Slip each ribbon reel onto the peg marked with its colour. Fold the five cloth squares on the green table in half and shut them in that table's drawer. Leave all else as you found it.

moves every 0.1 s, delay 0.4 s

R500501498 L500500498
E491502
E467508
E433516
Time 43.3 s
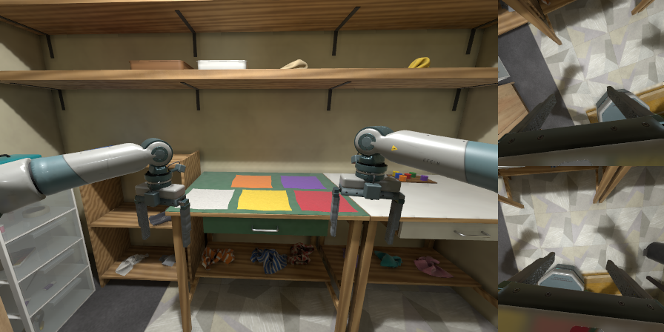C514 R579585372500600500597500475128e620531294 L440594380500600500597500475128e380538319 E515513

E399524
E375530
E366532
E373530
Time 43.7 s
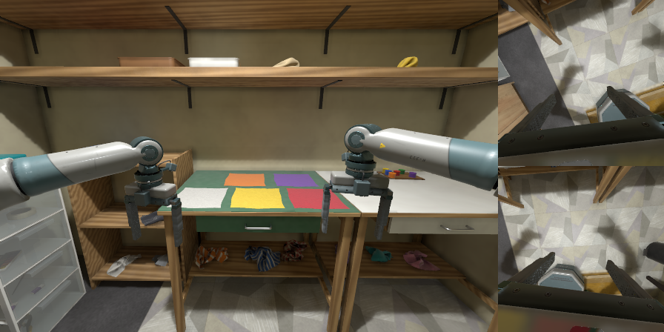C515 R570585376500600500598500481128e615530301 L431594375500600500598500481128e374538311 E511514

E396525
L502500500 E432516
hold
hold
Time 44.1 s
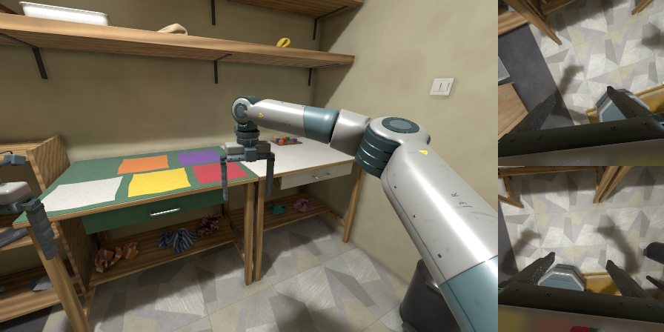C522 R490582390500600500595500531128e566528346 L368591323500600500595500531128e349535239 E482521

hold
hold
hold
hold
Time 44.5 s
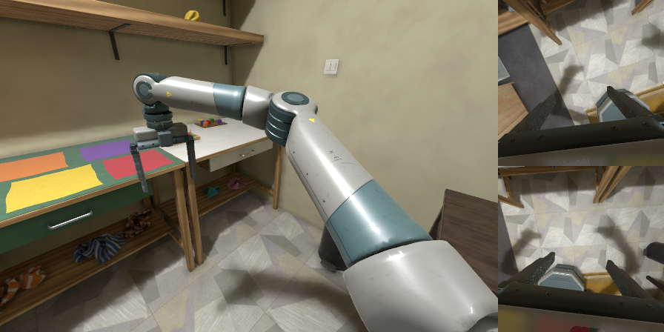C525 R443580379500600500582500557128e529526359 L346589279500600500582500557128e352534194 E466525

hold
R502498499 L502497499
R502491499e485496497 L502491499e499494508
R502483499e484487497 L502482500e499485508
R502474499e484479497 L502473500e499477509
R502468500e483475496 L502467500e500474509
R502468500e483475496 L502468499e500474509
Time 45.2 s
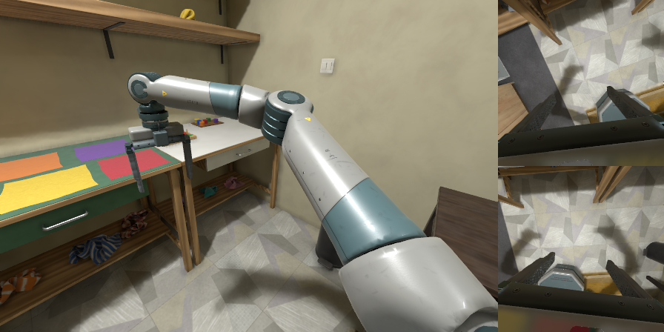C525 R442580378500600500582500558128e527526359 L346589278500600500582500558128e353534193 E465525

R502470499e483476496 L502471499e499475509
R502473499e483477497 L502472499e499476509
R502474499e483478497 L502473500e499476509
R502474499e483478497 L502472500e499476510
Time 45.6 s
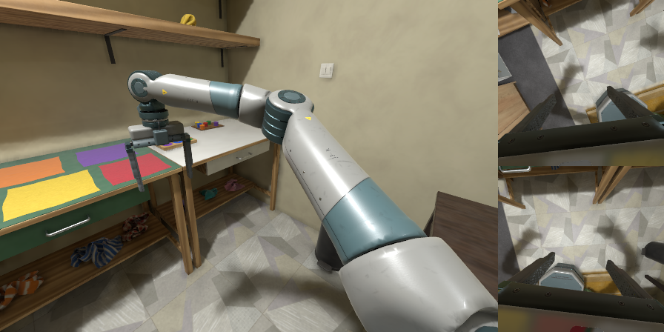C525 R442579378500600500582500558128e528527359 L346588278500600500582500558128e353534192 E465525

R502474499e483479497 L502473500e499476509
R502474499e483478497 L502473500e499476509
R502475499e483478497 L502475499e499476509
R502479499e483480498 L502478499e499478509
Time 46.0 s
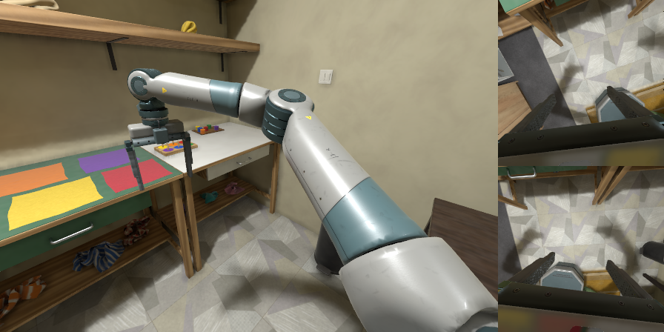C525 R442579378500600500582500558128e528526359 L346588278500600500582500558128e353534192 E465525

R502486500e483487498 L502485499e498484509
hold
hold
R501500499
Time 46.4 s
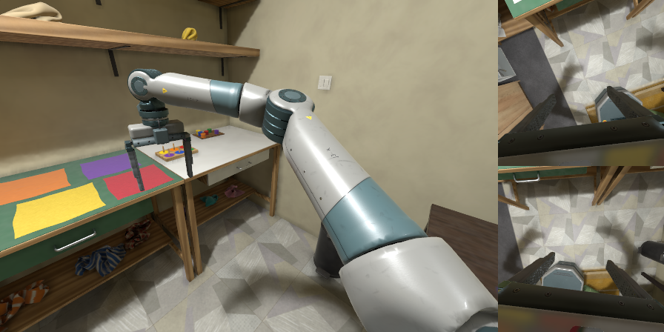C525 R442579378500600500582500558128e528526359 L346588278500600500582500558128e353534192 E465525

hold
hold
hold
hold
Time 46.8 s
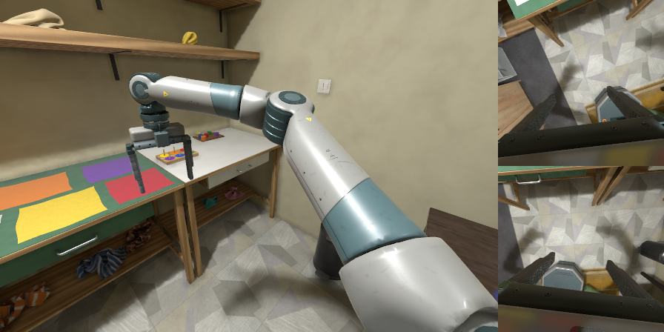C525 R442581378500600500582500558128e528526359 L346590278500600500582500558128e353534192 E465525

hold
B501499500
B502498500
B503497501
B503497501
B504496501
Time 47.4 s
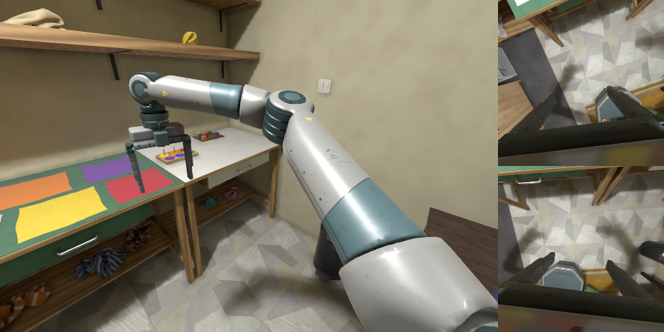C525 R442580378500600500582500558128e528526359 L346589278500600500582500558128e353534192 E465525

B505496501
B505495502
B505495502
B506494501
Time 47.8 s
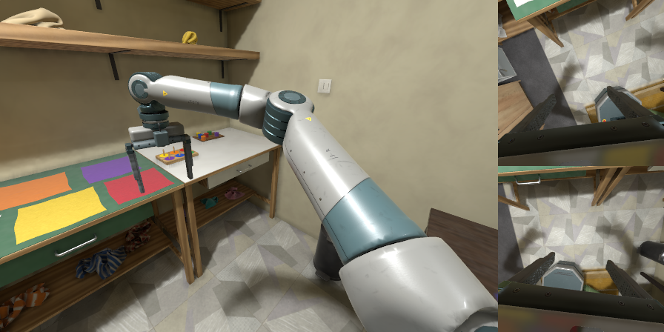C525 R442580378500600500582500558128e528526359 L346589278500600500582500558128e353534192 E465525

B507493501
B507493502
B507493502
B507492502
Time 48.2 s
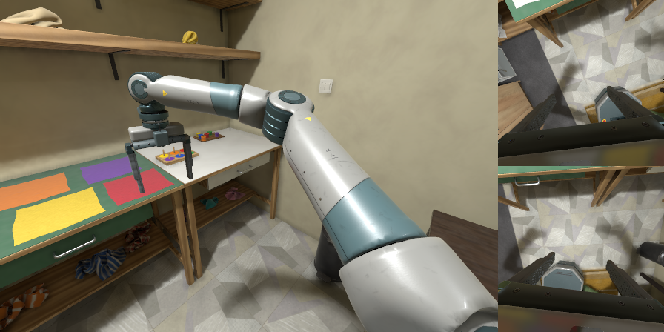C525 R442580378500600500582500558128e528526359 L346589278500600500582500558128e353534192 E465525

B508492502
L502500500 B508492502
B507492501
B507491501
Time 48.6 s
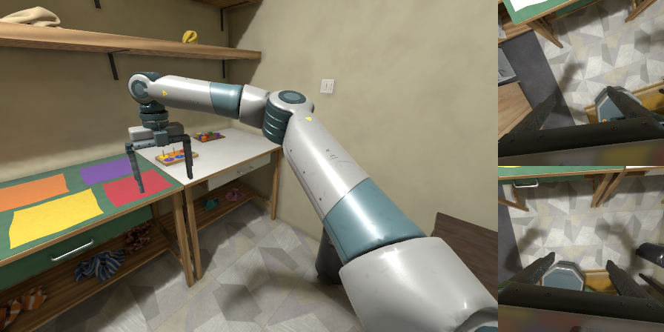C525 R442580378500600500582500558128e528526359 L346589278500600500582500558128e353534192 E465525

B507491501
B507492501
B506492501
B506492501
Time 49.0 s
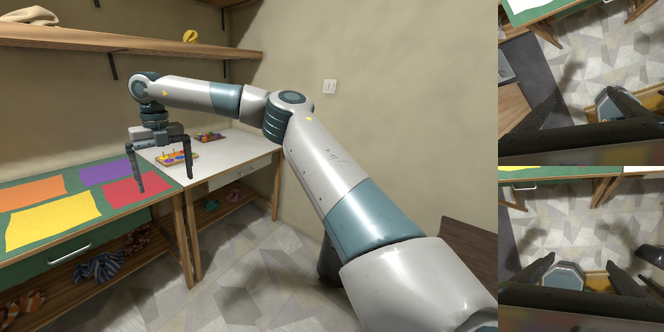C525 R442580378500600500582500558128e528526358 L346590277500600500582500558128e353534191 E465525

B506492501
B507493502
R502500498 B507493502
B507494502
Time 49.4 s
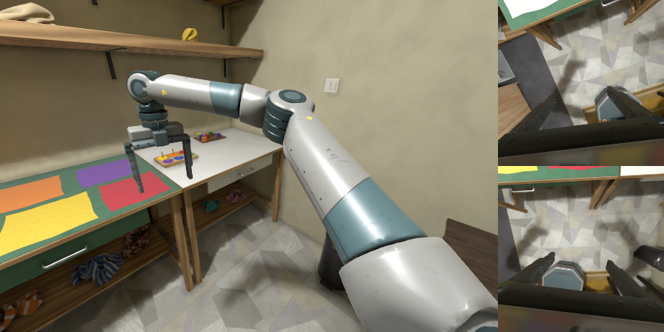C526 R442580377500600500582500558128e528525357 L346589276500600500582500558128e353533189 E465525

B507495502
B506495502
B505495502
B504496501
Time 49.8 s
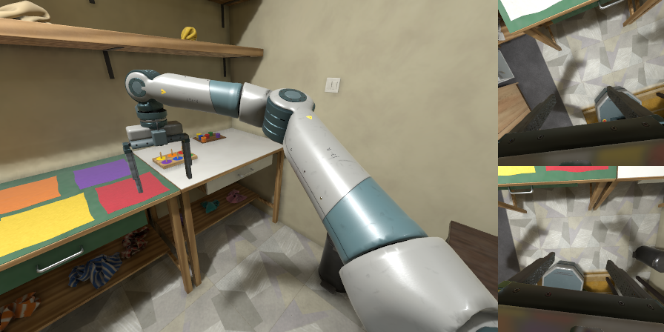C526 R442580376500600500582500558128e528524356 L345589275500600500582500558128e352534187 E465525

B504497501
B503497500
hold
B501499500
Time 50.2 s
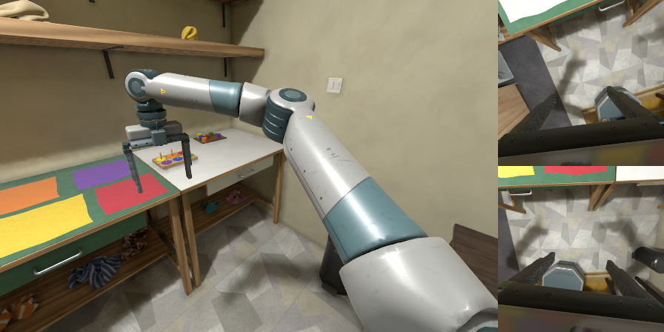C526 R442580376500600500582500558128e528524356 L345589275500600500582500558128e353534187 E465525

hold
hold
hold
R503501499 L502501499
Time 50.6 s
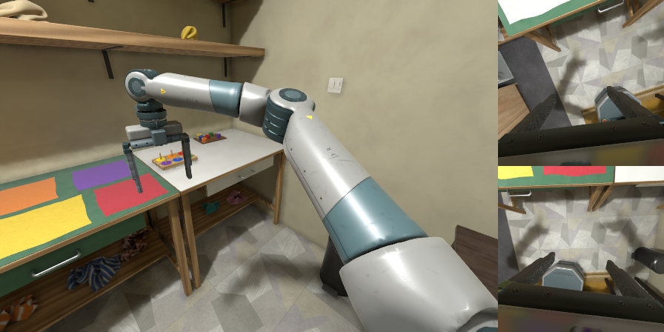C526 R442580376500600500582500558128e528524356 L345589275500600500582500558128e352534187 E465525

hold
L502500499
hold
hold
hold
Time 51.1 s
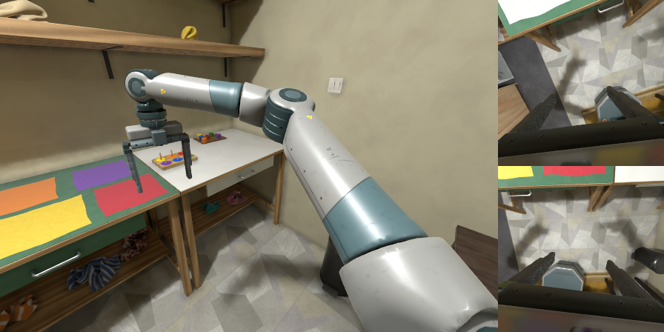C526 R442580376500600500582500558128e528524356 L345589275500600500582500558128e352534187 E465525

hold
hold
hold
hold
R503501499 L502500499
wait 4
E501501
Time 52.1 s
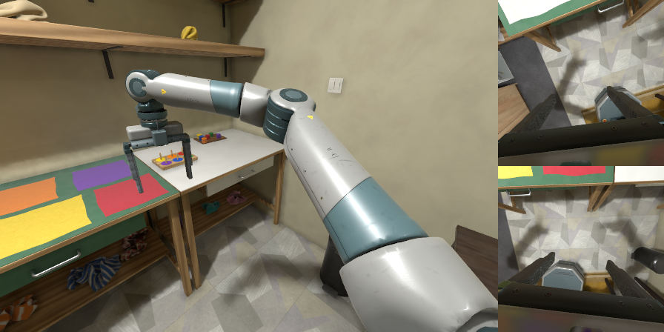C526 R443580376500600500582500558128e528524356 L345589275500600500582500558128e352534187 E465525

E516505
E545512
E576520
E595524
L502500499 E591523
E566517
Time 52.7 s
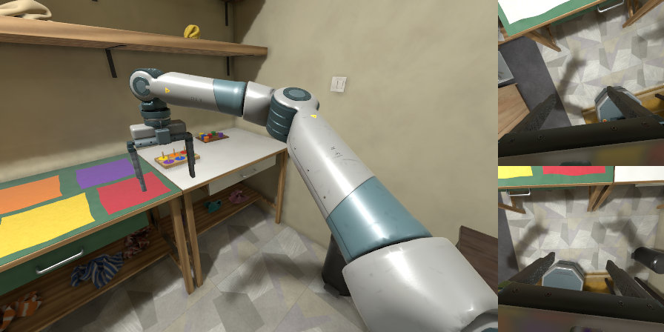C526 R447580377500600500583500555128e532524355 L347589279500600500583500555128e351534191 E467525

hold
hold
hold
hold
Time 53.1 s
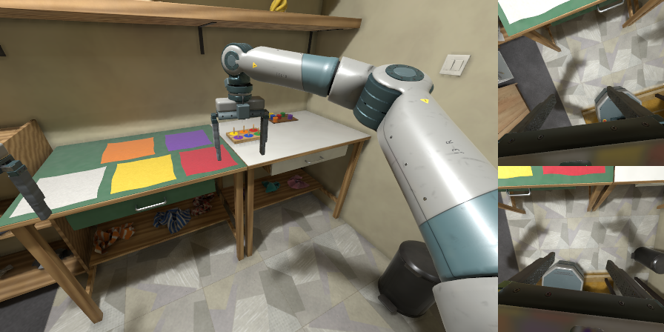C532 R503578388500600500597500523128e576522337 L375587331500600500597500523128e349531247 E487531

hold
hold
E499500
E486514
E459542
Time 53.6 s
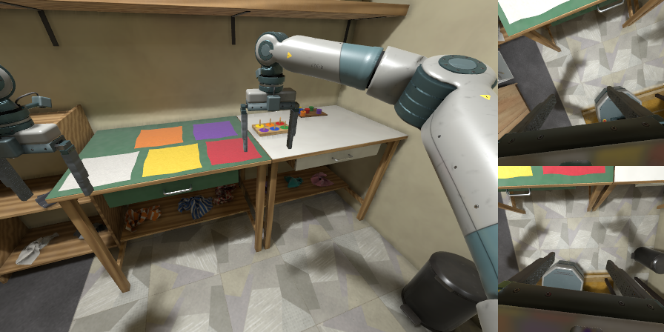C533 R517577387500600500599500514128e585521331 L385586342500600500599500514128e351531260 E492532

E426576
E401602
E394609
E409594
E440562
hold
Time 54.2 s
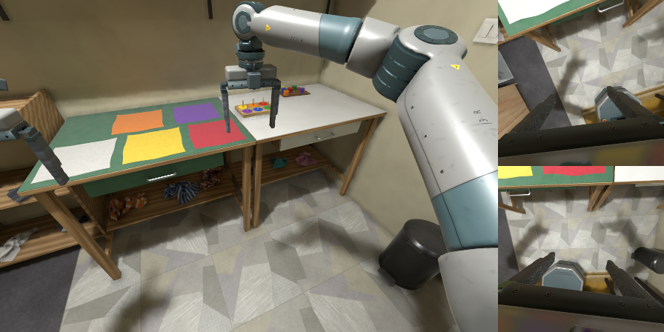C541 R497574388500600500596500526128e571518341 L371583327500600500596500526128e348528242 E485539

hold
hold
hold
hold
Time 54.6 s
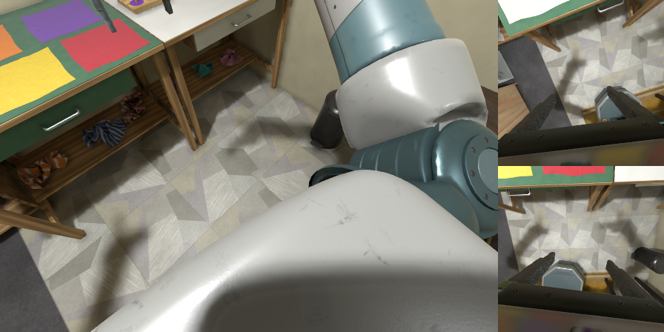C563 R436566379500600500579500561128e523510363 L343575274500600500579500561128e354519186 E462563

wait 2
B503500500
B507501500
R501501499 B513501500
B519502500
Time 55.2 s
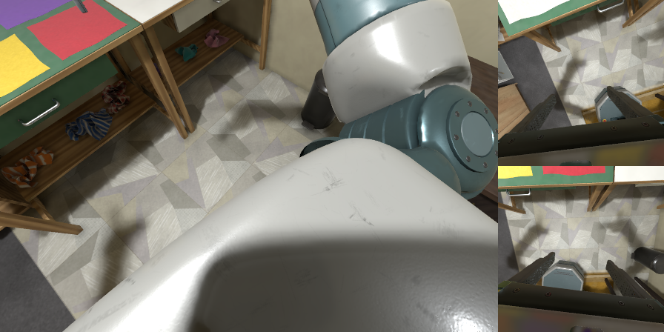C566 R430565376500600500577500564128e517509364 L342574268500600500577500564128e356519181 E460565

B525502500
B530503500
B535504500
B539504500
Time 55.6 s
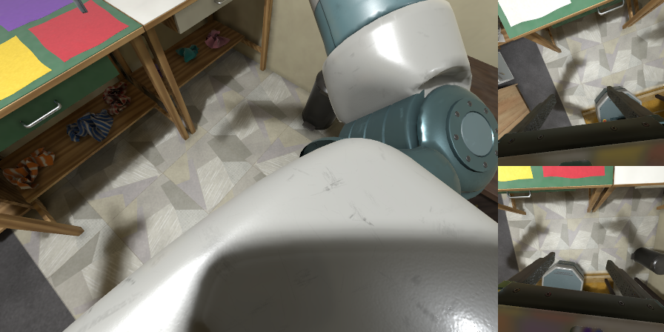C566 R430565377500600500577500564128e517510364 L341574268500600500577500564128e356519181 E460565

B543504500
B547505500
B550505500
B552505500
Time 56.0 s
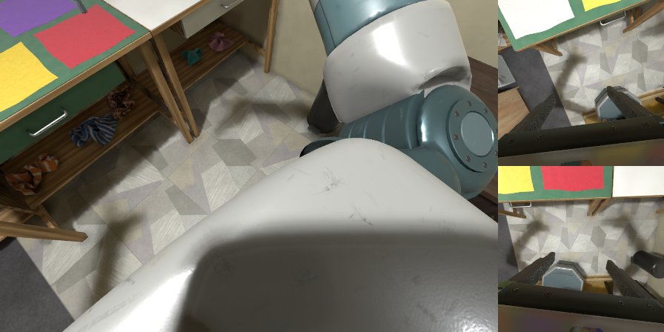C566 R430565377500600500577500564128e518510363 L341574268500600500577500564128e357519180 E460565

B554505500
B557506500
B558506500
B558506501
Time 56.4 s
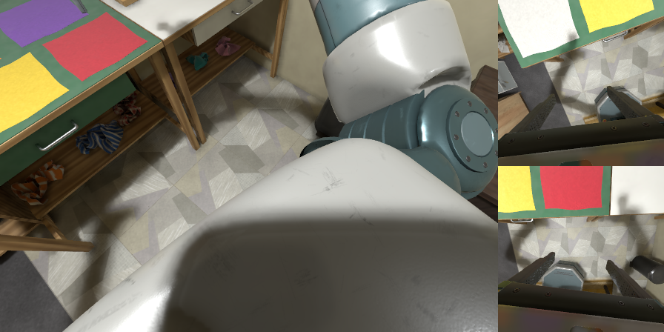C566 R430565376500600500577500564128e519509362 L341574268500600500577500564128e358519179 E460565

B557506500
B556505500
B555505499
B554505500
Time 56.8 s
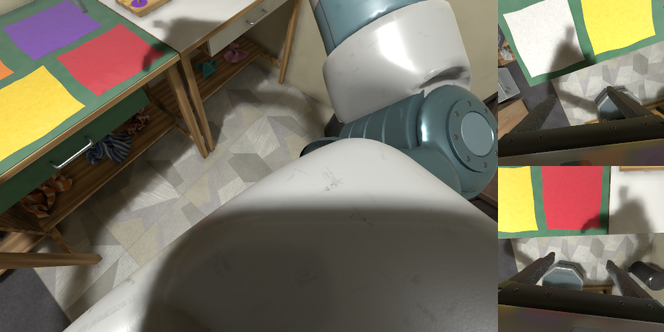C565 R430564378500600501577499564128e519510365 L342574269500600501577500564128e358518182 E460565

B552505500
B549505501
B545505500
R504498500 B541505500
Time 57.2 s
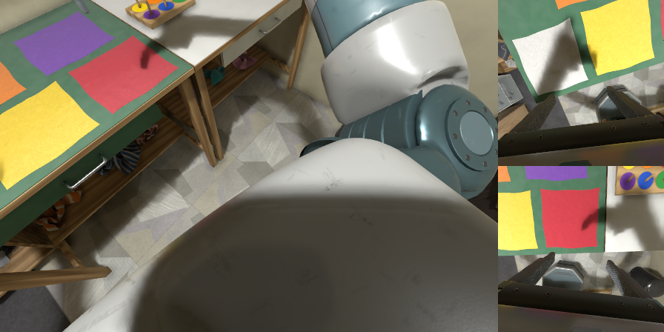C565 R427565380500600500577500564128e513511366 L339573272499600500577501564128e353518186 E460565

B536504500
B532503500
B527502500
B522502500
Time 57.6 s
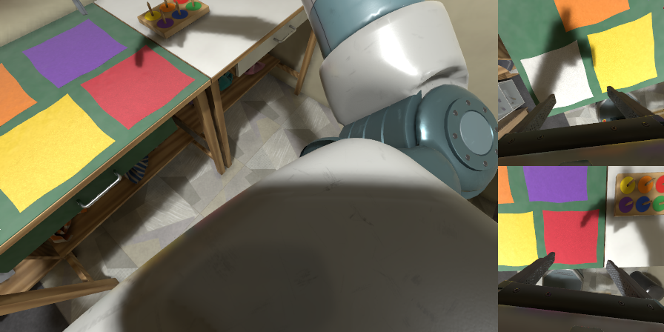C565 R427565380500600500577500564128e512511366 L339575272500600500577500564128e354519187 E460565

B516502500
B511501500
hold
B502497502
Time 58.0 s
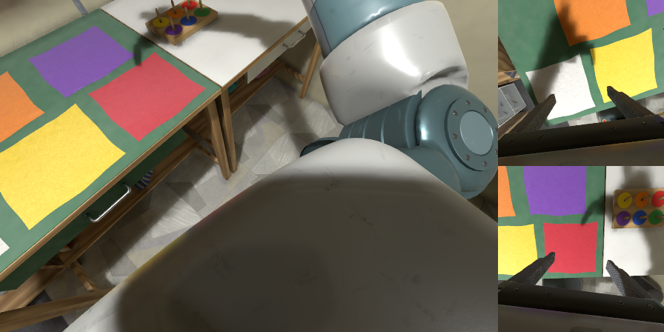C565 R427565380500600500577500564128e512511366 L339574272500600500577500564128e353519187 E460565

B500490505
B501481511
B501472516
B503463520
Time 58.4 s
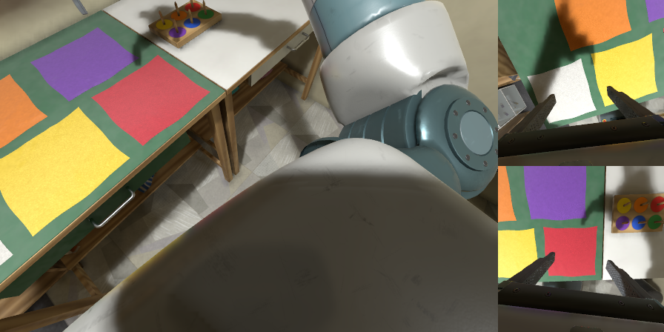C565 R427565380500600500577500564128e511511367 L339574272500600500577500564128e353519188 E460565

B503455524
B504449529
B504443533
B505437535
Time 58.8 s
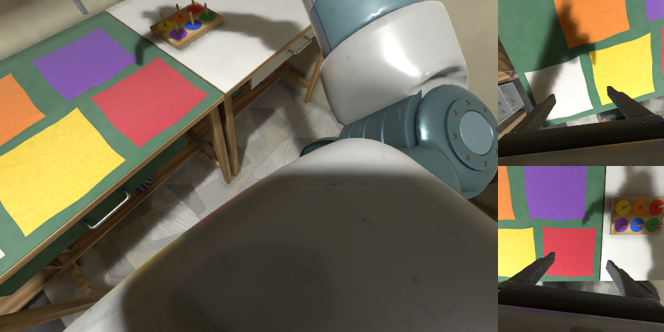C565 R427565380500600500577500564128e511511367 L339574272500600500577500564128e351519189 E460565

B505433537
B505430539
B506427541
B506426542
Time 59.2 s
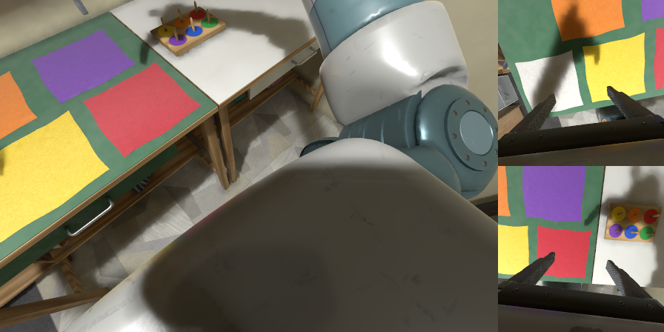C565 R427565380500600500577500564128e510511366 L339574272500600500577500564128e350519189 E460565

B506426542
B506427541
B506429540
L501499500 B506432538
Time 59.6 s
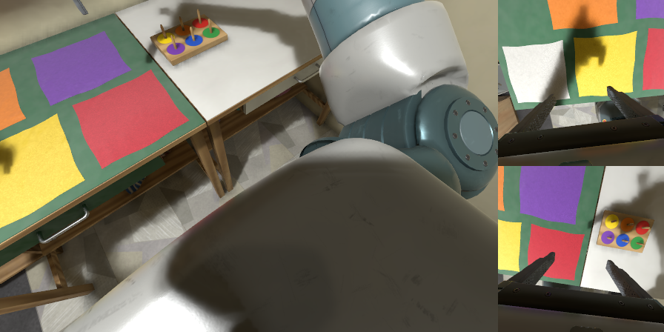C565 R427565380500600500577500564128e509511365 L338574272500600500577500564128e349519189 E460565

B505436536
B504441533
B503448530
B503455526
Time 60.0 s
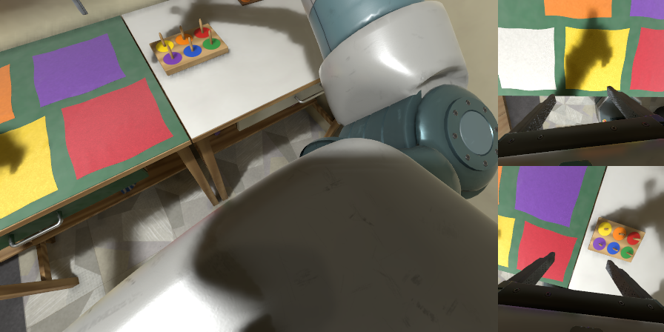C565 R426565380500600500577500564128e509511365 L338574272500600500577500564128e349519188 E460565

B503462521
B502470516
B501479512
B500488507
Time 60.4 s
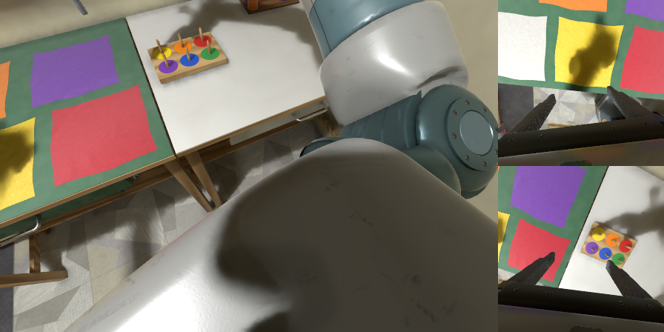C565 R426565380500600500577500564128e509511366 L338574272500600500577500564128e350519188 E460565

B500493504
B502489504
B504476509
B506461514
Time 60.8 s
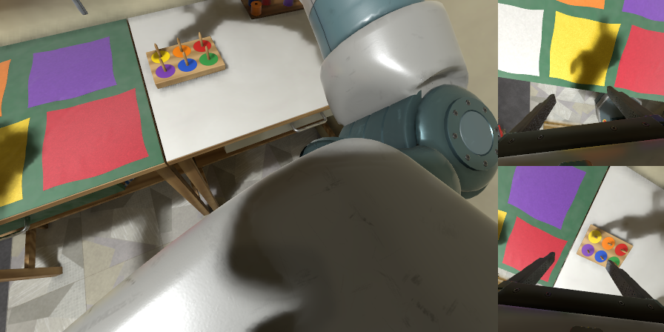C565 R426565380500600500577500564128e509511366 L338574272500600500577500564128e351519188 E460565

B507449519
B509441521
B510437523
B510438523
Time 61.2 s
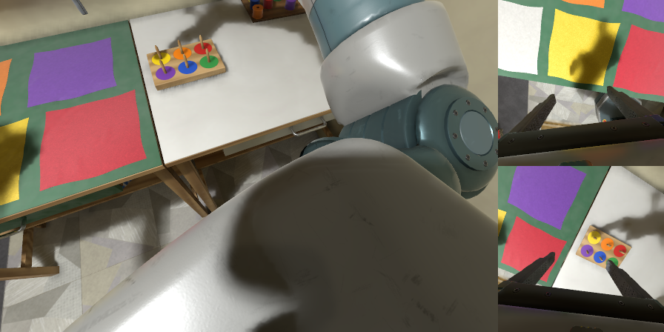C565 R427565380501600501577499564128e511511368 L339575272500600500577499564128e352519189 E460565

B509443522
B508451519
B506461514
B504474509
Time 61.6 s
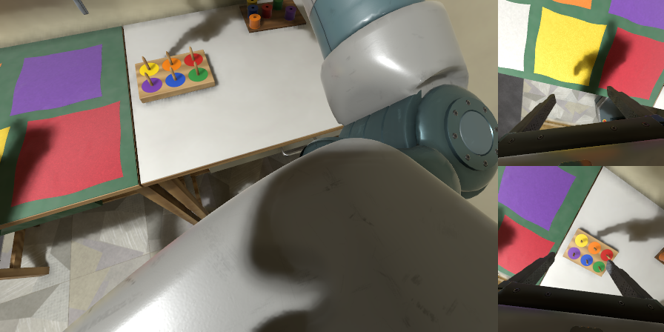C565 R427565380500600500577500564128e509511365 L338574272500600500577500564128e349519188 E460565

hold
hold
hold
hold
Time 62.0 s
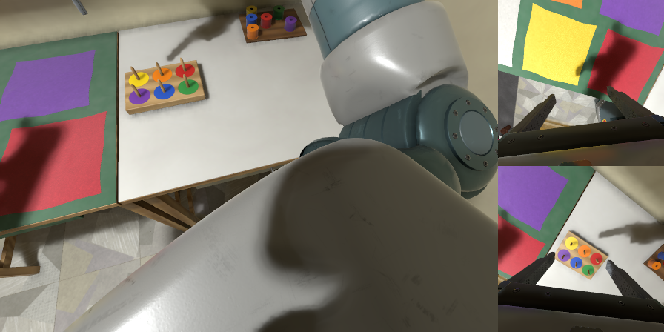C565 R426565380500600500577500564128e509511366 L338574272500600500577500564128e350519187 E460565

hold
hold
hold
hold
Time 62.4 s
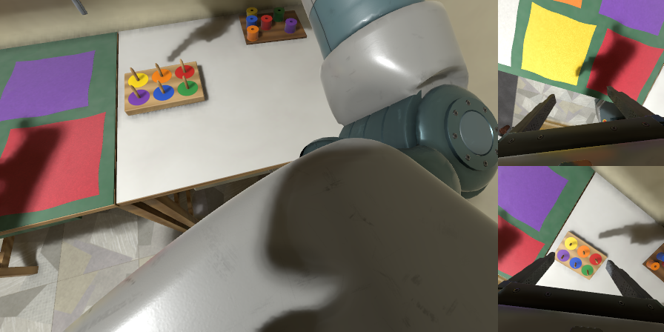C565 R427565380500600500577500564128e511511368 L338575272500600500577500564128e353519189 E460565

hold
E501497
E503480
E506451
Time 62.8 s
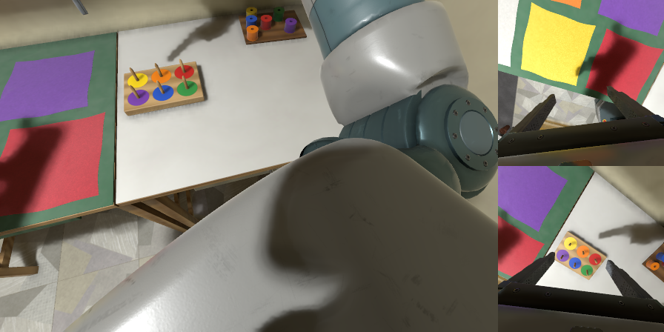C565 R427565380500600500577500564128e510511367 L338574272500600500577500564128e352519188 E460565

E510418
E512396
E513393
E511412
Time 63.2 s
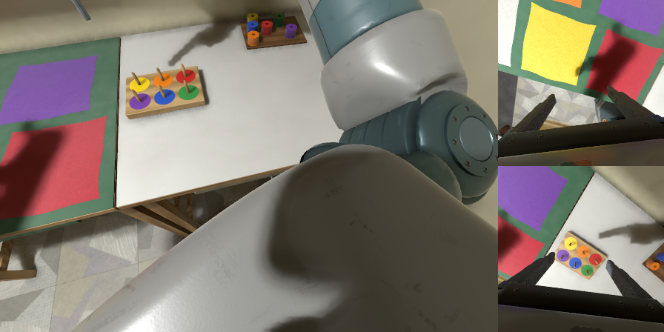C563 R427566380500600500577500564128e511512367 L339575272500600500577500564128e352519189 E460563

E507445
hold
hold
hold
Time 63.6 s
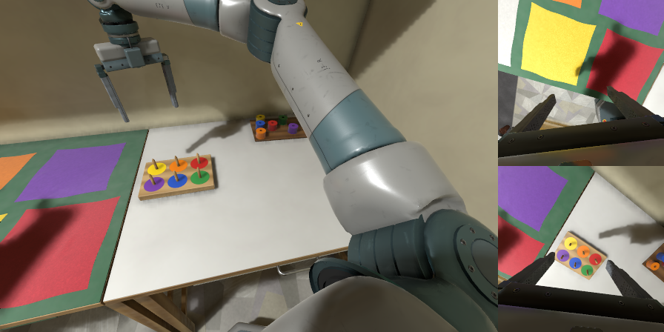C540 R434574379500600500580500560128e517520362 L341583275500600500580500560128e350528191 E463540

hold
hold
hold
R510506501501503501500
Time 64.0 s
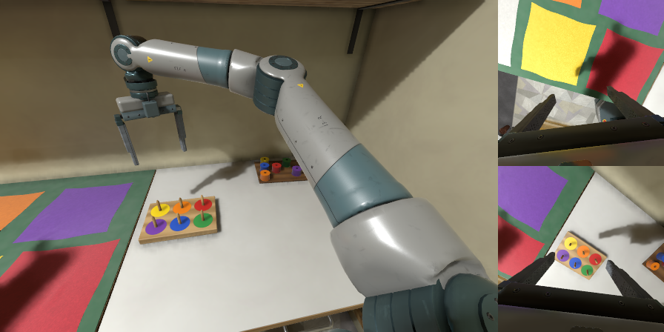C532 R437577379500600500581500559128e519523361 L342587277500600500581500559128e350531193 E464532

R518514502503507502500
R530524503505513502500
R539531504506516503500
R544535504506518503500
R544537504506519504500
R539532503505517503500
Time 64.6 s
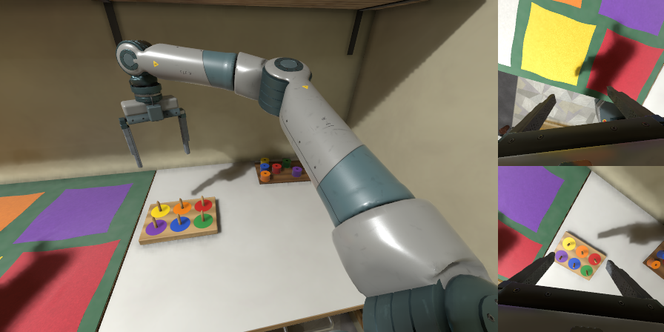C532 R440580380499600502583499555128e523524362 L342587277500600500581500559128e350531193 E464532

R531526502504513503500
R520515501503508502500
R511507500
hold
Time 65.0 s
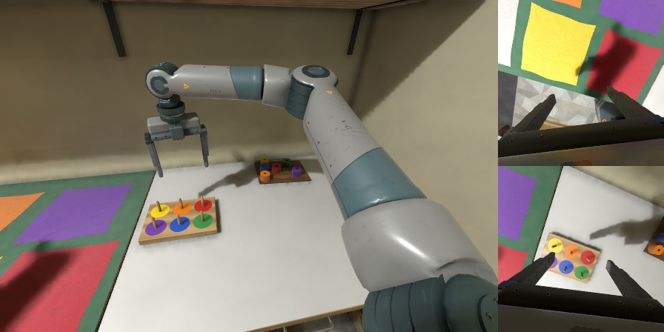C532 R453592381497599510593499537128e538528366 L341587277500600500581500559128e349531193 E464532

hold
hold
hold
hold
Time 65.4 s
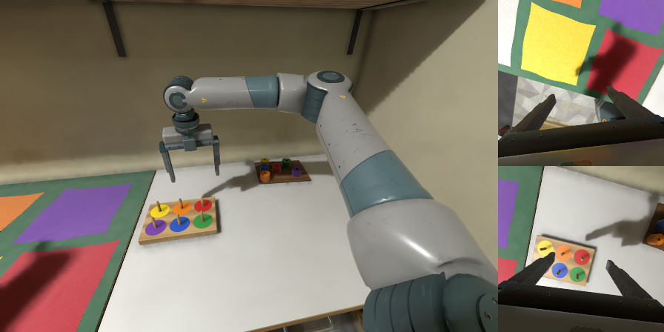C532 R459597382496599514596500528128e547531368 L341587277500600500581500559128e349531193 E464532

R502498500
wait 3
R509500505500501500460
R518501512500501500460e513501500
R531503521500501500460
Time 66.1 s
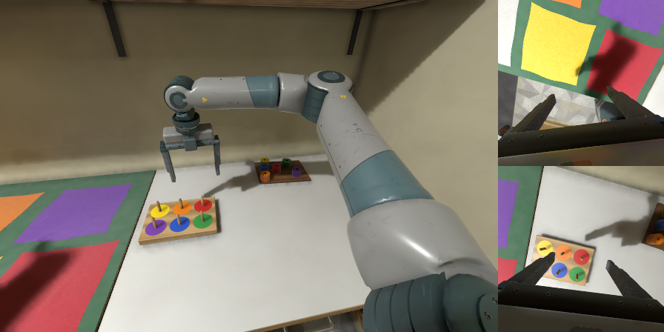C532 R460597382496599514596500528128e548531368 L341587277500600500581500559128e349531193 E464532

R540504528500501500473
R546505532501502500500
R548505534501502500500
R548505534501502500500
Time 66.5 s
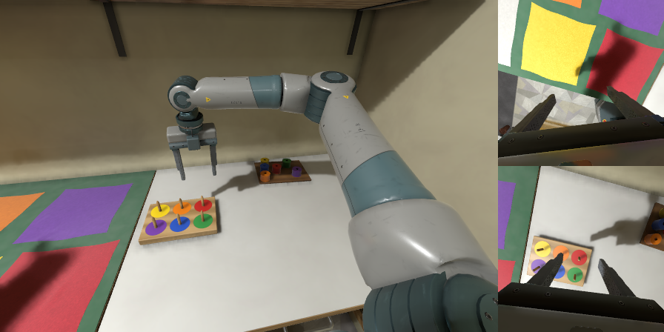C532 R463597384496599514596500527075e550531368 L342587277500600500581500559128e350531193 E464532

R547505533501502500500e534509497
R547505533501502500500e532508496
R547505533501502500500e531508495
R548505533501502500500e530511495
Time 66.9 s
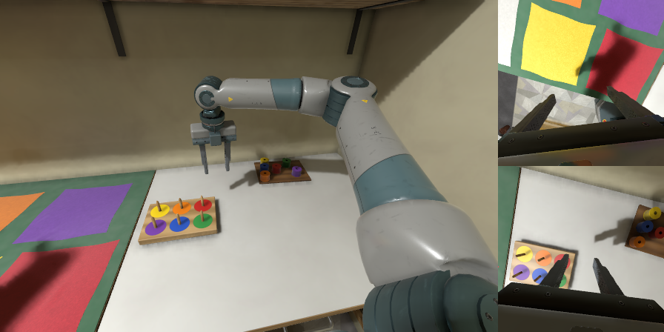C532 R477599394496599514597500526061e562533368 L341586277500600500581500559128e349531193 E464532

R548505534501502500500e527511495
R548504533501502500500e525511495
R547504534501502500500e523508494
R547504533501502500500
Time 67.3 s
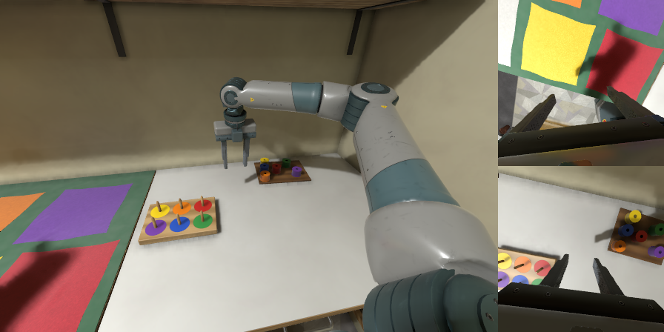C532 R492601406496599515597500524061e574537366 L341587277500600500581500559128e349531193 E464532

R546504532501502500500
R541504528
R533503522501501500500
R520502514
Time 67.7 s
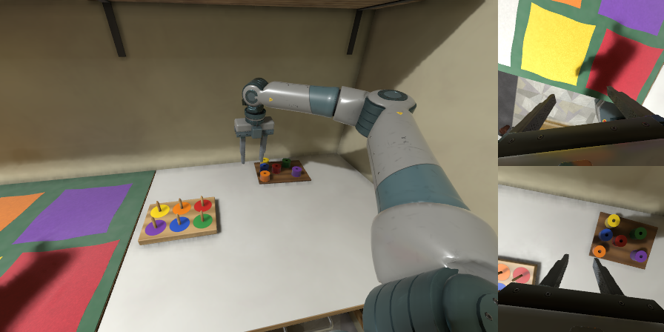C532 R507603417496599516598500521061e583540364 L341587277500600500581500559128e349531193 E464532

R510500506
hold
hold
hold
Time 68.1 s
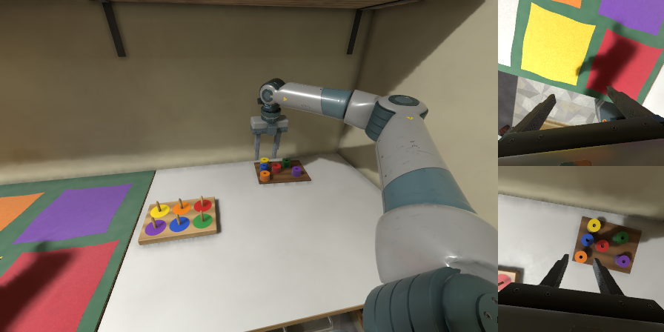C532 R520604426496599516598501520061e589543362 L341586277500600500581500559128e349531193 E464532

hold
hold
hold
R499499498
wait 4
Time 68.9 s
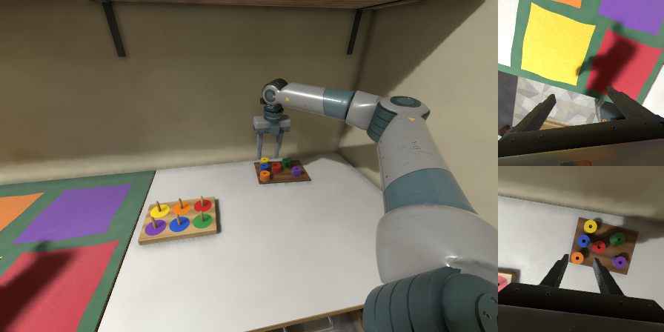C532 R522604427496599517598500520061e590543362 L341586277500600500581500559128e349531193 E464532

R500505498
R499513497501501500500
R498523495
R497530494
R497533494
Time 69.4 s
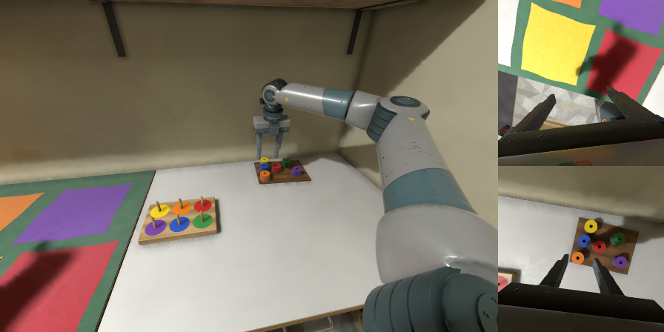C532 R521604427496599517598500520061e590543362 L341586277500600500581500559128e349531193 E464532

R498532495
R498528496e496507503
R499523498
R500520499
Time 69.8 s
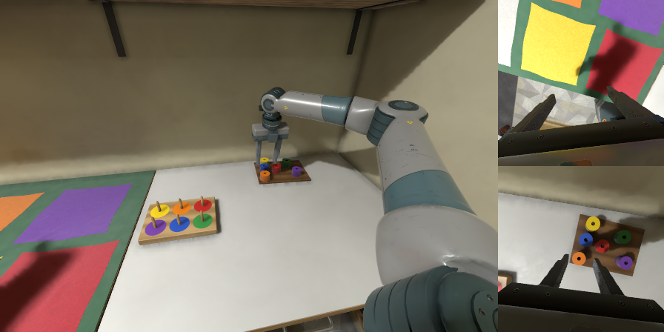C532 R520612426497598517598500519061e591545362 L341586277500600500581500559128e349531193 E464532

R500519499
R501517499
R500513499
R500507499
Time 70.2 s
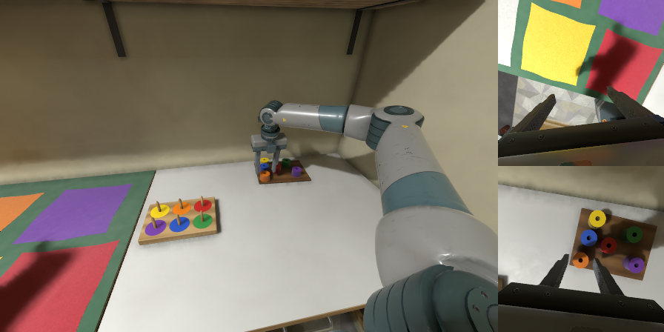C532 R520622425497598517598500519061e591549363 L341587277500600500581500559128e349531193 E464532

hold
hold
hold
R501499499500500499497
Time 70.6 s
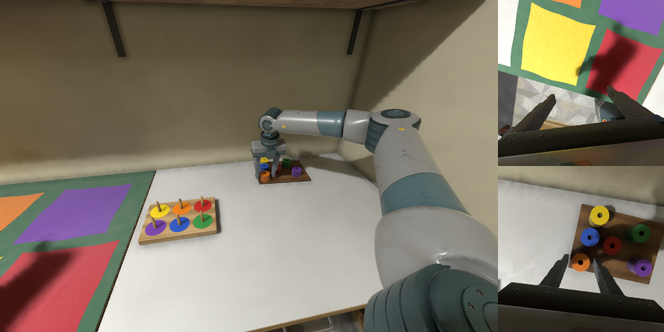C532 R520627425497598517598500519061e591551363 L341587277500600500581500559128e349531193 E464532

hold
R500499499500500500497
hold
R500499499500500500497
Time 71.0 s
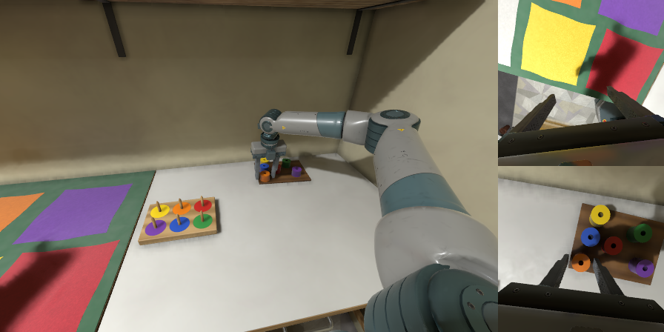C532 R520628425496598517598500519060e591551363 L341587277500600500581500559128e349531193 E464532

hold
R501499499500500500497
hold
R500498499500500500497
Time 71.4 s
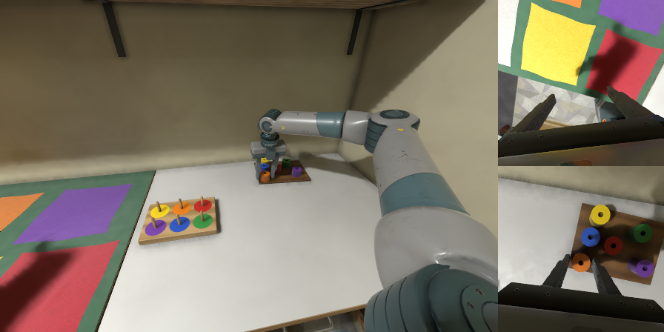C532 R520628425497598517598500519052e591551363 L341587277500600500581500559128e349531193 E464532

R500498499
R500499499500500500497
hold
R501499499500500500497
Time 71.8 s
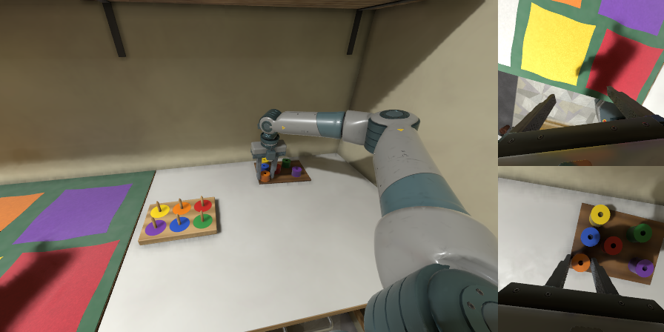C532 R520628425497598517598500519046e591551363 L341587277500600500581500559128e349531193 E464532

hold
hold
hold
R500488499
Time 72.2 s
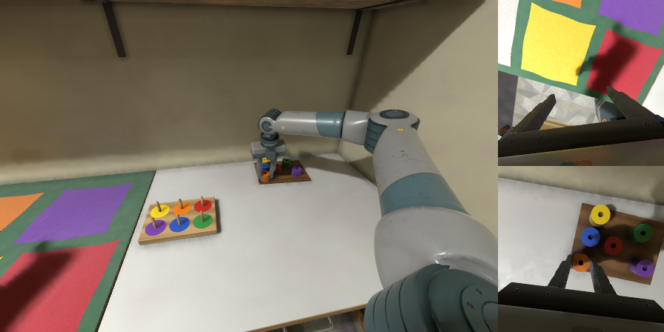C532 R520628425497598517598500519041e590551363 L341587277500600500581500559128e349531193 E464532

R500476499
R499460499
R498450497
R489446492
R478450485e486478502
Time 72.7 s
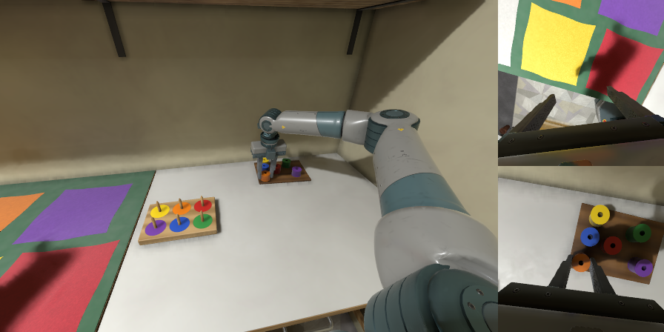C532 R520627425497598517598500519041e590551363 L341587277500600500581500559128e349531193 E464532

R465465476e478479505
R455479469
R448491465
R445497463
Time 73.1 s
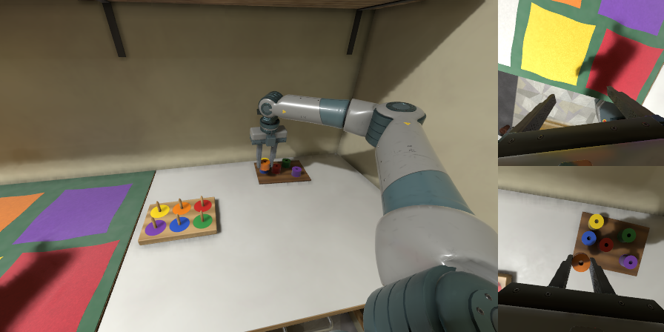C532 R518611424497598517598500519041e590546363 L341587277500600500581500559128e349531193 E464532

R445499463
R445500463
R445499463e457492508
R445499463e454491507
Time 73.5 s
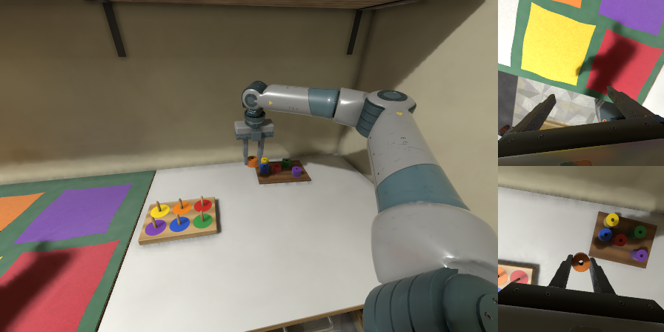C532 R504604414497598517598499519041e583540364 L341587277500600500581500559128e349531193 E464532

R445499463e453490505
R445500463e451492504
R445500463e449492502
R445500463500500501500
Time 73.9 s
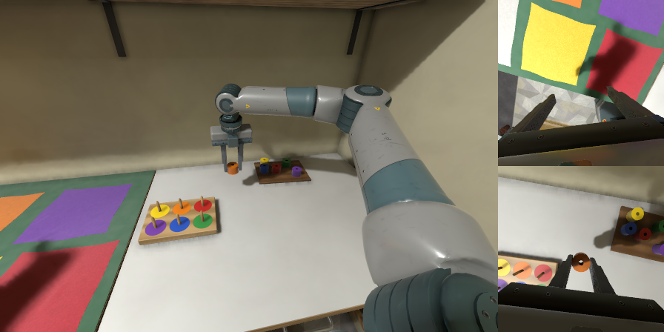C532 R485605403498598517598499519041e571538367 L341587277500600500581500559128e349531193 E464532

R445499463
R446500464
R451504467
R459508472
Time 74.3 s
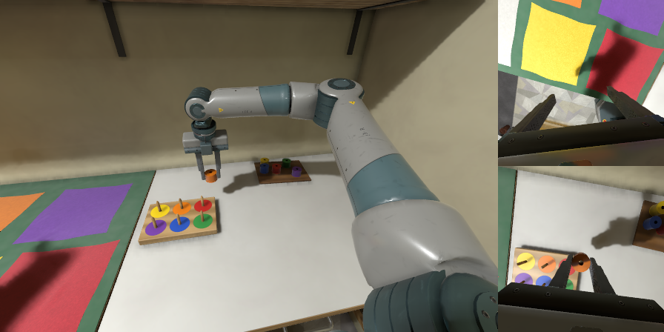C532 R467605391498598517598499519041e556535369 L341587277500600500581500559128e349531193 E464532

R474512482
R487513491
R497510497
hold
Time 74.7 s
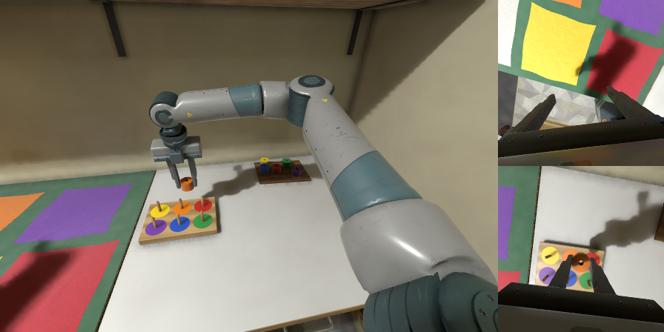C532 R450605379497598517598499519041e539533368 L342587277500600500581500559128e350531193 E464532

hold
hold
hold
hold
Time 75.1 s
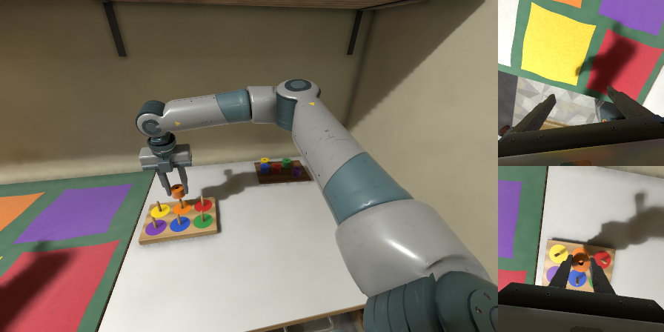C532 R444609376497598517598500519041e531535367 L342587277500600500581500559128e350531193 E464532

hold
R502499501
hold
hold
R502500500
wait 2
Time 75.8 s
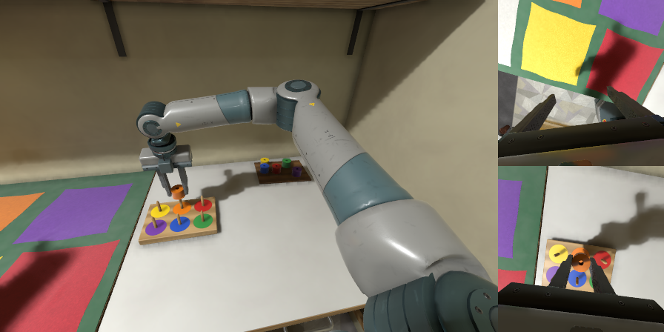C532 R445610376497598517598500519041e532535368 L342587277500600500581500559128e350531193 E464532

R501501499
R501503499
R501507499
R502509499
R502512499
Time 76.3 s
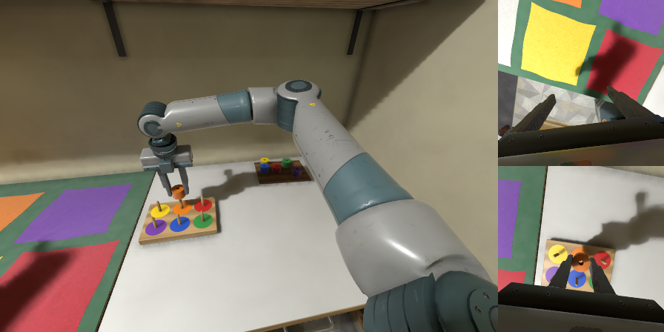C532 R445610376497598517598500519041e532536368 L342587277500600500581500559128e350531193 E464532

R502512499
R501513500
R501514500
R501515500e497507501
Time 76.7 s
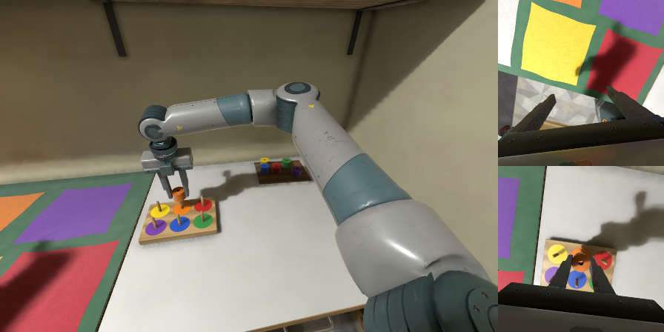C532 R445613376497598517598500519041e532537368 L342587277500600500581500559128e350531193 E464532

R501514499e497507501
R501513499e497507501
R501513499e498508501
R501512500e498508501
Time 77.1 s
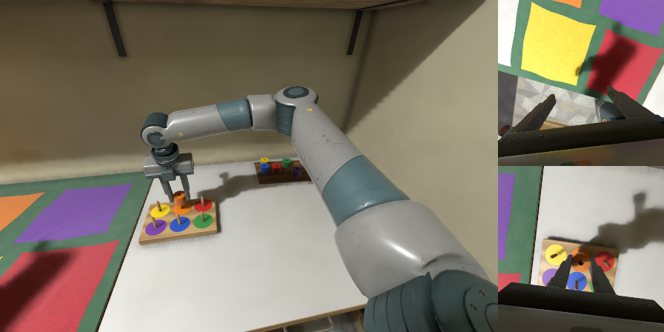C532 R445617376497598517598500519041e532539368 L342587277500600500581500559128e350531193 E464532

R501510500e496505500
Re497504500
hold
hold
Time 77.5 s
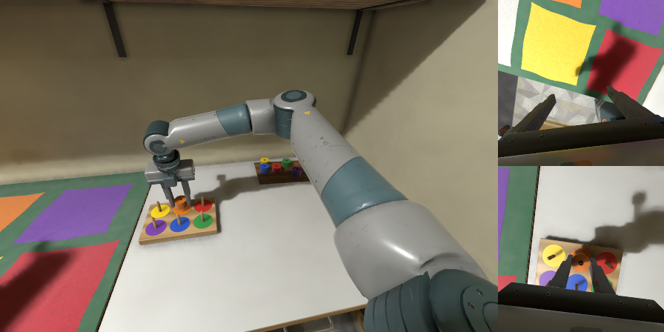C532 R445622376497598517598500519041e531541369 L342587277500600500581500559128e350531193 E464532

hold
R502500500500500500517
hold
hold
R501499499
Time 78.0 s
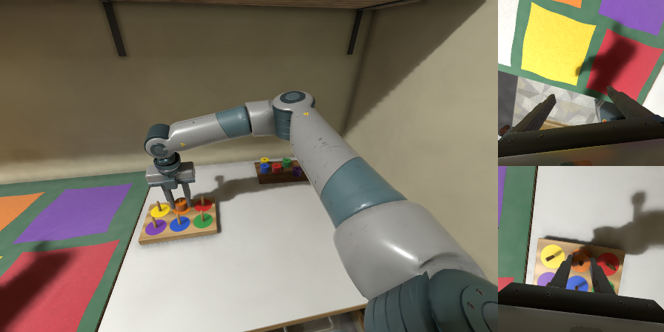C532 R445624376497598517598500519041e531542369 L342586277500600500581500559128e350531193 E464532

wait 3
R501491500
R501483500
R501471500
R503463500
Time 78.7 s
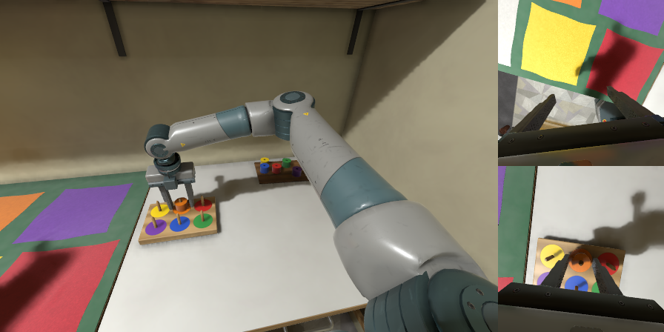C532 R445624376497598517598500519058e531542369 L342586277500600500581500559128e350531193 E464532

R507458502
R514460506
R528470514500501500500
R542483521500502500500
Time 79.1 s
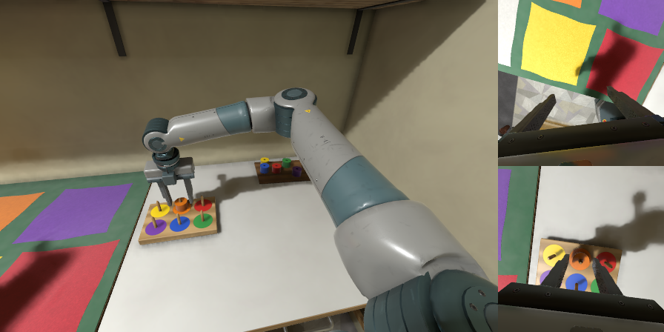C532 R445618376497598517598500519058e531540368 L342586277500600500581500559128e350531193 E464532

R553493527500503500500e548501504
R558498528e551504503
R558500529500503500500e551504501
R558501528e550506499
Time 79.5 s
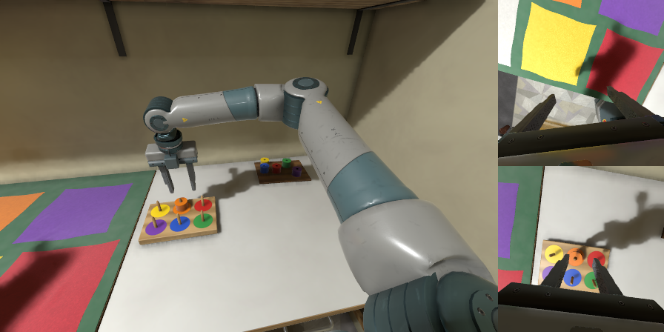C532 R450607379497598517598500519058e536534368 L342586277500600500581500559128e350531193 E464532

R558502529500503500500
R558502529
R558501529500503500500
R558501529
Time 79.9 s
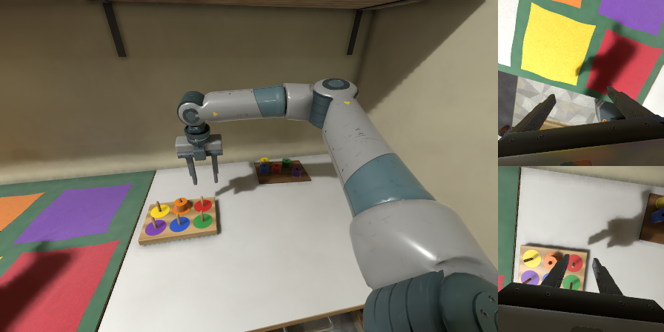C532 R468606388497598518599500516058e553535369 L341587277500600500581500559128e349531193 E464532

R558501529500503499500
R557501529e539508490
R557501529500503499500e537507489
R557501528e536507488
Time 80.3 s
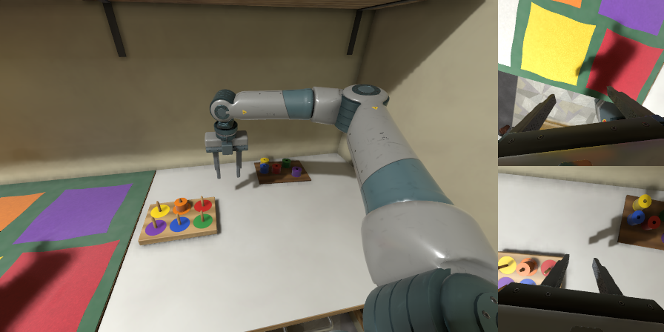C532 R487607398497598517599500513058e570538368 L341587277500600500581500559128e349531193 E464532

R558501528500503500500
R557501529501503500500
R557501529501503500500
R557501529
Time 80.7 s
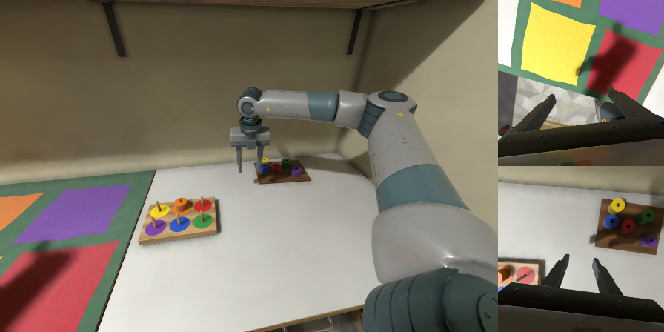C532 R505607408498599517599500510058e584541364 L341587277500600500581500559128e349531193 E464532

R557501528500503500500
R558501528e520506490
R558501528500503499500
R556502528
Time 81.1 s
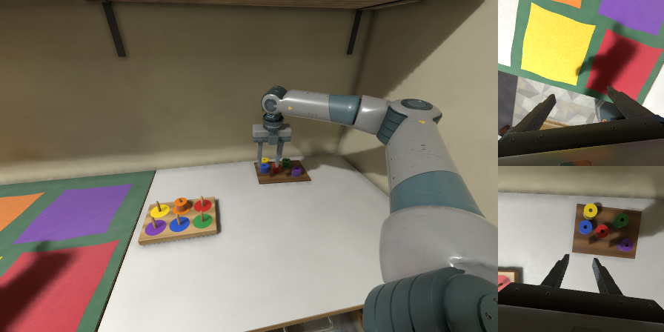C532 R524608418498598518600500507058e596544360 L341586277500600500581500559128e349531193 E464532

R550508525501502499500
R541515520501502500500
R527523513
R514528506
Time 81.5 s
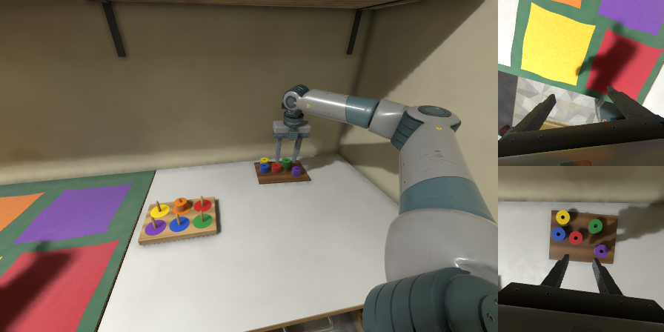C532 R542609427499599517600501505058e603547356 L341586277500600500581500559128e349531193 E464532

R505529501
R501527500
R500523499
R500520499
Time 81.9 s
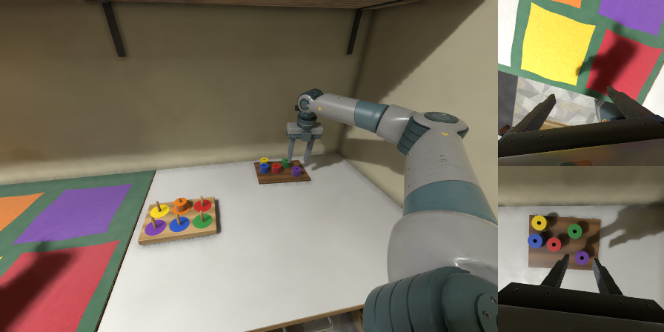C532 R555614434499598517600501503058e607550354 L341586277500600500581500559128e349531193 E464532

R500516499
R500512499
R500507499
R500503499
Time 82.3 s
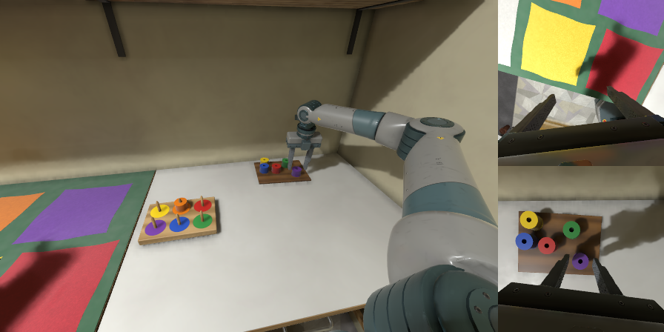C532 R556623434499598518600500503058e608553354 L341586277500600500581500559128e349531193 E464532

hold
hold
hold
hold
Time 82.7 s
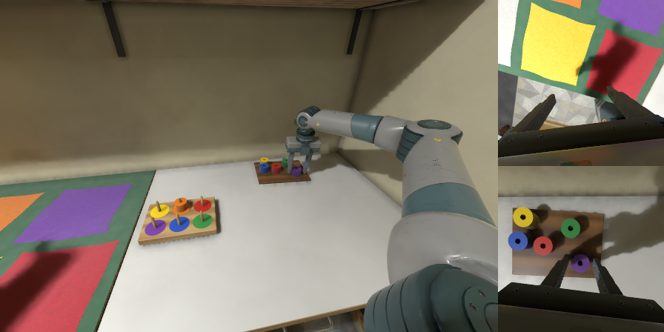C532 R556628434499598518600500503058e608554354 L341586277500600500581500559128e349531193 E464532

hold
R499498498
hold
R499498498
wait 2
R500498499500500500497
hold
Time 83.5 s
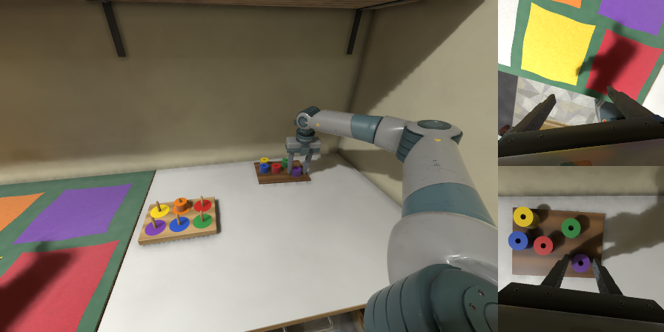C532 R556628434499598518600500503058e608554354 L341586277500600500581500559128e349531193 E464532

R500498499500500500497
hold
R500499499500500500497
hold
R500499499500500500497
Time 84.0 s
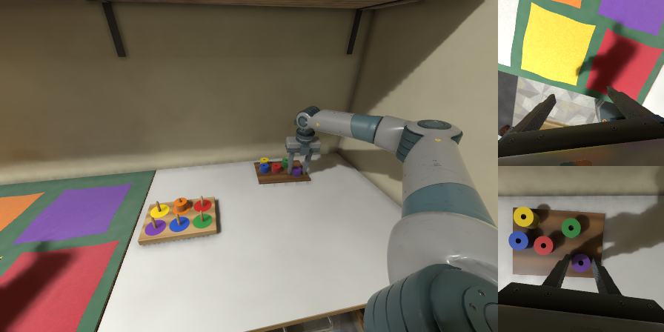C532 R556628434499598518600500503052e608554354 L341586277500600500581500559128e349531193 E464532

hold
R500499498500500500497
hold
R500499498500500500497
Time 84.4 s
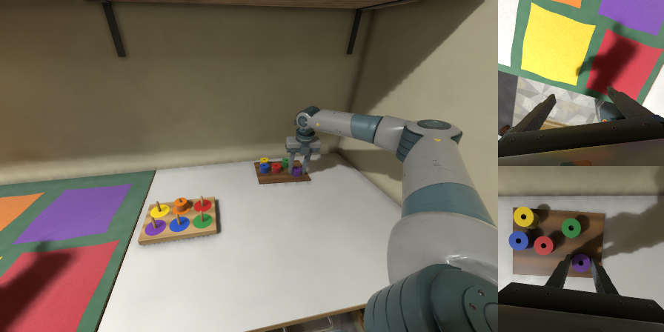C532 R556628434499598518600500503046e608554354 L341586277500600500581500559128e349531193 E464532

hold
R500498499500500500497
hold
hold
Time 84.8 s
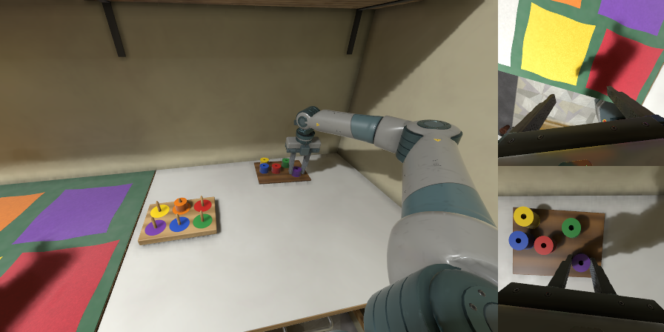C532 R555628434499598517600500503040e608554354 L341586277500600500581500559128e349531193 E464532

hold
R500489499e497492501
R500477499e497489501
R500461499e497487501
R499451498
R492447494500501499500
R483449488
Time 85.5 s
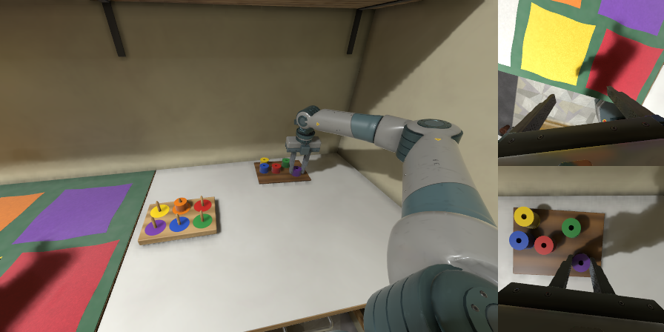C532 R555626434499598517600500503040e608554354 L341586277500600500581500559128e349531193 E464532

R469463479
R457477472
R450490468
R447496466e481491510
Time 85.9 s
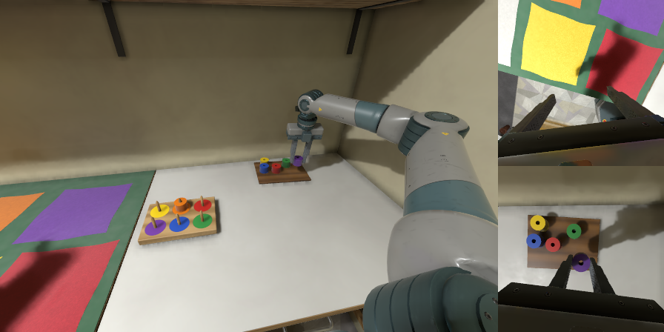C532 R554612433499598517600500502040e607549354 L341586277500600500581500559128e349531193 E464532

R446499465e480490510
R446499464e477489511
R446499464e474490512
R446499465
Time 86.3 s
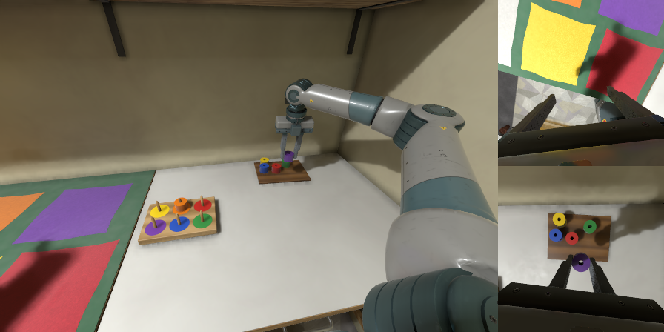C532 R541604425500598518600499502040e604546356 L341586277500600500581500559128e349531193 E464532

R446499465
R446500465
R446500465
R446499465e461488512
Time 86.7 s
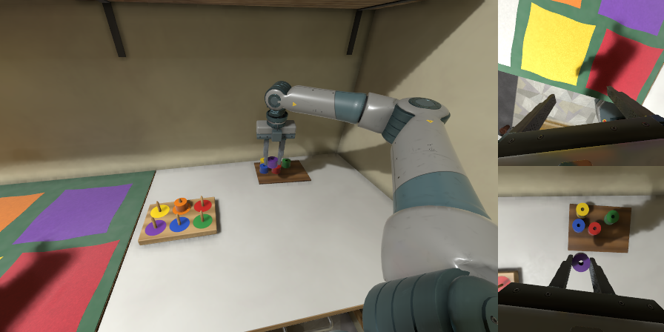C532 R523604414501598518600499502040e598543359 L341587277500600500581500559128e349531193 E464532

R446499465
R446499465
R446500465
R447500465
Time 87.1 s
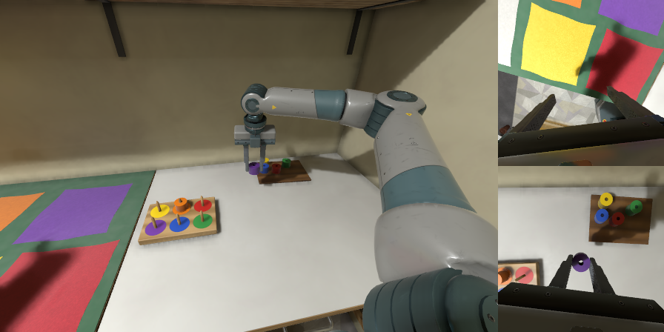C532 R505604402501598518600499502040e587540363 L341587277500600500581500559128e349531193 E464532

R447500465e449491507
R447499465e448491505
R446499465e446491503
R446499465e445493501
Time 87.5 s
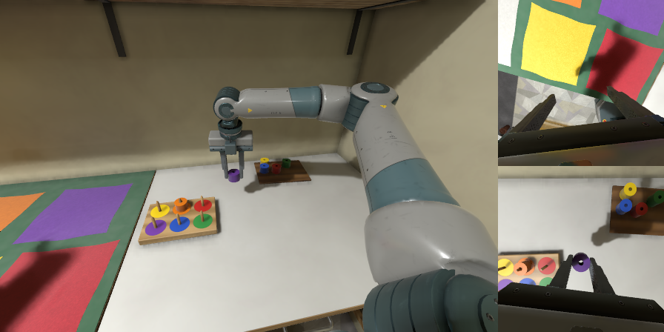C532 R487604391501598518600499502040e573536366 L341587277500600500581500559128e349531193 E464532

R446499465e443493498
R447499466e443494496
R447499466
R447500466
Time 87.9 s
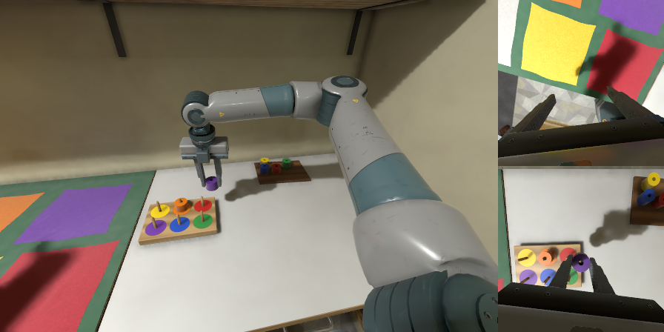C532 R470605380501598518600499502040e557533368 L341587277500600500581500559128e349531193 E464532

R447500465
R448500466
R453503469
R461508475
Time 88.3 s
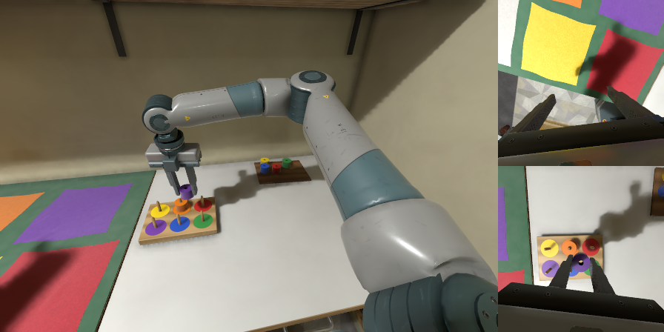C532 R452605369501598517600499502040e538531367 L341587277500600500581500559128e350531193 E464532

R475513483e471506492
R488514492
R497510498
R501505500
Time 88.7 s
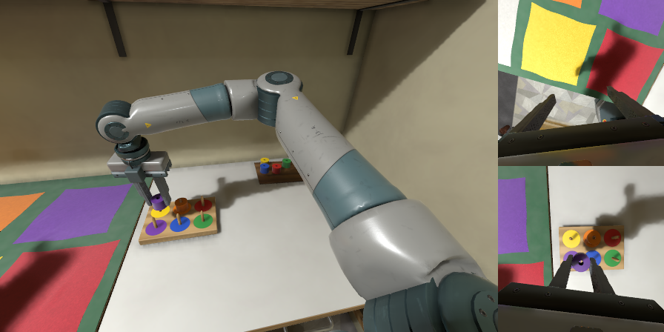C532 R435605358501598517600499502040e520530363 L342587277500600500581500559128e350531193 E464532

hold
hold
hold
hold
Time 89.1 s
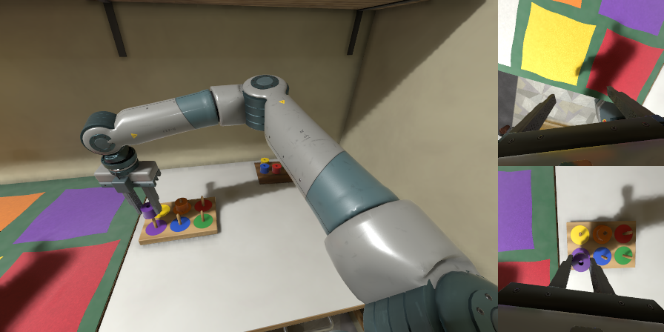C532 R430610355500598517600499502040e513532361 L342587277500600500581500559128e350531193 E464532

hold
R503499500
hold
R503499501
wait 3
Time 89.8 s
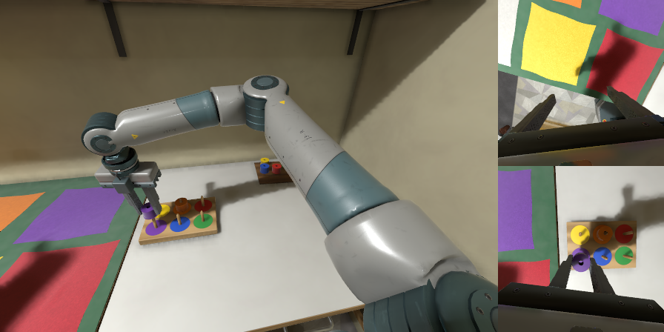C532 R430610355500598517600499502040e513532362 L342587277500600500581500559128e350531193 E464532

hold
R501501499
R502503498
R502506498
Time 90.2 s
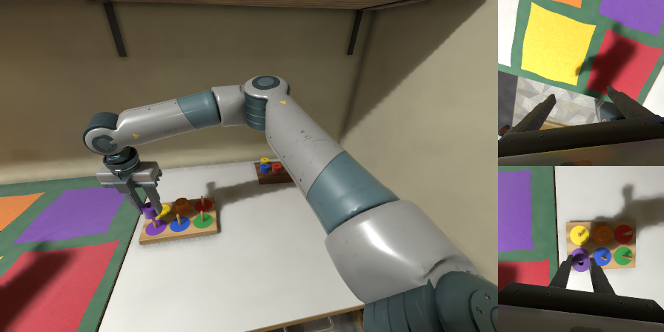C532 R430610355500598517600499502040e513532362 L342587277500600500581500559128e350531193 E464532

R502509498
R502511498
R502513499
R501513499
R501514500
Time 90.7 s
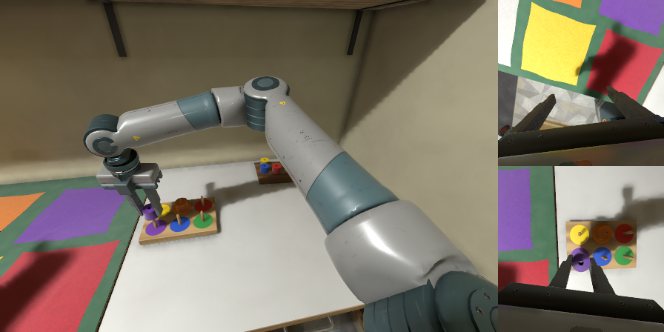C532 R431611355500598517600499502040e513533362 L342587277500600500581500559128e350531193 E464532

R501514499
R502514499
R502514499
R501513500
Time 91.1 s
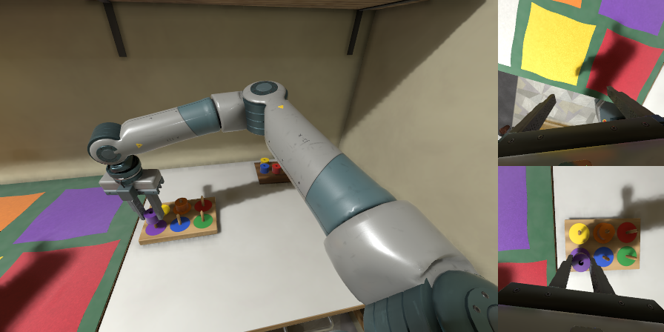C532 R431616355500598517600499502040e513535362 L342587277500600500581500559128e350531193 E464532

R501511500
R501509500
hold
hold
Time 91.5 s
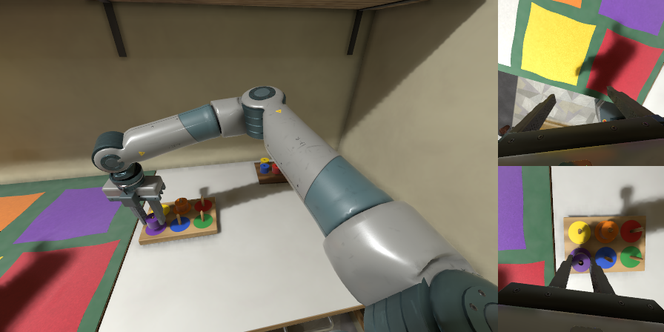C532 R431621355500598517600499502040e512538363 L342587277500600500581500559128e350531193 E464532

R501500500
hold
hold
R501499500500500500517
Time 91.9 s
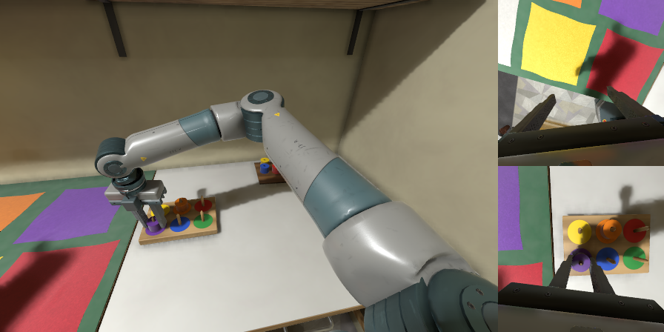C532 R431624355500598517600499502040e512540363 L342587277500600500581500559128e350531193 E464532

hold
hold
hold
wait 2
R502491499
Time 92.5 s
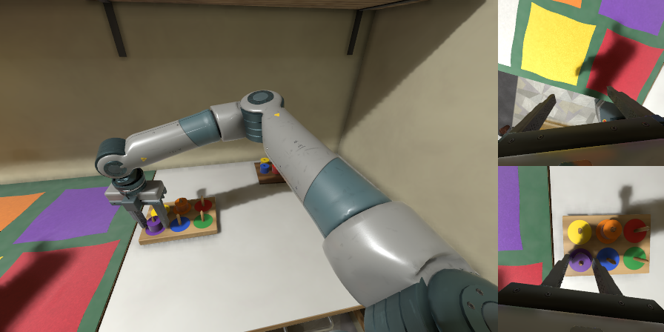C532 R431624355500598517600499502057e512540363 L342587277500600500581500559128e350531193 E464532

R502482499
R502470499
R502463500
R507459505
R514460510e516477499
R527470522501500500500e529484505
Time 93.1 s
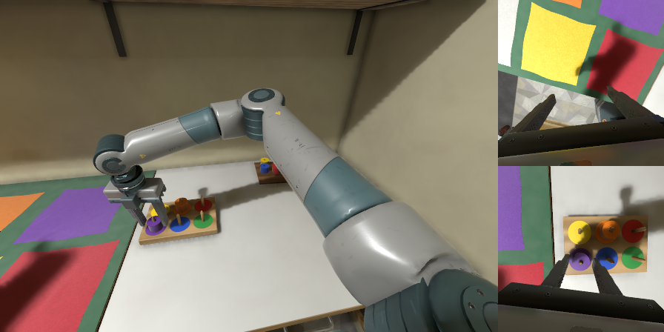C532 R431621355500598517600499502057e512539363 L342587277500600500581500559128e350531193 E464532

R539483531e541493510
R548494539e549501513
R552499542501501500500
R552501542
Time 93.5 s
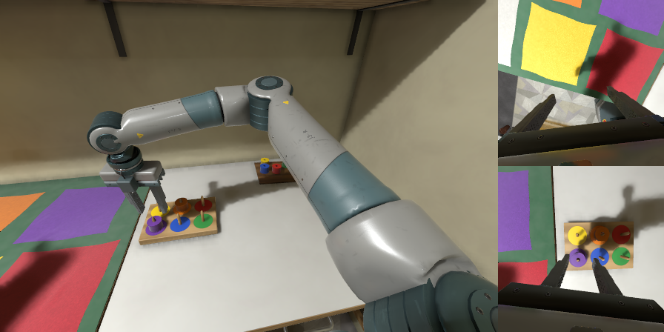C532 R433608357500598517600500502057e515533363 L342587277500600500581500559128e350531193 E464532

R551501541502501500500
R551501541
R552501541
R552501542501500500500e549507502
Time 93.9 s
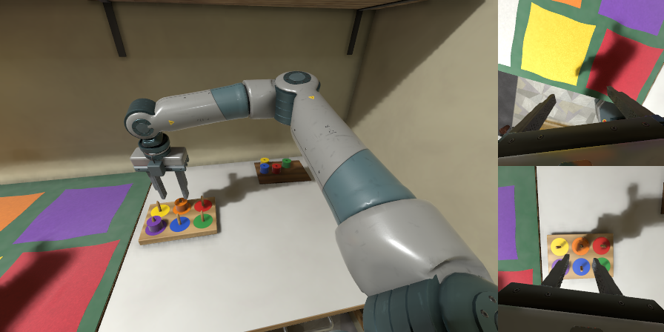C532 R448606369500598518600500501057e530531366 L342587277500600500581500559128e350531193 E464532

R552501542
R552501542502501500500
R552501541
R552501541
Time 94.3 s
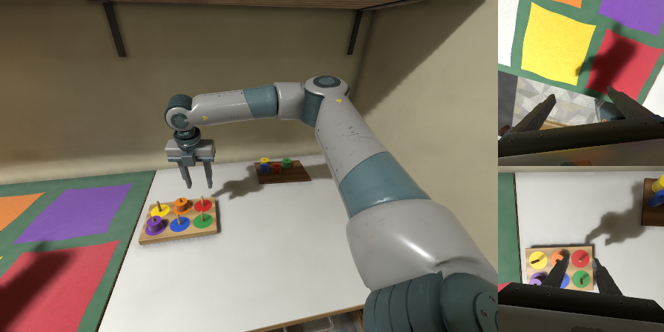C532 R464606383500598520600500501057e547533369 L341587277500600500581500559128e349531193 E464532

R551501542
R551501542502500500500e535508494
R551501541e533507493
R552501541e531507493
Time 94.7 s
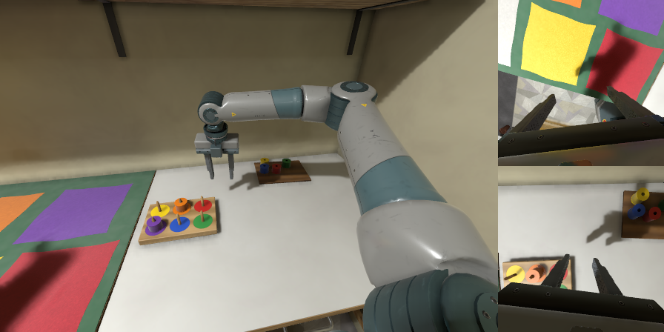C532 R481607397500598521600500501057e563536368 L341587277500600500581500559128e349531193 E464532

R552501541502501500500
R551501541
R551501541
R551501541
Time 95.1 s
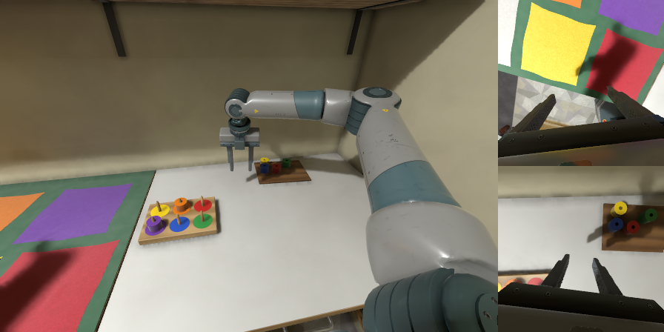C532 R497607411499597522600500501057e576539366 L341587277500600500581500559128e349531193 E464532

R551500542502501500500
R551500542
R551500541e509505497
R551501541502500499500e505502498
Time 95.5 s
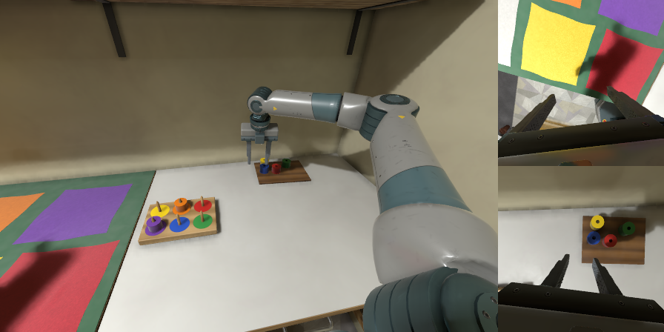C532 R514608424499597523600501500057e586542364 L341587277500600500581500559128e349531193 E464532

R550502540
R545506537502500500500
R539513531502501500500
R527522521
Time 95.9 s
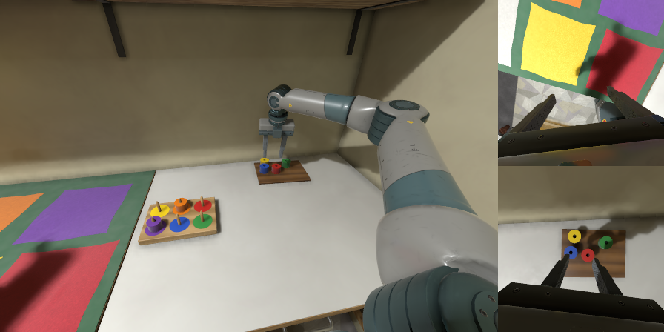C532 R530609438499597524600501499057e591545362 L341587277500600500581500559128e349531193 E464532

R515528511
R505529504
R501527500
R500524499
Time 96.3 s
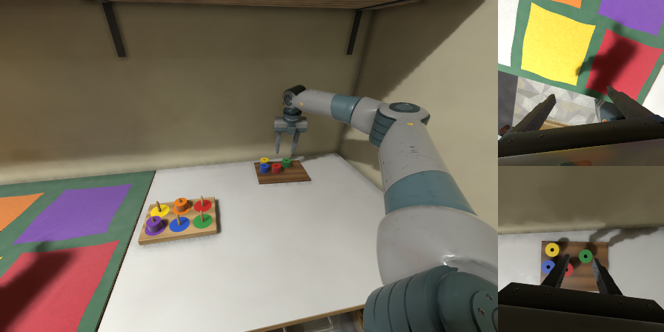C532 R545612451499597525600501499057e592547362 L341587277500600500581500559128e349531193 E464532

R500521499
R500518499
R500513499
R500507498
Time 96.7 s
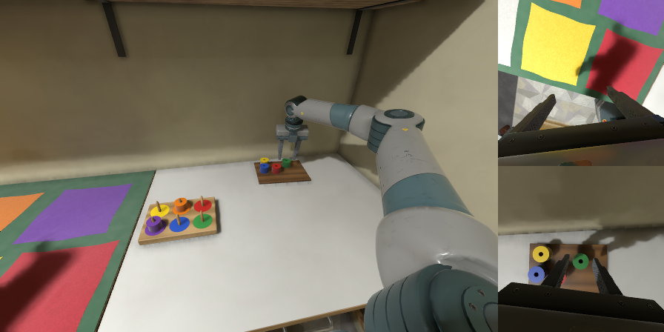C532 R547622453500597526600501499057e592551362 L341587277500600500581500559128e349531193 E464532

R500503498
hold
hold
hold
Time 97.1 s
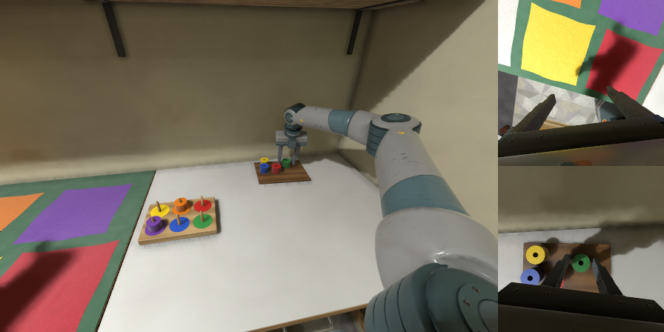C532 R547628453500596526600500499057e592553363 L341587277500600500581500559128e349531193 E464532

hold
hold
hold
R499498498
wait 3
R500498499500500500497
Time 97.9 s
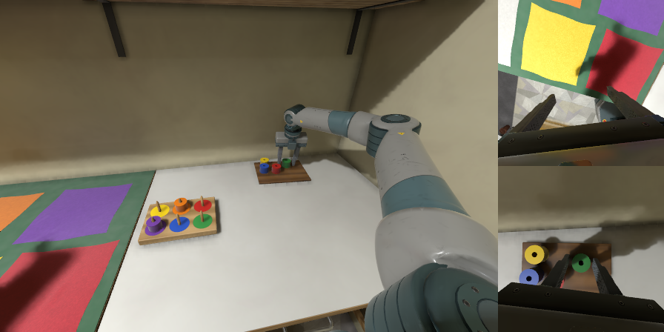C532 R547628453500596526600501499057e592554363 L341587277500600500581500559128e349531193 E464532

hold
R500498499500500500497
hold
R500499499500500500497
hold
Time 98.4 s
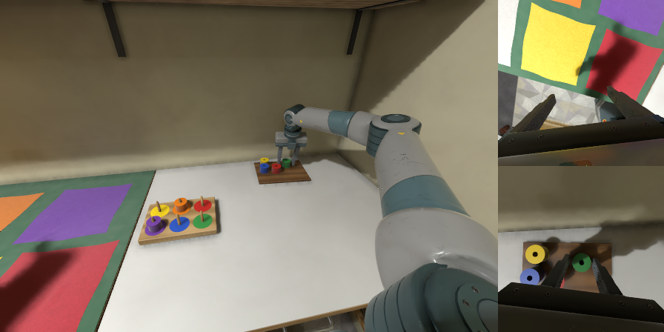C532 R547628452500596526600501499054e592554363 L341587277500600500581500559128e349531193 E464532

R500499499500500500497
hold
R500498498500500500497
hold
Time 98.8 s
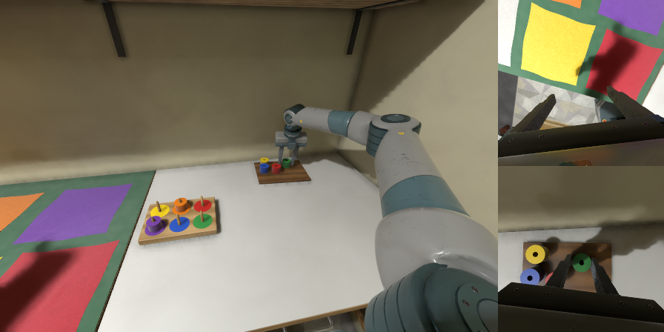C532 R547628452500597526600501499048e592554363 L341587277500600500581500559128e349531193 E464532

R500498499500500500497
hold
R500499499
hold
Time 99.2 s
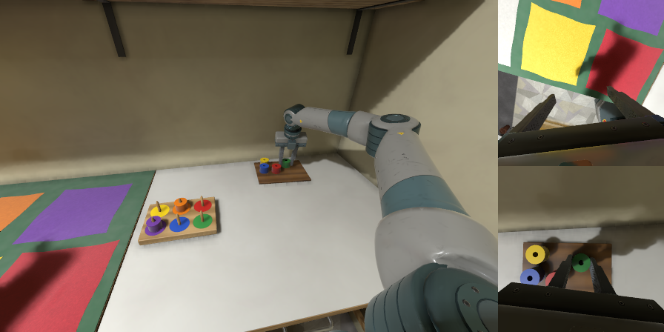C532 R547628452500597526600501499042e592554363 L341587277500600500581500559128e349531193 E464532

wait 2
R501488499
R501476499
R500459499
R499449497
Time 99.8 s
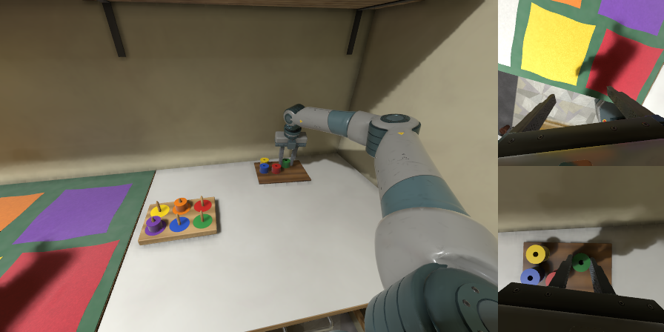C532 R547628452500597526600501499041e592554363 L341587277500600500581500559128e349531193 E464532

R492445490e498478498
R484449481e499477497
R473464469
R465479459500500499500
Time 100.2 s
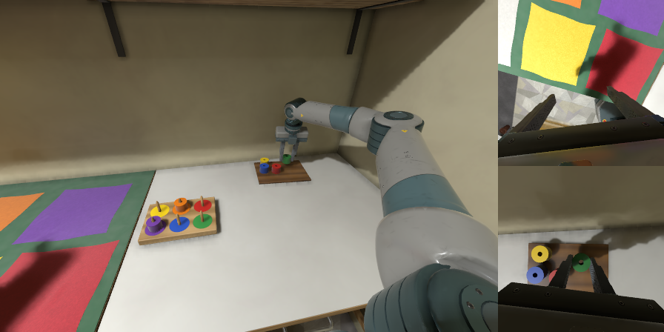C532 R547620452500597526600501499041e592552362 L341587277500600500581500559128e349531193 E464532

R460492453
R457497450
R457499450
R456499449
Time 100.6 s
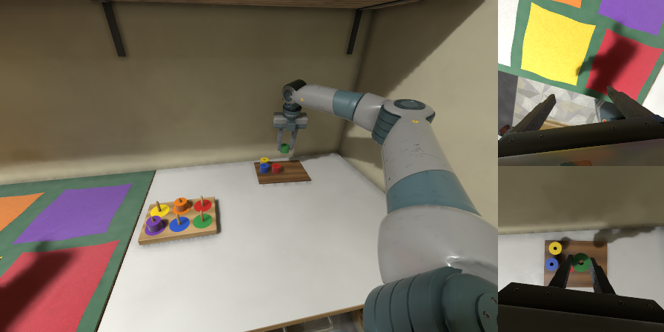C532 R541605446500596526600501499041e593545361 L341586277500600500581500559128e349531193 E464532

R456500449e489493504
R456500449e485491505
R456500449
R456499450
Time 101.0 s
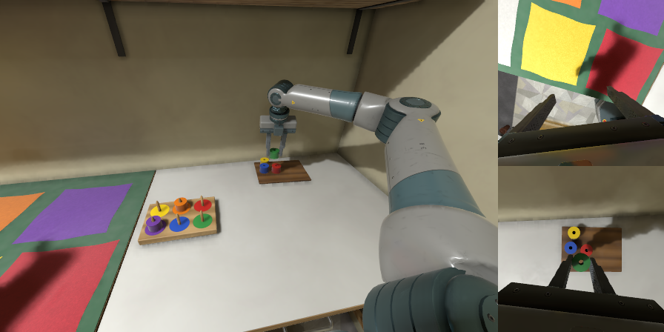C532 R527604430501596527600500499041e595543360 L341586277500600500581500559128e349531193 E464532

R455499450
R456499450
R456500449e468489509
R456500449e465488509
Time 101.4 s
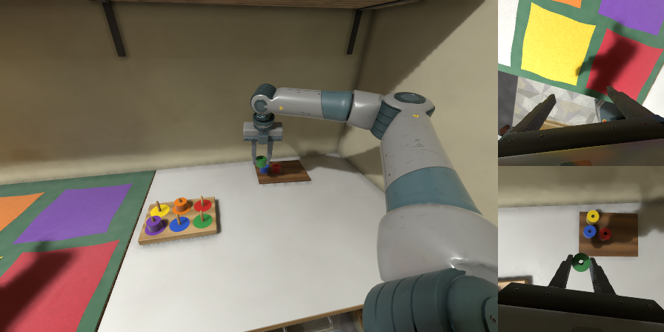C532 R513604414501596527600500499041e591541361 L341586277500600500581500559128e349531193 E464532

R456499449e463486508
R457499450
R457499450
R457499450
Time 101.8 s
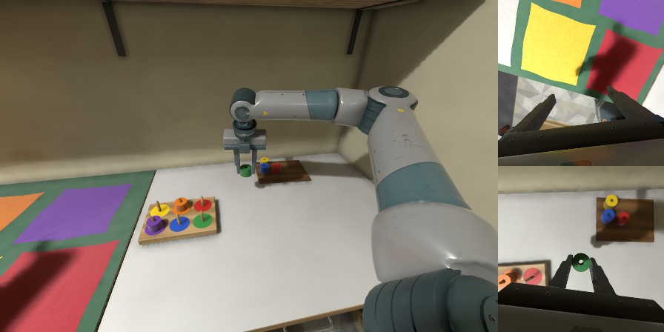C532 R498604398501596527600500499041e583538364 L341586277500600500581500559128e349531193 E464532

R457500450
R457501451e448490503
R461504455e450492501
R467508462e456495500
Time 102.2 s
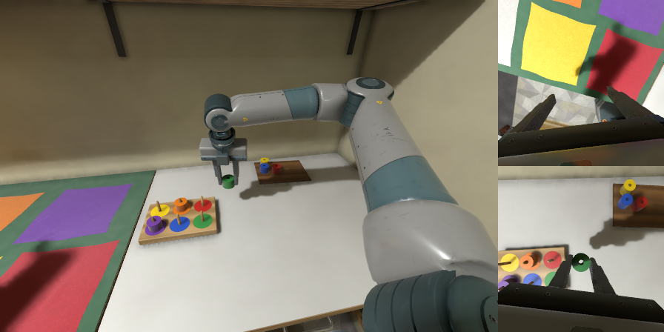C532 R484604382501596527600500499041e570534367 L341587277500600500581500559128e349531193 E464532

R479512475
R490514487
R498511495
hold
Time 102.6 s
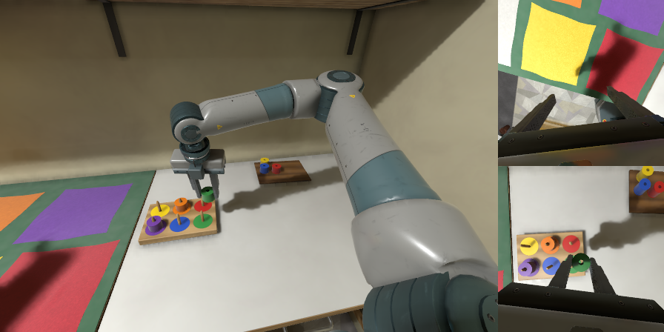C532 R470605366501596527600500499041e554530368 L341587277500600500581500559128e349531193 E464532

hold
hold
R501499500
hold
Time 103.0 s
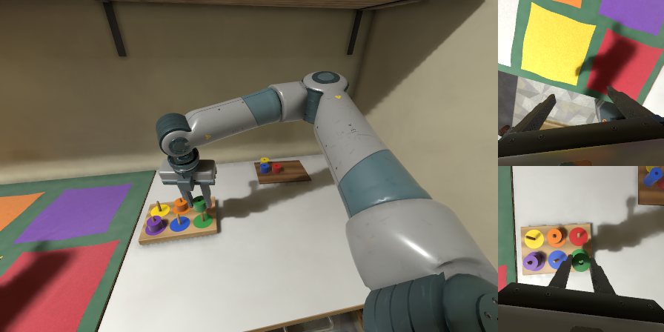C532 R466609361501597526600500499041e546531368 L341587277500600500581500559128e350531193 E464532

hold
hold
R502500501
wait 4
R501501499
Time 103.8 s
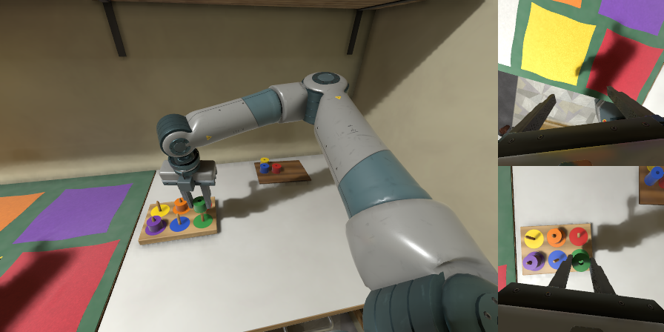C532 R466610361501597526600500499041e546531368 L341587277500600500581500559128e349531193 E464532

R501503499
R501506500
R501509500
R501511500
R501513499
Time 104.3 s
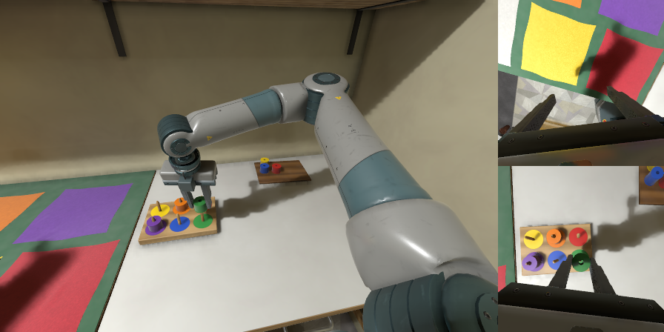C532 R466610362501597526600500499041e546532368 L341587277500600500581500559128e349531193 E464532

R501513499
R501514499
R501514500
R501514500
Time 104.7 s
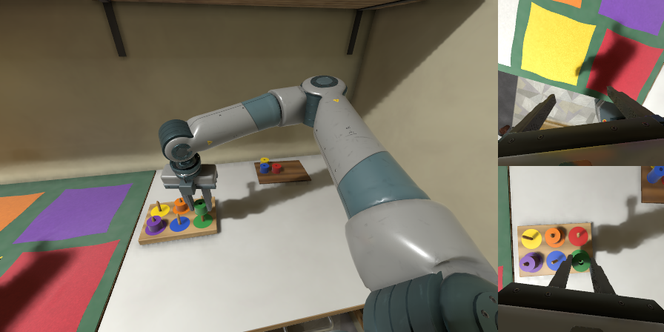C532 R466613362501597526600500499041e546533369 L341587277500600500581500559128e349531193 E464532

R501514500
R501513500
R501512499
R501509500
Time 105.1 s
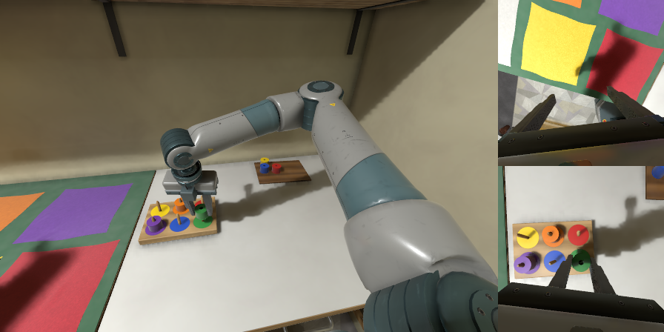C532 R466618362501597526600500499041e545536369 L341587277500600500581500559128e349531193 E464532

R501505500
R501502500
hold
hold
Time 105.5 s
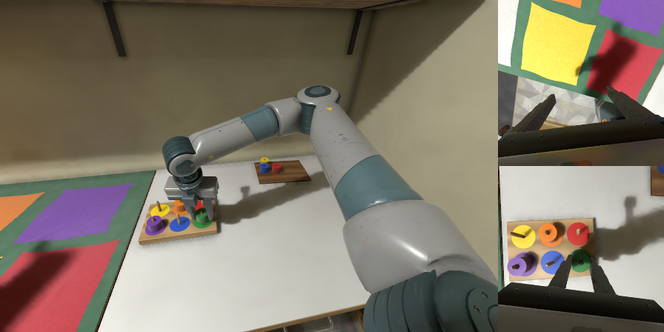C532 R466623362501597526600500499041e545539370 L341586277500600500581500559128e349531193 E464532

hold
R501499499500500500516
hold
hold
hold
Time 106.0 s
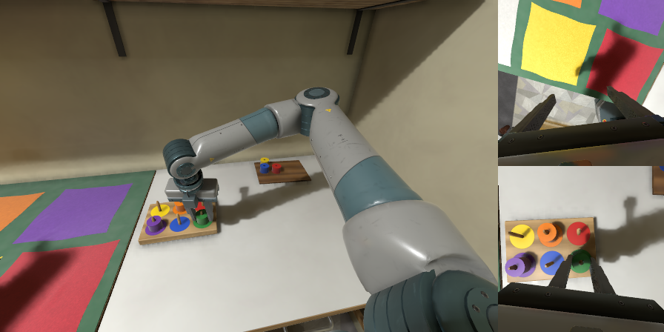C532 R466624362501597526600500499041e545540370 L341586277500600500581500559128e349531193 E464532

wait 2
R501492500
R501483500e501489498
R501471500e502481496
R502462501
R505459505
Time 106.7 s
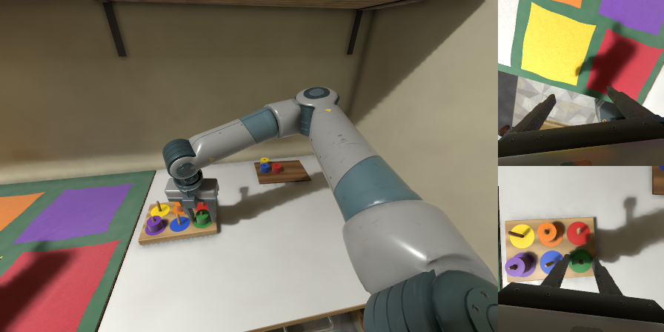C532 R466624362501597526600500499057e544540370 L341587277500600500581500559128e349531193 E464532

R509460513
R518471527500499500500
R526484541
R532494551
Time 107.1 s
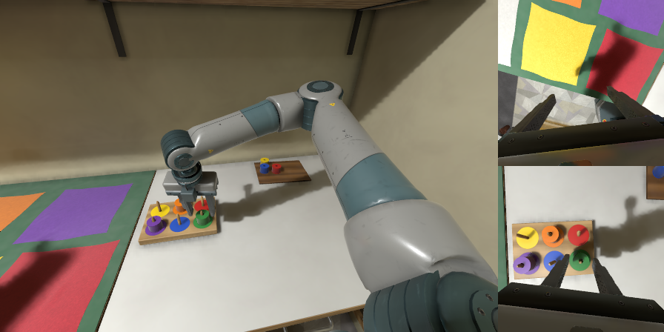C532 R466617362501597526600500499057e545535369 L341587277500600500581500559128e349531193 E464532

R535500554500499500500
R535501555e539510498
R535501555500498500500
R535501555
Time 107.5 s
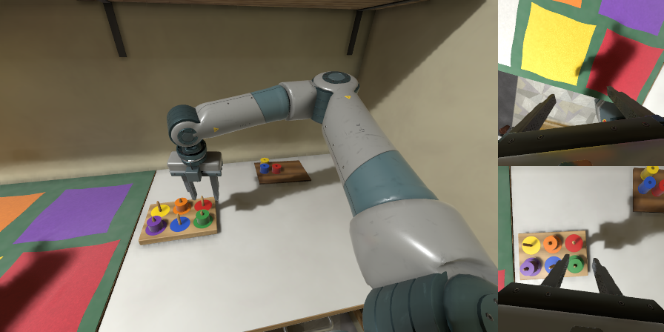C532 R470606369500597526600500499057e553531368 L341587277500600500581500559128e350531193 E464532

R535502555500499500500
R535502555
R535502555500499500500
R535501555e515508498
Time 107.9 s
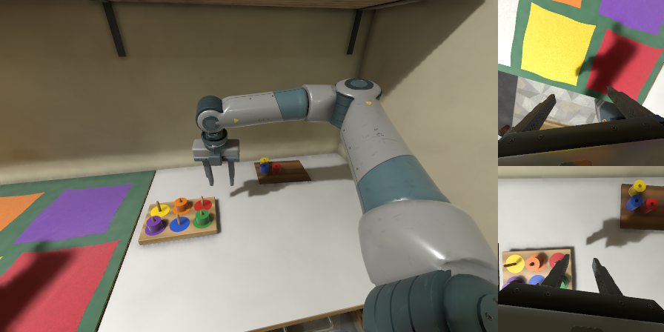C532 R481606387500597525600500501057e566535367 L341587277500600500581500559128e349531193 E464532

R535502555501499500500e512506498
R534501555501499500500
R534501555
R534501555501499500500
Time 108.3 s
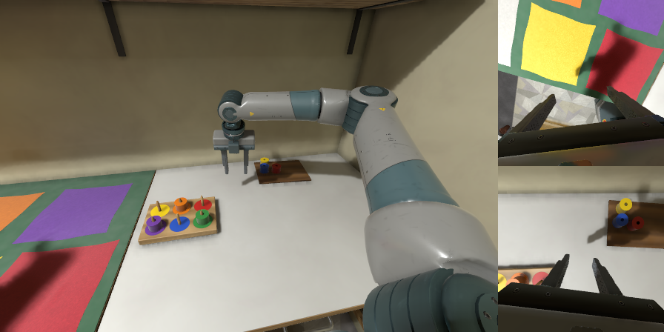C532 R492607405499597525600500502057e575539367 L341586277500600500581500559128e349531193 E464532

R535502554501499500500
R534501554501498500500
R533503553
R530507549
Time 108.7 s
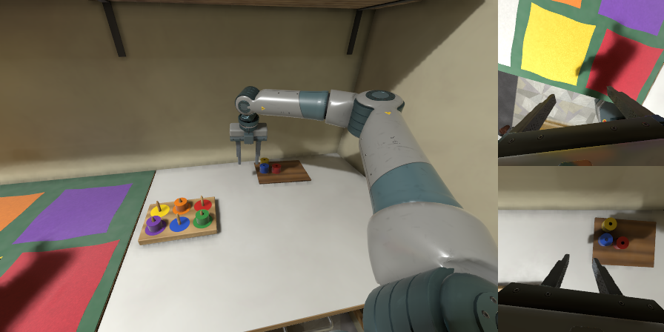C532 R503608424499597524600500503057e579541366 L341586277500600500581500559128e349531193 E464532

R526514541500499500500
R517523527
R508528514
R503529505
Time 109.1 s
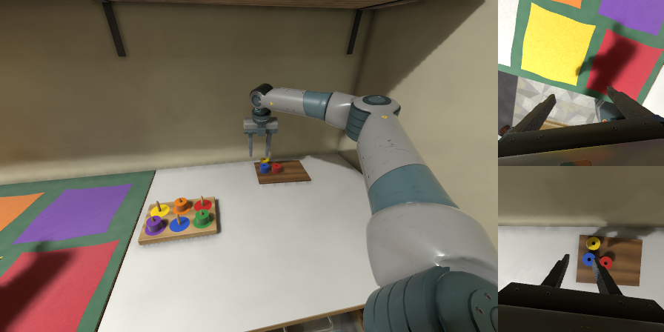C532 R514609442498597524600500505057e577544367 L341586277500600500581500559128e349531193 E464532

R501527501e496511502
R500524499e497509501
R500521499e495507502
R500517499
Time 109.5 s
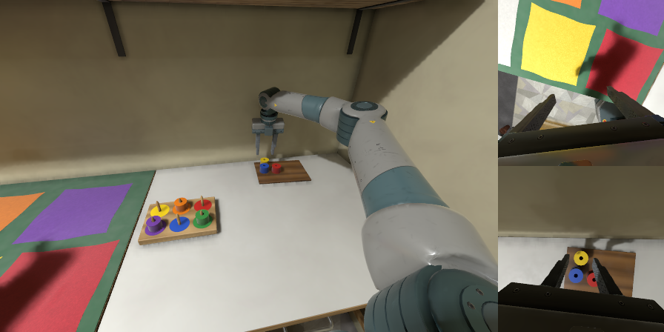C532 R521615453498597523600501506057e573548368 L341586277500600500581500559128e349531193 E464532

R500513499
R500508499
hold
hold
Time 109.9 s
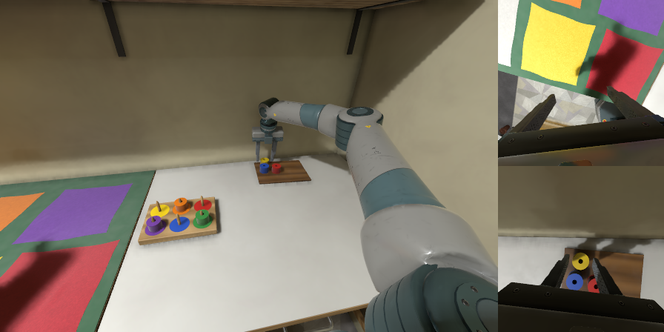C532 R521624454498597524600500506057e573551369 L341586277500600500581500559128e349531193 E464532

hold
hold
hold
R500499498
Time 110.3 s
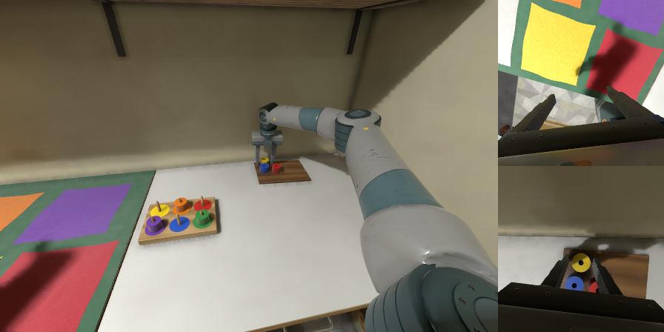C532 R521628454498597524600500506057e573553369 L341587277500600500581500559128e349531193 E464532

R500498497
hold
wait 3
R500499499500500500497
hold
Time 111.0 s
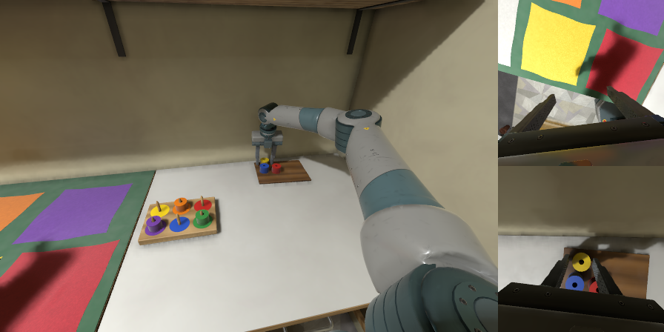C532 R521628453498597524600500506057e573553369 L341586277500600500581500559128e349531193 E464532

R500499499501500500497
hold
R501499499500500500497
R501499499500500500500
R500499499500500500497
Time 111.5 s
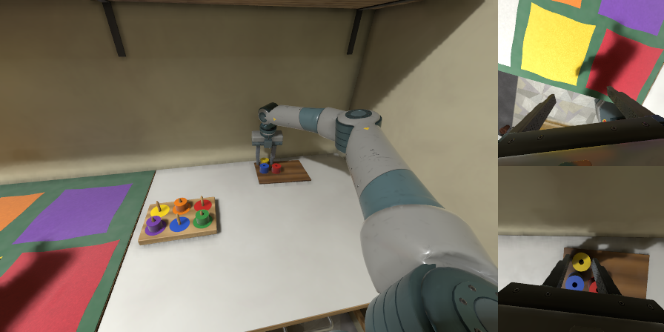C532 R521628453498597524600500506054e573553369 L341586277500600500581500559128e349531193 E464532

hold
R500498499500500500497
hold
R500498499500500500497
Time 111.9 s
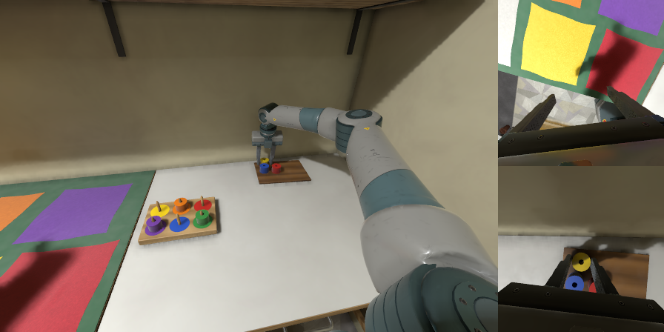C532 R521628453498597524600500506048e573553369 L341586277500600500581500559128e349531193 E464532

hold
hold
hold
hold
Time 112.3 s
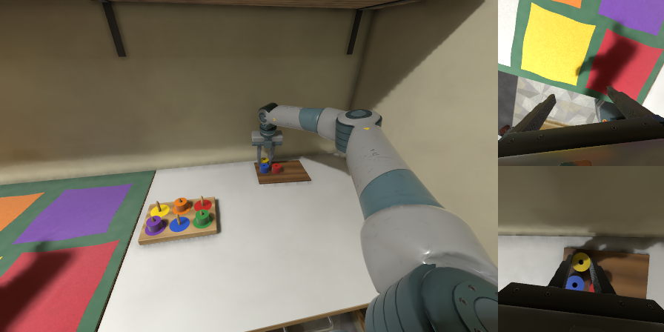C532 R521628453498597524600500506042e573553369 L341586277500600500581500559128e349531193 E464532

hold
R501489499
R501478499
R501462499
R499452497
R494446493
R486449486
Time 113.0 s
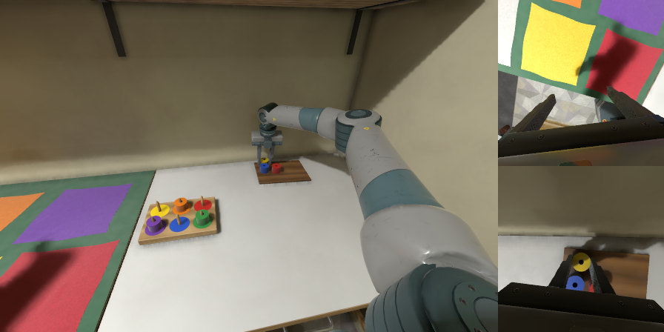C532 R521628453498597524600500506041e573552369 L341586277500600500581500559128e349531193 E464532

R474462476
R464477467
R457489462
R454496459e486492502
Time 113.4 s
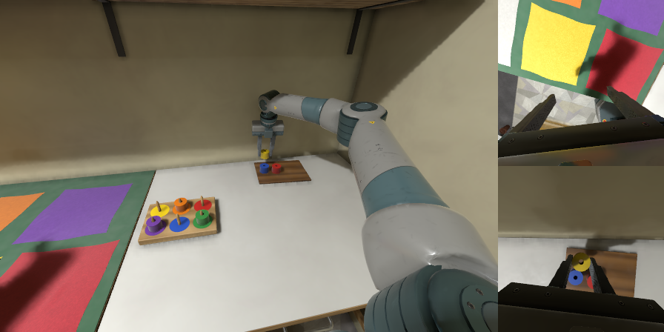C532 R521614453498597524600501506041e574547368 L341586277500600500581500559128e349531193 E464532

R452498458e483491502
R452499457
R453499457
R453499458
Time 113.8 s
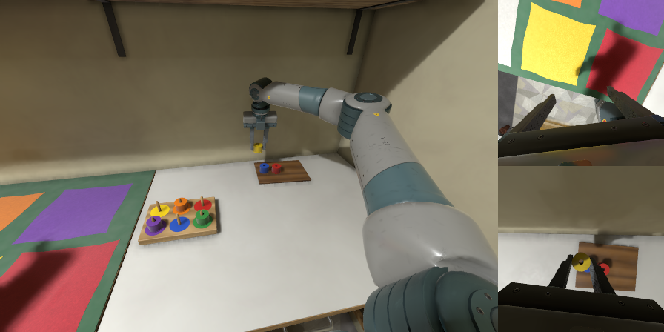C532 R511604444498597525600500506041e573542368 L341586277500600500581500559128e349531193 E464532

R453499458
R453499458
R453500458
R453500458e464491501
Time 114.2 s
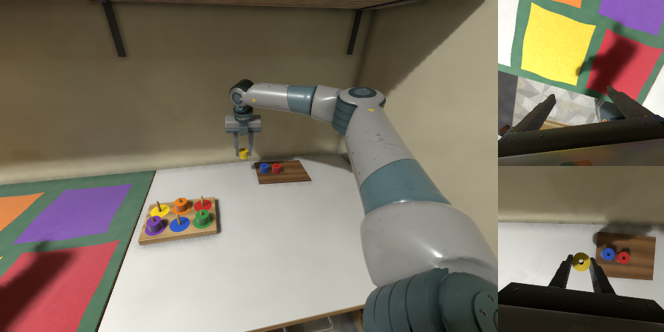C532 R495604431499597525600500506041e568539368 L341587277500600500581500559128e349531193 E464532

R453500458e463491500
R453499458
R453499458
R453499459
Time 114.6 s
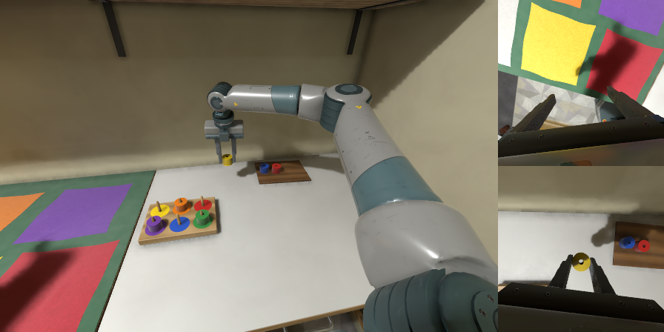C532 R479604417499597525600500506041e560537369 L341587277500600500581500559128e349531193 E464532

R453499459
R453499458
R453499458
R454499458
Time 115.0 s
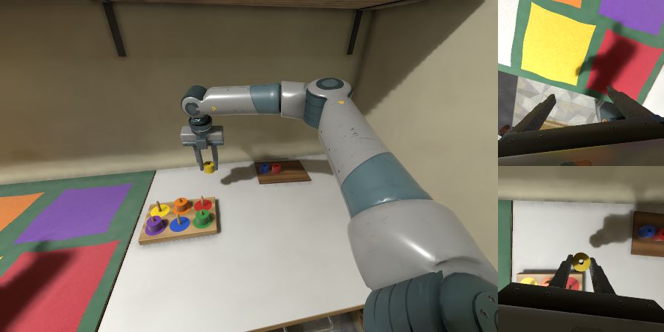C532 R464604404499597525600500506041e548534369 L341587277500600500581500559128e349531193 E464532

R454499459e451497489
R455500460e451496487
R459504463
R466509469
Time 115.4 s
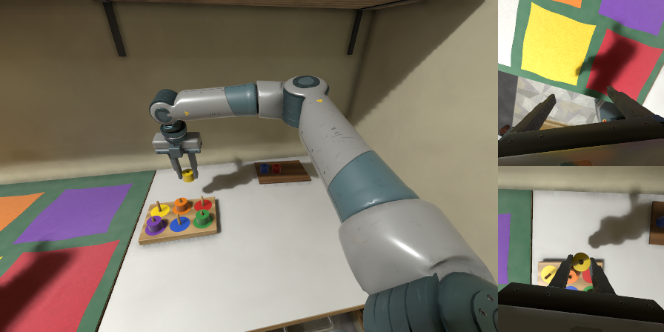C532 R448604390499597524600500506041e534533367 L342587277500600500581500559128e350531193 E464532

R479513480
R490513490
R498509497
hold
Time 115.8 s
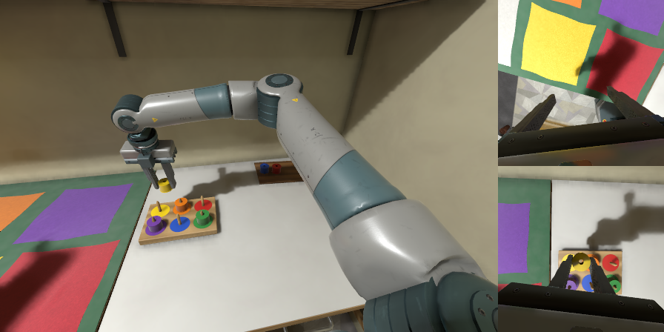C532 R433605377499597524600500506041e519532363 L342587277500600500581500559128e350531193 E464532

hold
hold
hold
hold
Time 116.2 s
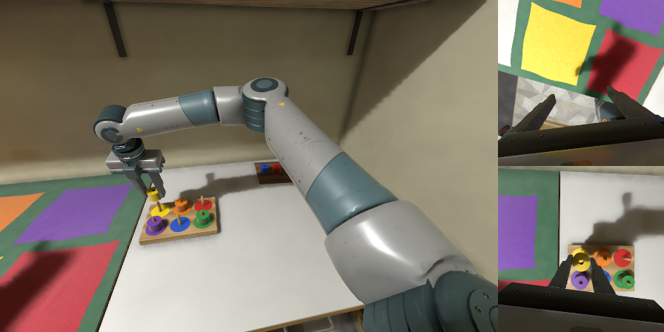C532 R427609372499597524600500506041e513534362 L342587277500600500581500559128e350531193 E464532

R502500501
hold
hold
R502499500
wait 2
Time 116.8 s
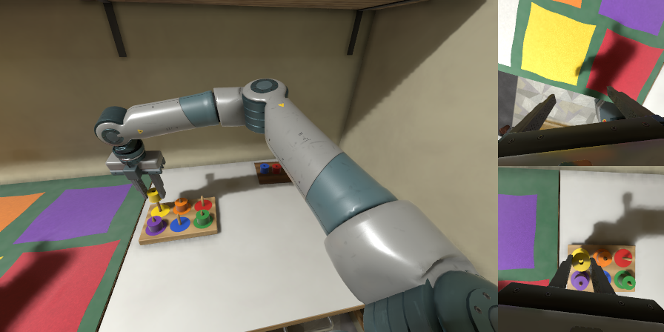C532 R427610372498597524600500506041e513534362 L342587277500600500581500559128e350531193 E464532

R502501500
R502503500
R502506500
R502509500
R502511500
R502513500
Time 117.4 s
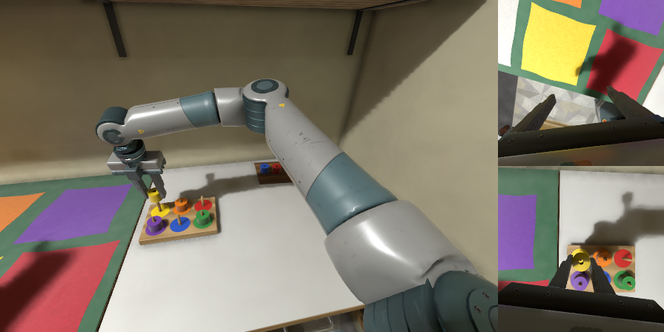C532 R427610372498597524600500506041e513534362 L342587277500600500581500559128e350531193 E464532

R501513500
R501514499
R501514499
R501514499
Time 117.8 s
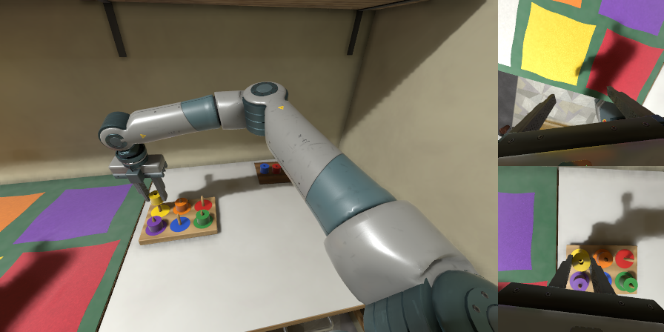C532 R427613372498597524600500506041e513536363 L342587277500600500581500559128e350531193 E464532

R501514500
R501514500
R502512500
R502509500
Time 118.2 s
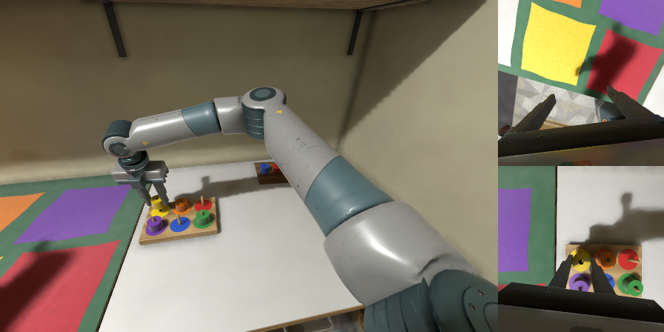C532 R427618372498597524600500506041e513539363 L342587277500600500581500559128e350531193 E464532

R502505500
hold
hold
hold
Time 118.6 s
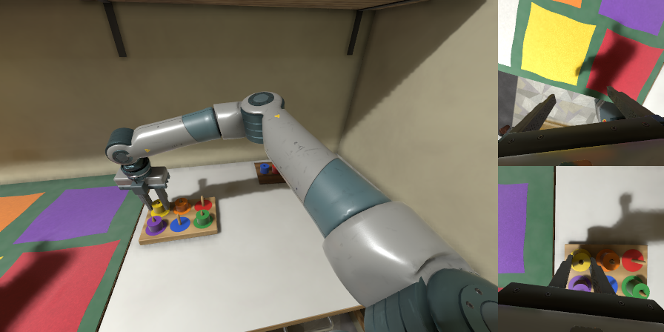C532 R427623372498597524600500506041e512541364 L342587277500600500581500559128e350531193 E464532

R501499500500500500516
hold
hold
hold
hold
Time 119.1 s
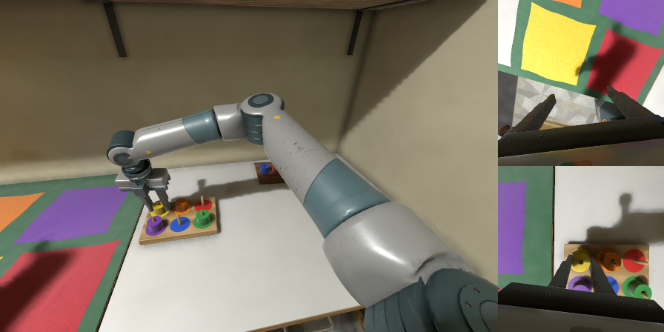C532 R427624372498597524600500506041e512542364 L342587277500600500581500559128e350531193 E464532

hold
R501492499
R501483499
R501470499
R503462500
R507458503500502500500
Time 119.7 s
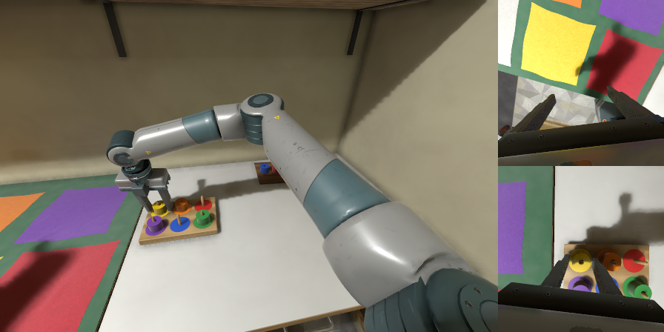C532 R427624372498597524600500506057e512542364 L342587277500600500581500559128e350531193 E464532

R514460508500503500500
R528471516499507500500e523484503
R541483525498511501500
R552494531497515501500
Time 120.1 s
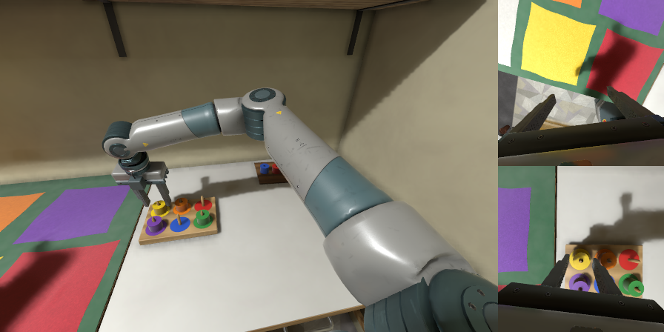C532 R427617372498597524600500506057e513538363 L342587277500600500581500559128e350531193 E464532

R556499534497516502500
R557501534498516501500
R556501533498515501500
R556501533498515501500
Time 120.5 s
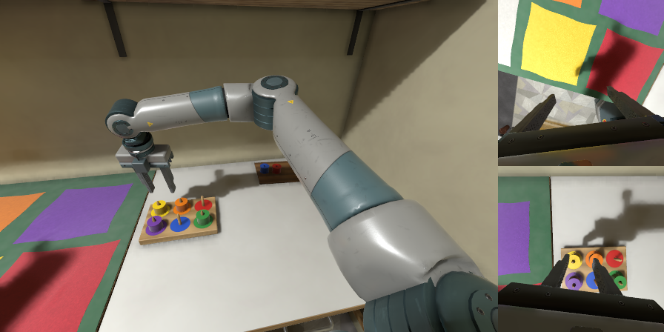C532 R434606377500597524600500500057e520532364 L342587277500600500581500559128e350531193 E464532

R556501533498515501500e542506505
R556502534498516501500e541505503
R556501534498515501500e540504501
R556502533497515501500
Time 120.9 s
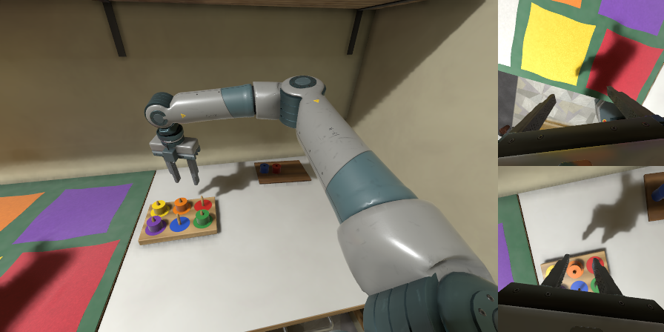C532 R452606388502598521598502482057e536533368 L342587277500600500581500559128e349531193 E464532

R556501533497515501500
R556501533498516501500
R555501533498516501500
R555501533498515501500
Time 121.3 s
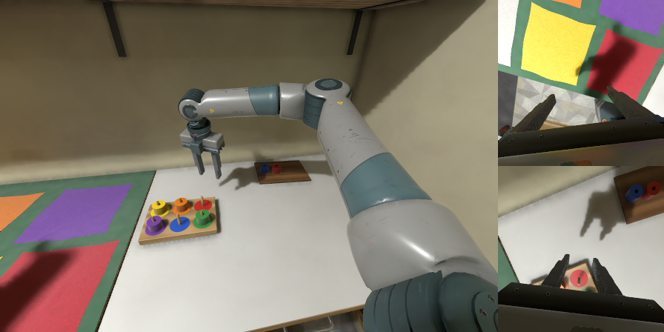C532 R470607399504598518594503465057e551535369 L341587277500600500581500559128e349531193 E464532

R555501533498515501500
R556501534498515501500e523505497
R555501533498516501500
R555501533498515501500
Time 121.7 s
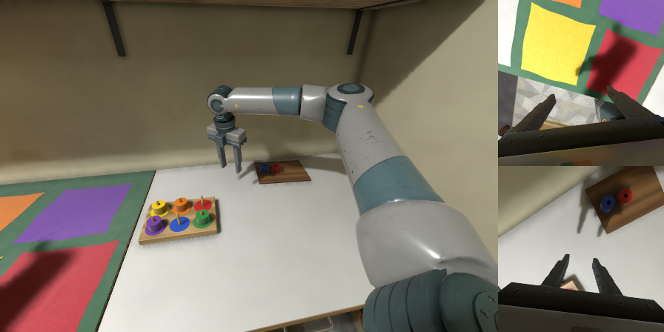C532 R488607410505599514586503449057e564538369 L341586277500600500581500559128e349531193 E464532

R555501533498515501500
R555501533498515500500
R554502532498515500500
R548508529499514500500
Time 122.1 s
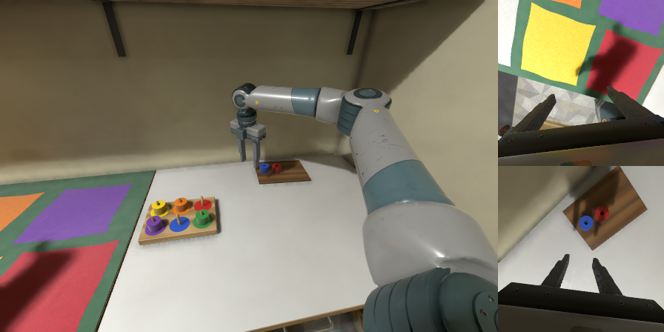C532 R506608422506599510576502435057e573540367 L341586277500600500581500559128e349531193 E464532

R541515524499512501500
R527523516
R514528508500504500500
R505530502
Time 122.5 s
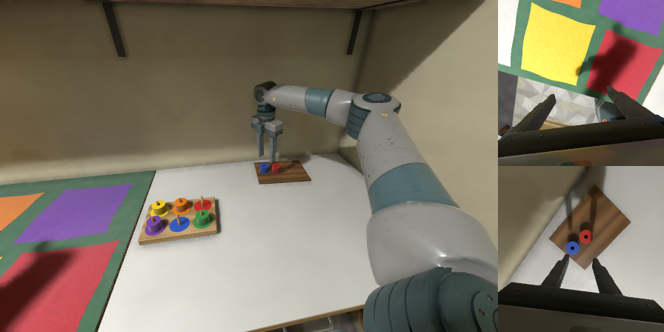C532 R523609433506600505563500423057e578542366 L341587277500600500581500559128e349531193 E464532

R501527499
R500524498e497509502
R500521499e495505502
R500517499e496505501
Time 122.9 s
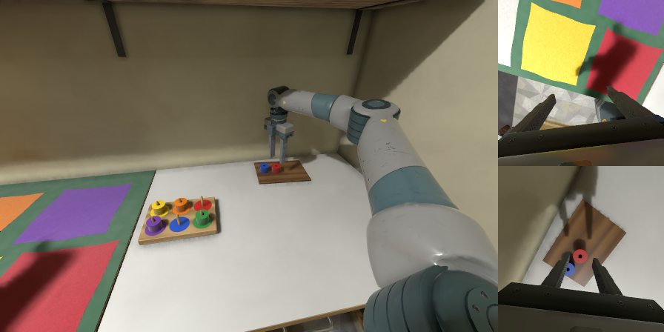C532 R534615439505600503555500416057e579547367 L341587277500600500581500559128e349531193 E464532

R500512499
R500507499
hold
hold
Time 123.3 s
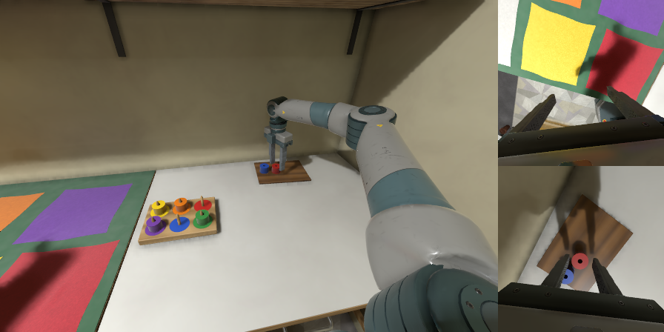C532 R534625439506600504554500416057e579550367 L341587277500600500581500559128e349531193 E464532

hold
hold
hold
R500499498
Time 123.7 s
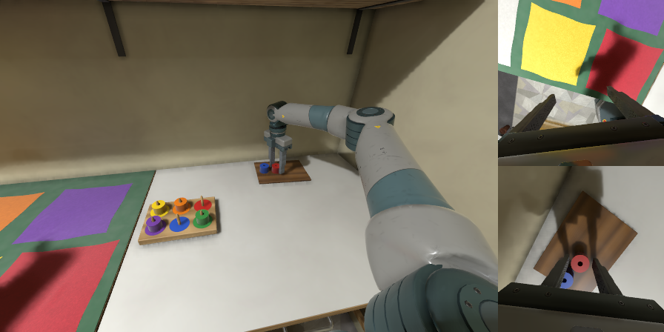C532 R534628440506600504554500416057e579551367 L341586277500600500581500559128e349531193 E464532

R499498497
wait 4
R500499499500500500497
hold
R500499499500500500497
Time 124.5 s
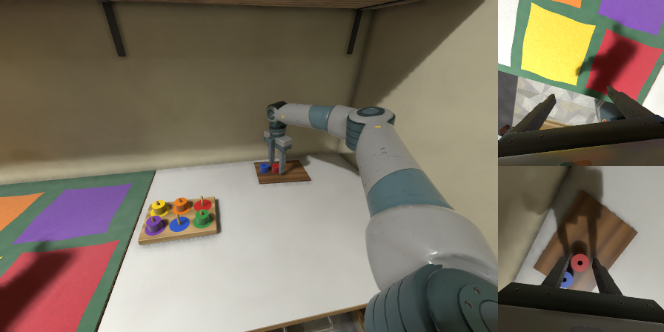C532 R534628439506600504554500416057e579551367 L341586277500600500581500559128e349531193 E464532

hold
R501499499500500500497
hold
R501499499500500500497
hold
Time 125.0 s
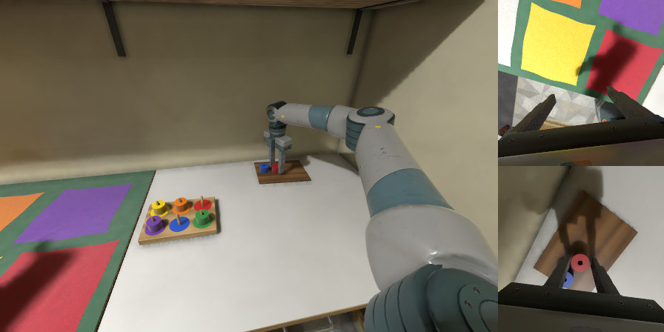C532 R534628439506600504554500416051e579551367 L341586277500600500581500559128e349531193 E464532

R500499499500500500497
hold
R500499499501500500497
hold
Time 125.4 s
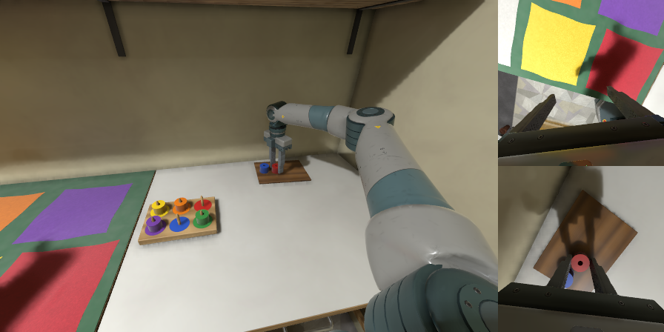C532 R534628439506600504554500416045e579551367 L341586277500600500581500559128e349531193 E464532

hold
R500498499500500500500
hold
hold
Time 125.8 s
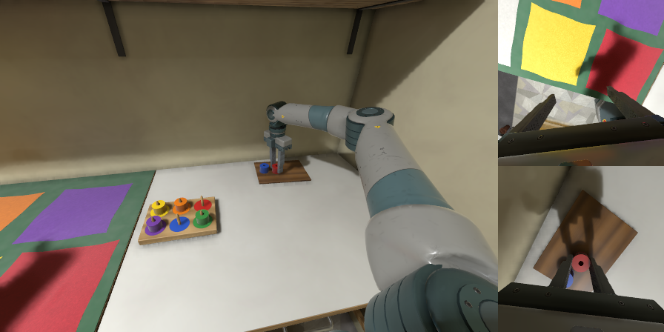C532 R534628439506600504554500416040e579551367 L341586277500600500581500559128e349531193 E464532

hold
R501489499
R501477499
R500462499
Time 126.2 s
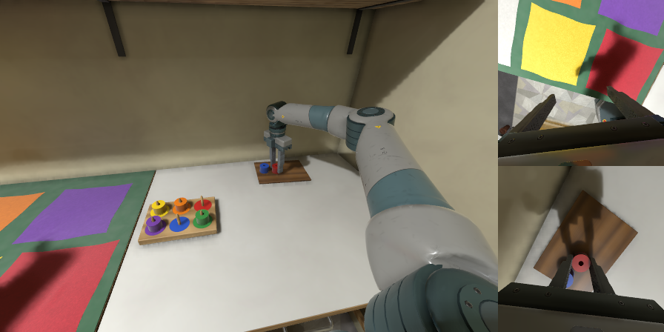C532 R534628439506600504554500416040e579551367 L341586277500600500581500559128e349531193 E464532

R499451497500499500500
R493447493
R486449486500497500500
R473463476500495500500
R463477467500493500500
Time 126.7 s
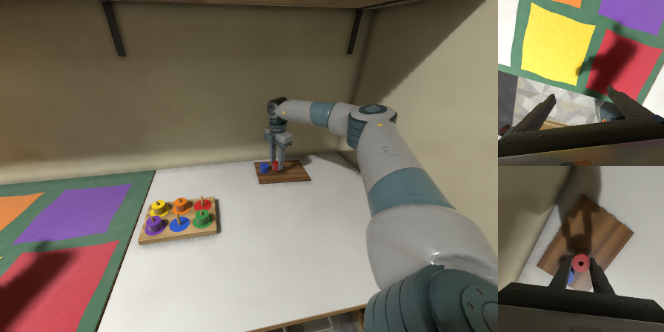C532 R534622439506600504554500416040e580548367 L341586277500600500581500559128e349531193 E464532

R456490461499493500500e491490501
R453495459499493500500
R452498458499492500500
R452499458500492500500
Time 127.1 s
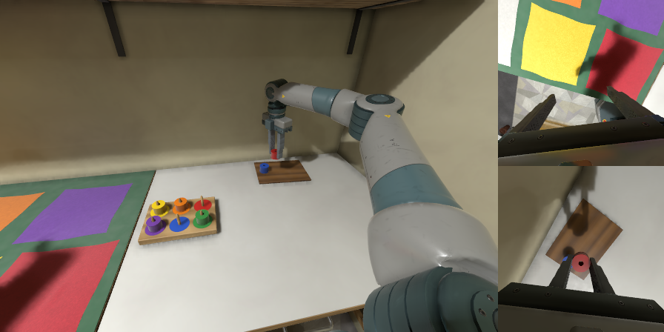C532 R530606436505600504557501418040e580542366 L341586277500600500581500559128e349531193 E464532

R452499458500492500500
R452499458500492500500
R452500458499492500500e475494504
R452500458499492501500e473493504
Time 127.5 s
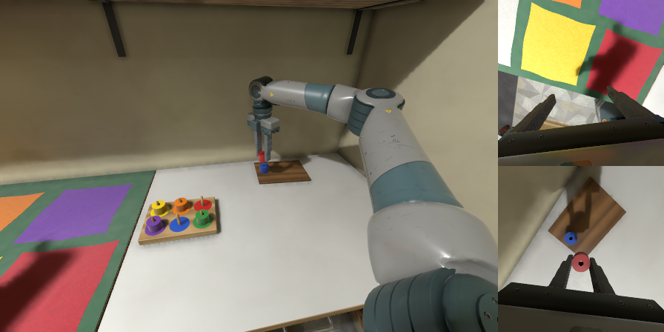C532 R515604423506600505563500423040e578539366 L341586277500600500581500559128e349531193 E464532

R453499458499493501500
R452499458499493501500
R453499458500493500500
R452499459500492500500
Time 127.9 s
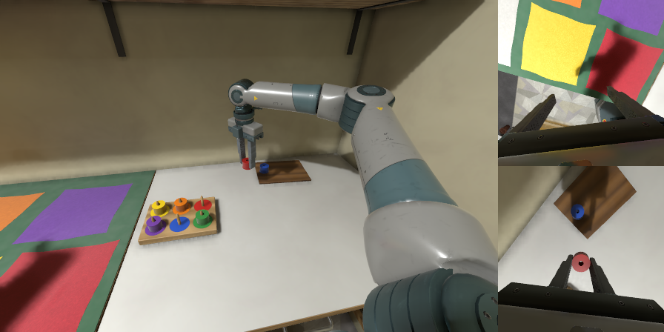C532 R499604410506600506570500429040e572538367 L341587277500600500581500559128e349531193 E464532

R453499459500492500500e460495502
R453500459499492501500e459495501
R458504463499493501500e462496500
R465509469499494501500
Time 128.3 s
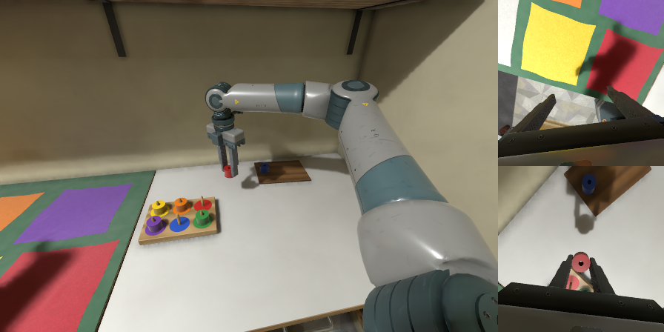C532 R483604396505600505576500435040e562535368 L341587277500600500581500559128e349531193 E464532

R478513480
R490513490500498500500
R498509496
hold
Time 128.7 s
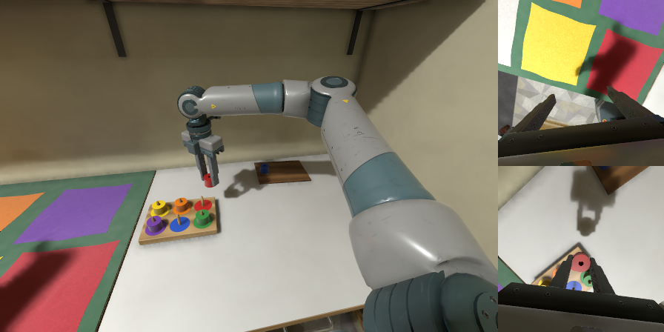C532 R468605383504600506581500442040e550533369 L341587277500600500581500559128e349531193 E464532

R501501499
hold
hold
hold
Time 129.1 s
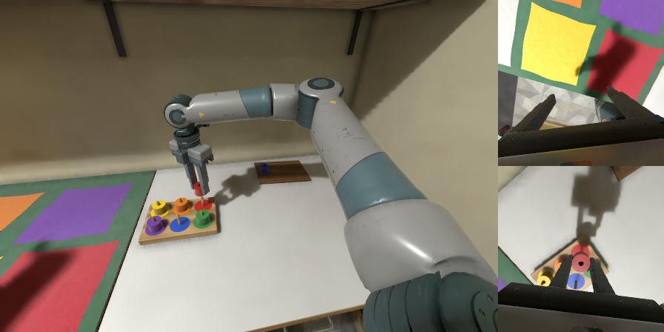C532 R462609378504600506583499445040e545535369 L342587277500600500581500559128e350531193 E464532

hold
R502500501
hold
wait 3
R501500499
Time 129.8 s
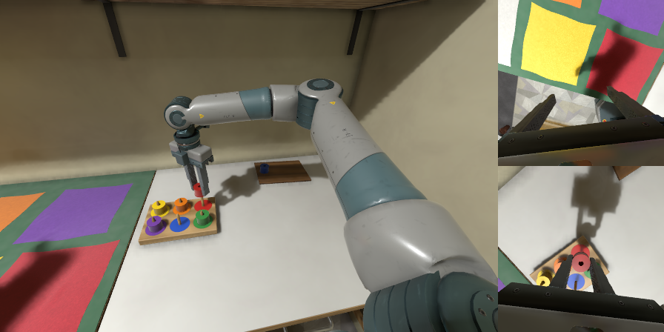C532 R462610378504600506583500445040e544535369 L341587277500600500581500559128e349531193 E464532

R501503499
R501506499
R501509500
R501511500
R501513500
R502514499
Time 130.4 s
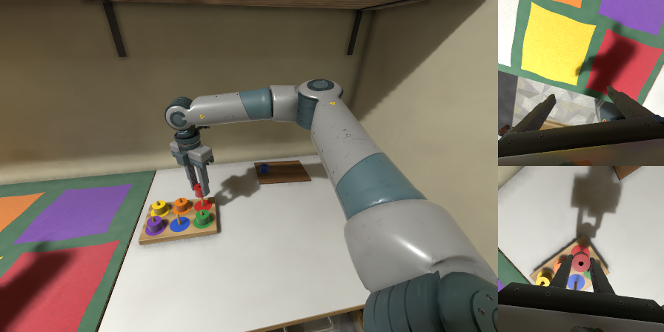C532 R462610379504600506583500445040e545535369 L341587277500600500581500559128e349531193 E464532

R502514499
R501514499
R501514500
R501514500
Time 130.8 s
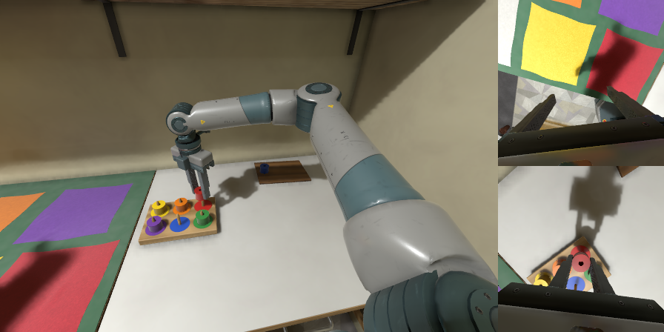C532 R462614379504600506583500445040e544537369 L341587277500600500581500559128e349531193 E464532

R501514500
R501512499
R501509499
R501505499
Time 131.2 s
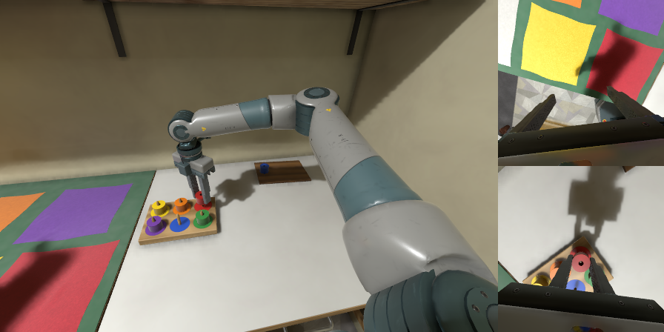C532 R462619379504600506583500445040e544540370 L341587277500600500581500559128e349531193 E464532

hold
hold
hold
R501499500500500500517
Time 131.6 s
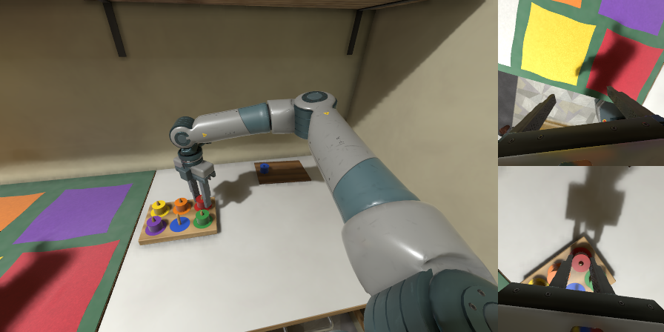C532 R462623379504600506583500445040e544542370 L341587277500600500581500559128e349531193 E464532

hold
hold
hold
hold
hold
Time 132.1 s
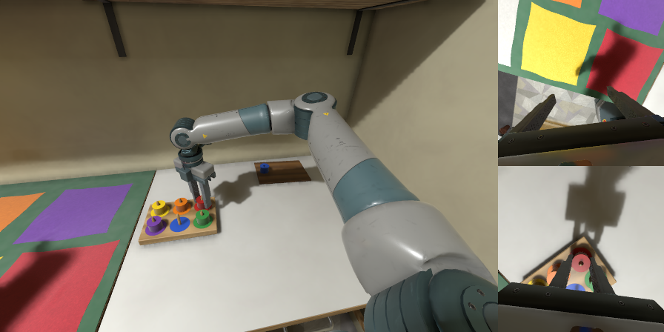C532 R463624379504600506583500445052e544543370 L341587277500600500581500559128e349531193 E464532

R501492499
R501483499
R501471499
R502463500e501481496
R506459504e504478495
R512460510e509481496
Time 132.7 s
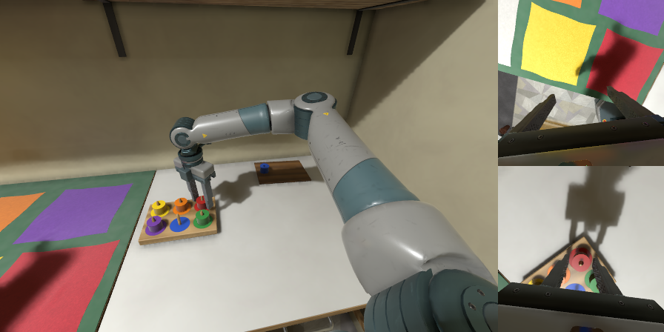C532 R463623379504600506583499445057e544542370 L341587277500600500581500559128e349531193 E464532

R523471522501498500500e518490498
R534483534501497500500e526499500
R542495543501496500500e532504500
R545500546501496499500e531507500
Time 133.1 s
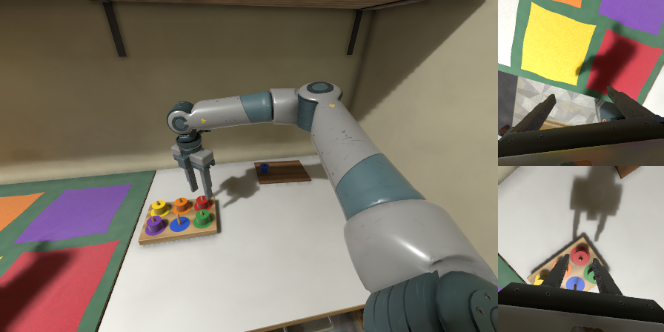C532 R463611379504600506583500445057e545537369 L342587277500600500581500559128e350531193 E464532

R546502547502496499500
R546503546502497499500
R546503546502497499500
R545503546502497499500
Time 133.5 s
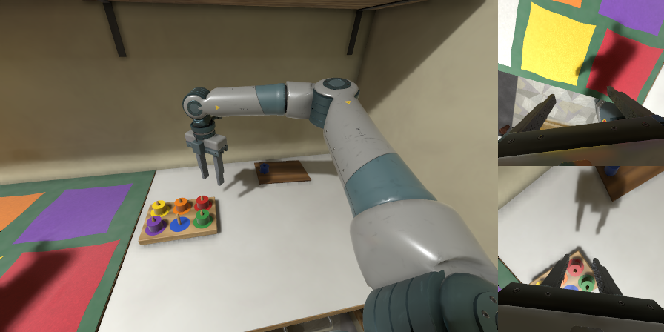C532 R474606390504600507585500447057e553534369 L341587277500600500581500559128e349531193 E464532

R545503547502496499500
R545503546502496499500
R545503546502496499500e515506498
R546503546502496499500
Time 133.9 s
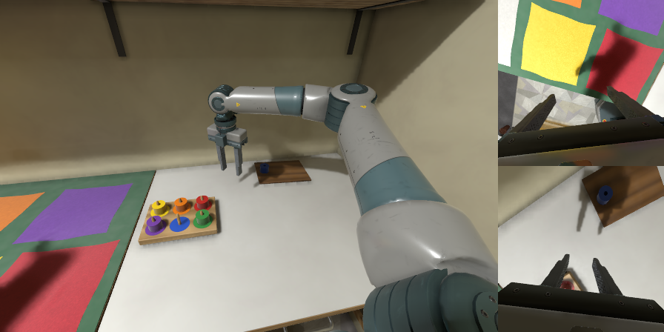C532 R488607406504600508587500451057e564537368 L341587277500600500581500559128e349531193 E464532

R545502546502496499500
R545503545502496499500
R540509540502497499500
R533516534502498499500
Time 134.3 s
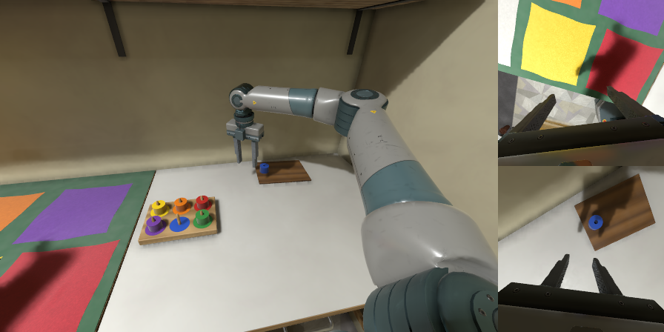C532 R503608421505599510589500455057e571540368 L341586277500600500581500559128e349531193 E464532

R522524522
R511529511
R504529503
R501527500
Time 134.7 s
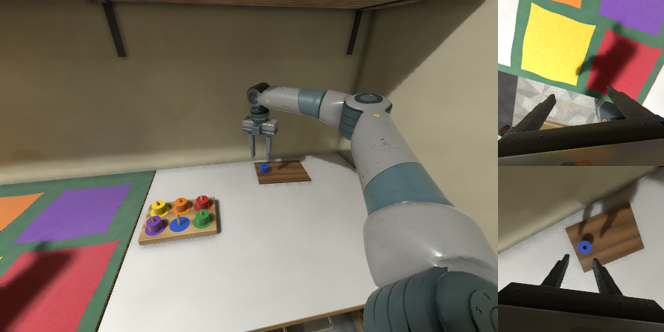C532 R517610436505599512591500459057e574543368 L341587277500600500581500559128e349531193 E464532

R501523499
R500521499
R500517499
R500513499
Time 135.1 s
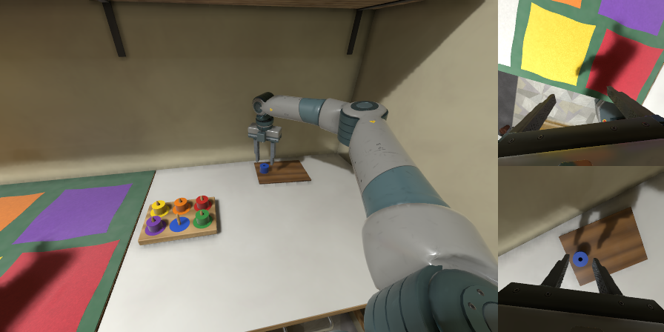C532 R520620440506599512591500459057e574547368 L341587277500600500581500559128e349531193 E464532

R500507499
hold
hold
hold
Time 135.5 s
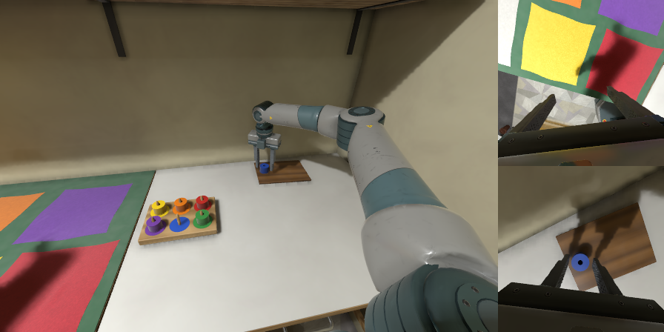C532 R521627440506599513591500459057e574551369 L341587277500600500581500559128e349531193 E464532

hold
hold
R500499498
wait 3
R500499499500499500497
hold
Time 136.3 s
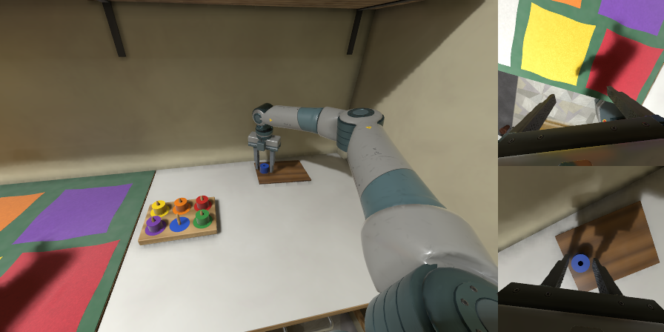C532 R520628440506599513591500459057e574552369 L341587277500600500581500559128e349531193 E464532

R500499499500500500497
hold
R500498499500500500497
hold
R500499499500500500497
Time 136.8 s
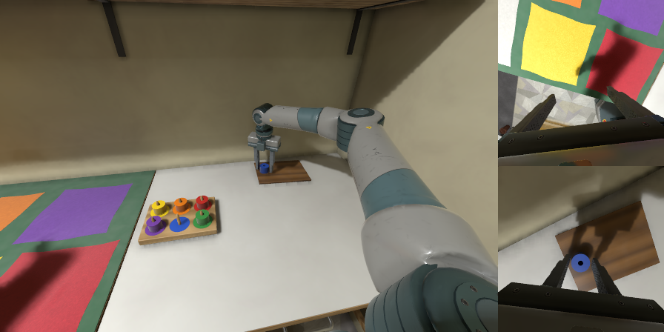C532 R520628440506599513592500460054e574552369 L341587277500600500581500559128e349531193 E464532

hold
R501499499500500500497
hold
R501498499500500500497
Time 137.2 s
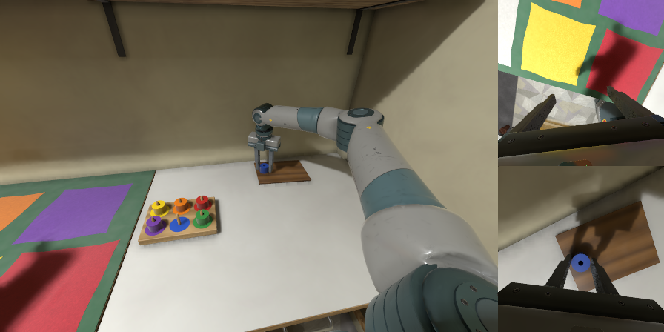C532 R520628440506599513591500460048e574552369 L341587277500600500581500559128e349531193 E464532

hold
hold
hold
R500489498e498493499
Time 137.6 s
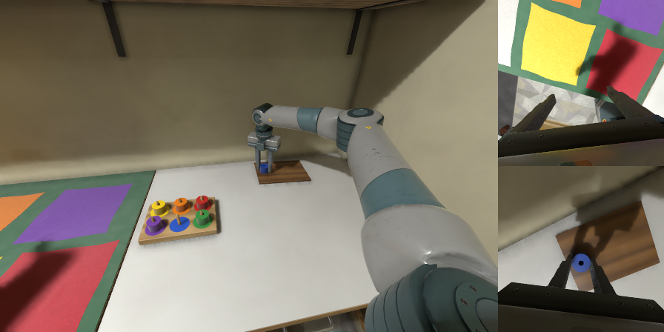C532 R520628440506599512591500460042e574552369 L341587277500600500581500559128e349531193 E464532

R500477498
R500460498
R499449497501500500500
R493446491
R486450482
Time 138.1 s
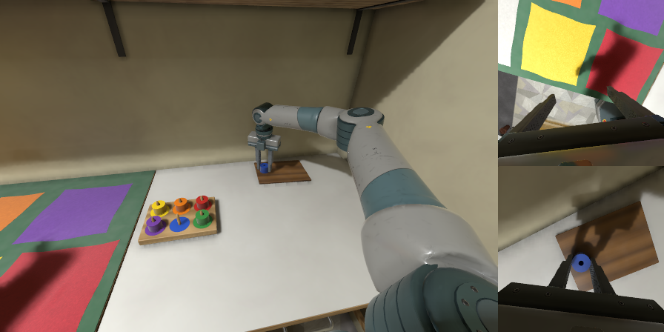C532 R520627440506599512591500460041e574551369 L341587277500600500581500559128e349531193 E464532

R475464470
R466478460
R460491453e492490500
R458497451e488491501
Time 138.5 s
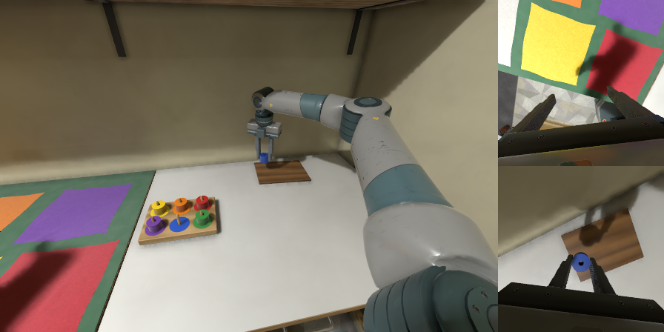C532 R519612439505599513591500460041e575545368 L341587277500600500581500559128e349531193 E464532

R457499450e486492501
R457499450e482493502
R457500449
R458500449
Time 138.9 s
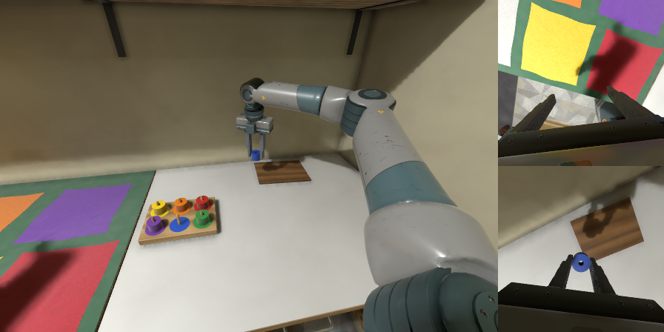C532 R508605426506599514591500460041e574540367 L341587277500600500581500559128e349531193 E464532

R457499449
R458499450
R457499450e467491502
R458500450
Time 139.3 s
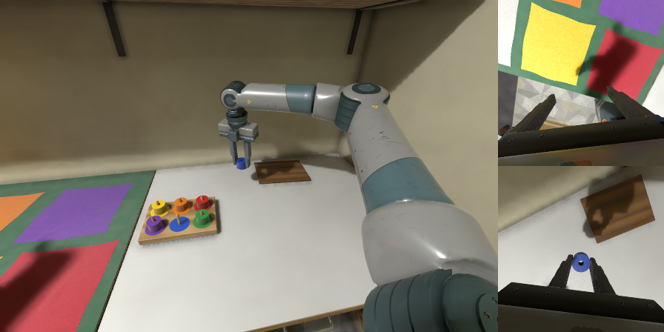C532 R494604410506599514591500459041e570537367 L341586277500600500581500559128e349531193 E464532

R457500450
R457499450
R457499450
R458499450
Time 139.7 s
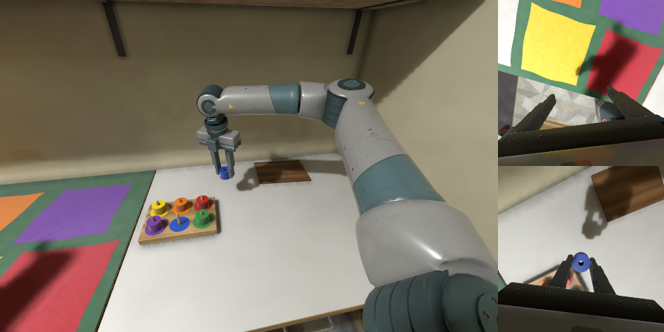C532 R480605394506599514591500459041e561535368 L341586277500600500581500559128e349531193 E464532

R458500450e454493495
R459501451e452492493
R462504456
R468508462
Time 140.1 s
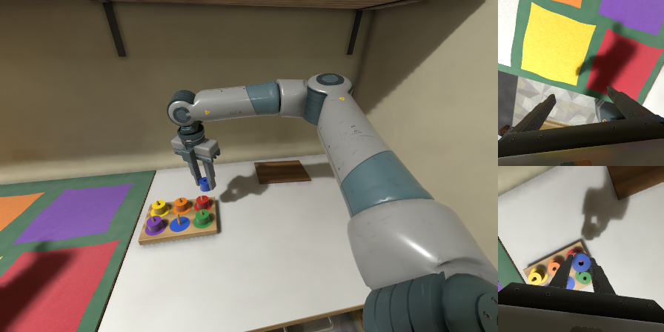C532 R466605378506599514591500459041e549532368 L341587277500600500581500559128e349531193 E464532

R480512475
R491514487
R498510496
R501505499
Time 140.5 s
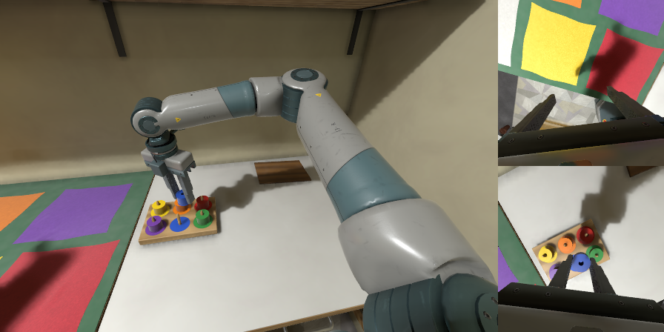C532 R452606362506599514591500459041e534529366 L342587277500600500581500559128e350531193 E464532

hold
hold
hold
hold
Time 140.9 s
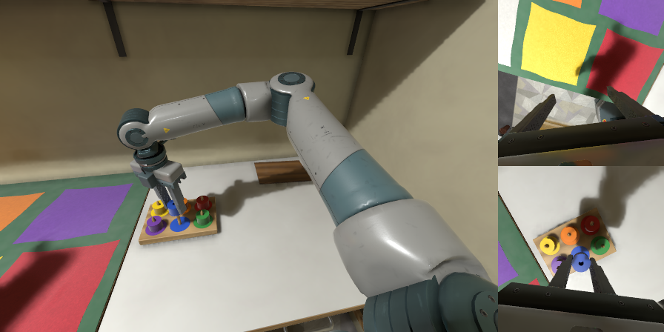C532 R448610357506599513591500459041e527531366 L342587277500600500581500559128e350531193 E464532

hold
R502500501
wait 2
R502501501
R502503501
R502506501
R502509501
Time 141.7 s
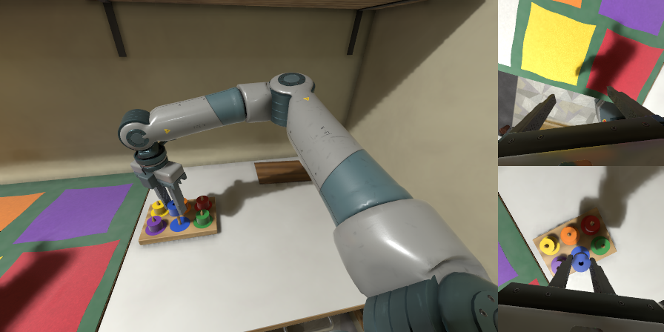C532 R448610358506599513591500460041e527532366 L342587277500600500581500559128e350531193 E464532

R502511501
R501513500
R501513500
R501514499
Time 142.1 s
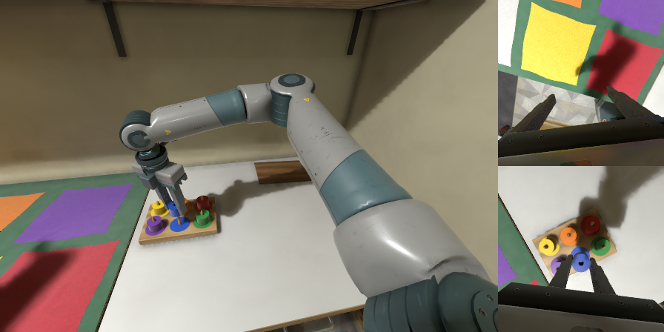C532 R448611358506599513591500460041e527532366 L342587277500600500581500559128e350531193 E464532

R501514500
R501514500
R501514500
R501514500
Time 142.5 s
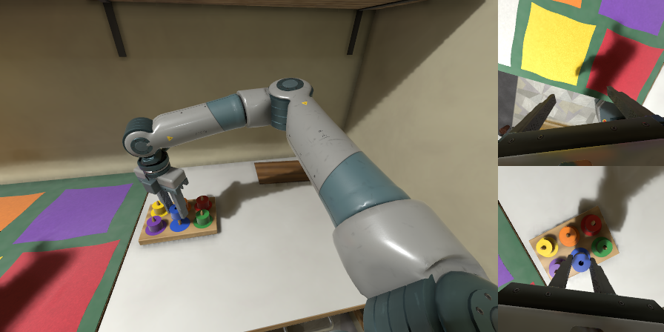C532 R448615358506599513591500460041e527535366 L342587277500600500581500559128e350531193 E464532

R501512500
R501510500
hold
hold
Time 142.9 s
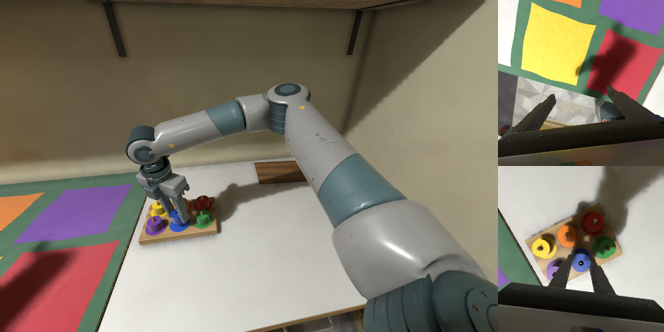C532 R448620358506599513591500459041e527537367 L342587277500600500581500559128e350531193 E464532

R502500499
hold
hold
hold
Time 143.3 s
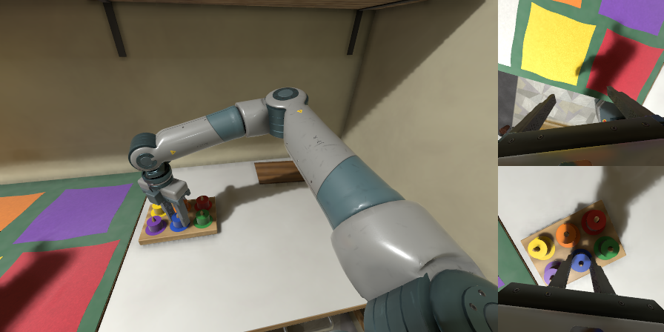C532 R448624358506599513591500459041e526540367 L342587277500600500581500559128e350531193 E464532

R501499500500500500516
hold
hold
hold
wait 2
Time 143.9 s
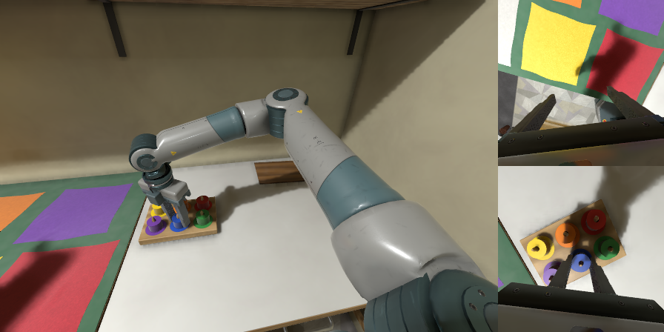C532 R449624358506599513591500460043e526540368 L342587277500600500581500559128e350531193 E464532

R501491500
R501482500
R501470500e504483497
R502462499e505479496
R505457500e507476495
R510457500500501501500e511478496
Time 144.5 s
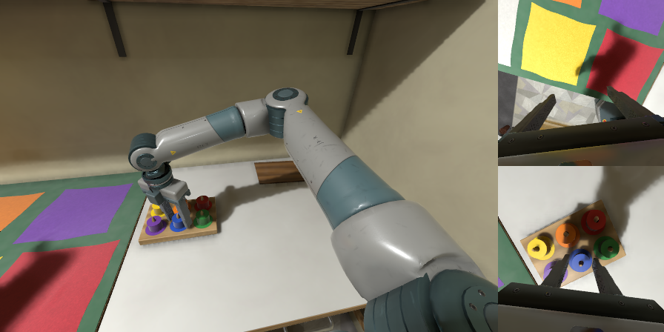C532 R448623358506599513591500460057e526540367 L342587277500600500581500559128e350531193 E464532

R521463501499506501500
R534470501497512502500
R545477502496517503500
R552481502495520504500
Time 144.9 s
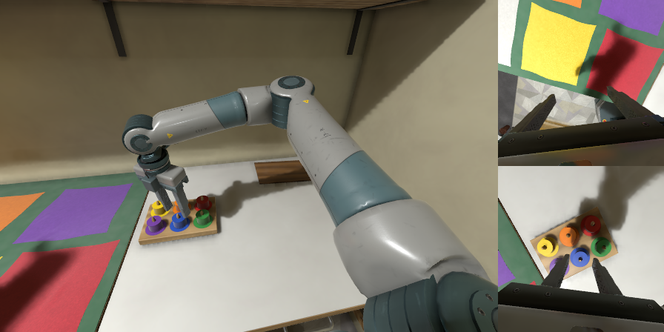C532 R449611358506599513591500460057e528533366 L342587277500600500581500559128e350531193 E464532

R555484502495520503500
R556485502495520503500e559499499
R555485502495520503500
R554486502496520503500
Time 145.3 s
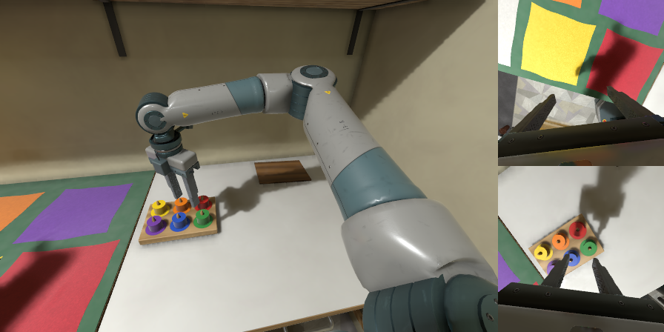C532 R459601359504599510585501448057e538528366 L342587277500600500581500559128e350531193 E464532

R547487502496518503500
R538490501497514502500
R524493501498509501500
hold
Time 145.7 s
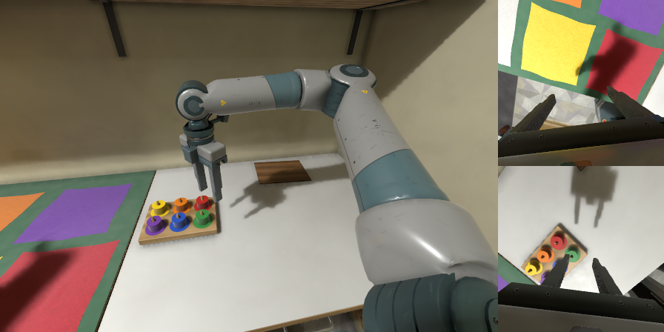C532 R477597360502600504571502430057e558527366 L341587277500600500581500559128e349531193 E464532

hold
hold
hold
hold
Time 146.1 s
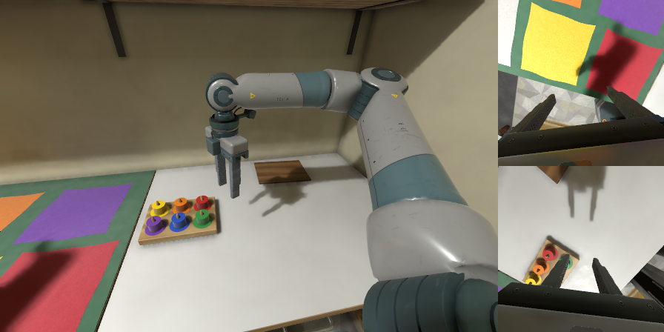C532 R488594360499600501559501420057e573529364 L341586277500600500581500559128e349531193 E464532

hold
hold
hold
R500499499
hold
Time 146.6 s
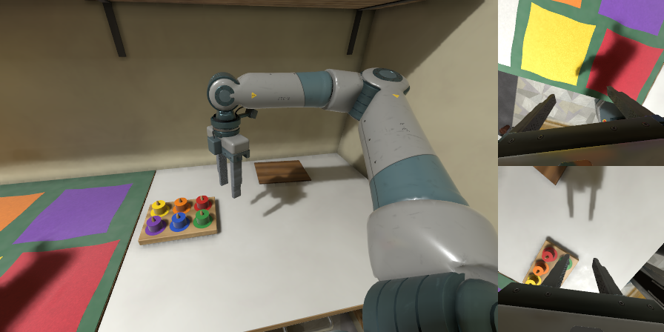C532 R489594361500600500559500419057e574529364 L341587277500600500581500559128e349531193 E464532

hold
B499503498
R501500499 B498513493
B496527486
B494541479
L497501496 B493552474
B492560470
B492564467
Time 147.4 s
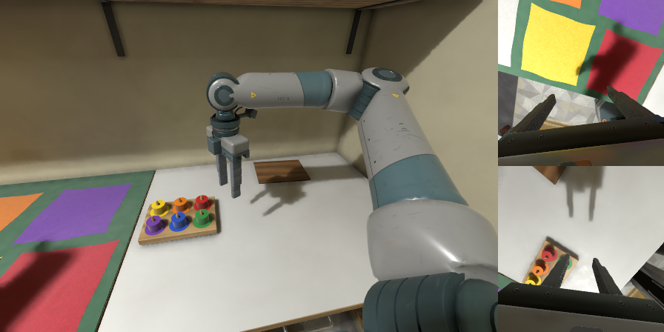C532 R489594360499600500559500419057e573529363 L341586277500600500581500559128e349531192 E464532

B492563467
B492559469
B493552473
B494542478
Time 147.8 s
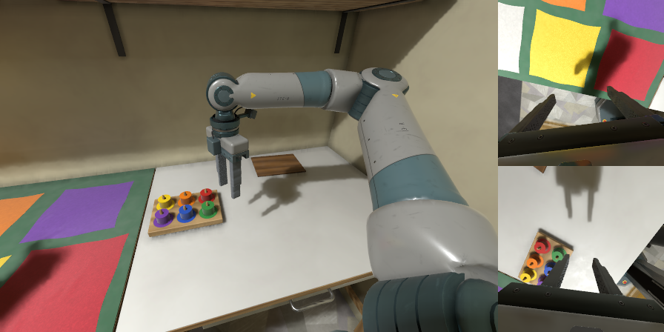C532 R489594360500600500559501419057e574529364 L341586277500600500581500559128e349531193 E464532

B496529485
B498515492
B500507496
R503500501 B500510496
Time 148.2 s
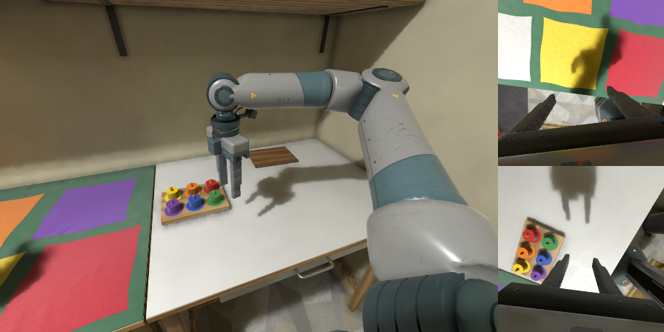C532 R489594361500600500559501419057e575529365 L342587277500600500581500559128e350531194 E464532

B500521493
B500533489
B501544485
B502552482
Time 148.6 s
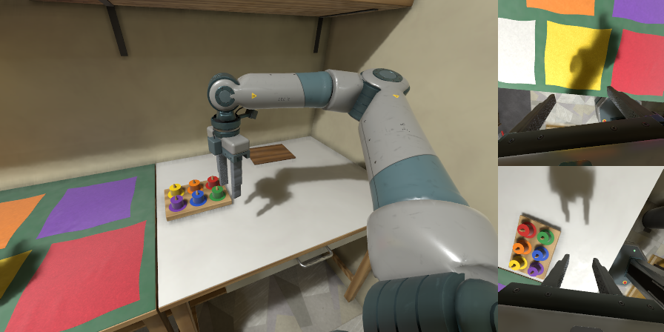C532 R489594361500600500559501419057e575529365 L342587278500600500581500559128e350531194 E464532

B502559480
B502564478
B502568476
B503570475
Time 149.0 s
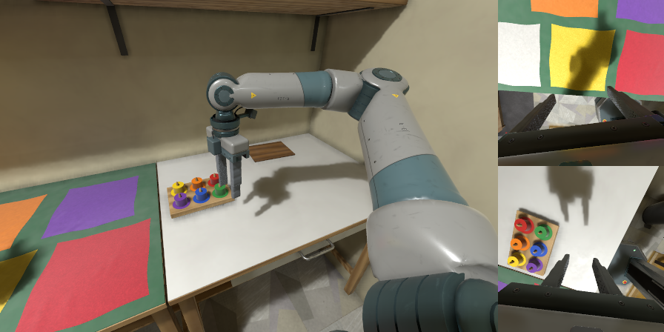C532 R488594360499600500559501419057e573529364 L341586277500600500581500559128e349531193 E464532

B502571475
B502571475
B502569476
B503565477
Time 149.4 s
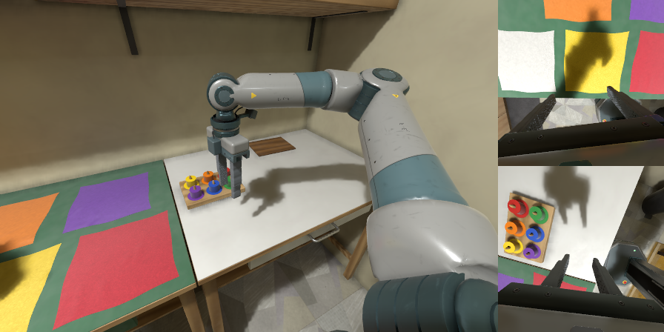C532 R489594360500600500559500419057e574529364 L341586277500600500581500559128e349531193 E464532

B502558479
B502551482
B501543485
B501534488
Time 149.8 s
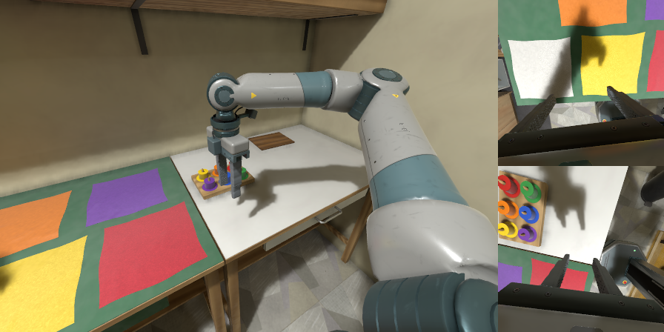C532 R489594360500600500559501419057e574529365 L341587277500600500581500559128e349531193 E464532

B500523492
B500513496
B498506499
B494509500
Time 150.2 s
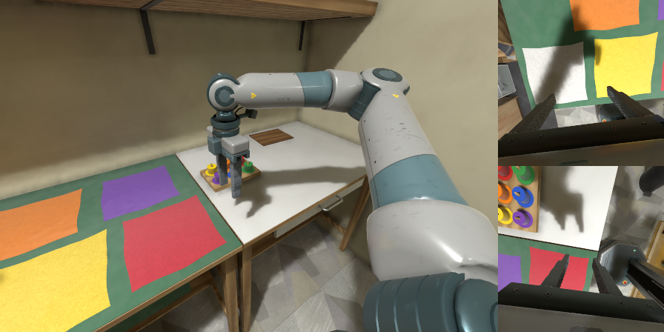C532 R489594361500600500559500419057e575529365 L342587277500600500581500559128e350531194 E464532

B488518500
B481529500
B475539500
B470547500
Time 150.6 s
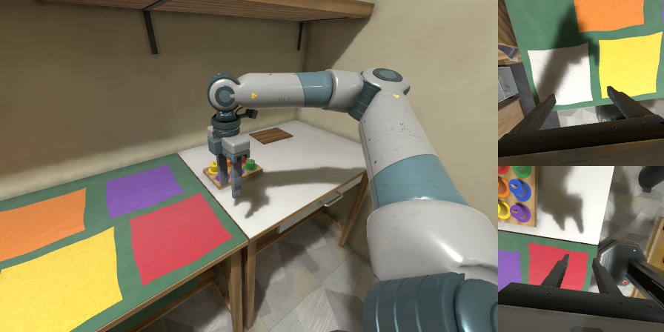C532 R489594361500600500559500419057e575529364 L342587277500600500581500559128e350531193 E464532

B466552500
B464555500
B463557500
B463557500
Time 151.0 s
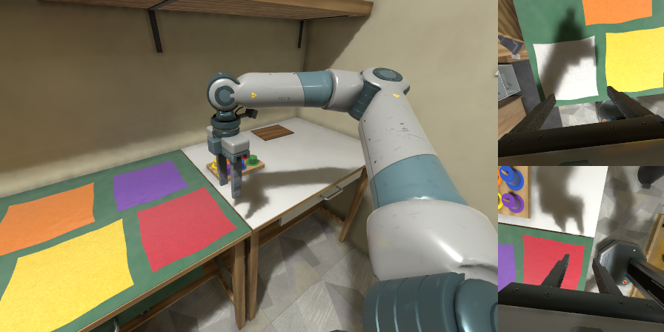C532 R489594360499600500559500419057e574529363 L341586276500600500581500559128e349531192 E464532

B463555501
B466552501
B469547500
B474540500
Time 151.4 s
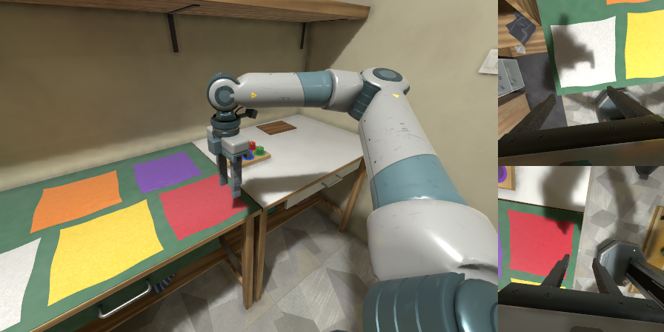C532 R489594360500600500559501419057e574529364 L341586277500600500581500559128e349531193 E464532

B480531500
B486521501
B493511500
hold
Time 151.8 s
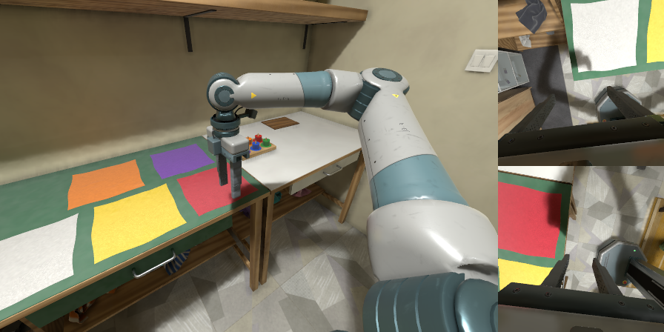C532 R489593361500600501559501419057e574529365 L341587277500600500581500559128e350531194 E464532

hold
hold
hold
hold
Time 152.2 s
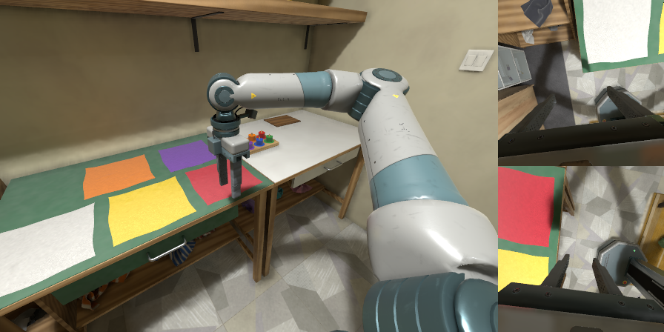C532 R489594361500600501559501419057e575529365 L342587278500600500581500559128e350531195 E464532

hold
hold
hold
E503500
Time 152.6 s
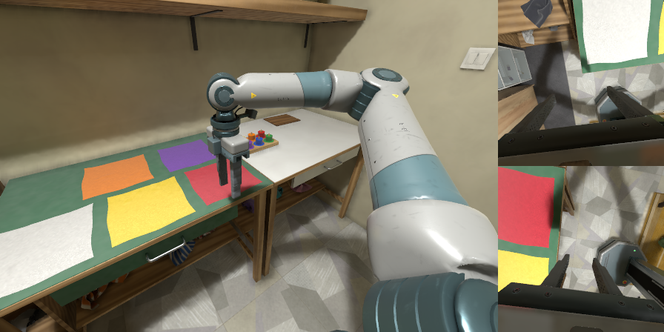C532 R489594360500600500559500419057e574529364 L341587277500600500581500559128e349531193 E464532

E521502
E551506
E583511
E603513
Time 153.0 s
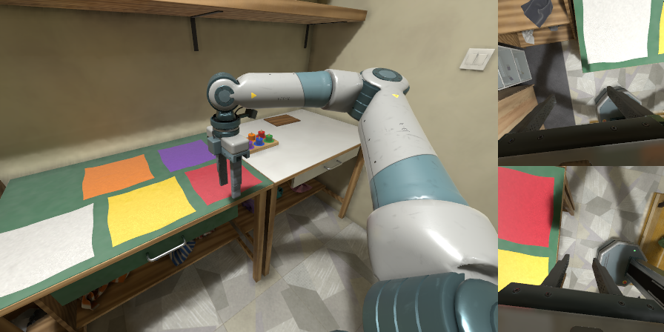C532 R489594360500600500559500419057e574529364 L341587277500600500581500559128e349531193 E464532

E601513
E577510
hold
hold
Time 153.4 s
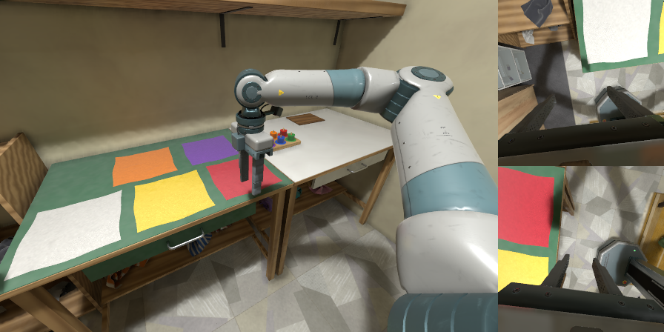C533 R510593361500600500545500411057e595529352 L351586302500600500589500546128e346531218 E473533

hold
hold
hold
hold
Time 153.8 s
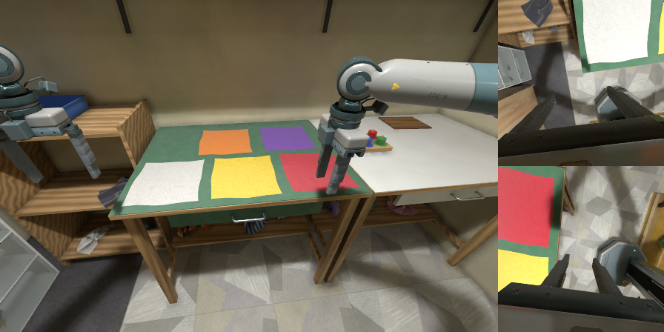C536 R557592350500600500511500401057e633527312 L387585350500600500599500511128e353530273 E494536

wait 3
Re499497502 L500500499e500497502
R500500499e500495503 Le499494502
Re500492503 Le499491502
Re500491504 Le498490502
Re500489504 Le498488502
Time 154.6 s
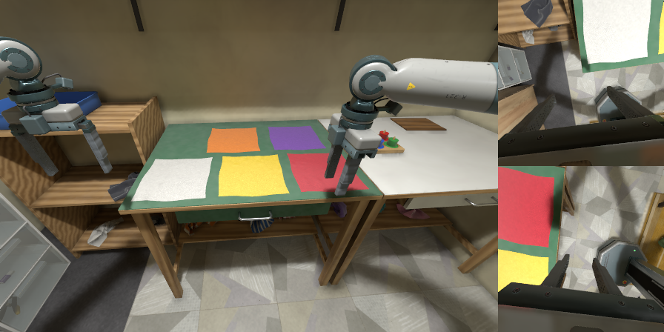C536 R560592349500600500509500400057e635527308 L390585353500600500600500509128e354529277 E495536

Re500488504 Le498486502
Re500487504 Le498486502
Re500487504 Le498486502
Re500487504 Le498486503
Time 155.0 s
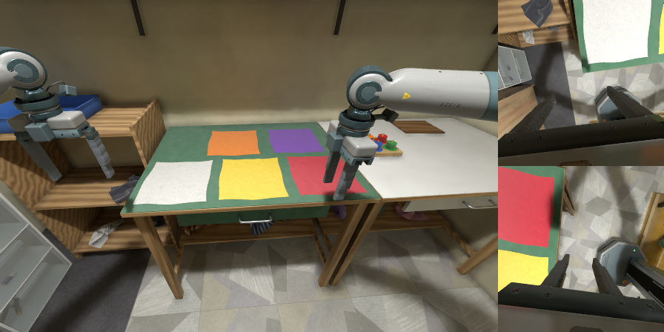C536 R560597349500600500509500400057e635530309 L390590353500600500600500509128e353532277 E495536

Re500487505 Le499485503
Re500486505 Le499484503
Re499486505 Le499483503
Re499486505 Le499483503
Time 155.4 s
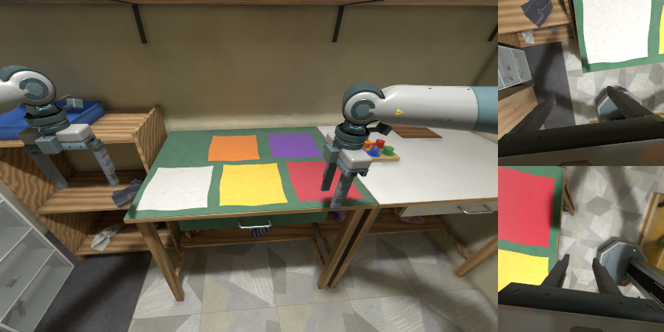C536 R560605349500600500509500400057e636534310 L390598353500600500600500509128e352535277 E495536

Re499488504 L501499498e500486503
Re499489503 Le500488503
R501498499e499492503 Le500491503
Re498494503
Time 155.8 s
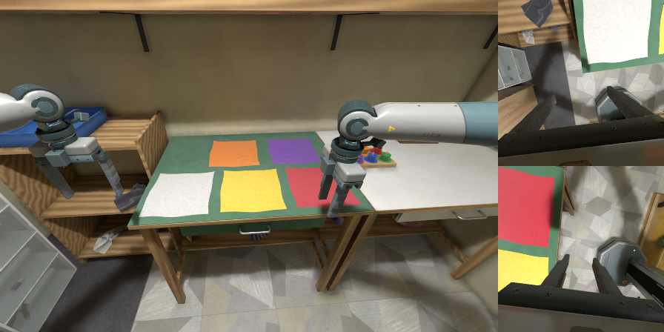C536 R560614349500600500509500400057e636538311 L390607353500600500600500509128e352539277 E495536

hold
L500498499
R500499499
hold
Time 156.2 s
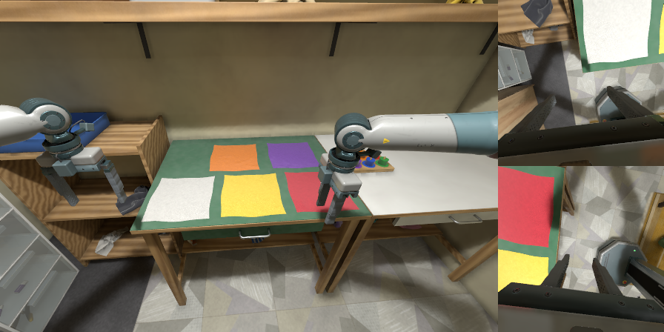C536 R560621349500600500509500400057e636541312 L390614353500600500600500509128e351541277 E495536

hold
hold
R495503499502500500497 L505500498500504500460
R490507499505500500500 L511501497500508500460
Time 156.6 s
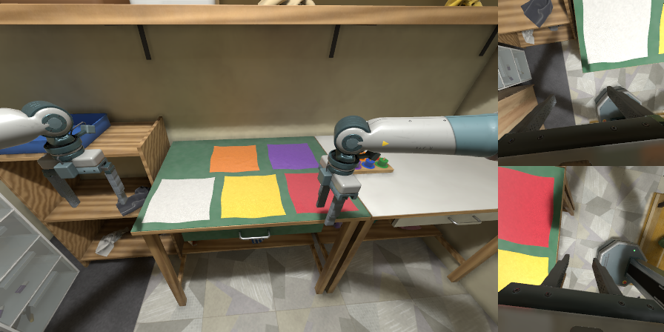C536 R560622349500600500509500400057e636541312 L390615353500600500600500509128e351542277 E495536

R482513498509500501497 L518502495500513500460
R477517498511500501500 L523503494500517500462
R474520498512500501497 L526504493500520500500
R473520498513500501500 L527504493500521500500e507498511
R472521498513500502497 L527505494500521500500
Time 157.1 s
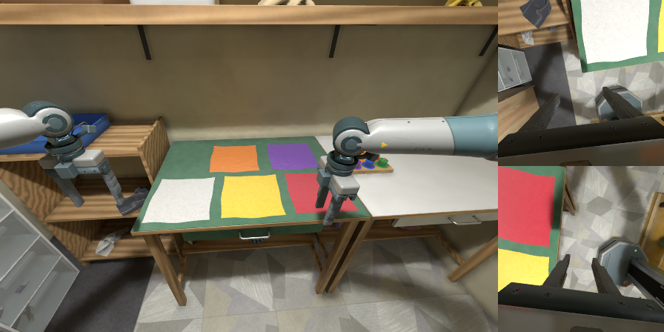C536 R558623349500600502509502400054e635541313 L391615353500600500600500506092e351542278 E495536

R472520497514500502500 L527504494500521500500
R472521497513500502497e479514519 L527504493500521500500
R472520497513500502500 L527504493500521500500
R472520498513500502497 L526505493500521500500
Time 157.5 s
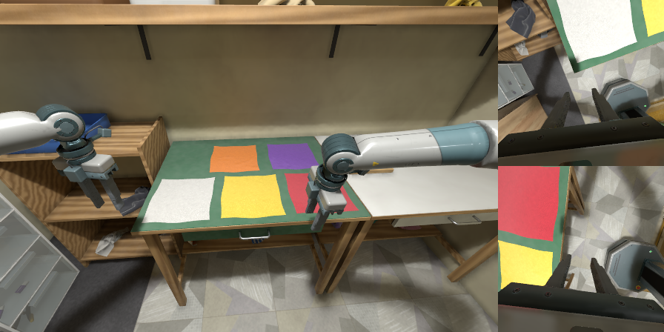C536 R551629349499599515509515402048e631544317 L399616351500600500599500485054e353542280 E495536

R472519498513500501500 L527505493500521499500
R472520498513500501497 L527505493500521499500
R472520497513500501500 L528504493500521499500
R472520498514500502497 L527504494500521500500
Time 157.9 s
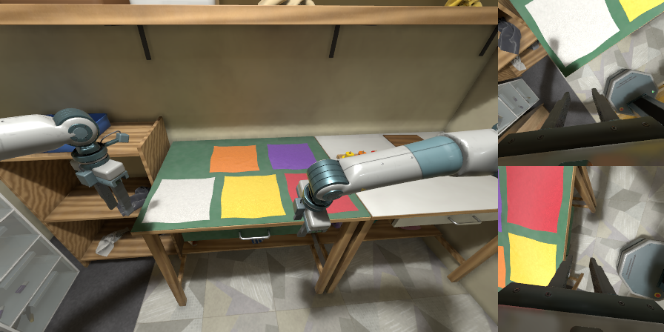C536 R541636348498595530508530405042e624549323 L408618349499600500592501462054e355542283 E495536

R473519499514500502500e465531517 L528504493500521500500e512497515
R475521502513500502500 L527504493500521500500e512498515
R477522504512500501500 L527504493500521500500
R479524508510500501500 L527504493500521500500
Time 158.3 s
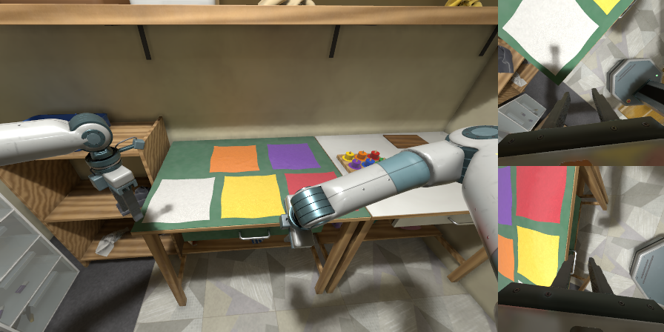C536 R532643348497590543508543410036e614557330 L417620347500600500581500441054e357542287 E495536

R481526511509500501500 L527505494500521500500
R483527514508500501497 L528505494500521500500
R485528515508500501500 L528504493500521500500
R485528516508500501500 L528504493500521500500
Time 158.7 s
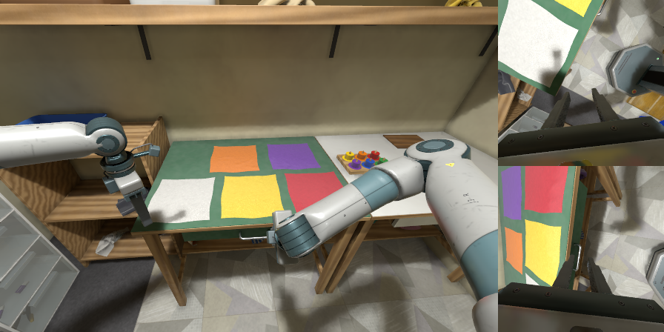C536 R523650348495583556507556418033e603567335 L425622345500600500564500423054e361542292 E495536

R485528516508499501500e481525500 L527504493500521499500
R485528515508499501500e476519502 L527504493500521499500
R485527515508499501500e460497510 L526504493500520500500
R487523514507500501500e450482514 L523504494500518500500
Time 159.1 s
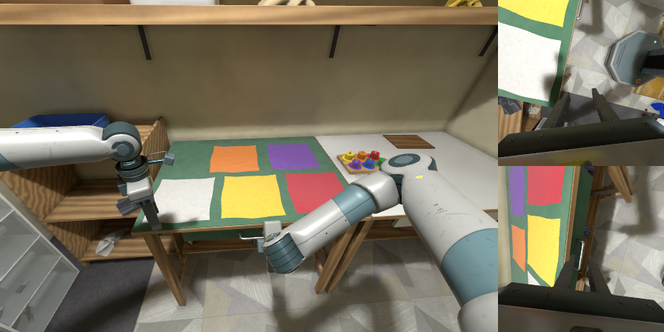C536 R517659353495577564506564423030e595577336 L434624344500600500544500410054e365543297 E495536

R490517512506500501500e449472515 L519503495500514500500
R495511507e464480509 L512502497500509500500
hold
hold
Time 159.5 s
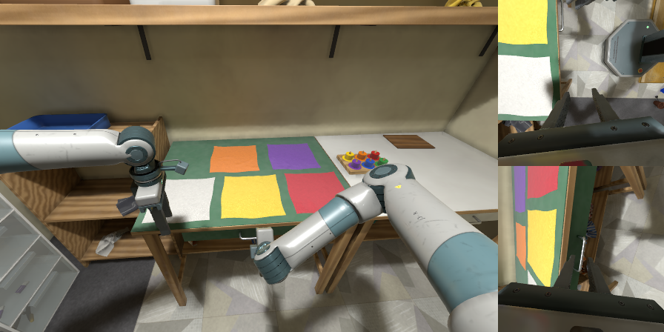C536 R512669358494571570506571430030e587584337 L443626342500600500521500402054e370544301 E495536

hold
hold
hold
hold
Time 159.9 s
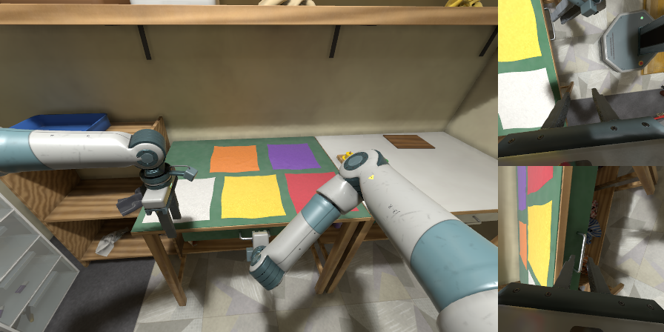C536 R510674361494567574505575434030e574577341 L448627341500600500508500400054e373544304 E495536

hold
L501498498
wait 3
R500501502
R500504505e497501500
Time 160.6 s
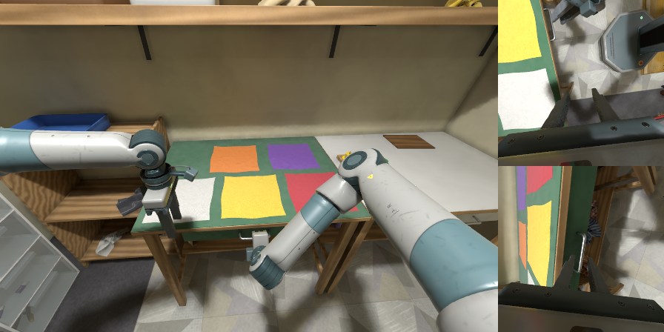C536 R510674361494567574505574433030e573577341 L448627341500600500508500400054e373544305 E495536

R500508508e493498501
R500510511e491498501
R499511513e491498501
R499512514e492499501
R499512514e492499501
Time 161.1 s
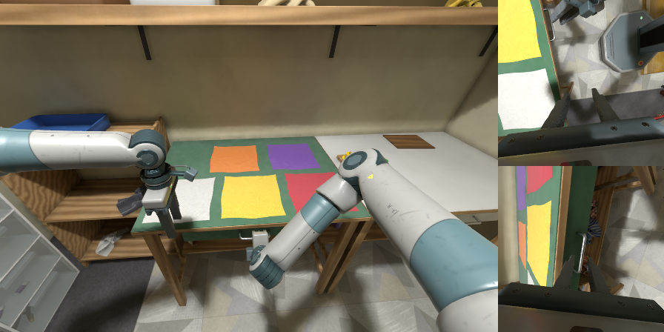C536 R510675362494567574505574433030e573577341 L448627341500600500508500400054e373544305 E495536

R500512513e491502500
R500510511e492501500
R500508509e493501500
R500505506
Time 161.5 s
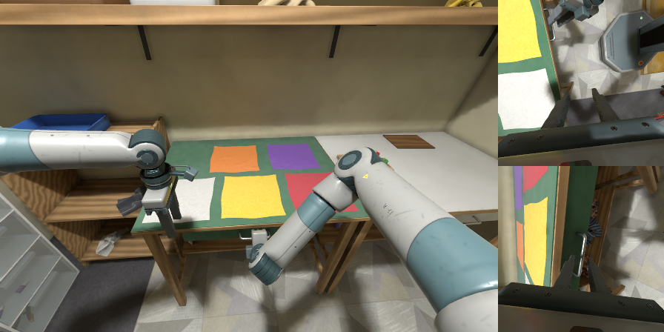C536 R509679366494567574505574433030e571576341 L448627341500600500508500400054e373544304 E495536

hold
R500500500
hold
hold
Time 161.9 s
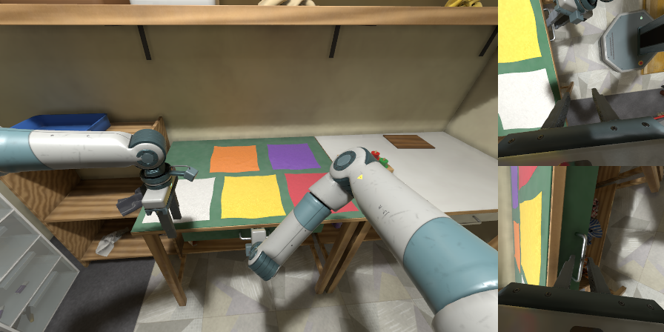C536 R509683370494567574505574433030e568576342 L448627341500600500508500400054e373544304 E495536

R501499499500500500491
hold
R501499499500500500491
hold
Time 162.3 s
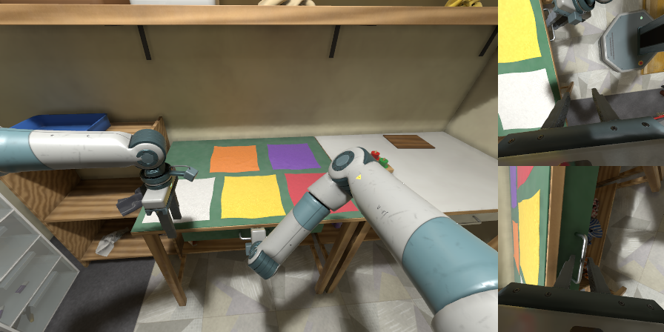C536 R509683371494567574505574433030e567576342 L448627341500600500508500400054e373544304 E495536

R500499499501500500495
hold
R500498500501500500496
hold
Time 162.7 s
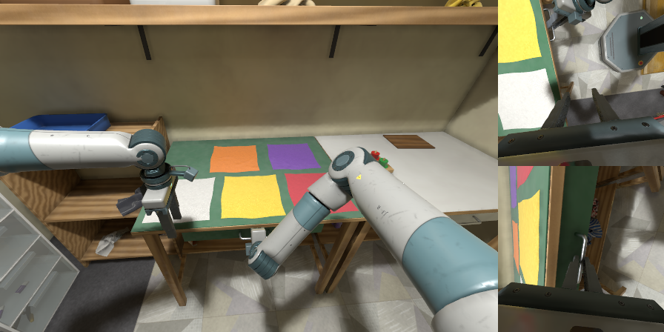C536 R509683371494567574505574433012e568576342 L448627341500600500508500400054e373544304 E495536

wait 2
R501498495e497497501
R502498489e493496501
R502498481e488496501
R503498471e488497501
R503498462497499499500e497502500
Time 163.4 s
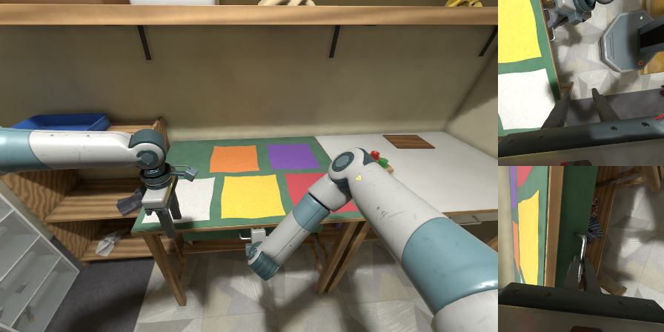C536 R509684371494567574505574433010e567577341 L448627341500600500508500400054e373544304 E495536

R503499460494499499500e509509498
R503499460492499499500e520513497
R504499461491499499500e523517495 L501498498
R504499460491499499500
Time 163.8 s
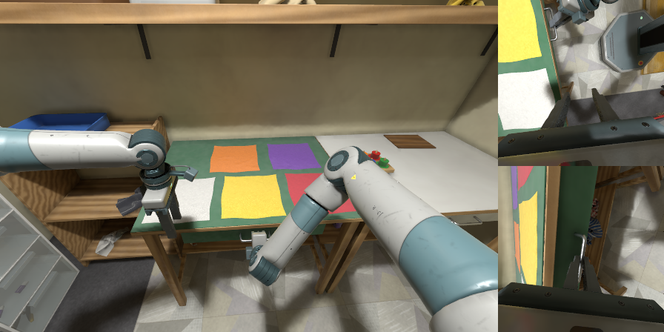C536 R509683366494566575504575434010e565576341 L448627340500600500508500400054e373544303 E495536

R504499460491499499500
R504499460491499499500
R504499460492499499500
R504500459491499499500
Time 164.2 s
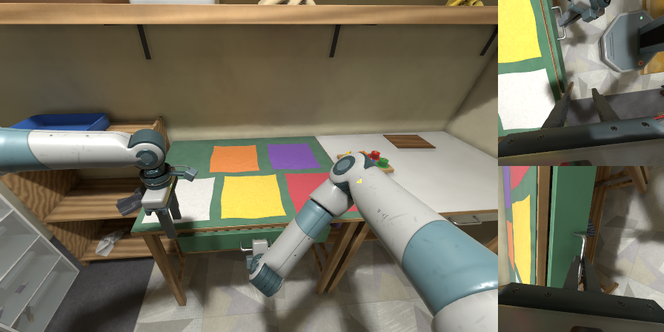C536 R510683357494571570505571429010e569579340 L448627340500600500508500400054e373544304 E495536

R504500459491499499500
R504500459491499499500e499501500
R504500459491499499500
R504500459490499499500
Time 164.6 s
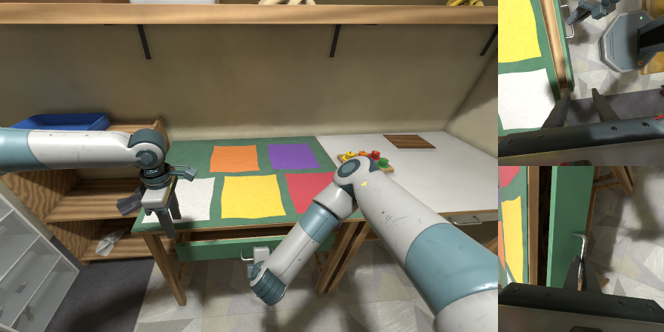C536 R511683347495576565505565424010e572582340 L448626340500600500508500400054e373544304 E495536

R504500460490499499500
R504500463491499499500
R503500469493499499500e505508498
R503500477e504506498
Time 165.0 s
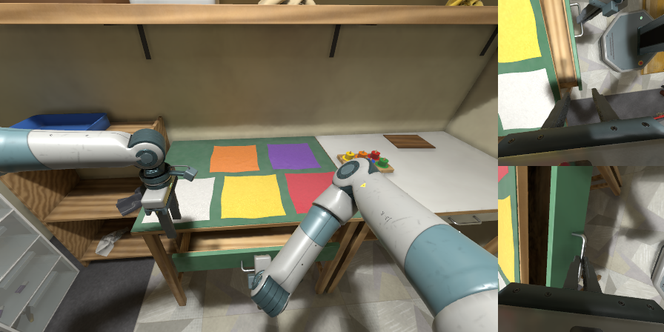C536 R512683337495581559506559420010e571583339 L448626340500600500508500400054e373544304 E495536

R502500484496499499500e505505498
R502500488e504502499
Re502500500
hold
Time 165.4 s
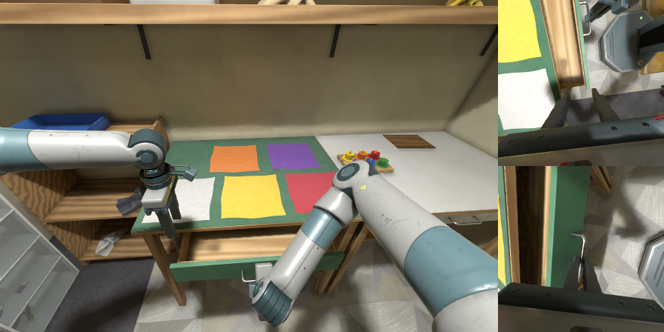C536 R512683328495584553506553416010e572584339 L448626340500600500508500400054e373544304 E495536

hold
R502500487497499499500
R502501483496499499500
R503501477494499499500
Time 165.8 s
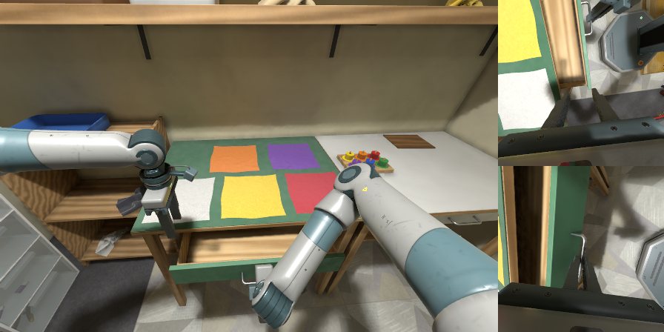C536 R512684327495585553506553415010e573586339 L448627340500600500508500400054e373544304 E495536

R503501473493499499500
R503501471493499499500
R503501471493499499500
R503501473493499499500
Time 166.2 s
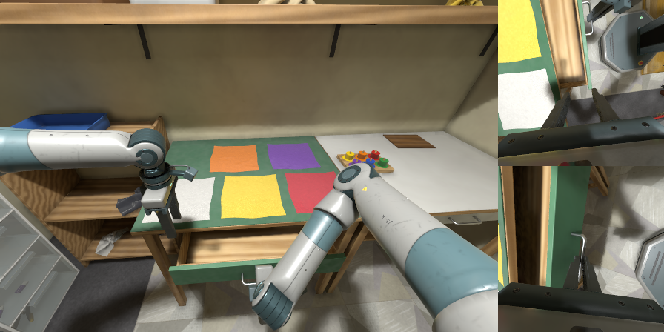C536 R512683326496585552506552415010e572586339 L448626340500600500508500400054e373544304 E495536

R503501476
R502501481495499499500
hold
hold
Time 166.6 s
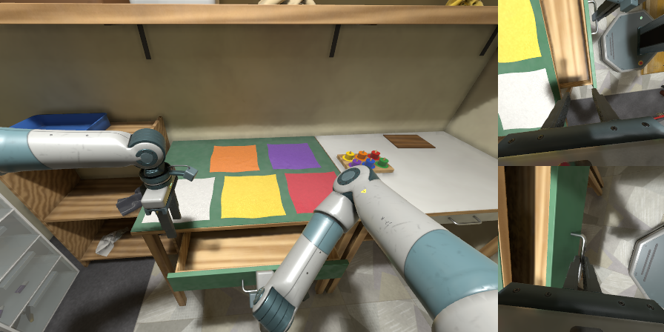C536 R513683320496588548506548413010e572588338 L448626340500600500508500400054e373544304 E495536

hold
R502501490
hold
R502501488
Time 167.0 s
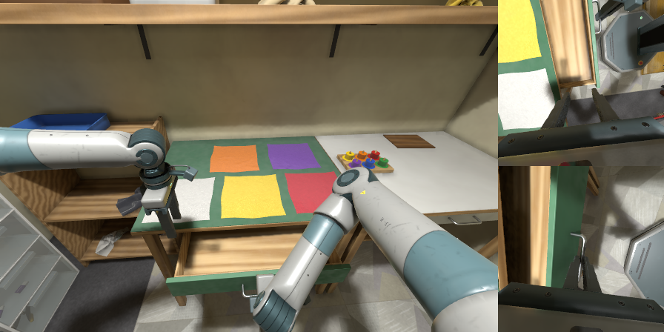C536 R513683317496589546506546411010e572589338 L448626340500600500508500400054e373544304 E495536

R502501485496499499500
R503501480495499499500e498500500
R503501475494499499500e497501500
R503501471493499499500e497503499
R503501469493499499500e498505499
R503501469493499499500e497505499
R503502469493499499500
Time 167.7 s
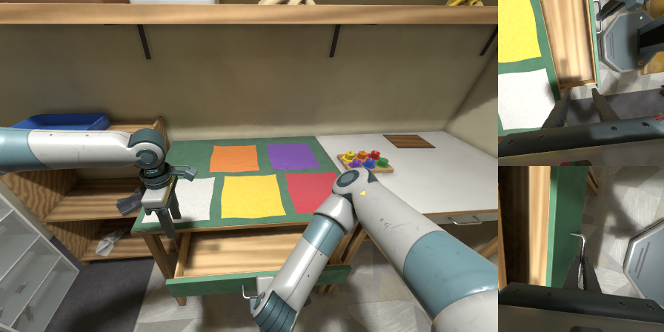C536 R513683316496589545506545411010e572589338 L448626340500600500508500400054e373544304 E495536

R503502470493499499500
R503502473493499499500
R503502478
hold
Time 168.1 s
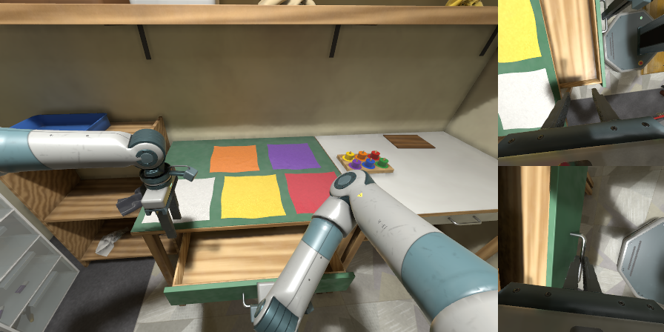C536 R514684310496591541506541409010e570591338 L448627340500600500508500400054e373544304 E495536

hold
hold
hold
R502502494497499499517
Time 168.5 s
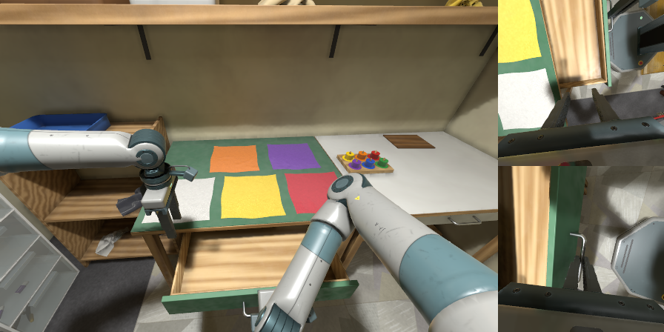C536 R514684304497593538506538408010e569593337 L448627340500600500508500400054e373544304 E495536

R501502498498499499500
R501500503500499500500
hold
hold
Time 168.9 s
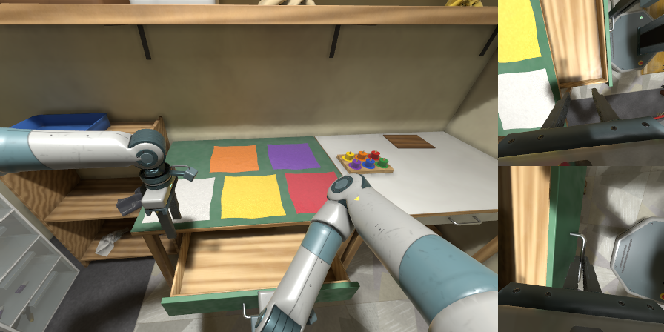C536 R514684303497593537507537407011e569593337 L448627340500600500508500400054e373544304 E495536

hold
hold
hold
R501494497
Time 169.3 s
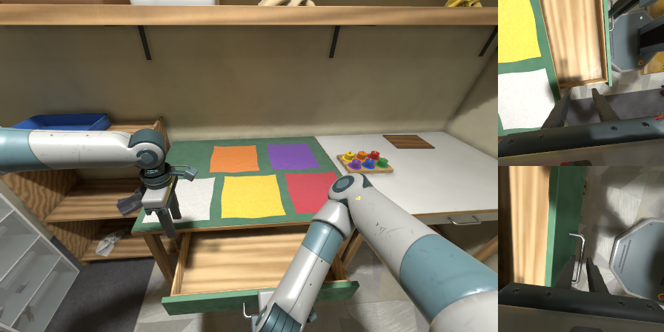C536 R514684304497593536508536407027e570593338 L448626341500600500508500400054e373544305 E495536

R501488495
R501479493
R502472492e496485505
R505463495497500499500e502470508
R506466498496500499500
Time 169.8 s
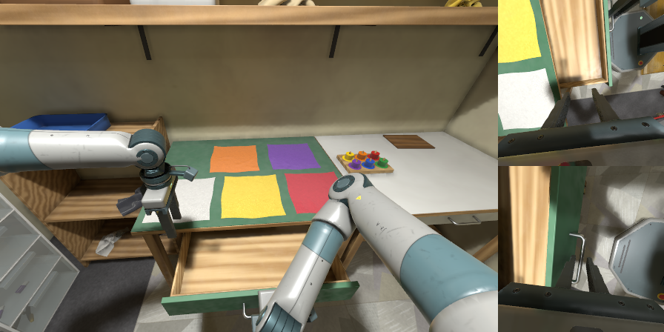C536 R515683303497593536508536407027e570593338 L448626341500600500508500400054e373544305 E495536

R504476500
hold
R501497499
hold
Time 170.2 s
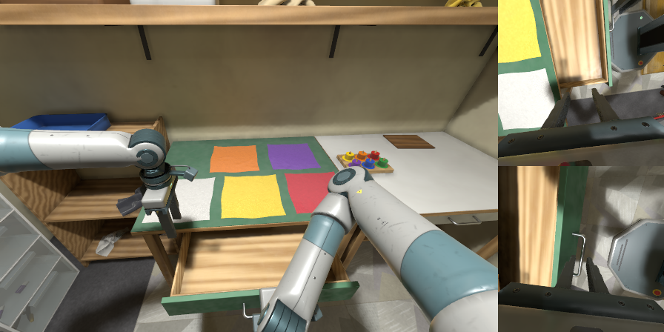C536 R515674301497594535508535407027e569588339 L448626341500600500508500400054e373544305 E495536

hold
R502495503497500500517
R504489507494500499500
R506481513489500499500
R508476517486500499500
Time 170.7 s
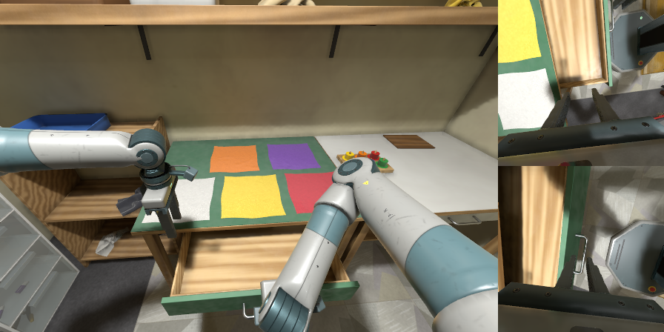C536 R516670301497594533508533406027e571582340 L448626341500600500508500400054e373544304 E495536

R511472522486501499500
R515470526488501500500e548447493
R519469529491500500500e549449489
R523470532494500500500e549454486
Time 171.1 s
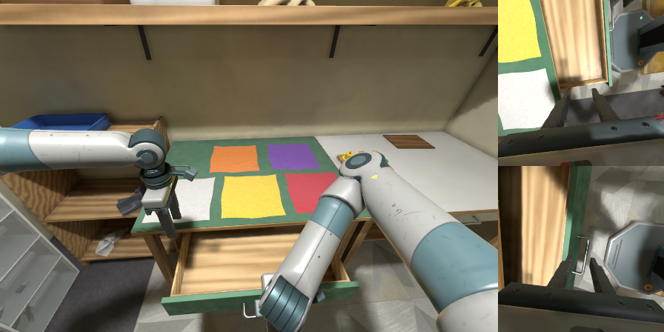C536 R517667303498596527508527404044e575577341 L448626341500600500508500400054e373544304 E495536

R526470533495500500500
R527471534496500500500
R527472534496500500500
R527471534497500500500
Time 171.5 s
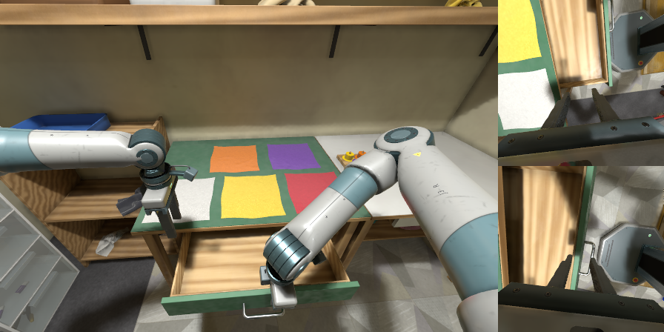C536 R521658312499599513508513401044e591559339 L448626341500600500508500400054e373544304 E495536

R527471535497500499500
R528471535496500499500
R528471534496500499500
R527472533496500500500
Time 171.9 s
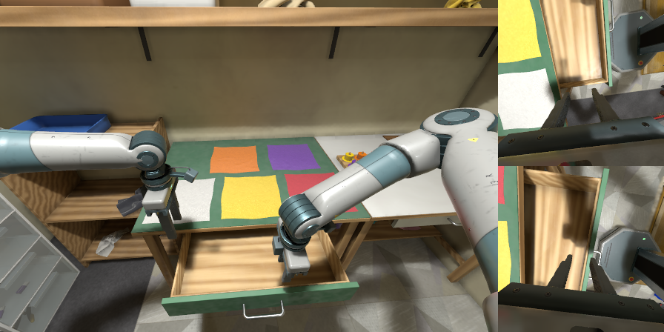C536 R529650323499600508508508401044e606548333 L448628341500600500508500400054e373544305 E495536

R523475529497500500500e517486485
R519480523
R511487514499500499500
hold
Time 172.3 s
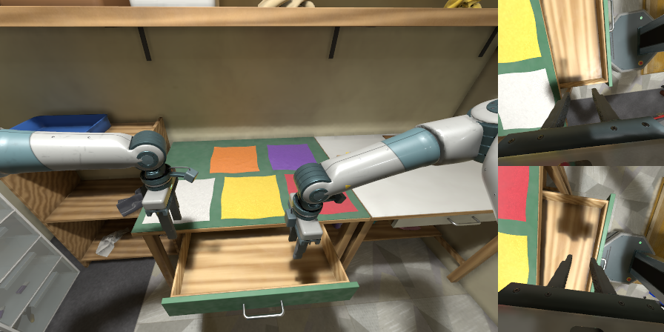C536 R538641335500600503508503400044e617541326 L448627341500600500508500400054e373544305 E495536

R501497502
hold
hold
hold
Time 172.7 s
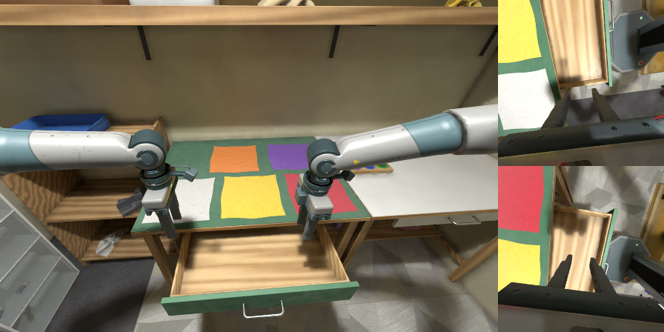C536 R545633343499600500508500400044e622536322 L448627341500600500508500400054e373544304 E495536

B503501500
B513505499
B527511498
B538515498
B542517498
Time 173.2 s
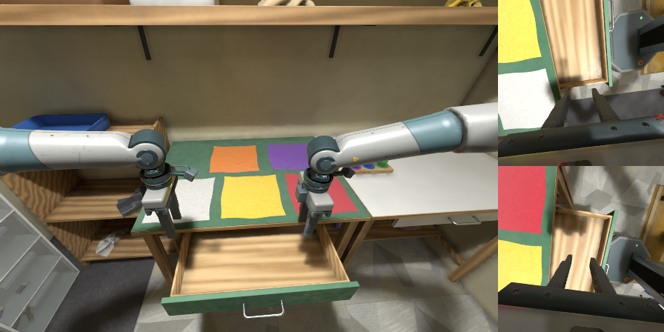C536 R545632344500600500508500400044e622536322 L448627341500600500508500400054e373544304 E495536

B539516498
B530513498
R502496494 B517507499
L502496494501500500500
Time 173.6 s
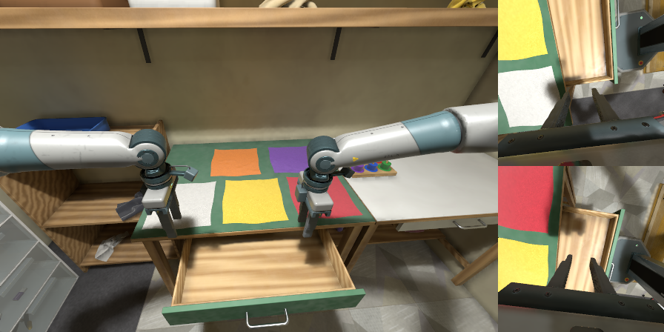C536 R545632345500600500508500400044e621536324 L447626342499600500508500400054e372544306 E495536

hold
R502499498 L502498499
hold
hold
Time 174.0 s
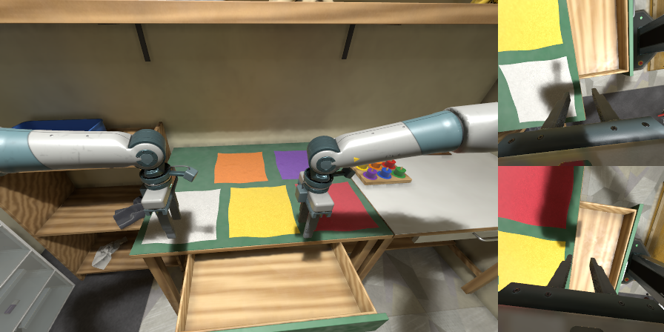C536 R546632343500600500508500400044e623535320 L448627339500600499508499400054e374543302 E495536

hold
hold
hold
hold
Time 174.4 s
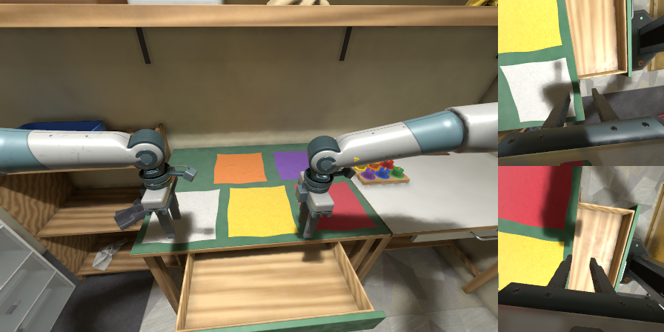C536 R545632344500600500508500400044e622536322 L448626341500600500508500400054e372544305 E495536

hold
hold
R499502507 L506503507500500500491
R498505516 L513507515
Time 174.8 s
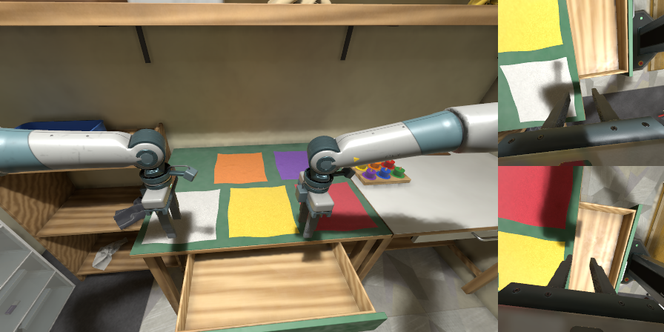C536 R545632344500600500508500400044e622536322 L448627341500600500508500400054e373544304 E495536

R497510528 L523513526
R497514537 L530517535
R497516542 L535519540
R496516544e480513515 L536520541
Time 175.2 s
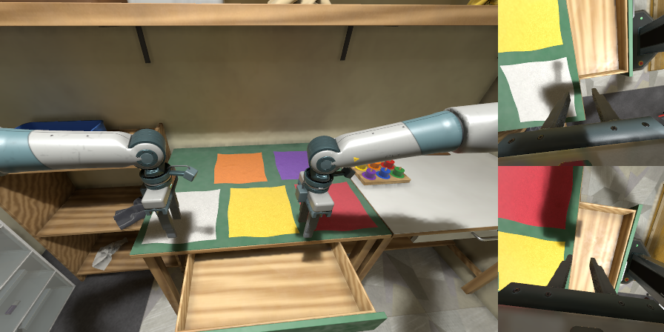C536 R545632344500600500508500400044e622536322 L448627341500600500508500400054e373544305 E495536

R496516543e479513515 L536520541
R496516543e478514515 L535520541
R496516543e477516515 L535520542
R496516544501499500500e476518515 L536521542
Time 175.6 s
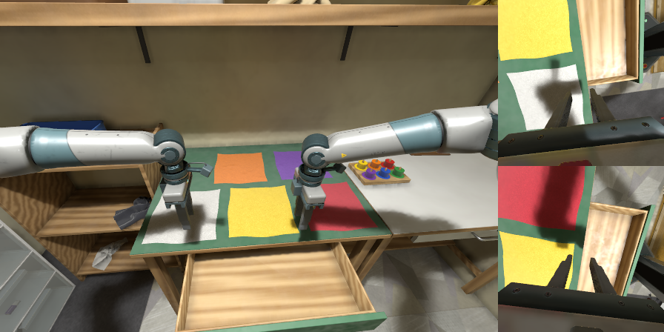C536 R544636355500600499508499400044e618539325 L457632351500600499508499400045e383548313 E495536

R496516545e474518515 L536520542
R496516544e474519514 L536520541
R496518541e472519514 L535520542
R496519537e474521512 L534521540
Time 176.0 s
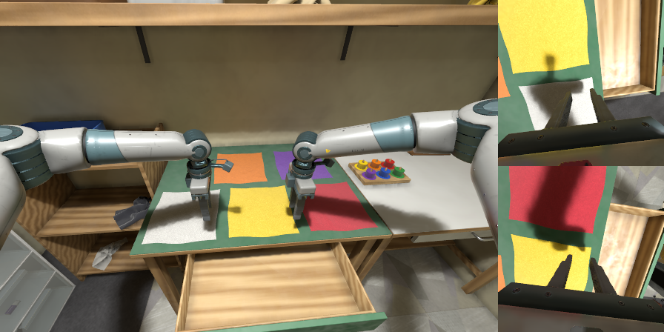C536 R543642370500600499508499400044e612544330 L468639365500600499508499400045e398553322 E495536

R497521526 L526524531
R498521515 L517526520
R499518505 L508524509
R498514500 L502519503
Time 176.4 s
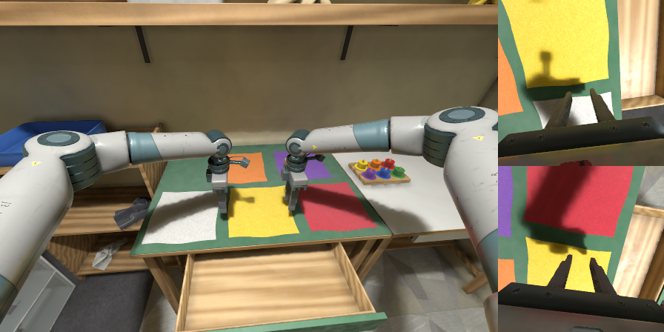C536 R542648384500600499509499400044e603549334 L480646379500600499508499400045e415559328 E495536

R498508499 L500511500501499500500
R499504499
hold
hold
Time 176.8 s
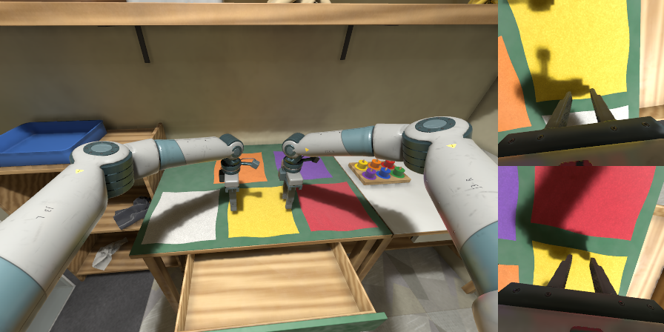C536 R541655391500600499509499400044e598555336 L487655387500600499508499400045e427566330 E495536

hold
hold
hold
hold
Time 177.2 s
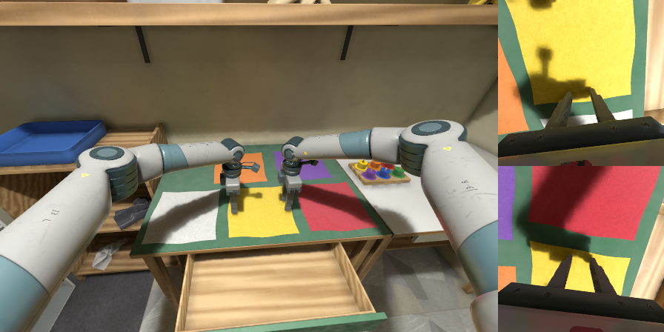C536 R541658391500600500509500400044e598557337 L487658388500600500509500400045e428568330 E495536

R498498499 L498498499
hold
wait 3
R500500498 L500500498
R500502498 L500502498
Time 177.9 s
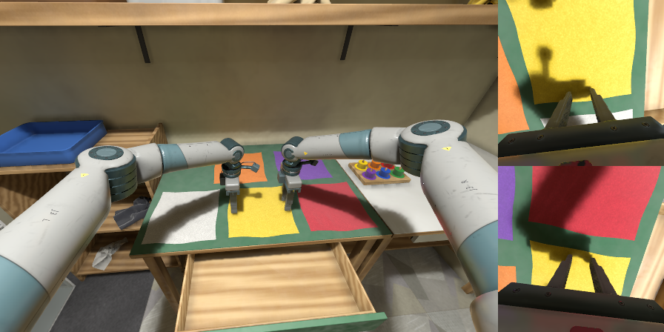C536 R541658391500600500509500400044e597557337 L487657388500600500509500400045e428568330 E495536

R500504498 L499504499
R500505499 L499505499
R499505499 L499506499
R499505499 L500506498e505502500
R499505499 L500505498e503503499
L499503499e504503500
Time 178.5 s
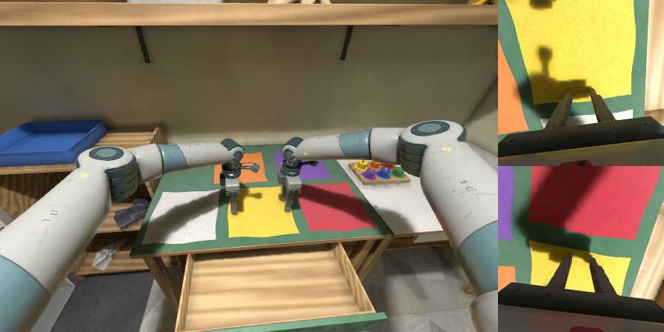C536 R541658391500600500509500400044e597557337 L487658388500600500509500400045e428569330 E495536

R500502499 Le504504500
hold
hold
hold
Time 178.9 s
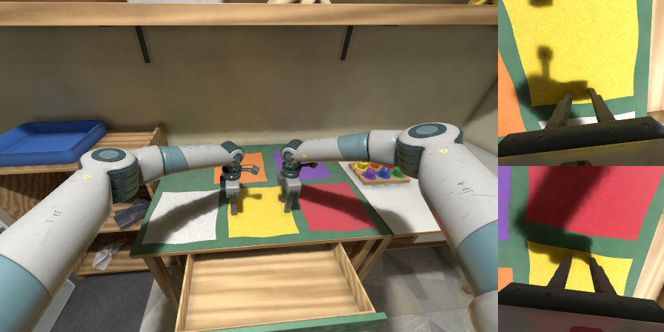C536 R541660391500600500509500400044e597558337 L487660388500600500509500400045e428569330 E495536

hold
R500501499500500500497 L499500499500500500497
hold
R500501499500500500497 L500500499500500500497
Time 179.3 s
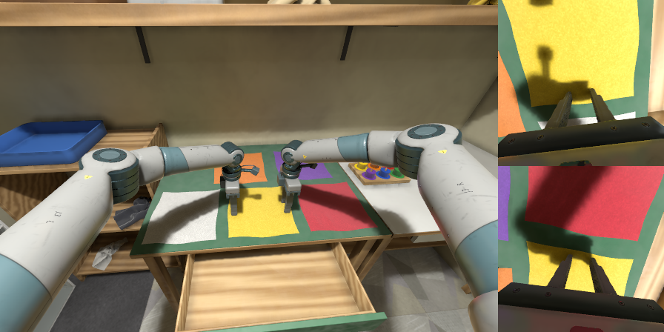C536 R541661391500600500509500400044e597559337 L487661388500600500509500400045e429570331 E495536

hold
R500501499500500500497 L500500499500500500497
hold
R500501498500500500497 L499500499500500500497
hold
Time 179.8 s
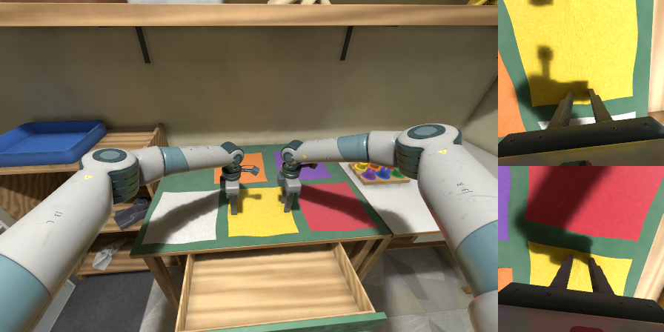C536 R541661392500600500509500400038e597559337 L487661388500600500509500400039e429570331 E495536

R500501498500500500497 L499500498500500500497
hold
R500501499500500500497 L499500498500500500497
hold
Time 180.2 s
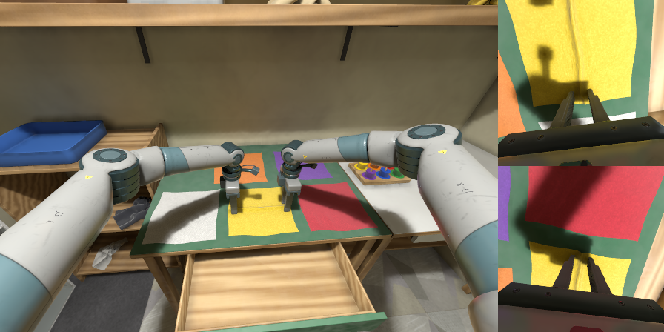C536 R541661392500600500509500400032e597559337 L487661388500600500509500400033e429570331 E495536

R500501499500500500497 L499500499500500500497
hold
R500501498500500500497 L500500499500500500497
hold
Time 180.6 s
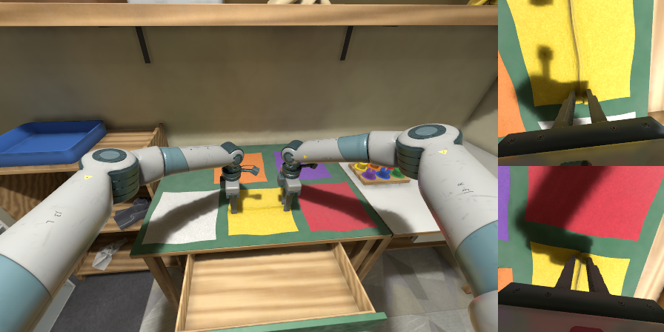C536 R541661391500600500509500400027e597559337 L487661388500600500509500400027e429570330 E495536

R500501498500500500497 L500500499500500500497
hold
R500501499500500499497 L499500499500500500497
hold
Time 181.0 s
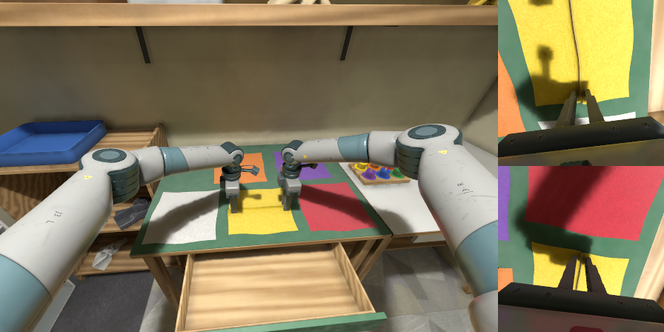C536 R541661392499600500509500400021e597559337 L487661388500600500509500400022e428570331 E495536

R499501499500500500497 L499500499500500500497
R500501499500500500500
R500501499500500500497 L499500499500500500497
hold
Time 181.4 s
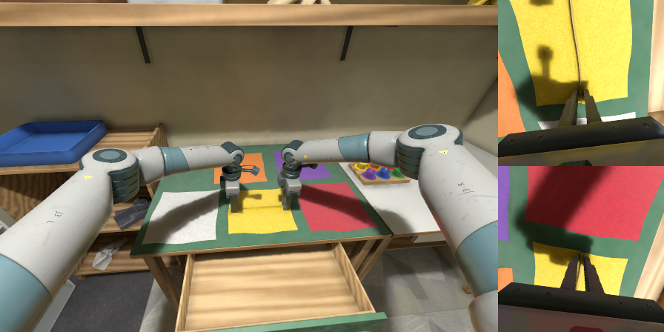C536 R541661391499600500509500400015e597559337 L487661388500600500509500400016e429570331 E495536

R500501498500500500497 L499500499500500500497
hold
R500501498500500500497 L499501499500500500497
hold
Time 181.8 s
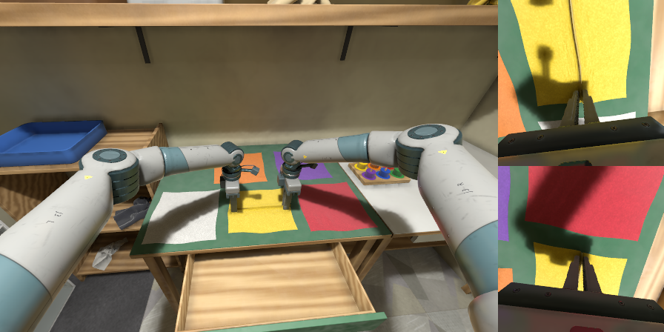C536 R541661392500600500509500400010e597559337 L487661388500600500509500400010e429570331 E495536

hold
hold
hold
R499501499500500500508 L499501499500500500508
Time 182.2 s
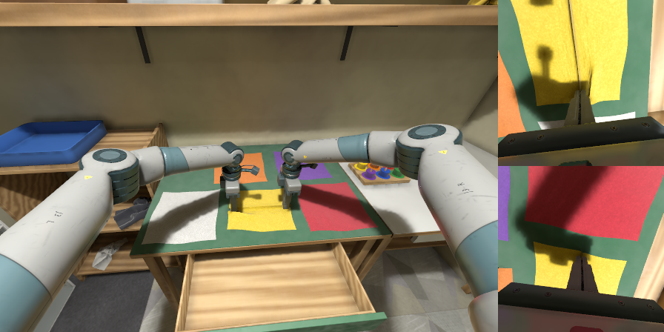C536 R541661392500600500509500400002e597559337 L487661388500600500509500400002e429570331 E495536

hold
hold
hold
hold
R500496499500500500504 L499495499501500500504
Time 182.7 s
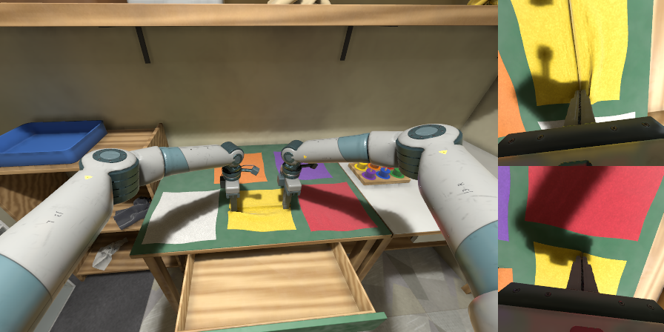C536 R541661392500600500509500400002e597559337 L487661388500600500509500400002e429570331 E495536

R500490499 L499490499
R500481499 L499481499
R500474498 L499474499
R500470498 L499470498
R500470498 L499470498
R499470499 L499470499
R500470499 L499470499e501484501
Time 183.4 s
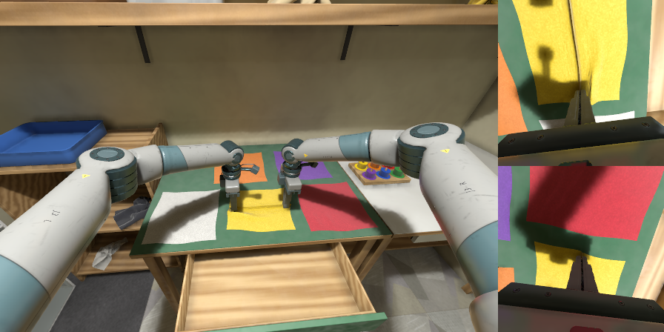C536 R541659391499600500509500400002e598557336 L487659388500600500509500400002e428568330 E495536

R500470499e499485499 L499471498e501483502
R500470499e498484499 L499470498e501483501
R500470498 L499470498e503484501
R499470498 L499470499
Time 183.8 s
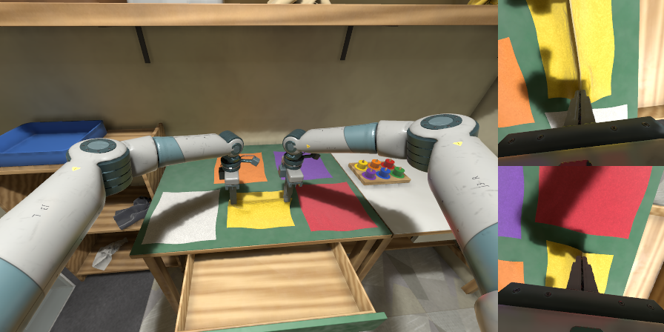C536 R541649391499600500509500400002e599552336 L487649388500600501509501400002e426563330 E495536

R500470499 L499470499
R500470499 L499470499
R499470499 L499470499
R499470499 L499471498
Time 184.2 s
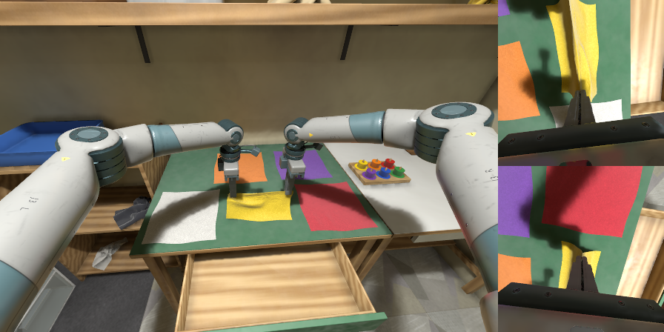C536 R541639391499600500509500400002e600546335 L487639388500600501509501400002e425557330 E495536

R499474499 L499474499
R500479499 L499479498
R500487499 L499487499
R500493499
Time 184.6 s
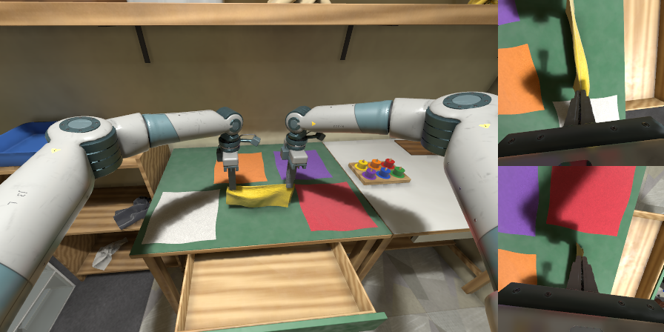C536 R541630391499600500509500400002e601541334 L487630388500600501509501400002e425551330 E495536

hold
hold
hold
L499499498
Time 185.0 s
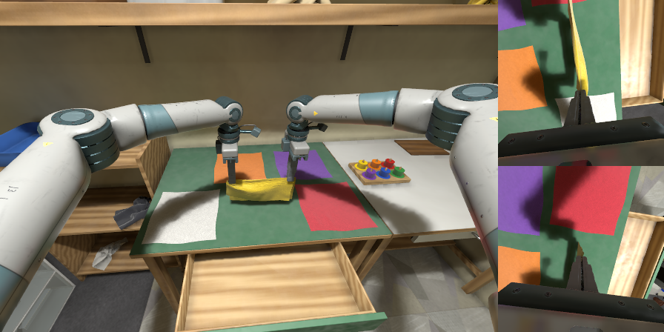C536 R541623391499600500509500400002e601538333 L487623388500600501509501400002e424548330 E495536

hold
hold
hold
hold
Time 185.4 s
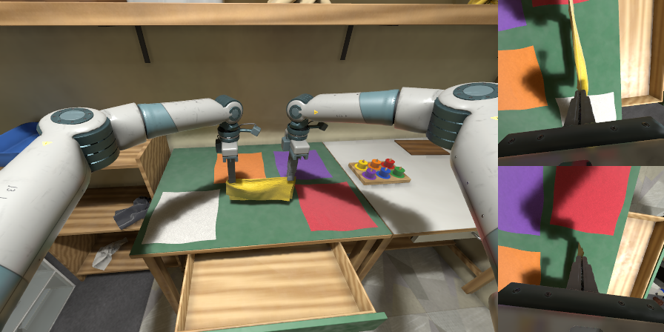C536 R541622391499600500509500400002e601538333 L487622388500600500509500400002e425548330 E495536

R496499491 L495499491
R491499483 L491499483e486496497
R485499472 L485499472
R481499464 L481499464
R479499459 L478500458
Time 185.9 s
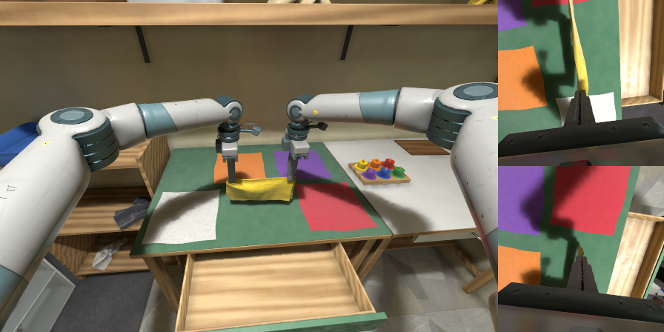C536 R541622391499600500509500400002e601538333 L487622388500600500509500400002e424548330 E495536

R478499458e498492499 L477500457
R478500458e496490499 L477500457
R478500457e495492500 L478500457
R478500457e493494501 L478500456
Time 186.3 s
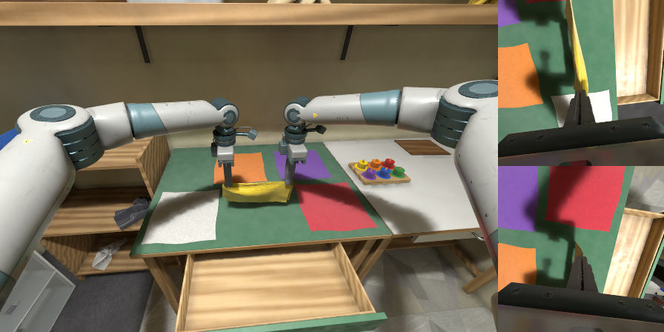C536 R537623384500600500509500400002e603536332 L483622381500600501509501400002e417546328 E495536

R478500457 L478500456
R478500457 L478500456e470496485
R478500457 L478500457e470496484
R478499458 L478500457e472496484
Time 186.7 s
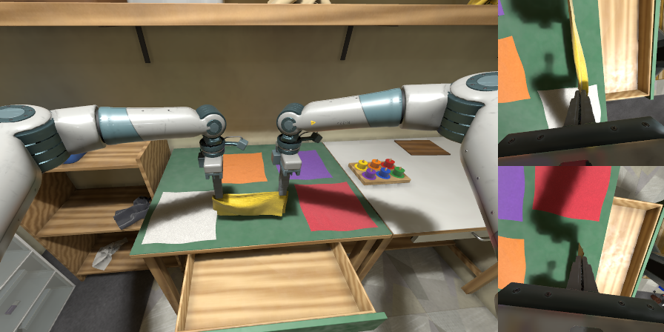C536 R530623371500600501509501400002e603533331 L476623367500600501509501400002e404544323 E495536

R479501458 L478501457
R480506460 L479506458
R482514463 L481512461
R486521472 L485521470
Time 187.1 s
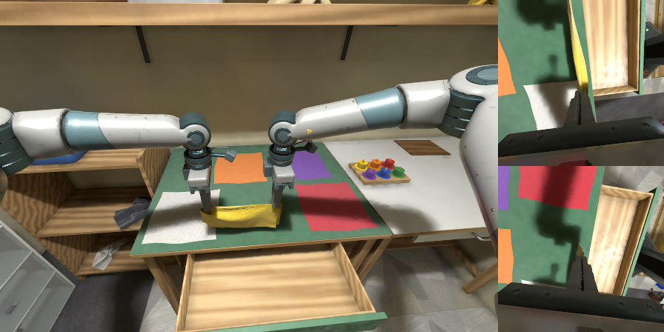C536 R523623357500600501509501400002e600530332 L469623353500600501509501400002e393542318 E495536

R491527481 L490527480
R496531490 L495531489499500500500
R499534495e492519507 L499533495
R500534498e492520507 L500534497e503520504
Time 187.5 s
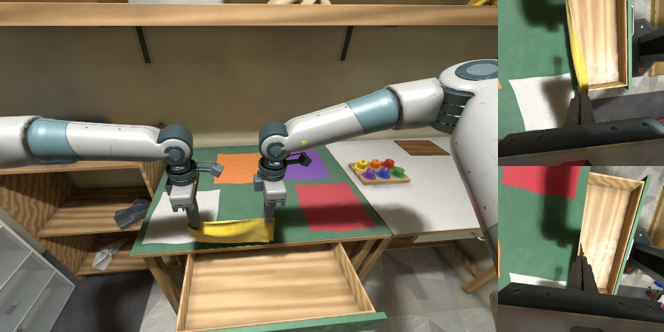C536 R516625345500600501509501400002e596529333 L463625340500600501509501400002e384543313 E495536

R500534498 L500535498e503521504
R500534499 L500534499e504521504
R501534499 L500535499e504521504
R501534499 L500534499
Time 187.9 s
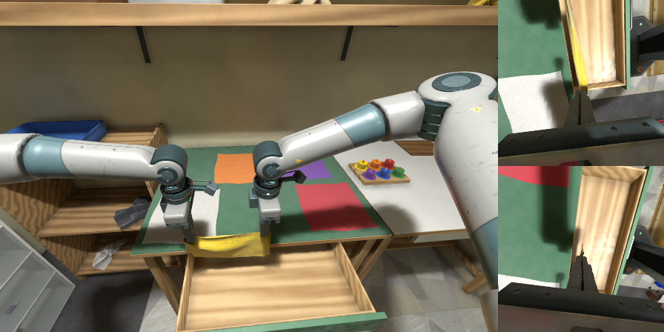C536 R514635340500600500509500400002e593535336 L460634335500600500509500400002e381549311 E495536

R501533499 L500533499
R501529499 L500530499
R501523499 L500524499
R500514499 L500514499
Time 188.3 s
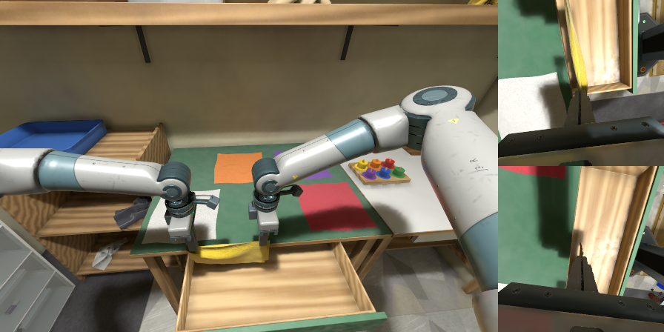C536 R514646340500600500509500400002e590541338 L460646335500600500509500400002e382555313 E495536

hold
L500501499
hold
hold
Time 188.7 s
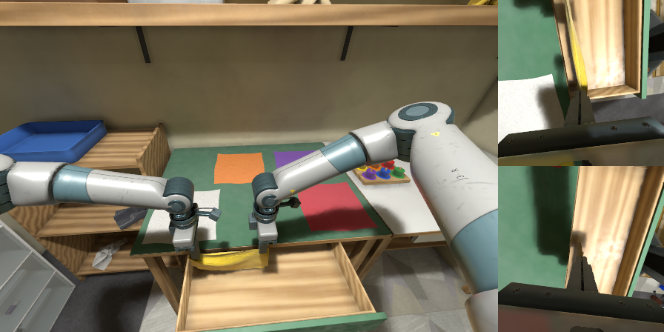C536 R514657340500600500509500400002e589549339 L460657335500600500509500400002e383562313 E495536

hold
hold
R502500499 L501499499
hold
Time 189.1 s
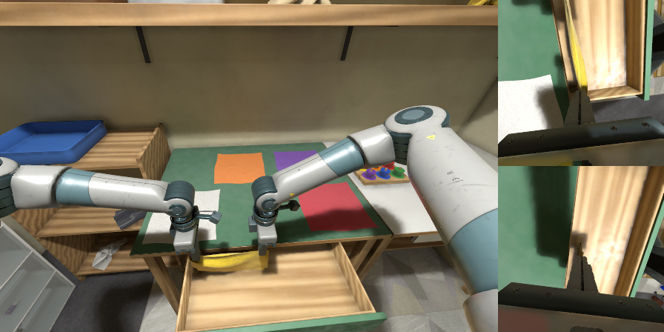C536 R514658340500600500509500400002e589550339 L460658335500600500509500400002e383563313 E495536

hold
L501500499
hold
hold
L500499499
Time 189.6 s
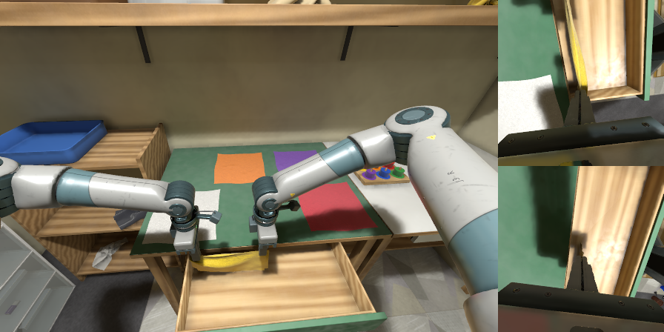C536 R514659340500600500509500400002e589550339 L460658335500600500509500400002e383563313 E495536

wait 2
R501502497 L500502497
R501505495 L500505494
R502510491 L500511490
R502514488 L500514488
R502516485501500500500 L501516485501500500500
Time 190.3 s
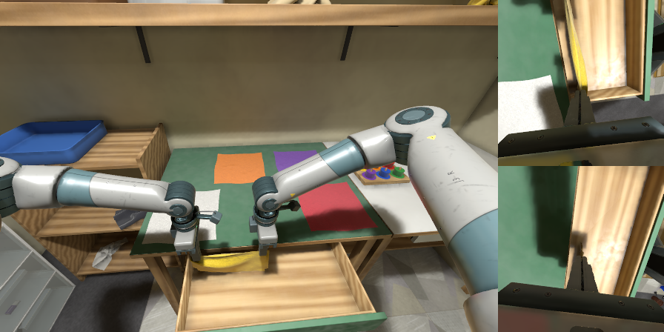C536 R514659340500600500509500400002e589550339 L460659335500600500509500400002e383563314 E495536

R502516484503500500500 L501515484503500501500
R502515483504500500500 L501515483
R502515482504500500500e495509502 L501515483504500501500
R502515483503500500500e495512502 L501515483
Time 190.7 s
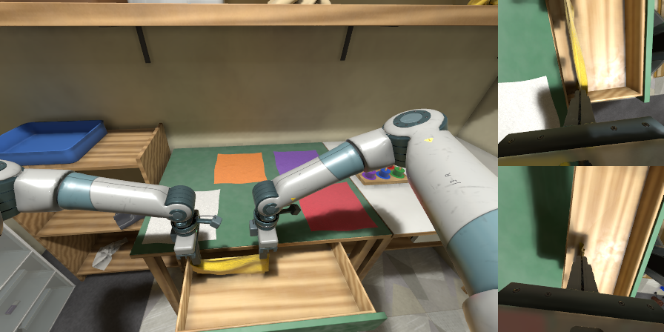C536 R514661337499600500509500400002e589553340 L461662333500600500509500400002e383566313 E495536

R503515483503500500500e494512502 L501515483504500500500
R502514483503500500500e496515501 L501515483504500500500e498511498
R502514483504500500500 L502515483504500501500e503514500
R502514482504500500500 L502514482504500501500
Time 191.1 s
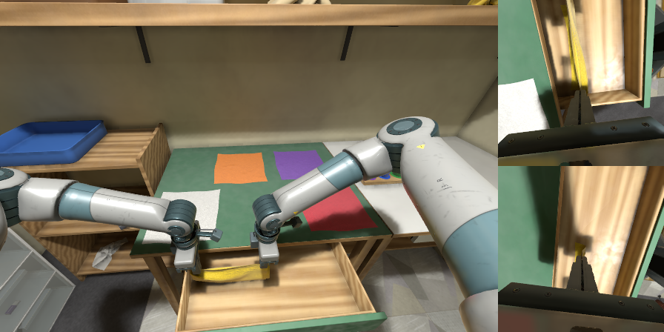C536 R515667332499600504509504400002e588557340 L461667328500600503509503400002e383570313 E495536

R503515482504500500500 L502514482504500501500
R502514483505500500500 L502514482504500501500
R502514482505500500500 L501514482504500501500
R502514483505500500500 L501514483504500501500
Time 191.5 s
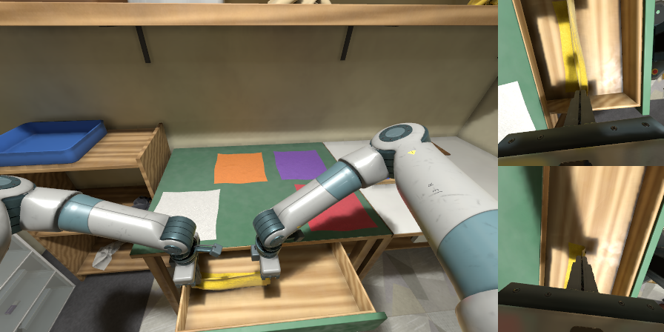C536 R515672327499600507509507401002e586561340 L461672322500600508509507401002e383574312 E495536

R502514482504500500500 L501514483504500500500
R502513484 L501513484503500500500
R502512485502500500500 L501512484502500500500
R502511486 L501511486502500500500
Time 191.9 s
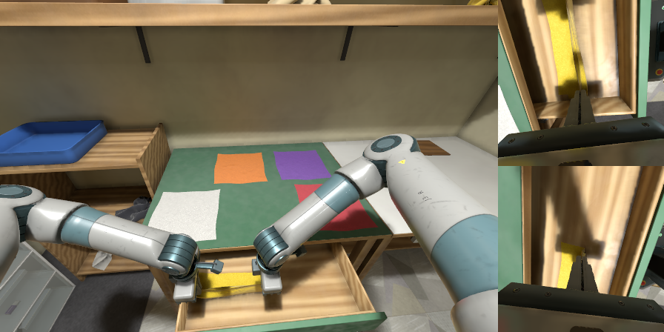C536 R516677322499599512509512401002e584568340 L462677317499599512509512401002e384580312 E495536

R502511487501500500500 L501511486
R502509488501500500500 L501509488
R501508490e501515497 L501508490501500501500
R501505493501500500500e503513497
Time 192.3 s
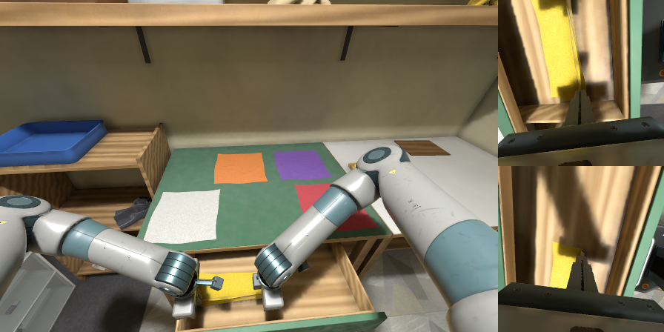C536 R516682317499599516509516402002e583575340 L462682312499599516509516402002e384586311 E495536

Re503508498
L500500498
hold
hold
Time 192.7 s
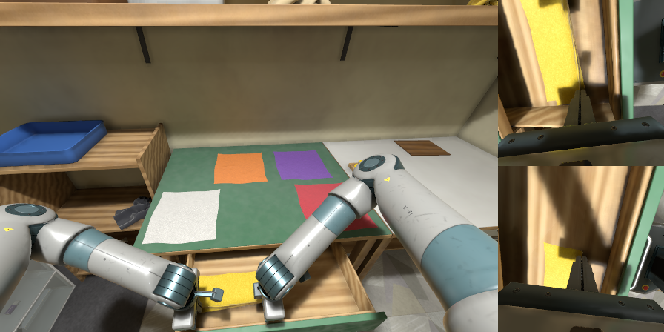C536 R516685313498599517509517402002e582580339 L463685308499599517509517402002e385590310 E495536

hold
R501499499500500500517 L500499499500500500517
hold
L500499500
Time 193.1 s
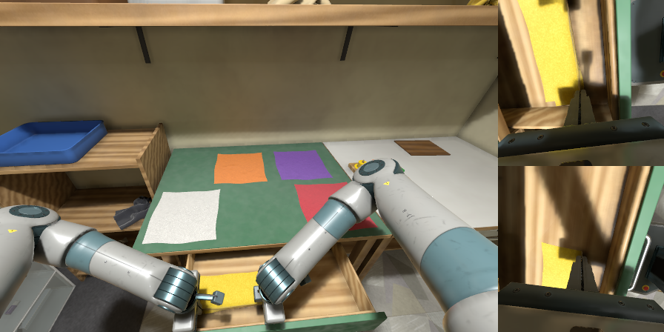C536 R517686312498599517509517402002e583582339 L463686307499598517509517402002e385591310 E495536

hold
hold
hold
R500495499 L500495499
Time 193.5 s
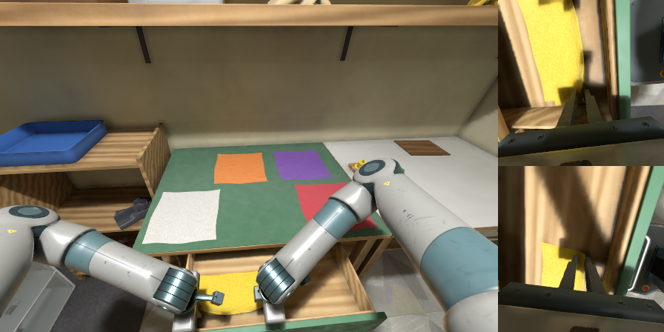C536 R517686312498599517509517402019e583582339 L463686307499599517509517402019e385591309 E495536

R500490499 L500491498
R500484498499500500500 L501484497499500500500
R500479498 L501479497
R501473499498500500500 L501472499498500500500e499477507
R501467501497500500500e504467504 L500466502497500500500
R500459506496500499500e505459504 L500459506495500500500
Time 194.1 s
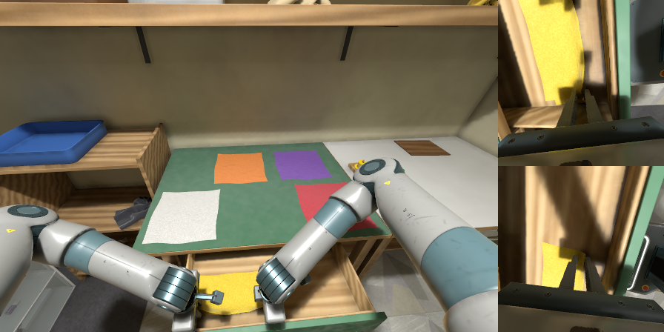C536 R517685312498599517509517402019e583581339 L463685307499599517509517402019e385591309 E495536

R499453510494500499500e509450503 L499453509494500500500
R498450512493500499500e512450501 L498450513494500500500
R497449515493500500500 L497449515494500500500
R493452519494500500500 L494452520494500499500
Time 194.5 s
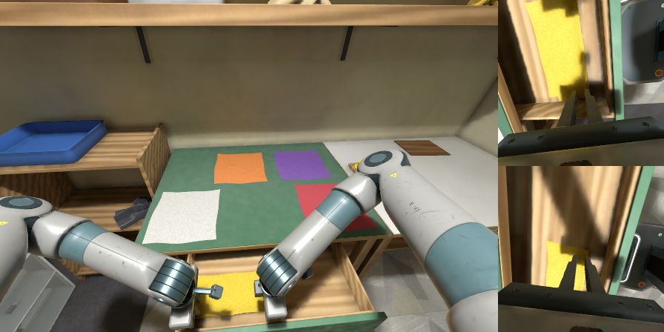C536 R517677312498599515509515402019e584575340 L463677307499599515509515402019e385585311 E495536

R489456525495500499500 L489456524494500499500
R483461530495500499500e495465498 L484462530495500499500
R480466533496500499500e492471499 L480466533496500500500
R481473530496500500500e491478499 L481473530496500500500
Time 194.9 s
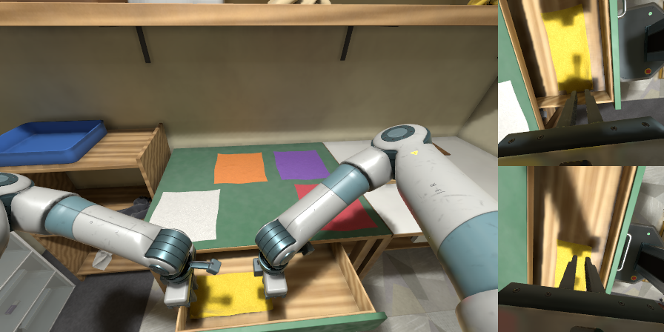C536 R516662316499600508509508401019e587559340 L462662311499600509509509401019e382570313 E495536

R485478525e493488500 L485478525
R491486516e496494500 L491486515
hold
L499497502500500500500
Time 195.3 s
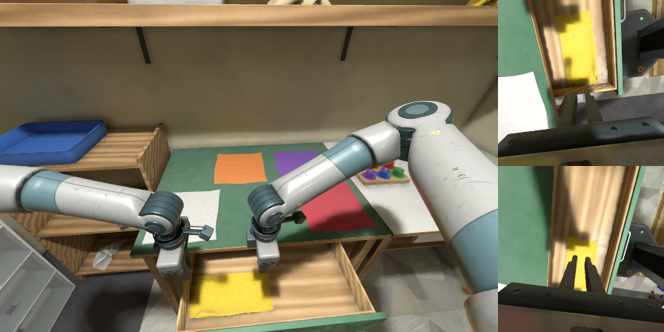C536 R512648325500600502509502400019e587546339 L458648320500600503509503400019e377558309 E495536

hold
hold
hold
R494501507500500500526 L494500507500500500526
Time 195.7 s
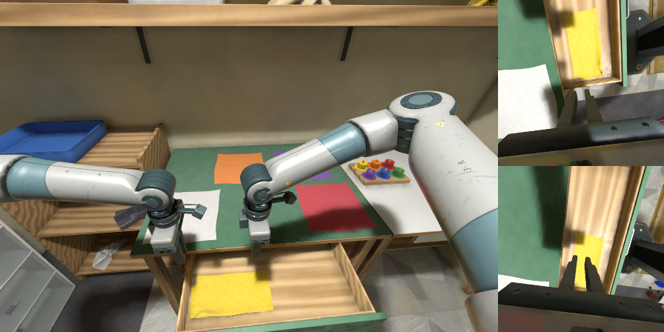C536 R508643332500600500509500400019e586543339 L454643327500600500509500400019e374554307 E495536

R487502516 L487501516
R477503528 L477503529
R470503537 L471504538
R466503542 L466504544
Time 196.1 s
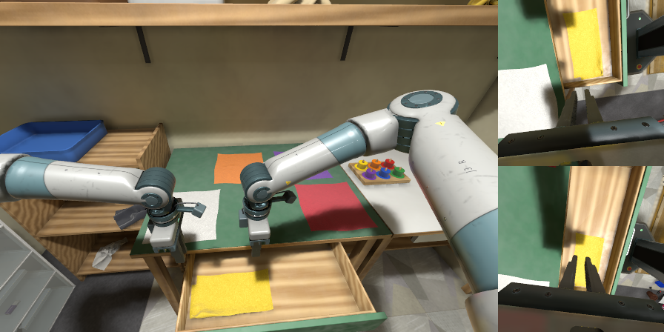C536 R507642332500600500509500400019e586543339 L453642327501600500509500400019e374554307 E495536

R464503544 L465504546e495501495
R465504544e463510505 L465503546
R465504545 L465503546
R465503545 L465503546
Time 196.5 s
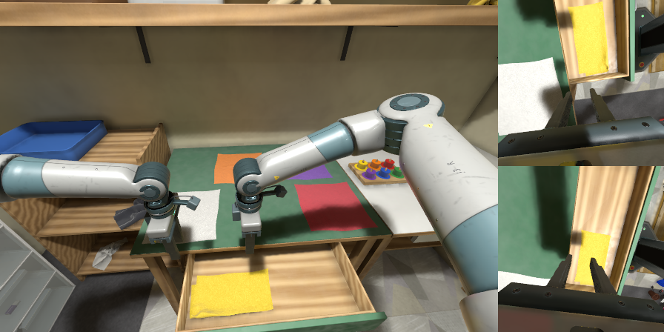C536 R501643339500600500509500400045e580545341 L447643335501600499509499400045e371554304 E495536

R465504545 L465504545
R465504545 L465504546
R465503545 L466504545
R465504544 L466503546
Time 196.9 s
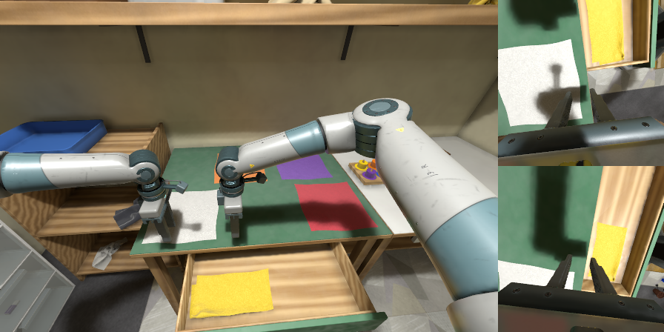C536 R490645354500600499509499400045e569548342 L436645350501600499509499400045e369554302 E495536

R466504543 L467504545
R469509538 L470508540e516509514
R476515531 L475515532
R485522520 L484520521
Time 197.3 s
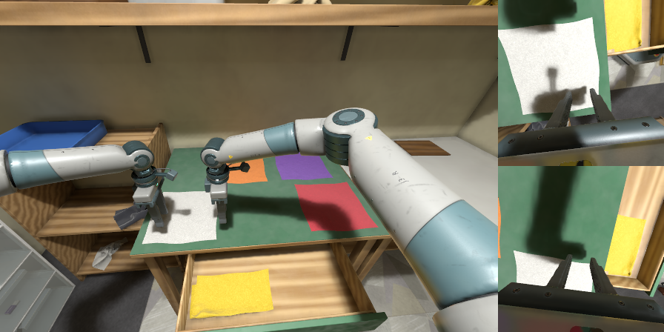C536 R478646369500600499509499400045e555553342 L424647365501600499509499400045e370557303 E495536

R493524510 L493524510
R499523503 L498523503
R501519500 L501520500
R501515499 L501515499
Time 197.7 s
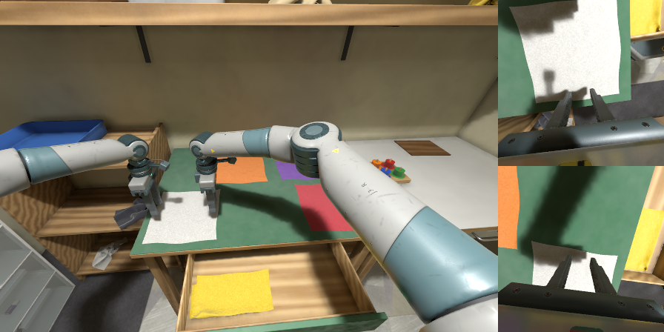C536 R467649382500600499509499400045e539560340 L414649379501600499509499400045e374560306 E495536

R501512499 L501512499
R501509499 L501508499
R501507499 L501506499
hold
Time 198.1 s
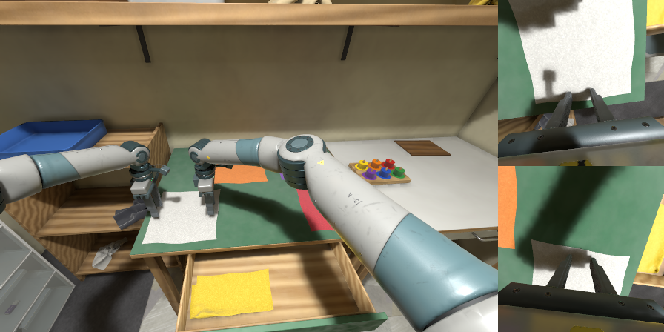C536 R465657385500600499509500400045e534567338 L412657382501600500509499400045e376564308 E495536

hold
hold
R501502499500500500497 L501503499500500500497
hold
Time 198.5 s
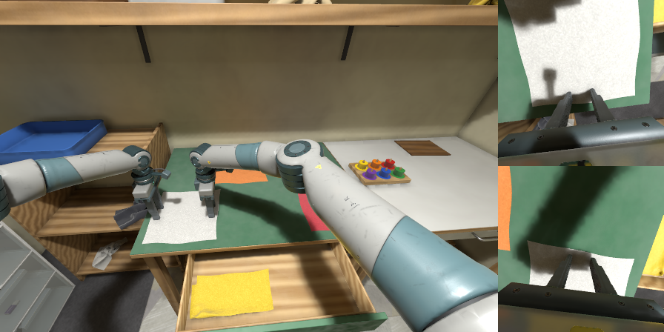C536 R465661385500600500509500400045e533569338 L412661382501600500509500400044e377566308 E495536

R501502499500500500497 L501503499500500500497
hold
R501502499500500500497 L501503499500500500497
hold
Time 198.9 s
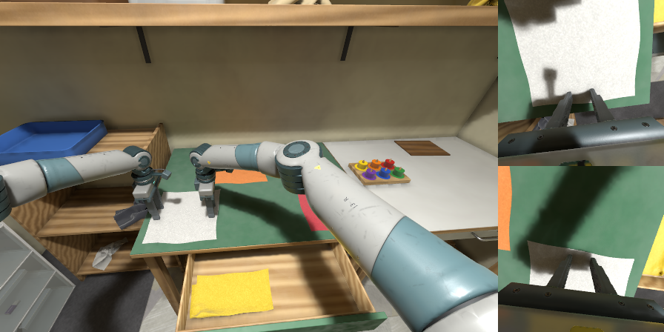C536 R465661385500600500509500400042e533569339 L411661382500600500509500400042e377567309 E495536

R501502499500500500497 L501503498500500500497
hold
R501502499500500500497 L501503498500500500497
hold
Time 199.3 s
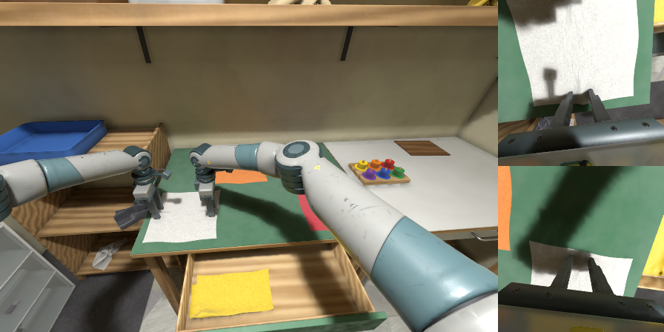C536 R465661386500600500509500400037e532569339 L411661382500600500509500400037e377567309 E495536

R501502498500500500497 L501503499500500500497
hold
R501502499500500500497 L501503499500500500497
hold
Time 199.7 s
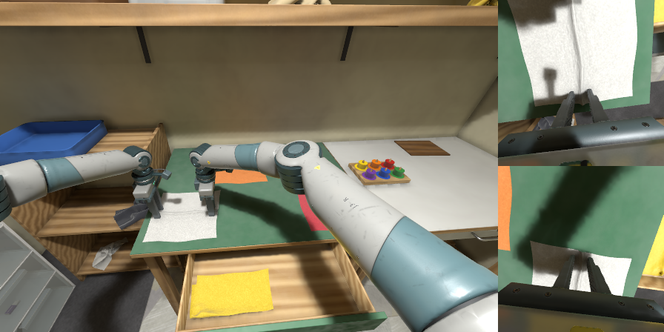C536 R465661386500600500509500400031e532569339 L411661382500600500509500400031e377567309 E495536

R501502499500500500497 L501503498500500500497
hold
R501502499500500500497 L500503498500500500497
hold
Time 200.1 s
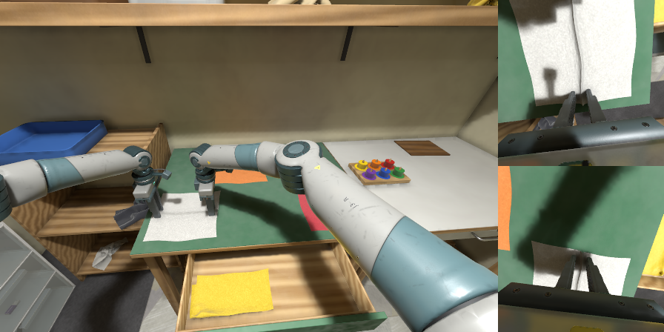C536 R465661385500600500509500400026e532569339 L411661382500600500509500400026e377567309 E495536

R501502499500500500497 L500503499500500500497
hold
R501502499500500500497 L501503499500500500497
hold
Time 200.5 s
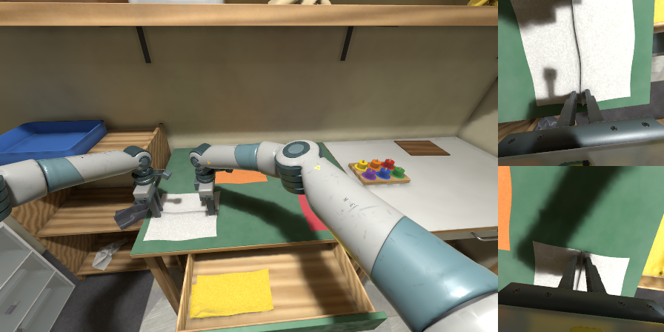C536 R465661385500600500509500400020e532569339 L412661382500600500509500400021e377567309 E495536

R501502499500500500497 L501503499500500500497
hold
R501502499500500500497 L500503498500500500497
hold
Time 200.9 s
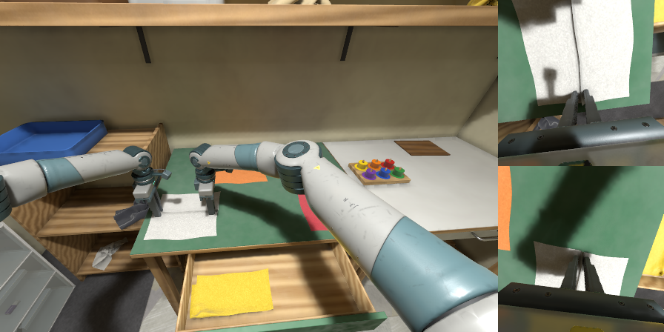C536 R465661386500600500509500400015e532569339 L411661382500600500509500400015e377567309 E495536

R501502499500500500497 L500503498500500500497
hold
R501502499500500500497 L500503499500500500497
hold
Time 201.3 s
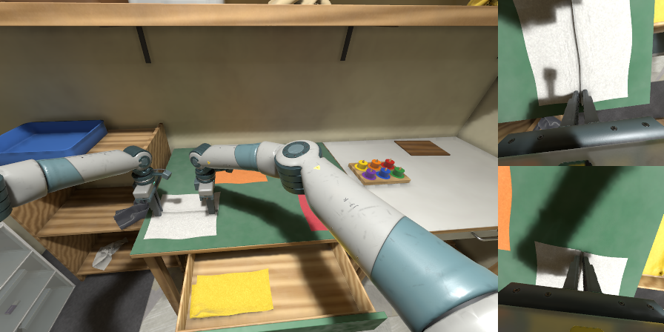C536 R465661386500600500509500400010e532569339 L412661382500600500509500400010e377567309 E495536

hold
hold
hold
R501502499500500500508 L501503499500500500508
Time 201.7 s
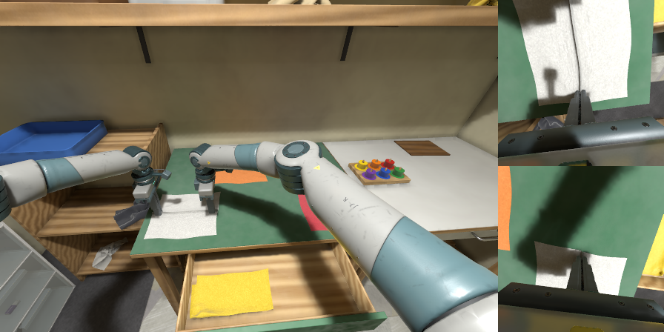C536 R465661385500600500509500400002e532569339 L411661382500600500509500400002e377567309 E495536

hold
hold
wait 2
R501497499500500500504 L500497499500500500504
R501491499 L500492499
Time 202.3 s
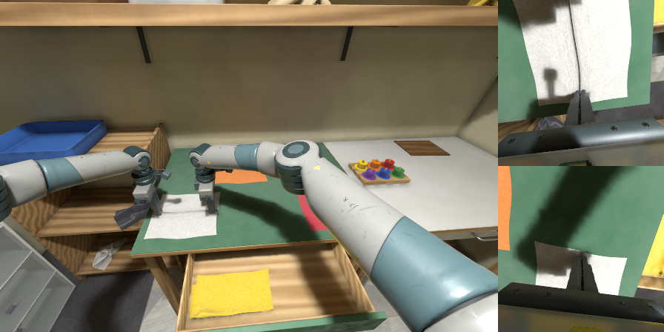C536 R465661386500600500509500400002e532569339 L411661382500600500509500400002e377567309 E495536

R501482499 L500483499e500491501
R501474498 L501474498e499486500
R502470497 L502469498e500484501
R502469498 L502469498e501484502
R502470499 L501470499e500487501
R501471500 L500470500e501488501
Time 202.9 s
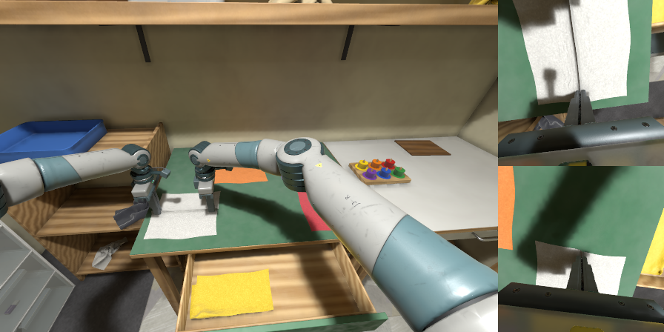C536 R465658385500600500509500400002e533568338 L412658382501600500509500400002e377566307 E495536

R501470499 L500470499e501487501
R501470498 L500470498e501487501
R502469498 L501470498
R502470498 L501469499
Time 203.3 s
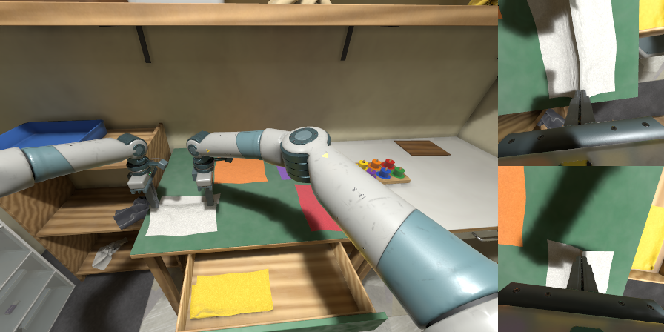C536 R465648385500600500509500400002e535562339 L412649382500600500509500400002e375560307 E495536

R502470499 L501470499
R501471499 L501470499
R501470499 L501470499
R501471499 L501471499
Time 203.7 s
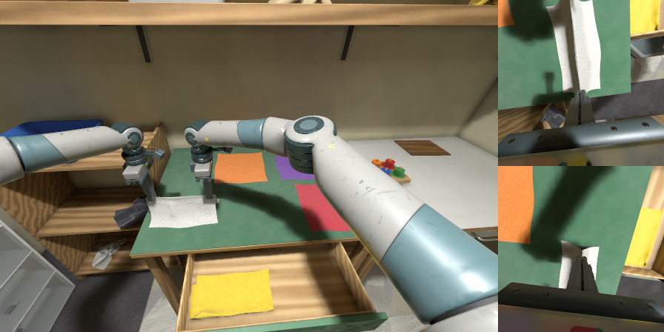C536 R465638385500600500509500400002e536556339 L412639382501600500509500400002e374555306 E495536

R502474499 L501474499
R502479499 L501479499
R502487499 L501486499
hold
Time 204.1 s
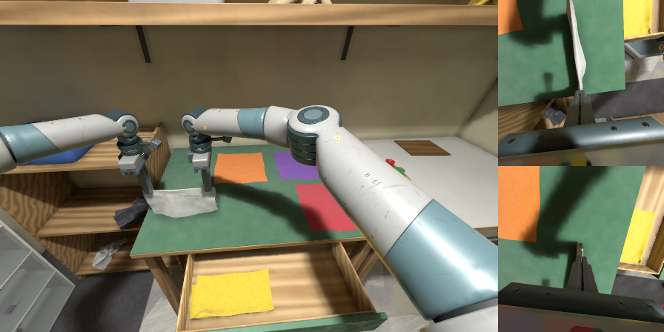C536 R465629385500600500509500400002e537550339 L411629382501600500509500400002e374550305 E495536

hold
hold
hold
hold
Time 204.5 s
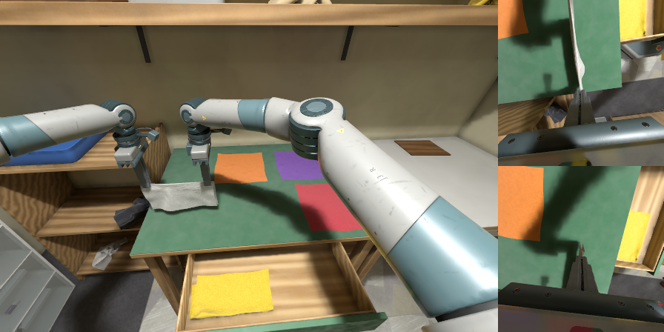C536 R465623385500600500509500400002e537546339 L411623382501600500509500400002e374547305 E495536

hold
R502498498 L502499498
hold
hold
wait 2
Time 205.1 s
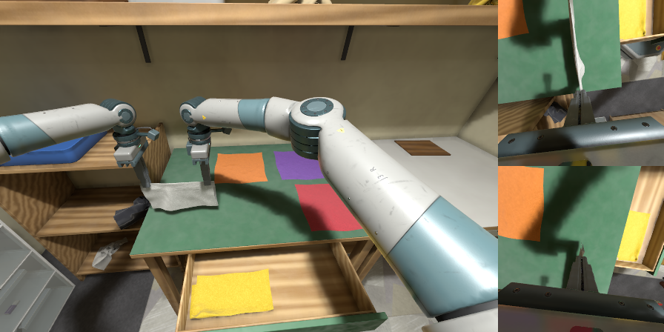C536 R465623385500600500509500400002e537546339 L412623382501600500509500400002e374547305 E495536

R507499493 L507499494
R514500487 L513499487e501497501
R524500479 L522499478
R530499473 L529498472
R534499469e542488504 L533498468
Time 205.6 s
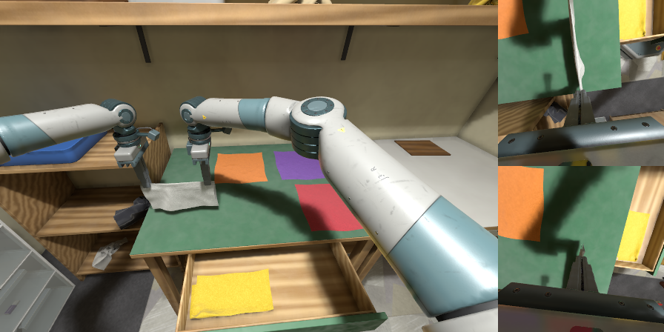C536 R465622385500600500509500400002e537546339 L412623382501600500509500400002e374547305 E495536

R535499467 L534499467
R535500467 L534499467499500500500
R535500467 L534500467
R535500468 L534499467
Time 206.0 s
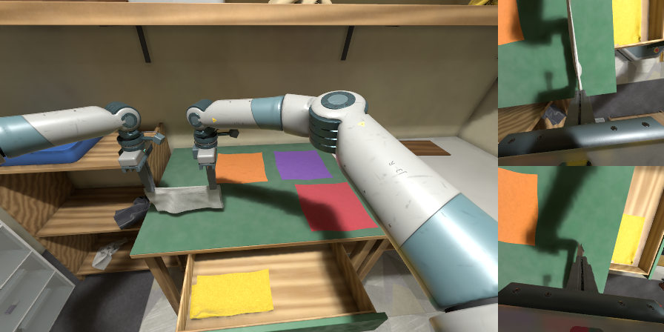C536 R472623378500600501509501400002e547543340 L419623375500600501509501400002e372546304 E495536

R535500468 L535500466e505497504
R535500468 L535499466e507494505
R535500467 L534500466
R535500468 L534499467
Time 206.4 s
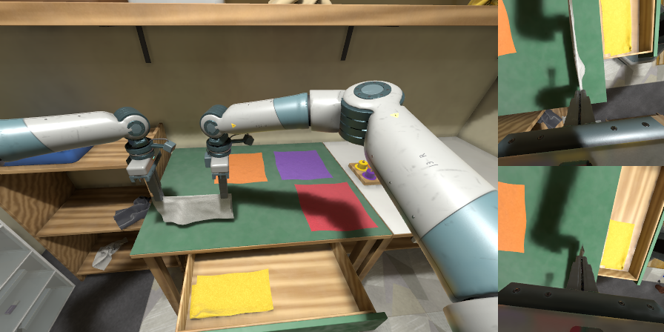C536 R483623368500600501509501400002e561539341 L430623365500600500509500400002e372545303 E495536

R535499468 L534500467
R535500468 L534499467
R535500468 L534500467
R534504468e532498492 L534502467
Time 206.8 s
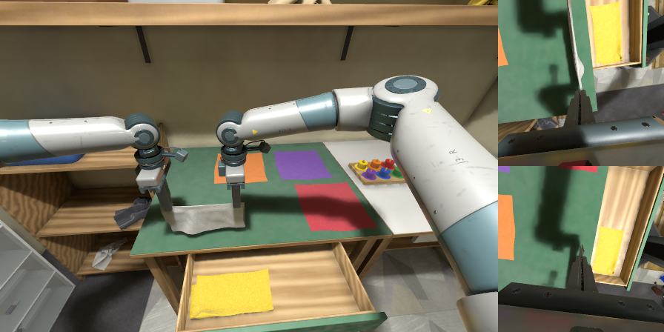C536 R494623358500600501509501400002e574536340 L440623354500600500509500400002e373543304 E495536

R533507469e529500492 L533507468
R527515474e522506495 L527514473
R521522481e516512498 L521522479
R512529488e507518502 L513529487
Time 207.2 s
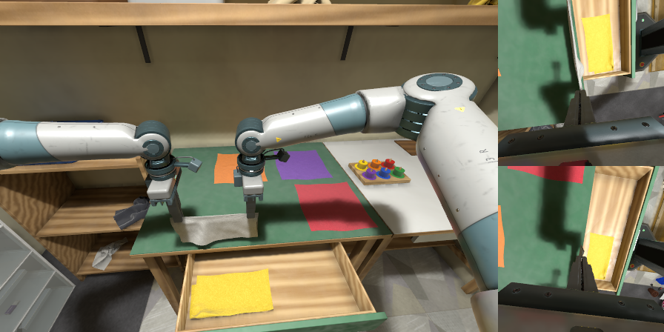C536 R505623348500600501509501400002e586535338 L451624344500600500509500400002e376542306 E495536

R506532494e501521504 L507533492
R502534496e498522505 L502534497
R501533498e496522505 L501534498
R500533498e496523505 L500534499
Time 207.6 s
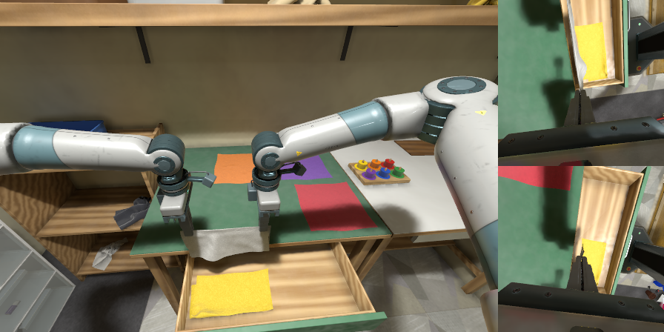C536 R514629340500600500509500400002e594536336 L460629336500600500509500400002e380544311 E495536

R500533499e495524505 L500534499
R500534499e494524505 L500534499
R501533500e495522504 L500533499
R501529499 L500529499
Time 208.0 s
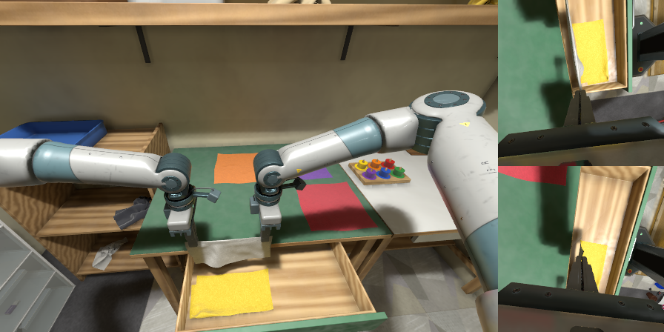C536 R515640339500600500509500400002e594542337 L461640334500600500509500400002e382550312 E495536

R501523499 L501523499
R500513499 L500514499
R500506499
hold
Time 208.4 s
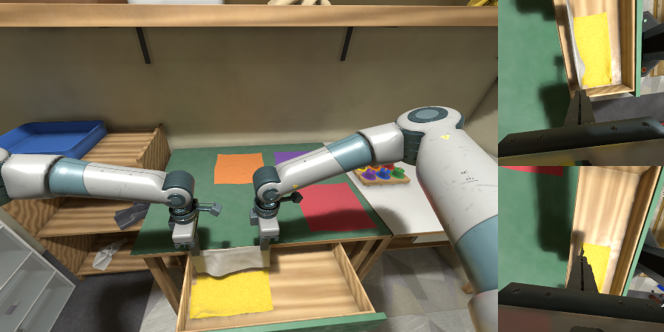C536 R515652339500600500509500400002e593550338 L461652334500600500509500400002e383558314 E495536

hold
hold
hold
hold
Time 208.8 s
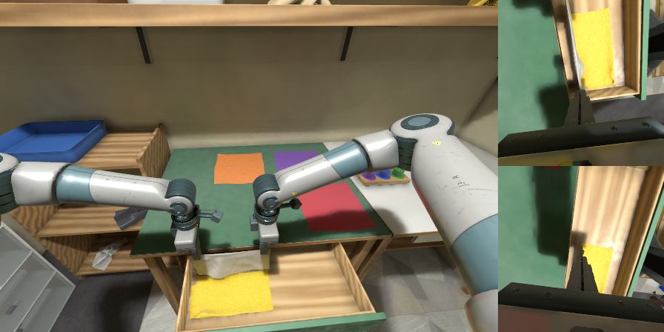C536 R515657339500600500509500400002e592554339 L461657334500600500509500400002e384562314 E495536

R500499500
R499499500
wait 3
L500499499
hold
hold
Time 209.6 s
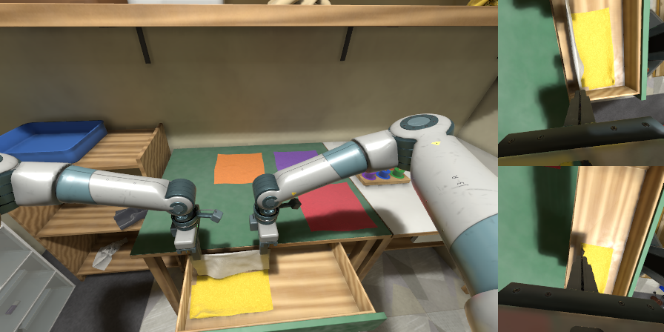C536 R514657339500600500509500400002e592554339 L461657334500600500509500400002e384562314 E495536

hold
hold
hold
hold
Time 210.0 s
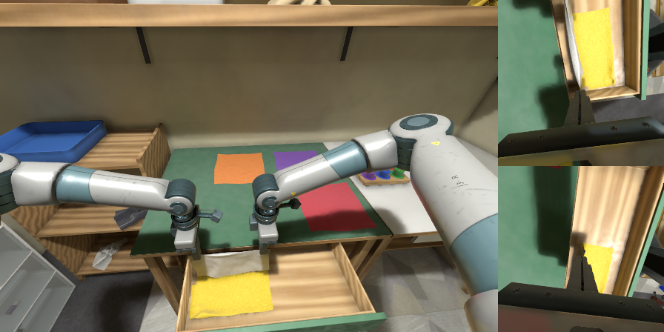C536 R514657339500600500509500400002e592554339 L461657334500600500509500400002e384562314 E495536

hold
hold
hold
hold
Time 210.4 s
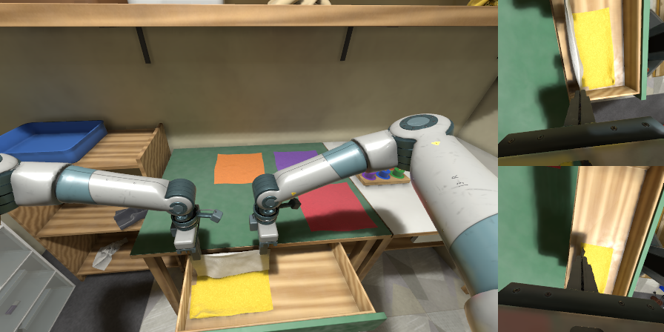C536 R514657339500600500509500400002e592554339 L461657334500600500509500400002e383562314 E495536

hold
R501503497 L500503497
R501507495 L500507495
R502513491 L500513492
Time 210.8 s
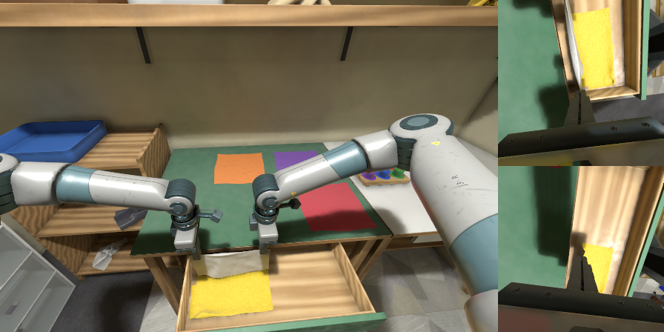C536 R514657339500600500509500400002e592554339 L461657334500600500509500400002e383562314 E495536

R502516489 L501516489
R502518486501500500500 L501517487501500500500
R502518485502500500500 L501517485502500500500e501510500
R502516483503500500500 L501516483503500500500
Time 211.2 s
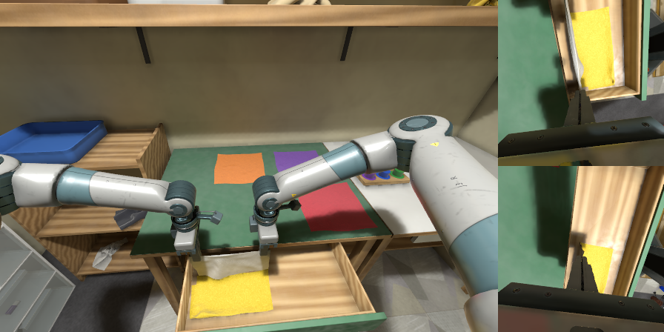C536 R514658339500600500509500400002e592555339 L461658334500600500509500400002e383562314 E495536

R502516483504500501500 L501516482504500501500
R502515482504500501500 L502515482504500501500
R502515483504500501500 L502515482504500501500
R502515482503500500500e495512501 L502515482503500500500
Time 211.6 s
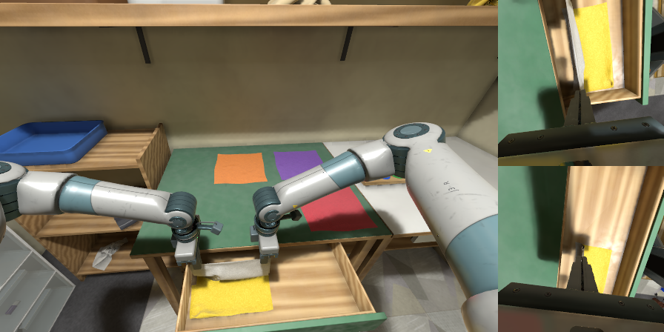C536 R515664335500600501509501400002e591559339 L461664330500600501509501400002e383566314 E495536

R502515482504500500500 L501515483504500500500
R502514482504500500500 L501515482504500500500
R502514482504500500500 L501515482504500501500
R502515482504500500500 L502514482504500501500
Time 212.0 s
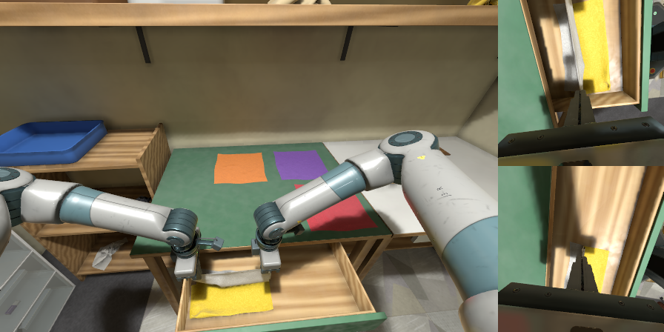C536 R515669329499600505509506401002e591564339 L462669324499600506509506401002e384570314 E495536

R502515483504500500500 L502514483504500501500
R502515482504500500500 L502514482504500500500
R501514482504500501500 L501515482504500500500
R502513483504500500500 L501514483504500500500
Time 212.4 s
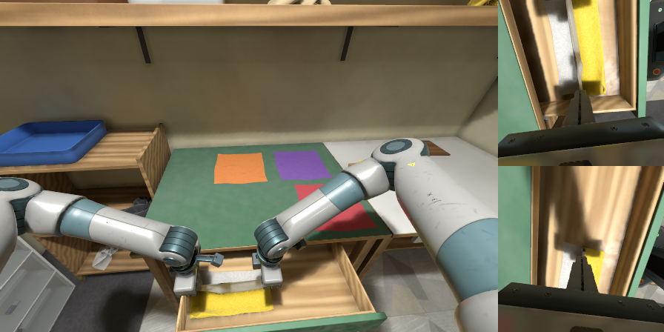C536 R516674324499600510509510401002e589568339 L462674319499600510509510401002e384575313 E495536

R502512484 L501512484
R502511486502500500500 L502511485
R501511486e495512499 L502510486501500500500
R501509488501500500500 L501509488
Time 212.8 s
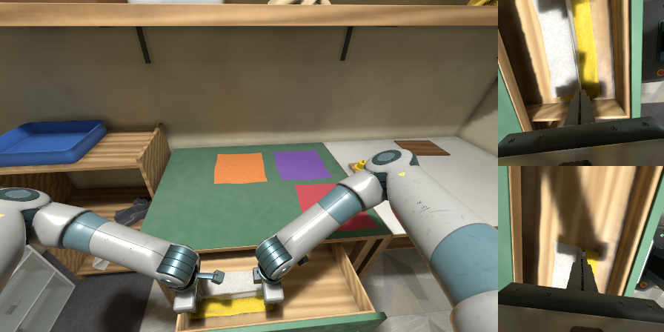C536 R516679318498599514509514401002e588575339 L463679313499599514509514401002e385582312 E495536

R501507490501500500500 L500507490501500501500
R501504493 L500504494
R501502496
hold
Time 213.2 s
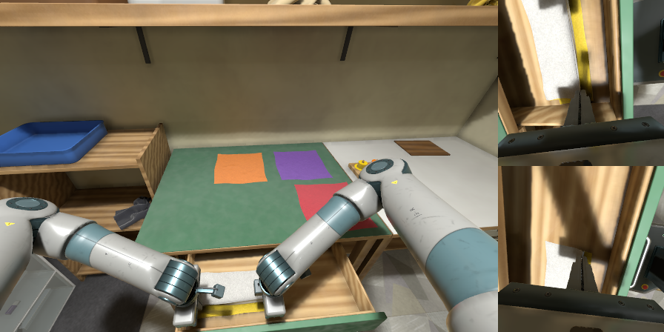C536 R517683314498599516509516402002e586581338 L463683309499599516509516402002e386587311 E495536

hold
R501499500500500500517 L500500499500500500517
hold
hold
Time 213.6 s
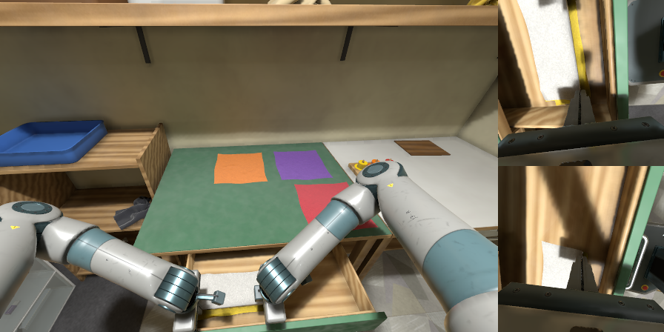C536 R517685312498599517509517402002e585583338 L463685307498599517509517402002e387590311 E495536

R500500499
hold
hold
R500499499
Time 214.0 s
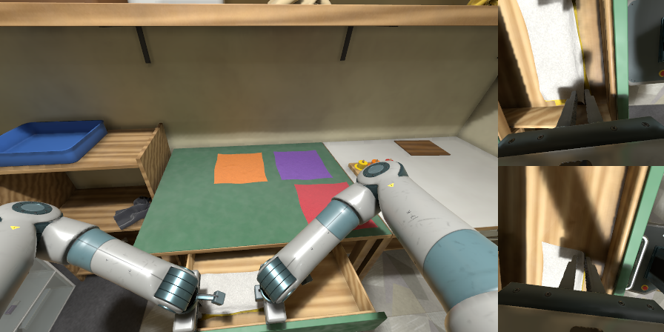C536 R517685312498599517509517402019e585583338 L463685307498599517509517402019e387590311 E495536

R500498499 L501498499
R500495499 L501495499
R500490498 L501490498
R500485498 L500484498e499487504
R501479497499500500500 L500479497499500500500
R501473499498500500500 L500473499498500500500
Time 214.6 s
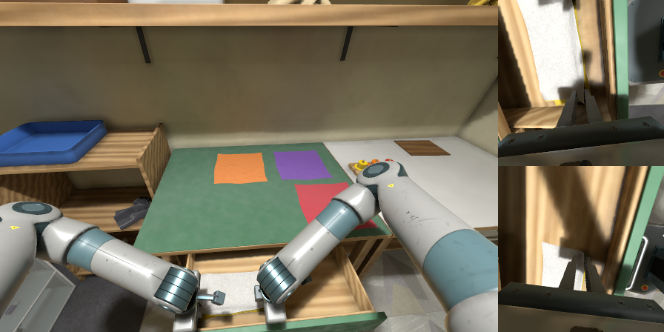C536 R517685312498599517509517402019e585583338 L463685307498599517509517402019e387590311 E495536

R500466502497500499500 L500466503496500500500
R499459507495500499500e507458505 L499459507495500499500
R499454511494500499500e508453503 L499454512494500499500
R499451515493500500500 L499451515494500499500
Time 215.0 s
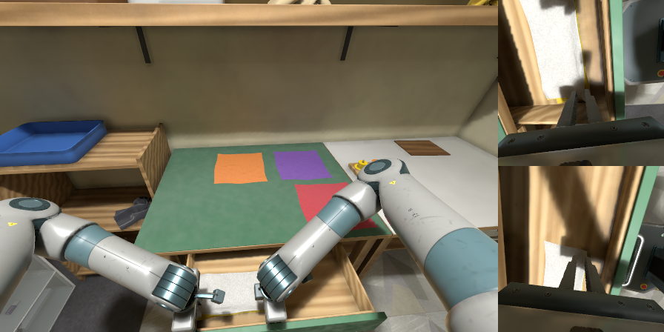C536 R517681311498599517509517402019e586581338 L463681306499599517509517402019e386587312 E495536

R500451518493500500500 L501451518493500500500
R503455524494500500500e519454495 L503455524494500500500
R505460531495500499500 L506460531495500500500
R508467537 L508466537496500500500
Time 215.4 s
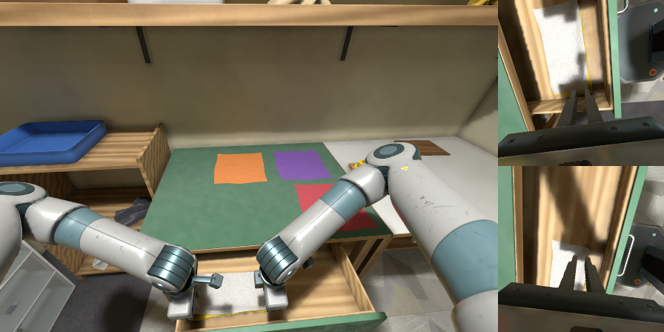C536 R517669313499599512509512401019e587569340 L463669308499599512509512401019e384576313 E495536

R509471542497500500500 L510471541
R511474544497500500500 L511474543497500500500
R511475544 L511475544
R509478538498500500500 L510478539498500499500e513485507
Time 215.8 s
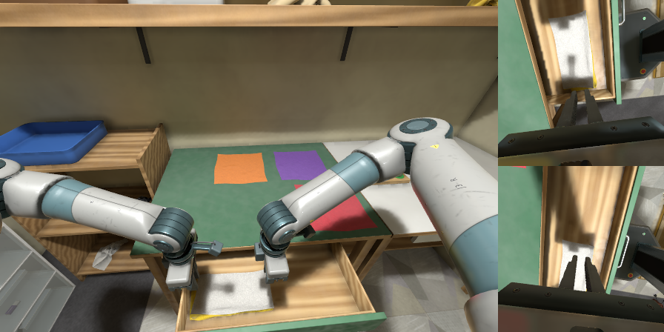C536 R517654321499600505509505401019e593554339 L463654316500600505509505401019e383563314 E495536

R507482530 L508482531
R504489518 L505488518
R502493509 L502493508500500500500
hold
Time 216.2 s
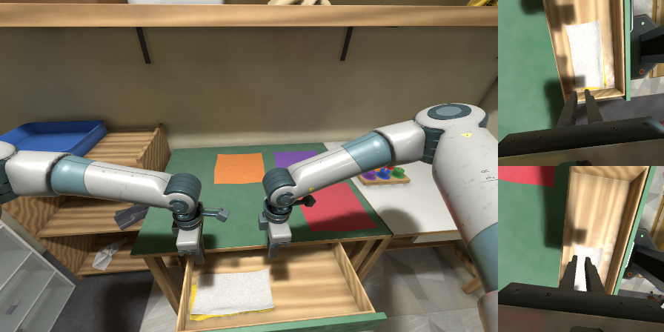C536 R520645335499600501509501400019e600547336 L467645330500600501509501400019e386556316 E495536

hold
L500500499
hold
hold
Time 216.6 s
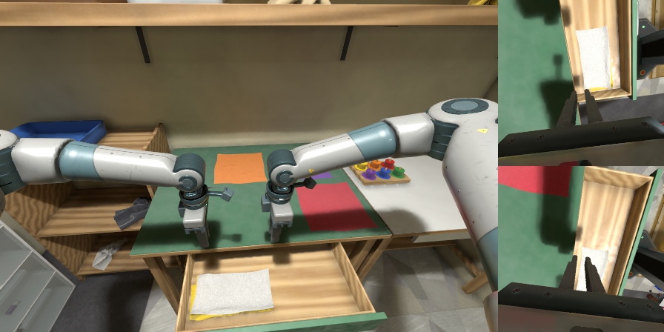C536 R522640343499600500509500400019e602545334 L469640338500600500509500400019e389552317 E495536

hold
R500500498 L500500499
hold
hold
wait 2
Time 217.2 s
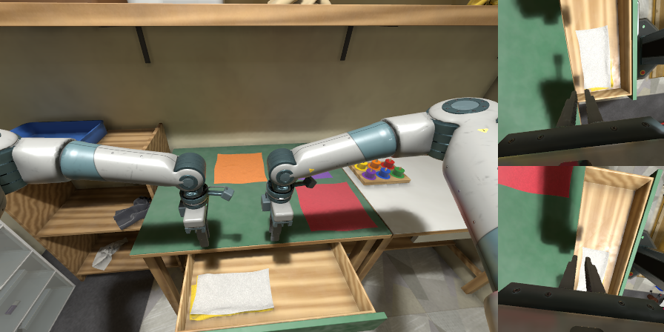C536 R522640343500600500509500400019e602544334 L469640338500600500509500400019e389552317 E495536

B505499500
B514498500
B524496500
B533495500
R500501502 B541494500
B547493500
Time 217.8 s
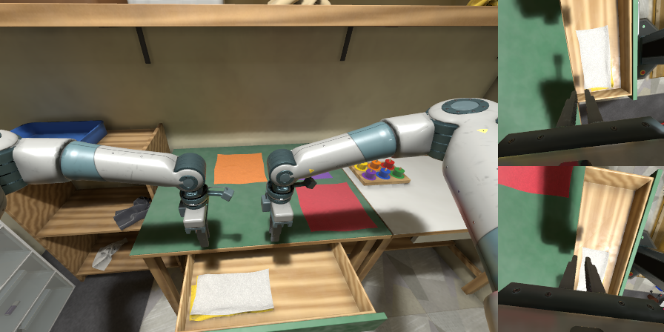C536 R522640343500600501509501400019e602545335 L469640339500600500509500400019e389552318 E495536

B551492501
B552492501
B552492500
B550492500
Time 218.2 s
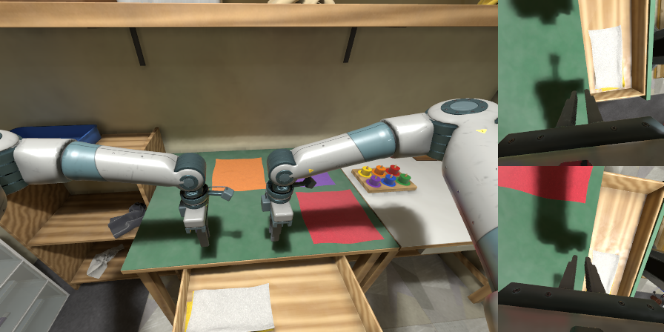C536 R522641344500600500509500400019e602545332 L469641339500600500509500400019e389552315 E495536

B546492500
B540494500
B532495500
B523497500
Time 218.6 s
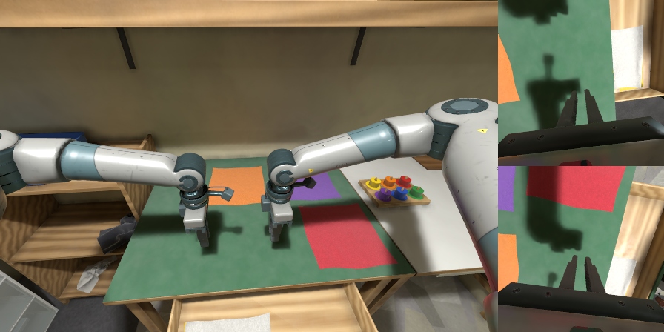C536 R522640343500600500509500400019e602545331 L469641338500600500509500400019e389552314 E495536

B513498500
hold
hold
hold
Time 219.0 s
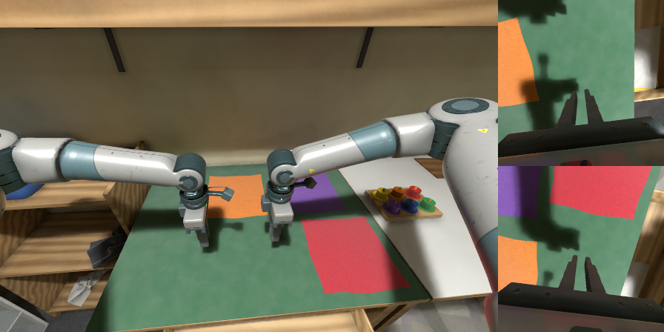C536 R522640342500600500509500400019e602544332 L469641338500600500509500400019e389552315 E495536

hold
hold
hold
hold
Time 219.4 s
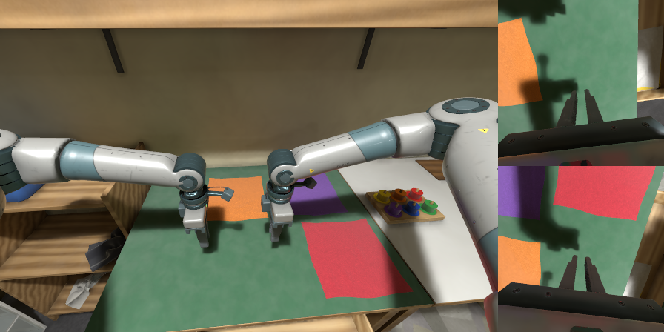C536 R522640343500600500509500400019e602544334 L469640338500600500509500400019e389552317 E495536

hold
R499500508500500500526 L499500508500500500526
R498502520 L497501520
R496504535 L496503536
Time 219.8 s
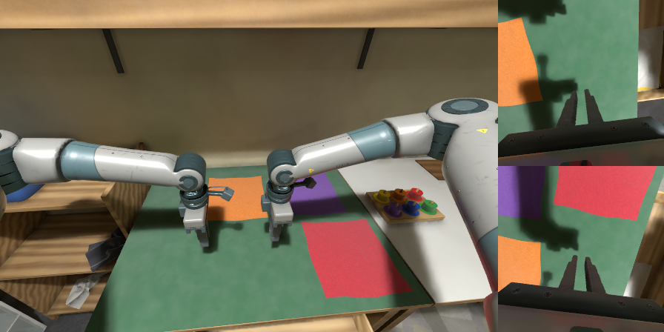C536 R522640343500600500509500400019e602545334 L469641338500600500509500400019e389552317 E495536

R495505545 L494505546
R494505551 L494505553
R494505553 L493505555e516507509
R494505554 L493505555e519507510
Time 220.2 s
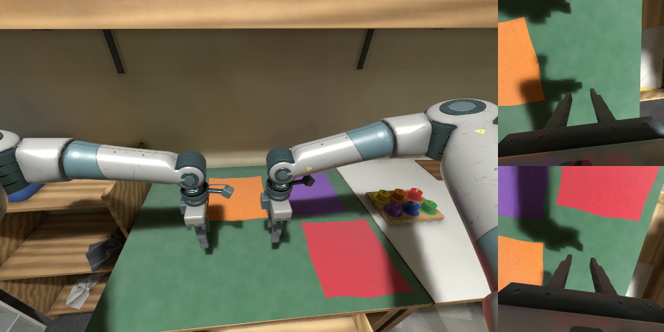C536 R522641347500600500509500400045e602545335 L468641342500600500509500400045e390553318 E495536

R493504554 L493505555e522507511
R494505554 L493505555
R493505555 L494505555
R494505555 L493504555
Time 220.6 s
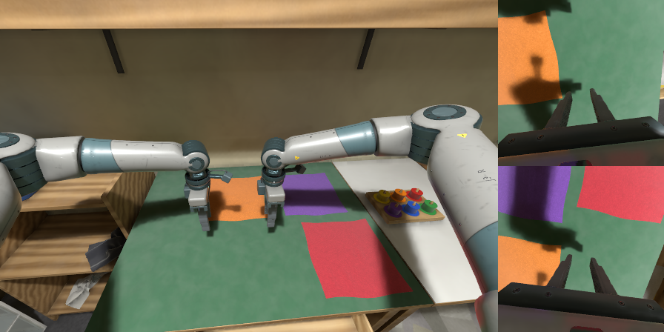C536 R520643363500600499509499400045e597549336 L466643359500600499509499400045e393555319 E495536

R494505554 L493505555
R494505554 L494505555
R494505553 L494505555e545515513
R494509549 L494509551e550517513
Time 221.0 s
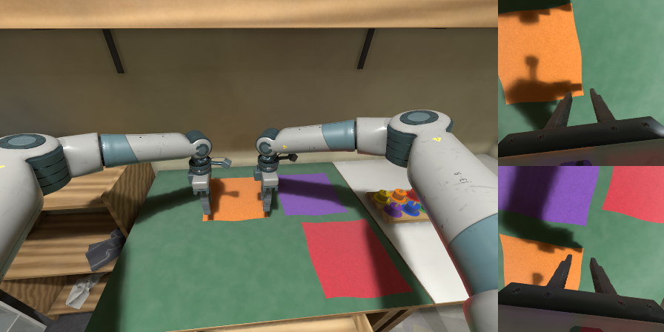C536 R518645382500600499509499400045e589552339 L464645377500600499509499400045e400557323 E495536

R494513543e449522504 L495512546e552519510
R496519529 L496518531e543521507
R498521516 L498522517e531521503
R500521505 L499521505e518517501
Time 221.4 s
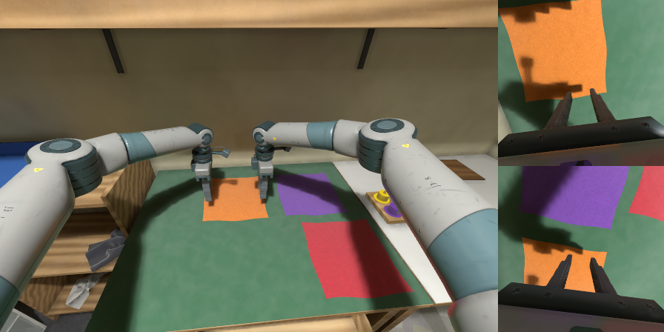C536 R516647400499600499509499400045e577558342 L462647396500600498509498400045e412562327 E495536

R500517501 L500518500
R500511499 L500510499
hold
hold
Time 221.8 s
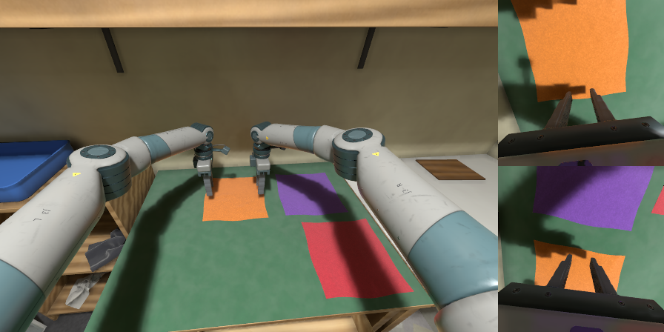C536 R514653409499600499509499400045e565564342 L461653406501600499509499400045e425567330 E495536

L500500498
hold
hold
hold
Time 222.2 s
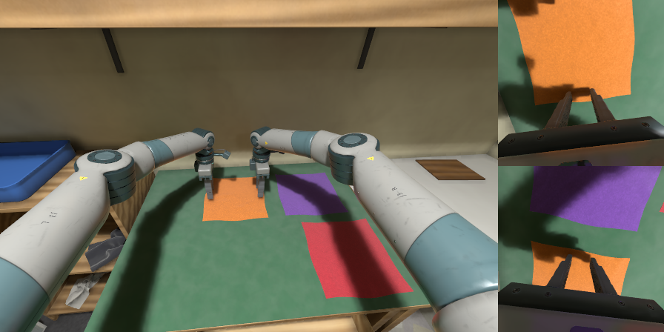C536 R514657409500600500509500400045e563567342 L461657406500600499509499400045e427570330 E495536

hold
R501498498 L500497498
L500497497
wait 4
R500500498 L499501498
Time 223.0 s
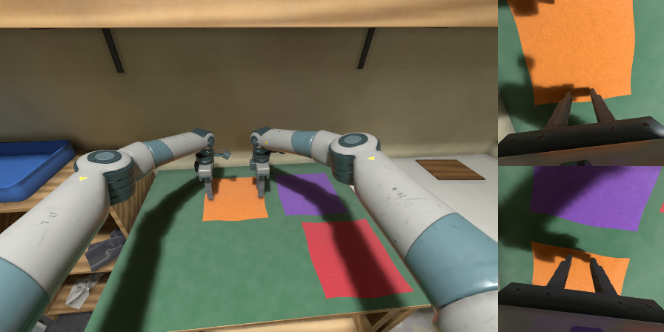C536 R514657409500600500509500400045e564567342 L461657406500600500509500400045e427570330 E495536

R499502497 L499502498
R499505497 L498505498
R498507497 L498506498
R499508497 L499507497
R499507498 L499507498
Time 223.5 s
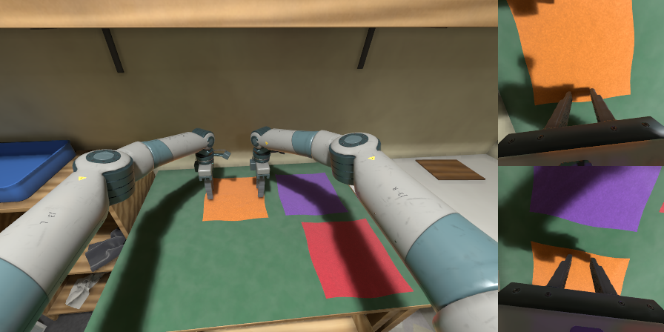C536 R514657409500600500509500400045e564567342 L460657406500600500509500400045e426570330 E495536

R500506498 L500505498
R500504498 L500504498
hold
hold
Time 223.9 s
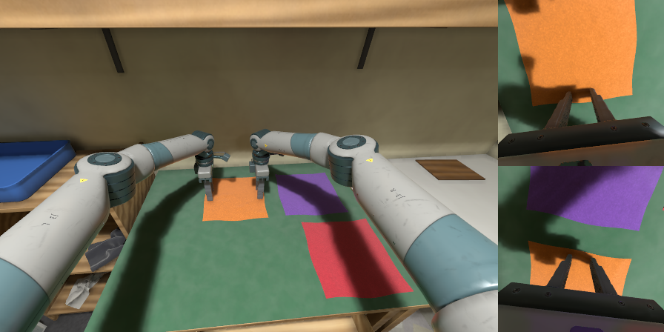C536 R514659409500600500509500400045e563568342 L460659406500600500509500400045e426572330 E495536

hold
R500501498500500500497 L500500498500500500497
L500500498500500500508
R500501499500500500497 L500500498500500500497
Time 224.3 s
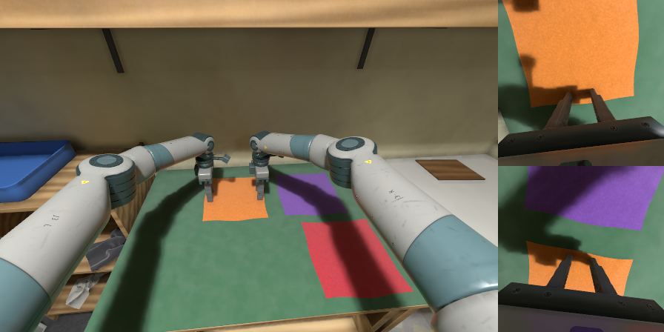C536 R514661409500600500509500400045e563569342 L460661406500600500509500400045e427573330 E495536

hold
R500501499500500500497 L500500499500500500497
hold
R500501498500500500497 L500500499500500500497
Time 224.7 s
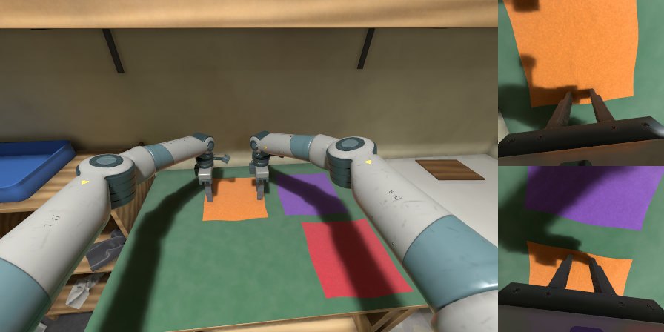C536 R514661409500600500509500400039e563569342 L460661406500600500509500400041e427573330 E495536

hold
R500501498500500500497 L500500498500500500497
hold
R500501498500500500497 L500500498500500500497
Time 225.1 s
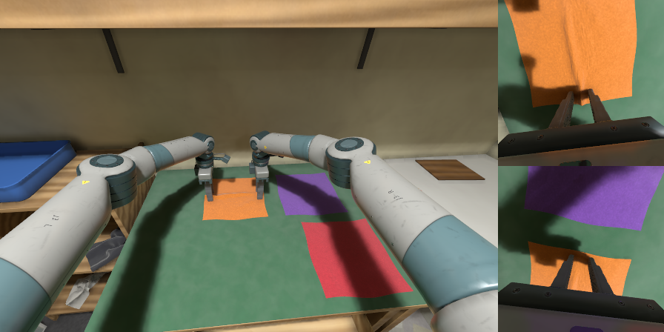C536 R514661409500600500509500400034e562569342 L460661406500600500509500400033e427573330 E495536

hold
R500501498500500500497 L500500498500500500497
hold
R500501498500500500497 L500500498500500500497
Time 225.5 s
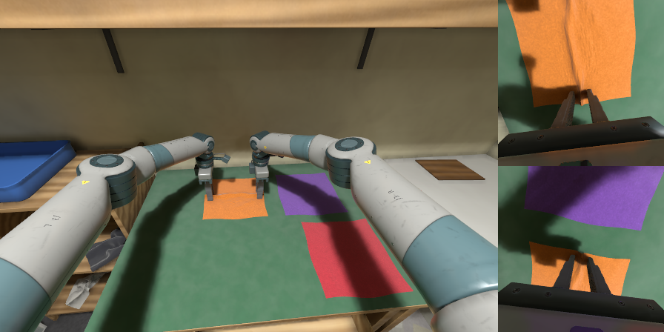C536 R514661409500600500509500400028e562569342 L460661406500600500509500400027e427573330 E495536

hold
R500501498500500500497 L500500498500500500497
hold
R500501498500500500497 L499500499500500500497
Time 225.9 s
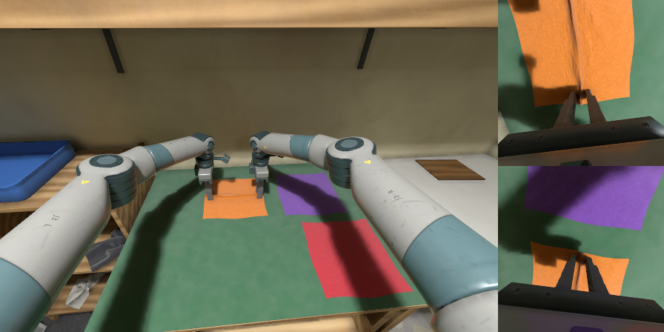C536 R514661409500600500509500400022e562569342 L460661406500600500509500400021e427573330 E495536

hold
R500501499500500500497 L500500499500500500497
hold
R500501499500500500497 L500500498500500500497
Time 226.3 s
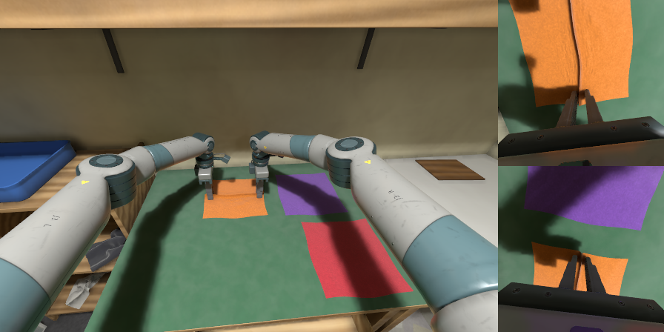C536 R514661409500600500509500400017e562569342 L460661406500600500509500400016e427573330 E495536

hold
R500501498500500500497 L500500498500500500497
hold
R500501498500500500497 L500500498500500500497
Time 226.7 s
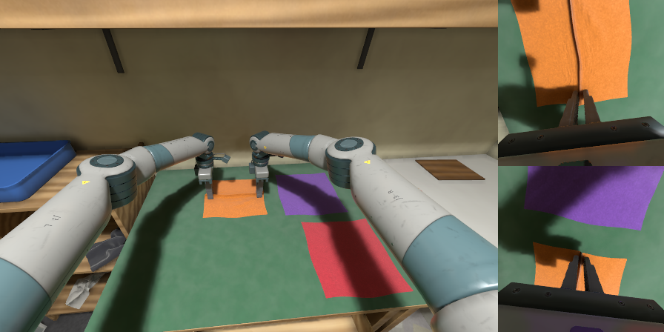C536 R514661409500600500509500400011e562569342 L460661406500600500509500400010e427573330 E495536

hold
hold
hold
R501496498500500500497 L500495498
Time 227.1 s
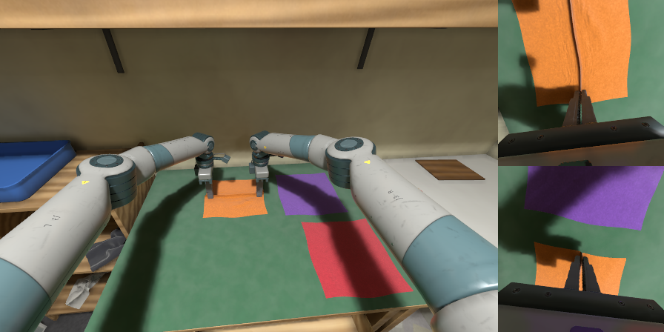C536 R514661409500600500509500400002e562569342 L460661406500600500509500400001e427573330 E495536

R501490498 L500489498500500500504
R500481498 L500481499
R500474498500500500504 L499474498
R500470498 L499470498
R501469498 L500469498
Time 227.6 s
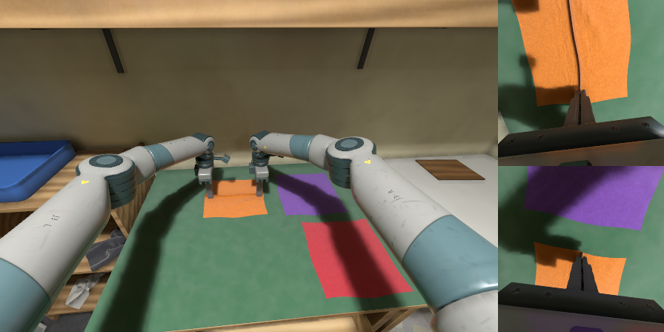C536 R514660409500600500509500400002e562569342 L460660406500600500509500400001e427573330 E495536

R500470499 L500470498e503482502
R500470498 L500470499e503483501
R500470498 L500470498
R500470498 L500470498
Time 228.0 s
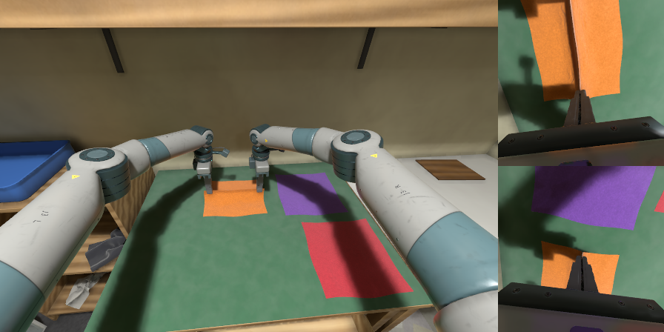C536 R514653409500600500509500400002e564565342 L460653406500600500509500400002e424569330 E495536

R501470499 L500470498
R500470499 L500469499
R501470498 L500470498
R501470498 L500470498
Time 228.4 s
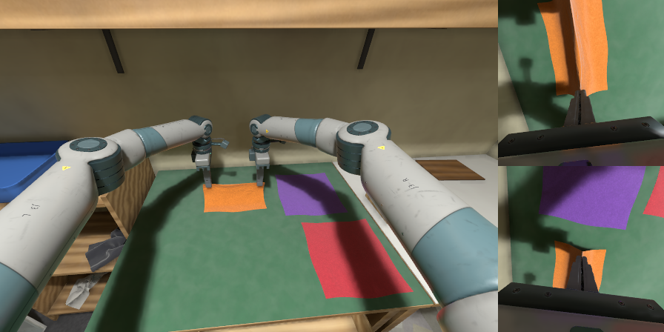C536 R514644409500600500509500400002e566559342 L460643406500600500509500400002e423563330 E495536

R501470498 L500470498
R500470499 L500471498
R500474499 L500474498e507487501
R500479499 L500479498
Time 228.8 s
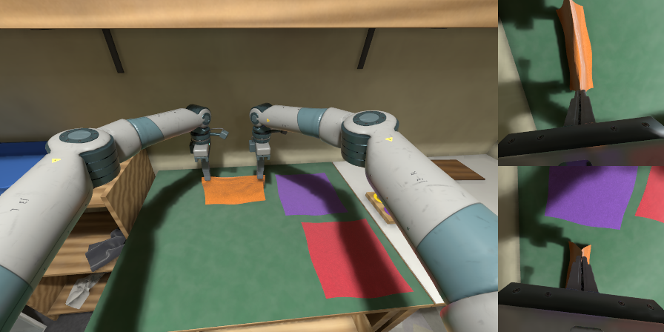C536 R514634409500600500509500400002e567554342 L460634406500600500509500400002e422558329 E495536

R500487498 L500487498
R500493498 L500493498
L500497499
hold
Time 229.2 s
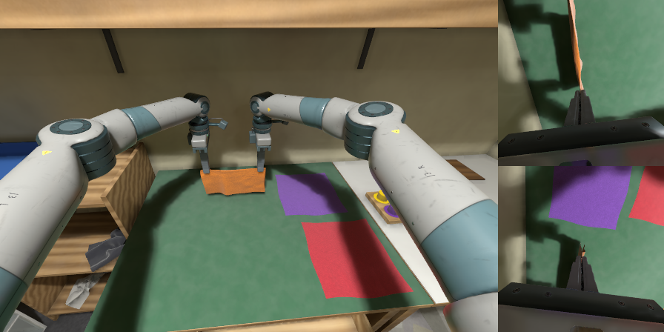C536 R514625409500600500509500400002e567549342 L460625406500600500509500400002e421553329 E495536

hold
hold
hold
hold
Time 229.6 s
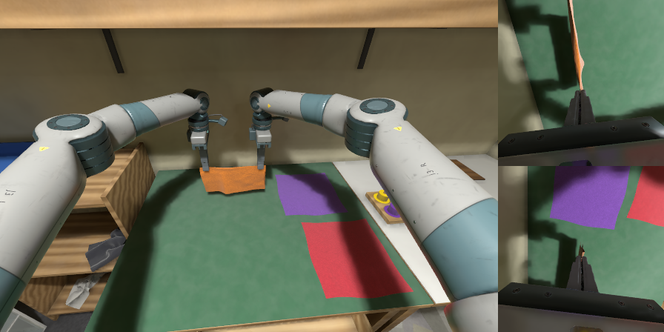C536 R514623409500600500509500400002e567547342 L460623406500600500509500400002e421550329 E495536

hold
hold
hold
B497498500
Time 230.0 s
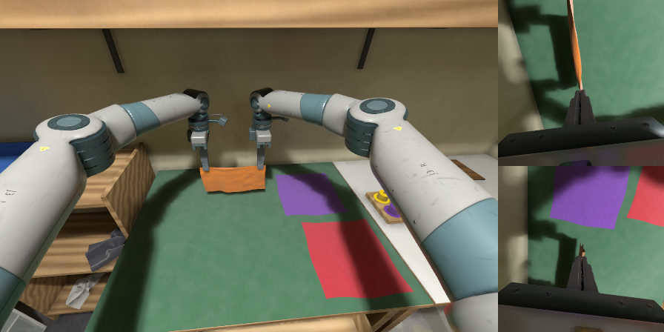C536 R514623409500600500509500400002e567547342 L460623406500600500509500400002e422550329 E495536

B490492500
B481484500
B471475499
B462468499
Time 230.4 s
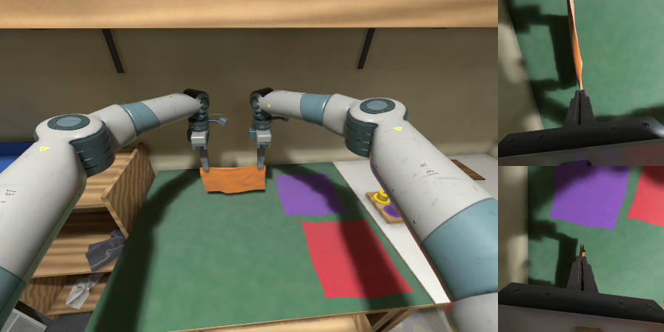C536 R514623409500600500509500400002e567547342 L460623406500600500509500400002e422551329 E495536

B455462498
B451459499
B449457499
B448457499
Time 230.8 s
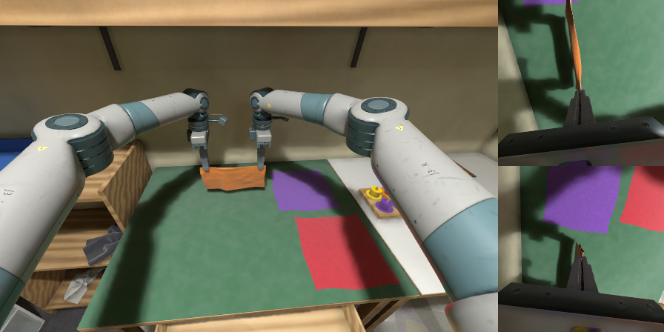C536 R515623408500600500509499400002e567547342 L461623405501600500509500400002e420550330 E495536

B450458498
B454461498
B459466499
B466472499
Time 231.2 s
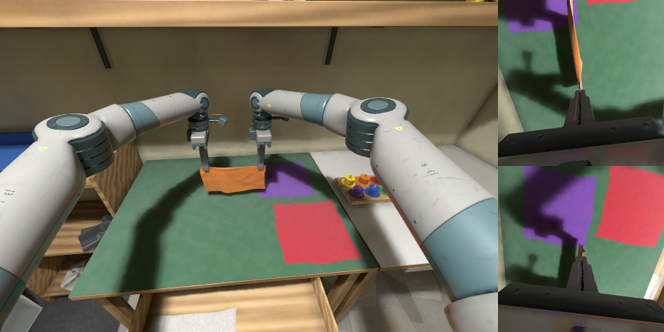C536 R514622409500600500509500400002e565547344 L460622406500600500509500400002e419550332 E495536

B475479499
B485487499
hold
hold
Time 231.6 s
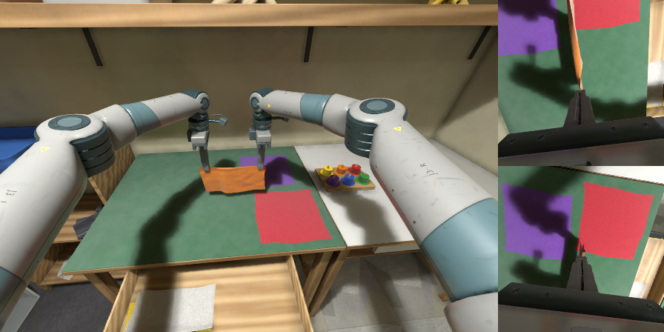C536 R513622409499600500509500400002e564547344 L460622406500600500509500400002e419551332 E495536

hold
hold
hold
hold
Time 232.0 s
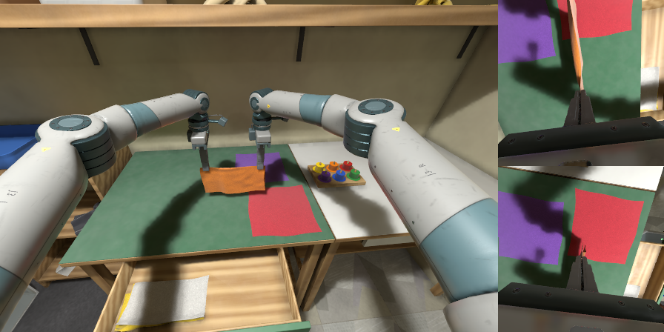C536 R513623409500600500509500400002e566548343 L459623406500600500509500400002e421551330 E495536

hold
hold
hold
hold
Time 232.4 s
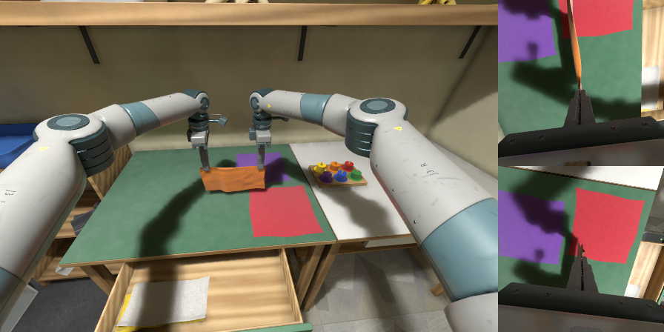C536 R514623409500600500509500400002e567547342 L460622406500600500509500400002e422550329 E495536

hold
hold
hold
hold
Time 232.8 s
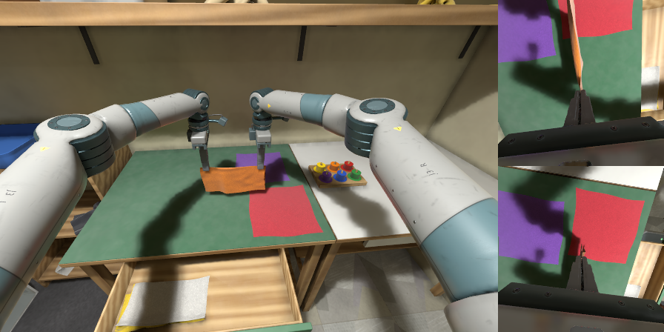C536 R514623409500600500509500400002e567547342 L460623406500600500509500400002e422551329 E495536

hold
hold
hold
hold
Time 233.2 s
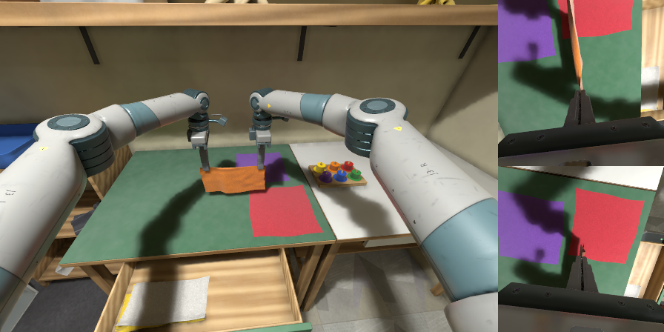C536 R514623409500600500509500400002e567547342 L460623406500600500509500400002e422550329 E495536

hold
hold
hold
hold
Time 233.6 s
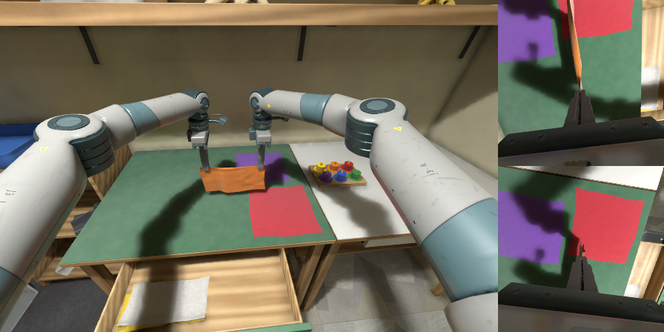C536 R514623409500600500509500400002e567547342 L460623406500600500509500400002e422551329 E495536

R501499490 L501499490
R503499482 L503499481
R505499470 L504499469
R506499462 L506499461
R507499456 L507499455e470495491
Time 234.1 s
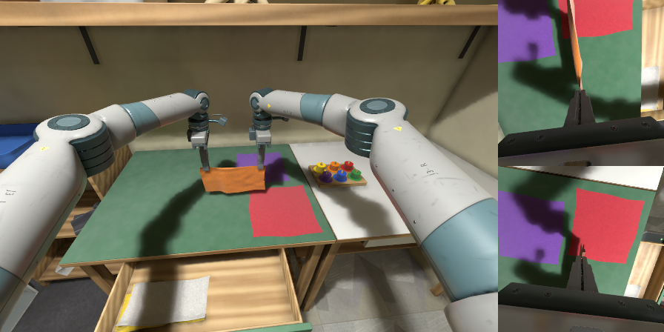C536 R514623409500600500509500400002e567547342 L460623406500600500509500400002e422551329 E495536

R508499455 L507499454e472494490
R508500454 L507499453e474494490
R508499455 L507500454e476496490
R507500454 L506500453e480497492
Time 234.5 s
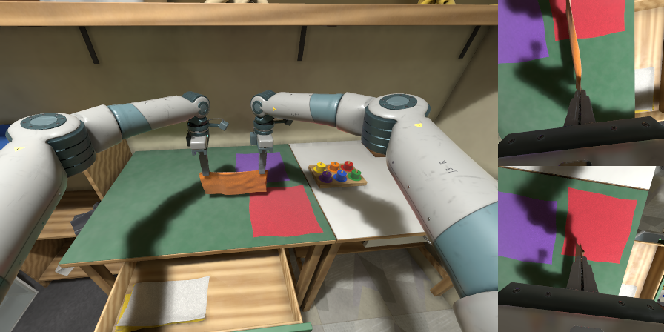C536 R515623400500600501509501400002e575545341 L462623396500600501509501400002e413549327 E495536

R507500455 L507500454e482498492
R507500454 L507500454e485497493
R508499455 L507500454
R508499455 L507500453
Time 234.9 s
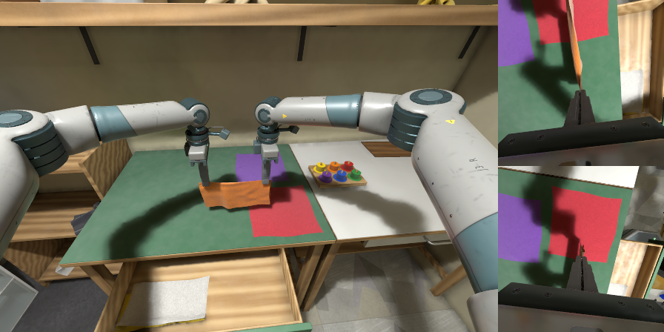C536 R518623385500600501509501400002e587542338 L464623382500600501509501400002e403547323 E495536

R507500455 L507500453499499500500
R507500455 L507500454
R507500455500499500500e514494493 L507499454
R508500455 L506499454
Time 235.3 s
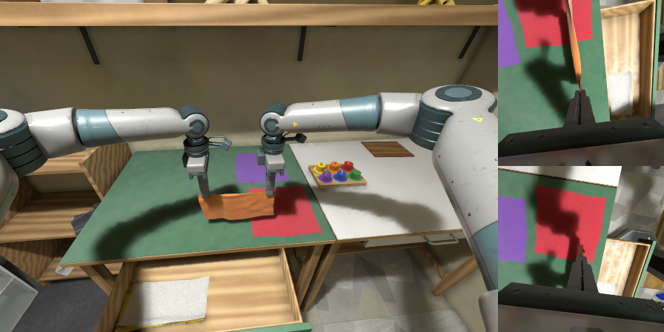C536 R520623371500600501509501400002e595539336 L466623367500600501509501400002e397545320 E495536

R507501455 L507500454e494496496
R507506457 L506505455e495498497
R506512461 L506511459
R505519469 L505519467
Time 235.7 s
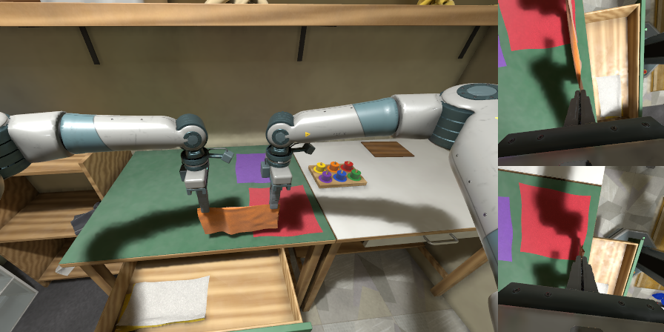C536 R522623357500600501509501400002e602538333 L469623352500600500510500400002e392544318 E495536

R504525479 L504525477
R502530488 L502529486
R501532494 L501532493
R500532497 L500533496
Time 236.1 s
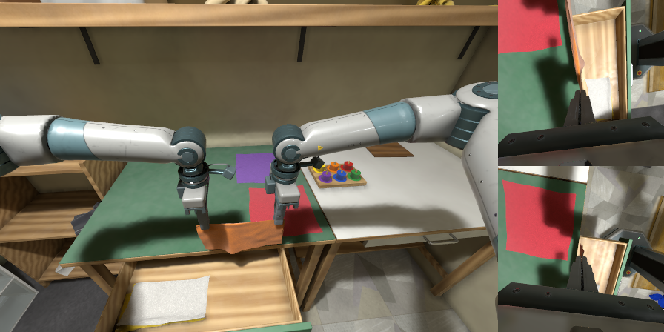C536 R525626343500600501510501400002e606537331 L471625339500600500510500400002e390543317 E495536

R500532498e495520505 L500533498
R500532499e493519505 L500533499
R500532499 L499533499
R500533499500500500500 L499533499
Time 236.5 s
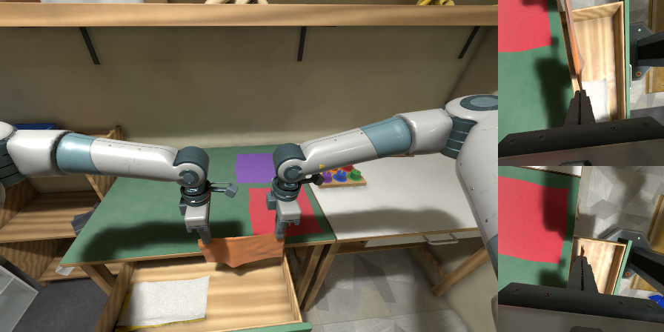C536 R525636339500600500510500400002e606542332 L472635334500600500510500400002e391548318 E495536

R500532499 L500532499e504520502
R500528499 L500529499e504517502
R500522499 L500522499
R500513499 L500514499
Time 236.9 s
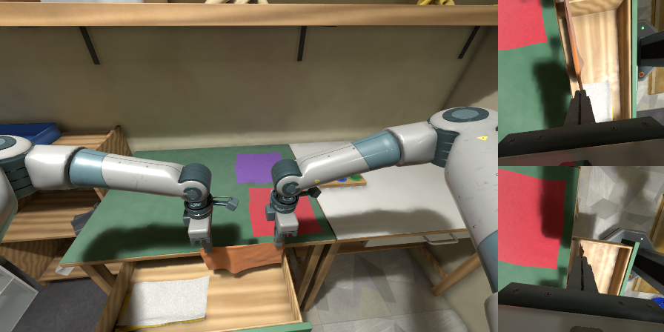C536 R525646339500600500510500400002e605548334 L472646334500600499510499400002e391556319 E495536

hold
R500501499
hold
hold
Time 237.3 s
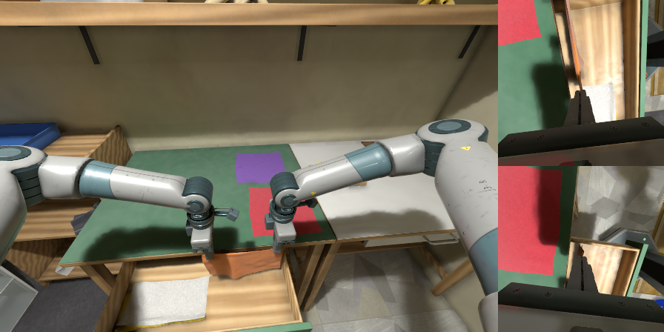C536 R525656339500600500510500400002e604555334 L472655334500600500510500400002e392561319 E495536

hold
hold
L500499500
R500499500
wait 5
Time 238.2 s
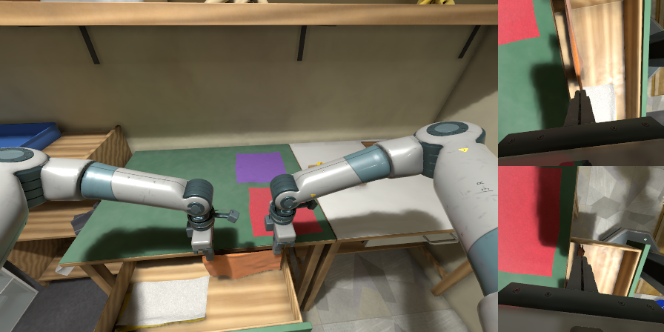C536 R525656339500600500510500400002e604556335 L472656334500600500510500400002e393563319 E495536

hold
hold
hold
hold
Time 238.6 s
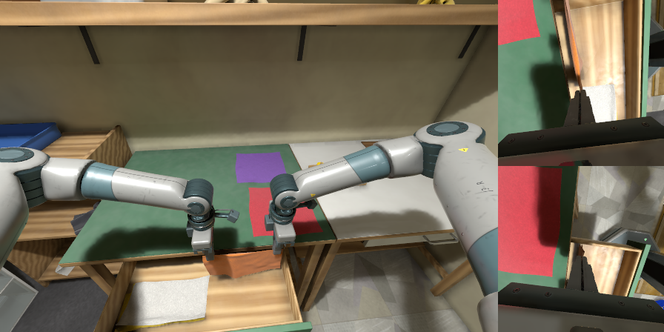C536 R525656339500600500510500400002e604556335 L472656334500600500510500400002e393563319 E495536

hold
R500503497 L500503498
R500507495 L500507495
R501513491 L500513492
R501517489 L500517489
R502518487501500500500 L500518486501500500500
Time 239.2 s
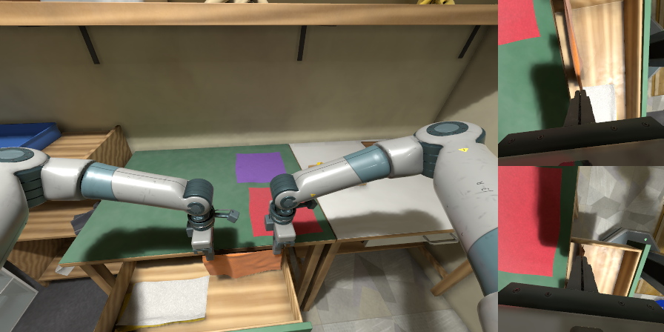C536 R525656339500600500510500400002e604556335 L472656334500600500510500400002e393563319 E495536

R502518485502500500500 L501518485502500500500
R502517484503500500500 L501516484503500500500
R502516483504500500500e499513500 L501516483504500500500
R502515482504500500500e499513500 L501515482504500501500
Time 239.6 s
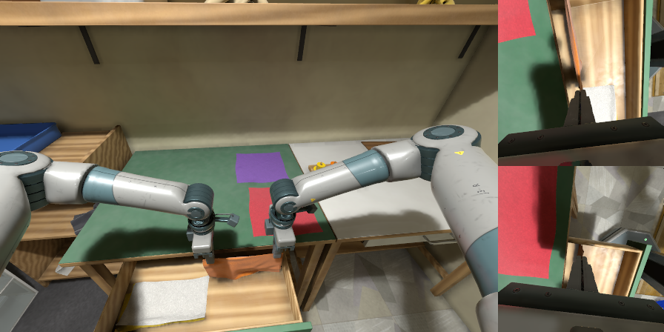C536 R525660337500600500510500400002e603559335 L472660332500600500510500400002e393565319 E495536

R502515482504500500500e499513500 L501515482504500501500
R501515482504500500500e499515500 L502516481504500501500
R501515482504500501500e497514500 L501515482504500500500
R502515483504500500500e498515500 L501515482504500500500
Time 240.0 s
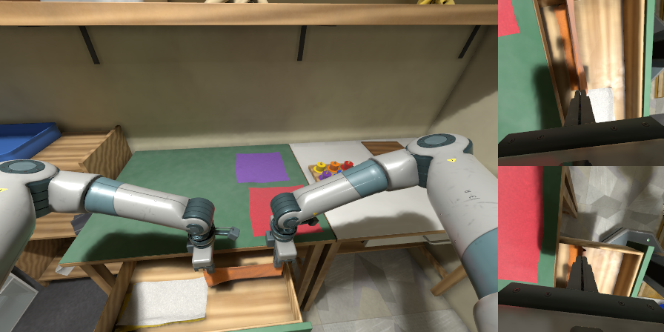C536 R526666333500600503510503401002e603564335 L472666328500600502510502401002e393570319 E495536

R502515482504500500500 L501515482504500500500
R502514482504500500500 L502514482504500501500
R502514482504500500500 L502515482504500501500
R502515482504500501500 L502515482504500501500
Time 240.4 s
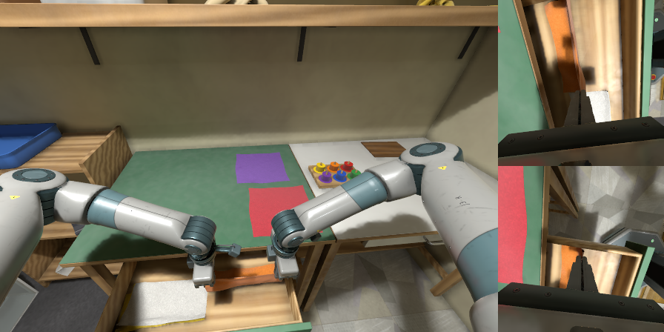C536 R526672327499600507510507401002e603569335 L473672322499600507510507401002e394575319 E495536

R501515482504500501500 L501515482504500500500
R501514483504500500500 L501513483504500500500
R501512484503500500500 L501512484
R501511485 L501511486
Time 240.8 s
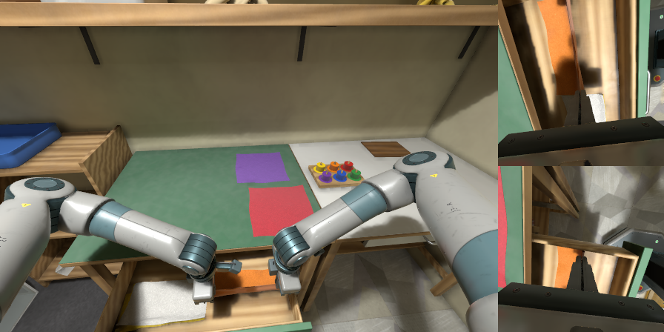C536 R527677322499599512510512401002e602574334 L473676316499599512510512401002e395581319 E495536

R502511486501500500500 L501511486501500500500
R501509488501500500500 L501509488
R501507490 L501507490501500501500
R501504493501500500500 L500504493
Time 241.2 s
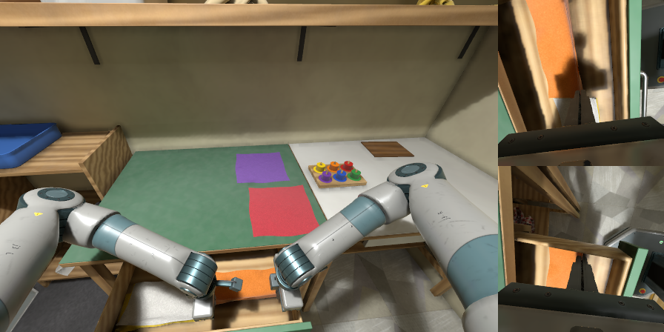C536 R527682316498599516510516402002e601582333 L474681311499599516510516402002e397587318 E495536

L500502496
hold
hold
hold
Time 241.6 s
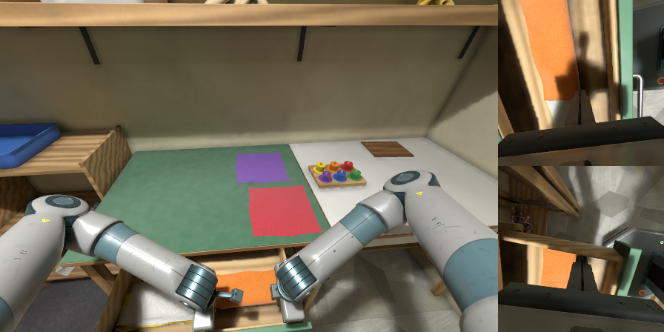C536 R528685312498599517510517402002e600586332 L474685307499599517510517402002e398592317 E495536

hold
R500499499500500500517 L500499499501500500517
hold
L500499499
hold
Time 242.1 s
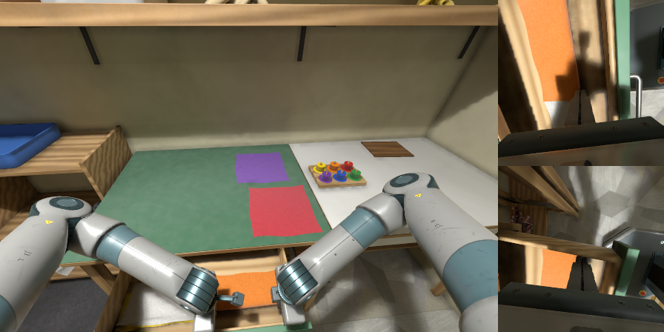C536 R528686312498598517510517402002e601587332 L474685306498599517510517402002e399592317 E495536

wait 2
R500495499e498494502 L500495499e499494502
R500491499 L500491499499500500500e499490503
R500485498499500500500 L500485498e498487504
R500480498 L500480498498500500500e498485504
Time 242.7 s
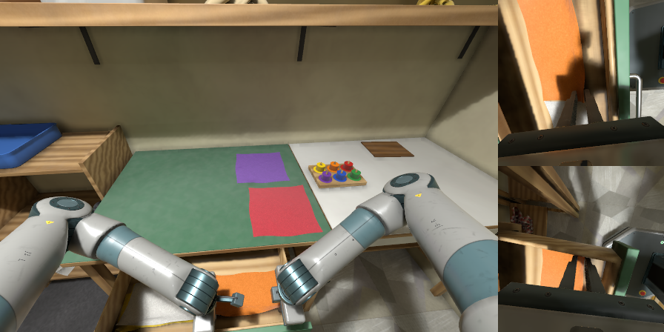C536 R528686312498598517510517402019e601587332 L474685306498598518510518402019e399593317 E495536

R500473499498500499500 L500474498498500500500e496480505
R500468501497500499500 L500468501497500499500e495473505
R499461505496500499500 L499460505496500499500
R499456509495500499500 L499455509495500499500
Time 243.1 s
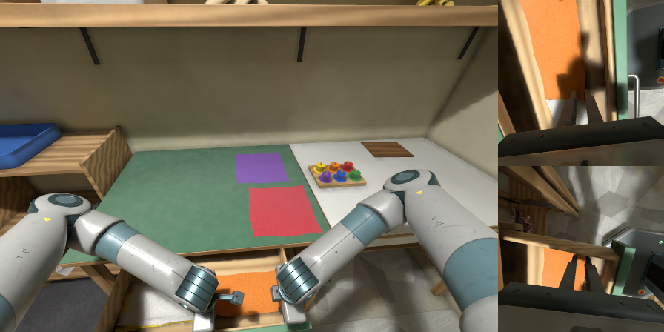C536 R528683311498599517510517402019e600585333 L474683306498599517510517402019e399591318 E495536

R499451512494500500500 L499451512494500500500
R500451514494500500500e511452499 L500451514494500500500
R503453519494500500500e514452496 L504453519494500500500e495469501
R506457524495500499500e516456494 L508457524495500499500e498463503
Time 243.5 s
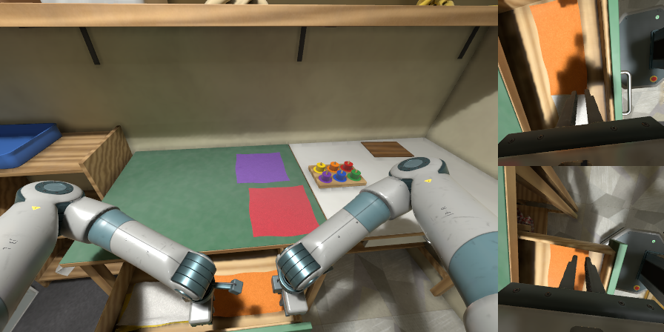C536 R528672312499599513510514401019e601577334 L474672307499599513510513401019e397583319 E495536

R511463530495500499500e521462490 L512464530495500499500
R515467535 L515467535
R518471538497500500500 L518471538497500500500
R518474538497500500500 L519474538497500500500
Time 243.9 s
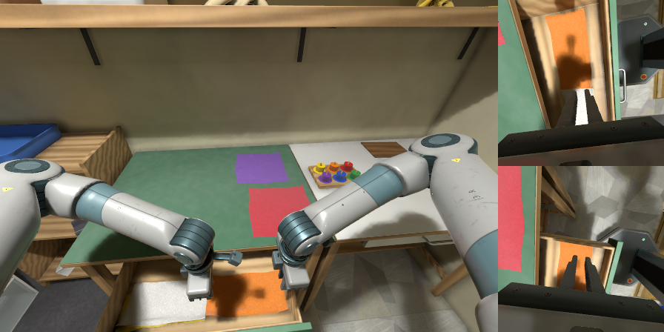C536 R528657318499600507510507401019e605562334 L474657313499600507510507401019e394569320 E495536

R515477533 L516477534
R512481527498500499500 L513481527
R508488516 L507488516499500500500
hold
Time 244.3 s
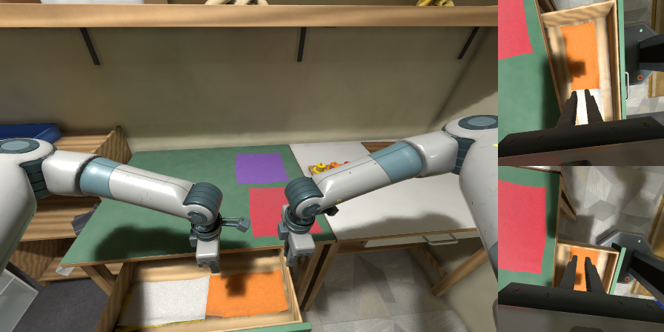C536 R533646329500600502510502401019e612551331 L479646324500600502510502400019e397559322 E495536

hold
L500499499
hold
hold
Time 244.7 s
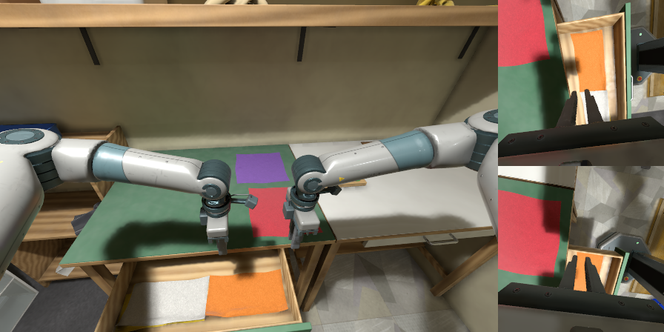C536 R537641338500600500510500400019e617547327 L483641333500600500510500400019e401555323 E495536

hold
hold
L499500499
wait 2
R504500508500500500526 L503501508500500500526
R509502519 L509502519
R516504534e507503496 L516504534
R521506544e507503496 L521506544
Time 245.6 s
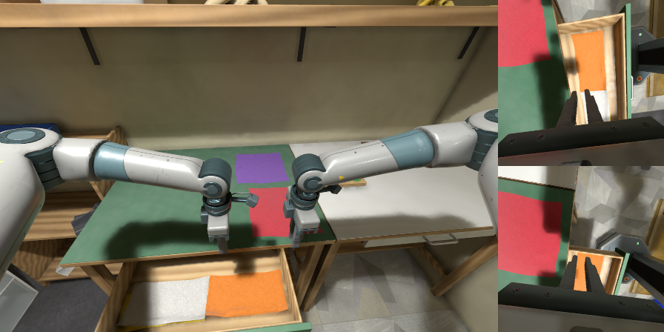C536 R537641338500600500510500400019e617546327 L483641333500600500510500400019e402555324 E495536

R524506550 L523507550
R525507552 L524507552
R525507552 L525506553
R525507552 L525506553e541510510
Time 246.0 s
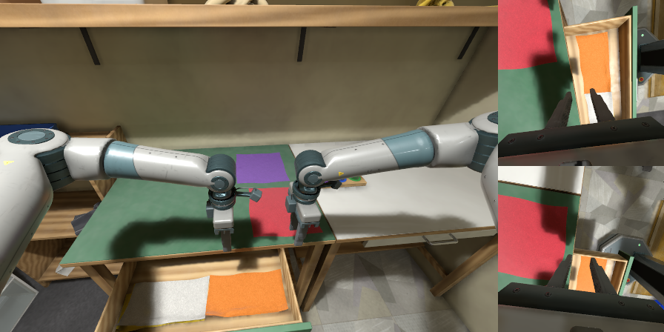C536 R540641345500600500510500400045e618547327 L487641340499600499510499400045e405556325 E495536

R525506552 L525506553502500499500e543508509
R525507552 L525507554
R525506552 L525507554
R524507551 L524508552
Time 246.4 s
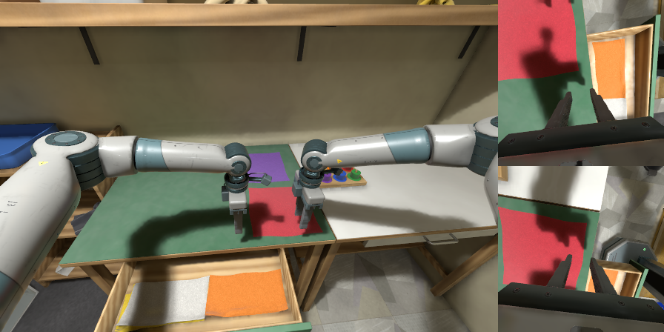C536 R548644362500600499510499400045e620549325 L494644357499600499510499400045e415559328 E495536

R521511546 L522511547
R518516538 L518516540
R511522524 L512521527
R506525512 L506524514
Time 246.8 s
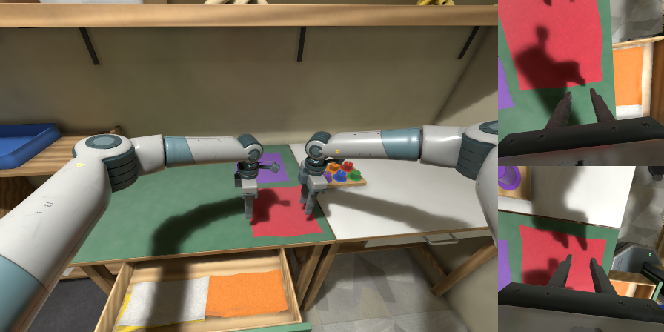C536 R557647380500600499510499400045e618552326 L503647375500600499510499400045e430562331 E495536

R501524504 L502524505
R499520500 L500521500
R499515499e494509503 L499517499
R500512499e494505503 L499513499
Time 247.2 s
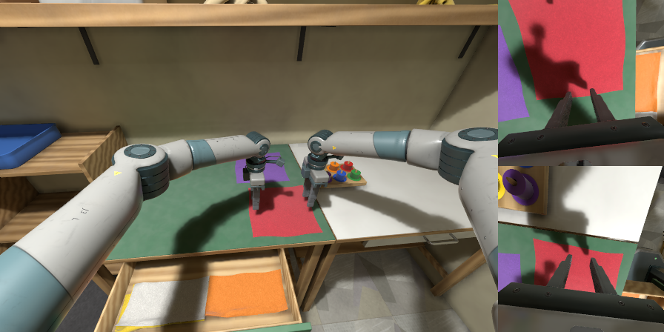C536 R562653391500600499510499400045e614557329 L508652387500600499510499400045e445568331 E495536

R500509499e495504502 L499509499
R499506499e496505502 L499506499
L499503499e505502499
hold
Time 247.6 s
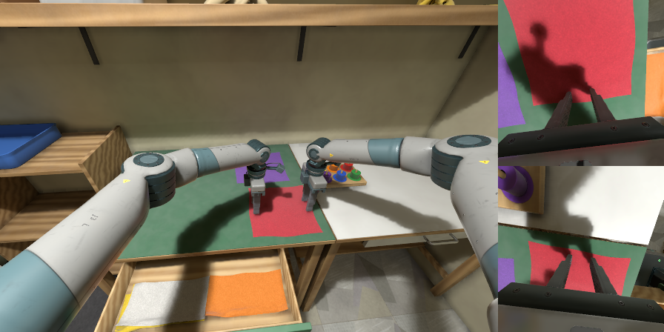C536 R563659392500600500510500400045e613561330 L509659388500600500510500400045e448573331 E495536

hold
hold
hold
R499502499500500500497 L499502499500500500497
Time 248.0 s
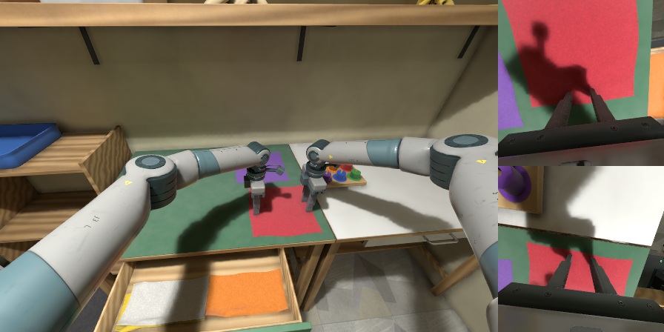C536 R563661393500600500510500400045e612561331 L509661389500600500510500400044e449574331 E495536

hold
R499502499500500500497
L499502498500500500497
R499502498500500500497
L499502498500500500497
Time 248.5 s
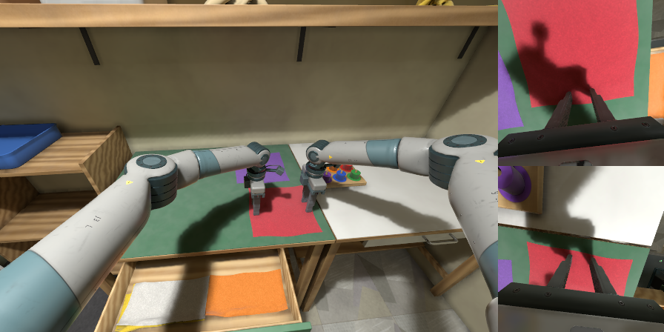C536 R563661393500600500510500400042e612561331 L509661389500600500510500400043e449574331 E495536

R499502498500500500497
L499502499500500500497
R499502499500500500497
L499502499500500500497
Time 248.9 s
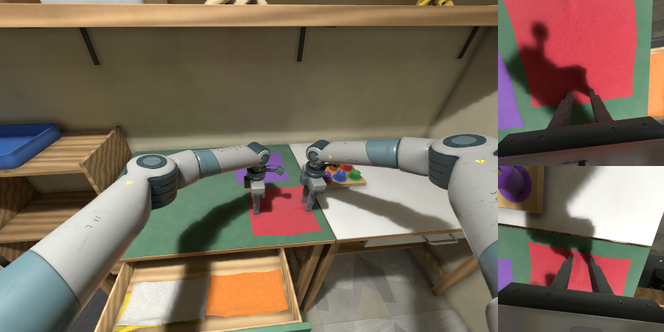C536 R563661393500600500510500400037e612561331 L509661389500600500509500400039e449574331 E495536

R500502499500500500497
L499502499500500500497
R500502499500500500497
L498502499500499500497
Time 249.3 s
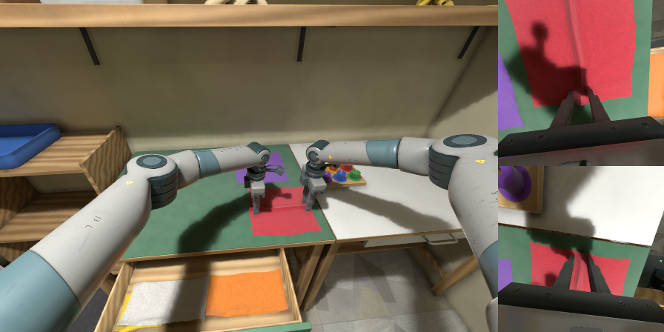C536 R563661393500600500510500401031e612561331 L509661389500600500509500400034e449574331 E495536

R500502499500501500497
L498502498500500500497
R500502498500500500497 L499502498500500500500
R500502498500500500500 L499502498500500500497
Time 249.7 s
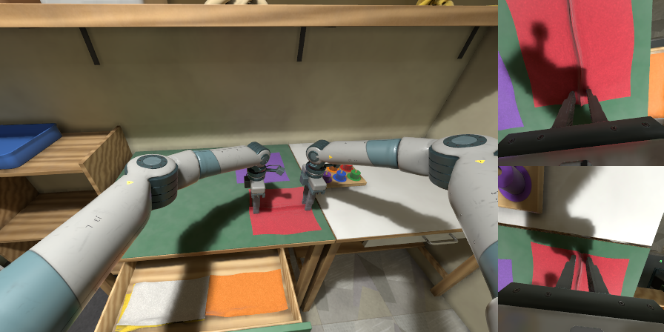C536 R563661393500600500510500401026e612561331 L509661389500600500509500400028e449574331 E495536

R500502498500500500497
L499502499500500500497
R499502499500500500497
L498502499500500500497
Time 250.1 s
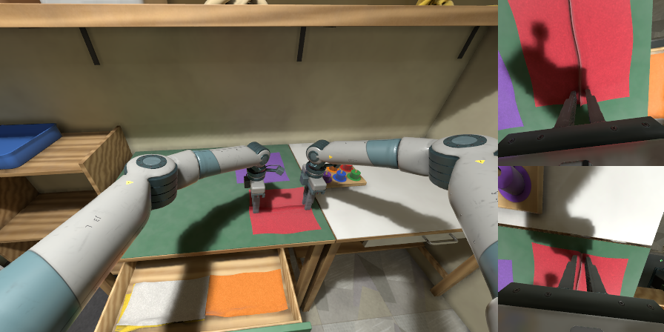C536 R563661393500600500510500400020e612561331 L509661389500600500510500400023e449574331 E495536

R499502499500500500497
L498502499500500500497
R500502498500500500497
L499502499500500500497
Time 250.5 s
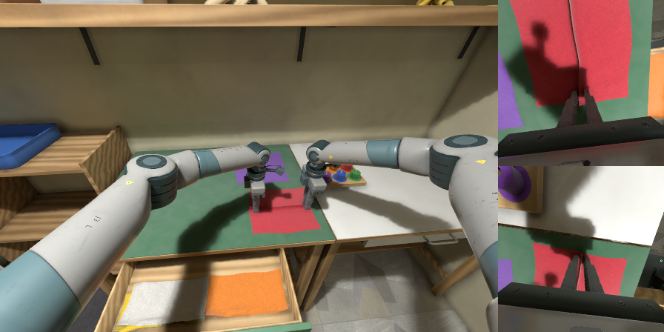C536 R563661393500600500510500400015e612561331 L509661389500600500510500400017e449574331 E495536

R500502498500500500497
L499502499500500500497
R500502499500500500497
L498502498500500500497
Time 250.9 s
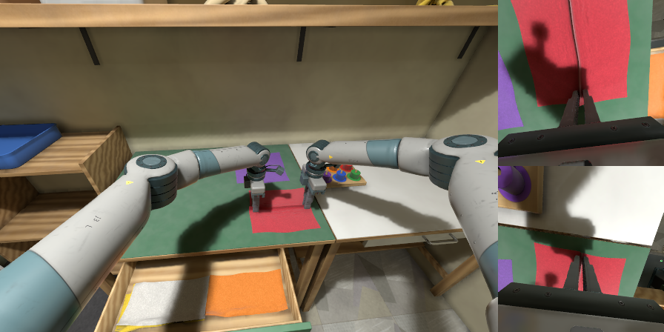C536 R563661393500600500510500400009e612561331 L509661389500600500510500400012e449574331 E495536

hold
R500502499500501500508
hold
hold
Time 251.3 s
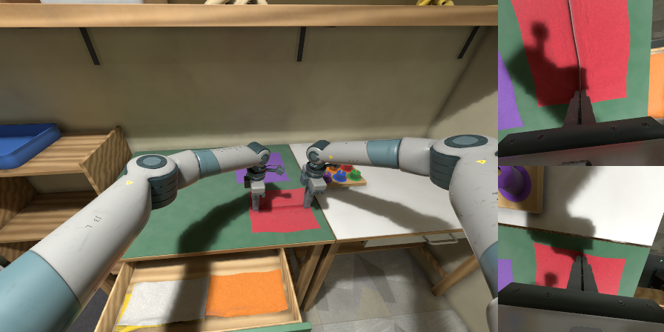C536 R563661393500600500510500401002e612561331 L509661389500600500510500400003e449574331 E495536

R500502499500500499500 L499502498500500500508
hold
hold
R500502499500500500500
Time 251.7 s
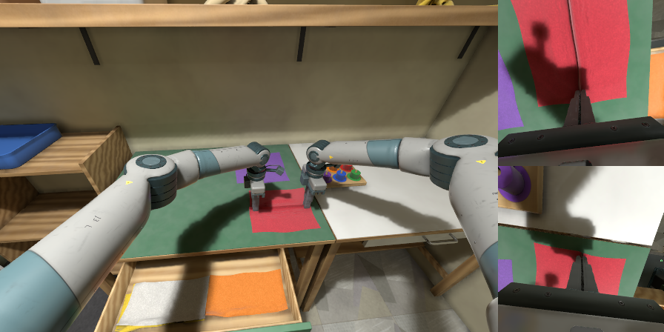C536 R563661393499600500510500400002e612561331 L509661389500600500510500400001e449574331 E495536

hold
hold
R500497499500500500504 L499496498499500500504
R500491499 L498490498
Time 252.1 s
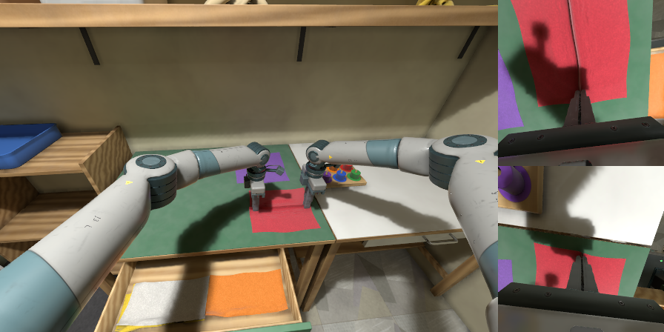C536 R563661393500600500510500400002e612561331 L509661389500600500510500400002e449574331 E495536

R500482499 L499481499
R499473498 L498473498
R499468498 L499469498
R499468497 L498468498
R499469499 L499469498e500482501
R500470499 L499469499e501481501
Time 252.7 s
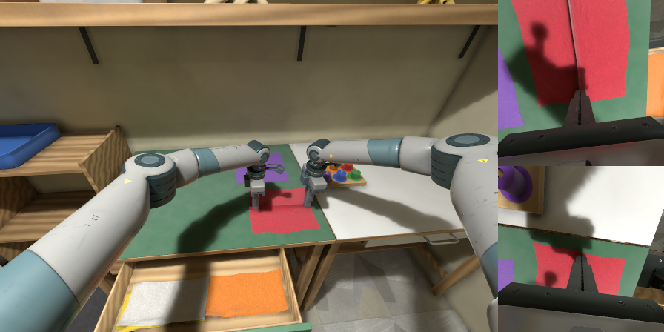C536 R563659392500600500510500400002e612560330 L509659388500600499510499400002e448572330 E495536

R499469499 L499469499
R499468498 L499469499
R499468498 L499469498
R500469499 L499469499
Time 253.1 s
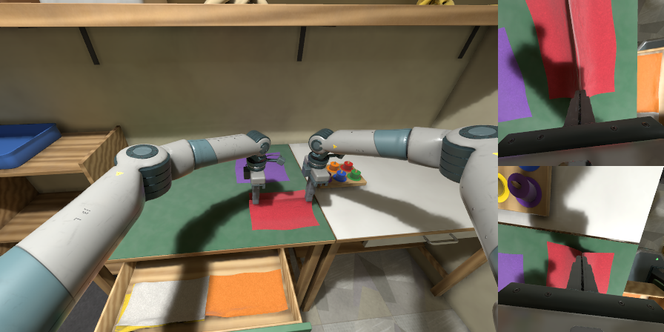C536 R563649392500600500510500400002e614555329 L509649388500600500509500400002e446567332 E495536

R499469499 L499469499
R499469499 L499469498
R498469498 L498469497
R497470495 L496470494e497482499
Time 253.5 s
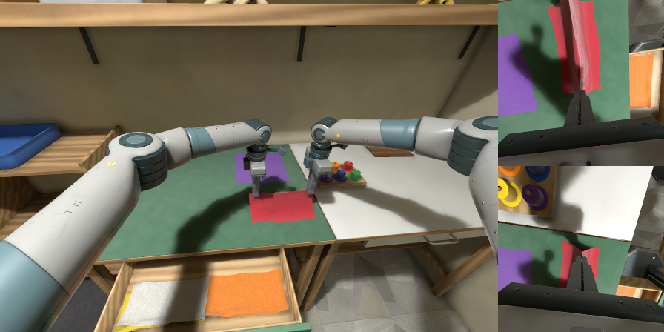C536 R563639392500600500510500400002e615550328 L509639388500600500510500400002e446560332 E495536

R491474487 L490475486
R485479478 L484480477
R478487469 L477488467
R474494463e501492498 L473494462
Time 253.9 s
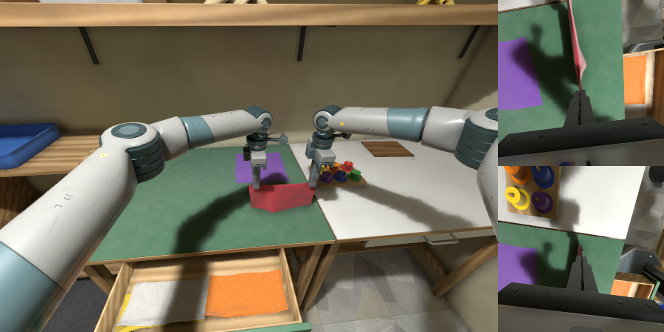C536 R563630392500600500510500400002e616545327 L509629388500600500510500400002e445555332 E495536

R472498461e501493498 L472499459
R472500460e498494500 L472501459
R473501459e497496501 L472501459
R473501459 L472501459
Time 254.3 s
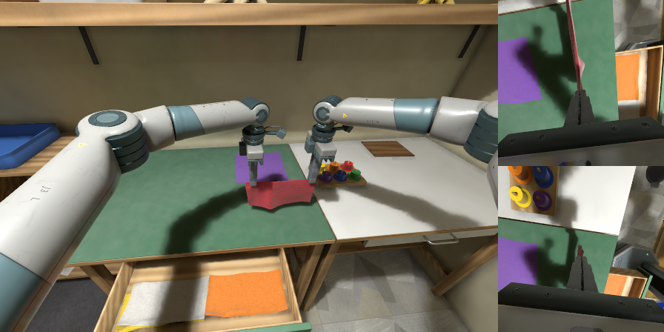C536 R559622387500600500510500400002e617541325 L505622383500600500510500400002e436549331 E495536

R472500460 L471500459
R471501460 L471501458
R471501459 L471501459
R472501459 L471501459e467498488
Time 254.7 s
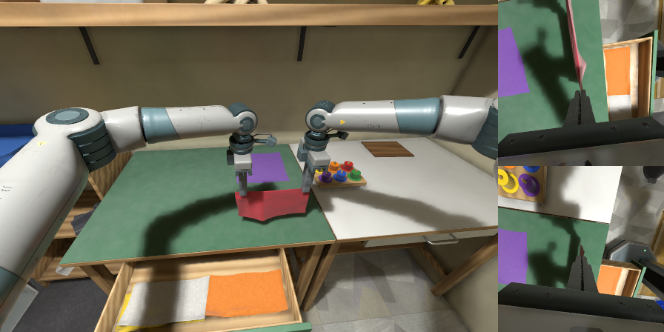C536 R550622374500600501510501400002e618539325 L496622370500600500510500400002e421547329 E495536

R472500459 L472501459e468496487
R472501460 L472501458
R472501460e481495509 L472501458
R473504461e479496510 L473503460
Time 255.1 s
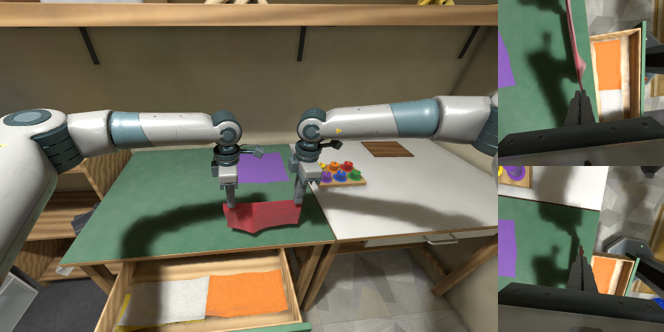C536 R541623362500600501510501400002e616537326 L487623357500600500510500400002e408547326 E495536

R477511467 L476510466
R483520474 L482520474
R490528484 L489528484
R496533492 L495533492
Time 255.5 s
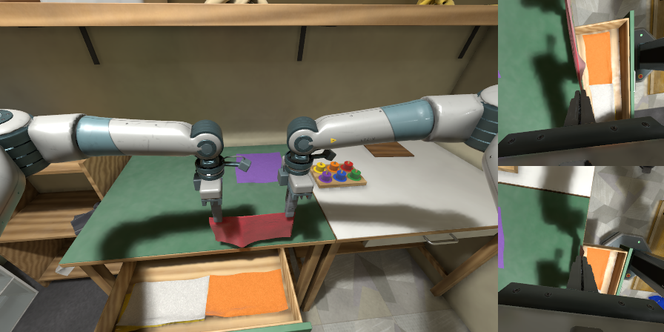C536 R532623349500600500510500400002e612536328 L478623344500600500510500400002e397545321 E495536

R499535497 L499535496
R500535499 L500535498
R500535499e493522506 L500536498
R500535499e495521505 L500535499
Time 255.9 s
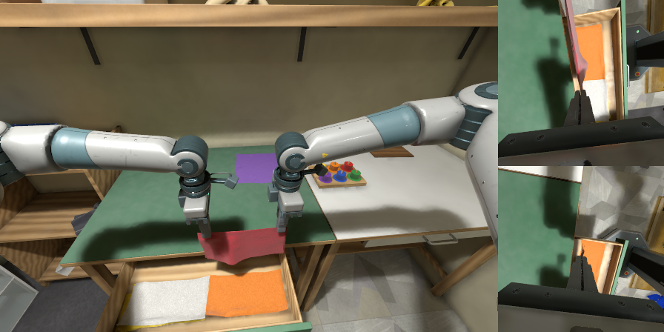C536 R526629340500600500510500400002e607537331 L472629335500600500510500400002e390549318 E495536

R500535499e494521505 L500535499e504521502
R500534499 L499535499
R500529499 L500530499
R501524499 L500525499
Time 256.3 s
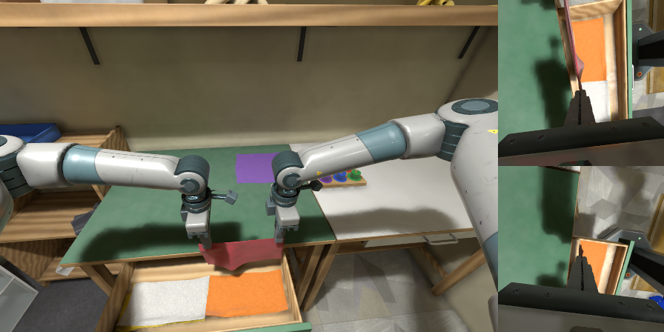C536 R525641339500600500510500400002e605545333 L471641333500600499510499400002e390556318 E495536

R501515499 L500514499
hold
R500501499
hold
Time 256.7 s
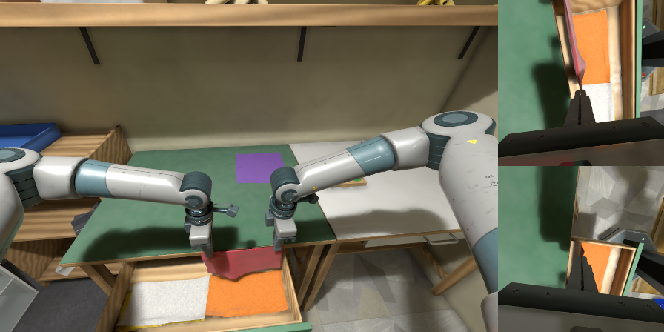C536 R525652339500600500510500400002e603552334 L471652333500600499510499400002e391563318 E495536

hold
hold
hold
hold
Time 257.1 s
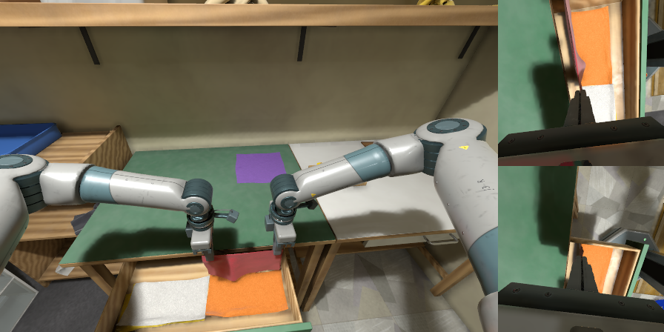C536 R525656339500600500510500400002e603555335 L472656333500600500510500400002e391566318 E495536

R501503497 L500503497
R501507494 L500507495
R502512491 L501513491
R502516488 L501516488
R502517486501500500500 L501517485501500501500
R502518484502500500500 L501517484502500501500
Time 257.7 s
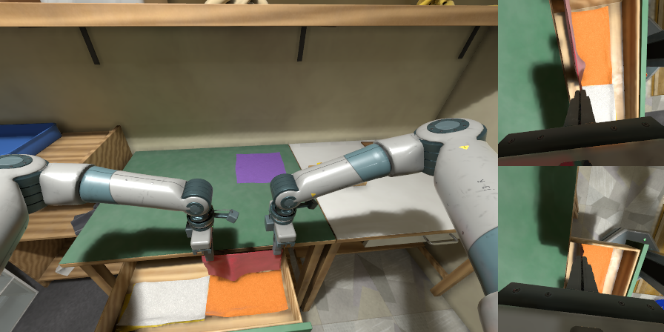C536 R525656339500600500510500400002e603555335 L471656333500600500510500400002e391566319 E495536

R502516483503500500500 L501516484503500501500
R502516483503500500500 L501516483504500500500
R502515482504500500500e498511501 L501515482504500500500
R502515483504500500500 L501515482504500500500
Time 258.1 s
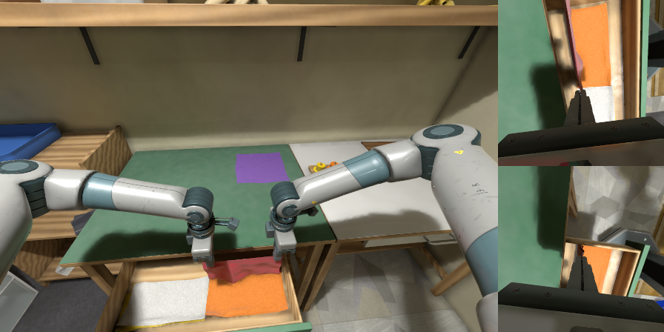C536 R526661336500600500510500400002e603558335 L472661330500600500510500400002e392569318 E495536

R502515482504500500500 L501515482504500501500
R502515482504500500500 L502515482504500501500
R502515482504500500500 L502515482504500501500
R502515482504500500500 L502515482504500500500
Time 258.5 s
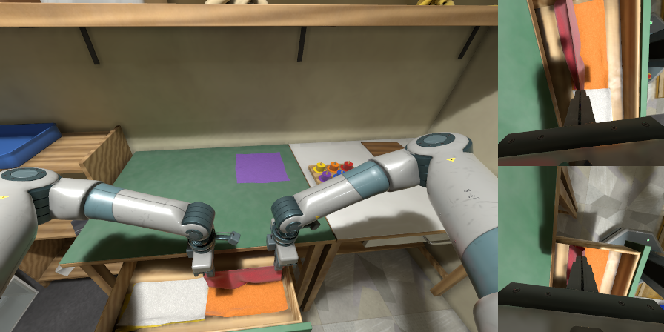C536 R526667331499600504510504401002e603563335 L472666325500600504510504401002e392574318 E495536

R502515482504500500500 L501515482504500500500
R502515482504500500500 L501515482504500500500e504516498
R502514482504500501500 L501515482504500501500e506516499
R502514482504500500500 L501514482504500501500e507516499
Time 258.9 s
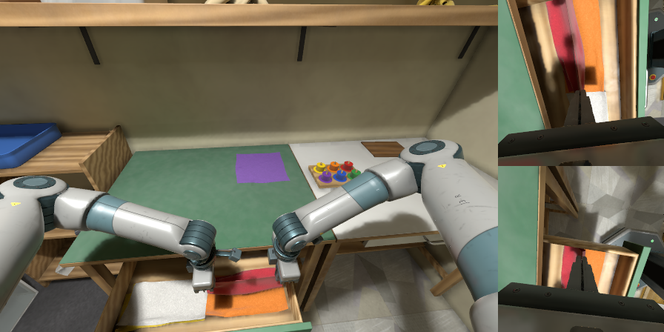C536 R527672325499600508510508401002e602568335 L473672320499600508510508401002e393579318 E495536

R502513483504500500500 L501513483503500501500e506517498
R502513484503500500500 L501512484503500500500e504516497
R501512486 L501512485502500500500
R501511486 L501511486
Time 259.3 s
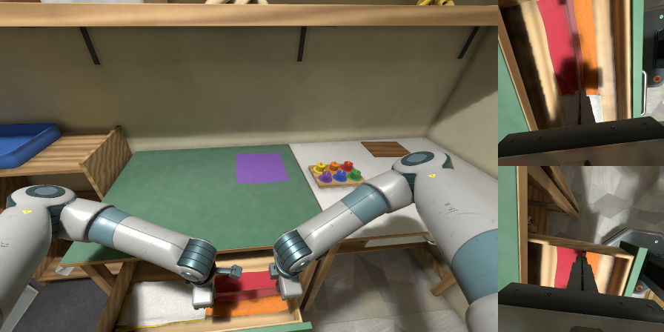C536 R528677319499599512510513401002e601575335 L474677314499599513510513401002e395585317 E495536

R501509488501500500500 L501509488
R501507489 L500507490501500501500
R501504493 L500504493
R501502496501500500500
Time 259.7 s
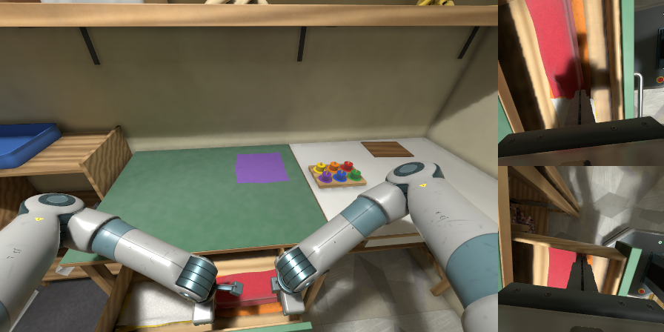C536 R528681314498599516510516402002e600581334 L474681309499599516510516402002e396590316 E495536

hold
hold
hold
R500499499500500500517 L500499500500500500517
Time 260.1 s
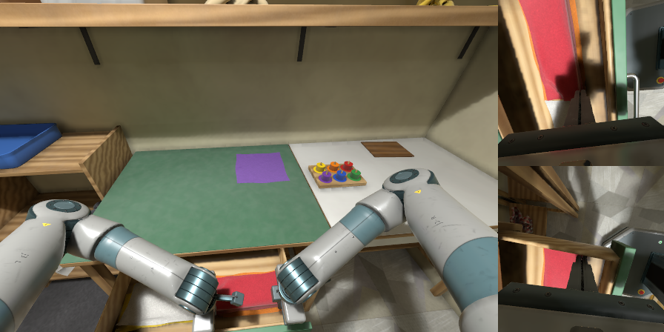C536 R528684311498599517510517402002e600585333 L474684306498599517509517402002e398594316 E495536

hold
hold
L500500499
hold
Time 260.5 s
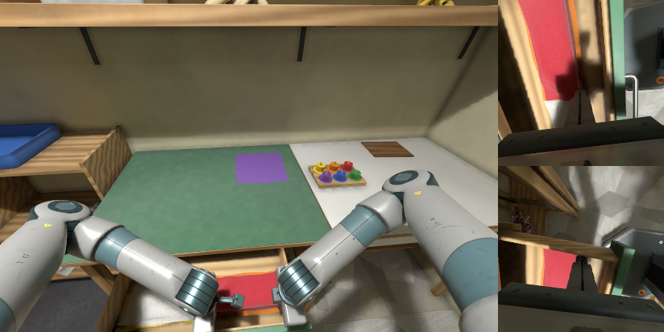C536 R528685311498598517510517402002e600586333 L474684305498599517509517402002e398594316 E495536

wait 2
R500495499 L500495499
R500490499e498490503 L500490498
R500484498499500500500 L500483498
R500479497 L500478497499500500500
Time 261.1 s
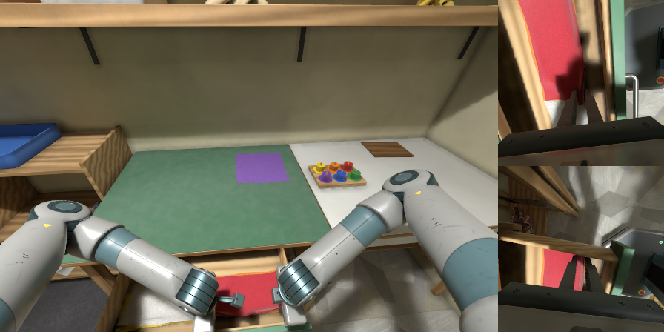C536 R528685311498598517510517402019e600586333 L474685305498599517509517402019e398594316 E495536

R500472499498500499500 L500472500498500499500
R500466503497500499500 L500466503496500499500
R499458508495500499500 L499459508495500499500
R499453513494500499500e508451503 L498454513494500500500e491456507
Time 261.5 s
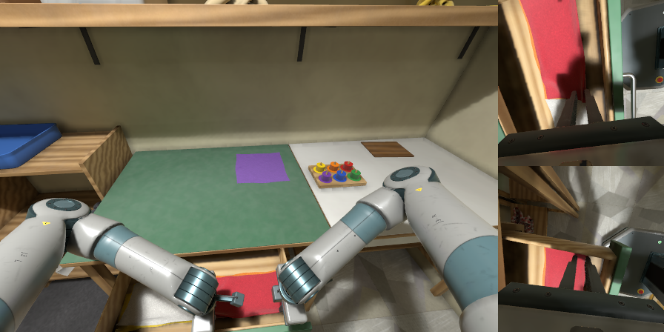C536 R528681310498599517510517402019e600584333 L474681305498599517509517402019e398593316 E495536

R498451517493500499500e509447501 L498451516493500500500e490451506
R498451520493500499500 L499451520493500500500
R498456527494500500500 L499455527494500499500
R498461533495500500500 L499461534495500499500
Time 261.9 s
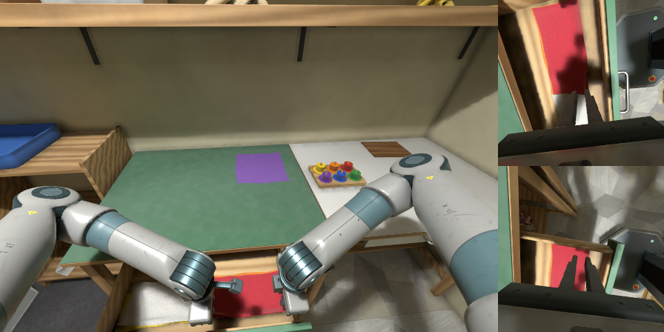C536 R528670312499599513510513401019e601575335 L474670307499599513509513401019e396585318 E495536

R498468540e507467495 L498467540
R497472544497500500500 L499472544497500500500
R498474546 L498474547
R498475546498500499500 L498476546498500500500
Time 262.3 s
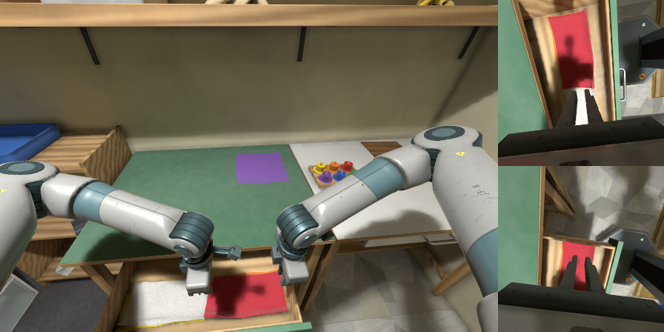C536 R528655319499600506510506401019e604558335 L474655314499600505509505401019e393570319 E495536

R498478540498500499500 L499478541498500500500
R498483532 L499483532
R499489520499500500500 L499489519
L499494509
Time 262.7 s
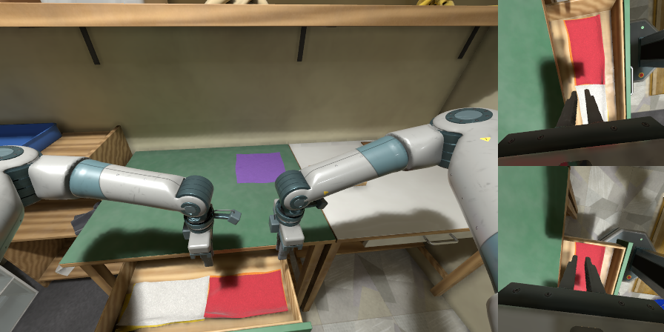C536 R527646334499600502510502401019e607549333 L473646329500600502509502400019e391561319 E495536

hold
hold
hold
hold
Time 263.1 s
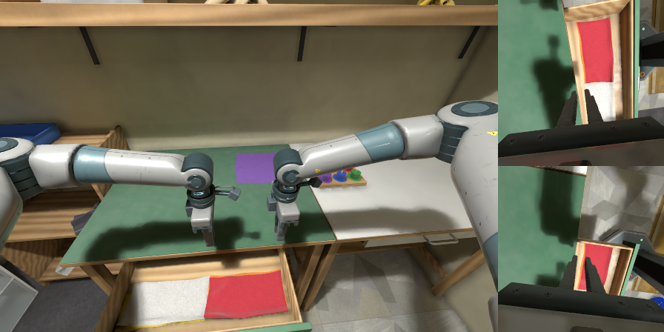C536 R527640344500600500510500400019e606545333 L473640339500600499509500400019e392557319 E495536

B505497500
B514493500
B524488501
B534484501
B542479501
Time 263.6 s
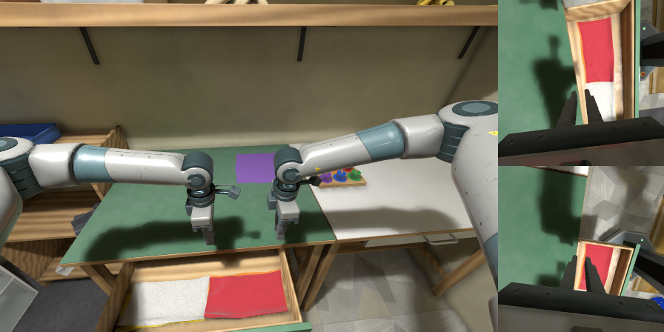C536 R527640345500600500510500400019e606545333 L473640339500600500509500400019e392557319 E495536

B548476501
B551474501
B552474501
B551474501
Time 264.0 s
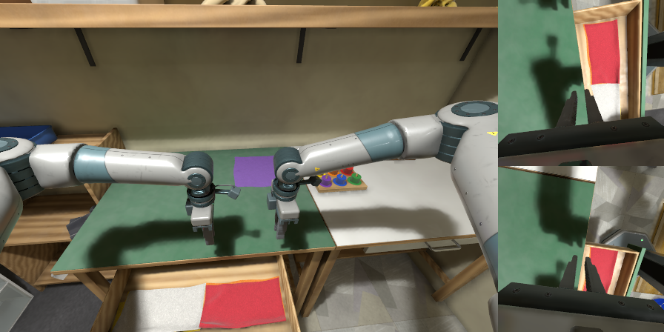C536 R527640346500600500510500400019e606545334 L473640340500600500509500400019e392557320 E495536

B549476501
B545478501
B538481501
B530485501
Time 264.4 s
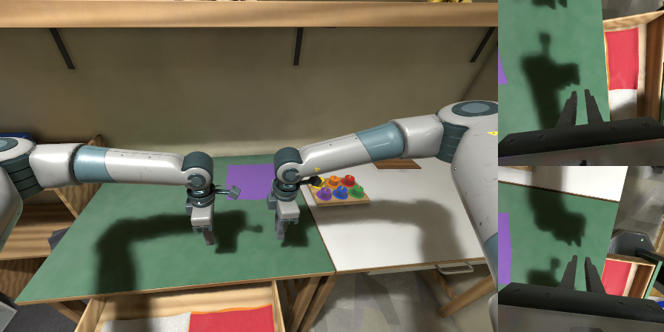C536 R527640345500600500510500400019e606545333 L473640339500600500509500400019e392557319 E495536

B520490501
B510495500
hold
hold
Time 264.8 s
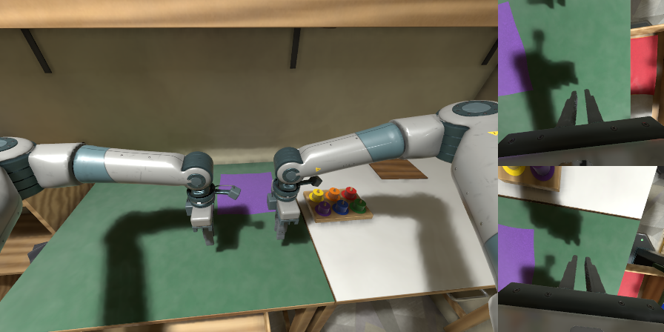C536 R526640344500600500510500400019e606545332 L473640339499600500509500400019e392557318 E495536

hold
hold
hold
hold
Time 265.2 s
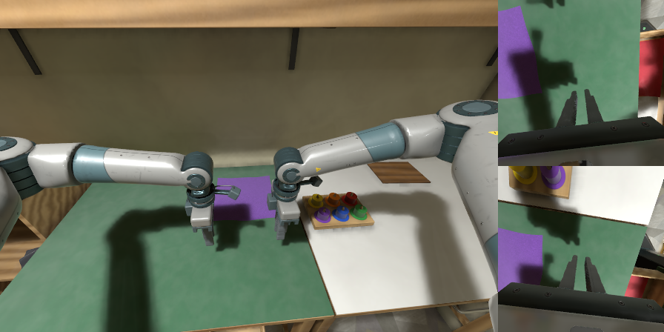C536 R526640344500600500510500400019e606545332 L472640339499600500509500400019e392557318 E495536

hold
hold
R500500508500500500526 L499500509500500500526
R499502520 L499502520
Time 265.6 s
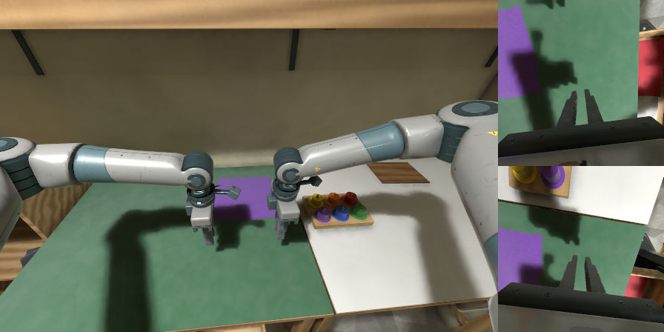C536 R527640345500600500510500400019e606545333 L473640339500600500509500400019e392557319 E495536

R499504535 L499504535
R498505545 L499505546
R498505551 L498505552
R498505552 L498505555
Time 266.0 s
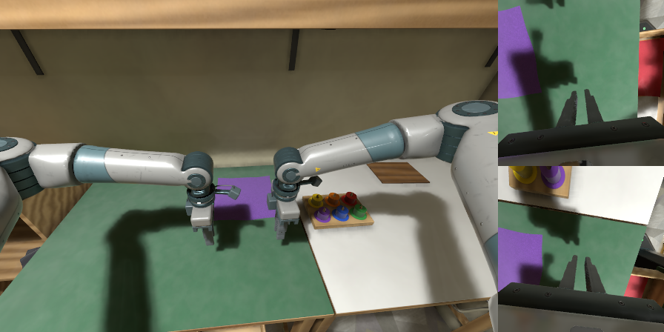C536 R527640345500600500510500401021e606545333 L473640340500600500509500400024e392557319 E495536

R499505553e480509509 L499505555e521505511
R499505554e478509509 L499505555e524505510
R498505554 L499505555e528505511
R498505554501501500500 L498505555
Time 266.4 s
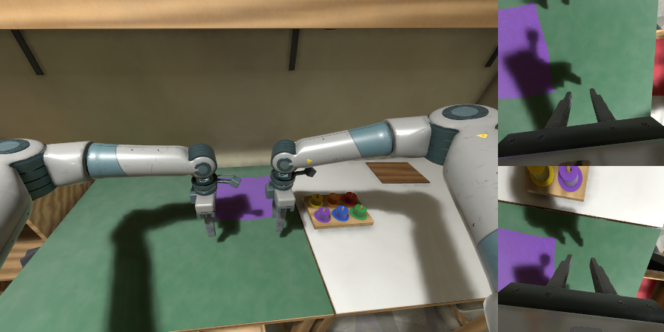C536 R526642358500600499510499400045e603548334 L472642353499600499509499400045e396559321 E495536

R498505554 L498505555
R498505554 L498504556
R498506553 L498504556502500499500
R498505552 L499506555
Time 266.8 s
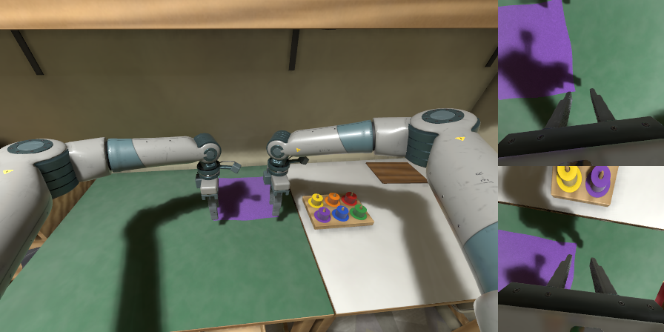C536 R526644376500600499510499401045e597551337 L472644371500600499509499400045e403561324 E495536

R498509548 L499509551
R498513542502500500500 L499513544
R499519528 L499518530
R499522515 L499522516
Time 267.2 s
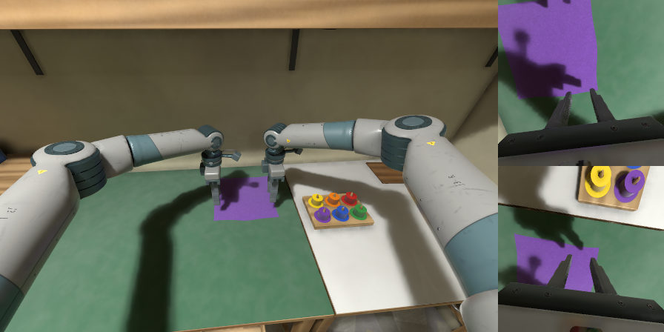C536 R525646394500600499509499400045e587556340 L471646390500600499509499400045e415564328 E495536

R500521505 L500521505
R500517500 L500518500
R500511499 L500510499
L500505498
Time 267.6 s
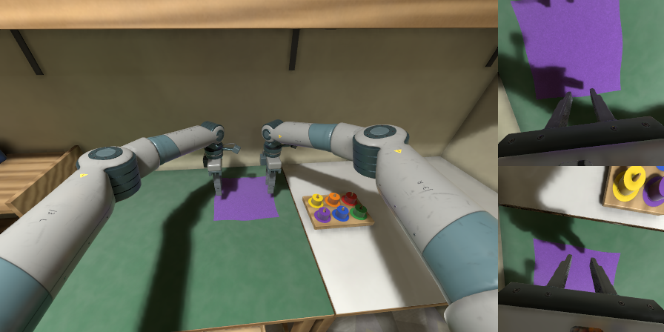C536 R524650408500600499509499400045e574562342 L471650405501600499509499400045e431569330 E495536

hold
hold
hold
hold
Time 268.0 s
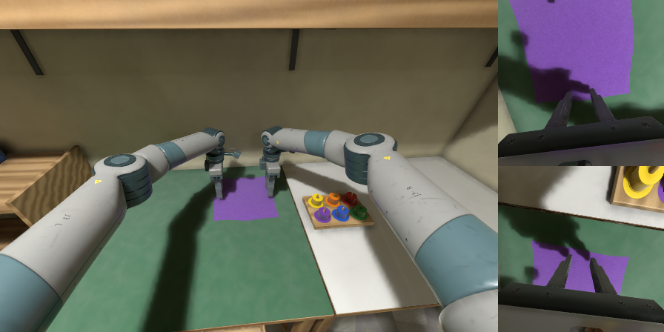C536 R524657410500600500509500400045e572567342 L470657407501600500509500400045e435574330 E495536

hold
R500498498 L500498498
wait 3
R500500498 L500500497
R500502498 L500502497
R500505497 L500505496
R500507497 L500507496
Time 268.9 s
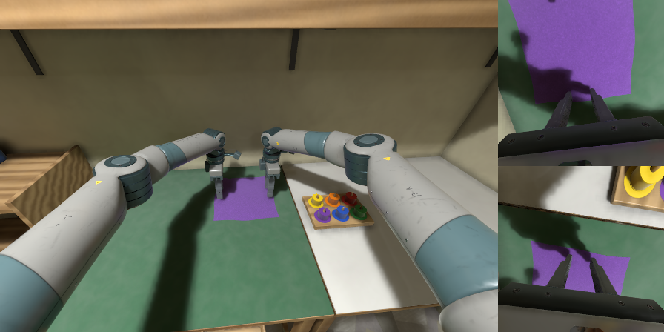C536 R524657410500600500509500400045e572567342 L471657407500600500509500400045e434574330 E495536

R500507497 L500507496
R500507498 L499506497e509503501
R500505499 L499505497
R500504499 L499504498
hold
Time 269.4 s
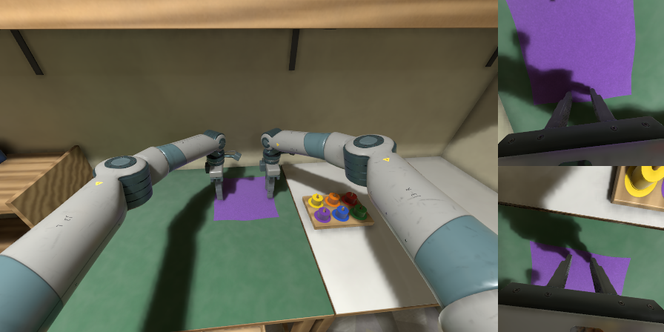C536 R524659410500600500509500400045e572568342 L471659407500600500509500400045e434575330 E495536

hold
hold
hold
R500500498500500500497 L500500498500500500497
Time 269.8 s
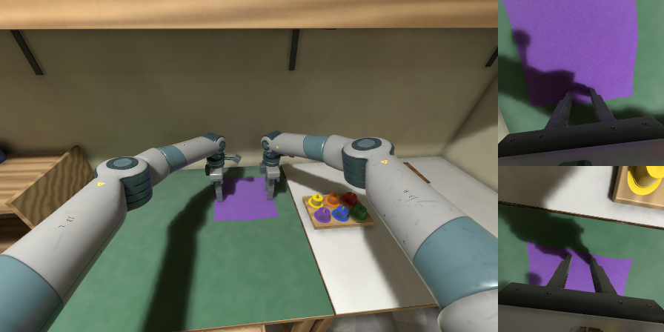C536 R525661410500600500509500400045e571569342 L471661406500600500509500400045e434575330 E495536

R500500498500500500508
R500500498500500500497 L500500498500500500497
hold
R500500499500500500497 L500500498500500500497
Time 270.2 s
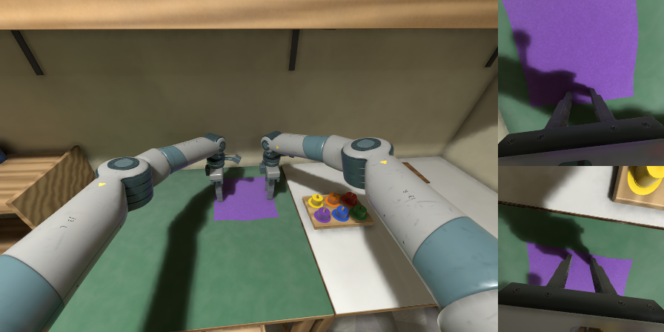C536 R525661410500600500509500400045e571569342 L471661406500600500509500400043e435575330 E495536

hold
R500500499500500500497 L499500498500500500497
hold
R500500498500500500497 L499500498500500500497
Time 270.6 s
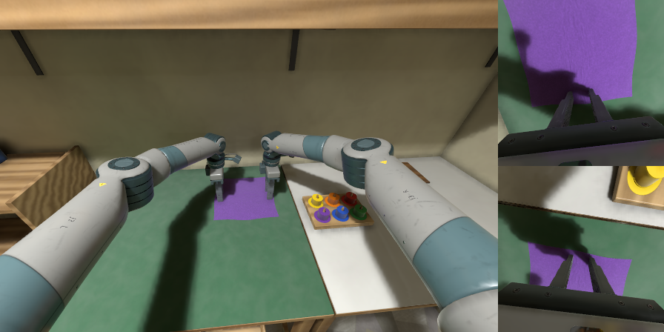C536 R525661410500600500509500400036e571569342 L471661406500600500509500400036e435575330 E495536

hold
R500500498500500500497 L499500498500500500497
hold
R500500499500500500497 L499500498500500500497
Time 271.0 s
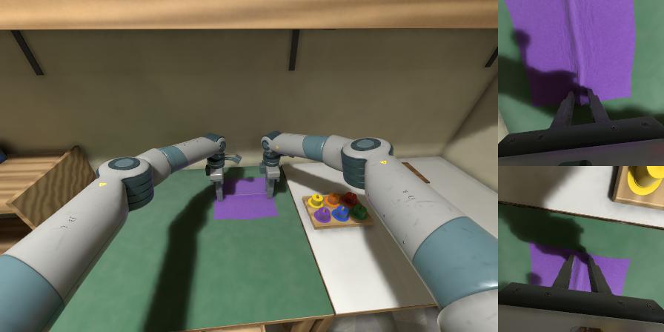C536 R525661410500600500509500400030e571569342 L471661406500600500509500400030e435575330 E495536

hold
R500500499500500500497 L499500498500500500497
hold
R500500498500500500497 L500500498500500500497
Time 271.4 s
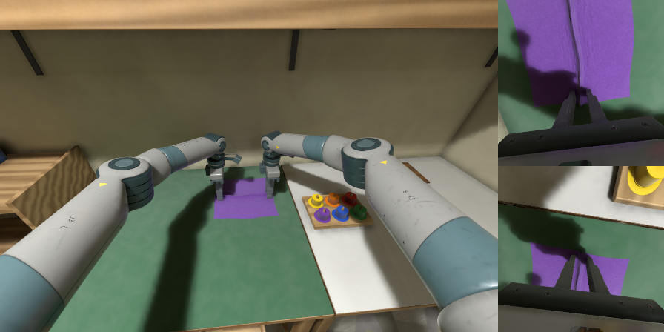C536 R525661410500600500509500400025e571569342 L471661406500600500509500400024e435575330 E495536

hold
R500500498500500500497 L500500498500500500497
hold
R500500498500500500497 L499500498500500500497
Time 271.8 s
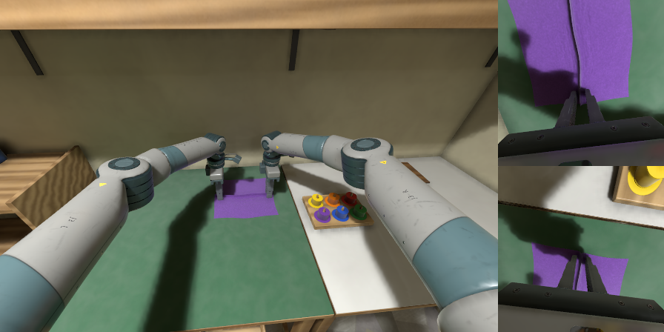C536 R525661410500600500509500400019e571569342 L471661406500600500509500400019e435575330 E495536

hold
R500500498500500500497 L499500498500500500497
hold
R500500499500500500497 L499500499500500500497
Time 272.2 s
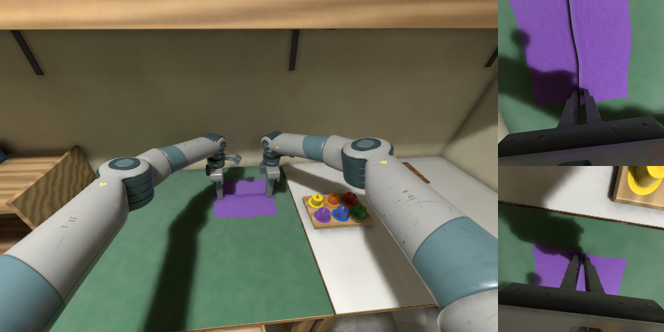C536 R525661410500600500509500400013e571569342 L471661406500600500509500400013e435575330 E495536

hold
R500500499500500500497 L499500498500500500497
hold
hold
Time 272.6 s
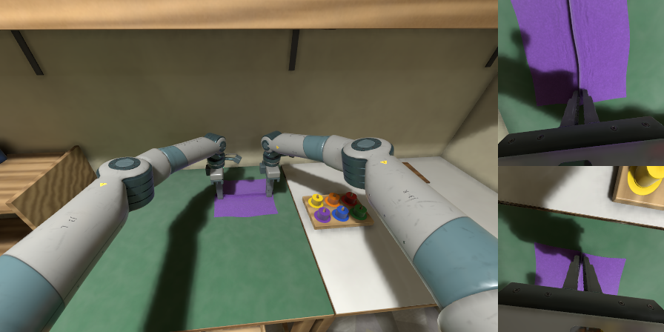C536 R525661410500600500509500400005e571569342 L471661406500600500509500400005e435575330 E495536

hold
hold
R500495498500501500504 L499495498500500500504
R500489498 L499489498
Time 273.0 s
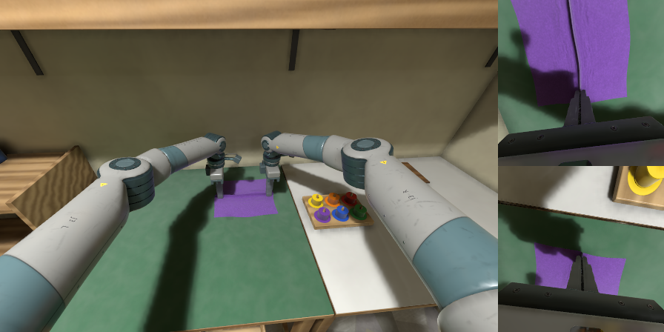C536 R525661410500600500509500400002e571569342 L471661406500600500509500400002e436575330 E495536

R500481499 L499480498
R500474498 L500473498
R500471498 L500470497
R500469498 L500470498
R500470499 L500470498
R500470499 L499470498
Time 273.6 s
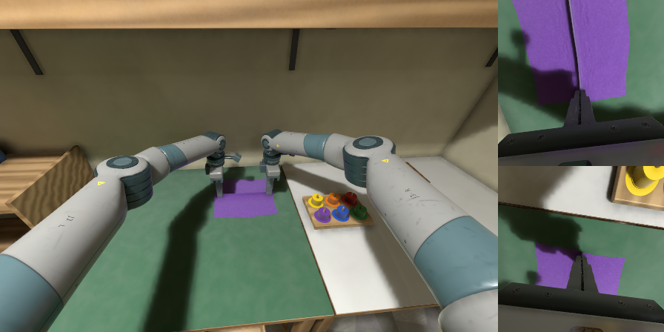C536 R524659410500600500509500400002e572568342 L471659406500600500509500400002e434574330 E495536

R500470499 L499470498
R500470498 L499469498
R500470498 L500470498e503483500
R500470498 L500470498
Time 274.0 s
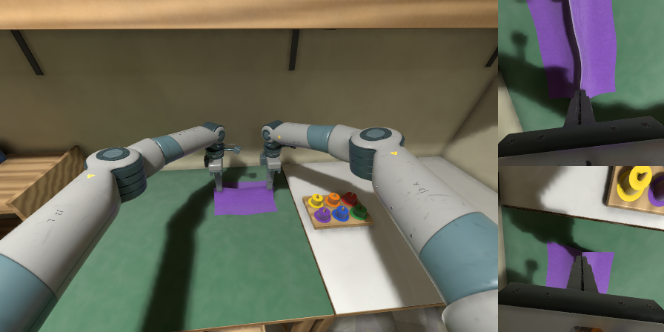C536 R524649410500600500509500400002e574562342 L471649406500600500509500400002e432569331 E495536

R500470498 L500470498
R500470498 L500470498
R500470498 L499470498
R500470498 L499471498
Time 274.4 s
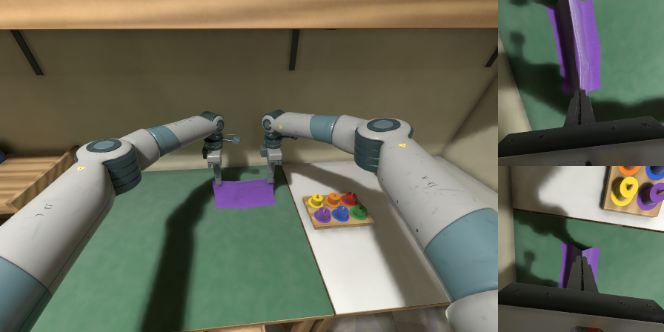C536 R525640410500600500509500400002e575557342 L471640406500600500509500400002e430563331 E495536

R500473499 L499475498
R500479499 L499479498
R500487499 L499486498
hold
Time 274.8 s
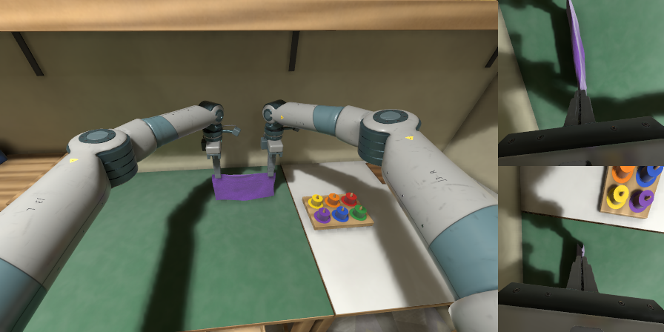C536 R525631410500600500509500400002e576552341 L471631406500600500509500400002e430558331 E495536

hold
hold
R500499498
L500499498
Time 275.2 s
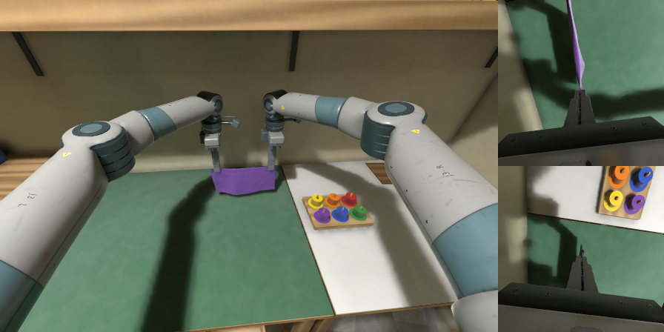C536 R525624410500600500509500400002e576548341 L471624406500600500509500400002e430554331 E495536

hold
B497503500
B492508500
B484515500
R498496496501499499500 B477522499
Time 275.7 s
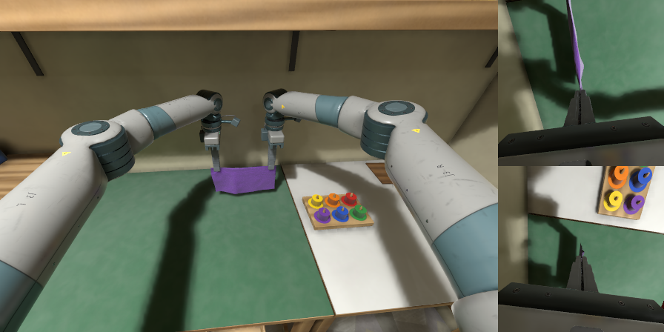C536 R525624410500600500509500400002e576548341 L471623406500600500509500400002e430554331 E495536

B469529499
B464535499
R499499498 B459539500
B455543500
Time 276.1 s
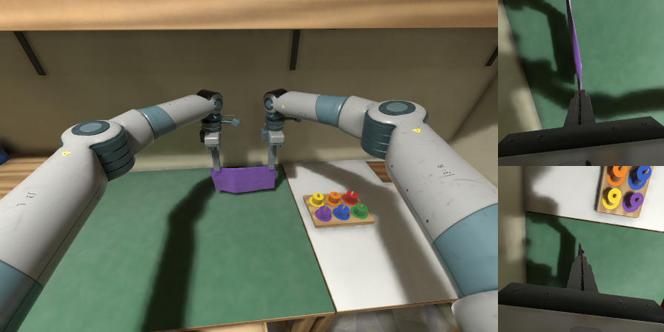C536 R524624409499600499508499400002e575548340 L470624405500600499509499400002e429554329 E495536

B451546500
L499499498501500500500 B449549499
B448550499
B448550499
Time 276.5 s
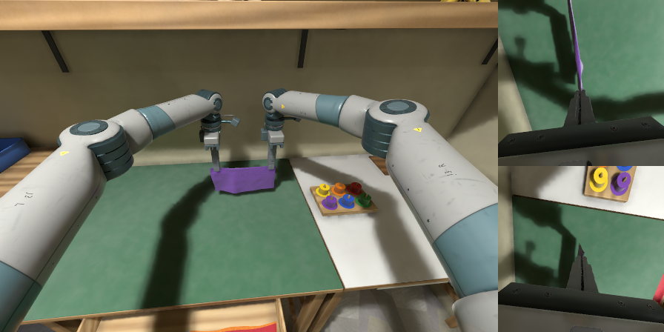C536 R524623409500600500509500400002e576547341 L470623406500600500509500400002e429554330 E495536

B448549500
B450547500
B454544499
B459540499
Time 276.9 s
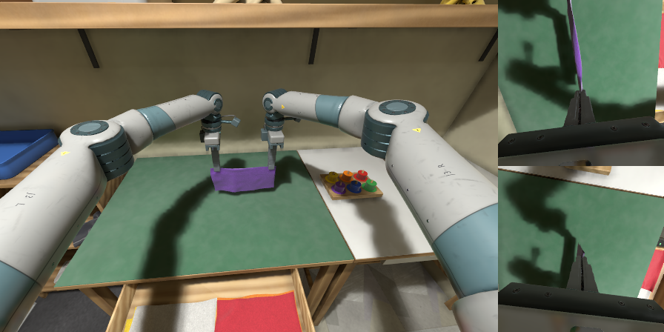C536 R525623409500600500509500400002e576548341 L471623406500600500509500400002e429554331 E495536

B463535499
B469529500
B475523500
B482517500
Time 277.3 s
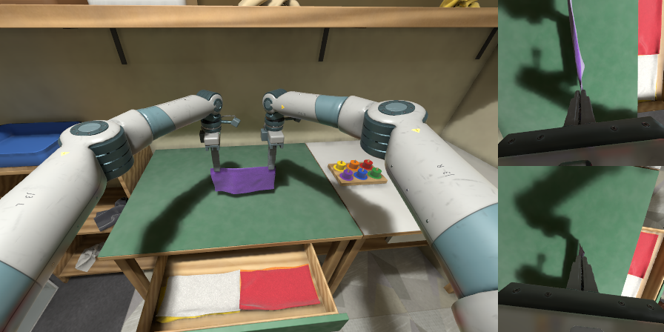C536 R525623410500600500509500400002e576548342 L471623406500600501509501400002e429554331 E495536

B489510500
hold
hold
hold
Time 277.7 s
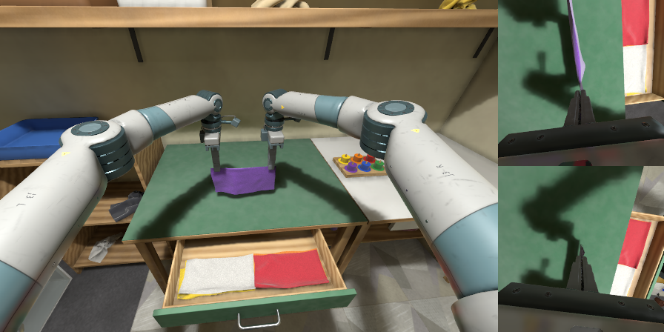C536 R525623410500600500509500400002e576548342 L471623407500600501509501400002e430554331 E495536

hold
hold
hold
hold
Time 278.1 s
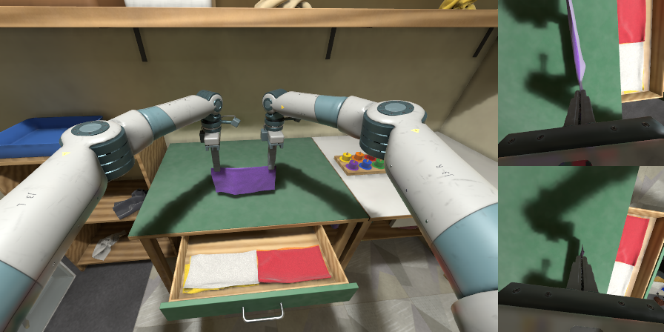C536 R525624410500600500509500400002e576548341 L471624407500600501509500400002e430554331 E495536

hold
hold
hold
hold
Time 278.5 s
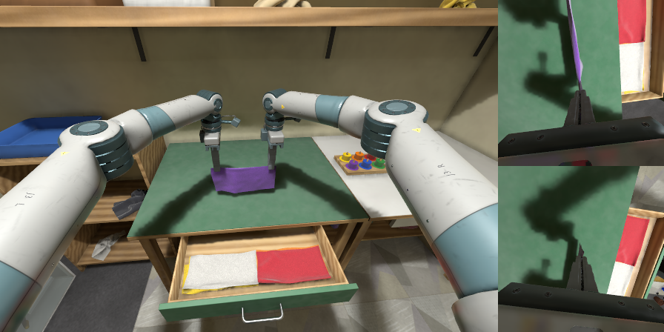C536 R525623410500600500509500400002e576548341 L471623406500600501509501400002e429554331 E495536

hold
hold
hold
hold
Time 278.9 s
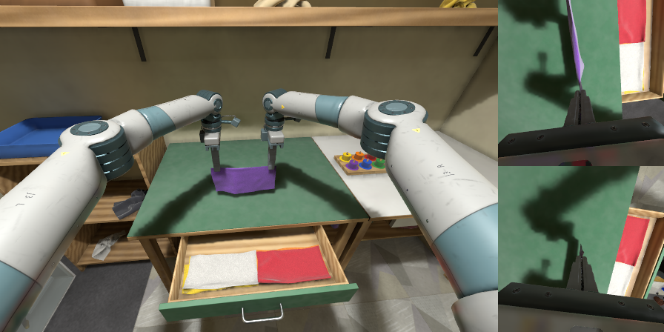C536 R525624410500600500509500400002e576548341 L471624406500600500509500400002e429554330 E495536

hold
hold
hold
hold
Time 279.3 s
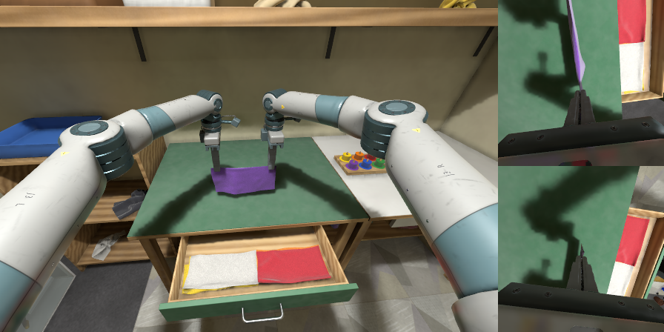C536 R525623410500600500509500400002e576548341 L471623406500600500509500400002e429554331 E495536

R497499491 L496499490
R493499482 L493499481
R488499470 L488499469
R484499462 L485499461
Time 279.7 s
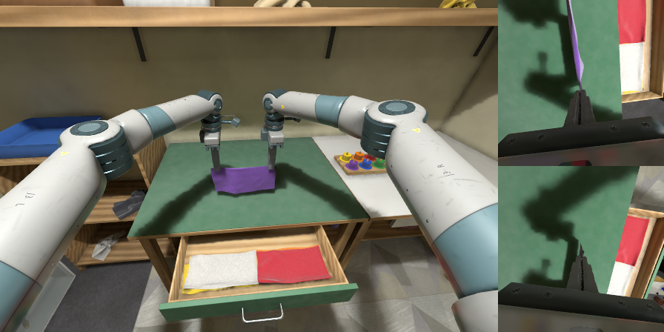C536 R525624410500600500509500400002e576548341 L471623406500600500509500400002e429554331 E495536

R482499457 L482499456
R482499455 L481500454e455498487
R482500455 L481500454
R482500455 L482500454
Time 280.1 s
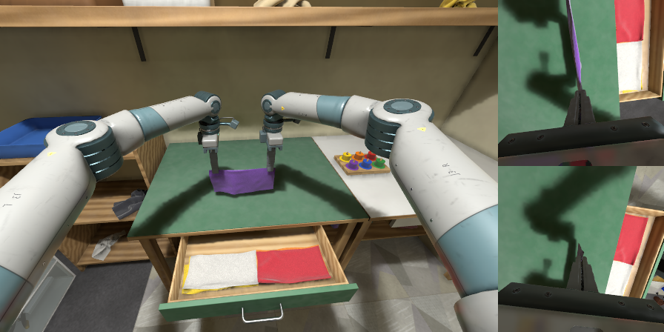C536 R523624405500600501509501400002e579547340 L469624402500600501509501400002e422554329 E495536

R482500455 L482500454
R482499455 L482500454
R482499455 L482500454
R482500455e498494499 L482501454e467499482
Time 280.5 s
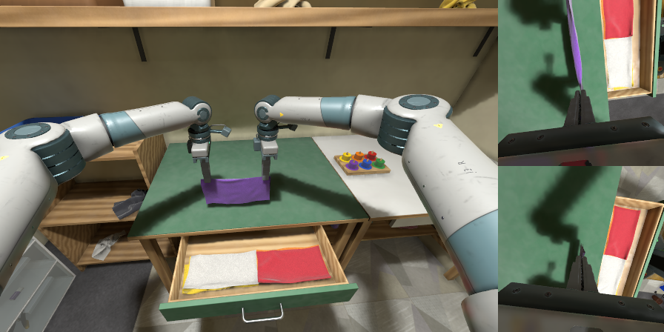C536 R517624392500600501509501400002e584544339 L463624388500600502509502400002e405553325 E495536

R482501455 L482501454
R483504456 L482503455
R485510461 L484509458
R487518467 L487517464
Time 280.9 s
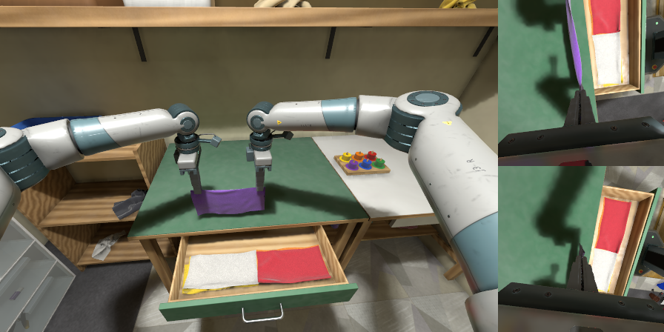C536 R511624377500600501509501400002e586542339 L457624373500600501509501400002e391553318 E495536

R491526477 L491525474
R495531485 L495531484
R498533493 L498534492
R500534497 L500534497
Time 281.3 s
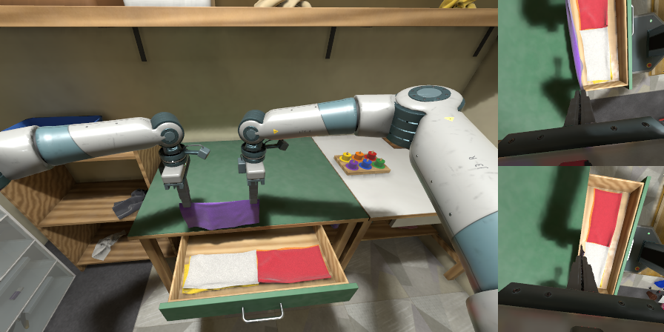C536 R505625364500600501509501400002e585540339 L452625359500600501509501400002e381552312 E495536

R501534498 L500534498e503518502
R501534499 L500534499500500500500e505518503
R501534498 L500535499e504519502
R501534499 L500534499e506520503
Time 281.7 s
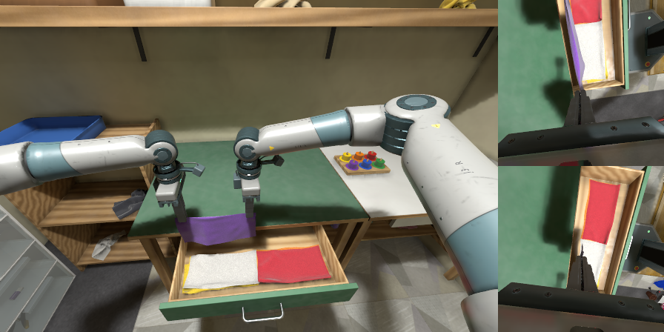C536 R503635358500600500509500400002e583545340 L449634352500600500509500400002e377558309 E495536

R500530499 L500530499
R500523500 L501524499
R501514499 L501514499
R501506499
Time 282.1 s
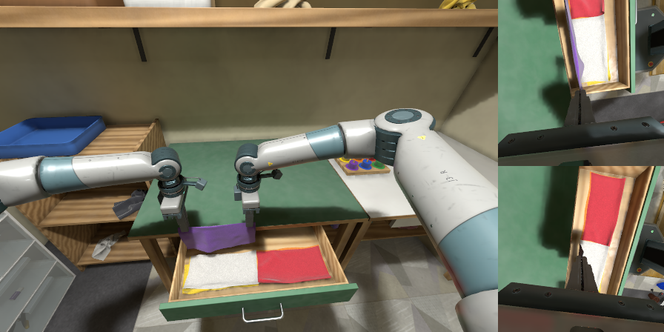C536 R503647357500600500509500400002e582553341 L449646352500600500509500400002e377564309 E495536

hold
hold
hold
hold
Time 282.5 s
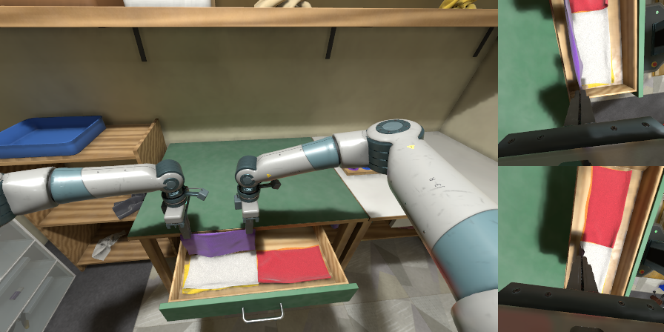C536 R503655357500600500509500400002e581558341 L449655352500600500509500400002e378569309 E495536

hold
R501499500 L501499500
hold
hold
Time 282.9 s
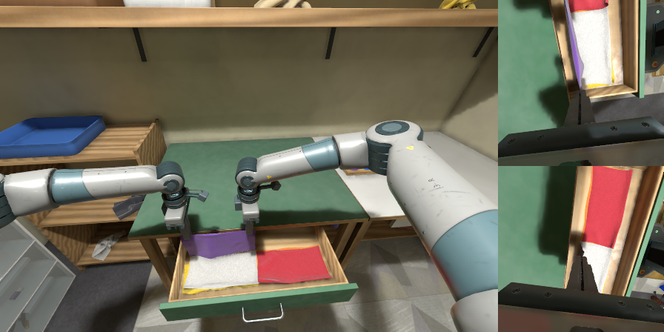C536 R503656357500600500509500400002e581559341 L449656352500600500509500400002e378569309 E495536

hold
R501503497 L501503498
R502507495 L501507495
R502513491 L501513492
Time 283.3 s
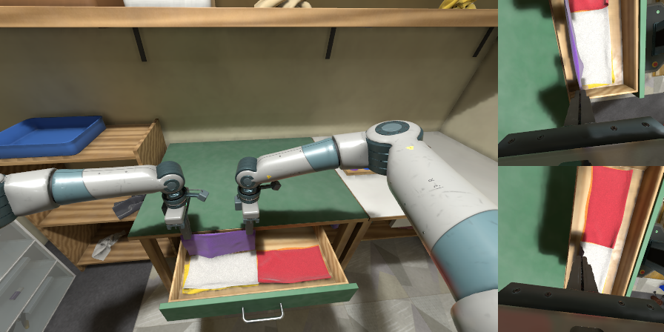C536 R503656358500600500509500400002e581559341 L449656352500600500509500400002e378569309 E495536

R502516489 L501516489
R502518487501500500500 L501518487501500500500
R502517485502500501500 L501517485502500500500
R502517483503500501500 L501516483503500501500
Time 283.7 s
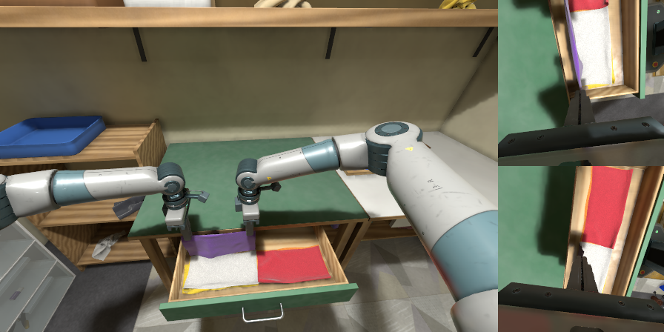C536 R503657357500600500509500400002e581559341 L449657352500600500509500400002e378570309 E495536

R502516482503500501500 L501515483504500501500
R502515482504500500500 L502515482504500501500
R502515483504500500500 L502515482504500500500
R502515482504500500500 L502515482503500500500
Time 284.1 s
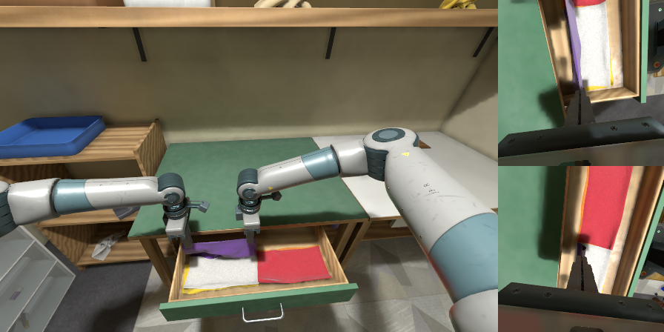C536 R504663353500600501509501400002e581563341 L450663348500600501509501400002e378573308 E495536

R503515482504500500500 L502515482503500500500
R502514482504500500500 L502515482504500501500
R502514482504500500500 L502514483504500501500
R502515482504500501500 L502514482504500501500
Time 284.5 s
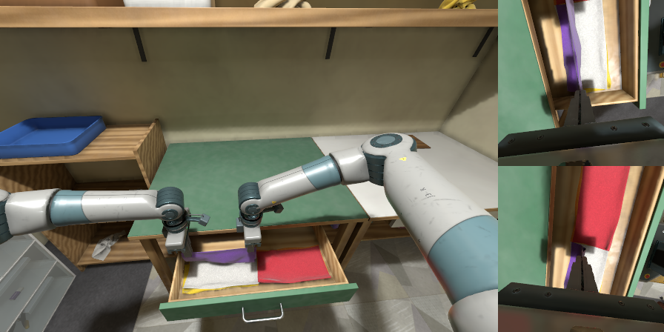C536 R504669347499600506509506401002e582566341 L450669342500600506509506401002e376577306 E495536

R503515482504500501500 L501514482504500500500
R503514483504500501500 L502515482505500500500
R502514483504500500500 L502515482
R502513483503500500500 L502513484504500501500
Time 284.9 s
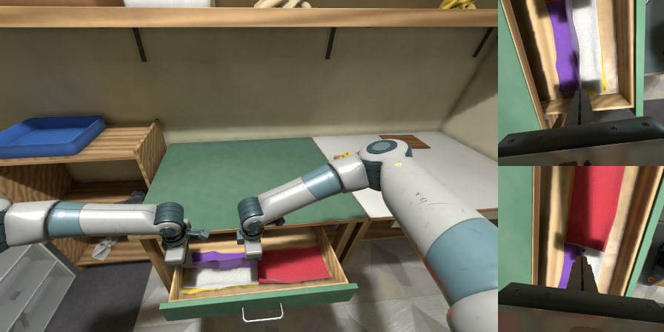C536 R505674342499599510509510401002e582570341 L451674337499600510509510401002e375581305 E495536

R502512484503500500500e495512500 L502512484
R502511485e496510500 L502511485502500500500e501510499
R502511486 L502511486501500500500
R502509489501500500500 L501508488501500500500
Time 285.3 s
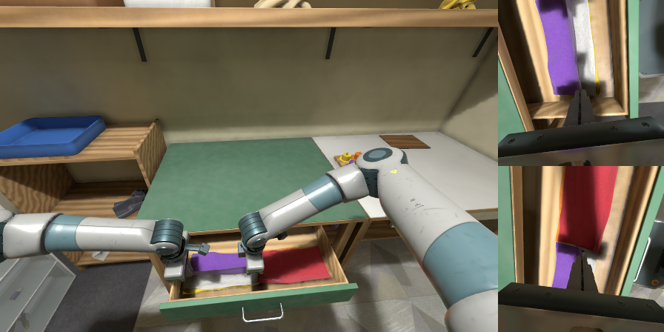C536 R505679337498599515509515402002e582575340 L451679331499599515509515401002e374586302 E495536

R502508490 L501507490
hold
hold
R501500498
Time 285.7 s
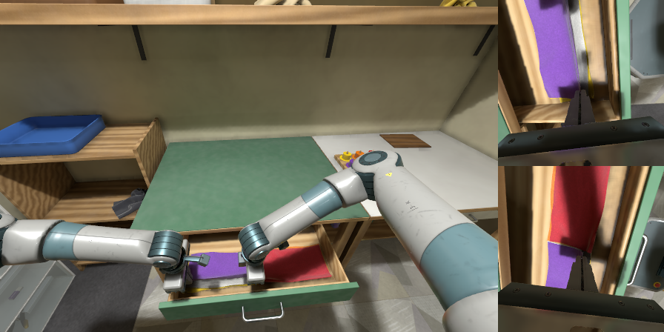C536 R506681332498599517509517402002e580577340 L452681327499599517509517402002e374588301 E495536

hold
hold
hold
R501499500500500500524 L500499499501500500524
hold
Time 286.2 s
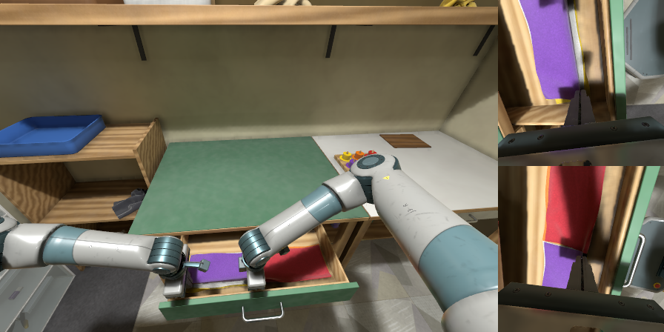C536 R506683330498599517509517402002e580579340 L452683325499599517509517402002e374589301 E495536

hold
R500499499
hold
hold
hold
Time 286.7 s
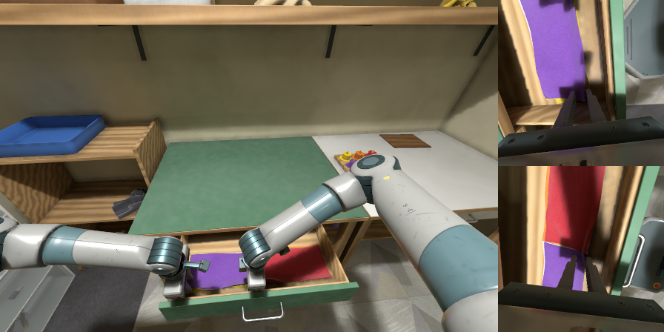C536 R506683330498599517509517402026e580579340 L452683325499598518509518402026e373590301 E495536

R500495498 L501496499
R501491498 L501492498499500500500
R501485498 L501487498
R501480497499500500500 L500483497
R501475497498500500500 L500480497499500500500
R501470497497500500500 L501478497498500500500
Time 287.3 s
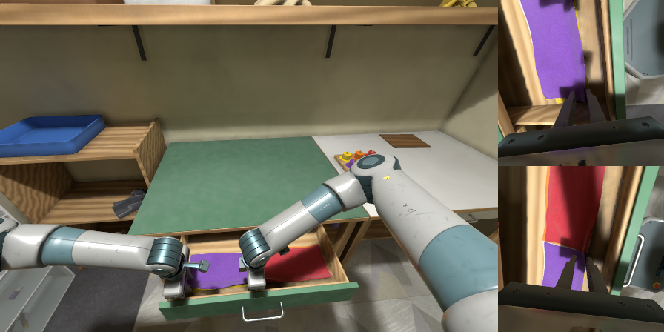C536 R506682330498599517509517402026e580579340 L452682325499598518509518402026e373590301 E495536

R501465497496500499500e502471503 L501473498497500500500
R501461497495500499500 L501468498496500500500
R502460493494500499500 L500464498495500500500
R503462487494500499500 L500463498495500500500
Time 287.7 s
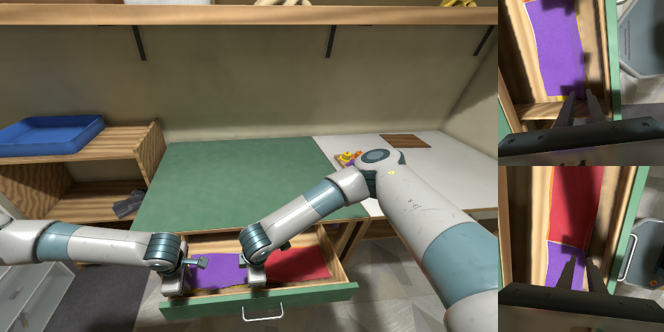C536 R506676329498599516509516402026e581575340 L452677324499599516509516402026e373587301 E495536

R507471478 L499463500495500500500
R510481470498500500500 L498463501495500500500
R513492463 L495463504496500500500
R514497460e501504500 L493464506496500500500e495473499
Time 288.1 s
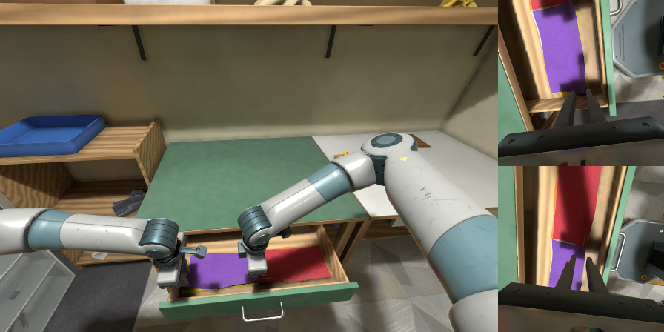C536 R506664328499599510509510401026e583566341 L452667324499599512509512401026e372581302 E495536

R514501459501500500500e497508500 L491466508497500500500e493475497
R513503459e494511501 L489466510497500500500e494474496
R510507463502500500500e492517501 L488467510497500500500
R508511468503500500500e489521501 L488467511497500500500
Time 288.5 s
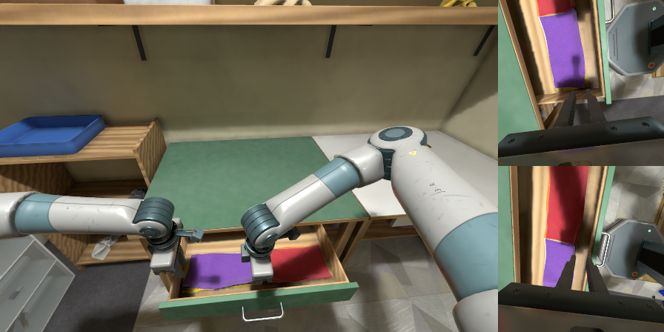C536 R509658319499600508510508401026e585562341 L451655325499600507509507401026e370573302 E495536

R506515474504500500500e488524501 L489467511
R504517478504500500500e486526500 L489468511498500500500
R502516483504500500500e487523500 L490471509498500500500
R502513486503500501500 L492477507
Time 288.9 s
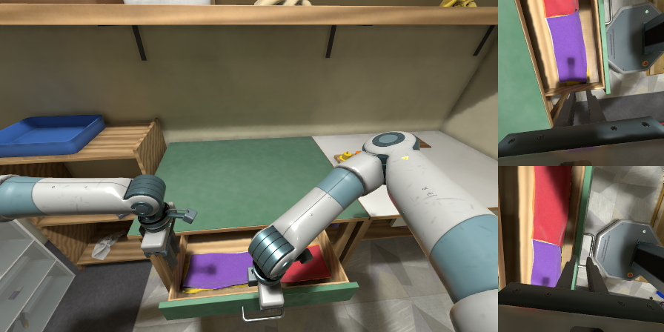C536 R513659306499600510510510401026e583565341 L447644328500600503509503400026e368564301 E495536

R501508491502500501500 L495485504499500500500
hold
L500497500
hold
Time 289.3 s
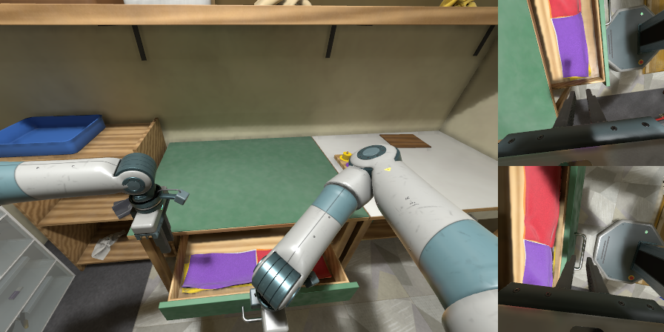C536 R514664299499599514510514401026e578573341 L443634332500600501509501400026e366558299 E495536

hold
hold
R500504500502500500500
R500510501503500500500
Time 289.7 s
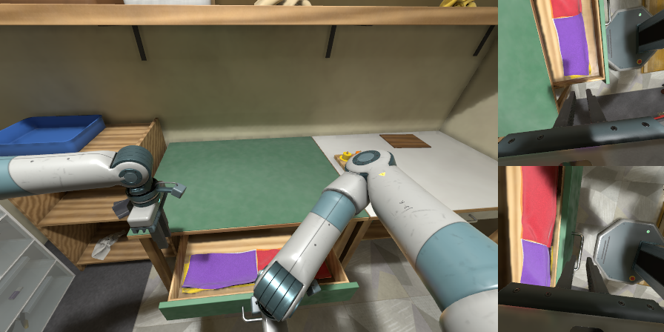C536 R515666298498599515509516402026e577577341 L442632332500600500509500400026e365556298 E495536

R501518502504500500500
R501522504505500500500
R501525505506500500500
R500525505506500501500e498520496
R500523504
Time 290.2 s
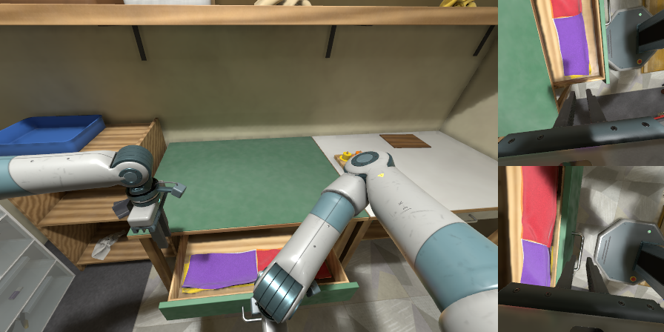C536 R514667298498599517509517402026e576578341 L442632333500600500509500400026e365556298 E495536

R500519504503500501500
R500517504502500500500
R501516504502500500500
R501514503
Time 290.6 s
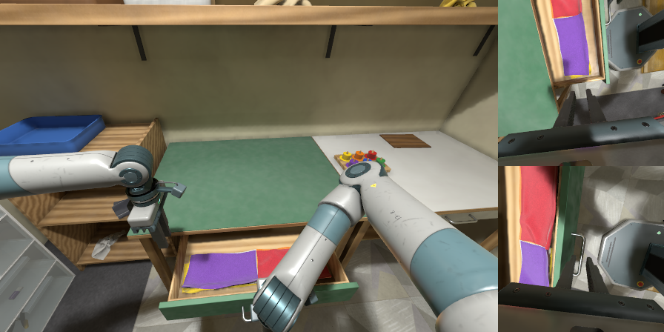C536 R514675300498597522509522403026e575585339 L442632333500600500509500400026e365556298 E495536

R501511502
R500506501
hold
hold
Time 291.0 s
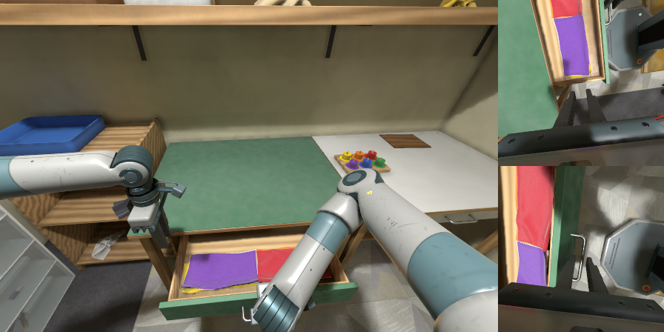C536 R514682301498597525509525404026e575590338 L442632333500600500509500400026e365556298 E495536

hold
R501499499500500500491
hold
R501499499500500500491
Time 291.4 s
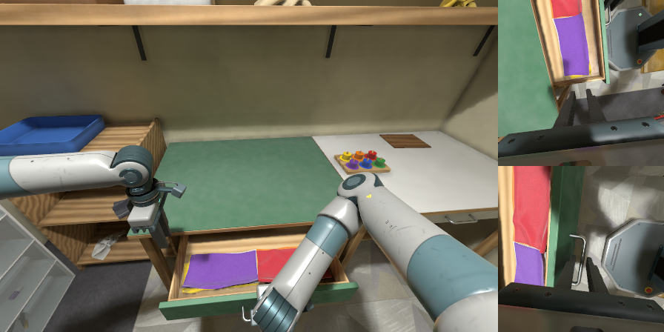C536 R514685302498597526509526404026e575592337 L442632333500600500509500400026e365556298 E495536

R500499499500500500492
R500499499501500500495
R500499500
hold
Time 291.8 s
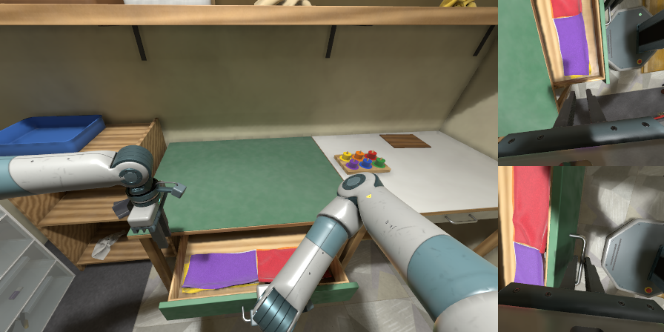C536 R514685302498597526509526404012e575592337 L442632333500600500509500400026e365556298 E495536

R500499500500499500496
hold
hold
hold
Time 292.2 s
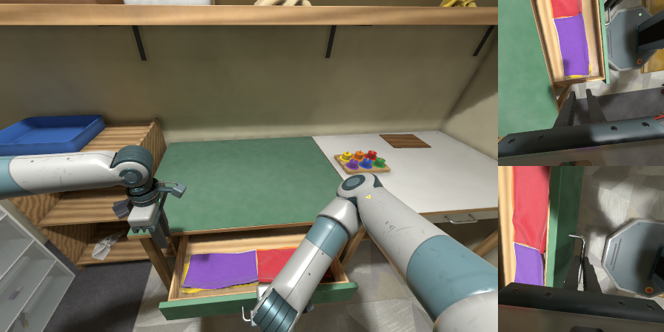C536 R514685302498597526509526404010e575592337 L442632333500600500509500400026e365556299 E495536

R500499505503499501500
R499499511505499501500
R498499520509499501500e498498501
R497499530513499501500e496497502
R497499536515499502500e494495502
R497499537515499502500e497497501
R497499537513499501500
R497498537512499501500
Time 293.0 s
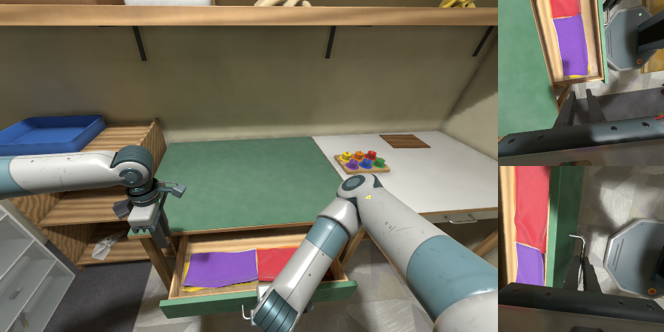C536 R514685305498596529508530405010e575592338 L442632333500600500509500400026e365556299 E495536

R497498538510499501500
R497498538510499501500
R497498539510499501500
R497498538510500501500e500493502
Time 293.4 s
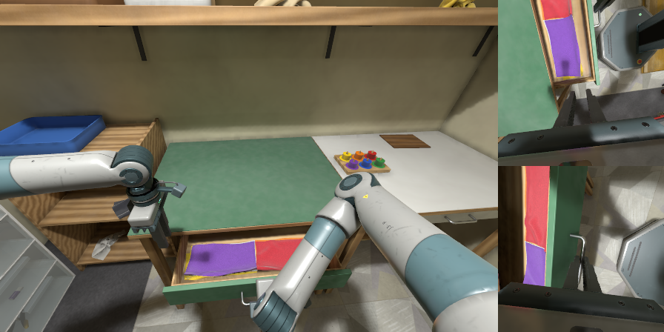C536 R513685314496591542508542410010e574592338 L442632333500600500509500400026e365556299 E495536

R497498538510500501500e499493502
R497498537510500501500e498493502
R497498538510500501500
R497498538510499501500
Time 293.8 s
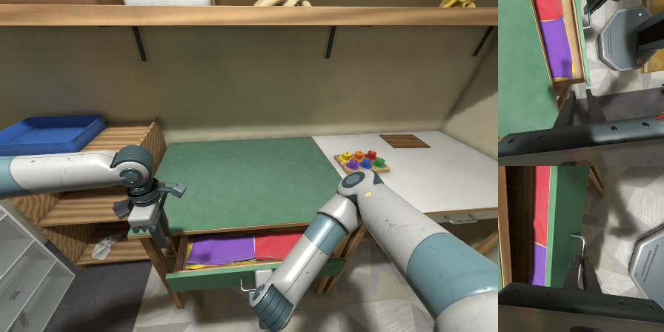C536 R512685324495587549508549413010e575590338 L442632333500600500509500400026e365556299 E495536

R497497538510499501500
R497497537510500501500
R497497538510500500500
R497497538510500500500e496495502
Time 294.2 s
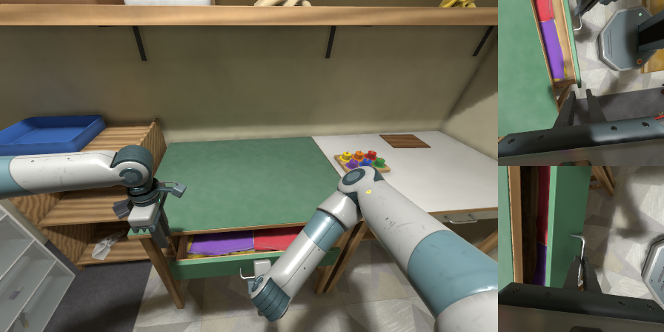C536 R511684334495582556507557418010e575588339 L442632333500600500509500400026e365556299 E495536

R497497536510500500500e490490504
R497497534510499501500e482481507
R497497532509499501500e473476508
R498497532509499501500e468473508
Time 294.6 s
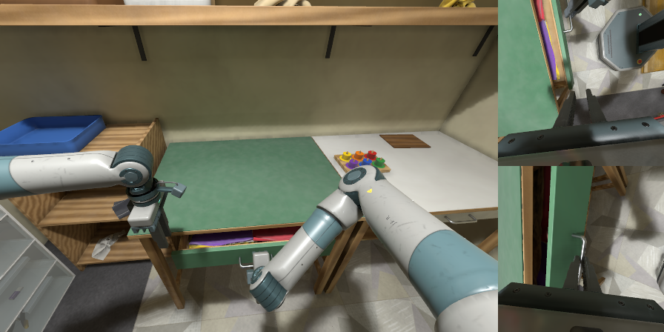C536 R510684344494578563507563423010e576587339 L442632333500600500509500400026e365556299 E495536

R498497531508499500500e469476506
R498497530507500500500e471480504
R498497526e481484503
R499497522504500500500
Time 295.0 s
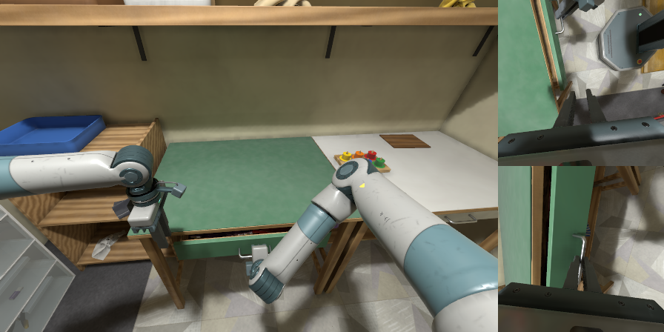C536 R509684353494572569506569428010e571583341 L442632333500600500509500400026e365556299 E495536

R499497520
R499497519e504500500
R499497519e507504499
R499497518e509505499
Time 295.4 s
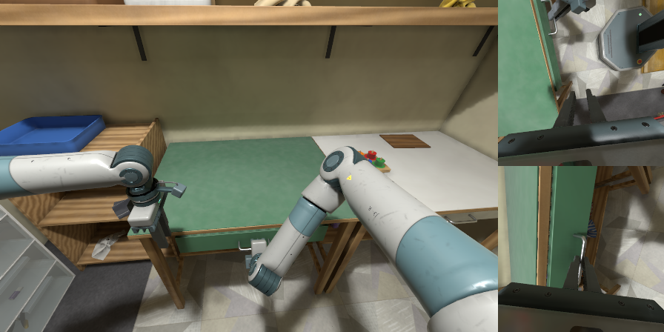C536 R509684361493569572506573432010e562576342 L442632333500600500509500400026e365556299 E495536

R499497518e507501500
R499497518
R499497519e505500500
R499497519e507504499
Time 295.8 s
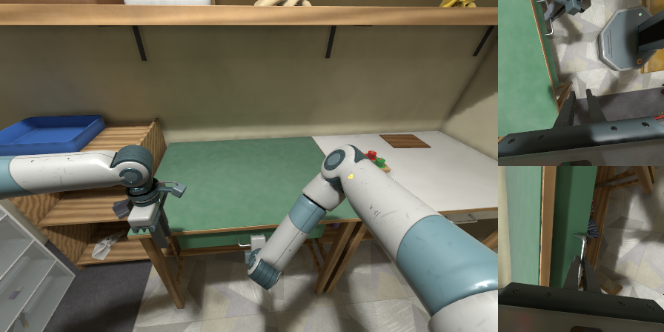C536 R508684365493568573506573432010e563575342 L442632333500600500509500400026e365556299 E495536

R499497517e508505499
R499497514e507505499
R500497512
R500497511
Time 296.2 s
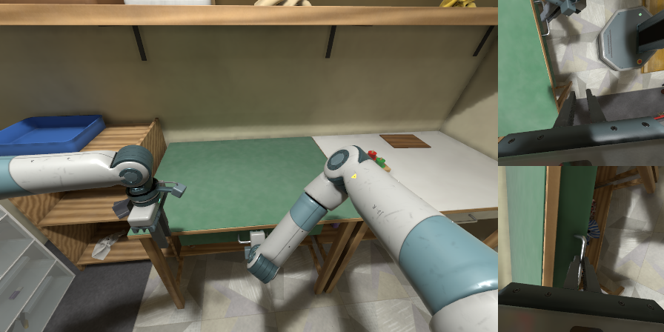C536 R508684368493568573506573432010e565575342 L442632333500600500509500400026e365556299 E495536

hold
hold
hold
R500497512
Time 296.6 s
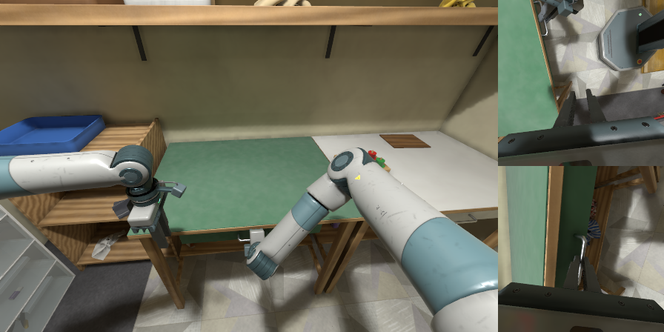C536 R508684370494568573506573432010e567577342 L442632333500600500509500400026e365556299 E495536

R500497513
R499497514
R499497515
R499497516
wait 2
R500497514504499500517
R500497512
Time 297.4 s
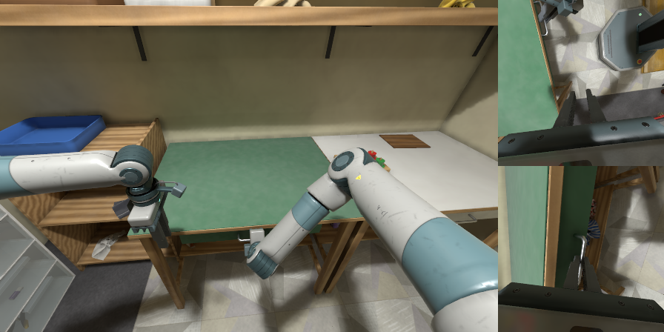C536 R508684371494569572506572431010e567577343 L442632333500600500509500400026e365556299 E495536

R500500501502499500500e497501500
R501501497e494500500
R501501494e492500500
R501500493e494500500
R501499493e495500500
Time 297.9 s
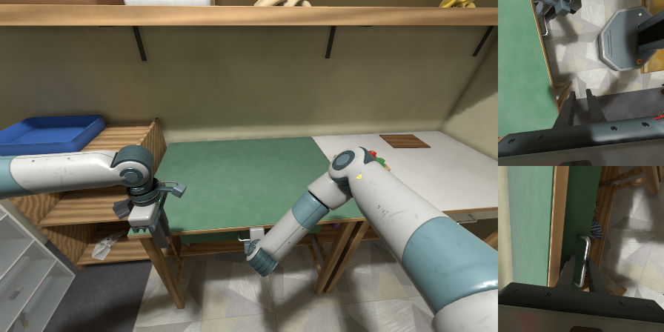C536 R508683372493568573506574433027e567576342 L442632333500600500509500400026e365556299 E495536

hold
hold
hold
hold
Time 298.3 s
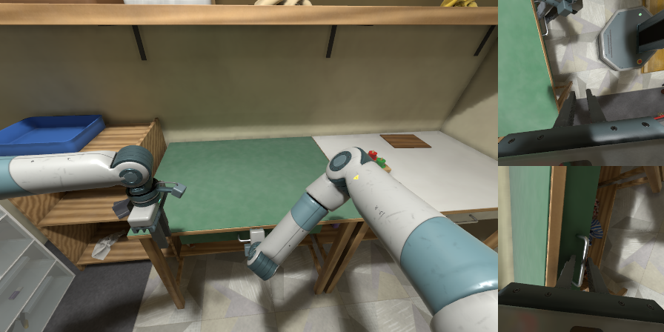C536 R508684370493567574507574434027e566576341 L442632332500600500509500400026e365556298 E495536

R501496496
R502492491
R502487486e508499500
R503484482e511502499
R503482480
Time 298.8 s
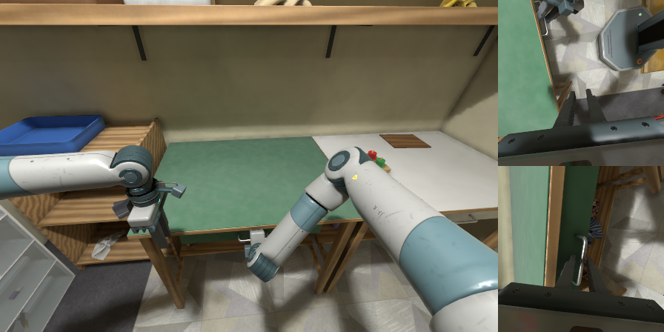C536 R508684370493567574507574434027e565576342 L442632332500600500509500400026e365556298 E495536

R503481479
R502480479
R502481479
R502483482
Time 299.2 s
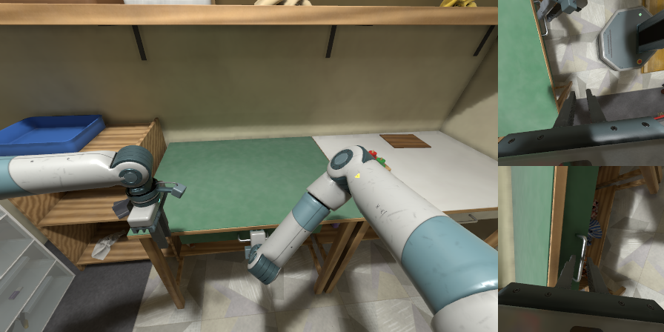C536 R508681366493567574507574433027e567575342 L442632332500600500509500400026e365556298 E495536

R502487485
R502491491
hold
hold
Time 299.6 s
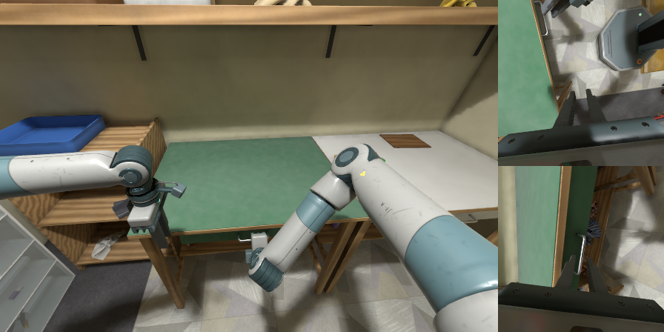C536 R509674360493567574507574433027e569574342 L442632332500600500509500400026e365556298 E495536

hold
R506494495498500500540 L500499498500500500540
R513488491495500500540e521490499 L499499496500500500540
R523480485490500499540e543487496 L497499494500500500540
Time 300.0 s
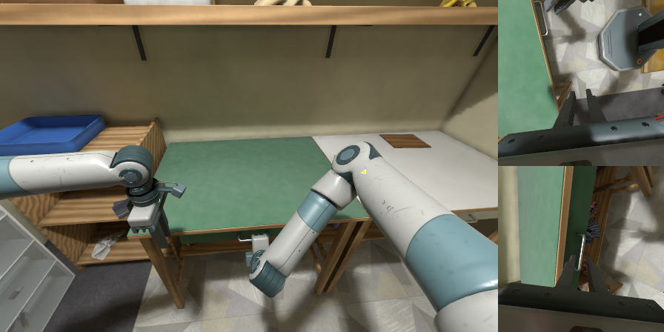C536 R509671356493567574507574433027e569573342 L442632332500600500509500400026e365556298 E495536

R529475480487500499540e559488492 L496499493500500500540
R533471478486500499540e565484489 L496499492500500500540
R535469478485500499521e564481485 L496499492500500500524
R536470478485500499500e560473484 L495499492
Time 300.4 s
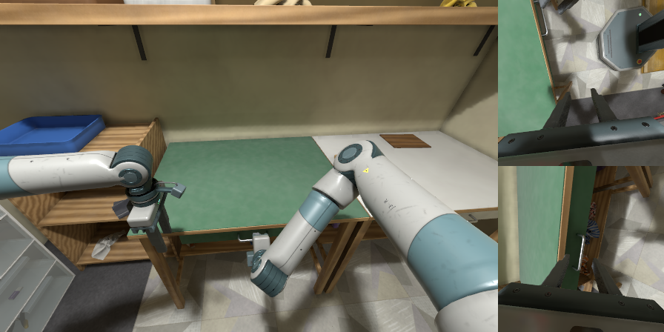C536 R511670355493568573507573432067e571571342 L442632332500600500509500400065e365556298 E495536

R538472479485500499500e556467482 L494499492e497503495
R540474482484500498500e553461479 L494499492e495501494
R543475485484500498500 L494498492
R545478487483501498500e559471468 L494499491
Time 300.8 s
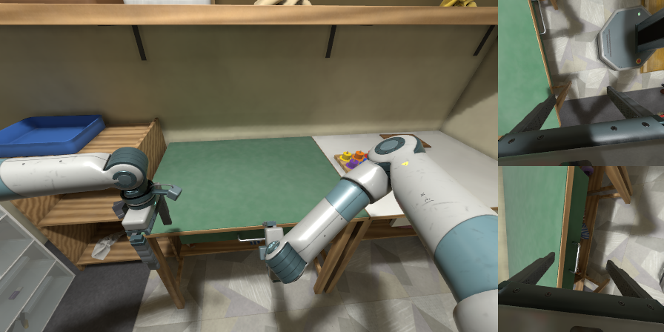C536 R520661348494579562508562422128e590566339 L440632330500600500509500400128e363556296 E495536

R547480488483501499500e559476463 L494499491
R547482489483500499500e555478461 L495499492
R548482491484500499500 L495499492
R547482491484500498500e545482461 L495500492
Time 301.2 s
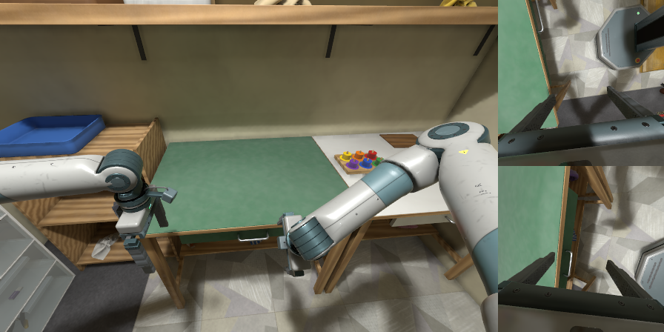C536 R533652343496588547509547412128e609555333 L438632328500600500509500400128e361556294 E495536

R547481491484500498500e543493460 L494500492
R547481490483500498500 L494499492
R546481490484500498500 L494499492
R541483491486500499500 L495499493
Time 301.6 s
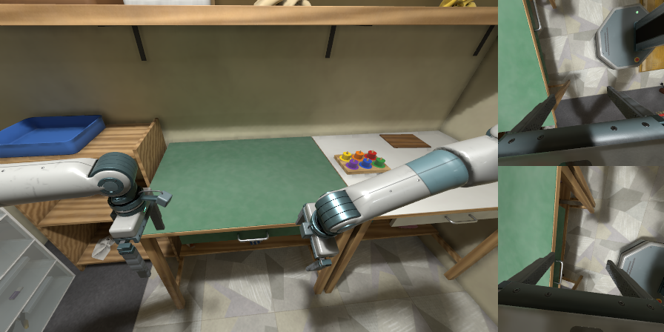C536 R549647339497596529509529405128e628547320 L436632325500600500509500400128e359556291 E495536

R532486492489500499500 L496499494
R520491495492500499500 L497500496
hold
hold
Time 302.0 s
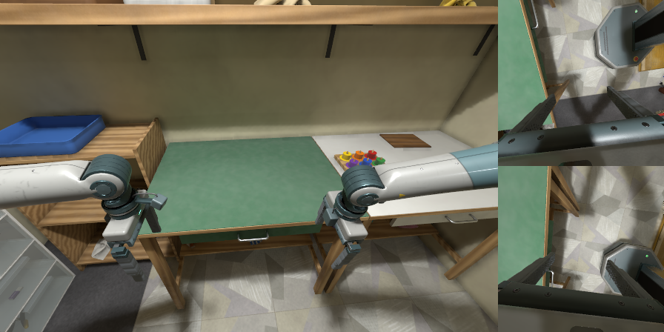C536 R564640337499599511509511401128e641544307 L434632323500600500509500400128e357556289 E495536

L499499499
hold
hold
hold
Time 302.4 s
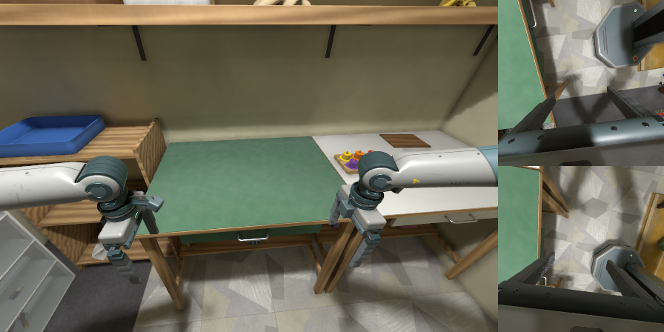C536 R572637335499600500510500400128e646543301 L433632322500600500509500400128e356556288 E495536

hold
hold
hold
hold
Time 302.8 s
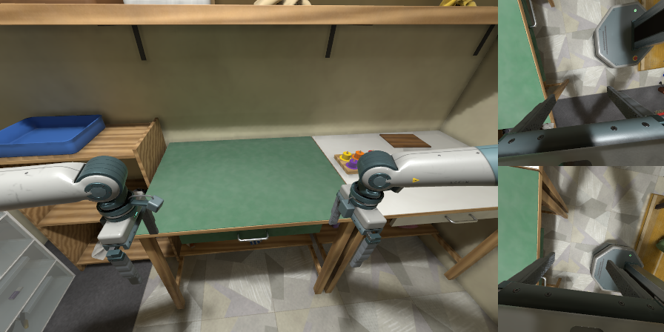C536 R573637335500600500510500400128e646543301 L433632322500600500509500400128e356556288 E495536

hold
hold
hold
hold
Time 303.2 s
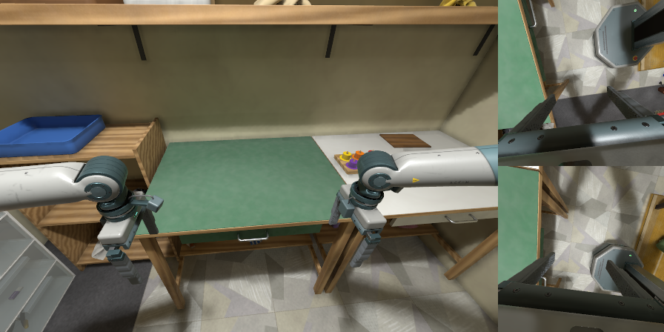C536 R573637335500600500510500400128e646543301 L433632322500600500509500400128e356556287 E495536

hold
hold
hold
hold
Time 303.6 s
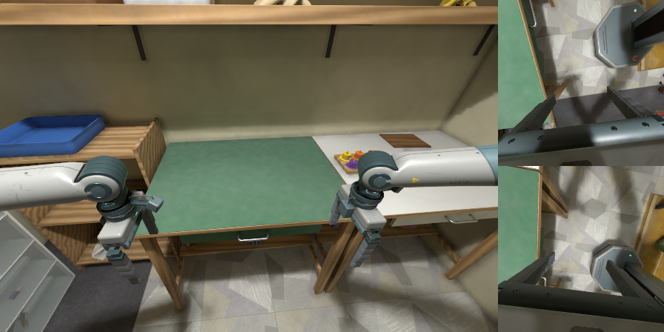C536 R573637335500600500510500400128e646543301 L433632322500600500509500400128e356556287 E495536

done
